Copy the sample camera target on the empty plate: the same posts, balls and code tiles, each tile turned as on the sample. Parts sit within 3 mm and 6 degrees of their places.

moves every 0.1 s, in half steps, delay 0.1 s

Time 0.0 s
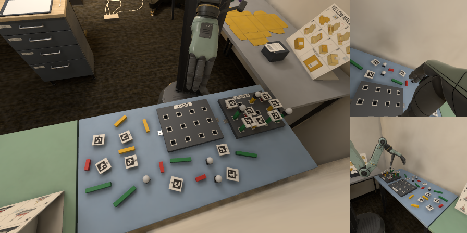C559 R531599354500600500484500401115t519487648i527625649m505626650r484626645e542611435

hold
Rm500498500
Ri497500500m500477498r500488501
Ri495500500m501448482r500451492
Ri493500499m502436455r502430465
Rm502454450r503440438
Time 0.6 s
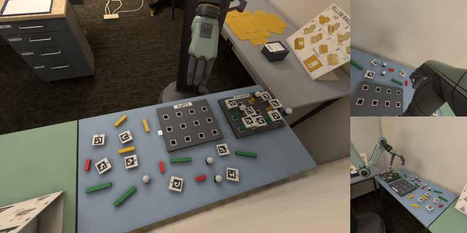C559 R531599354500600500484500401099t519487648i523624649m506585640r483592643e542611435

Rm502480464r504472445
Rm501495486
Rm500498492r500500491
Rm500500494
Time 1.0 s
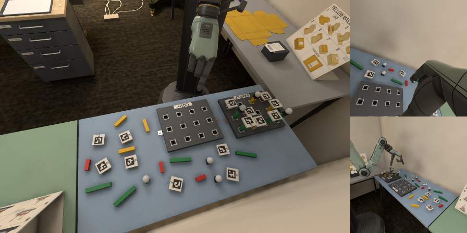C559 R531599354500600500484500401081t520487647i520621650m508552594r487548581e542611435

Rm500500496 B500500497
B500500490
B500500480
B500500471
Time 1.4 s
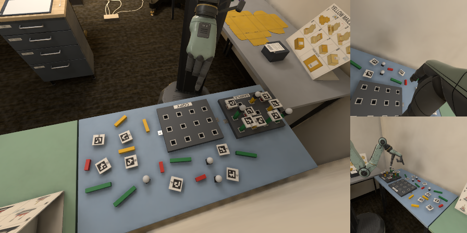C559 R529599354500600500482500402081t520487647i520621650m508553590r487548580e542611435

R497500501 B500500462
B500500454
B500500448
R498500499 B500500443
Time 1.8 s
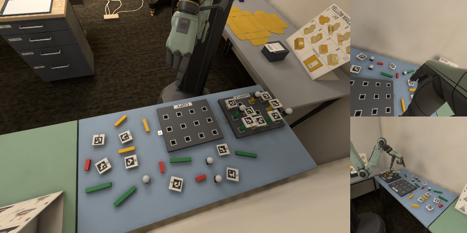C559 R509599359500600500468500405081t520487647i520621650m508553590r487548580e534611437

B500500439
B500500437
B500500437
B500500438
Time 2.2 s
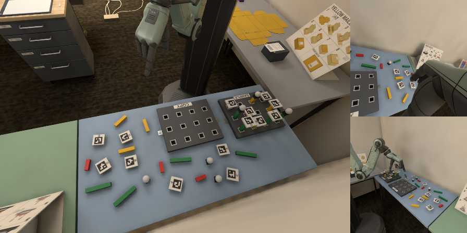C559 R485599370500600500451500413081t520487647i520621650m508553590r487548580e524611442

B500500439
B500500443
B500500449
B500500456
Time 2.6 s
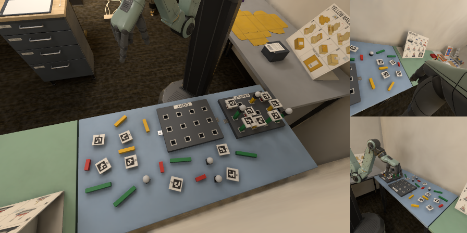C559 R468599382500600500438500422081t520487647i520621650m508553590r487548580e518611446

B500500464
B500500472
R503500499 B500500481
B500500491
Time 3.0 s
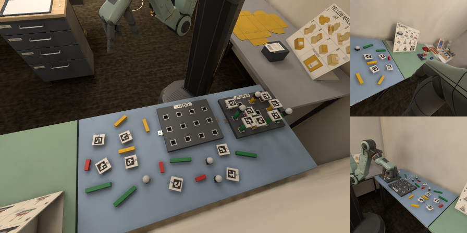C559 R457599392500600500430500429081t520487647i520621650m508553590r487548580e513611451

R503500499 B504500498
B513500501
B525500501
B535500500
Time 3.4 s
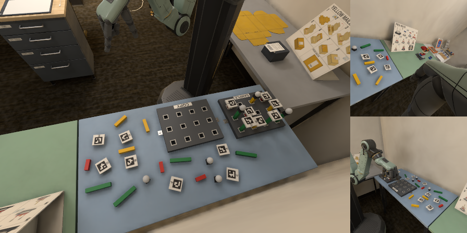C559 R454599389500600500430499429081t520487647i520621650m508553590r487548580e509611447

B544500500
B551500500
B555500500
B555500500
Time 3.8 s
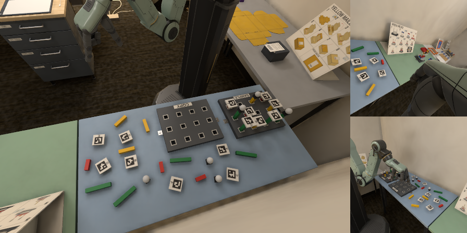C559 R438599373500600500430500429081t520487647i520621650m508553590r487548580e494611432

B554500500
B550500500
B544500500
B536500500
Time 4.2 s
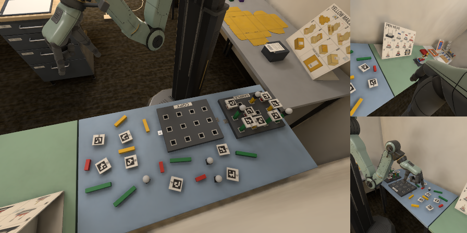C559 R422600357500600500430500429081t520487647i520621650m508553590r487548580e479611416

B525500500
B513500500
hold
hold
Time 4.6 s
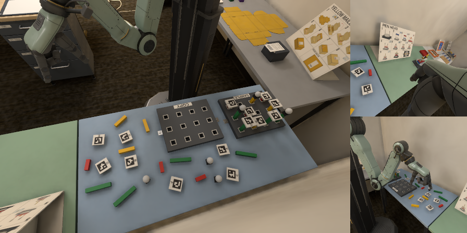C559 R417600352500600500430500429081t520487647i520621650m508553590r487548580e473611411

hold
hold
hold
hold
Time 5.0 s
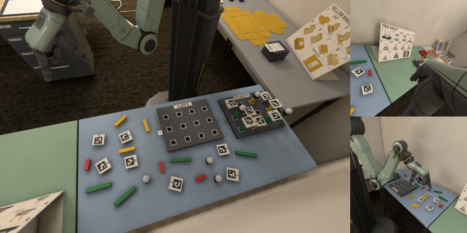C559 R417599352500600500430500429081t520487647i520621650m508553590r487548580e474611411

hold
hold
R511518487497490497500t500503501i500497500
R520540471494480492500t500507501i500494500
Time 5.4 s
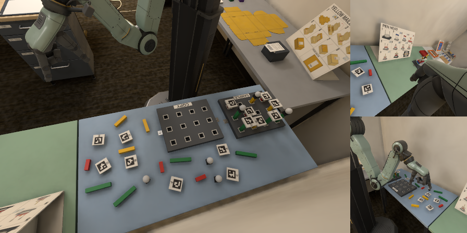C559 R418601351501600499432500427079t520487648i520619650m508553590r487548580e474611412

R530556459491472489500t500510501i500492500
R537566451488466486500t500511500i500494499
R541574446487464483500t500510500i500493499
R541574446489464484500t500510500i500492500
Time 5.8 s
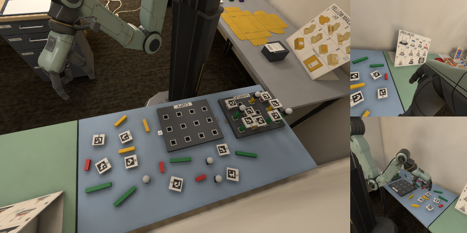C559 R426615341512599494451501413061t520501649i520609650m508553590r487548580e479613417

R539574445489464482500t500510500i500490500
R540576444492464480500t500511500i500489500
R540574444492464480500t500511500i500489500
R540574444494464481500t500510500i500489500
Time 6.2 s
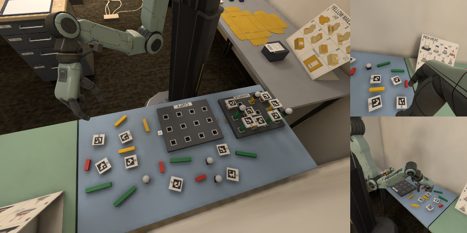C559 R436631329528596495477501403042t520514649i520596650m508553590r487548580e479613416

R537572445495464482500t500510500i500489500
R537570445495466482500t500509500i500489500
R534564448497468482500t500510500i501489500
R533560452499470485500t500510500i500494500
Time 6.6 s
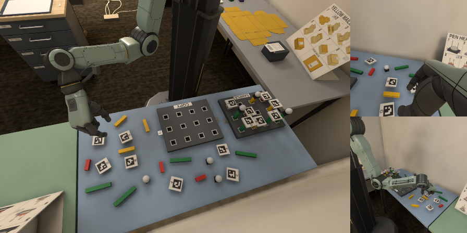C559 R444645319540592501501501400025t520524649i520584650m508552590r487548580e475611410

R529556457498474487500t500510500i500494500
R525550462499478489500t500504499i500493499m500500499r500500499
R522544465501480490500t500499500i500498500m500501500r500501500
R521542469501482492500t500501500m500500501
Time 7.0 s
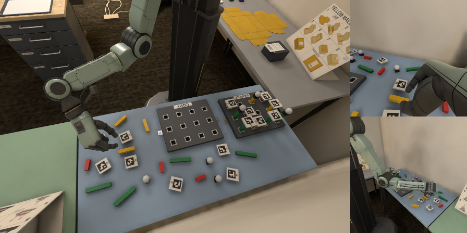C559 R450656310548587511521501402012t520533648i521575650m508552589r487548580e469605399

R513542479500488494500t500505499i501495499m500499500r500500499
R508536488499494497500t500501500i500501500m500499500r500499500
R504520495t500502500i500501500
Rm500501500r500500501
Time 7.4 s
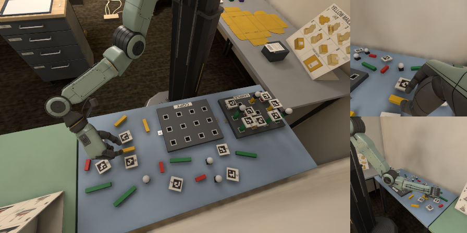C559 R453665306551585515529500404010t520535648i521576650m508552590r487548580e464599390

R499498502500500500500
hold
hold
hold
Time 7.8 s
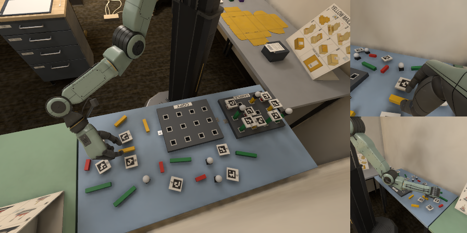C559 R453665306551585515529500404010t520536649i521576650m508553589r487548580e464599390

R499516497
R499530496
R499532496
R499526497
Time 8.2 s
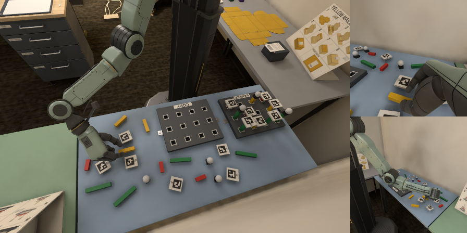C559 R453669306551584516529500404010t520536649i521577650m508553589r487548580e463598389

R498520499
R499516502
R500510500
hold
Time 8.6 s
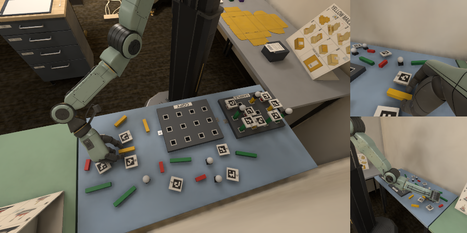C559 R453673306551584515529500404010t520536649i521577650m508553589r487548580e461596387

Rt499500500
R500500500
Rt499501500i500499500
Rt499505500i500495500
hold
Rt499505500i500495500
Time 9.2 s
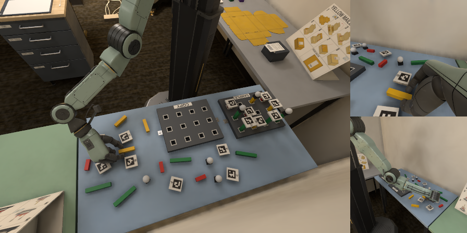C559 R453673305551585515529500404007t520538649i521574650m508553589r487548580e461596387

Rt499502500i500498500
Rt500511497i502489497m500500498r500500498
Rt502522492i504478491m500500496r500500496
Rt502524491i504476490
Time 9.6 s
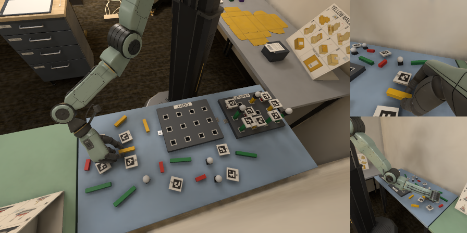C559 R453673305551585515529500404003t520540649i521571650m508553589r487548580e461596387

Rt501516494i502484494m500500496r500500496
Rt501510497i502490497m500500496r500500497
Rm500500496r500500497
Rt501511496i502489496m500500496r500500497
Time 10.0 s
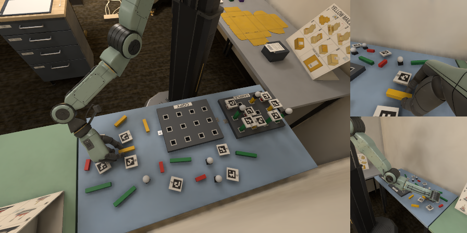C559 R453673305551585515529500404002t520541648i521570650m508553584r487548575e461596387

Rm500500496r500501497
R502496501t501510497i501490496r500501497
R504476501499500502500t501508498i501493498m500500497r500501497
R508454502499500504500t501506499i501495499m500501497r500501497
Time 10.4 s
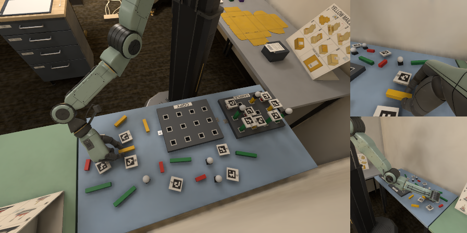C559 R453672305551585515529500404002t520540648i521570650m508553579r487549571e462598388

R520454504497500510500t501506499
R529466507495500515500r500502499
R535472507497500516500t501507498i501492497r499502499
R535472507497500516500
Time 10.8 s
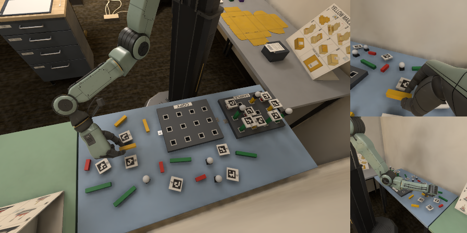C559 R457664306543590513529500404003t520540648i522571650m508554576r487551568e472605396

R541476509494500519500t502508498
R553484513491500527500t502509498i501492498
R563488514492500531500
R573490515491500535500t501508498
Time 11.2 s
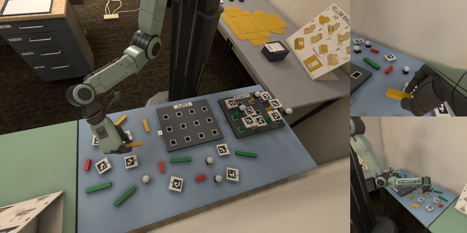C559 R466659308526596508528500404003t520541648i522571650m508554576r486552567e484612407

R583490517489498541500i501492498
R584490519486498542500
R578490519487500540500t501507498
R572494517488500536500
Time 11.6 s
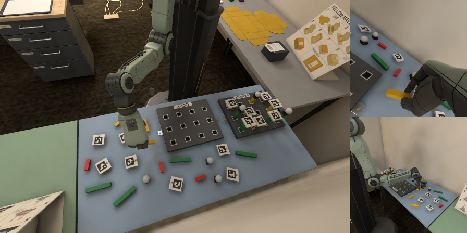C559 R483657312495600499528500404003t520541648i522571650m508554576r486552567e497616423

R569494514489500534500
R565496515491500533500
R563496514492500531500
R563496514490500530500
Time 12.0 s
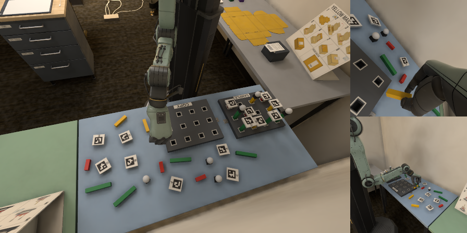C559 R496656315469595492528501404003t520541648i522571650m508554576r486552567e500617433

R563496514489498532500
R563496514489498532500
R563496514491500533500
R563496512491500533500
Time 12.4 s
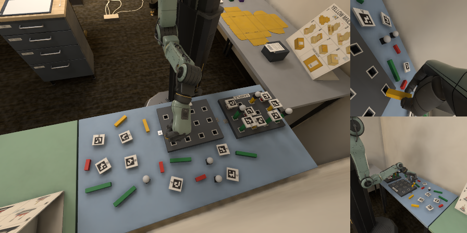C559 R509654318447583484528500404003t520541648i522571650m508554576r486552567e499617435

R563498512491500533500
R566498516491500535500
R573498515489500539500
R561508514491500533500
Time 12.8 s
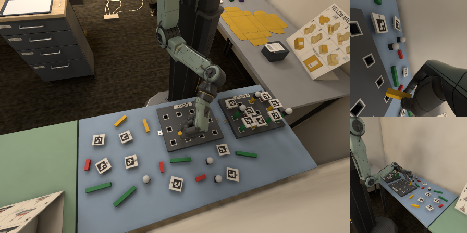C559 R523652321427565479528500404003t520541648i522571650m508554576r486552567e504616429

R537522508494500519500
R516520503498500508500
R504510501
Rt501506499i501493498
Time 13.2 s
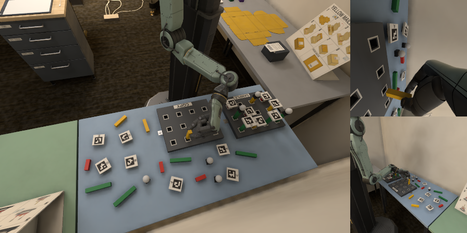C559 R530655322419553476528499404003t520541648i522571650m508554576r486552567e507616427

Rt501504499i500496498m500500501r500499501
Rt501503499i500497499m500499503r501499503
R498502499498498499500m500499504r501498504
R497504501495492496500m500499504
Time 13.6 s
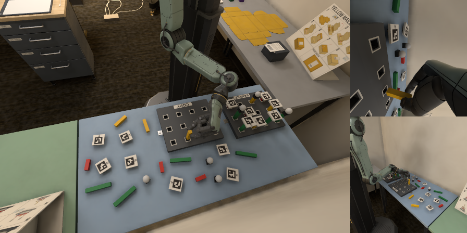C559 R530655322419553476528499404003t521540649i521572650m508553578r486551569e506616427

R497508501r500499502
R497510501
R500508500
R502510501
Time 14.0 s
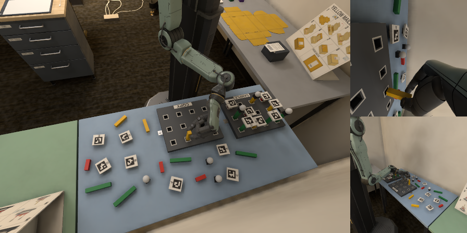C559 R530657322421554472531497405003t521540648i521572650m508553581r487550572e505616429

R500510500
R500510500
R500510500
R500510500
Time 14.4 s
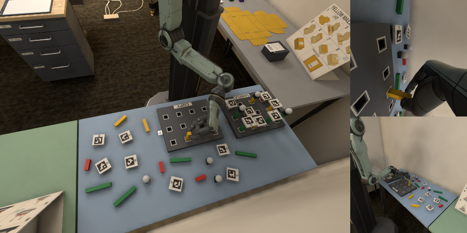C559 R530660322421554472531497405003t521540648i521572650m508553581r487550572e505616428

R500510500
R500508500
R500506500
hold
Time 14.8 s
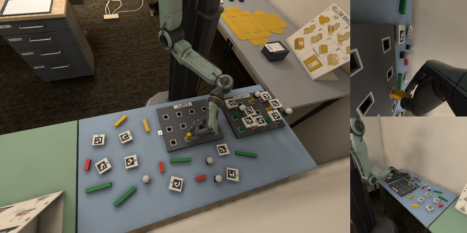C559 R530662322421554472531497405003t521540648i521572650m508553581r487550572e505616428

hold
Rt500503500m500500501r500500501
R500502500t500501500i500498500
Rt500500499i500501500m500500499r500500499
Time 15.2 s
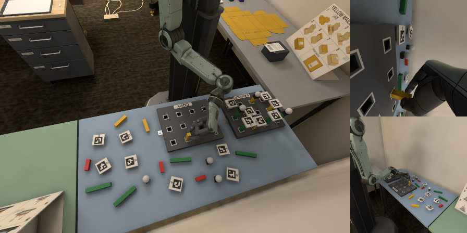C559 R530662322421554472531497405003t520540649i521572650m508553582r487550573e505616428

Rt501499500m500500499r500500499
hold
Rt501499500i500501500
Rt500498500i500502500
R500498500t500494500i499506500m500500502r500500501
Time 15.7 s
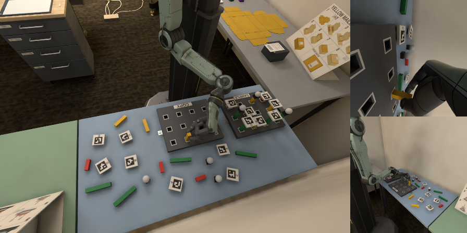C559 R530662322421554472531497405006t521539648i521573650m508553581r487550572e505616428

R500484500t499491500i499509500m500499504r500499504
R501468498501500498500t499489500i498511500m500498505r500499506
R501452485504498487500t499488500i499511500m500499504r500499506
R501446473508498475500i499509500m500500503
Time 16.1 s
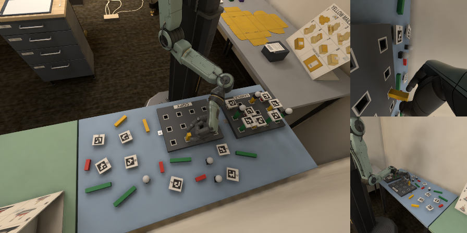C559 R530657322422556472532497405020t520528649i520584650m508551585r487549577e504616429

R500464460512498464500m500501502r500500502
R502488450517498455500t500498500m500501502
R501500446518498451500m500501502
R502506444516496451500
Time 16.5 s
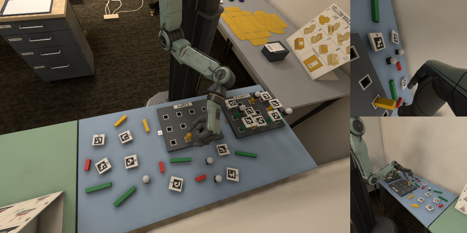C559 R531652313442579479532498405031t520522649i519591650m508552588r487548579e506616423

R502508444517496449500
R501510446519498449500
R501512446518498451500
R499514445516498451500
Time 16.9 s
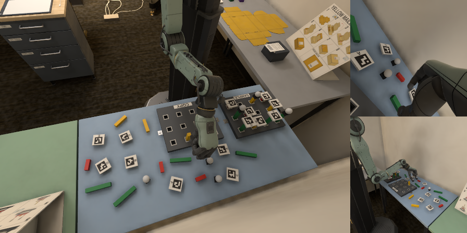C559 R533655302472595489534499406031t520521649i519591650m508553589r487548579e506615415

R499514445517498449500
R499514445519498449500
R498514447518498451500
R500516449517498453500
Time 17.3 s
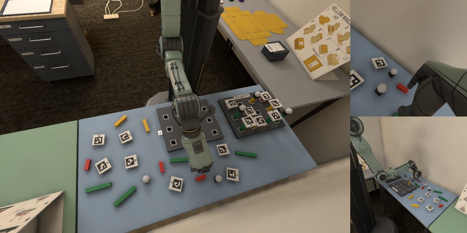C559 R535658289513599504535499406031t520521649i519591650m508553589r487548579e503609396

R500516456516498459500
R500516460514500465500
R502518467513500468500
R501528477509500478500
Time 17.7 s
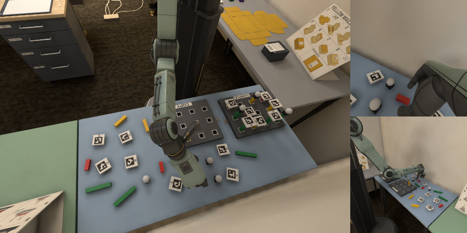C559 R536661280542590516536499407031t520521649i519591650m508553589r487548579e498602381

R500532487506502487500
R503522499
R502506501501500498500
hold
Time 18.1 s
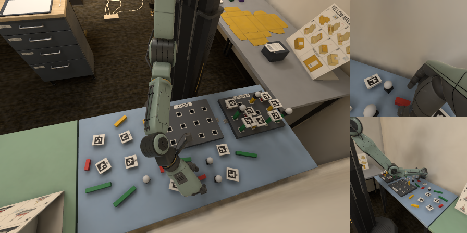C559 R537665277550585519536500407031t520521649i519591650m508553589r487548579e497599376

hold
R499502502
hold
R500502500
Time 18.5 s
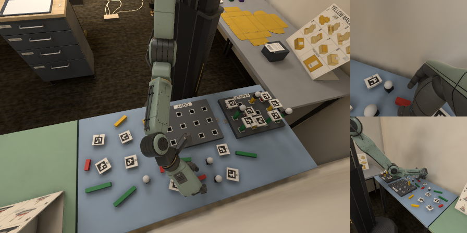C559 R537665277550585519536500407031t520521649i519591650m508553589r487548579e497599376

R500502500
hold
hold
R500512500t500503500i500496500
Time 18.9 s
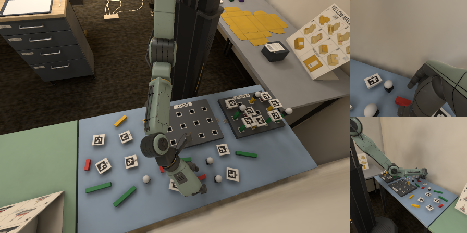C559 R537666277550585519536500407031t520521649i519591650m508553589r487548579e497599376

R498526499t500506500i501493500
R498530499t500509500i501490500
R498528499t500511500i501489500
R500522500t500510500i501489500
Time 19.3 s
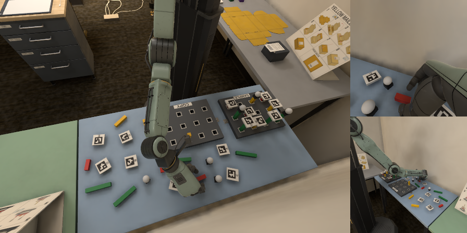C559 R537672277550584519536500407018t520530649i520581650m508553589r487548579e497597374

R500512500t500510500i501489500
R500504500t500509500i501494500
Rt500501500i501496499
Rt500510497i502487496m500500498r500500498
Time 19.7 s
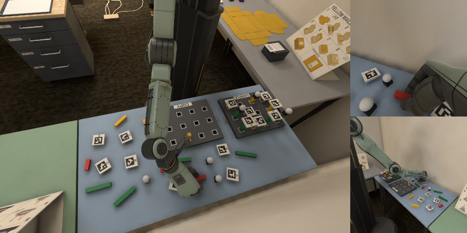C559 R537673277550585519536500407004t520539649i522572651m508553589r487548579e497596373

Rt501515494i503481493m500500496r500500496
Rt501512496i502486496
Rt501513496m500500496r500500496
Ri502487496m500500496r500500497
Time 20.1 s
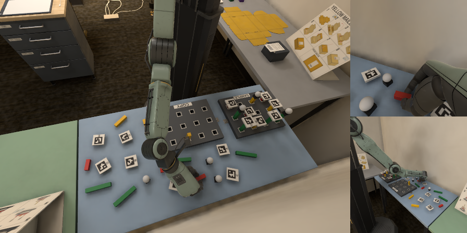C559 R537673277550585519536500407002t520540648i522569650m508553585r487548575e497596373

Rm500500496r500500497
Rm500500496r500501497
hold
Rt502512497i502488496m500500496r500501497
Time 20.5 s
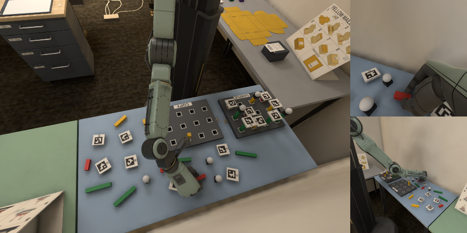C559 R537673277550585519536500407003t520539648i522569650m508553580r487549571e497596373

R500498500
Rm500501497r500501497
Rt501511497
Ri501489496r500502499
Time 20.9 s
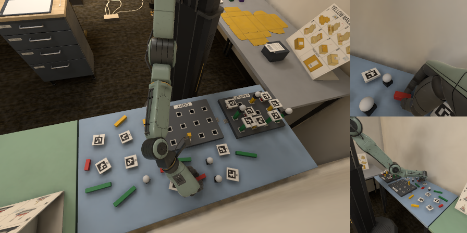C559 R537673277550585519536500407003t520540648i522569650m508554577r487550568e497596373

Rr500501499
R499486502499500502500t502508498i501492497m500500499
R499462504499500504500t501506498i501493498
R499450510498500508500t501505499i501494499
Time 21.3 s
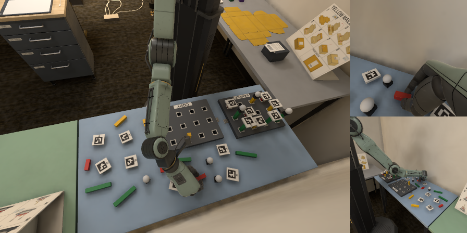C559 R536669277548585519536500407004t520539648i522570650m509554576r487551567e497598376

R499454521494500513500i501494498m500500501r500500501
R499462527492500516500t501507499i501493498
R499464529494500517500t501509498i501492498
R498466531494500519500
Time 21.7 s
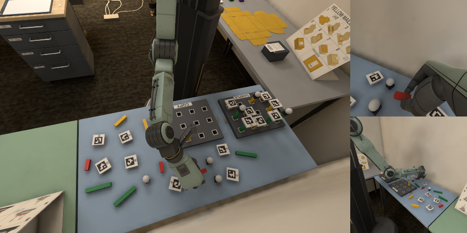C559 R536660282538591514535499406004t520539649i521570650m509554576r487551568e499605387

R497470541491500527500i501490497m500500499r500500499
R496476551489500534500
R495476559488500538500i501491497
R497474568486502544500
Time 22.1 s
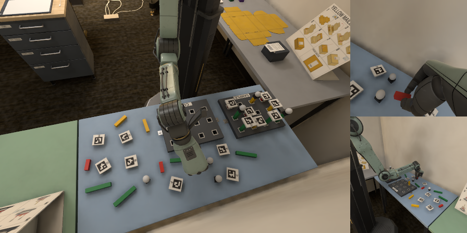C559 R533654293516599505535499406003t520539649i521569650m509554576r487551567e502611401

R495474574484502549500
R494474576483502551500
R494474576483500551500
R496478577484500554500
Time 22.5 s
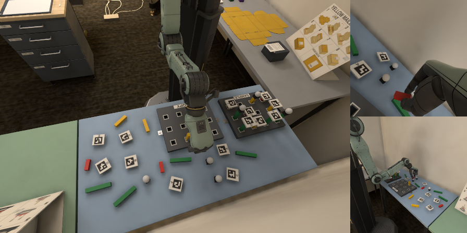C559 R531649306483598493533499406003t520539649i521569650m509554576r487551567e504615415

R494484576484502554500
R494492576485504552500
R495504574485504552500
R497520575486504554500
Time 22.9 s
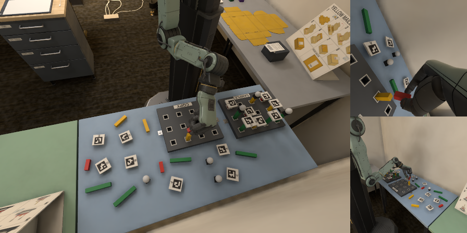C559 R527645325443580481531499405003t520539649i521569650m509554576r487551567e501617433

R496540570488504551500
R497562560488504542500
R498572544491504533500t502507498i501492498
R498564525496502520500
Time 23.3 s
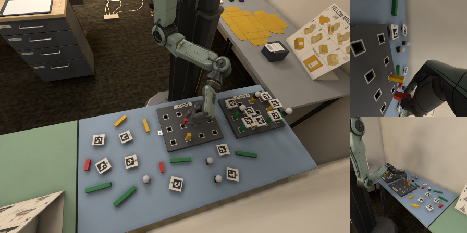C559 R526655337420556476528499404004t520539649i521569651m509554576r487551567e496617437

R499544510
R501522503502500501500
R500506500i501493498
Rt500505499i500496499m500500502r500500501
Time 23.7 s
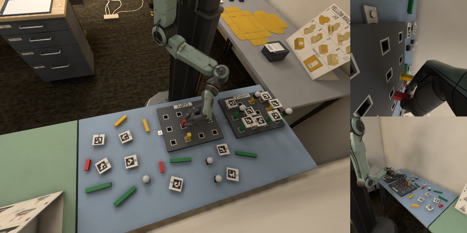C559 R526661339419553476528500404004t521539649i521569651m509554575r487551567e497617436

Rt500504499m500499504r500499503
R500502500501498498500m500499504r500499504
R499504502499494496500i501495498m500499504r500499504
R499506502499492496500
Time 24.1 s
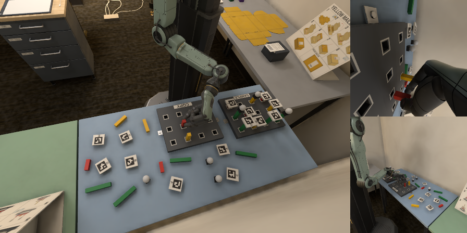C559 R526662339420554475530499404004t521539649i521570651m509553580r487550571e496617437

R499508502499494497500
R500510500
R500510500
R500510500
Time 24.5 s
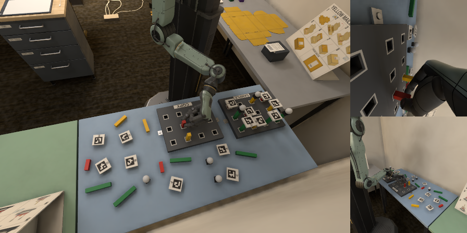C559 R525664339421555472532498405004t520539649i522570650m509552581r487550572e495616438

R500510500
R500510500
R500510500
R500510500
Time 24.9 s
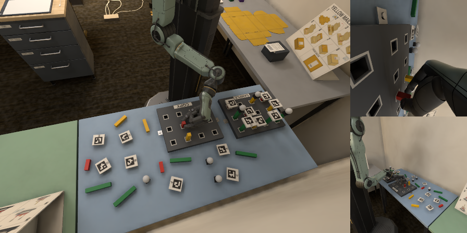C559 R525666339421555473532498405004t521539649i522570650m509552581r487550572e495616438

R500510500
R500508500
hold
hold
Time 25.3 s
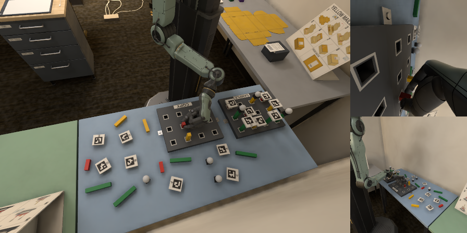C559 R526668339421555472532498405004t520539649i522570650m509552581r487550572e495616438

R500502500i500496499m500500501r500500501
R500504500t500502500i500498500
Rt500499500i500501500m500500499r500500499
Rm500500499r500500499
Rt501499500
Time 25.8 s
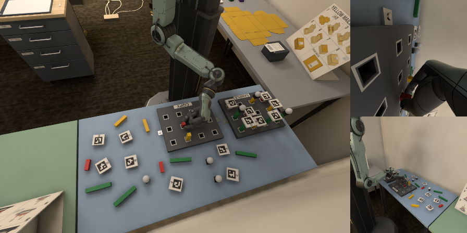C559 R526668339421555472532498405005t520538649i521571651m509553581r487550572e495616438

Rt501499500i500501500
Rt501497500i500503500
R500496500t500494500i499508500m500500502r500500502
R500486500t500492500i499510500m500499504r500499505
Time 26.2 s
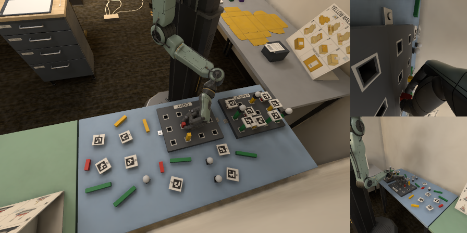C559 R526668339421555472532499405010t521534649i521574650m509552581r487550572e495616438

R500472500t499495500m499500506r500499506
R499454502t499499500m499500506r500499505
R500442500m500500503
R500446500m500500502
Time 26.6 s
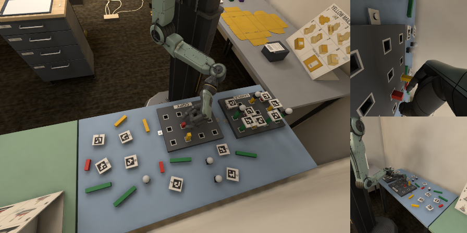C559 R526660339421555472532498405018t520530649i520582651m508552588r487549578e494616439

R500458500r500500501
R500476500
hold
hold
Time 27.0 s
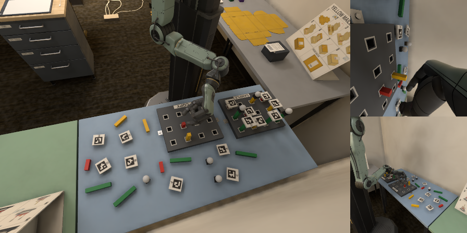C559 R526653339421555472532499405018t519531649i520582651m508552589r487549579e494616439

hold
R488478498502500494500t500498500i499502500
R473462493504498489500t500494500i499505500
R457474490506498481500t500491500i499508499
R445494488510496476500t500489500i499510499m500500501
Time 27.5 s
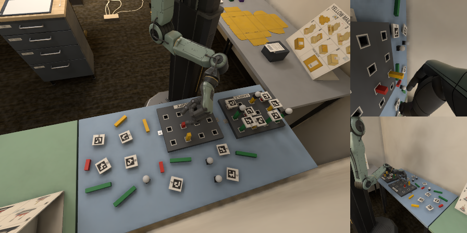C559 R522648338425561473533499406023t519527649i520585651m508552589r487549580e491616443

R441504487510496476500t500489500i500511500
R443506488508496475500t500489500i500511500
R449506489508496475500t500489500i500511500
R451506490507496477500t500489500i500511500
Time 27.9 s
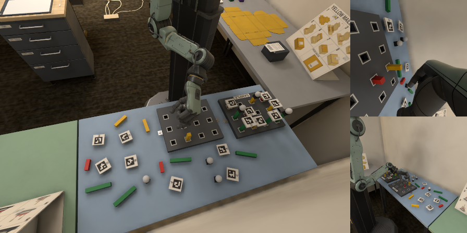C559 R510650335439576477535500406043t519514649i519599650m508552590r487549580e491615451

R451506490507498479500
R451506490507498479500
R451506488507496479500
R450506486509496480500
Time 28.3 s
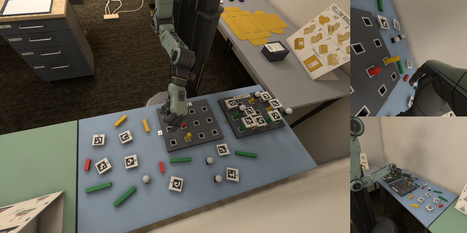C559 R500652333453586481538499407056t519505649i519608650m508552590r487549580e497615454

R449508488509498480500
R451508488509498478500
R447508487510498476500
R444510486512496477500
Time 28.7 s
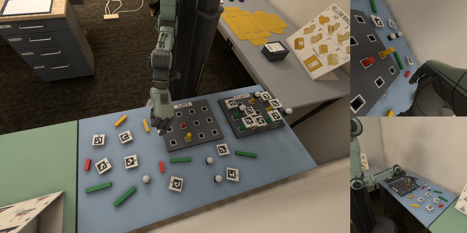C559 R489654330469594486540499408057t519504649i519608650m508552590r487549580e502616447

R442510485512496477500
R438510484513498475500
R428512483516496470500
R418514479518494466500
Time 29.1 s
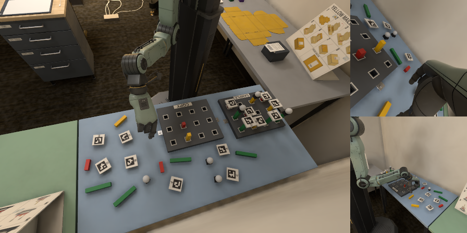C559 R479656328486599493542499409057t519504649i519608650m508552590r487549580e500617436

R416514479518496466500
R422514481519496468500
R432516484516496471500
R451522488511498480500
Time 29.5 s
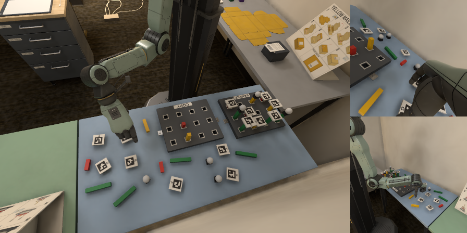C559 R460660324515599507546500411057t519504649i519608650m508552590r487549580e482612411

R471528493508500490500
R486520498
R496506499500500500500
hold
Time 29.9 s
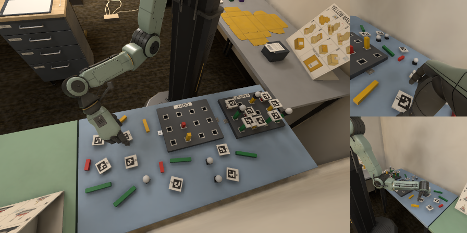C559 R455664322523597512547500412057t519504649i519608650m508552590r487549580e477610407

hold
R500514500502500501500t500501500i500499500
R500528500t500504500i500496500
R500534500t500508500i500492500
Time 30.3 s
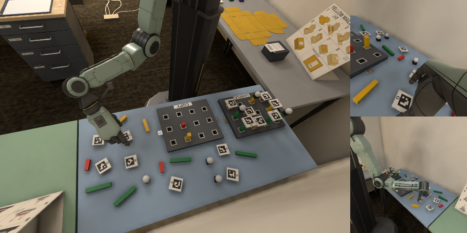C559 R455666323523597513547501412056t519505649i519608650m508552590r487549580e477610407

R502532501t500510500i500490500
R500522500t500510500i500489500
R500512500t500510500i500489500
R500506500t500509500i500490500
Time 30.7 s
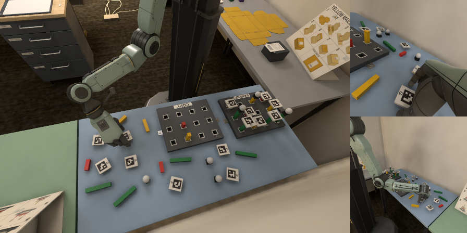C559 R455672323523597513547501412039t519516649i519595650m508552590r487549580e477610406

Rt500508500i500495500
Rt500503500i500496500
Rt501503499i501494499m500500499
Rt501514497i502482496m500500497r500500497
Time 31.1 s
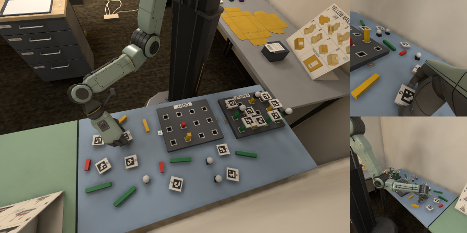C559 R455673323522597513547501412029t519522649i520588650m508552589r487549579e477610407

Rt502525494i504473493m500499496
Ri503476494m500500496r500500496
Rt502524495m500500496r500500497
R500496500t501520496i502479495m500500496r500500497
R506474502500504500500t501518496i502481496m500500496r500500497
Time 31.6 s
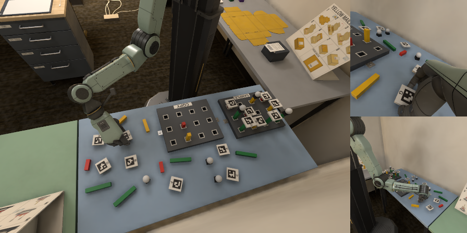C559 R455673323522597513547501412027t520523649i520586650m508552584r487549575e477610407

R517454506500512500500t501516497i502483497m500500496r500500497
R537454510500528500500t501515497i502485497m500500496r500501497
R554464516501542498500t501513498i502486498m500500496r500501497
R567468520501548498500t501511498i502488498m500501497r500501497
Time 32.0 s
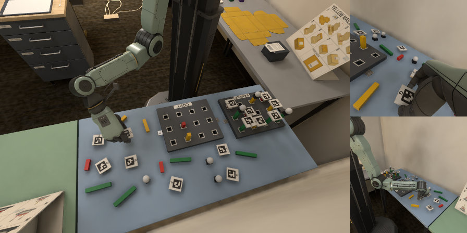C559 R461664324524597509533501406027t519523648i519586650m508552579r487549571e486614416

R571468521500552500500t501510499i502489498r500501497
R570468519500552500500t500509499i501490498m500502499
R568470518500552500500t500508499i501491498r499502499
R563472519500548500500
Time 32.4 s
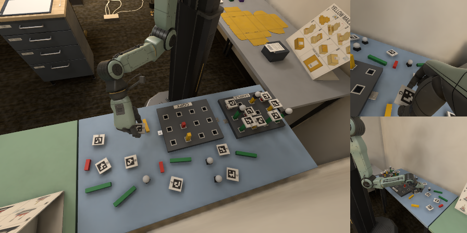C559 R476657328525597500494501400029t519522649i520586650m508554576r487551568e500617435

R558474517499542497500t500511499i501490499
R554476516499540497500t501514498i502488498
R552478515500540500500t501515498i502486498
R553478513500538500500t501511498i502488498
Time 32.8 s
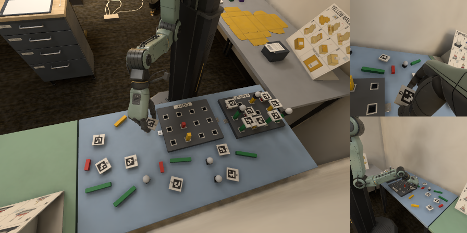C559 R487652331524597492466501406029t519523649i519587650m508554576r486552568e503616446

R551478512501536498500t501509498i501490498
R551478512501538498500t501507499i501493499
R551478512500538500500t501506499
R551478512500536500500t501509499i501492499r500499500
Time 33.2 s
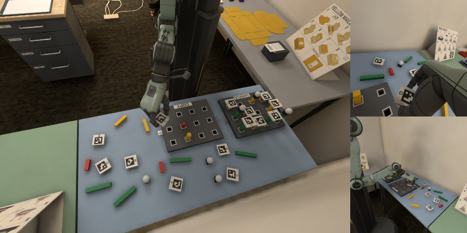C559 R499646334520597484437500423029t519522648i520586650m508554576r486552568e498615451

R551476512501538498500t501510499i501491498
R553476513503540499500i501490498
R557484512503542499500i501491498
R563502512503544499500t500511498i501490498
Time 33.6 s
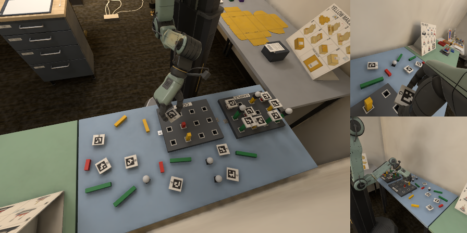C559 R510641337514596478417500445029t519522649i520586650m508554576r486551568e495616443

R563526514503544499500t500512498i501489498
R545558511503532499500t501513498i502488498
R525578506503518499500t501513498r500501500
R511572504503508497500
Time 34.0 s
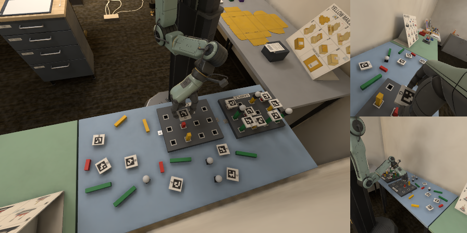C559 R521649339508596474405500470029t519522648i520586650m508554576r486551568e498617436

R504550501
R500524500503500499500
hold
hold
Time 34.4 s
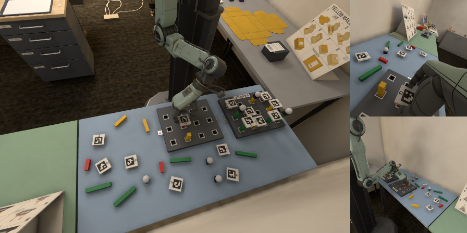C559 R522658339508597475404501472029t519522648i520586650m508554576r486552568e498617436

hold
R500502500500502500500
R501506496498504499500
R501508496
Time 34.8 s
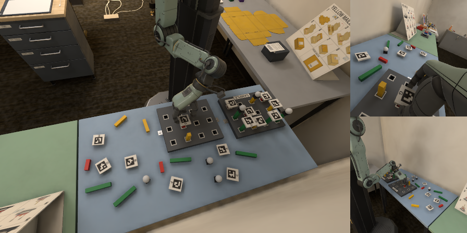C559 R522658339508597476404501473029t519522648i520586650m508554576r486552568e498617436

R501510498
R500510500
R500510500
R500510500
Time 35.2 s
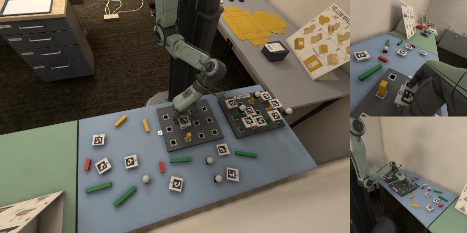C559 R522660339508596475403501474029t519522648i520586650m508554576r486552568e498617436

R500510500
R500510500
R499508502
R499506502
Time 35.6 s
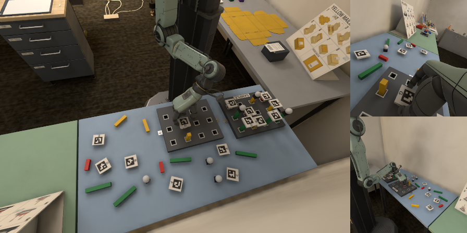C559 R522663339508596475403501474029t519522648i520586650m508554576r486552568e498617436

R500502500
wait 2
R500502500t501508499i501492499
R500504500t500502500i500498500
Rt500499500i500501500
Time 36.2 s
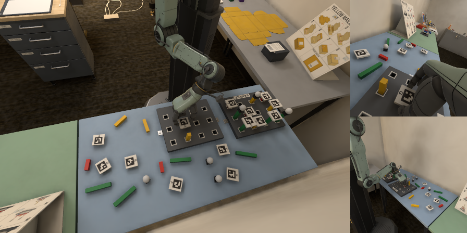C559 R522663339508596475403501474029t519522648i520587650m508554576r486552568e498617436

hold
Rt500499500i500501500
Rt500499500i500501500
Rt500496500i500504500
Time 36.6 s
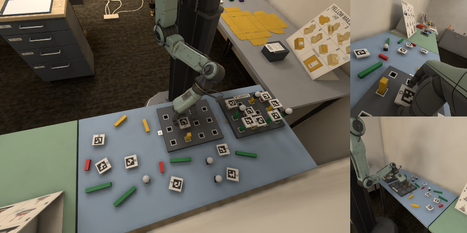C559 R522664339508596475403501474032t519520649i520589650m508554576r486552568e498617436

R500496500t500493500i500508500m500499505r500498504
R498484499t500491500i500511500m500500507r501497508
R497470497t501490500i500512500m500500507r501497508
R483458486504500501500t501489500i500511500m500500507r500499506
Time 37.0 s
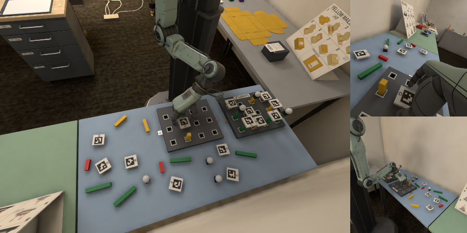C559 R522660338508596475403501474047t519511649i520600650m508554583r487549575e498617436

R465452472510500503500t500492500i499508500m500499506r500499504
R444466452516500503500t500496500i500504500m500499505r500500503
R429488441520500504500i500502500
R424504435519500506500r500500501
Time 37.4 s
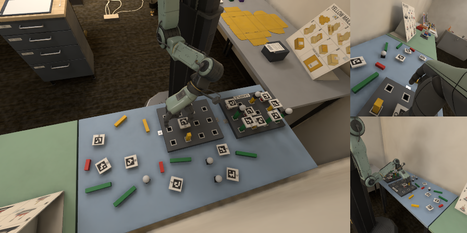C559 R511653329506599486404502474057t520504649i520608650m508552589r487549579e503616427

R424512435518500508500
R422514436518500508500
R422512436518498508500
R424512437518498508500
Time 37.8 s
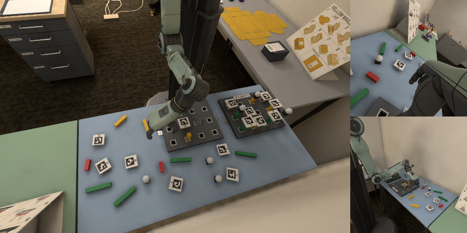C559 R496656318503600499404502474058t520504649i520608650m508552589r487548579e504615415

R423514435518500508500
R423514435518500508500
R424514437518500508500
R428514438518500508500
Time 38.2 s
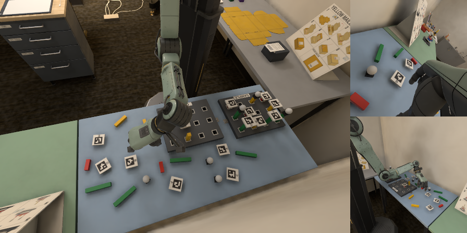C559 R476659303497599516404502473058t520504649i520608650m508552589r487548579e502607391

R436516445516498508500
R456524462509498505500
R475528479503500503500
R492520493
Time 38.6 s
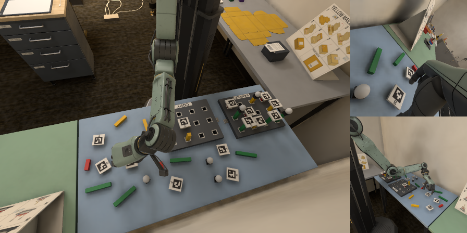C559 R466664294494597525404501473058t520504649i520608650m508552589r487548579e499600378

hold
hold
hold
R501514498500498500500t500502500i500499500
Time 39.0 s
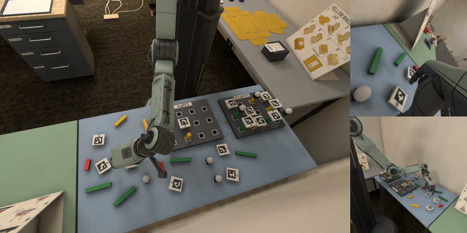C559 R466665294494597525404501473058t520504649i520608650m508552589r487548579e499600378

R501526498t500506500i500496500
R501530498t500509500i500493500
R500528500t500511500i500490500
R500520500t500511500i500489500
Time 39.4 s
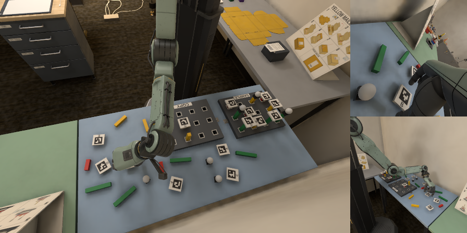C559 R466671294493597525404501472046t520512649i520601650m508552589r487548579e499599377

R500512500t500511500i500489500
Rt500509500i500490500
Rt500505499i500493499m500500499
Rt500498500i500499500m500500501
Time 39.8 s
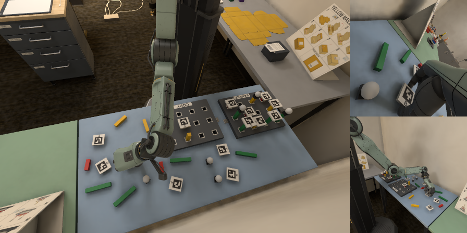C559 R466673294493597525404501472029t520523649i520589650m508552589r487548579e499599376

Rt500507499i501490498m500500499r500500499
Rt501520497i502479496m500500497r500500497
Rt502531492i504469491r500500496
Ri504472492m500500496
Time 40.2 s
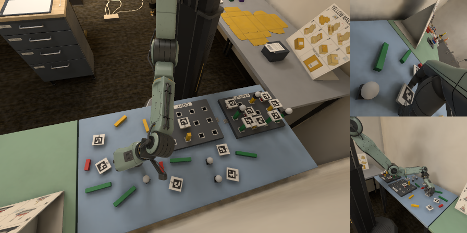C559 R466673294493597525404501472027t519523649i519586649m508552587r487548577e499599376

Rt502528493i504474493m500500496r500500497
R502496501502498501500t502522496i504478495m500500496r500500497
R505476504502492501500t501519496i503481496m500500496r500500497
R513456506500484500500t501515497i502484497m500500496r500501497
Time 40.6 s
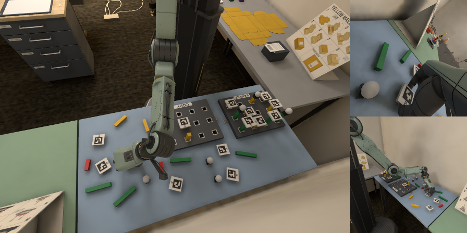C559 R466670294492596525405500470027t520524648i520587650m508553582r487548573e499600378

R525462513500466500500t501512498i501487498m500500496r500501497
R537478516500450500500t501510498i501489498m500500497r500501497
R542488520500444500500m500501497r500501497
R542490520500444500500t500509499i501490498r500501498
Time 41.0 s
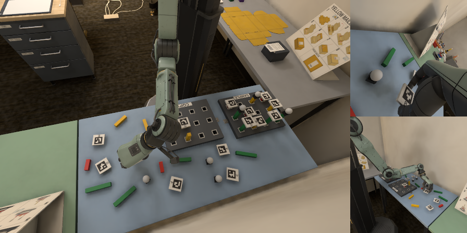C559 R473664297485597521420500440028t520523648i519587650m508553577r487550569e501608392

R540490519500444500500t501512499i502488498r500502498
R540490519500444500500t501515498i502485497
R540490519501444498500t501517497i502485497
R539490521501444498500t501515497
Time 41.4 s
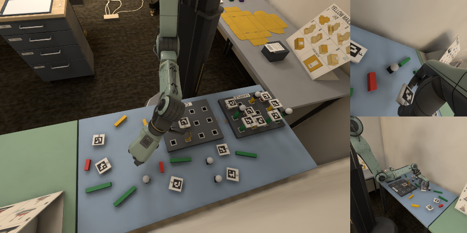C559 R482662301477596513452501412028t520523649i520587650m508554576r486552567e501613407

R539490521501444498500t501514498i502486498
R539490521501444498500t501513498i502487498
R538490519499444497500t501512498
R537490521499444497500t500511498i501489498
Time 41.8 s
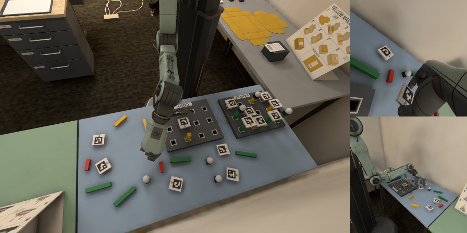C559 R490659305474596502493501400028t520523649i520587650m508554576r486552567e500615419

R537488521501444498500t500509499i501490499
R538488519501444498500i501491499
R538490519501444498500t500508499
R538490519501444498500t501507499i501493499
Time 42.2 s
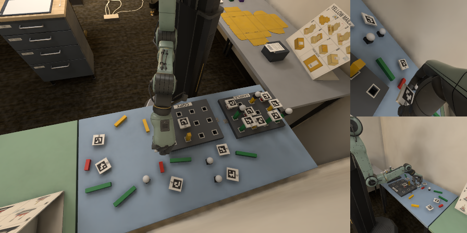C559 R499657309475596491536501407029t519523649i519587650m508554576r486552567e499616425

R537490521503444499500t501505499i501495499m500500501r500499502
R537490521503444499500t501504499i501496499m500500503r500499503
R536490518501444496500t500503500i500497499m500499505r500498504
R536490518503444497500t500506499i501494499r500499503
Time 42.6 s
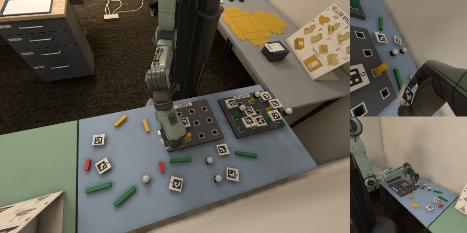C559 R506655312479596483567501426029t520522648i520587650m508553578r487551569e499616425

R536490518503444499500t500511498i501489498m500500502
R536490518503442499500t501518497i502483497m500500499r500501499
R536490518503442499500t501519497i502482496m500501497r500501498
R536490518503444499500t501518497m500500497r500501497
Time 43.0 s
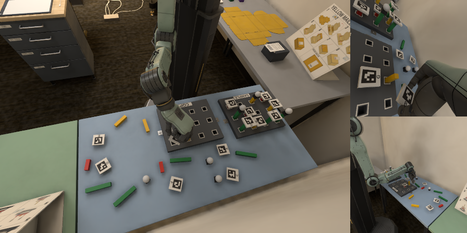C559 R516652317490596475594501466028t520523648i519587650m508553580r487551570e498616419

R536490518503444497500t501516498i502484497m500501497
R534490518503444499500t501514498i502485497r500501498
R533488515503446499500t501512498i502487498m500501498
R531492514504450499500t501511498i502489498
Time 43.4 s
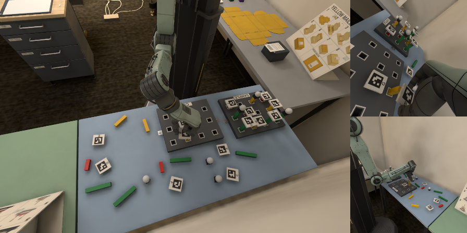C559 R524649320501596473600501508028t520523649i519587650m508554577r486552568e498614411

R524508510504462499500t500509499i501491499
R515520505503476499500t500508499
R507516504
Ri501492499
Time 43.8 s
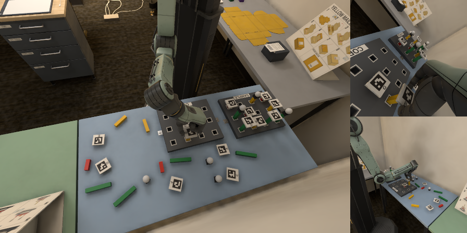C559 R528652322506597475596501528029t519523649i519587650m508554576r486552568e499613407

Rt500507499i501493499
Rt500506499i501494499m500499501r500499501
Rt500504499i501495499m500499503r500499502
R498504499497500501500m500499504r500499503
R498508499t501507499i501494499r500499503
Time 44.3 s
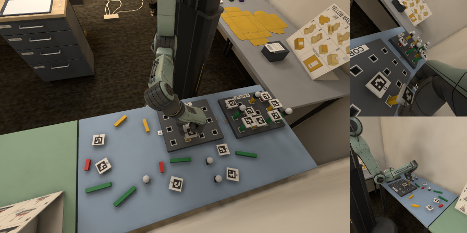C559 R528652322506597475596501527029t519522648i520587650m508553578r487551569e499613407

R499508502498500499500t501512498i501490498m500500501r500500501
R500508500498500499500t501517498i502485497m500500499r500500499
R500508500i502484497m500501497r500501497
R500508500
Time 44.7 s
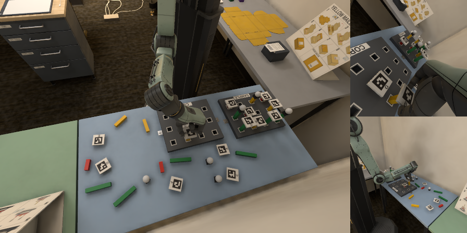C559 R528654322506596474596501527028t520523648i520587650m508553579r486551571e499613408

R500508500t501515497i502486497
R500508500t501512498i502488498m500500499
R501508503t500510498i501490498m500500499r500500499
R501508503t500509499i501491499
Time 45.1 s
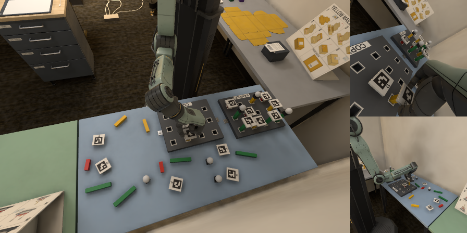C559 R528656322506596474596501527028t520523649i520587650m508554577r487551568e499613409

R500506500t501508499
Rt501509499
Rt501508499i501492499
hold
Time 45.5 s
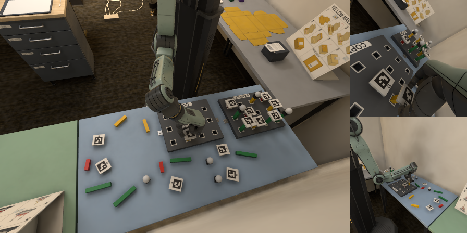C559 R528657322506596474596501527029t519523649i519587650m508554576r487551567e499613409

Rt501505499i501495499
Rt500502500i500498500
R500504500t500499500i500501500
hold
Rt500499500i500501500
Rt500499500
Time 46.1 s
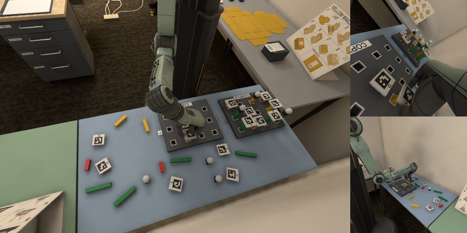C559 R528657322506596474596501527032t519521649i519589650m508554576r487551567e499613409

Rt500497500i500503500
Rt500494500i500507500m500499504r500499503
R500496500t500493500i500508500m500500507r500498507
R500486500t500496500m500500507r500497508
R500474500t500499500m500500507r500498508
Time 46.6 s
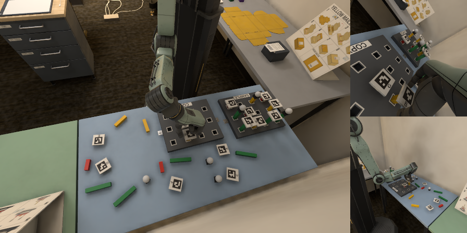C559 R528656322506596474596501527042t519514649i519597650m508554582r487549574e499613409

R500466500m500499506
R500464500m500499505r500500503
R500478500
Rr500500501
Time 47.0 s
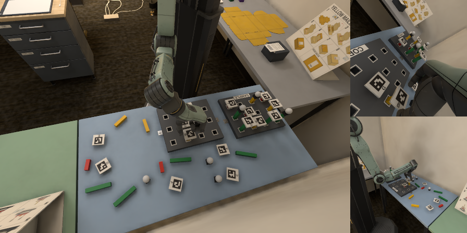C559 R528649322506596474596501527041t519515649i519597650m508552589r487548579e499613408

hold
hold
R499478496504506501500t500502500i500498500
R497460491508516502500t500505500i500495500
R495476482516530503500t500509500i500491500
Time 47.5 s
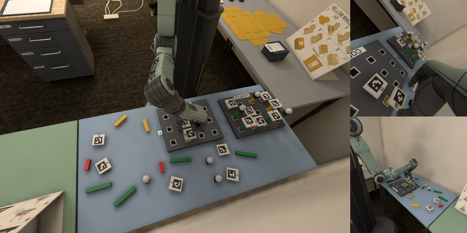C559 R527645321504597476598502522039t519516649i519595650m508552589r487548579e499613406

R494504475525542502500t500511500i500490500
R493514470525546500500t500511500i501489500
R491516470526548498500t500510500i501493500
R490518472527548496500t501502500i501493500
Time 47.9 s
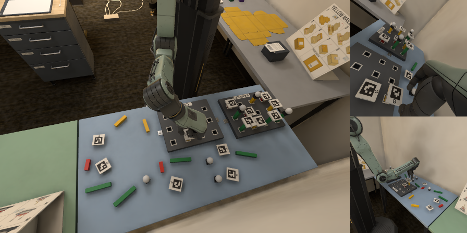C559 R526647316499600496599501488020t519529649i520583650m508552589r487548579e498611400

R488516473525548495500t500503500
R488516473523550493500t500502499i500495499
R488516473520550490500t501511498i502489497m500500498r500501498
R486518472521548486500t500501500i500501500m499500501r500500501
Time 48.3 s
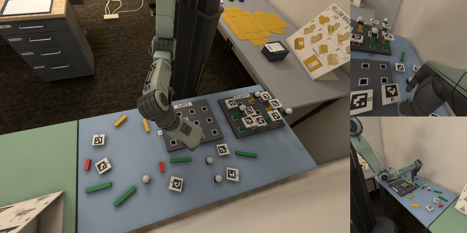C559 R523651311506599514588501452011t520534648i521576649m508552589r487548579e497610397

R485520474520548483500t500502500i500498500m499500500r500501500
R485520476518548483500t499496501i498506501m500500502r500500501
R487518477516548482500
R485518476514548482500
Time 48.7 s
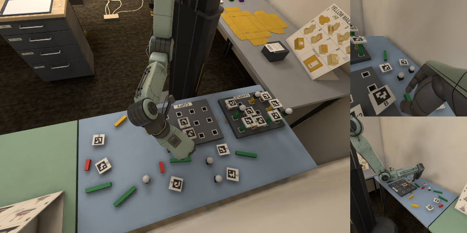C559 R521655305526593524565501424013t519534648i520578650m508552590r487549579e494609397

R484520478513548479500i500501500
R485520480510548476500
R485520480508548475500
R485520482507546477500
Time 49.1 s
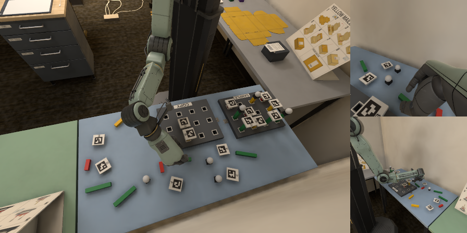C559 R519659300550584518534501406014t519533649i521579650m508553590r487549579e493611401

R487520483505544478500
R491528489501532484500
R497534497499518491500
R499522497499508497500
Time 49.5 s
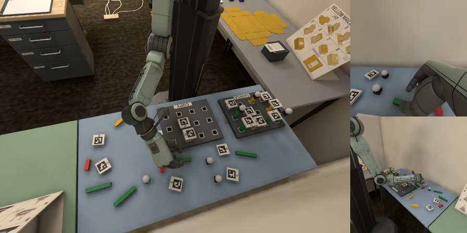C559 R517663297563577508511501401014t519533649i521579650m508553590r487549579e493612405

hold
hold
hold
R501514503498500499500
R501528503
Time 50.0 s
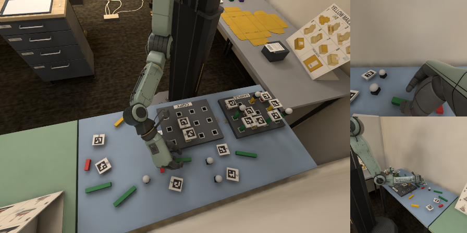C559 R517665297564577506509500400014t519533649i521579650m508553590r487549579e493612406

R502532501
R500526500
R500520500
R500514500500502500500
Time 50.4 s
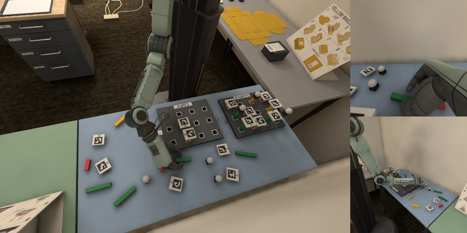C559 R517672297564577506509500400014t519533649i521579650m508553590r487549579e493612405

R500508500
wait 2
Rt500502500
Rt500505500i500496500
Rt500509500i501493500
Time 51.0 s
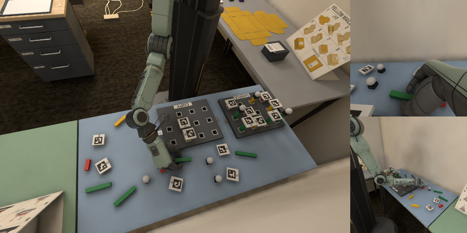C559 R517673297564576505508500400014t520533649i521579650m508553590r487549579e493612405

Rt500504500i501491500
Rt499504500i500496500
Rt499500500i500501500
Rt500512497i501491497m500500498r500500499
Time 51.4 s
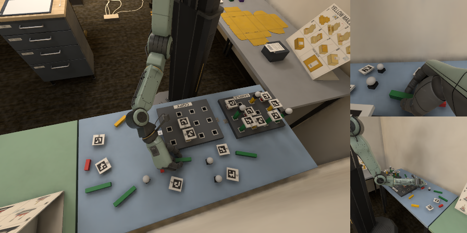C559 R517673297564577505508500400004t520539649i521572650m508553590r487549579e493612405

Rt502523492i504479492m500499496r500500496
Rt503530487i505471487
Rt502522491i504478491m500500496r500500496
Rt502513496i501485495m500500496r500500497
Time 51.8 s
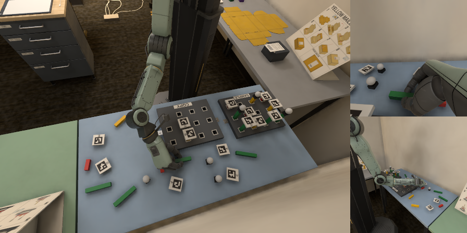C559 R517673297564577505508500400000t519543647i525571650m508552586r487549575e493612405

Rt503509497i499488495m500500496r500500497
Rm500500496r500501497
R500496500t503509497i501490496m500500496r500501497
R502472501499500502500t502508498i501493498m500500496r500501497
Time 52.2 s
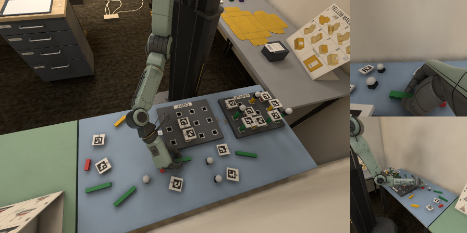C559 R517673297564577505508500400001t520541648i522571649m508552580r487549571e493612405

R505448504498498506500t501506499i500495499m500500496r500501497
R511434510499498516500t501505499m500501497
R520432517498496525500r500501498
R526432523498496533500t501507498i501493498m500502499r500501499
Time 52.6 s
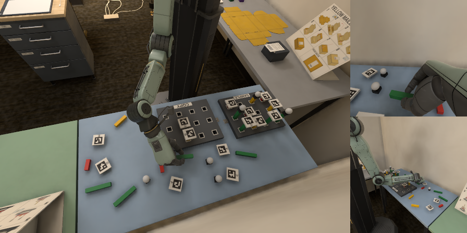C559 R519660299555584505510499400003t520541648i521572650m508553576r487551568e495614411

R536438531497494541500
R541444535495492549500
R543450535493492553500i501492498
R543458535493492553500
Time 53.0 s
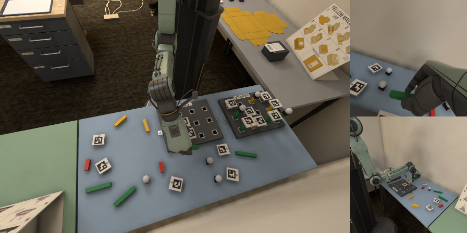C559 R526648306522598502514499401003t520541648i521572650m508554576r487551568e500615417

R543466535493492553500i501493498
R543476535491492552500
R544488538491492552500
R544498538491494552500
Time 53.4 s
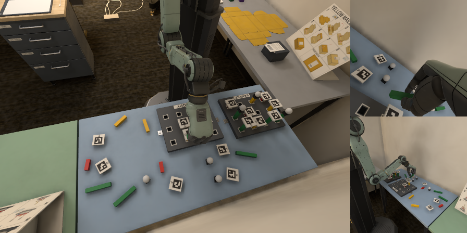C559 R534643314482598496520499402003t520541648i521572650m508554576r487551568e505616421

R543506537489494551500t501506498
R543516537489492551500
R540522538489492551500
R539530536488494549500
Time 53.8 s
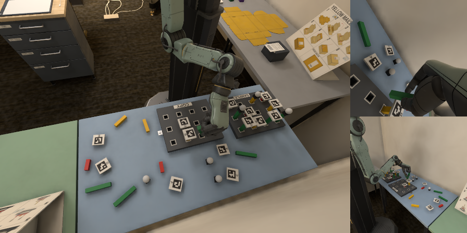C559 R541645322447583486525499403003t520541648i521571650m508554576r487551568e508616423

R536542533489494547500
R527550526490496537500
R517550514496496520500
R504542506500498506500
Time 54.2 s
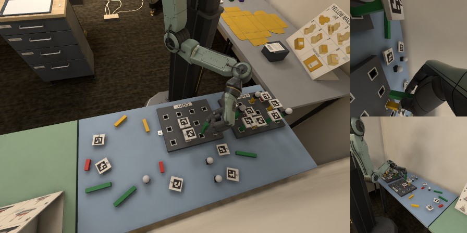C559 R547654327427565478528500404003t520541648i521571650m508554576r487551568e512615424

R499522502
Rt501505499i500495499
Ri500496499
Rt501502500i500498500m500499502r500500502
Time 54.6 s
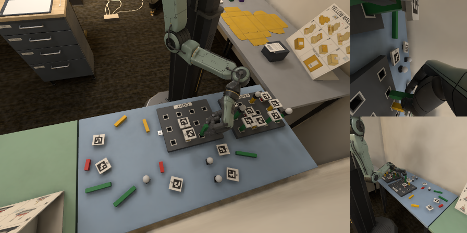C559 R547657327427565479528500404004t520541648i521572650m508554576r487551568e512615424

R500500500498498499500i500497499m500499504r500499503
R501504498494498500500m500499505r500499504
R501508498494498500500t500504499r500499503
R500508500
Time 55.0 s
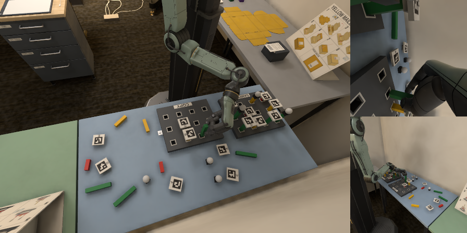C559 R547658327427564476529497404004t521540649i521572650m508553581r487550572e511615424

R499510502
R500510500
R500510500
R500510500
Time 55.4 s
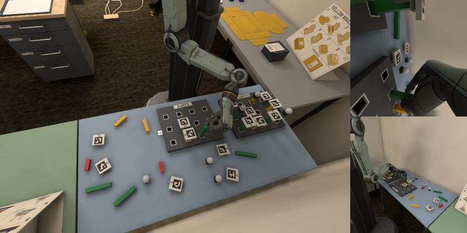C559 R547660327427564475529497404003t520540648i521572650m508553581r487550572e511615424

R500510500
R500510500
R500510500
R500510500
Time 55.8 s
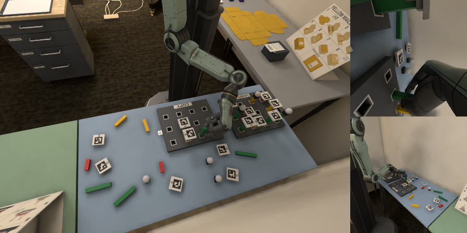C559 R547663327427564475529497404003t520540648i521572650m508553581r487550572e511615424

R500508500
hold
hold
Rt501503499m500500501r500500501
R498502499t500501500i500499500
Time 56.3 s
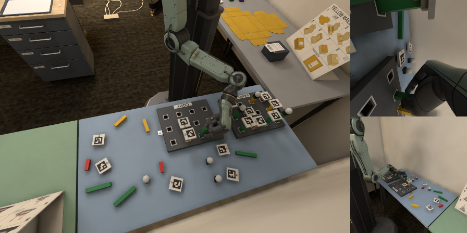C559 R547664327427564475529497404003t520540648i521572650m508553581r487550572e512615424

Rt500499500i500501500m500500499r500500499
Rm500500499r500500499
R500502500t500499500i500501500
Rt500499500i500501500
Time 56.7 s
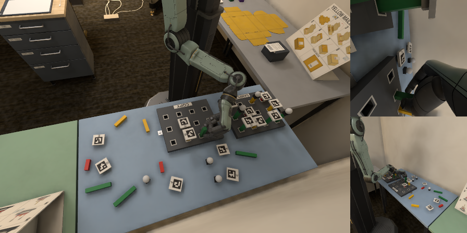C559 R547664327427564476529497404005t520539648i521573650m509553581r487550572e511615424

Rt500497500i499503500
R500496500t500494500i499506500m500500502r500500502
R500484500t500491500i499509500m500499504r500499505
R504472499501500496500t500489500i499511500m500498505r500499506
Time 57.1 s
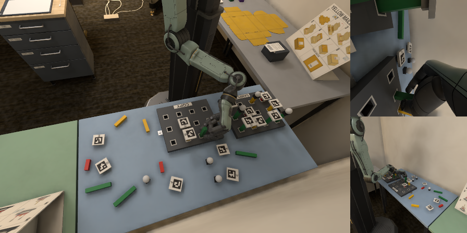C559 R547663327427564475529497404014t520533649i520579650m509553583r487550574e511615424

R518470491504504482500t500488500i499512500m499499504r500499505
R532476481509508467500
R542486474512512458500m500500503
R547494471514512452500m500500503r500500501
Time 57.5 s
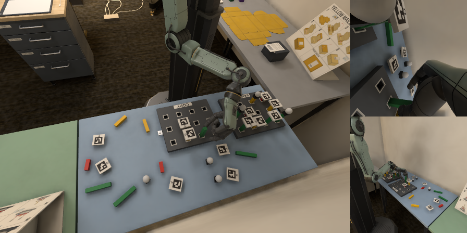C559 R554658324442579483523496403030t520522649i519591650m508551587r487549579e514615421

R547498471512512449500m500501502
R545498473511514449500m500501501
R544500475509514448500
R546502475507512447500
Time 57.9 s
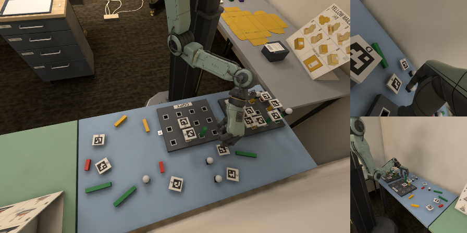C559 R566659318475597495512498401031t520521649i519591650m508552589r487549580e516613415

R544504475504512449500
R544504475502514448500
R544506476502514448500
R544506476500514448500
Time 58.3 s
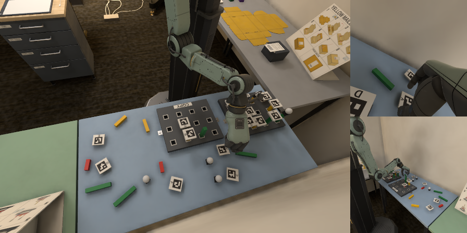C559 R577660313513599499502499400031t520521649i519591650m508552589r487549580e515613413

R544508476498514447500
R543510478498514447500
R542510480497514451500
R539512483496512454500
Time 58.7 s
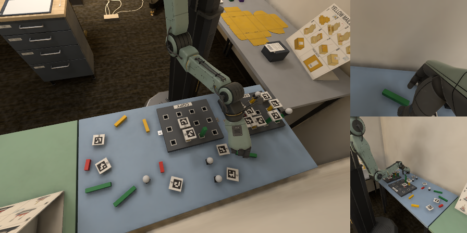C559 R589661307550587495491500400031t520521649i519591650m508552589r487549580e513613413

R528524490494508467500
R515532494496506480500
R507522498
R502508501
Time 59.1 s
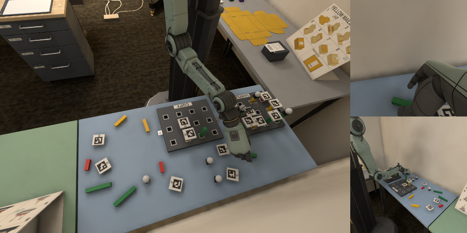C559 R594665305564577491486500401031t520521649i519591650m508552589r487549580e513613413

hold
hold
hold
hold
R500514500t500503500i500496500
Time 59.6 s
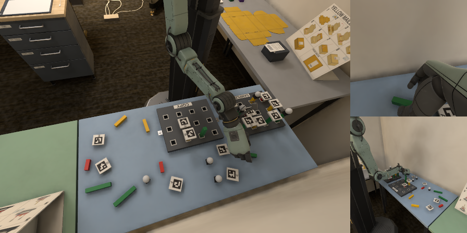C559 R594665305564577491486500401031t520521649i519591650m508552589r487549580e513614413

R500528500t500507500i500493500
R500532500t500510500i501490500
R500530500t500511500i501489500
R500522500t500510500i501489500
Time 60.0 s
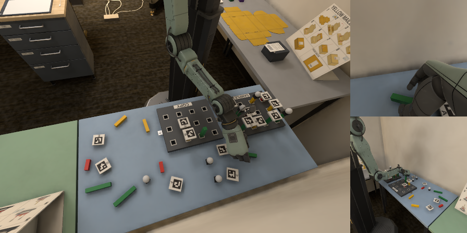C559 R594671305563577491486500401020t520529649i520583650m508552589r487549580e513613412

R500514500t500510500i501489500
Rt500509500i501494500
Rt499503500i500495500
Rt499499500i500498500
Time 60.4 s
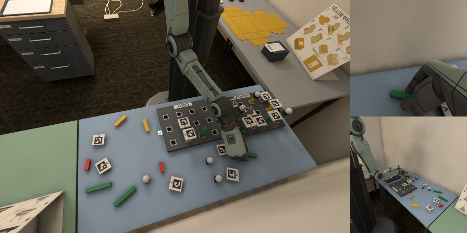C559 R594673305564577491486500401004t521539649i521572651m508552589r487549580e514613412

Rt500510497i502487496m500500499r500500498
Rt501521492i504477491m500500496r500500496
Rt502526490i505474489
Rt501525491i504477490m500500496r500500496
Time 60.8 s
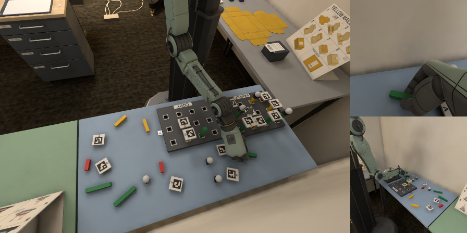C559 R594674305563577491486500401002t521540648i521569650m508552587r487549577e514613412

Rt500518494i503481493m500500496r500500497
R500496500t500510497i502489496m500500496r500500497
R497476501499496502500t499507498i501492498m500500496r500501497
R494454504499488508500t500506498i501493498m500500496r500501497
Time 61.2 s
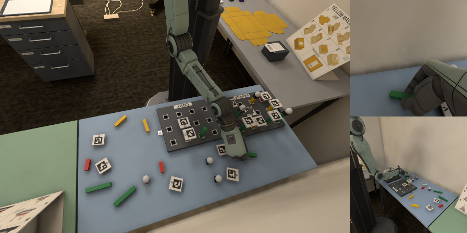C559 R594673305563577491486500401002t520540648i521570650m508553583r487549573e514613412

R487456508502476520500i501493498r500501497
R483472513501464528500m500500497r500501497
R482480515498458533500m500501497
R482482517495456534500t501508498r500501498
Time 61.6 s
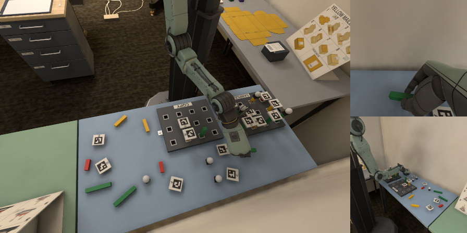C559 R590665308551586503507499400003t520539648i521570650m508553578r487550569e513613411

R480482517493456534500i501492497r500501499
R481482519491456533500t501509498i501491497
R480484521489458532500
R480484521487458532500t502508498i501492498
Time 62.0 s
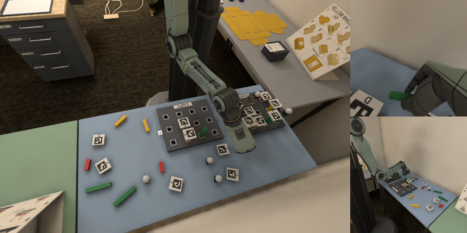C559 R585662313525596509539499408003t520540648i521570650m508554576r487551568e513612409

R482484522484458529500
R482484523481456527500
R479486525479458525500t501507499i501493498
R479486525477458524500t501507498
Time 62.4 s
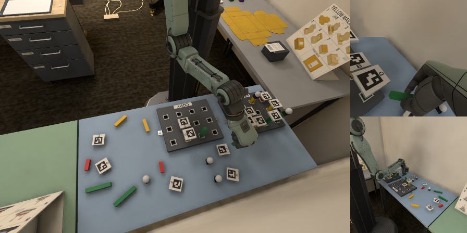C559 R580659317501600499567499426003t520540648i521570650m508554576r487551568e512613411

R479486525475458524500
R477488526474458521500t501506498i501494498
R477488526474458517500m500500501r500500501
R477488526472458516500t501507499i501493498
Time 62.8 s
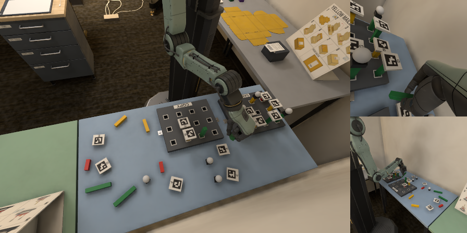C559 R574656322489597478587499451003t520539648i521570650m508554576r487551568e508615419

R474490527470458513500t501508498
R474490527470458509500m500500499r500500499
R472490527468460506500i501492498
R471490524467460506500
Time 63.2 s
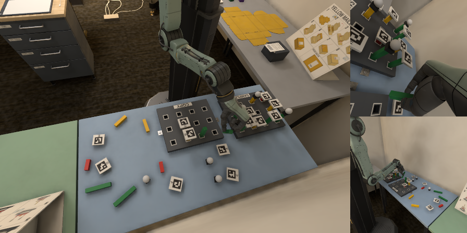C559 R569653327492588452598499481003t521540648i521571650m508554576r487551568e501617431

R472490522468460502500
R474492521470462501500
R475502519473466499500
R477512518476468496500t501506498
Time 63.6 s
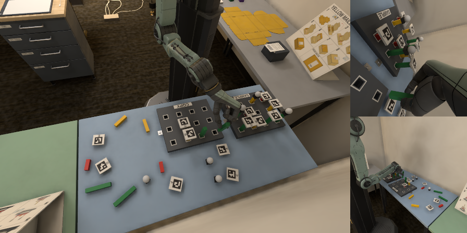C559 R564650331508573433599499511003t520540648i521570651m508554576r487551567e496616442

R480522515480474498500
R487536506486484498500t501504499i501495498m500500501r500500501
R495538503i501496499m500500503r500499502
R499522502m500499504r500499504
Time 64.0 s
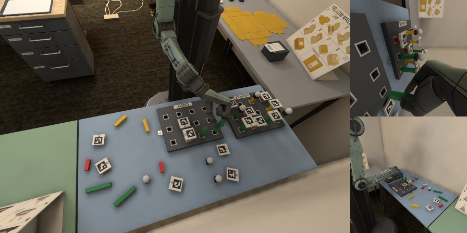C559 R561656333521564426596499527004t521539648i521570650m508554576r487551568e496616446

Rm500499504
Rt500504499r500499503
hold
R500502500501498498500
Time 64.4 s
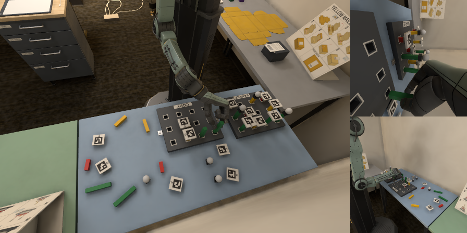C559 R561657333521564426596499527003t521539648i522571651m508552581r487550572e496616446

R497506501500494494500
R497508501499494491500
R498508499
R500508500
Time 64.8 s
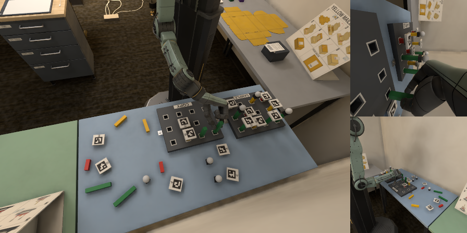C559 R561658333526563427595496530003t521539648i522571651m508552581r487550572e496616446

R500510500
R500510500
R500510500m500500501
R500510500
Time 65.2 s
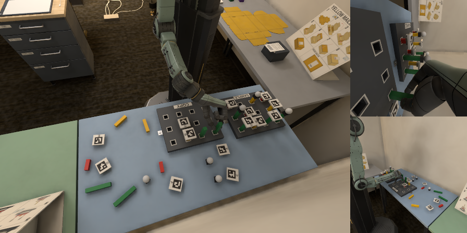C559 R561660333526563427595495530003t521539648i522571651m508552581r487550572e496616446

R500510500
R500510500
R500510500
R500506500
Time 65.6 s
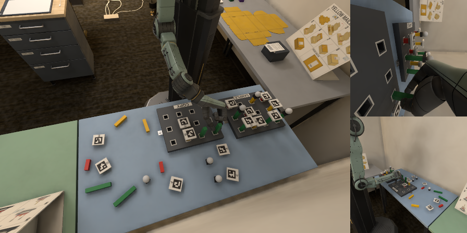C559 R561663333526563427595495530003t521539648i522571651m508552582r487550572e497616446

R500502500
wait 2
R500502500t500502500i500497499
Rt500501500i500499500
R500502500t500499500i500501500
hold
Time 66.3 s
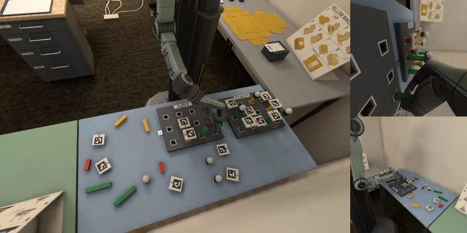C559 R561664333526563427595495530005t520538649i521571651m508552582r487550572e497616446

Rt500499500i500501500
Rt501499500i500502500
Rt501496500i500504500
R500498500t500492500i499509500m500500503r500499503
R500486500t499492500i499509499r500499505
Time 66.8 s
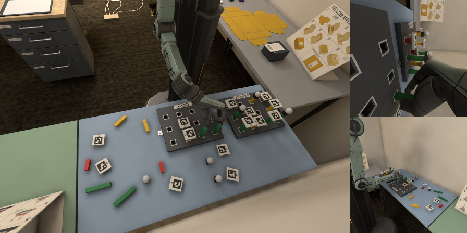C559 R561664333526563427595495530009t521535649i522574651m508553582r487549573e497616446

R500472500t499496500i499506499r500499505
R500454500m500500503r500500504
R500442500t499501500
R500446500m499500503
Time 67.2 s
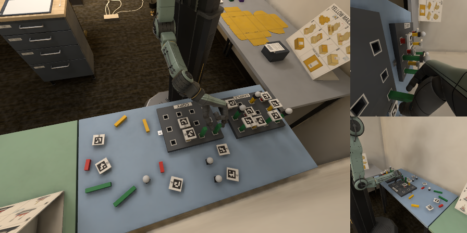C559 R561658333526563427595495530018t520530649i521582650m508552585r487548578e496616446

R500458500m499500503r500500501
R500476500
hold
hold
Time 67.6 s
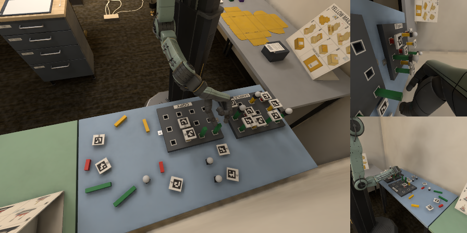C559 R561649333526563427595495530018t519530649i521582650m508552589r487548580e496616446

hold
R486478498503504499500t500496500i499504500
R468462496506510500500t500492500i499507500
R439476493511524504500t500490500i499510500
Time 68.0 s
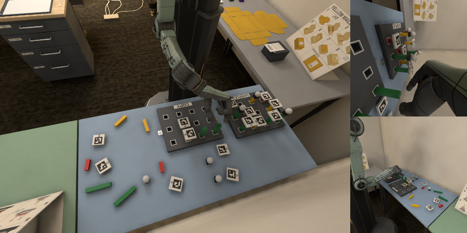C559 R559645333525564427596494528021t519529649i520584650m508552589r487548580e497616446

R413498488517534506500t500489500i499511500
R399510486520538504500t500489500i499511500
R397512485520540502500t500488500i500511500
R397514485520540502500t500488500i500511500
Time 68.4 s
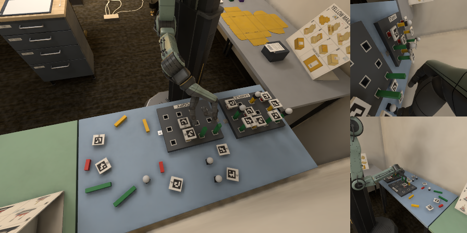C559 R539645331506573432600495503041t519515649i519598650m508552589r487548580e498616449

R398514483521540501500t500491500i500508500
R396514483521542499500i500505500
R396514483520542498500
R396514485520540496500
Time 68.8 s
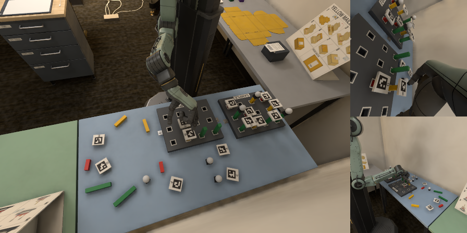C559 R513649328487584447595495469057t519505649i519608650m508552589r487548580e501616447

R396514485520540496500
R392514482519542494500
R392514482520540492500
R394514484518540491500
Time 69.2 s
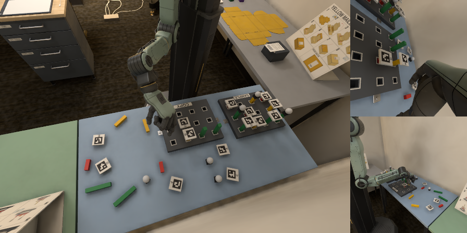C559 R489653325480592466581496442057t519504649i519608650m508552589r487548580e501617438

R392514483516540490500
R392514483516540489500
R392514483515540486500
R392514483515540486500
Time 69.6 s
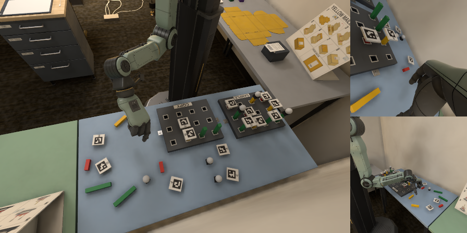C559 R466656322482597483560497420057t519504649i519608650m508552589r487548580e495616427

R390514483513540485500
R389514485511540485500
R389514487509540484500
R393514486507540485500
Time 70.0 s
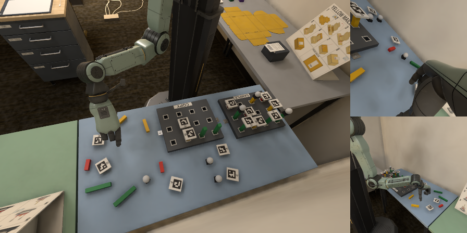C559 R442659320492600496533499406057t519504649i519608650m508552589r487548580e484614416

R401516487505536485500
R429522491503526490500
R461528496501514496500
R486520498500506500500
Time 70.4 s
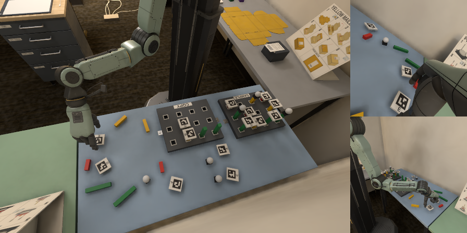C559 R426664318501600500514500401057t519504649i519608650m508552589r487548580e476611410

R496506499
hold
R502502501500500500500
Rt500501500i500499500
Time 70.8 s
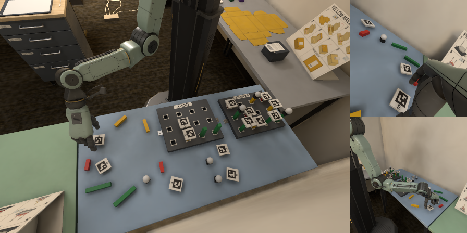C559 R426665318501600500513500401057t519504649i519608650m508552589r487548580e476611410

R499512502t500505500i500495500
R499524502500502500500t500508500i500492500
R501528503t500511500i500490500
R501526503t500511500i500490500
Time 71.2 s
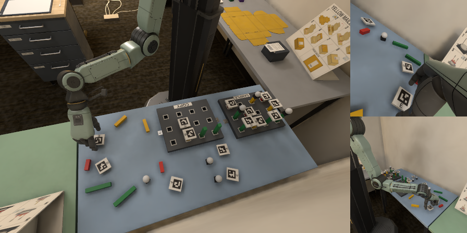C559 R426669318501600500512500401045t519512649i519600650m508552589r487548580e476611410

R499520502t500510500i500489500
R500512500499500502500t500509500i500490500
R500506500t500502500i500495500
Rt500502500i500496500
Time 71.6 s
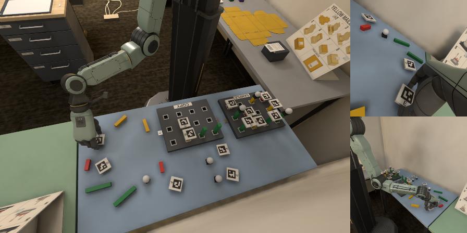C559 R426673318500600500512500401030t519522649i519590650m508552589r487548580e476611410

Rt501504499i501494499
Rt501516497i502482496m500500497r500500497
Rt503527493i504472492m500500496r500500496
Rt502527494i504473493
Rm500500496r500500497
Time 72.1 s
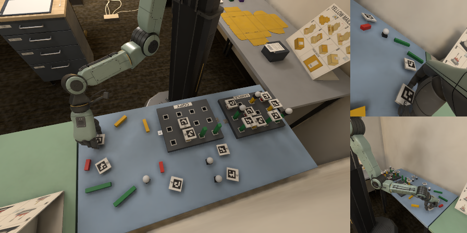C559 R426673318500600500512500401027t519524648i520587649m508552587r487549577e476611410

Rt501524495i503475494m501500496r500500497
R502496501t501521496i502479496r500500497
R510476501t502518496i502482496m500500496r500500497
R525456502t501515497i502484497m500500496r500501497
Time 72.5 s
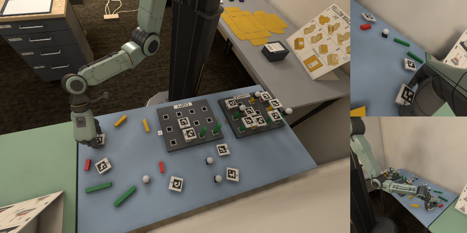C559 R426672318500600500512500401027t519524649i519587650m508552582r487549573e477611411

R558456502500498500500t501511498i502488498r500501497
R589468506501496498500t501509499i501490499m500501497r500501497
R601476506503496499500t501508499i501491499
R605478507500496500500i501492499m500501498r500501498
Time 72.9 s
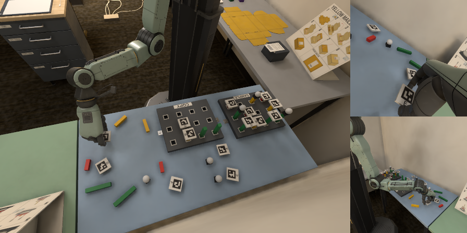C559 R441663319500600500514500401028t519523649i519587650m508553577r487550569e486614417

R603480506500494500500t500507499i501494499m500501499r500502499
R603480506t500505499i501495499m500500501
R603480506501496498500t500504500i500496499m500500502r500500502
R603480506501496498500t501505499i501494499m500499503r500499503
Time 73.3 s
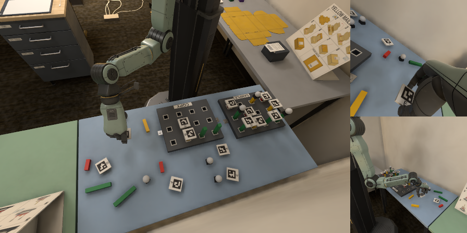C559 R461659321499600500516500401029t519523648i519587650m508554576r487551568e493616423

R603478506501496498500t501509499i501491499r500499502
R603478506499494497500t501514498i502487498m500501500r499500500
R602480508t501515498i502486497m500501498r500501498
R601480506501496498500t501514498i502487497
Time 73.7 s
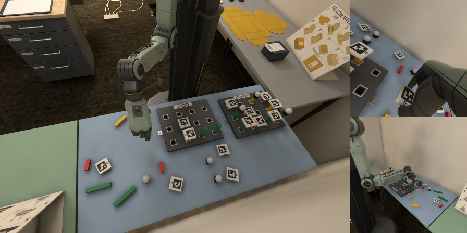C559 R487654322499600500520500402028t519523649i520587650m508554578r486551570e499617432

R601480506501496498500t500511498i501489498m500500498r500501498
R601478506501496498500t500510498i501490498
R603478506501496498500
R603480506501494498500
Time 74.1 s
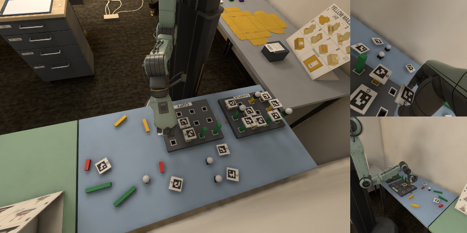C559 R506650324499600500522500402029t519523648i519586650m508554576r486552568e499617434

R603478506t501513498i502488498
R601478506499496497500t501515498i502487498
R597480505499496497500t501516497i502486497
R590484507501496498500t501515498
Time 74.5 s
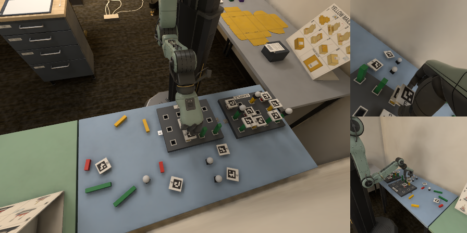C559 R532644325499600500525500403028t519523648i520587650m508554576r486552568e500617431

R566500505501496498500t501513498i502486497
R539516502i502487497
R516516501i502488498
Rt501513498
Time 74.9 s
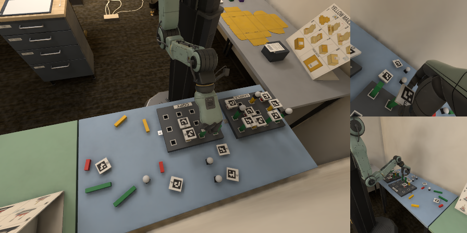C559 R545645326500600500527500404028t519523648i520586650m508554576r486552568e501616429

Rt501515498i502487498
hold
hold
R501504498t501512498i501486497
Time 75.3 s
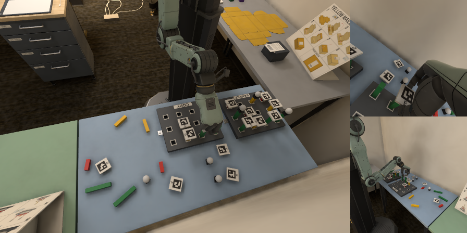C559 R545646326500600500527500404028t519524649i520587650m508554576r486552568e501616429

R499506497500502500500t501511498i501488497
R499508497t501510499i501489498
R500510500t501510499
R500510500t501513498i502487498
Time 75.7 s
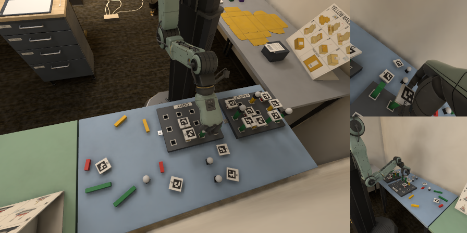C559 R544647326500600500526500404029t519523649i520587650m508554576r486552568e501616429

R500508500t501514498
R500508500i501487498
R500510500t501513498i501488498
R500510500t501511498
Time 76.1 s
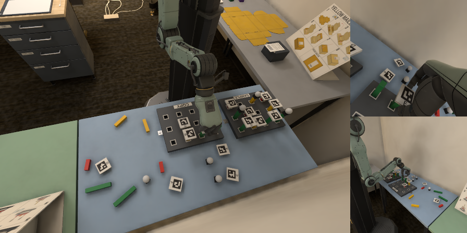C559 R545649326500600500526500404028t519523649i520587650m508554576r486552568e501617430

R499510502t500510498i501490498
Rt500509499i501491499
Rt500508499i501492499
R500502500t501511498i502490498
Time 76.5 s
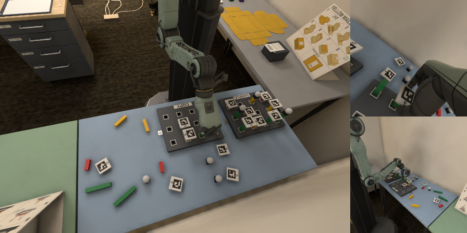C559 R545651326500600500526500404029t519523649i519587650m508554576r486552568e501617431

Rt501510498
Rt501507499i501493499
R500502500t500502500i500498500
Rt500500501i499501500
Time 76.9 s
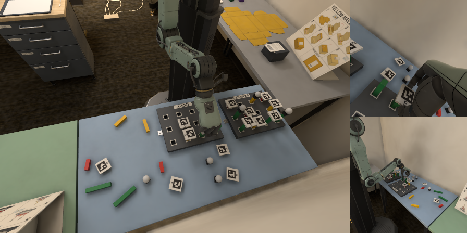C559 R545651326500600500526500404029t519523648i520587650m508554576r486552568e501617431

Rt500499500
Ri500501500
R500502500t500499499i500501500
Rt500497500i500503500
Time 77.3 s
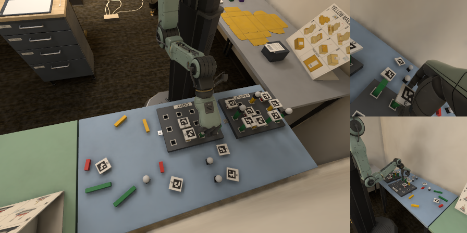C559 R545651326500600500526500404031t519521649i519589650m508554576r486552568e501617431

Rt500493500i500508500m500499504r500499503
R500496500i500508500m500500507r500499506
R499484497t500497500i500505500m500500507r500499506
R492472493499498502500m500500507r500499506
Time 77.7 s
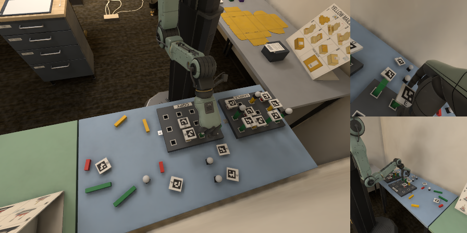C559 R545651326500600500526500404040t519515648i519596650m508553580r486551571e501617431

R470478475499492502500m500499506r500498505
R447490457500486500500m500499505r500498505
R430504443501482498500
R422514436500480500500
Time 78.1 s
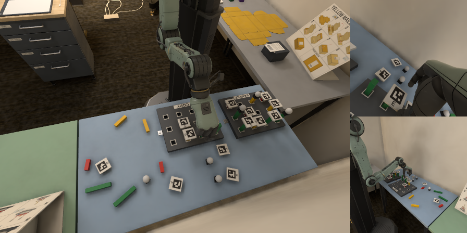C559 R536647319500600500534500406041t519515648i519597650m508552588r486549578e502616424

R420518436500480500500
R420516436500480500500m500500501
R422516436499478502500
R422518436499478502500
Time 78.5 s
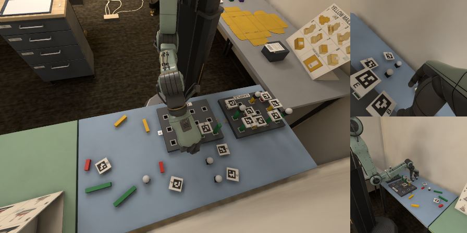C559 R519651305500600500549500413041t519515648i519597650m508552589r486548579e499614410

R420518436500480500500
R420516436500480500500
R420516436499480502500
R422516436497480501500
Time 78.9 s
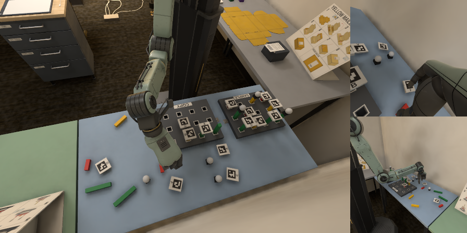C559 R504654292500600501561501421041t519515648i519597650m508552590r486548579e494609397

R426516442497482501500
R433516448499484502500
R451522463500488500500
R471528478498492499500
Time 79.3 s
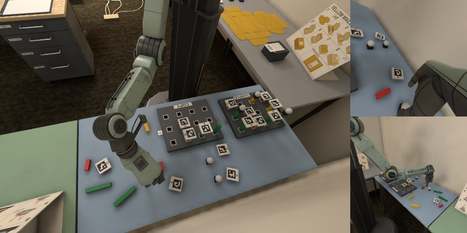C559 R486659278500600501573501431041t519515648i519597650m508552590r486548579e483597377

R489522490
hold
R500500500499500502500
hold
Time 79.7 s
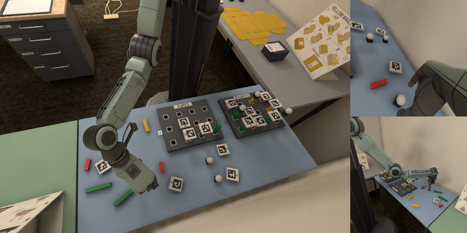C559 R483662276500600500574500433041t519515648i519597650m508552590r486548579e482595374

Rt500501500i500499500
R502514501t500505500i500495500
R501528503t500508500i500492500
R499536502t500510500i500490500
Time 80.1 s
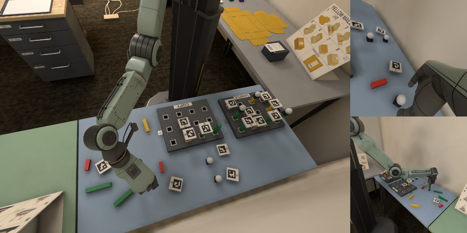C559 R483665276500600500574501433037t519518649i519594650m508552590r486548579e482595374

R500536500t501511500i501489500
R500528500t500510500i501489500
R500518500t500509500i501489500
R498508499t500509500i500495500
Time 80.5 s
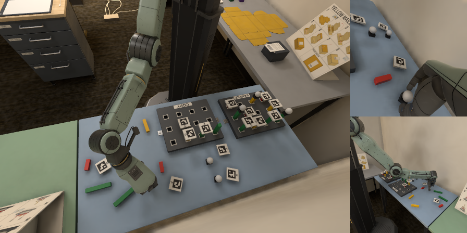C559 R483672276500600500574501433018t519530649i520581650m508552590r486548579e481594373

Rt500505500i500495500
Rt500503500i500496500
Ri500499500
Rt501509497i502491497m500500498r500500499
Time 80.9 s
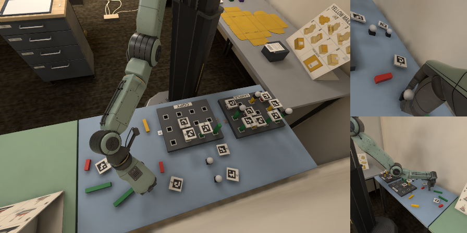C559 R483672276500600500574500433009t519536649i521575650m508552590r486548579e481594373

Rt502520493i503481493m500499496r500500497
Rt503526491i505475490r500500496
Rt503528490i505473489m500500496
R502500501i504473489m500500496r500500497
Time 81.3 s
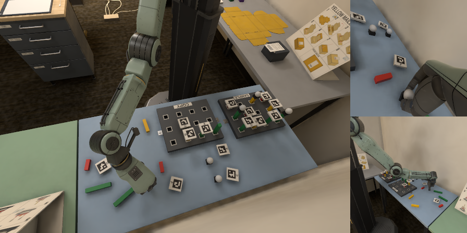C559 R483672276500600500574500433005t520539648i523573649m508552586r486548576e481594373

R507482504500502500500t504528489i502472488m500500496r500500497
R513460511t506527490i502474489m500500496r500501497
R529454522500506500500t506525491i504476491m500500496r500501497
R546462532500510500500t505523492i504478492m500500496r500501497
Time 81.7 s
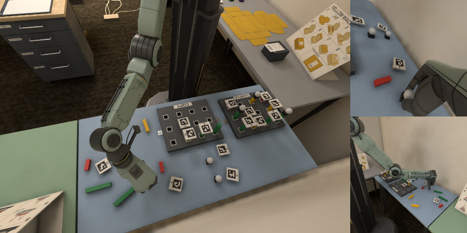C559 R485666278499600500573500432005t518539648i521573649m508552581r486549572e484599379

R556470540501512498500t505521493i504480493m500500497r500501497
R565470545501512498500t504519494i503481493m500501497r500501497
R572468551502514501500t503517495i502483494r500501498
R577464555502516501500t503516495i502484495m500502499r500502498
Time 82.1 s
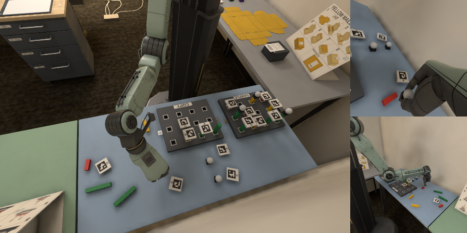C559 R498659287500600499567500425005t520539648i521573650m508553577r486550569e492607393

R579464555501516498500t503516495m500501499
R581464556501516498500
R581464556503516499500
R579466555503516499500
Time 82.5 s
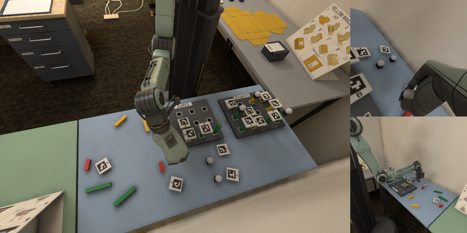C559 R516651299499600500556500417006t520539648i522573650m508554576r486552567e499613407

R579466555501516498500
R579464555500514500500
R581464556500514500500
R579464555503516499500t503515496i502485495
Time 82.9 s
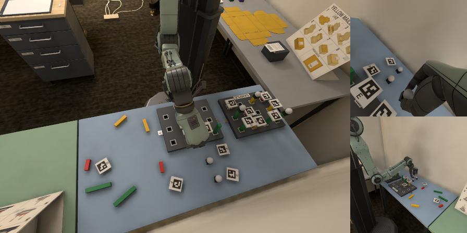C559 R533643311499600499546500411006t520539648i522573650m508554576r486552567e503615417

R579464555503516499500
R581468556501516498500
R579474555501516498500
R570502548502514501500
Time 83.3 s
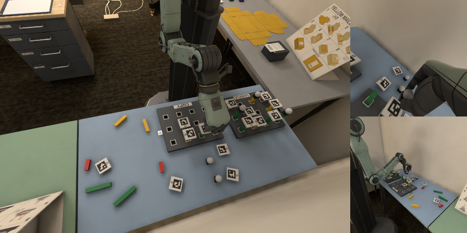C559 R548636322500600500536500407006t520538648i522573650m508554576r486552567e505616421

R556536540502510501500t502514495i501486495
R534550524501506498500t502514496
R514548509
R501528503t503517495i503484495
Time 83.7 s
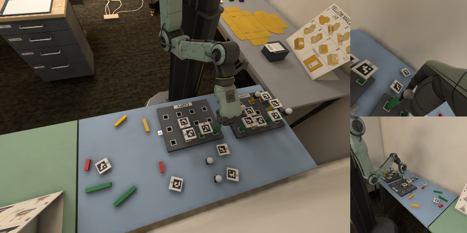C559 R561642331500600500527500404006t520538648i521573650m508554576r486552567e504616426

R499510502t503519494i503483494
hold
hold
hold
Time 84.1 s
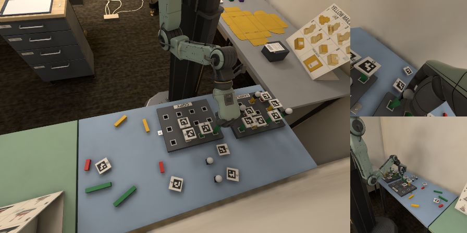C559 R561645331500600500528500404006t521538648i521573650m508554576r486552567e504616427

R499502497496500499500
R499506497490500497500
R498508499
R499508502
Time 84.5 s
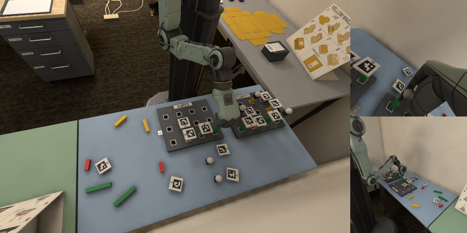C559 R561646331502600496528496404006t521538648i521573650m508554576r486552567e503616429

R500510500
R500510500
R500510500
R500508500
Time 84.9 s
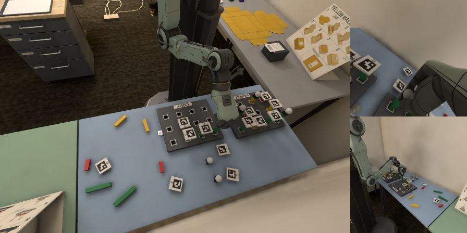C559 R561648331502600496528496404006t521538648i521573650m508554576r486552567e502617430

R500508500
R500508500
R500506500
hold
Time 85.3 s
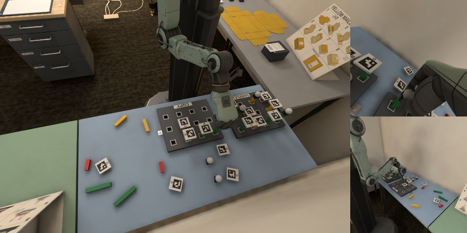C559 R561650331502600496528496404006t521538648i521573650m508554576r486552567e502617430

hold
Rt501510497i501490497
R500504500t500501500i500499500
Rt500499500i500501500
hold
Rt500499500i500501500
hold
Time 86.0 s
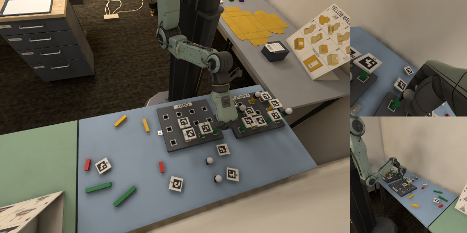C559 R561650331502600496528495404009t520536648i521575650m508554576r486552567e502617430

Rt501496500i500504500
R500498500t500491500i499509500m500499506r500498505
R500484500t499487500i498513500m500499507r500499506
R496468499501502498500t499488500i499512500m500500507r500499506
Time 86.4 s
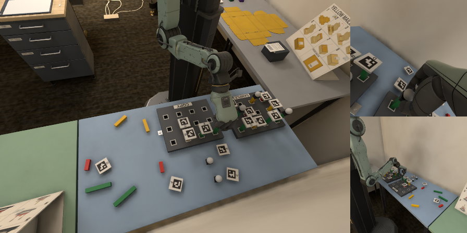C559 R561649331502600496528496404022t520528649i520584650m508553580r486551571e502617430

R484454491502510494500t499493500m499500507r500499506
R468450481502522488500m499500507r500499505
R451468471504534482500r500498505
R436492464504542480500
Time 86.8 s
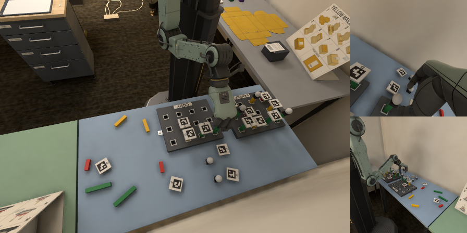C559 R555640327510599497512496401032t519521649i520592650m508553589r486549578e503616429

R432506463501544477500
R432512465499546477500
R432516465497546478500
R433516466495546477500
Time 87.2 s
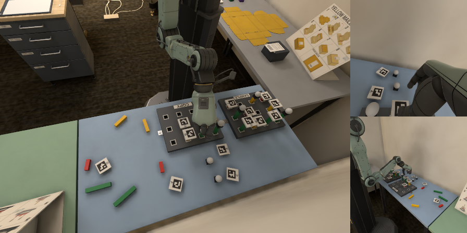C559 R542641320524597493481497402033t519521649i520592650m508553589r486548579e501617430

R433516466492548479500
R433516466490548480500
R435516468488546479500
R435516468487546481500
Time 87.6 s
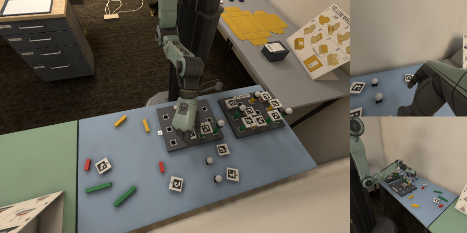C559 R528644311536590477448498415033t519521649i520592650m508553589r486548579e500617433

R437516469485548482500
R439516467482548484500
R439516467482548486500
R441518468481546487500
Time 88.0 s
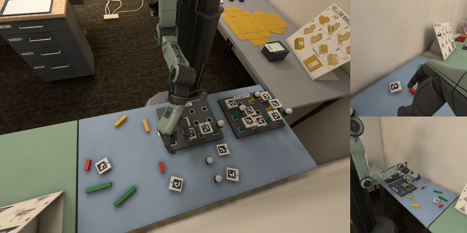C559 R512648302535580451419500442033t519521649i520592650m508553589r486548579e499617434

R441524468478546489500
R443534469478546491500
R456554475483538494500
R472570482489526496500
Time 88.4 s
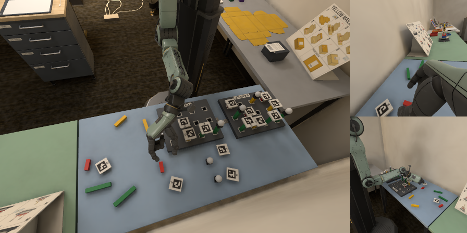C559 R499655295522569431404501470033t519521649i520592650m508553589r486548579e500617431

R486566491492514499500
R495550496496506501500
R500526500
hold
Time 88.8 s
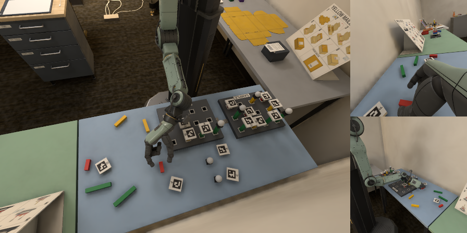C559 R497666293518566427403500477033t519521649i520592650m508553589r486548579e501616428

hold
R502500501
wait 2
R498514499t500504500i499497500
R497526501502500501500t500507500i499493500
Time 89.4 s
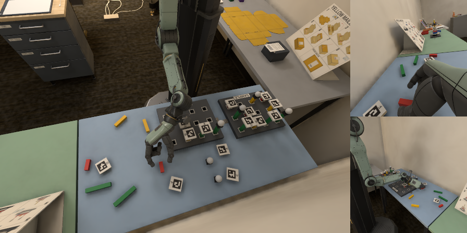C559 R497667293518567428403500477032t519521649i520591650m508553589r486548579e501616428

R499532502t500510500i500490500
R500530500t500511500i501489500
R500522500t500510500i501489500
R500512500t500510500i501489500
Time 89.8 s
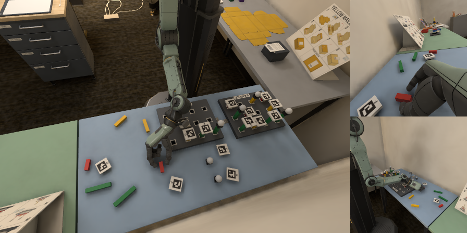C559 R497673293517567428403500477013t519534649i520579650m508553589r486548579e501616426

R500506500i501495500
Rt500506498i501492498m500500499r500500499
Rt501517495i503482494m500500496r500500497
Rt502525490i505474489r500500496
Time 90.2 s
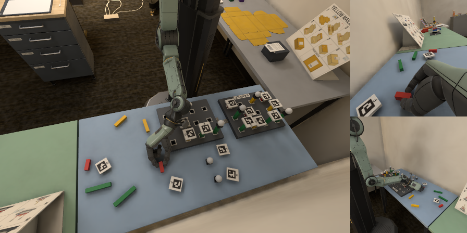C559 R497674293517567428403500477002t520541648i521571649m508553588r486548578e501616426

Rt501518494i503482494m500500496
Rt501513496i501487496m500500496r500500497
Rt501511497i498488496r500500497
Rm501500496r500501497
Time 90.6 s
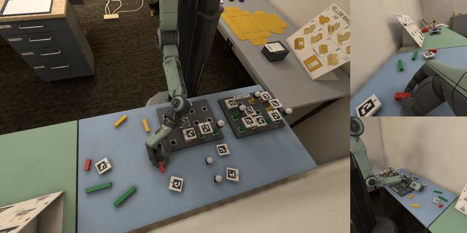C559 R497674293517567428403500477001t520542648i523571650m508553583r486548574e501616426

R499496502t501509497i501489496m501500496r500501497
R501474504502498501500t501507498i501492497r500501497
R503448509504496501500t502505499i501494498m500500497r500501497
R509436530510488503500t501504499i500496499m500501497r500501497
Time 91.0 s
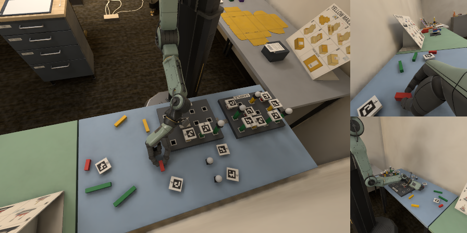C559 R497668295518568429403500475003t520541648i522571650m509553578r486550570e500616429

R514436553517482506500r500501498
R517444569521476507500t501505499i501495499r500501499
R522458581524470510500t501506498i501494498
R524466588527468513500t501507498i501493498
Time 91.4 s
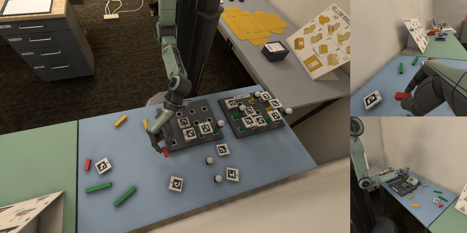C559 R501657310525579444409500459003t520540648i522571650m509554576r486551568e498616442

R528470589529468514500
R528472589527466515500i501493498r500501499
R527472591526466517500
R529472590527466519500
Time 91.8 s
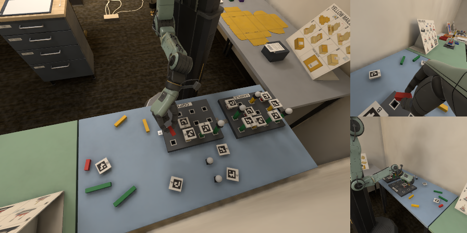C559 R507650331525591468421500438003t520540648i521571650m509554576r486552567e495615454

R534474589526466523500
R538478584525464525500
R544482578525462527500
R548488566524460529500
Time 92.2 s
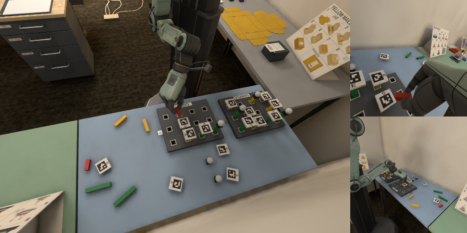C559 R514646348514598488438499422003t520540648i521571650m509554576r486552567e490613458

R551492555523460533500t501506499
R555498543518462533500
R560504535517462533500
R563508525516462535500
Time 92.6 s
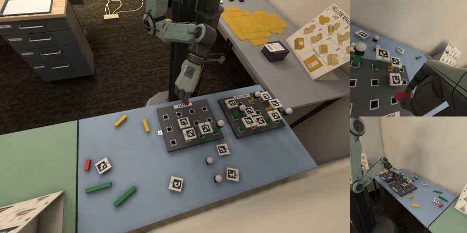C559 R526645361487599503467499406003t520540648i521571650m509554576r486552567e485614451

R565512519513462536500
R568516512509462537500
R567520507505460537500
R568520505503462537500
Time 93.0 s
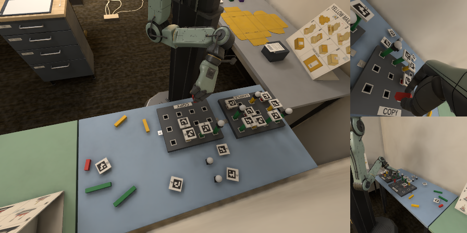C559 R537647364461592502492499400003t520540648i521571650m509554576r486552567e489616442

R567522507499462535500t501506499i501495499
R561532507498464533500t501506498r500500501
R553544507497468528500t501507498i501494498
R536548506496478518500i501492498
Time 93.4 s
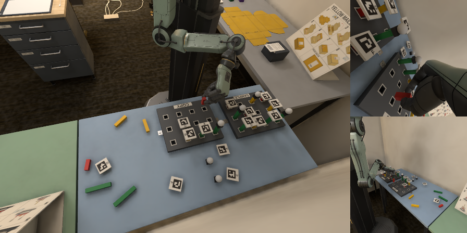C559 R550653365439578487520500402003t521541648i522572650m509554576r486552568e497617435

R516546503498490506500
R502532501
R498512499
Rt501506499i501494498r500500499
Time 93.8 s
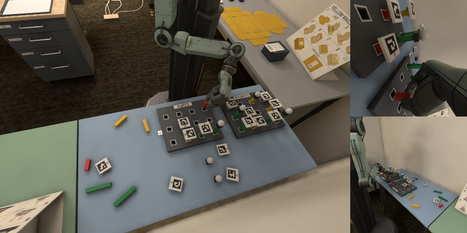C559 R553661366435574482527500404003t521541648i522571650m509554576r486552568e499617435

Rt500503500i500496499m500500501r500499501
Rm500499503r500498502
R502502501496496499500t500504499m500499504r500498504
R504506499490492497500m499499504
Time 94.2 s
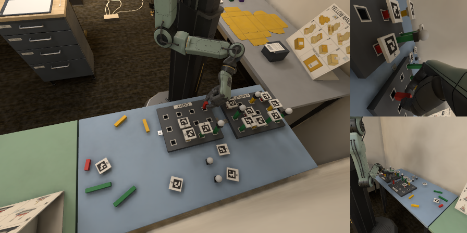C559 R553661365436574481528500404004t520540649i521571650m509553578r486551569e498617435

R502508501
R500510500
R500510500
R500510500
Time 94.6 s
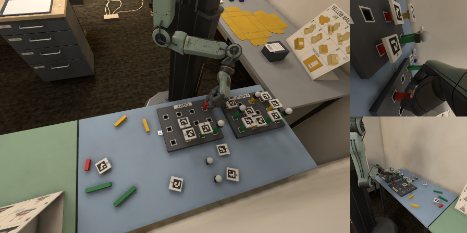C559 R554663365437574476530496405003t520540649i521571650m508553581r486550572e496617435

R500510500m500500501r500500501
R500512500
R500512500
R500510500
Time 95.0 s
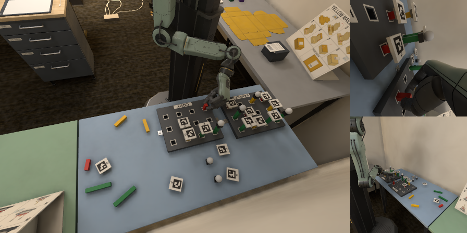C559 R554665365437574476530496405003t520540649i521571650m508553582r486550572e497617435

R500510500
R500510500
R500506500
hold
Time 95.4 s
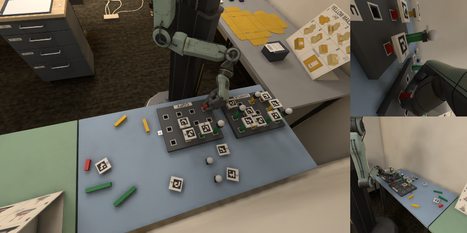C559 R554667365437574477530496405003t520540649i521571650m508553582r486550572e497617435

hold
R498502499t501502499i501498499
Rt500501500i500499500
R500502500t500499500i500501500
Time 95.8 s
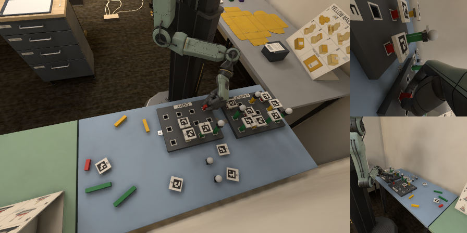C559 R554667365437574477530496405004t520539649i521572650m508553582r486550572e497617435

hold
Rt500499500i500501500
Rt500499500i499502500
Rt500496500i499505500
R500498500t500493500i499508500m500500503r500499503
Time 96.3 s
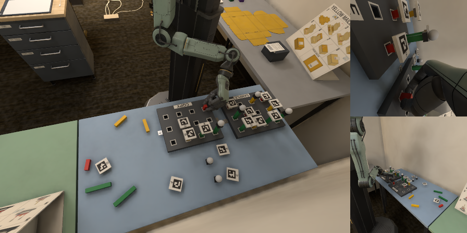C559 R554668365437574477530496405006t520538649i521573650m508553582r486550572e497617435

R498484499t500490500i499510500r500499505
R494466498499502497500t500489500i499511500r500499505
R480450489501512492500t500489500i499511500m500500503r500500504
R463442477504524487500
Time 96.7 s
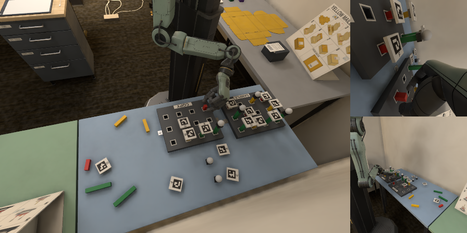C559 R552661364439576479527495404026t520525649i520587650m508553585r486549578e495617436

R444456467504536480500m500500503
R431478460504544476500m500500503
R425494459502548475500
R423498458498548474500
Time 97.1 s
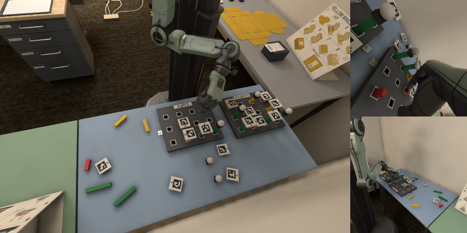C559 R538655357450587499495497400032t519521649i519591650m508552589r486549579e495616437

R423498460494548475500
R423498460492548474500
R424500462491548476500
R424500462489548477500
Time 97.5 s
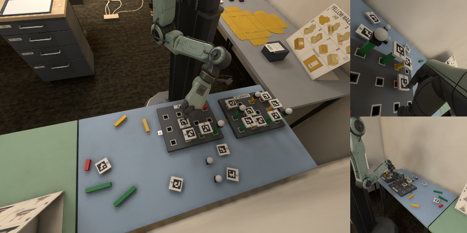C559 R522655349471595511459498409032t520521649i519591650m508552589r486549579e496616439

R423500466484548478500
R423500471482548479500
R423502479481548481500
R423502485480548483500
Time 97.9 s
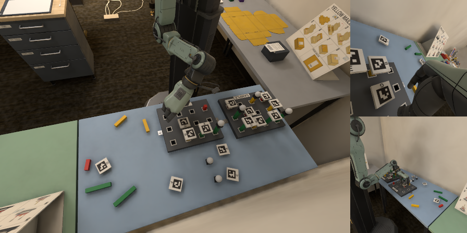C559 R506656342492600506428498430032t520521649i519591650m508552589r486549579e497616441

R425502490478548484500
R426502495475548486500
R427502499474548489500
R427502503473550491500
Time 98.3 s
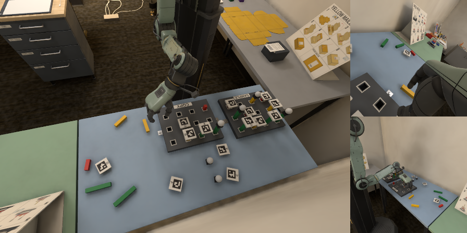C559 R490656340504599489408499461032t520521649i519591650m508552589r486549579e497616445

R430504507475550494500
R430504509474548496500
R430504513473548499500
R432504515472550501500
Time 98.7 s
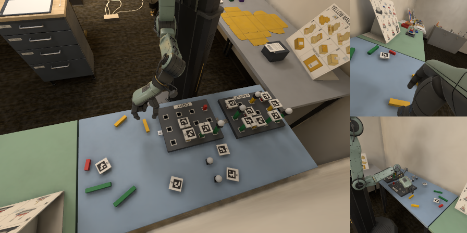C559 R475656341501595469400500497032t520521649i519591650m508552589r486549579e498616449

R432504514472550503500
R432506514473548506500
R435506512474548508500
R435508512475550511500
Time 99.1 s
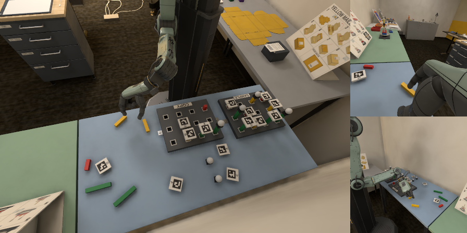C559 R459657344484586452406501533032t520521649i519591650m508552589r486549579e500615450

R440518510477546513500
R447530508479540512500
R467540504487526508500
R487544502496512505500
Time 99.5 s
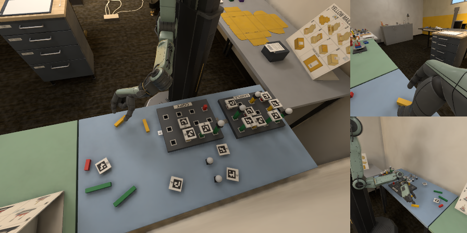C559 R447662345464577448419501558032t520521649i519591650m508552589r486549579e500616446

R497528501
R500508500499502502500
hold
hold
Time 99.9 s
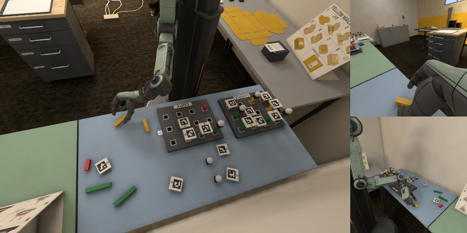C559 R447666345461576448420500560032t520521649i519591650m508552589r486549579e500616445

R500514500t500503500i500497500
R497526501503500499500t500506500i500493500
R497530501t500509500i501490500
R499528502t500511500i501489500
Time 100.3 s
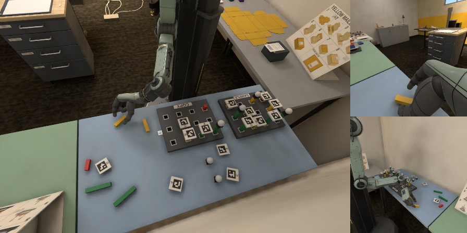C559 R446669345462577449420500560026t520525649i520587651m508552589r486549579e500616444

R502522501t500511500i501489500
R500512500t500511500i501489500
R500506500t500510500
Rt499504500i500494500
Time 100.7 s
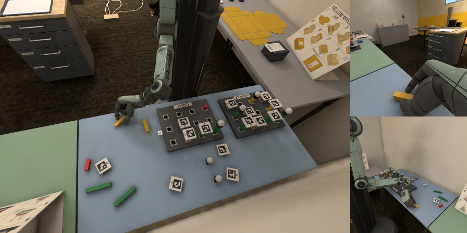C559 R446673346462577449420500560006t520538649i521573651m508552589r486549579e500616443

Rt499500499i500497499
Rt500510497i502487496m500500498r500500499
Rt501519493i504479492m500500496r500500496
Rt501523492i504478491
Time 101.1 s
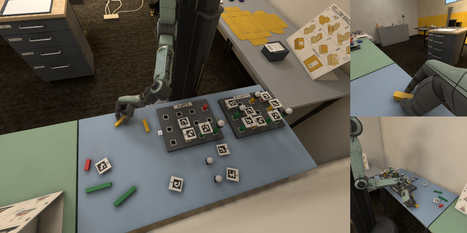C559 R447674345462577449420500560002t521540649i522569650m508553588r486549578e500616443

Rm500500496r500500497
Rt500515496i502486495m500500496r500500497
R500496500500498500500t499508498i501493498m500500496r500500497
R506476500503494499500m500500496r500501497
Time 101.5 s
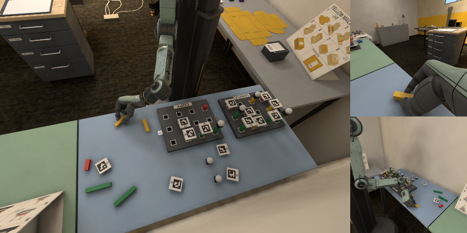C559 R447673346462577449420500560002t520540649i522570650m508553582r486549573e500616444

R516456501506488496500t500506498i500495498m500500496r500501497
R535456501513476492500t501505499r500501497
R552466500521462488500i501494498m500501498r500501498
R561474499525456487500t501506498
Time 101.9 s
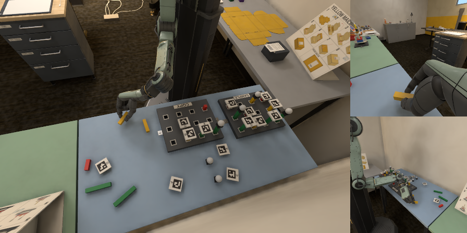C559 R455665346476584451410500544003t519539649i521570650m508553579r486550570e500616449

R564478498527454490500t501507498r500501499
R566480498528454492500t502508498i501493498m500500499
R566480497527454494500i501492498m500500498r500501499
R569480495527454496500r500500499
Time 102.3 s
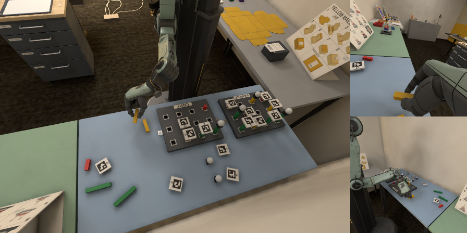C559 R470661346496594465401500512003t520540649i521570650m508554577r486551569e498615452

R568480497528454499500t501508498r500500499
R569480495529454501500
R569480495528454503500
R571480496528454505500
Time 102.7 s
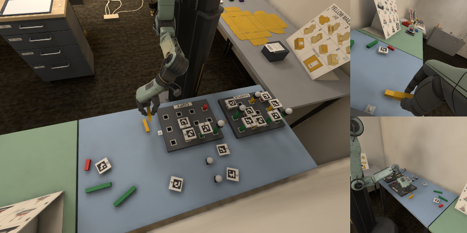C559 R485656347503599486403499477003t520540649i521570650m508554576r486551568e496615449

R573482497529454507500
R573482495527454509500
R573482495525454513500
R575480497525454514500
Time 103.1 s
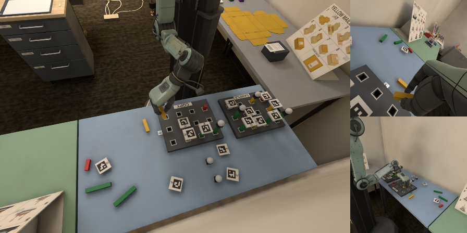C559 R501652347495600506416499445003t520540649i521570650m508554576r486551568e497616442

R575482497524454516500
R577482498522454518500
R576482500519456519500
R578482500517456520500
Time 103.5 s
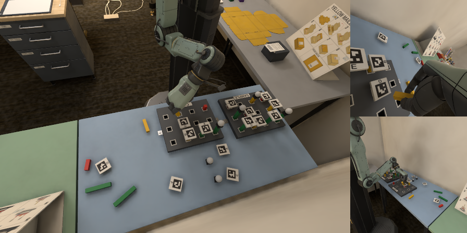C559 R517648347477596517440499420003t520540649i521570650m508554576r486551568e500617433

R577484502515454524500
R577484502513454525500
R577484504511456525500
R575484503508456526500
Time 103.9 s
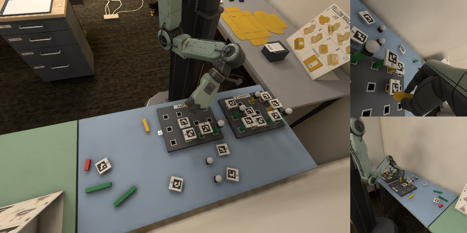C559 R533644348453587514471499404003t520540649i521570650m508554576r486551568e506616428

R574484505506456525500
R573484507504456527500
R573490507502456526500
R571512507500456525500
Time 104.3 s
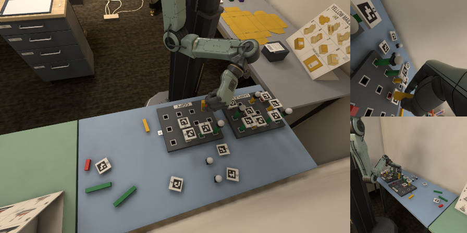C559 R546641348435576499500499400003t520540649i521570650m508554576r486551568e511616426

R565538507496460524500
R544566506497472516500
R524582504498484508500
R510574501499492502500
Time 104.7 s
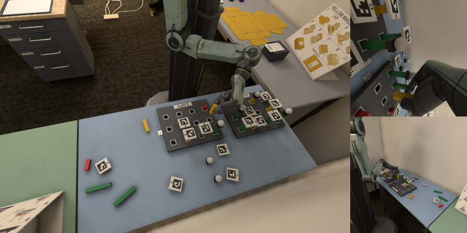C559 R558652349426564480526500404003t520540649i521570650m508554576r486551568e513615427

R502554501
R498528499
R498510499
Rt501506498i501494498
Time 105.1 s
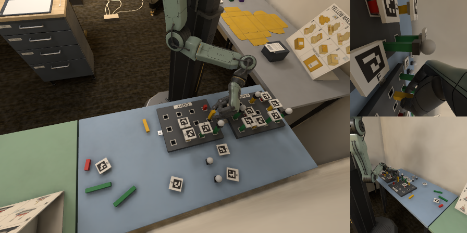C559 R559660349426564479528500404003t520540649i521570650m508554576r486551568e513616428

Rt501504499i500496499m500500501r500500501
R500500500i500497499m500499503r500499503
R501504498496500499500m500499504
R501508498492498498500t501504499m500499504r500499503
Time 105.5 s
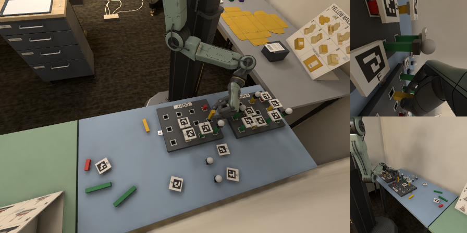C559 R559660349427564478528499404003t521540649i521571650m508553579r486551570e513616428

R501510498492498498500
R501510498496500499500
R500510500
R500510500
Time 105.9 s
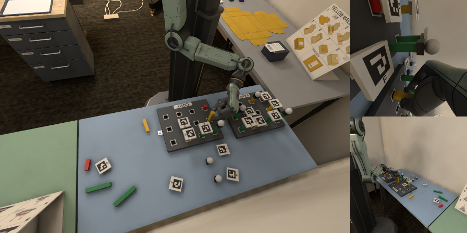C559 R559663348427564476528495404003t521540649i521571650m508552581r486550572e512616428

R500510500
R500510500
R500510500
R500510500
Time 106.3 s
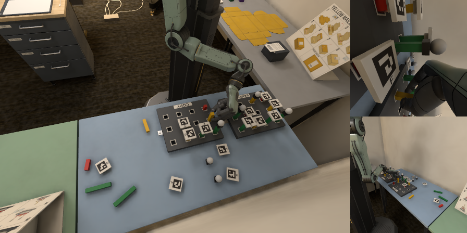C559 R559665348427564476528495404003t521540649i521571650m508552581r486550572e512616428

R500510500
R500510500
R500506500
hold
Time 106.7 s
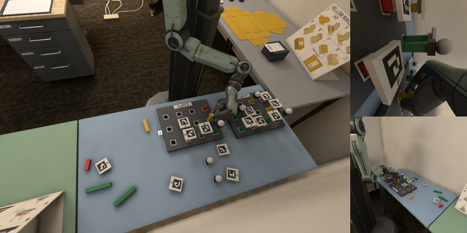C559 R559667348427564476528495404003t521540649i521571650m508552581r486550572e513616428

hold
R500502500t500502499i500497499r500500501
Rt500501500i500499500r500500501
R500502500t500499500i500501500r500500499
Rr500500499
Rt501499500i500501500
Rt501499500i500502500
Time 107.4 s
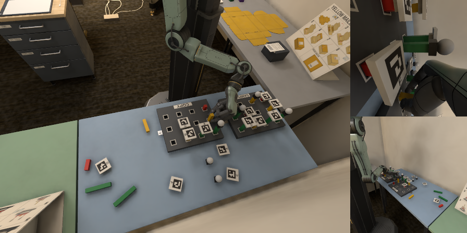C559 R559667348427564476528495404006t521538649i521572651m508553581r486550572e513616428

Rt500496500i499504500
R500498500t500492500i499509500m500500503r500499503
R500486500t499493500m500500506r500499506
R500470500t499496500m500500506r500499506
R500450500m500499504r500499504
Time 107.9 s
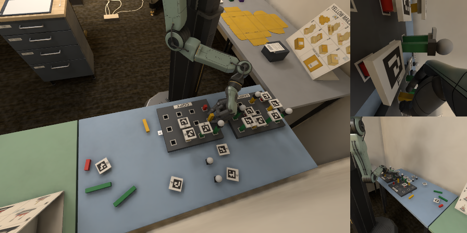C559 R559665348427564476528495404017t520531649i520581651m508552586r486549576e512616428

R500434500m500500502r500499502
R500424500m500500502r500500502
R500422500
R500436500
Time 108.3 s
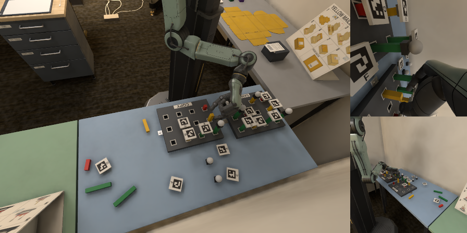C559 R559650348428565475528495404018t520530649i520582651m508552589r486548579e512616428

R500454500
R500476500
hold
hold
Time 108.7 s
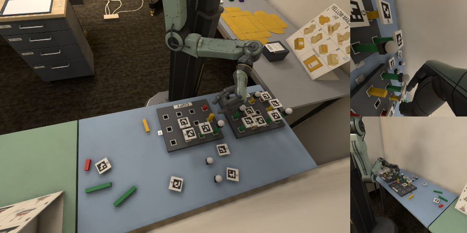C559 R559642348428565476528495404018t520530649i520582651m508552589r486549580e513616428

R502478488501502498500t500499500i500501499
R505460472503504490500t500496500i499504499
R510470442507510479500t500492500i499508500
R515492415509516471500t500490500i499510500
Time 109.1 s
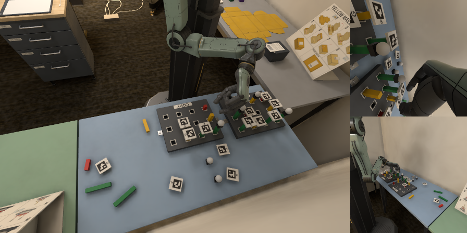C559 R560637344431569479526496403021t520528649i520584650m508552590r486549580e517615424

R518500401507518466500t500489500i500511500
R520504399506518462500t500489500i500511500
R519506399506518462500t500489500i500511500
R516506400504518463500t500489500i500511500
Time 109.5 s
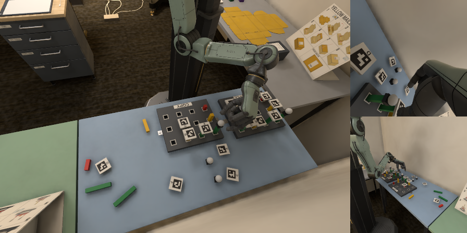C559 R565638323448585493511498401041t520515649i520598650m508552590r486549580e526610410

R518506401502518463500t500491500i500508500
R518508401500518460500i500505500
R517512403498518461500
R516520406495518463500
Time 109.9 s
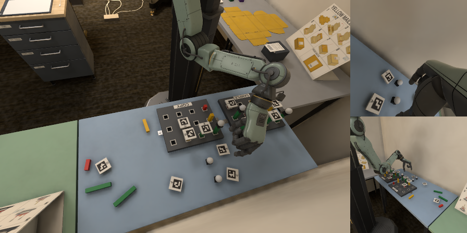C559 R570640302473596501496499400056t520505649i519608650m508552590r486549580e530604395

R514540418496516467500
R512562432497514472500
R509578454496510480500
R504582474496506486500
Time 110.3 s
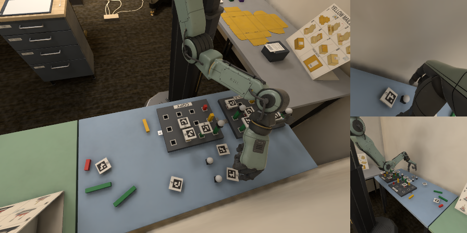C559 R573650285495600502484501401057t519504649i519608650m508552590r486549580e530599386

R502570488
R501552498497500497500
R501528503
hold
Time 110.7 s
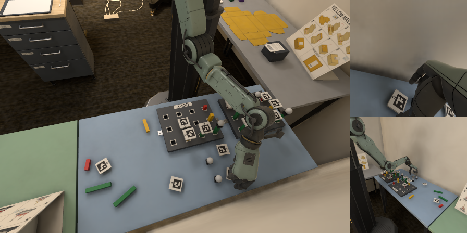C559 R574664282499600501482501402057t519504649i519608650m508552590r486549580e530599385

hold
R499502502
hold
hold
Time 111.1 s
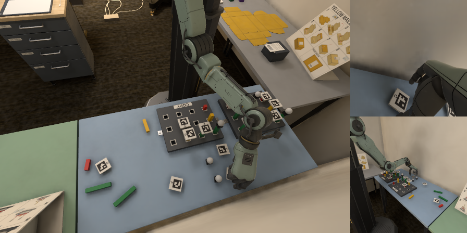C559 R574664282499600500482500402057t519504649i519608650m508552590r486549580e530599385

R502514501t500504500i500497500
R502528501501500498500t500508500i500493500
R502532501t500510500i500490500
R502530501t500511500i500490500
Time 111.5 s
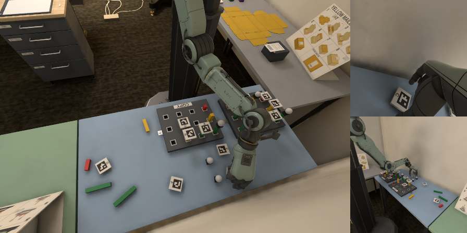C559 R574668282500600500482500402049t519510649i519603650m508552590r486549580e530598385

R502522501t500510500i500490500
R500514500498502499500t500510500i500489500
Rt500508500i500495500
R499502502500500500500t500502500i500495500
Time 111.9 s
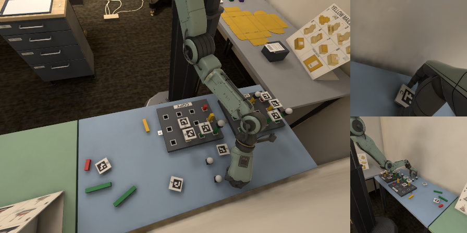C559 R575673282500600500482500402030t519522649i519590650m508552590r486549580e531598384

Rt500502499i500494499
Rt501513497i502482496m500500497r500500497
Rt502526494i504473493m500499496r500500496
Rt503529493i505473493
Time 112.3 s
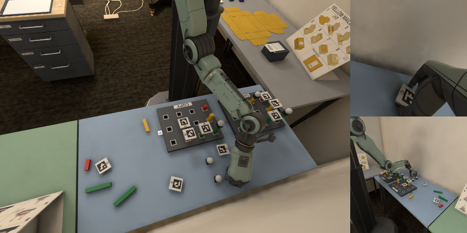C559 R575673282500600500482500402028t519523648i519587649m508552588r486549578e531598384

Ri504473493m500500496r500500497
Rt502526494i503475494m500500496r500500497
R500494500t502524495i502477494m500500496r500500497
R499472502500498500500t502521496i503479495m500500496r500501497
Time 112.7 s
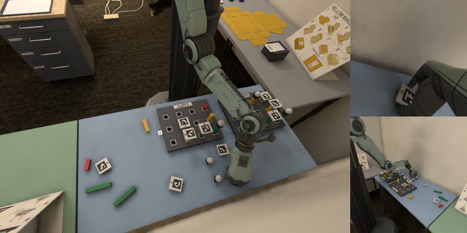C559 R575673282500600500482500402026t519524648i519586650m508552583r486549574e531598384

R498448508500494500500t502518497i503483497m500500496r500501497
R493438521500486500500t501515497i502485497m500500496r500501497
R489440532500478500500t501513498i502487498m500501497r500501497
R486442542500472500500t501511498i501489498r500501497
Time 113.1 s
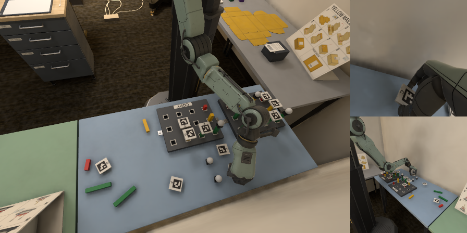C559 R574662285500600500489500401027t520523648i520587650m508552578r486550570e526603391

R485448552502462501500m500502499r500501498
R482452561502454501500t500510499i501489498m500502499
R481452570502450501500t501511498r500501499
R479452575503448499500t501513498i502488498
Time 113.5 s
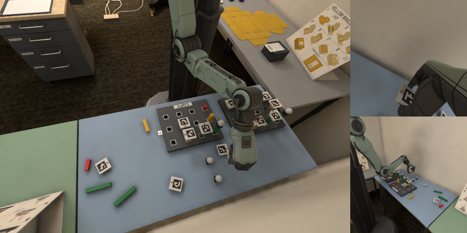C559 R571650297500600499519499402029t520523648i519587650m508554576r486551568e517610402

R477454577503446499500i502487498
R477458577502446501500t501514498
R479464575502446501500
R479470575503444499500t501513498
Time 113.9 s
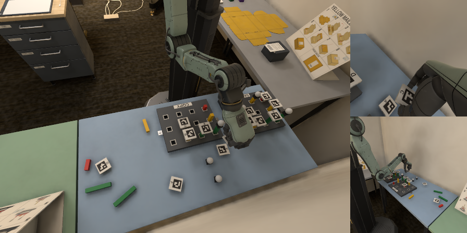C559 R566640314500600499556499417028t520523648i520587650m508554576r486552567e510613411

R479476575503444499500t501511499i502488498
R479482575504446501500i501489498
R477488577504446501500t500510499
R478492575502446501500t500509498i501490498
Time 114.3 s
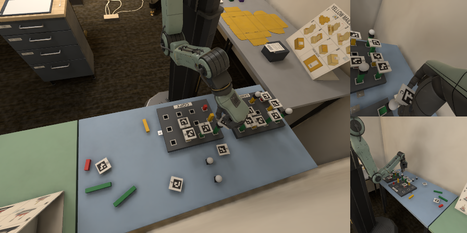C559 R561635331500600499585499447029t520523649i520587650m508554576r486552567e506615417

R479500575502446501500t500508499i501492499
R479504575504446501500t500507499i501493499
R479506577504444501500t501510499i501491499
R479510575504444501500
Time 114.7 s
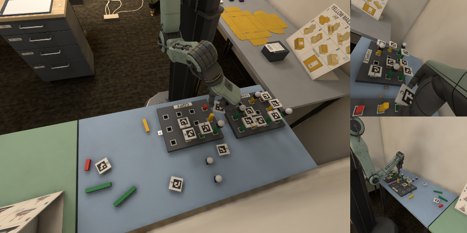C559 R557635348500600499599499485029t519522649i519587650m508554576r486552567e503616422

R481532570504450501500
R483558564504456501500t500508499
R487576546503468499500t500506499i501493499
R493584527503480499500t500505499i501494499r500500501
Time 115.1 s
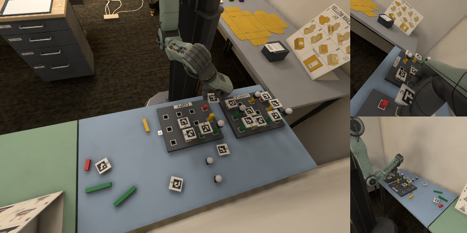C559 R553644362500600499598500521029t520523649i519587650m508554576r486552567e501616429

R496574511502490501500t500504499i501495499m500499502r500499502
R499554504t500505499
R499530502t501509499i501493499
Rt501513498i501489498
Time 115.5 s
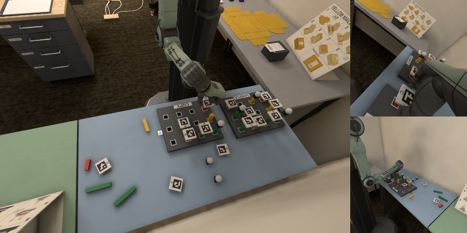C559 R552658364500600501596500527029t519522648i520587650m508553578r486551569e500617432

Rt501517497i502485497m500500499r500500499
Rt501516498r500501499
R500500500t501515498
R500504500t501513498i502486497m500501499
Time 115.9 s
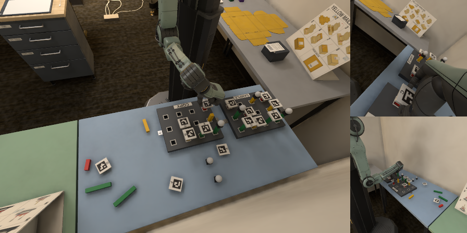C559 R552658365500600500596500527028t520523649i520587650m508553577r486552568e500617432

R499506502497500501500t501512498i502487498r500500499
R499508502t500510498i501489498
R500508500t500510499i501490499
R500508500t500509499
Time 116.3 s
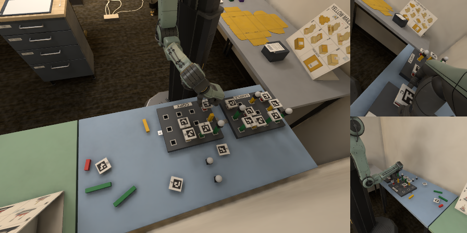C559 R552660365500600499596501527029t519523649i519587650m508554576r486552567e500617433

R500508500
R500510500t501508499i501492499
R500510500t501506499i501494499r500500501
R500508500t501504499i501496499m500499502r500499502
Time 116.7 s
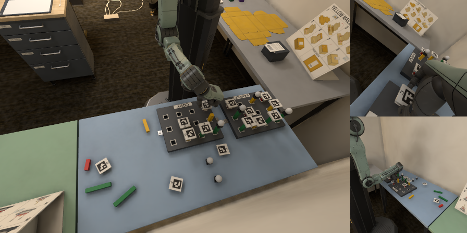C559 R552662365500600499596500527029t519522649i519587650m508554576r486552567e500617433

R500508500m500499504r500499504
Rt500504500m500499505r500498504
Rt500508499i501493499r500499504
Rt500513498i501488498m500500501r500500501
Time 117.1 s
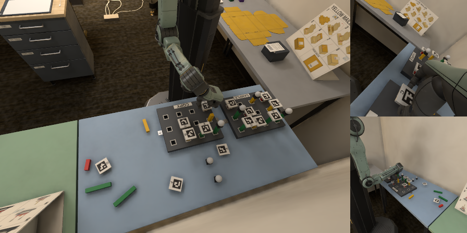C559 R552663365500600499596500527029t520522649i520587650m508553581r486550572e500617433

Rt501519497i502482497m500500498r500501498
R500502500t501514498i502486498
Rt501505499i501495499m500500499r500499500
R500504500t500499500i500501500m500500502r500499502
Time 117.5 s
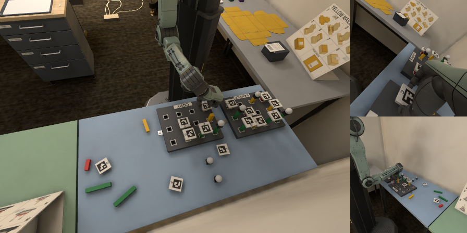C559 R552663365500600499596500527028t519523648i520587650m508553579r486550570e500617433

Rt500499500m500500502
Rt500499500i500501500
Rt500499500i500501500
Rt500497500i500503500
Rt500493500i500508500m500500502r500500502
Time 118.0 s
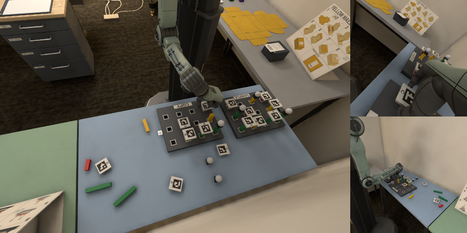C559 R552664365500600499596500527032t519520648i519590650m508553581r486550572e500617433

R500498500t500491500i500510500m500499505r500499504
R500486500t500490500i500511500m500499506r500499505
R501470498t500489500i500510500m500500505r500499505
R507454485t500491500i500509500m500500503
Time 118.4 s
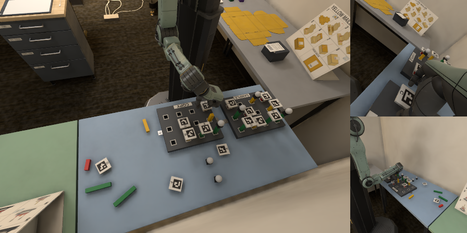C559 R552660365500600499596500527050t519509649i519603650m508552587r486548578e500617433

R512440470498502499500t500495500
R521442448496502499500m500500501
R530450428494502498500
R536462417494502498500
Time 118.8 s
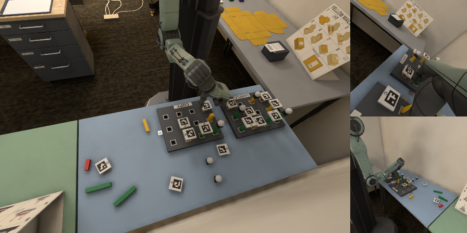C559 R557648354501600496597500526057t519504649i519608650m508552589r486548579e503616421

R534470414492502498500
R535476413492502498500
R536482411490504497500
R532492409489504496500
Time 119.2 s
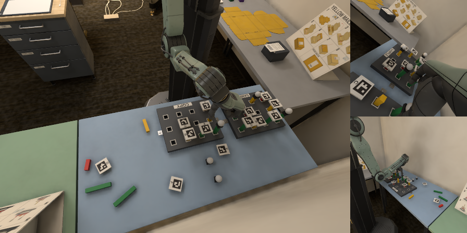C559 R565643334502600491597500524058t519504649i519608650m508552589r486548579e509612404

R527504410487504496500
R518530420485506495500
R508556431482506496500
R500572449484504497500
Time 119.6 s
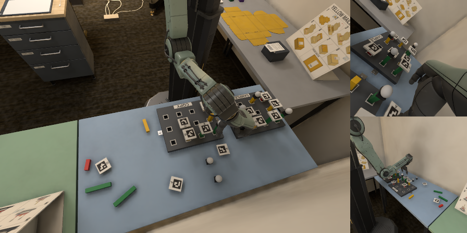C559 R569649316504598482598500521058t519504649i519608650m508552589r486548579e512608395

R496578467486504498500
R495570482
R496554492494502498500
R498530499
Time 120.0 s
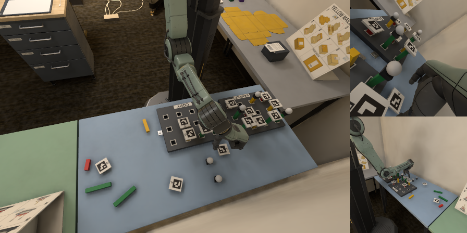C559 R569663310505597476598500519058t519504649i519608650m508552589r486548579e511608395

hold
hold
hold
R500514500t500502500
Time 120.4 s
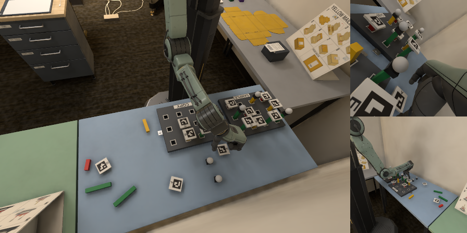C559 R569665310505597475598500518058t519504649i519608650m508552589r486548579e511609396

R498526499498498499500t500506500i500497500
R497530501t500509500i500493500
R499528502t500511500i500490500
R499522502t500511500i500490500
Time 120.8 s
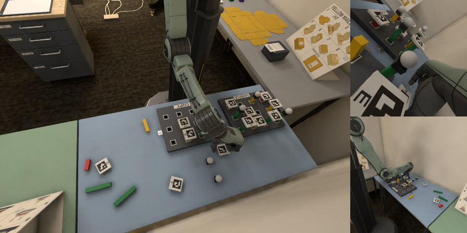C559 R568670310505597475598500519048t519511649i519603650m508552589r486548579e511609396

R500512500t500511500i500490500
R500506500t500509500i500489500
Rt500501500i500496500
Rt501512498i502486498m500500498r500500498
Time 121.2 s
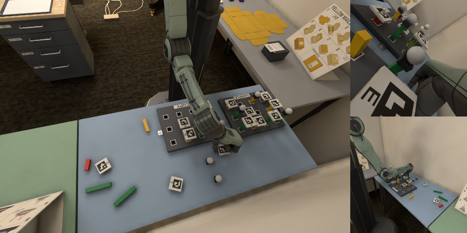C559 R569673310505597474598500519030t519522649i519590650m508552589r486548579e511609396

Rt502524495i503476494m500500496r500500496
Rt503532492i505469491
Rt503529493i504471492m500500496r500500496
Ri504473493m500500496r500500497
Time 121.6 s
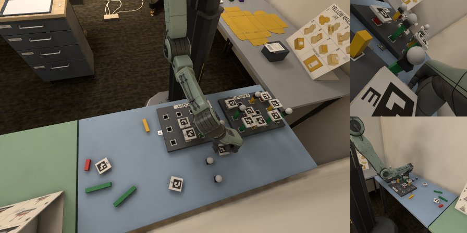C559 R568673310505596474598500519026t519525648i521587650m508552585r486548575e511609396

Rt502525494i502475494m500500496r500501497
R500496500t502521496i502480496m500500496r500501497
R500474500t502518497i502482497m500500496r500501497
R500446500t501515497i502485497r500501497
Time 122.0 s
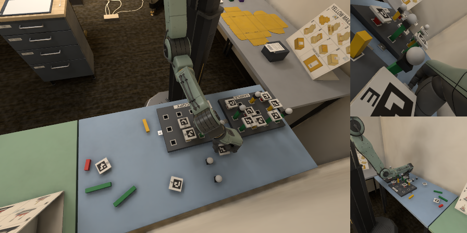C559 R569670310506596474598500519027t519525648i519588650m508553579r486549571e511609396

R500420500t501512498i502487498m500501497r500501497
R499406502t501509498i502490498r500501498
R497402510t500508499i501492499m500501498r500501498
R493404521502498501500t501507499r500501499
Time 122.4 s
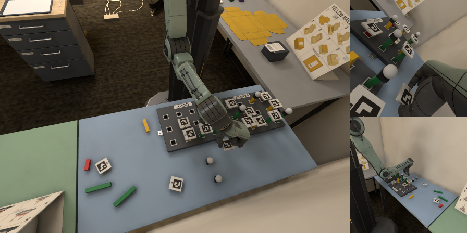C559 R568651311506596474598500519028t519524648i520588650m508554576r486551568e511609397

R486420544502496501500t501511498i501490498
R479440569502496501500t501513498i502488498
R473466588502494501500i502487498
R471486596502492501500t501515498i502485498
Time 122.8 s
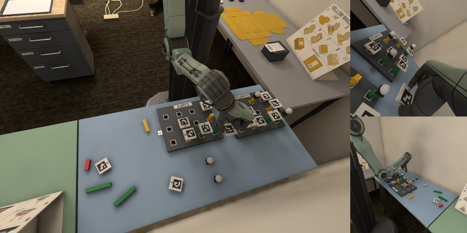C559 R564637325506596474597500523028t520524648i520588650m508554576r486551567e508612405

R469504595502494501500i502485497
R470520591502494501500
R477544577502494501500t500512498i501488498
R484562556502496501500t500511498i500491498
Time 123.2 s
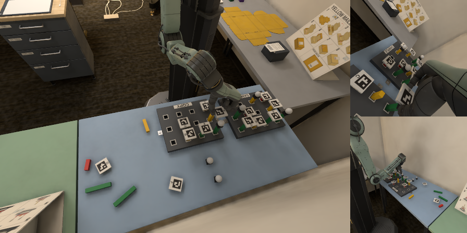C559 R558641344507596474596500527028t519524649i520587650m508554576r486551567e503616423

R489562532502498501500t500510499i500492499
R496550513t501508499i501492499
R499528504
Ri501492499
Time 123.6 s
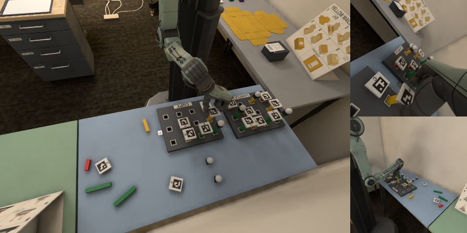C559 R556652348507597475596500528028t519524649i519588650m508554576r486551567e501617429

Rt500507499i501493499m500500501r500500501
hold
R501500498t500506499m500500502r500500502
R501504498
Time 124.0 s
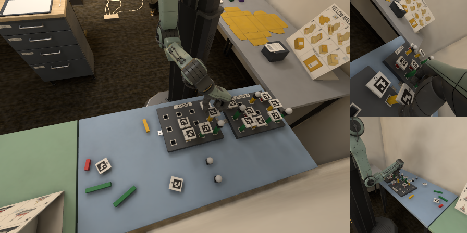C559 R556652348507596475596500528028t519524649i519588650m508554577r486551568e501616429

R501506498499500502500
R500508500t500509499i501492499
R500508500t500510498i501490498m500500499r500500499
R500508500t500511498
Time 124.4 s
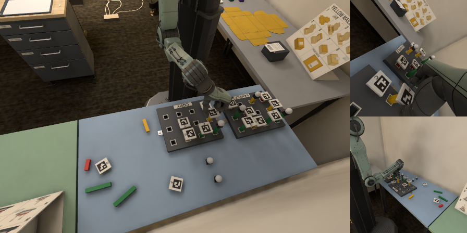C559 R557654348506596475596501528028t519524649i519588650m508554578r486551569e501617429

R500508500t501510498m500500498
R500510500t501512498i502489498r500500499
R500508500t501514498i502487498
R500508500t501515497i502485497
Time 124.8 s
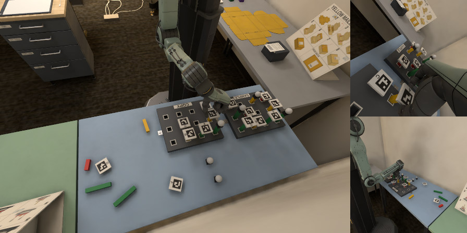C559 R557656348506597475596501528028t519524648i520588650m508554576r486551568e501617430

R500508500t501516497
hold
Rt501515498
hold
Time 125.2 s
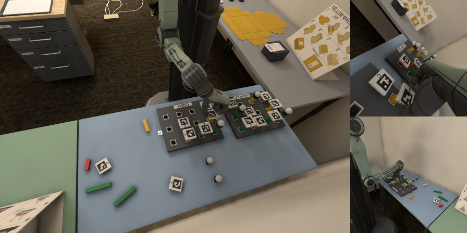C559 R557657348507596475596501528028t519524648i519588650m508554576r486551568e501617430

Rt501514498i502486498
Rt501510498i502490498
R498502499t500504500i500497500
Rt500499500i499500500
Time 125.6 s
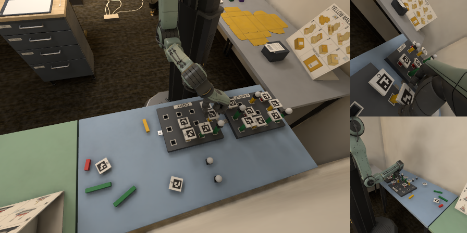C559 R556657348507596475596501528028t519524649i520588650m508554576r486551568e501617430

R499502502i500501500
Rt500499500
Rt500499500i500501500
Rt500497500i500503500
Rt501493500i500507500m500499504r500499503
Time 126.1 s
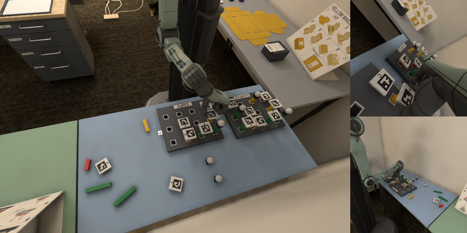C559 R556657348507596475596501528032t519521649i519591650m508554576r486551568e501617430

R500498500i500507500m500499507r500498507
R500484500i500504500m500500507r500497508
R499466497502502501500m500500507r500498507
R491446489504514501500m499500507r500499505
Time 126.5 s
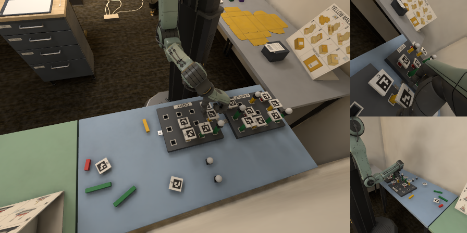C559 R556653348506597475596501527041t520515649i519597650m508553584r486548576e501617429

R482436479506528502500r500500503
R473450472510540501500
R467470466512548502500m500500501r500500501
R463482460513552500500
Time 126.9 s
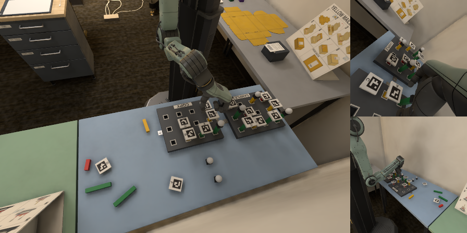C559 R550643343499598481600501499041t520515649i519597650m507553589r486548579e501616426

R463486460511554499500
R463486460509554499500
R462488462509554497500
R462488462510554495500
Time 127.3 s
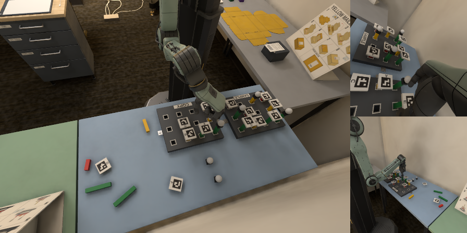C559 R542640334495599491591501459041t520515649i519597650m508553589r486548580e501616425

R460488462510552495500
R460488462508552494500
R460488462506552494500
R459488463507554492500
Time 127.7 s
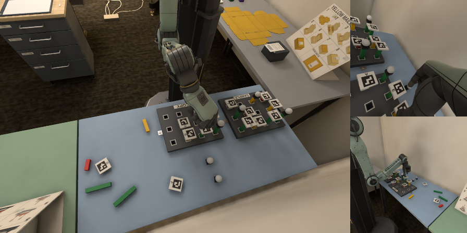C559 R533637326499600500568501426041t520515649i519597650m508553589r486548580e501616422

R459488463507554492500
R459488463505552491500
R459488463503552490500
R459488463503554490500
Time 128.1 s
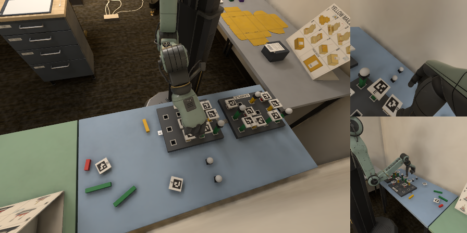C559 R524634318508600504532501405041t520515649i519597650m508553589r486548580e500616420

R461488466501554490500
R461488466499554489500
R461490466499552489500
R459490465499552491500
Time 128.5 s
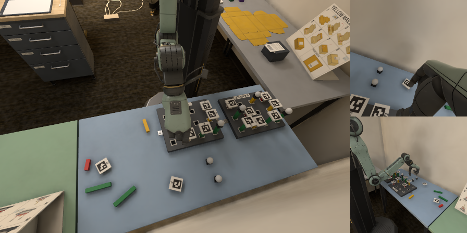C559 R517632311517599500497501400041t520515649i519597650m508553589r486548580e500615418

R459488465497554491500
R461488466495554490500
R462488469494552492500
R462488469494552492500
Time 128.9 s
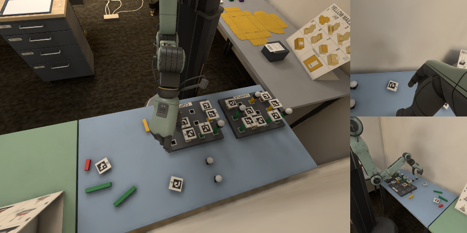C559 R507629302524596488453501412041t520515649i519597650m508553589r486548580e500615414

R462490469492554491500
R462490469492554493500
R464490469492552493500
R466488468489552494500
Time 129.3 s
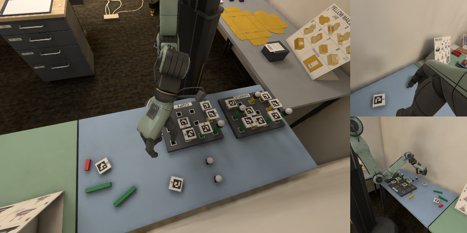C559 R499627295523594475425501434041t520515649i519597650m508553589r486548580e501614410

R464490467489554496500
R464488467489554496500
R466488468490554497500
R467488466490554499500
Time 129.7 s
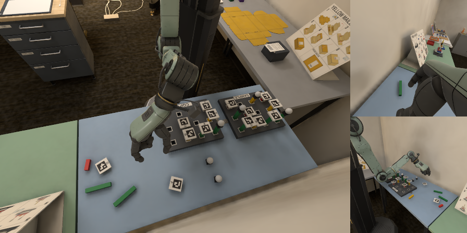C559 R490624287512590458403501475041t520515649i519597650m508553589r486548580e503610400

R467490466487554500500
R467490466487552500500
R467488466489552503500
R468488464488554504500
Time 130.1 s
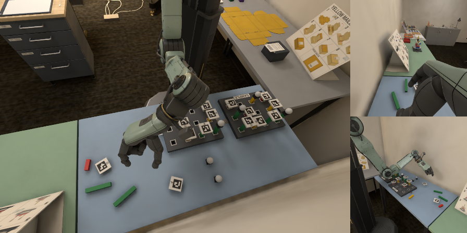C559 R482621278492586449401500515041t520515649i519597650m508553589r486548580e506605387

R469490467491550503500
R482492479495530503500
R494496494497510501500
hold
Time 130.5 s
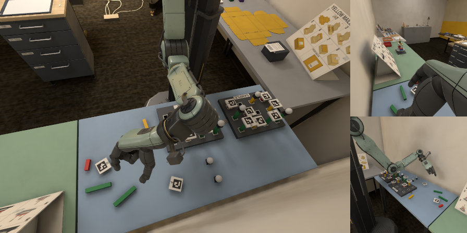C559 R477620273478583448408500538041t520515649i519597650m508553589r486548580e508599377

hold
hold
hold
R501502498
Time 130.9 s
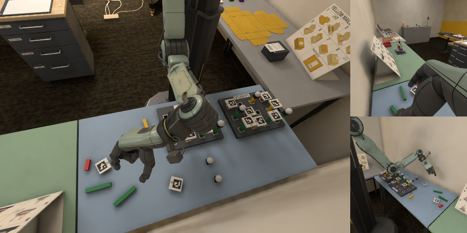C559 R477620274478583448408500538041t520515649i519597650m508553589r486548580e508599377

R500502500
hold
hold
hold
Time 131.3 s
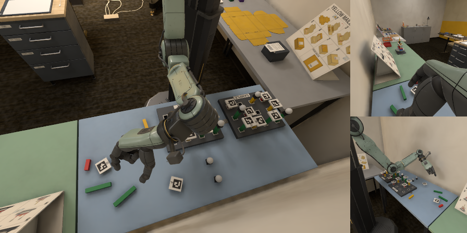C559 R477620274478583448408500538041t520515649i519597650m508553589r486548580e508599377

R488496486497520503500
R476492471492540504500
R473492466492542504500
R476496471494538504500
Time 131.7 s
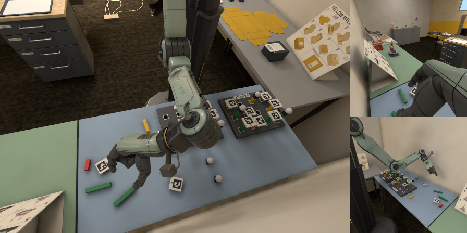C559 R472619269465580451418500558041t520515649i519597650m508553589r486548580e509590366

R480496477494534504500
R486510485494526504500
R490530491497514503500
R496528494500506500500
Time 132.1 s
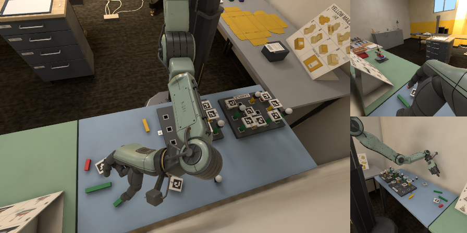C559 R468622265453576456431499573041t520515649i519597650m508553589r486548580e509579355

hold
hold
hold
hold
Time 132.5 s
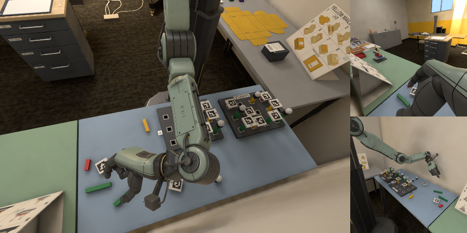C559 R468623265453577457432499573041t520515649i519597650m508553589r486548580e509578355

hold
R499498502
R499498502
hold
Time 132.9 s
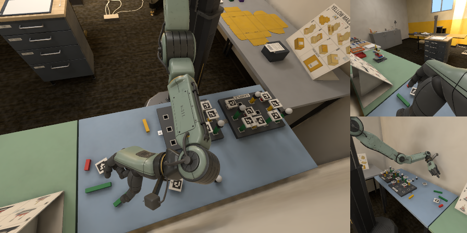C559 R468623265453577457432499573041t520515649i519597650m508553589r486548580e509578355

hold
R500502500
R500508500e500510500
R500520500e500522500
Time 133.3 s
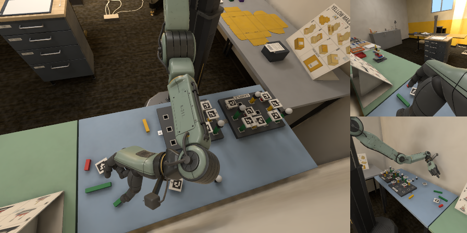C559 R468624265453577457432500573041t520515649i519597650m508553589r486548580e509579355

R500532500e500534500
R500542500e500540500
R500552500e500542500
R500550500e500540500
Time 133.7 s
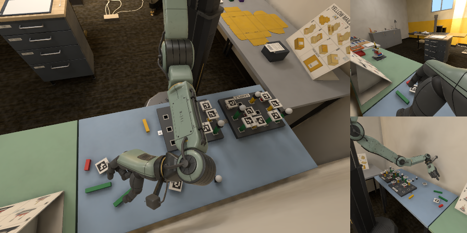C559 R468633265453577457432499573041t520515649i519597650m508553589r486548580e509587355

R500542500e500540500
R500538500e500540500
R500540500e500540500
R500540500e500540500
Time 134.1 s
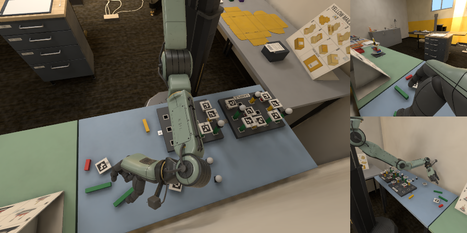C559 R468642265453577457432499573041t520515649i519597650m508553589r486548580e509596355

R500538500e500542500
R500540500e500542500
R500540500e500542500
R500542500e500542500
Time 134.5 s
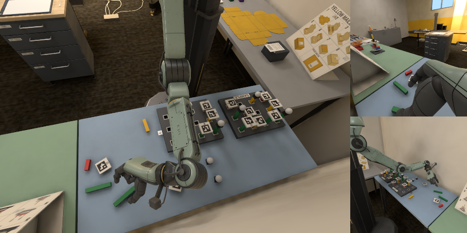C559 R468650265453577457432499573041t520515649i519597650m508553589r486548580e509603355

R500542500e500542500
R500542500e500542500
R499540502e500542500
R499534502e499542502
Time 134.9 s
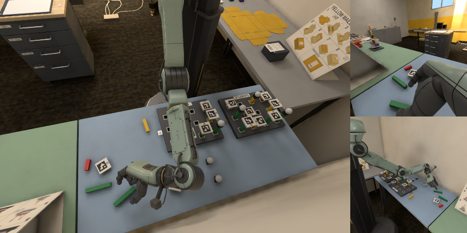C559 R468661265453577457432499573041t520515649i519597650m508553589r486548580e509614355

R500524500e500538500
Re500522500
R500502500
hold
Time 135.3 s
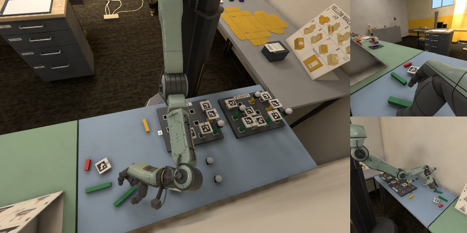C559 R468664265453577457432500573041t520515649i519597650m508553589r486548580e509620355

hold
hold
R498518499t500502500i500497500
R497532501498502499500t500506500i500494500
R497538501t500509500i500491500
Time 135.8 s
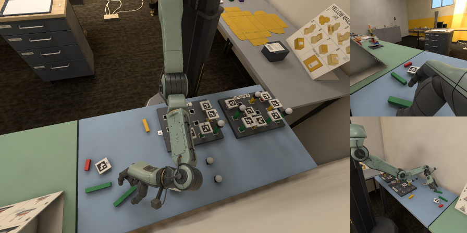C559 R468666265453577457432500573039t520516649i519595650m508553589r486548580e509619355

R498536499t500511500i501490500
R498528499t500511500i501489500
R499516502t500510500i501489500
R499508502t500510500i501489500
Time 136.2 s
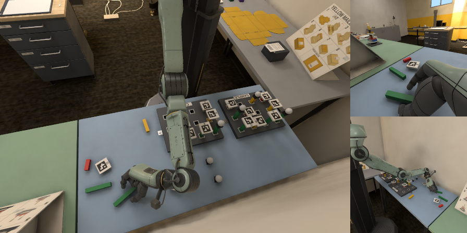C559 R468673265452577457433500574021t520528649i520583650m508553589r486548580e509618354

Rt500511500i501489500
R500502500t499511500i500495500
Rt499504499i500495500
Rt498502499i500497500
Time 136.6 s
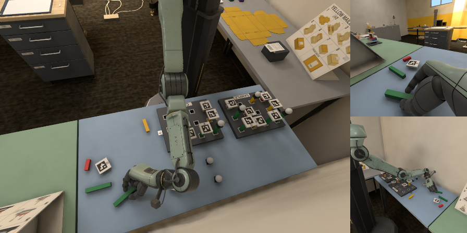C559 R468674265453577456433500574005t521539649i521573650m508553589r486548580e509618354

Rt500511496i502488496m500500499r500501499
Rt501521493i504479492m500500496r500500496
Rt501524492i504478491
R500496500500498500500t500515495i502487495m500500496r500500496
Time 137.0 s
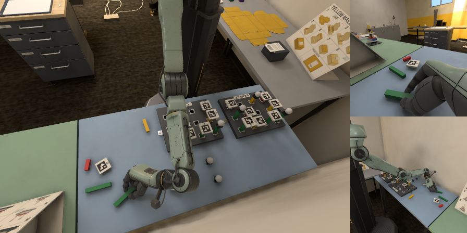C559 R468674265453577456433500574002t521541648i522570650m508553587r486548577e509618354

R503476505503494499500t500509498i501493498m500500496r500500497
R504458508505490497500t500506498i500495498r500500497
R508462513507482492500m500500496r500501497
R511476518512474489500t501506498m500500496r500501497
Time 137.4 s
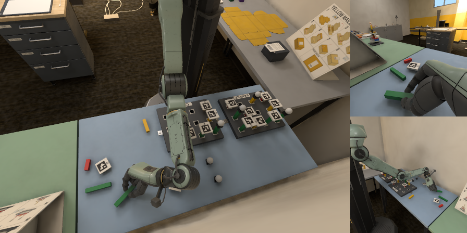C559 R469668266457579456428500570002t520541648i521571650m508553582r486548573e508625359

R512486521514468490500i501493498r500501497
R515486524518462489500t501507498m500500497r500501497
R520484530523458489500i501492498m500501497
R522484530523456489500t501508498r500501498
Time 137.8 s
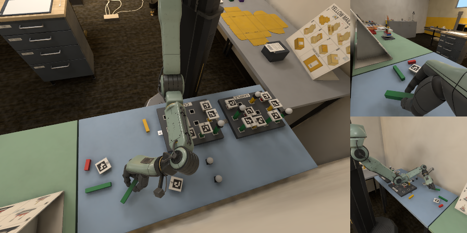C559 R473665271477588458412500548003t520540648i521571650m508553578r486550569e506634369

R520486528524454491500m500501498r500502499
R521486526525454494500
R524486525527454494500
R525486525528454497500
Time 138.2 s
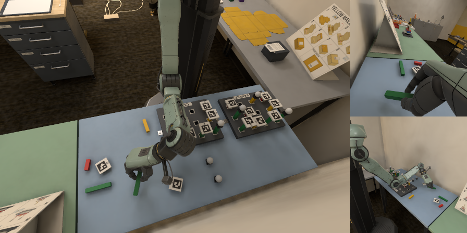C559 R479661278495595470401500515003t520541648i521571650m508554576r486552568e505639375

R525484527527454501500
R525484527527454502500t502507499i501493498
R527486526526456504500
R527488526527456507500
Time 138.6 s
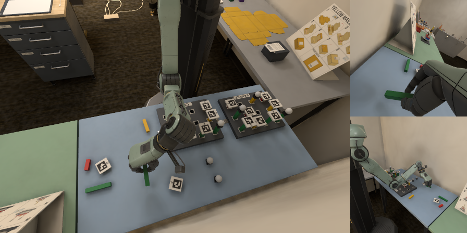C559 R484659284502599488401500484003t520540648i521571650m508554576r486552568e505640377

R529488526527454509500
R529486526524454510500t500505499i500495499m500499501r500499500
R529486526523454512500t500504499i500496499m500499502r500499501
R529486526522454516500t500503499i500497499m500499504r500499503
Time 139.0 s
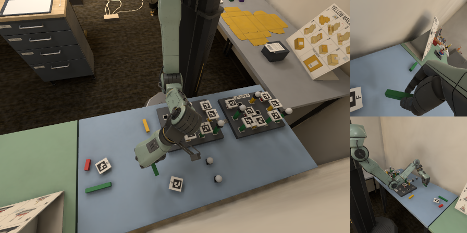C559 R491655292494599509415500447003t521540649i521571650m508554576r486552568e508642380

R530488529522456518500m500499504r500499504
R532488530519456519500
R532488530518454521500m500500502r500499502
R532490531516454522500
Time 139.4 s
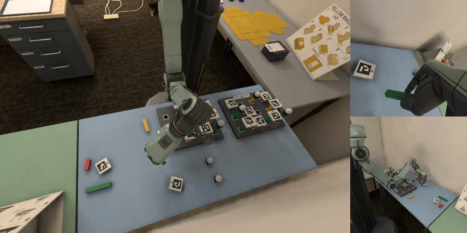C559 R497652298475595519438499421003t521540649i521572650m508552580r486550572e511644385

R532488531514456521500
R533488534511456523500
R531490533511454525500
R531492535508454526500
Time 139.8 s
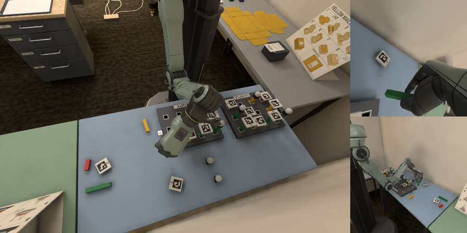C559 R503649305452587515469499405003t521540649i521572650m508553581r486550572e514649394

R531490535504456527500i501495499m500500501
R531490535502456526500i500496499
R531492535500456525500i501495499
R526504536498458525500t501505498i501495498m500500499
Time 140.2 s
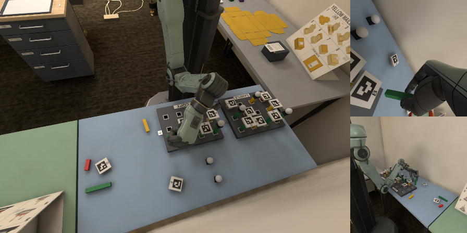C559 R509647312433574497504499400003t521540649i521571650m508553582r486550572e513654408

R523520533497462522500t501506498i501494498m500500498r500501499
R515534520498476514500i501494498m500500497r500501498
R506540508500490506500r500501497
R500528500t500505499i500496499
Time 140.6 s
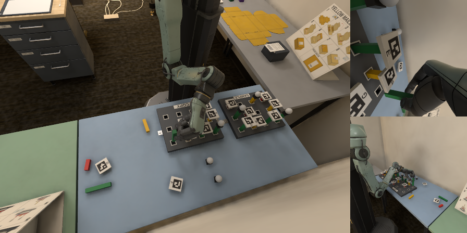C559 R513650317427565479526499404003t521540648i522571650m508553580r486550571e508656419

Rt500503499i500497499r500499500
R500500500m500500502r500499502
hold
Rm500500502r500500502
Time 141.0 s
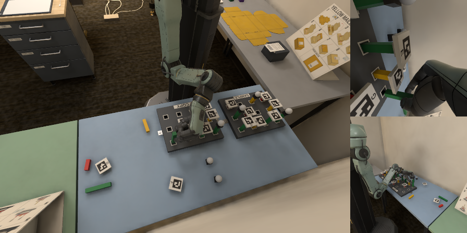C559 R513654317426564479527500404003t521540648i521571650m508553580r486550571e507657421

R500504500498500499500
R501506503494500498500
R501508503
R500510500
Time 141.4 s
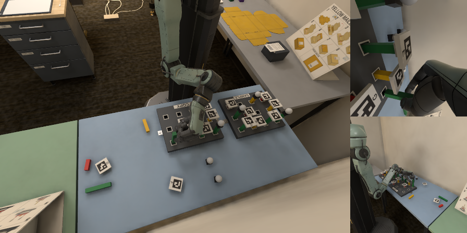C559 R513654317427564477527497404003t521540648i521571650m508553581r486550572e506657423

R500512500
R500512500
R500510500
R500510500
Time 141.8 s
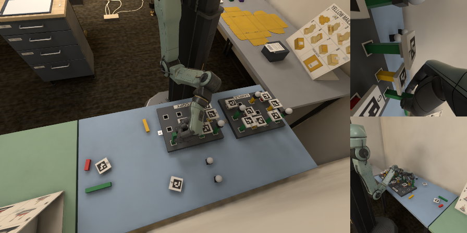C559 R513657317427564477527497404003t521540648i521571650m508553581r486550572e505657424

R500510500
R500510500
R500508500
R500508500
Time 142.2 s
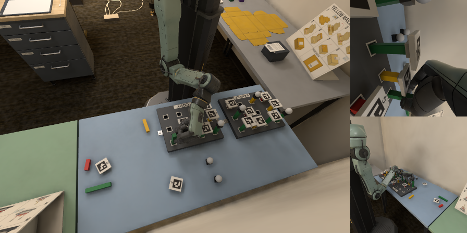C559 R513659317427564477527497404003t521540648i521571650m508553581r486550572e505657425

hold
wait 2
R500502500t500502500i500498500
Rt501500500i500499500
R499502502t500499500i500501500
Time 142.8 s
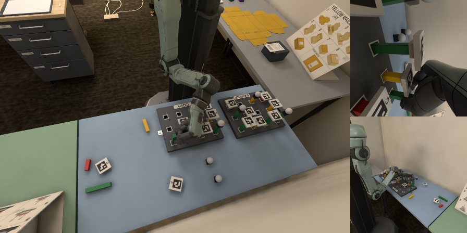C559 R513660317427564477527497404004t521539649i521572650m508553581r486550572e505657425

hold
Rt500499500i500501500
Rt500498500i500502500
Rt500495500i499505500
R500498500t500492500i499509500m500500503r500499504
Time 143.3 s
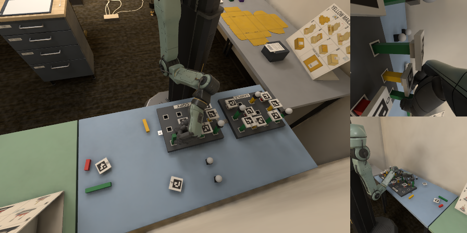C559 R513660317427564477527497404007t521537649i521573650m508553581r486550572e504657426

R498484499t499489500i498512500r500499505
R490472497501498496500t499488500i499512500r500499505
R468474487504496487500t499488500i499512500m500500503r500499504
R444480479507494479500t500488500i500511500
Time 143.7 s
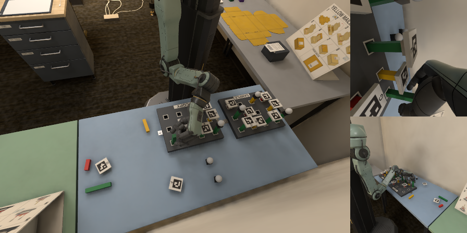C559 R510656316430568477529498404029t520523649i520589650m508553585r486548578e505657424

R432488476508492475500t500488500i500511500m500500505
R432496476511490474500t500489500i500511500
R433502478511490474500t500489500i500511500
R433502478509490473500t500492500i500508500
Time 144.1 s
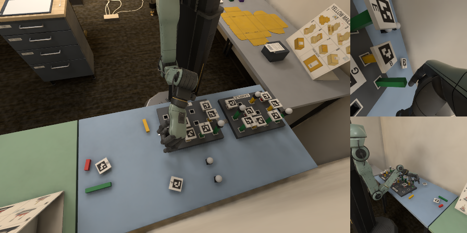C559 R496656311446582479535499406050t519509649i519603650m508553589r486548580e502657419

R432502476511492474500
R430504475511492474500
R427504472511490474500
R421504470513490473500
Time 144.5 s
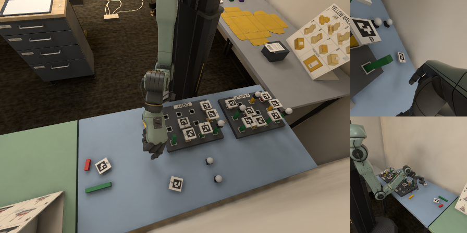C559 R482657306465592483542499409057t519504649i520608650m508553590r486548580e495655409

R418504469516490470500
R415506470516490470500
R413506469516490470500
R418506469518490472500
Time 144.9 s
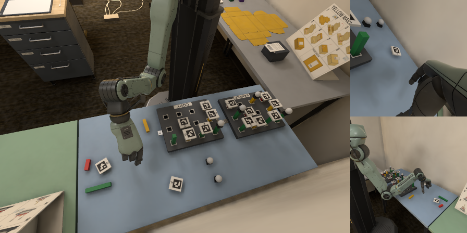C559 R464659299489599493549499413057t519504649i520608650m508553590r486548580e481648393

R427504472516490476500
R433504474514492477500
R436504477513492479500
R446504480512494483500
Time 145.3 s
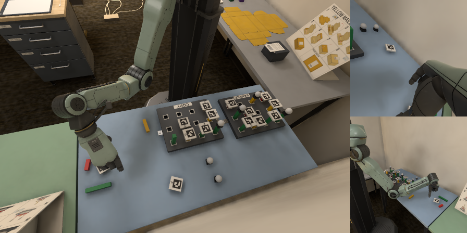C559 R449660294507600505556500417057t519504649i520608650m508553590r486548580e466636381

R452504480511494485500
R454506481511494485500
R459512484508496488500
R468526489505498491500
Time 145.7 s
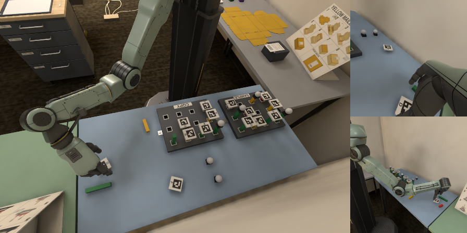C559 R440662290518597514559500419057t519504649i520608650m508553590r486548580e456624372

R481524494504498495500
R492510498
hold
hold
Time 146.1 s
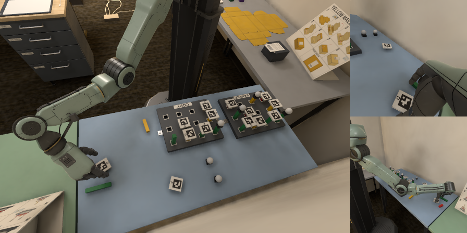C559 R437665289521596516560500420057t519504649i520608650m508553590r486548580e453621371

R500502500t500501500i500501500
R500514500t500505500i500498500
R500526500t500508500i500494500
R501530498t500510500i500490500
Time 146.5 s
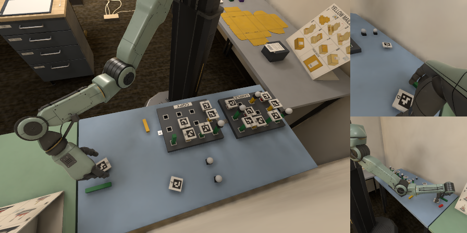C559 R437668289521597516560500420052t519508649i520605650m508553590r486548580e453621371

R501528498t500511500i500489500
R500520500t500511500i500490500
R499512502t500510500i500490500
R500506500t500501500i500496500
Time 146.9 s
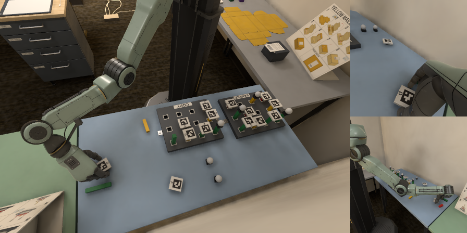C559 R437672289521597516560500420032t519521649i520592650m508553590r486548580e453622371

Rt501511498i502486498m500500497r500501498
Rt500499500i500499500m499500500r500501500
Rt500501500i500497500
Rt501513498i501486497m500500499r500500499
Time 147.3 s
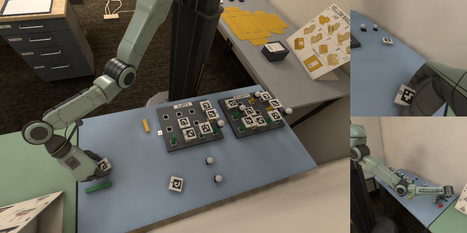C559 R437673289520597516560500420030t519522649i520589650m508553589r486549579e453622371

Rt502526494i503474493m500500496r500500496
Rt502528493i503473492
Rt502527494i504475494m500500496r500500497
R500498500t501522495i503478495m500500496r500500497
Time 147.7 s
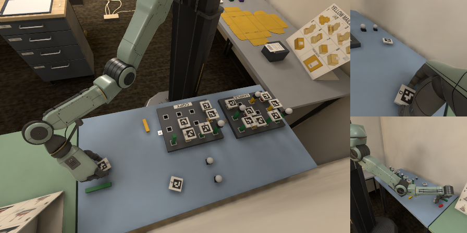C559 R437673289520597516560500420027t520524648i519586649m508553585r486549575e453622371

R500492500t501520496i503480496r500500497e499494502
R500478500t501518497i502482497m500500496r500501497e499480502
R500462500t501516497i502484497m500500496r500501497e499466502
R499452502t501513498i502486497r500501497e499460502
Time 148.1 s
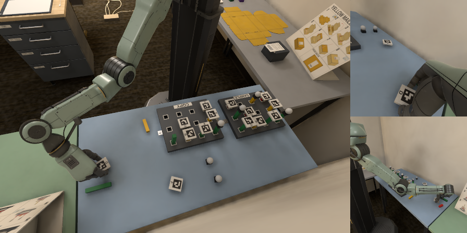C559 R437669289520597516560500420027t519524648i519587650m508553580r486550572e454620371

R501452503t501510499i502489498m500500497r500501497e499460502
R502456501t501509499i502490498m500501497r500501497e500460500
R501460498i501491499r500501498e500460500
R498462499t501509499i501492499r500501499e500460500
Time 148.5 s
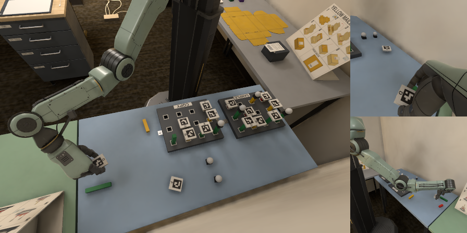C559 R437658289520597516560500420029t519522649i520587650m508554576r486551568e454609371

R500462500t501511498e499460502
R500460500t501509498i501491498e499460502
R500462500t501508499i501492499e499462502
R500464500t500509499i501491498e499464502
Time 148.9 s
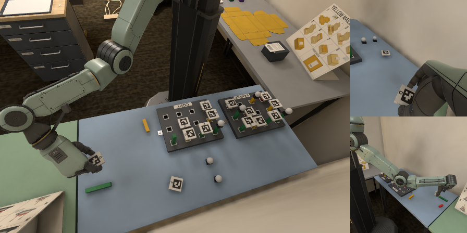C559 R437650289520597516560500420029t520523648i520587650m508554575r486552567e454602371

R500470500t500512498i501488498e499464502
R500482500t501514498i502486498e499468502
Rt501515498
hold
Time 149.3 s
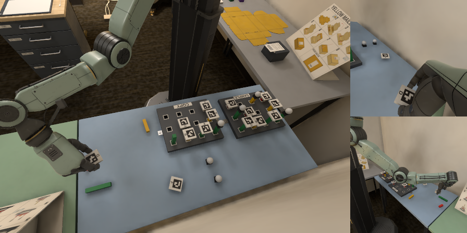C559 R437645289520597516560500420028t519523648i520587650m508554575r486552567e453594371

Rt501512498i501488497
Rt501508499i501491498
Rt500506499i500493498
R510498503500508500500i501493499m500500501r500500501
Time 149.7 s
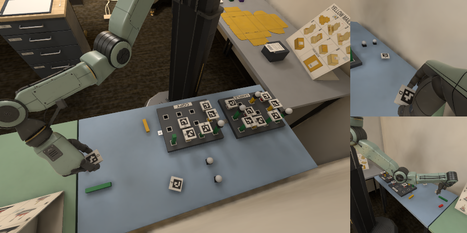C559 R437645289520597516560500420029t520523649i520587650m508554575r486552567e454594371

R524498510500520500500t500511498i501489498
R537498516500528500500t501516497i502485497
R546496519500532500500t501517497i502484497
R548498520500536500500r500500499
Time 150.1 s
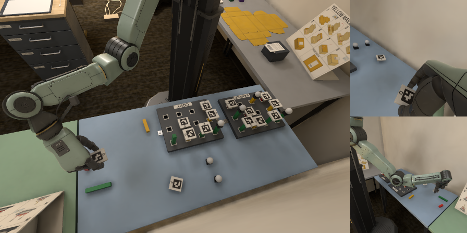C559 R444644292523597511543500410028t519523648i519587650m508554576r486552568e462606380

R551500523501540498500m500500499
R555500524501542498500t501515497
R561498526500544500500
R567498526500548500500t501514498i502485498
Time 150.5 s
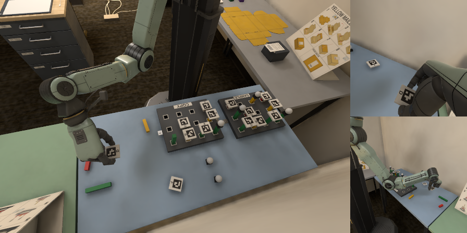C559 R457644297525597503512500401028t519523648i519587650m508554576r486552567e475619394

R569498527501550498500
R568498529501552498500
R568498529500552500500t501511499i501489498
R569498527500550500500t501508499i501492498
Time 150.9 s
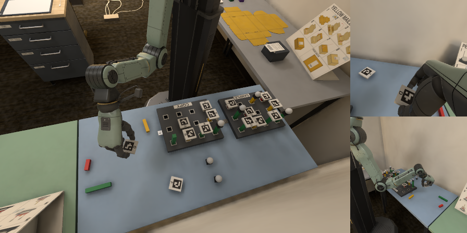C559 R472644302525597493473500404028t519523649i519587650m508554575r486552567e489627409

R569496527500550500500t501506499i501494499
R571498528501552498500t501505499i501496499m500500502r500499502
R571498528501552498500t501507499i501494499m500500503
R569498527502550501500t501511499i501491499
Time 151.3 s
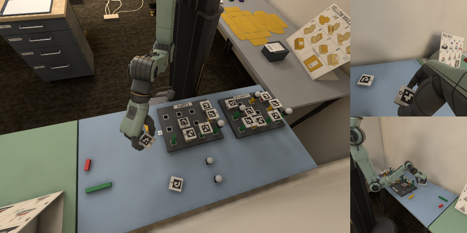C559 R487643308521596483438500422029t520522648i520587650m508554577r486551569e498629420

R569498527502550501500t501515498i502486498m501500500
R572498526503552499500t501517497i502484497m500500499r500501499
R570498525503550499500t501513498i502486497m500500498
R566498524501548498500t500510499i501489498
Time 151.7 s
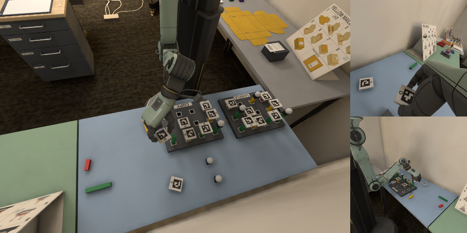C559 R502642314513596476413500452028t520523649i520587650m508554577r486551568e503629420

R556504521503542499500t500508499i501491499r500500499
R538520512504528499500t500508499i501492499
R522524505503514499500t500507499i501494499
R508516502t500505499i501495499m500500501r500500501
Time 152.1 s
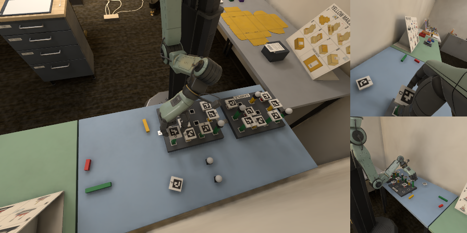C559 R511645317507596474404500473029t519523649i519587650m508554576r486551568e506629416

Rt500504499i500496499m500499503r500499503
Rt500505499i500495499m500499504r500499504
Rt501509499i501492499r500499502
R500502500503500499500t501514498i502487498m500501500
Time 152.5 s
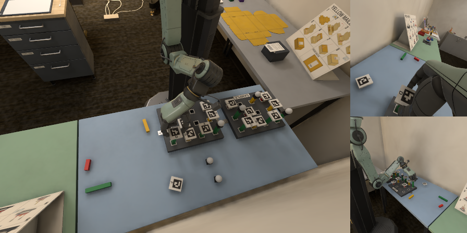C559 R511645317507596474404500473029t519522648i519587650m508553580r486550571e506629416

R498504499t501518497i502483497m500501498r500501498
R496508499501500498500t501516497i502484497m500501497r500501497
R498510499t501514498i502486497
R500510500t501512498i502488498m500500498
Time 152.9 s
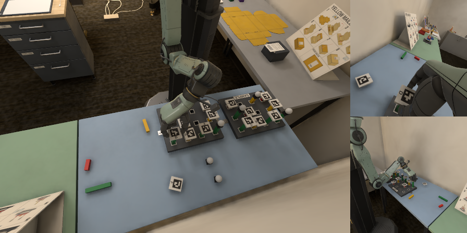C559 R510647317509597475404502473028t519523648i519587650m508554577r486551568e506629416

R500510500t501511498i502489498
R500510500t500510499i501490499
R500508500i501491499
R500508500t501509499
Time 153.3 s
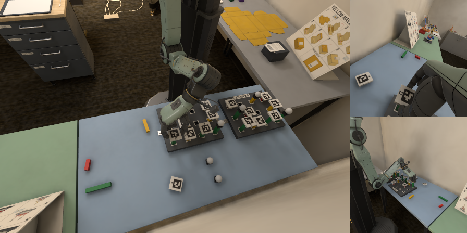C559 R510649317509597475404502473029t519523649i519587650m508554576r486551568e506629417

R500510500t501507499i501492499
R500508500t501505499i501494499m500500501
Rt500504499i500495499m500500502r500499502
Ri500496499m500499504r500499503
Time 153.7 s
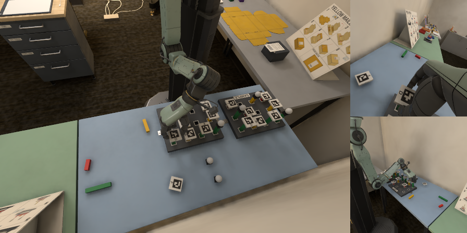C559 R510651317509596475404502473029t519522649i520587650m508554577r486551568e506629418

R500502500t500506499i500495499m500499504r500499504
Rt500510499i501491499r500500502
Rt500506499i501494499m500501500r500500499
R500504500t500501500i500499500m500500498
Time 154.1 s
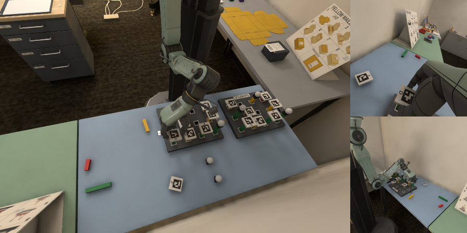C559 R510651317509596475404502473028t519523648i519587650m508553581r486550571e506629418

Rt500499500i500501500m500500498
Rt500499500
Rt500498500i500501500
Rt500498500i500501500
Rt500495500i500504500
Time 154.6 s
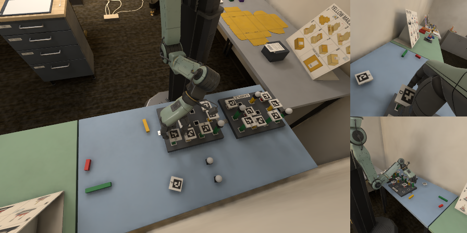C559 R511651317509597475404502473032t519520648i519589650m508553579r486550570e506629418

Rt500493500i500508500m500500504r500499504
R500494500t500495500m500500507r500499506
R498480499t500498500m500500507r500499507
R490466499498500499500m500500506r500499505
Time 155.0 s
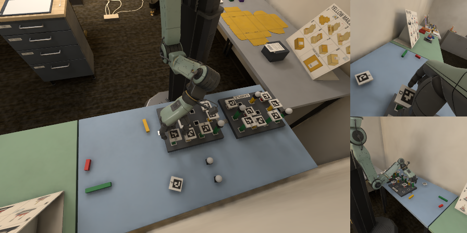C559 R510649317509597475404502473041t519515648i519597650m508553585r487549576e506629417

R470456494494502498500m500500504r500499504
R447462489490504497500r500500502
R423486483487506496500
R408508480484506497500m500500501
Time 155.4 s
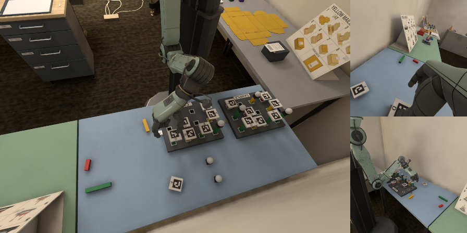C559 R502642315510595470403502475041t519515648i519597650m508553589r487548579e505629417

R404520479484506499500
R405526481482508498500
R408526480482508498500
R408526480482506498500
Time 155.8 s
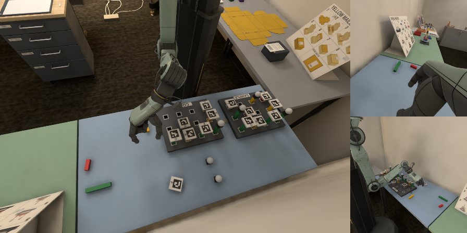C559 R479647309511590457402502480041t519515648i519597650m508553590r487549579e500630423

R406526480482506498500
R405528481481508500500
R405528481481508500500
R408528480482508498500
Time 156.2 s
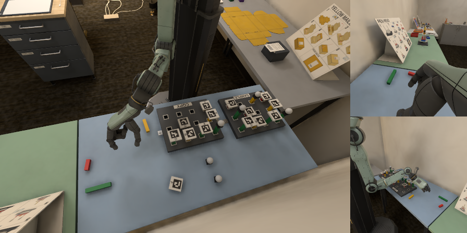C559 R458653304510583445401502484041t519515648i519597650m508553590r487549579e498630425

R408528480482508498500
R406528480481508500500
R406528480481508500500
R408526480483508501500
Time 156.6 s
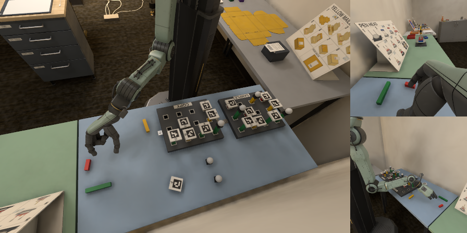C559 R437658299509575434401502488041t519515648i519597650m508553590r487549579e494630422

R413528482483508501500
R428528483485508501500
R455534489491506501500
R477530494496504501500
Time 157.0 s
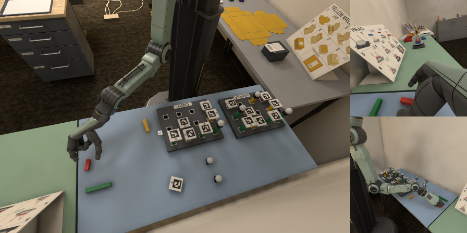C559 R421664295506568427400501493041t519515648i519597650m508553590r487549579e490629417

R492518499
hold
R502502501500500500500
hold
hold
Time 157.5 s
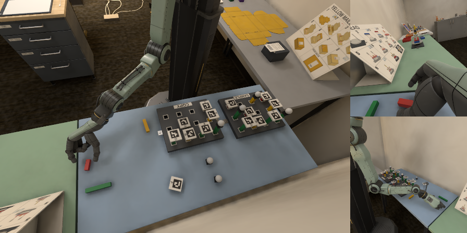C559 R420666295505567426400501493041t519515648i519597650m508553590r487549579e490629417

R500512500t500503500i500497500
R498524499t500507500i500494500
R498528499t500510500i500491500
R498528499t500511500i500489500
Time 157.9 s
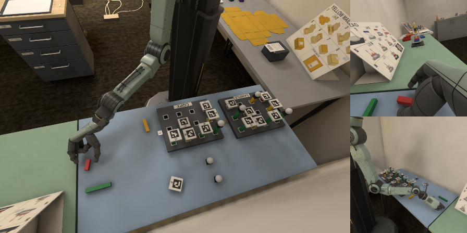C559 R420671295506567426400501493033t519521648i519592650m508553590r487549579e490628417

R500520500t500510500i501489500
R500512500t500509500i501489500
Rt500509500i501489500
Rt500509500i501489500
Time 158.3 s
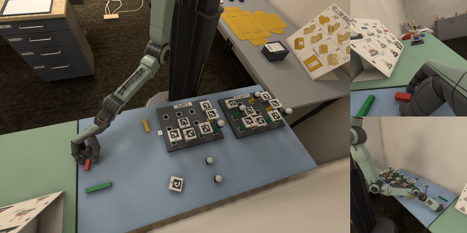C559 R420674295505567426400501493014t520532649i520578650m508553590r487549579e489628416

Rt500510500i501494500
Rt499503500
Rt500506498i502490497m500500499r500500499
Rt501514495i503481494m500499496r500500496
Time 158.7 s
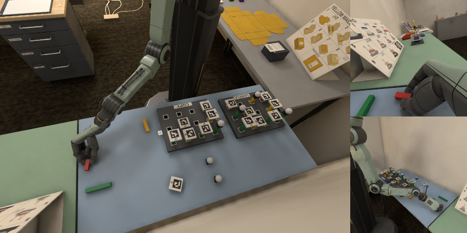C559 R420674295505567426400501493004t520539649i522571650m508553589r487549579e489628416

Rt501512496i502485495
R500500500t501513496m500500496r500500496
R502496501499498502500t501511497i502489496m500500496r500500497
R507476504504494501500t500508498i501492498m500500496r500500497
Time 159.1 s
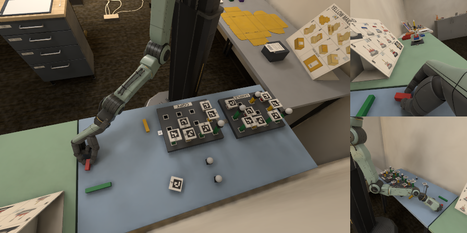C559 R420674295505567426400500493003t520539648i522569650m508552584r487549574e489628417

R515456511508490501500t501506498i501494498m500500496r500501497
R532462523520478502500m500500496r500501497
R550478533530466506500i501493498m500500496r500501497
R560484535533460509500t501507498m500500496r500501497
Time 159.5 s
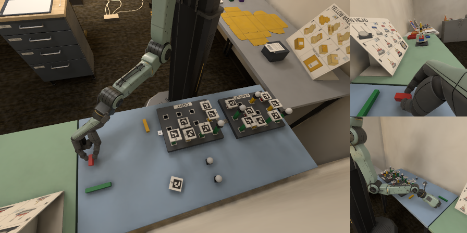C559 R427667300514577438403500477003t520539648i522569650m508552579r486550570e491629420

R564488536534458511500
R565490538534458513500t501508498i501492497m500501498r500501498
R565490538533458515500m500502499r500501499
R567490539532458517500t501507499i501493498
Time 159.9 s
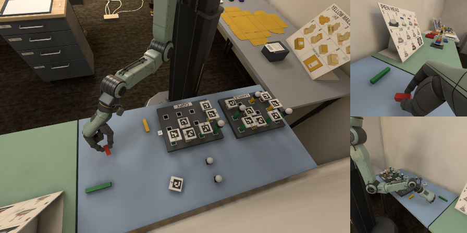C559 R442665309520591464414499449004t520539648i522569650m508553576r486551568e494630424

R568490537529458520500
R570492538529458522500
R571492540528460524500i501493498
R571492540525460527500
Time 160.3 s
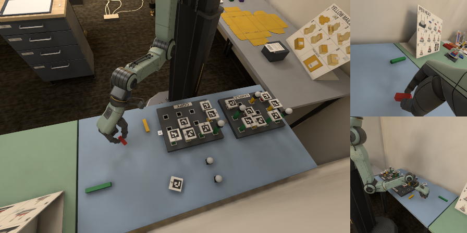C559 R456663319510599490434499425004t520539648i521569650m508554576r486551568e497630428

R571492540522458528500
R570494542520458530500
R572494543519458532500
R572494543517460533500
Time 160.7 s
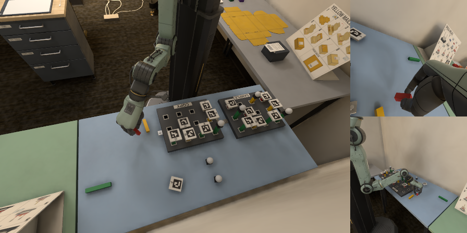C559 R471661329487599504460499408004t520539648i521569650m508554576r486551568e500630437

R574494543513460532500
R572496545508460532500
R569496546506460533500
R565498545505462531500
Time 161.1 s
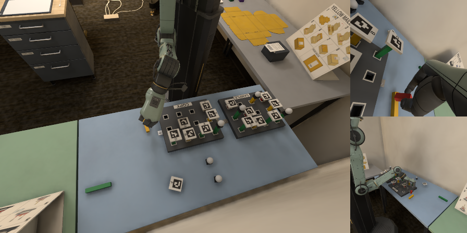C559 R486659339460592503490499401004t520539648i521569650m508554576r486551568e498629450

R562498541503466528500
R557498538499468527500
R555498537498468527500
R551500538498470525500
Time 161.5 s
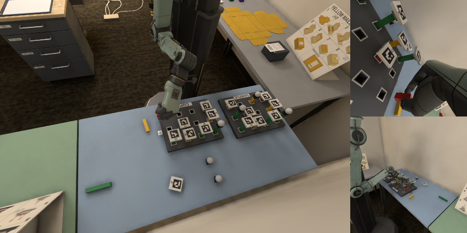C559 R498658347441580490515499401004t520539648i521569650m508554576r486551568e488627459

R537514527498478518500
R522526516498486512500
R512520508
R503508503500498500500t502505498i501495498
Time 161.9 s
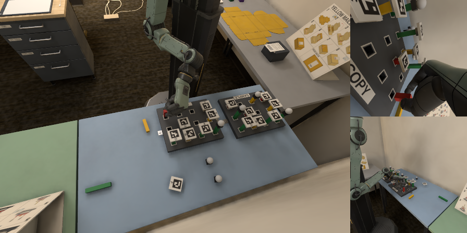C559 R503661351435573482527500404004t520539648i521569650m508554576r486551568e482625461

Rt502504499
R500500500t501502499i500497499m500499502r500499502
Rm500499504r500499503
R501502498497500497500m500499504r500499504
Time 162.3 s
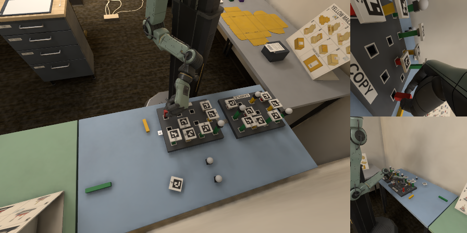C559 R503661351435574481527499404005t521538648i521570650m508553578r486550569e482625461

R501506496496500494500m500499504
R501508498
R500510500
R500510500
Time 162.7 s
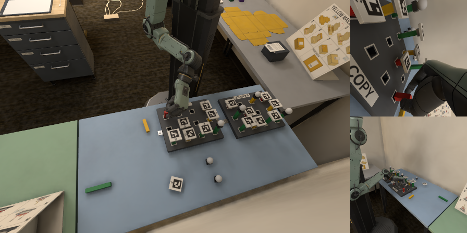C559 R503663351437575480527497404004t521538648i521570650m508552582r486550572e481625462

R501510498
R500510500
R500510500
R500510500
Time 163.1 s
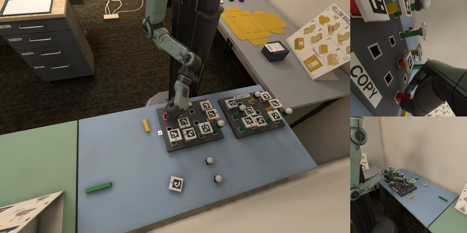C559 R503665350437575480527497404004t521538648i521570650m508552582r486550572e481625462

R500508500
R500510500
R500510500
hold
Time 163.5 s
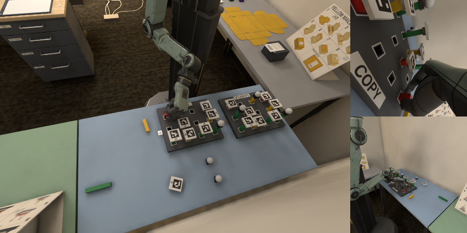C559 R503667350437575480527497404004t521538648i521570650m508552582r486550572e481625462

hold
R500502500t500502500i500498500r500500501
Rt500501500i500499500
R500502500t500499500i500500499r500500499
Ri500501500r500500499
Rt500499500i500501500
Rt501499500i500502500
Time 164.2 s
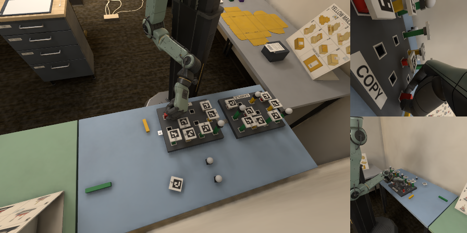C559 R503668350437575480527497404006t520537648i521571650m508552582r487550572e481625462

Rt501497500i500503500
R500498500t500493500i499509500m500500502r500499503
R500490500t499493500i498509500m500499504r500499505
R500478500t499496500i499507500m500500506r500499506
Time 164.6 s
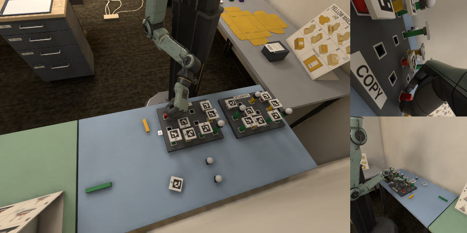C559 R503667350437575480527497404015t520531648i521579650m508552584r487549574e481625462

R500470500t499499500m500499504
R500470500m499500503r500500503
R500482500m499501502
hold
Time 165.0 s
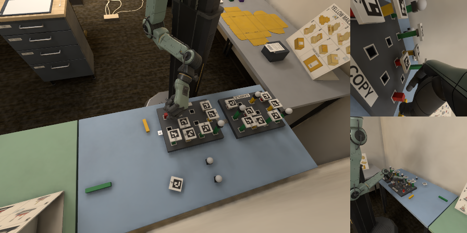C559 R503661351437575480527497404018t520530648i520582650m508552589r487549579e481625462

hold
R504476499501502496500t500499501i499502500
R512456502501506490500t500495501i499505500
R527460502505516478500t500492500i499508500
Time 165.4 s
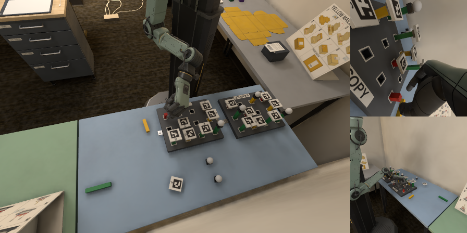C559 R505657351440577481525496403021t519528649i520584650m508553589r487549579e482625461

R539472502507524466500i499507500
R544480500507528460500
R544486502507530460500t500498500
R545486504503530459500
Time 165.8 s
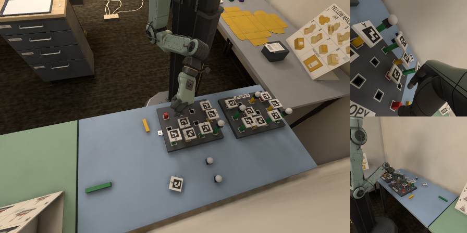C559 R515652352461592495504497400031t519522649i519591650m508553589r487549579e488628452

R545486504501530458500
R540488505498528461500
R536490506497524465500
R530494506497518472500
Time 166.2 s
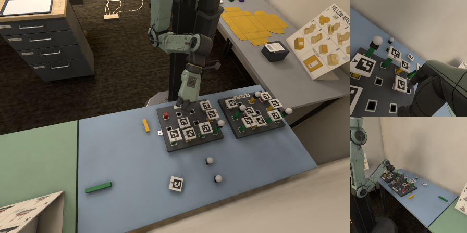C559 R525650353489599499482497402032t519521649i519591650m508553589r487549579e489629450

R520496502498514480500
R510498501499508489500
hold
R500500500
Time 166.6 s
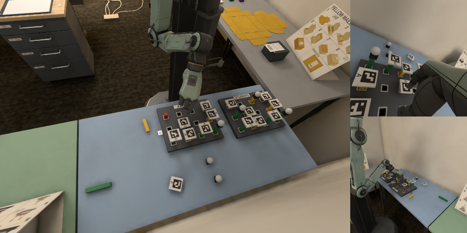C559 R528650353499600499476498403032t519521649i519591650m508553589r487549579e489629450

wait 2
B500500495
B500500486
B500500476
B500500467
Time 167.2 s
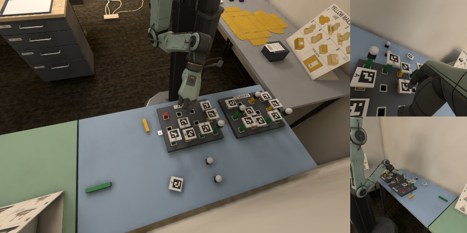C559 R527650353498600499474498403032t519521649i519591650m508553589r487549579e489629450

B500500458
B500500451
R498500499 B500500445
B500500441
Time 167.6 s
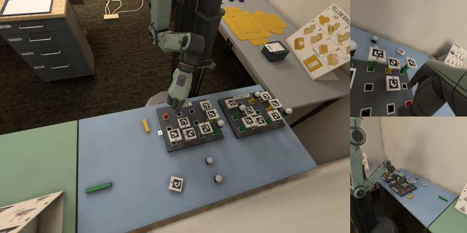C559 R515650352498600499462498407032t519521649i519591650m508553589r487549579e489629453

B500500438
B500500436
B500500436
B500500439
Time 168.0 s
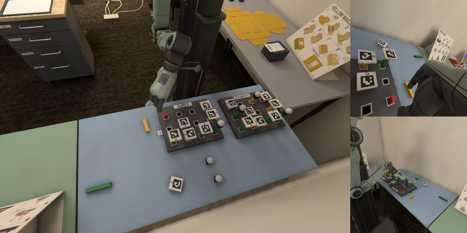C559 R494650354498600499444498417032t519521649i519591650m508553589r487549579e491629459

B500500442
B500500447
B500500453
B500500460
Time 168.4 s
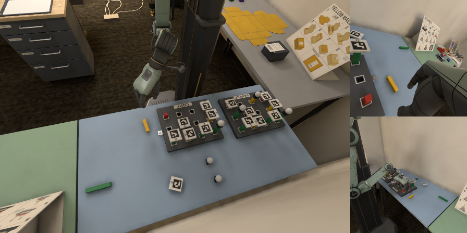C559 R478650359498600500430498428032t519521649i519591650m508553589r487549579e493629462

B500500469
R502500501 B499500478
B499500488
B503500498
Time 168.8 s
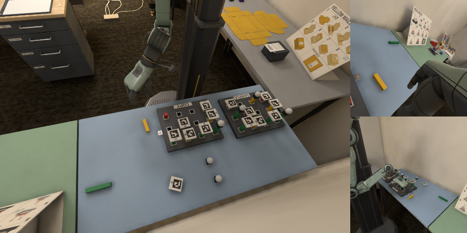C559 R471650362498600500424498435032t519521649i519591650m508553589r487549579e494629464

B512500508
B524500518
R494502498500500500500 B536501527
R495502496 B545501534
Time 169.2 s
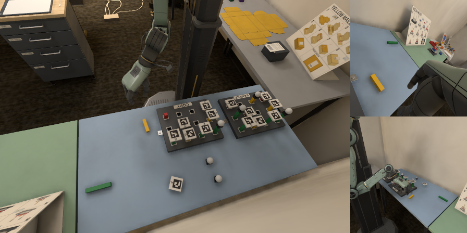C559 R467649360497600500426498432032t519521649i519591650m508553589r487549579e484629461

B550502536
B551502537
B548501533
R502498501 B541501527
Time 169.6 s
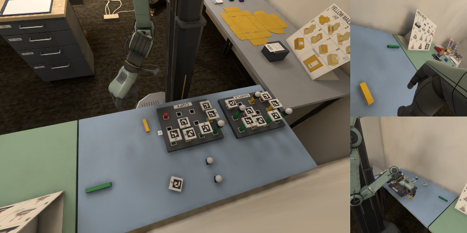C559 R455650350498600499434498425032t519521649i519591650m508553589r487549579e462629453

B530501521
B517500512
hold
hold
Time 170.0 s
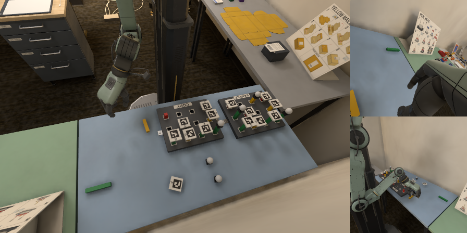C559 R450650345498600500438498421032t519521649i519591650m508553589r487549579e453629449

R501500503
hold
hold
hold
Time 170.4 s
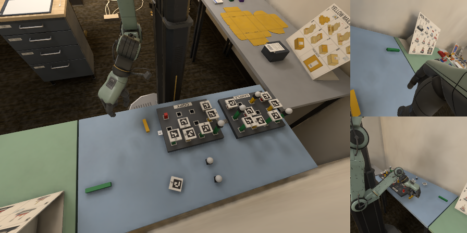C559 R450650345498600499438498421032t519521649i519591650m508553589r487549579e453629449

hold
R512504502494508492500
R523512501487514483500
R532518504480520479500
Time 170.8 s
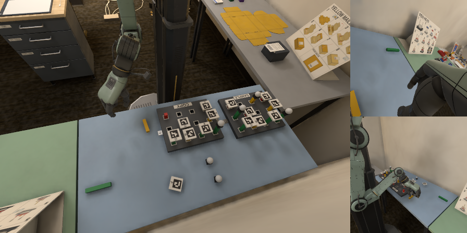C559 R452650345502600496435498424032t519521649i519591650m508553589r487549579e453628452

R540520505475526475500
R544522506473528474500
R542524506473526474500
R540524505472524476500
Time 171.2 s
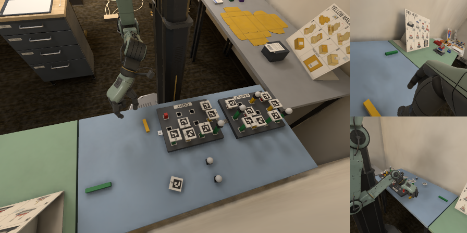C559 R461655345517596476421498438032t519521649i519591650m508553589r487549579e446625461

R539522504471524480500
R539522504472524482500
R537520504474522483500
R535522503475520486500
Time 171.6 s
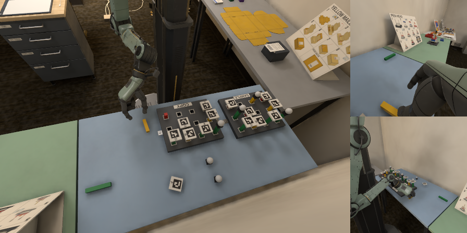C559 R469659345523586455412499452032t519521649i519591650m508553589r487549579e438624462

R527530502482514490500
R514534502490508492500
R506522502495504496500
R502506501
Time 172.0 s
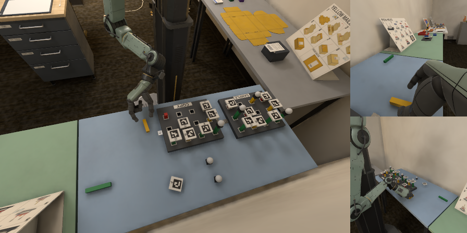C559 R475665345524577440407500463032t519521649i519591650m508553589r487549579e432623459

hold
hold
R498514499t500503500i500497500
R496526499t500506500i500493500
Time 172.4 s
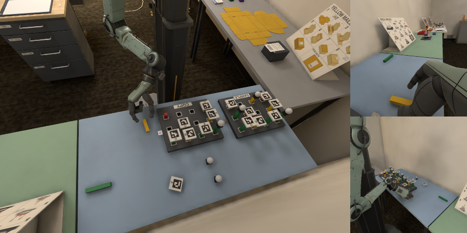C559 R475665345524576440407500463032t519521649i519591650m508553589r487549579e432623459

R498532499t500509500i501490500
R501530498t500511500i501489500
R500522500t500511500i501489500
R500514500t500510500i501489500
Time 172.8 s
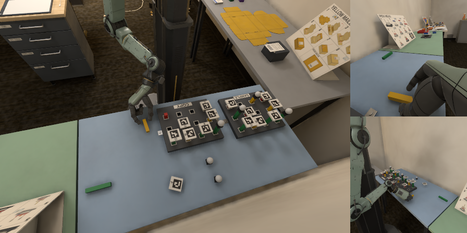C559 R475672345524576440407500463016t519532649i520580651m508553589r487549579e432624458

Rt500510500i501493500
Rt500503500i501495500
R500502500503500499500t499500500
Rt500509497i502487496m500500498r500500499
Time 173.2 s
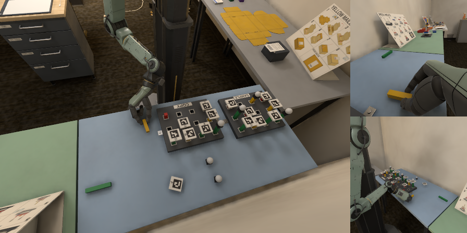C559 R475673345524577440407500463004t520540649i522572651m508553589r487549579e433624459

R500500500t501519493i503478491m501500496r500500496
Rt501521492i503478491
Rt501517495i503483494m500500496r500500496
Rt501511497i502489497m500500496r500500497
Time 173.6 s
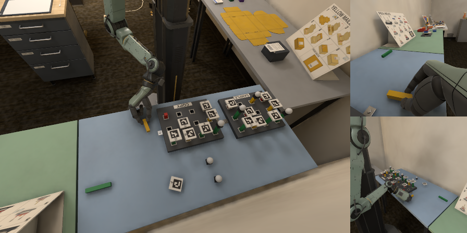C559 R475673345524577441407501463002t520540648i522569650m508553586r487549576e433624459

R500496500t501508498i502492497m500500496r500500497
R501472498499498502500t501506498i501493497m500500496r500501497
R505446497501492503500t501505499i501494498m500500496r500501497
R516436495509480505500t500504499i500495499r500501497
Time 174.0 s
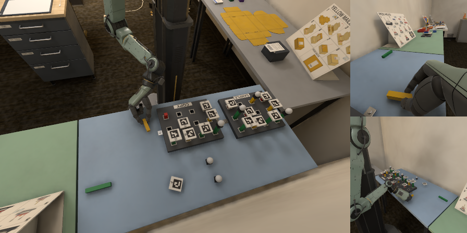C559 R475669345525577441408500461003t520539648i522570650m508553581r487550572e433623459

R528436492516468508500i500496499r500501498
R535446490518460510500t501504499r500501500
R540462488518454514500m500500501r500500501
R542472487518452516500m500500502r500499502
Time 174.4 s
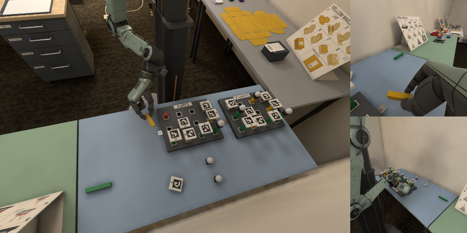C559 R481657344532585458420500439004t520539649i521570650m508553579r487551570e438625458

R544472487517452518500i501497499m500500503r500499502
R544472487517450520500
R546472488514450521500r500500501
R548474488511450523500i500496499
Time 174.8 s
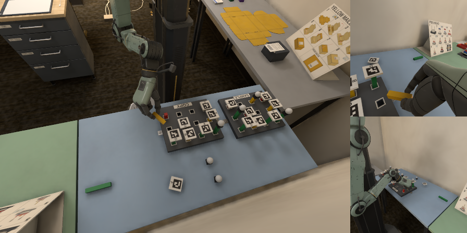C559 R490652342531593479444500417004t520539649i522571650m508553581r487550572e444627452

R547474490511450523500i500495499
R547474490509450524500t501503499i500496499
R547474490505450525500
R549476493503450524500
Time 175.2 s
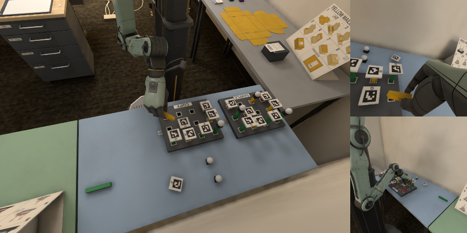C559 R501646340515599497484500401004t520539648i521570650m508553582r487550572e453630436

R547478499501452523500
R543482504498452525500t500504499
R540488507496450524500r500500501
R539492511494450523500
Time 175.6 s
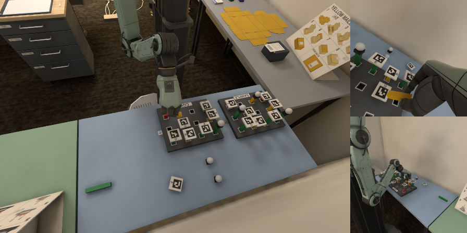C559 R510642340496600499521500402004t520539648i521570650m508553582r487550572e459630427

R535496516493450523500
R534498519489452522500t501505499i501495499r500500499
R530500523487452521500t501506499m500500499r500500498
R529502526483450520500i501494498m500500498
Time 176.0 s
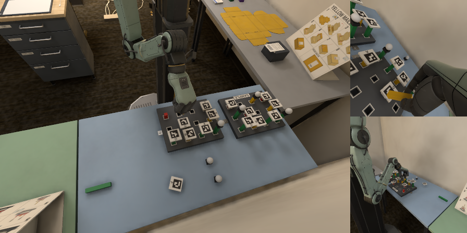C559 R518641343480597487556500417004t520539648i521570650m508553582r487550573e459630427

R527506528484450518500r500501498
R524510531482452515500m500500498
R522510530481452513500t501507498i501493498m500500498r500501498
R521510532479450512500t501508498m500501497r500501498
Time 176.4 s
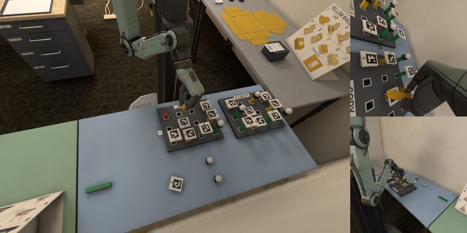C559 R523642348476592468580500440004t520539649i522570650m508553580r486551570e455630432

R520512534478450510500
R519512532477452507500t501507498r500500498
R519512532475450505500m500500499r500500499
R517512531476450503500
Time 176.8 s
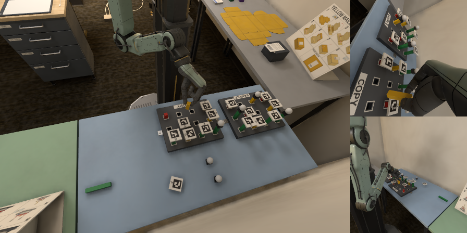C559 R528644355487581442598501478004t520540648i522570650m508554577r486551568e443629441

R515514530475450500500
R514520528478454497500
R513530525480458496500
R511540518484466497500
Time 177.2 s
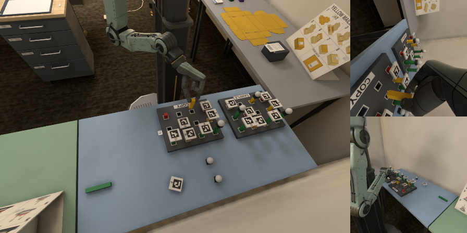C559 R533647361510569428599501514004t520540648i522570650m508554576r486552568e435626450

R505546510490482497500
R501540503497492497500t501506498i501494498
R499522502t500503499i500496499m500500501r500500501
Ri500497499m500499503r500499503
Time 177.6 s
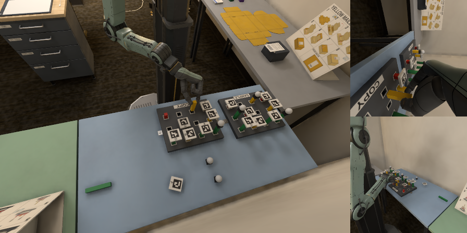C559 R535655363521563426596500527004t520539648i522570650m508554576r486552568e433625454

R500500500m500499504r500499504
Rm500499504r500499503
R501502498503500499500
R499504497505496497500
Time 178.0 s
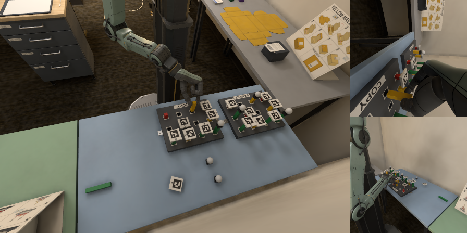C559 R535655363521564426596500527004t520539648i521571650m508553581r487550572e433625454

R499506497504494495500
R499508497501496496500
R498510499
R500510500m500500501r500499501
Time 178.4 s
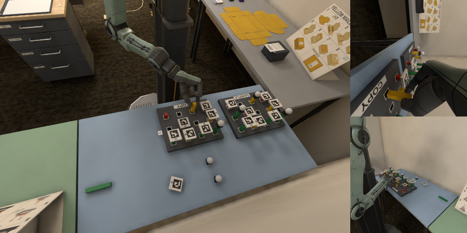C559 R535657362525565428595497530004t520539648i521571650m508553581r487550572e435625455

R500510500
R500510500
R500510500
R500510500
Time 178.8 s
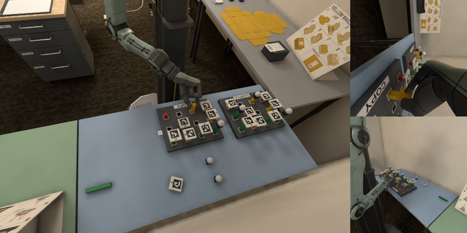C559 R534659362525565428595497530004t520539648i521571650m508553582r487549573e435625455

R500510500
R499510502
R499508502
hold
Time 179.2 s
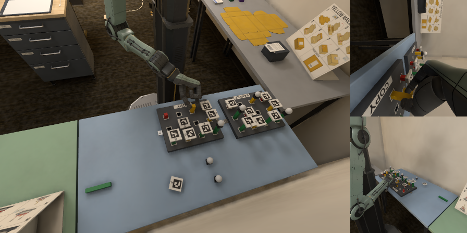C559 R534662362525565428595497530004t520539648i521571650m508553582r487549573e435625455

hold
Rt501502500
R501502498t500501500i500499500
Rt500500499i500501500
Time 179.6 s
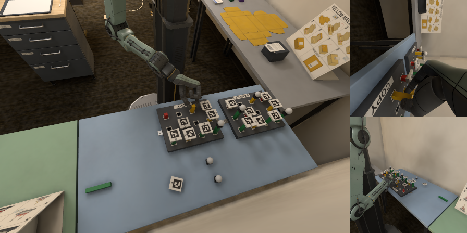C559 R534662362525565428595497530004t520539649i521571650m508553582r487549573e435625455

R500502500t500499500
Rt500499500i500501500
Rt500499500i500501500
Rt500497500i499503500
R500498500t500494500i499508500m500500502r500500502
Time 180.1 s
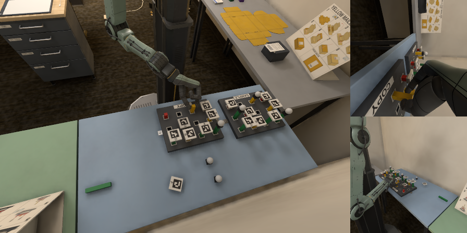C559 R534662362525565428595497530007t520537648i521573650m508553582r487549573e435625455

R500488500t500493501i499509500m500500503r500499504
R500478500r500499505
R500470500t500498500m499500503r500499504
R500470500r500500503
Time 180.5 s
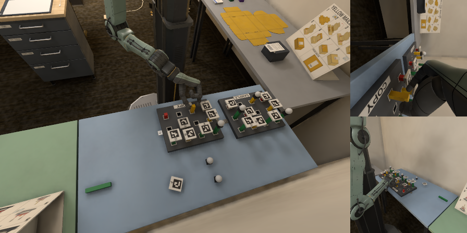C559 R534659362525565428595497530018t520530649i520581650m508553585r487548577e435625455

R500482500m500500503
R500494500
Rm500500502
Rm500500502
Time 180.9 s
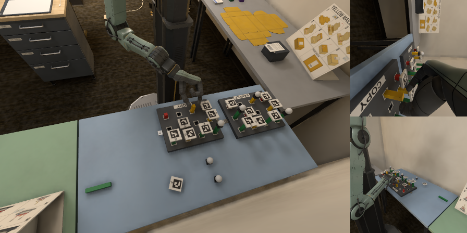C559 R534656362525565428595497530018t520531648i520582650m508553588r487548579e435625455

R500496500t500499500i500501499
R501476496t500495500i499505499
R503450490502500501500t500492500i499508500
R509436467510502503500t500489500i499510500
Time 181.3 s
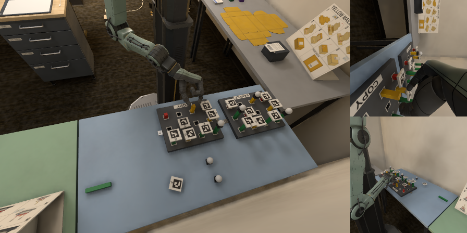C559 R535650361525565428595497530024t520526649i520586650m508553590r487548579e436626453

R515436442515504505500t500491500i500509500
R521456423519504506500
R524478415520504509500
R523492411522504509500
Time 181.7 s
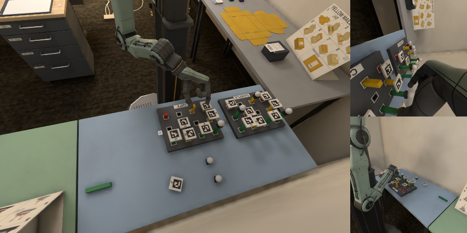C559 R539641347520575437596498527037t519518649i520595650m508552590r487548579e454630435

R524502407523506507500
R525508403523506507500
R526512401525506508500
R526512401525506506500
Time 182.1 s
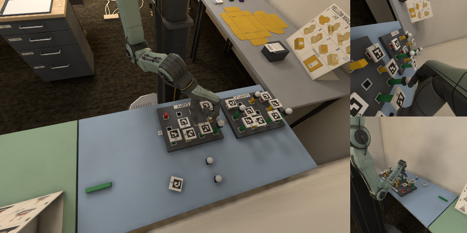C559 R543642329514585449597499524037t519518649i520595650m508552590r487548579e465629416

R524512401523506506500
R524516407522506505500
R521522416520504504500
R517534428517504506500
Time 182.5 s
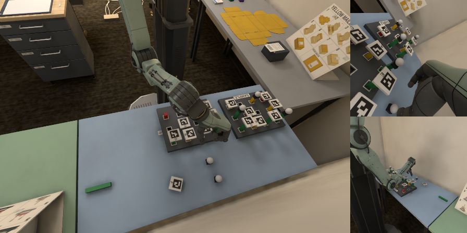C559 R548647308508593465598499519037t519518649i520595650m508552590r487548579e477621392

R515552442513504504500
R512566458508502501500
R505560478504502499500
R502544494
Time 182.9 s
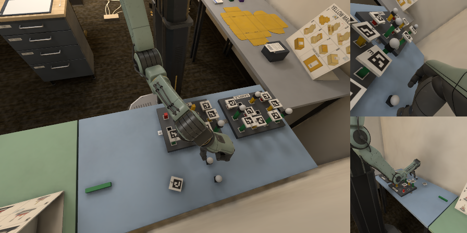C559 R551658297504597475598500517037t519518649i520595650m508552590r487548579e482612378

R501522503
R499508504
hold
R500500500
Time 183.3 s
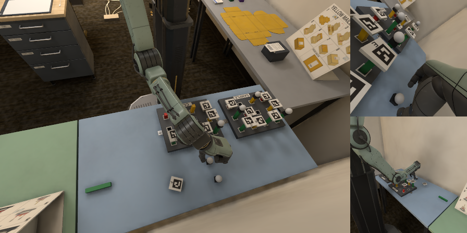C559 R551663297504597475599500517037t519518649i520595650m508552590r487548579e482612378

R500504500t500504500i500498500
R500518500t500508500i500494500
R500532500t500510500i500491500
R499536502t500511500i500490500
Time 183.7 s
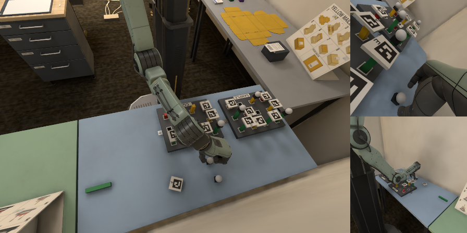C559 R551665296505597475599500517030t519523649i520591650m508552590r487548579e482612378

R499534502t500510500i501489500
R500526500t500509500i501489500
R500514500
Rt501507498i501492498m500500498r500500499
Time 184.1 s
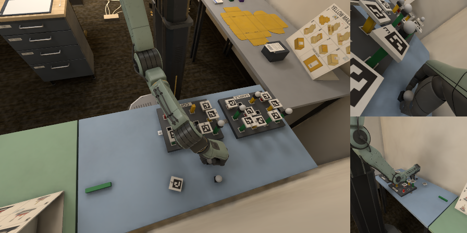C559 R551672296505597475599500517011t520535649i521577650m508552590r487548579e482612378

Rt500499500i500500501m499500500r500500501
R500500500t500502499i500497499
Rt501514496i502486496m500500498r500500498
Rt502525491i504475490m500500496r500500496
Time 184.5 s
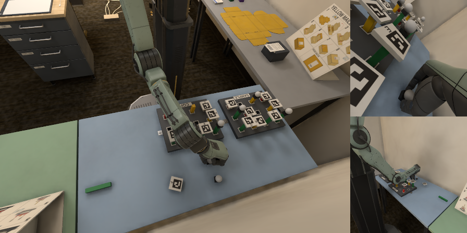C559 R551672296505597475599500517007t520537648i521574649m508552589r487548579e482612378

Rt503529490i505473489
Rm500500496r500500496
Rm500500496
R499494502i503474489m500500496r500500497
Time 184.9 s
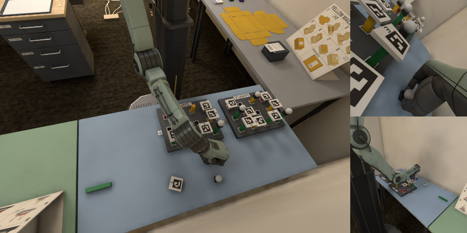C559 R551672296505597474599500517005t519539648i523573649m508553583r487548574e482612378

R499470504m500500496r500501497
R501440509
R505418525t505527490m500500496r500501497
R506408540500496500500
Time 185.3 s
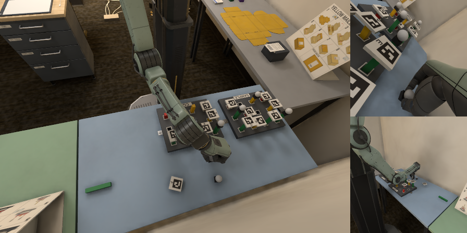C559 R552660299505596474599500517005t519539648i521573649m508553579r487549571e482614380

R508410553500494500500t505526490i505474490m500501497r500501497
R507420563501494503500
R497438579501494503500
R487454590502494501500t504525491i501476490r500501499
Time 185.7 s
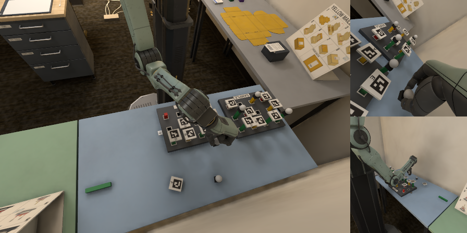C559 R553644310505596473598500521005t519540648i525573649m508554576r487550568e482616384

R476474598t504523491i500477490
R469488599502496501500t505522492i502478491
R464502602502494501500t505522492i504479492
R461510599
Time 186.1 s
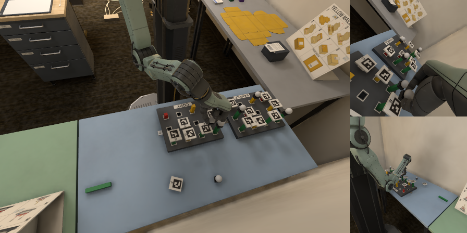C559 R546639334507596473597500524005t520539648i522573649m508554576r487551567e474624401

R459514598502496501500
R460518596504496501500
R463530587504496501500
R471542570502496501500
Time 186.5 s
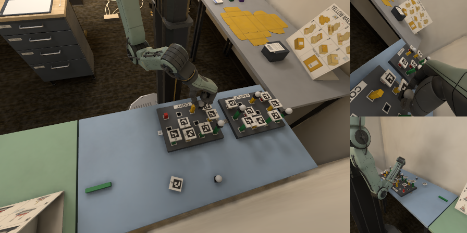C559 R537643355507596474596500527005t520539648i522573649m508554576r487551567e464629419

R482548542
R492542516
R499524504
hold
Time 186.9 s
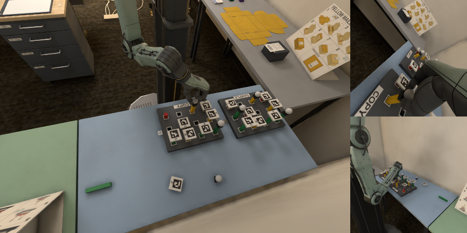C559 R535652360507596475596500528005t520539648i522573649m508554576r487551567e459630427

R500500500
hold
R500500500501500498500
R499504497502502492500
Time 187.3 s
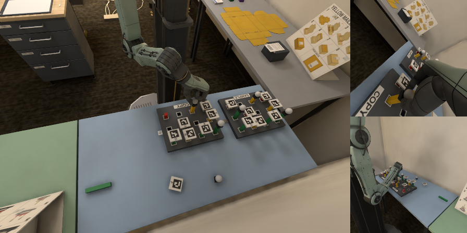C559 R535652361508596475596499528005t520539648i522573649m508554576r487551567e459630427

R497506495504506489500
R497508497
R498508499
R500508500498500499500
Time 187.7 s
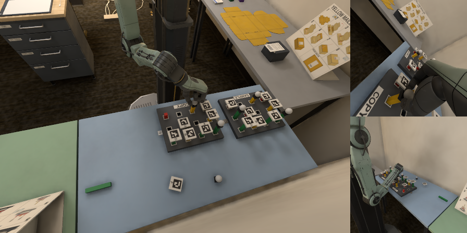C559 R535653360512596476597494525005t520539648i522573649m508554576r487551567e458630429

R500508500
R500508500
R500508500
R500508500
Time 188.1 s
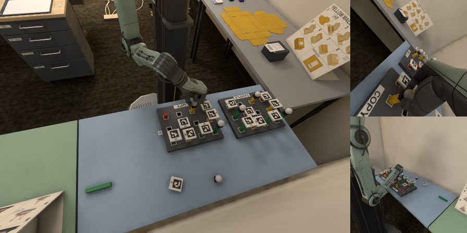C559 R535655360512596476597494525005t520539648i522573649m508554576r487551567e457630430

R500508500
hold
hold
R500502500t504521493i503480493
R500504500t502509497i501491497
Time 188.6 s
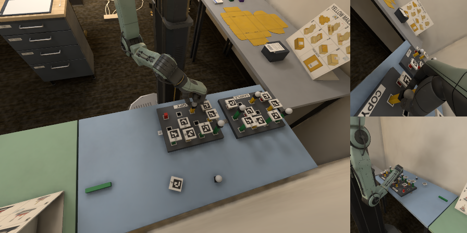C559 R535656360512596476597494525005t520539648i522573649m508554576r487551567e457630430

Rt500499500i499500500
hold
Ri500501500
Rt501500500
Rt501499500i501501500
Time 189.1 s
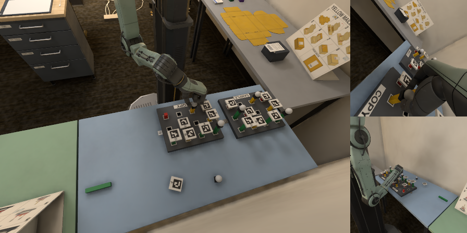C559 R535656360512596476597494525009t520537648i522576650m508554576r487551567e457630430

R500500500t500493500i499505500m500500502r500499502
R500486500t500488501i498511500m500499507r500498506
R497468497t500486501i498514500m500500507r500499506
R484450484504506501500t500490500m500500507r500499507
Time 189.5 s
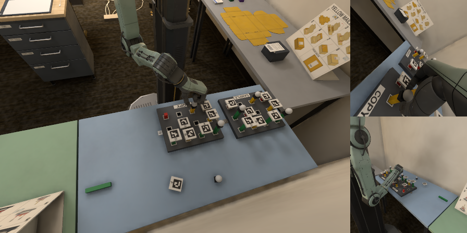C559 R534653360512596476597494525024t520526649i520586650m508553582r487550572e457630429

R468440469506514502500m500500506r500499506
R450450452508522502500t499498500m500499505r500499505
R436464439511528504500m500499504
R426476431511532504500m500500502r500500502
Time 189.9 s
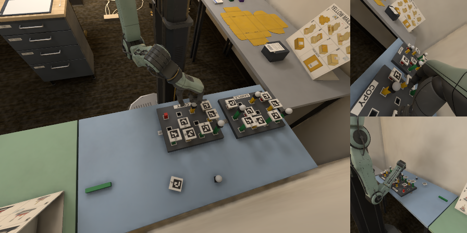C559 R524642350508598480599494510032t519521649i520591650m508552589r487549579e460630422

R423484426511534504500
R425488427512534502500
R424488429512534502500
R423488428512534502500
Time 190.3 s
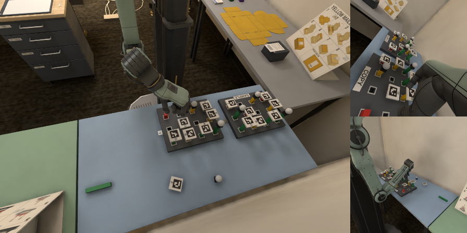C559 R507639335503599488599495484032t519521649i520591650m508553589r487549580e460629413

R421490426512534502500
R421496428511534499500
R423500428511534499500
R423506428511534497500
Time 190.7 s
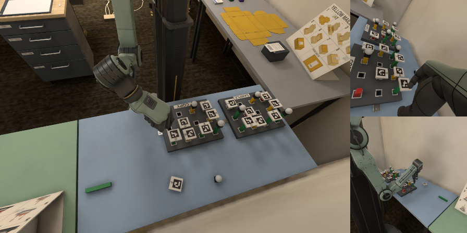C559 R490638319503600497591496460032t519521649i520591650m508553589r487549580e457626402

R421508428509534497500
R421512428509534497500
R423516428509534497500
R422520430508534496500
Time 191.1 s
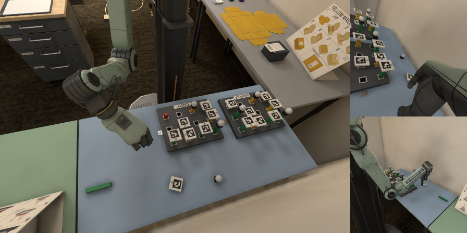C559 R476640306506600504580497440032t519521649i520591650m508553589r487549580e453624395

R422524430508534494500
R422528430506532494500
R421530432506532494500
R423530433506534494500
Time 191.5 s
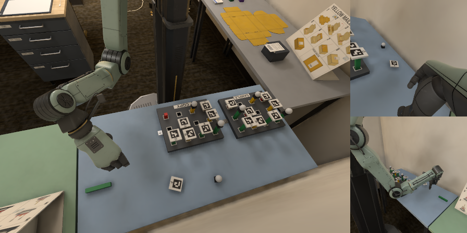C559 R457647289514599509561499421032t519521649i520591650m508553589r487549580e445619384

R423530433504534493500
R423532433504532493500
R424534435504532493500
R433544442502530492500
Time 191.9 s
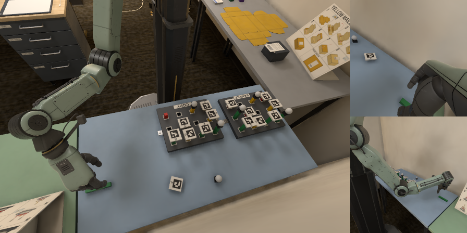C559 R441653274522597510540501408032t519521649i520591650m508553589r487549580e438612375

R444552452502526494500
R465552472501516498500
R483546488497508501500
R496528499
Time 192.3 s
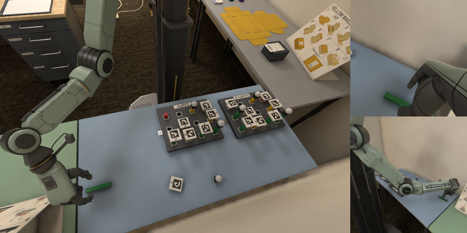C559 R433663268527596509529501404032t519521649i520591650m508553589r487549580e434608371

R500510500
hold
R500500500
R500502500t500502500i499499500
R500512500t500505500i499495500
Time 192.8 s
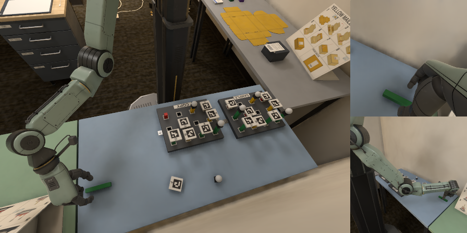C559 R433665267526596508528500404032t519521649i520591650m508553589r487549580e434608371

R500524500t500509500i500492500
R500528500t500511500i501490500
R500528500t500511500i501489500
R500522500t500510500i501489500
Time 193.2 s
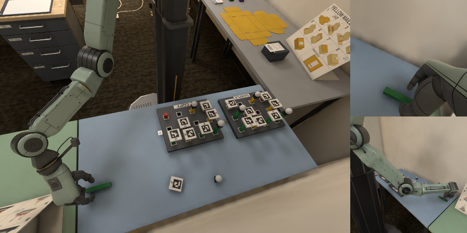C559 R433670267526596508528500404018t519531649i520583650m508553589r487549580e434608371

R499512502t500510500i501489500
R500504500t500503499i500496499r500500499
R500502500t501513496i502487496m500500497r500500497
Rt502523491i504478491m500500496r500500496
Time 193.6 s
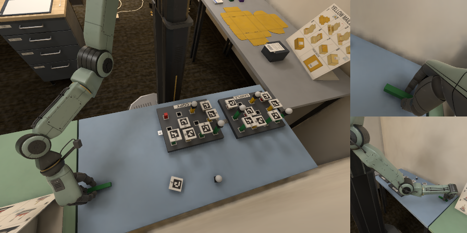C559 R433673267526596508528500404004t519540648i521573650m508553589r487549579e434608370

Rt503529488i505472488
Rt504528489m500500496r500500497
Rm500500496r500500497
Rm500500496r500500497
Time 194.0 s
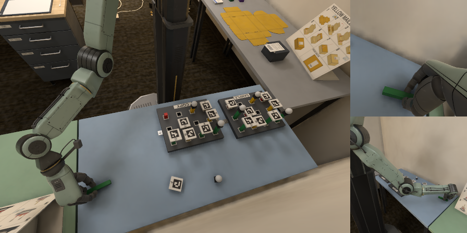C559 R433673267526596508528500404000t518543647i525570649m508553584r487549575e434608371

Rm500500496r500501497
R499496502t506523491i501476490m500500496r500501497
R506474506499496504500t506518494i500482493r500501497
R518454516497490510500t506514496i499486495m500500497r500501497
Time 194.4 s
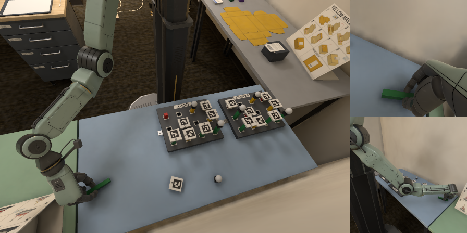C559 R433672268526596508528500404000t518543647i524571649m508553579r487550571e435609372

R536460531492480516500t506511497i500488496m500501497r500501497
R552476547489472526500t504509498i500490497r500501498
R562484554486466531500t503509498i501492498r500501499
R567486560483462532500t502508498i501493498
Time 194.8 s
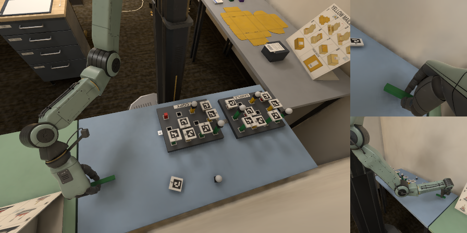C559 R441665275509600503543499410002t521541648i521571649m508554576r487551568e443617382

R569488565481460532500t501507498i501494498
R569486565477460530500t501506498
R569486567475460530500t500506498
R566488568474460527500i501494498
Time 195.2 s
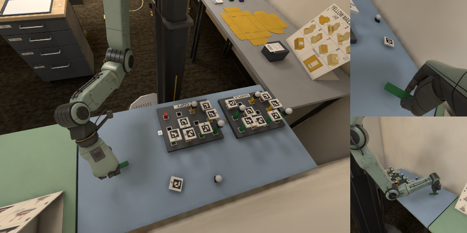C559 R454661288486598486568499426003t521541648i521572650m508554576r487551568e452626400

R566490568471460524500t500506498
R565490565470460522500
R564490567468460521500t500505499
R562490567465460518500i500495499
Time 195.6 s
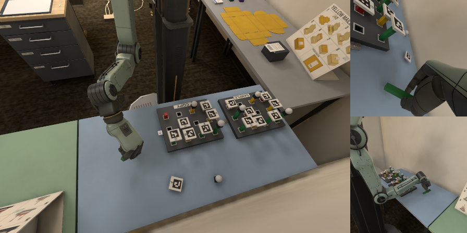C559 R468658301477588459586499450003t521541648i521572649m508554576r487551568e456630422

R562490567464460513500
R560490566463460511500t501506499
R558492566461460508500t501506498i501493498
R557492565462460506500
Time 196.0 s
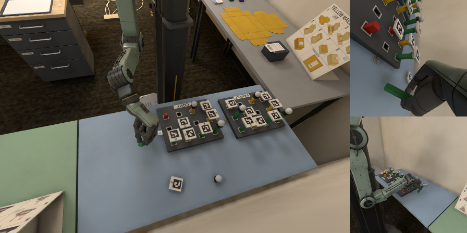C559 R482655315485570430598499478003t521541648i521572650m508554576r487551568e456630444

R553492562463462503500
R551494557465466499500
R548496552467466498500
R545496548468466496500
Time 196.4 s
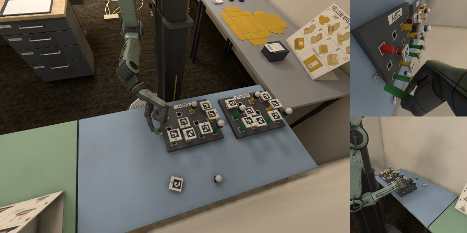C559 R495652327505548412600499505003t521541648i521572650m508554576r487551568e454626460

R542498545470468494500
R533508534477476494500t500507498
R522522522485484495500
R511520510492492498500
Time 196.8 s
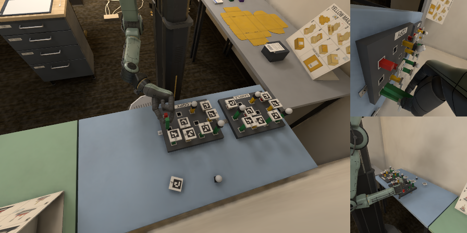C559 R504652336524529407597499525003t521541648i521572650m508554576r487551568e454625465

hold
hold
hold
R500502500500496500500
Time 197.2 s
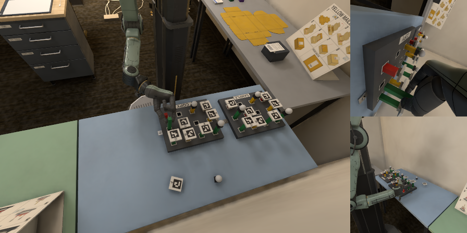C559 R505654336526527407596499527003t520541648i521572650m508554576r487551568e454625465

R501506498499490502500
R501508498499490502500
R501510498t500506499
R500512500
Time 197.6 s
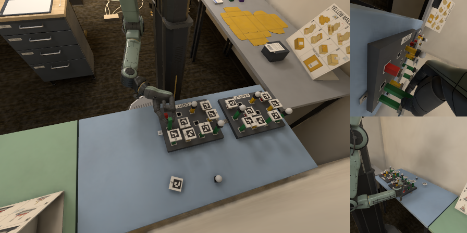C559 R505655336531527409595500532003t520541648i521572650m508554576r487551568e455625462

R500510500
R500510500
R500510500
R500510500
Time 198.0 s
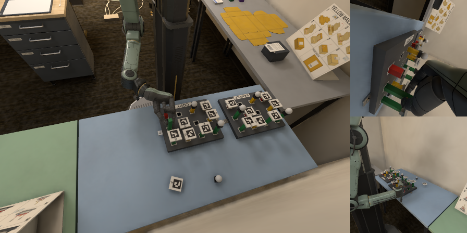C559 R505657336531527409595500532003t520541648i521572650m508554576r487551568e455626462

R500510500
R500512500
R500512500
R500508500
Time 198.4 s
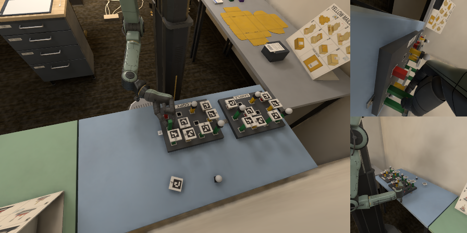C559 R505660336531527409595500532003t520541648i521572650m508554576r487551568e455626461

R500504500
hold
hold
R500502500t500503499i501496499
Rt500501500i500499500
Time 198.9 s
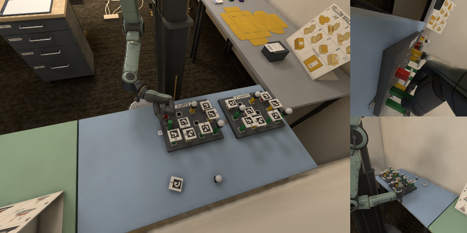C559 R505661336531527409595500532004t519540649i521572650m508554576r487551568e455626461

R500502500t500499500i500501500
hold
Rt501499500i500501500
Rt501499500i500501500
Rt500495500i499505500
R500498500t500492500i499508500m500499506r500498505
R500490500m500499505r500497508
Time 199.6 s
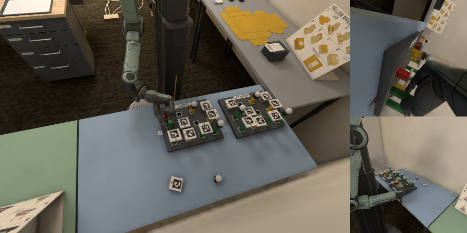C559 R505661336531527409595500532012t520535649i521578650m508553577r487551569e455626461

R500478500m500499509r500497508
R500470500t500498500m500500505r500499507
R500470500m500501505
R500482500m500500503
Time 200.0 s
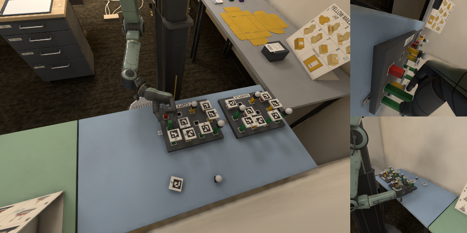C559 R505655336531527409595500532017t520531649i520582650m508553585r487548578e455625462

R500494500m500500503r500500501
Rm500500503
hold
R500496500t500498500i500502500
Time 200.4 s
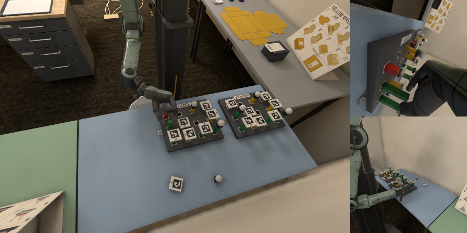C559 R505654336531527409595500532018t520531649i520582650m508553589r487548579e455625462

R501472498t500495500i499505500
R507448492502500501500t500491500i499508500
R525442475510504503500t500490500i499510500
R542446457515506505500t500491500i500509500
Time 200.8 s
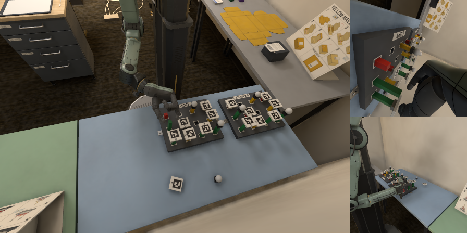C559 R507646334530530409595500531030t520522649i519590650m508553589r487548579e454626460

R555464442521508507500
R563488430525510506500i500502500
R569506426527512507500
R571518424527512507500
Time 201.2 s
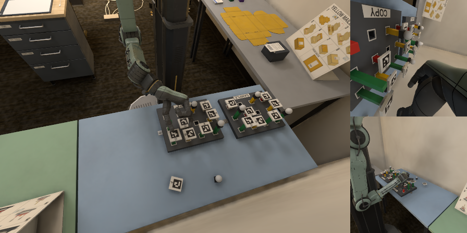C559 R520642319521547414597501524038t519517649i520595650m508553589r487548579e454630438

R571524424528512505500
R571526424530510504500
R569528424530510504500
R569528424528510503500
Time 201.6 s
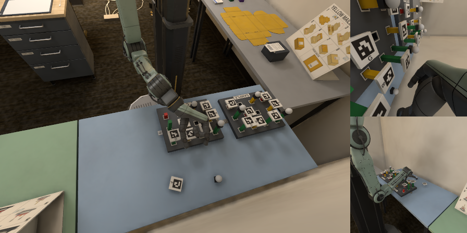C559 R536649303511565425599500515038t519517649i519595650m508553589r487548579e465629413

R569528426528510503500
R565526429528510503500
R560524433527510502500
R553522440523508501500
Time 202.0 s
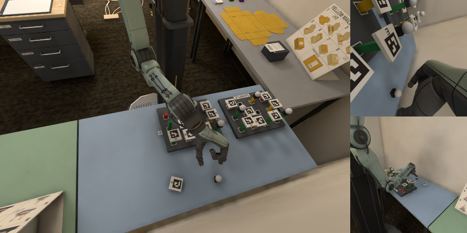C559 R550655287503579439600501506038t519517649i519595650m508553589r487548579e478620391

R547522446521508499500
R534528461515506499500
R520534477509502499500
R507526492504500499500
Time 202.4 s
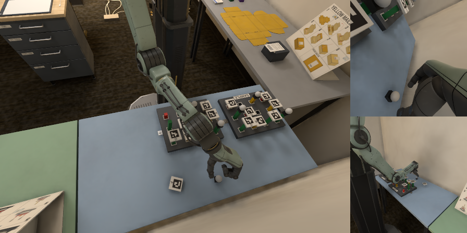C559 R558661279501586449600501502038t519517649i519595650m508553589r487548579e486611378

R499510497
hold
hold
R498518499500502500500t500502500i500498500
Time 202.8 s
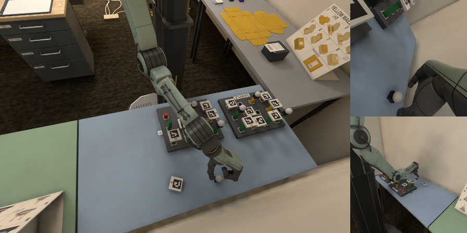C559 R558662278501586449600500502038t519517649i519595650m508553589r487548579e486610377

R498534499501504498500t500506500i500495500
R500540500501504498500t500509500i500492500
R499538502t500511500i500490500
R499528502t500511500i501489500
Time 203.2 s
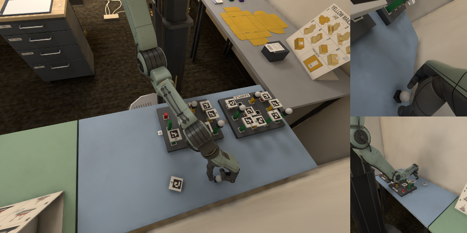C559 R558670278500587450600500500026t520525649i520587650m508553589r487548579e486610377

R499516502t500510500i501489500
R500506500t500510500i501494500
Rt500503500i501494500
Rt500503500i500495500
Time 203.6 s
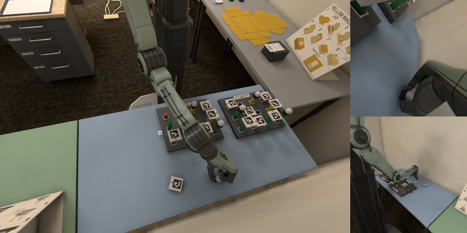C559 R558673278500587450600499500010t520536649i521578650m508553589r487548579e486610377

Rt500504499i500494499
Rt501517495i502484495m500500497r500501497
Rt503527490i505475490m500500496r500500496
Rt503523492i504479492
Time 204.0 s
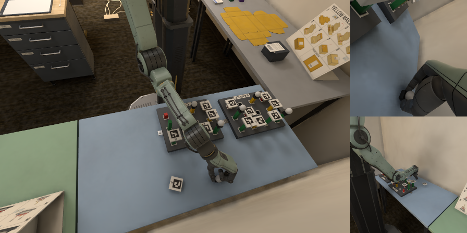C559 R558673278500586450600499500006t519538648i521574650m508553587r487549577e486610377

Ri503479492m500500496r500500497
R497498501t503521493m500500496r500500497
R494478504i503480493m500500496r500500497
R488456511t503520494m500500496r500501497
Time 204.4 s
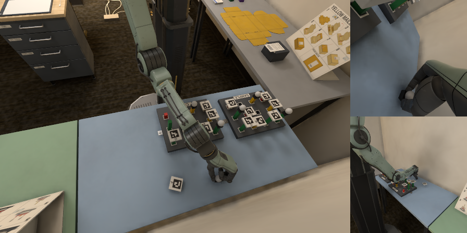C559 R558671279500586450600500500006t519538648i521574650m508553582r487548573e485611378

R474450529500496500500t503519494i503481494m500500496r500501497
R457456547500492500500t503518495i502482494r500501497
R448458557500492500500t503517495i502483494m500500497r500501497
R442458561502492501500t502516495i502484495m500501497
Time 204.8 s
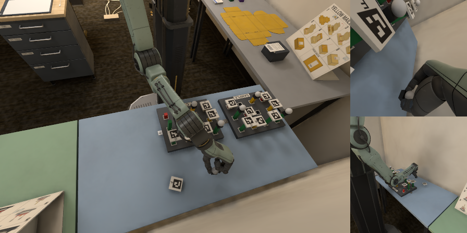C559 R549660288503586449600499504007t520538648i521574650m508553578r487550569e479618387

R439460564502490501500t502515496i502485496r500501498
R439460564502490501500i502486496r500502499
R439460564502492501500t502514496i502487496
R439460564501490503500t502512497i502489496
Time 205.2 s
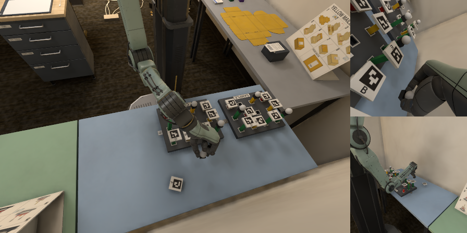C559 R536651302507586450599499511007t520538648i521574650m508554575r487552567e470624399

R439460564501490503500t501509498i501491497
R439460564502490501500
R439460564502490501500t501512497i501489497
R439460564502492501500t501514496i502487496
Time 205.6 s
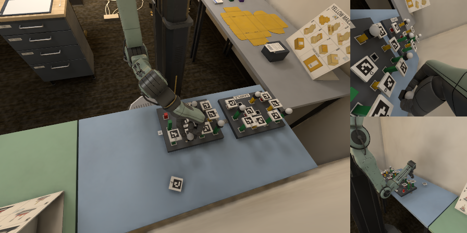C559 R523642316510586450598499519008t520537649i521574650m508554575r487552567e464628408

R438462566502492501500
R438468566501490503500i502488496
R445496560501490503500
R455530548504492501500
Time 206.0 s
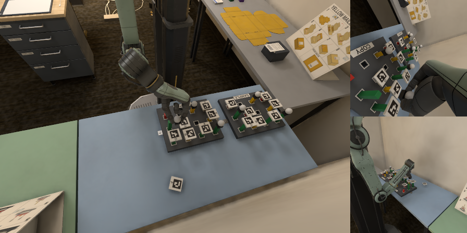C559 R510636330514586451597499525007t520538649i521574650m508554575r487552567e459630418

R471546530t502515496i502486496
R487546513t502517495i503484495
R497532503
hold
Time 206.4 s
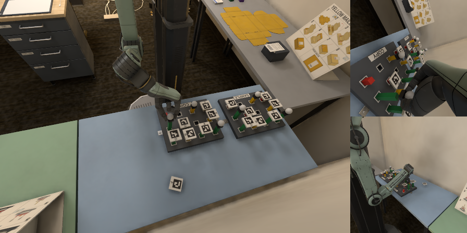C559 R506645335514587452596499527007t520538649i522574650m508554575r487552567e457630426

Rt502515495
hold
Ri502485495
R502502501496500505500
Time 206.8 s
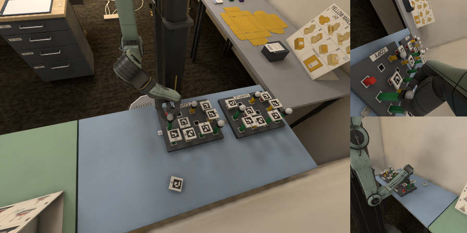C559 R506645335514587452596499527007t520538648i522574650m508554575r487552567e457630426

R503506499494502511500t502518494i502482494
R502508501495502509500t502519494i502481494
R501508503
R500508500
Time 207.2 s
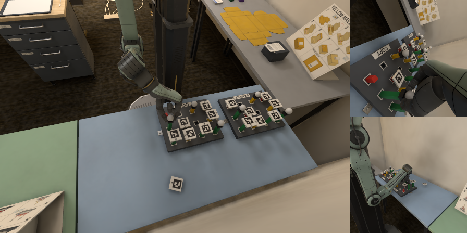C559 R506647334509586449596506526007t520538648i521574650m508554575r487552567e457630427

R500510500t501515496i502485495
R500510500t501508498i501492498
R500508500t501506498i501493498
R499508502i501494498
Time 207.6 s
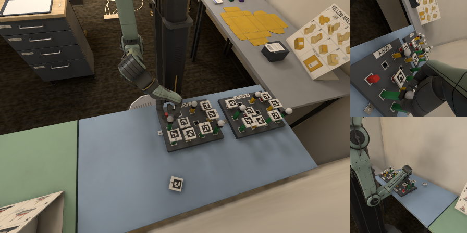C559 R506649334509586449596505526008t520538649i521574650m508554575r487552567e457630428

R499510502m500500501
R500506500t500508498i501493498
Rt501511497i502490497
Rt501513497i502488497
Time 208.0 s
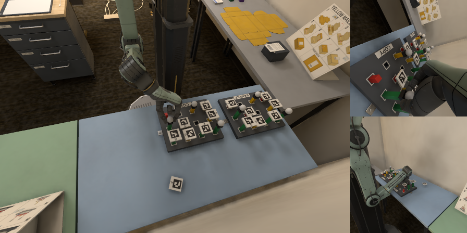C559 R506650334509586449596505526008t520537648i521575650m508554576r487552567e457630429

Ri502487497
R500500500t501511497i501489497
Rt501505499i501495499
R500502500t500499500i500500499
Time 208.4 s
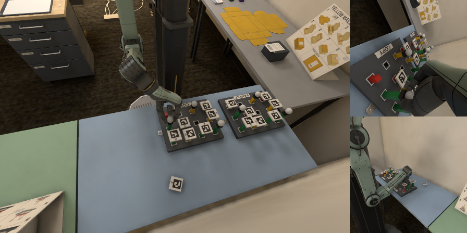C559 R506650334509586449596505526008t520538648i521575650m508554576r487552567e457630429

Ri500501500
R500502500t500499500
Rt500499500i500501500
Rt500498500i500502500
Rt500494499i499506499m500499502r500499502
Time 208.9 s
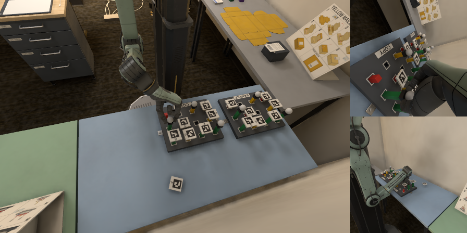C559 R506650334509586449596505526011t520535649i521577650m508554576r487552567e457630429

Rt500490500i499509500m500501504r500498506
R500490500t500489500i499511500m500500507r500499506
R501476498t500488500i499511500m500500507r500499507
R503460484502504501500t500489500i500511500m499500507r500499506
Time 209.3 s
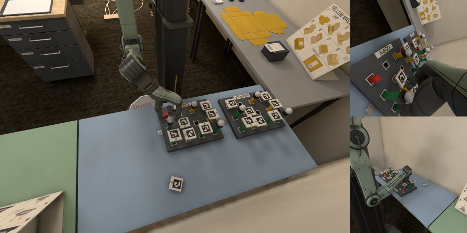C559 R506648334509586449596505526029t519523648i520589650m508554583r487550574e457630428

R505452466506508502500t500488500i500511500m499499506r500498505
R509464440508514501500t500489500i500511500
R513486416511518499500t500489500i500511500
R515502404513522500500t500491500i500508500r500500501
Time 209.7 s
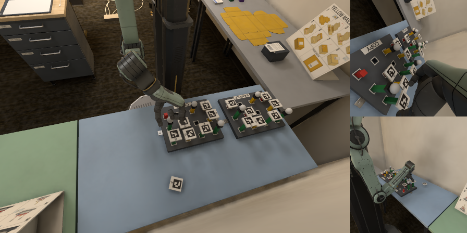C559 R507641325505588453598505518047t519511648i520602650m507553589r487548579e459629417

R513510403513522500500
R513514403511522497500t500498500
R513516403509522497500m500500501
R513516403509522497500
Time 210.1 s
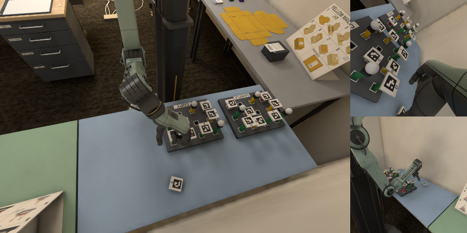C559 R510644301497593463600503500057t519504648i520608650m507553589r487549580e465623394

R513516403509522497500
R512524407509522497500
R510536411509520497500
R507552429506516496500
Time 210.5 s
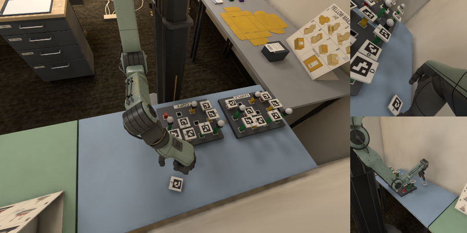C559 R513650281494596473599502485057t519504648i520608650m507553590r487549580e468615377

R504564449503512497500
R503564472501508498500
R501552490
R500532500
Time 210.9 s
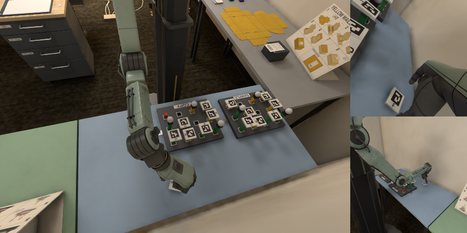C559 R514663273494597476598501478057t519504648i520608650m507553590r487549580e469611372

R499512502
hold
hold
R500514500t500504500i500498500
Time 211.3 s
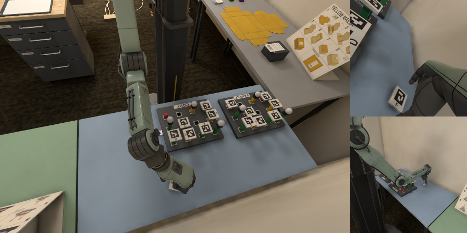C559 R514664273494597475598501479057t519504648i520608650m507553590r487549580e469612373

R500528500499500497500t500507500i500494500
R500532500t500510500i500491500
R498530499t500511500i500490500
R500522500t500511500i500489500
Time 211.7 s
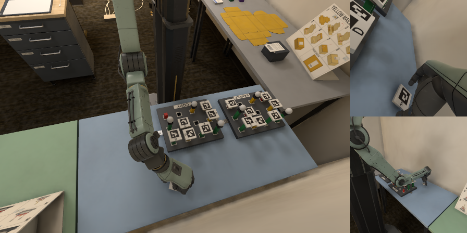C559 R514671273495597475598499479043t520514648i520599650m507553590r487549580e468612373

R500514500t500511500i500489500
Rt500501500i500497500
Rt501511499i501488498m500500497r500500498
Rt500499500i500497500m501500500r500499500
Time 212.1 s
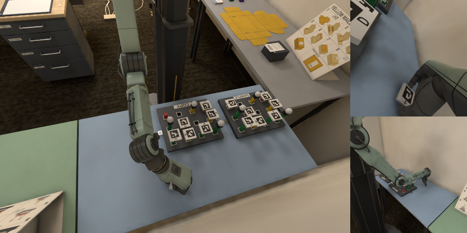C559 R514673273495597474598499479030t520522648i520589650m508553589r487549579e468612373

Ri499500500r500500501
Rt500511498i501489498m500500499r500500499
Rt502524495i503477495m500500496r500500496
Rt503531493i505470492
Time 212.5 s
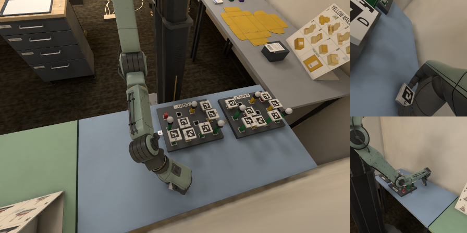C559 R514673273495597474598499479028t519523648i520587649m508553588r487548579e468612373

Rt502528493i504472492m500500496r500500496
R499496502t502527494i503474493m500500496r500500497
R501474504t502525494i503476494m500500496r500500497
R499448510t502522495i503479495m500500496r500501497
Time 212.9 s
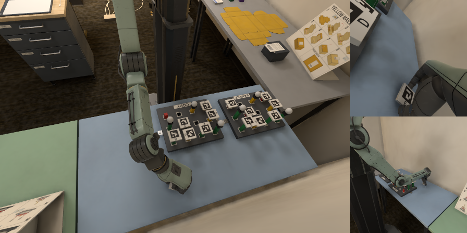C559 R514672273495597475598499478027t520524648i519586649m508553583r487548574e468612373

R496428526500496500500t502519496i503482496m500500496r500501497
R491420546500490500500t501517497i502484497r500501497
R488424563500488500500t501515497i502485497m500501497r500501497
R486434575502486501500t501514498i502486498
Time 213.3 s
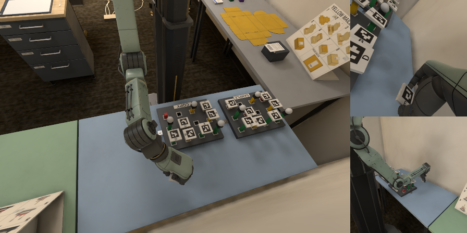C559 R512654282497596473599499484027t520524648i519587650m508553578r487550569e467616380

R486442582504484501500i502487498m500501498r500501498
R487446584502484501500t501513498r500502499
R485450585502484501500t501512498i502488498
R483454589504484501500i501488498
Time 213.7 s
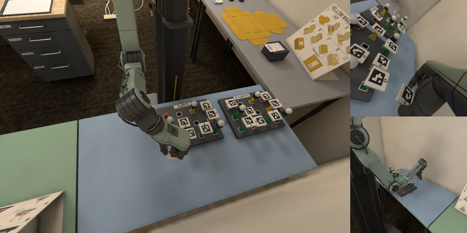C559 R510641301500596472600499496028t520524649i520587650m508554576r487552568e464621389

R484464594504484501500t501511498i501489498
R483472596504482501500
R483482597502480501500
R484492600502480501500
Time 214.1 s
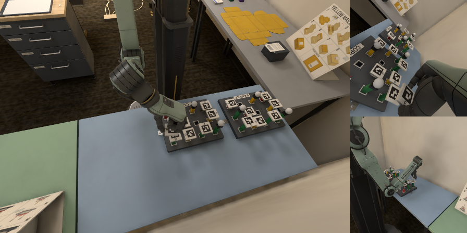C559 R506635322503596473600499509028t520523648i519587650m508554576r487552568e462626400

R483504602504482501500t501513498i502487498
R483516597504482501500
R486538588502484501500
R488562574502486501500
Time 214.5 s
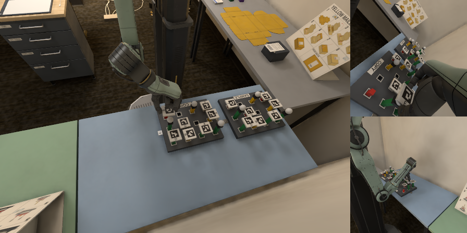C559 R503638342506596473598500522028t520524648i520587650m508554576r487552568e459629417

R491578554504490499500
R494580532503494499500t500512498i501488498
R497570516
R498550506
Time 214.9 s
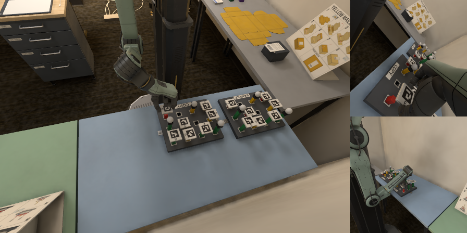C559 R501655351508596475596499527028t520524648i519587650m508554576r487552568e456630431

R499526502
R500508500t501511498i502489498
hold
hold
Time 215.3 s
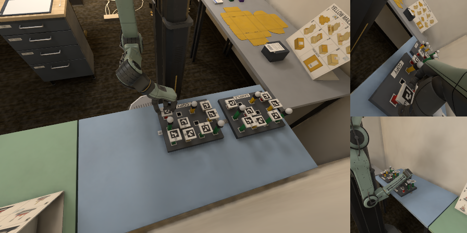C559 R501658351508597475596499527028t519523648i520587650m508554576r487552568e456630432

R500502500501498503500t501512498i501488498
R501504498t501514498i501486497
R501506498
R501508498
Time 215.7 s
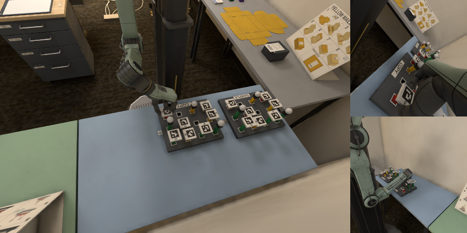C559 R501659351507597476596500528028t519523648i519587650m508554576r487552568e456630431

R500508500
R500508500
R499508502
R500508500t501514498i502488498
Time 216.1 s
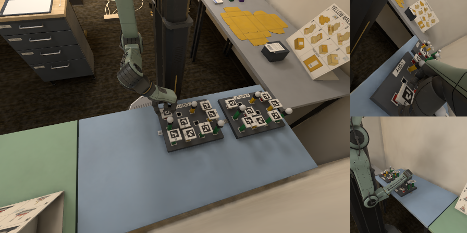C559 R501661351507597476596500528028t519523648i519587650m508554576r487552568e456630432

R498510499
R498510499
R500506500
Rt501512498
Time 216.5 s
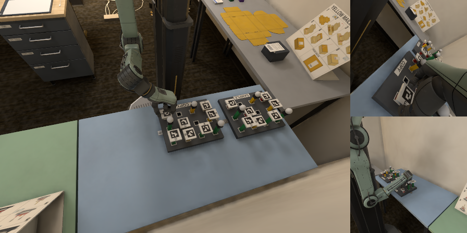C559 R501663351507597476596500528028t519523649i520587650m508554576r487552568e456630433

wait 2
R500502500t501506499i501494499
Rt500501500i500500501
Rt500499500i500501500
R500502500
Rt500499500i500500499
Rt500499500i500501500
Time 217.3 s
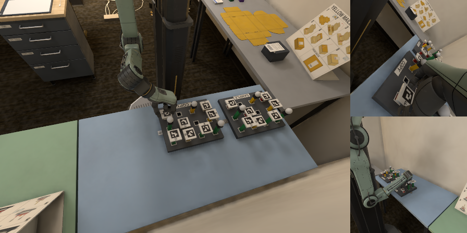C559 R501663351507597476596500528031t519521649i520589650m508554576r487552568e456630433

Rt500495500i500505500m500500501r500500501
R500498500t500492500i500509500m500499506r500498505
R501484503t500495500i500507500m500498509r500497508
R503468505m500498509r500497508
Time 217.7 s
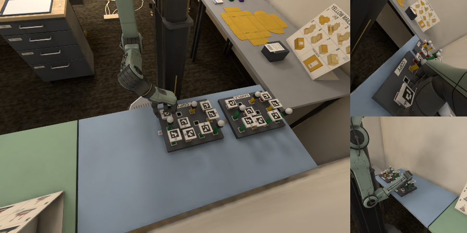C559 R501662351507597476596500528041t519515649i520597650m508552581r487550572e456630432

R513452519m500500507r500499506
R524438537r500500504
R535434554m500501503
R541434562
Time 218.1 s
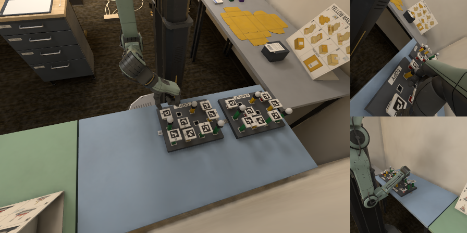C559 R506649358507597475596500528041t519515649i520597650m508552588r487549579e456630434

R540436564r500500501
R538440559
R531454546
R523470533
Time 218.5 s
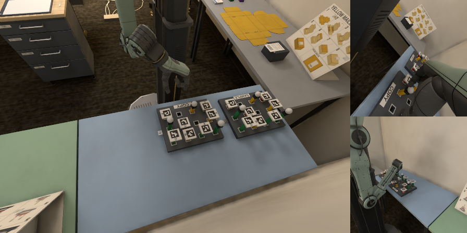C559 R514637371506597475596501528041t519515649i520597650m508553589r487549580e454630435

R511484516
hold
R500500500
hold
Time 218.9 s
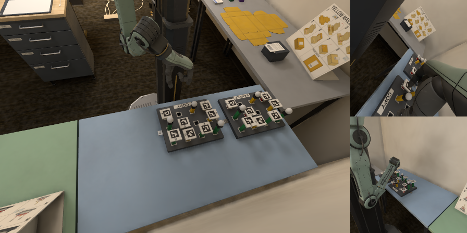C559 R516634373507597475596500528041t519515649i520597650m508553589r487549580e454630435

hold
hold
hold
hold
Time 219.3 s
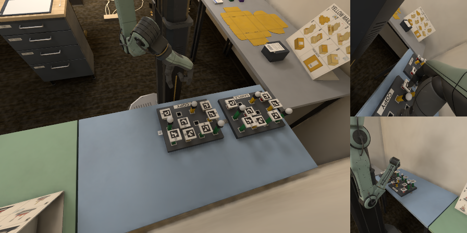C559 R516635373507597476596500528041t519515649i520597650m508553589r487549580e454630435

hold
hold
hold
hold
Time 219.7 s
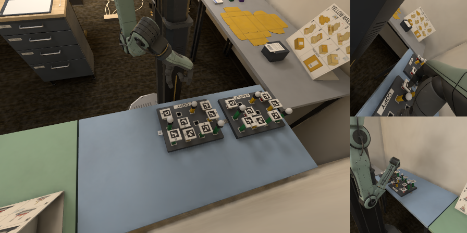C559 R516635373507597476596500528041t519515649i520597650m508553589r487549580e454630435

done
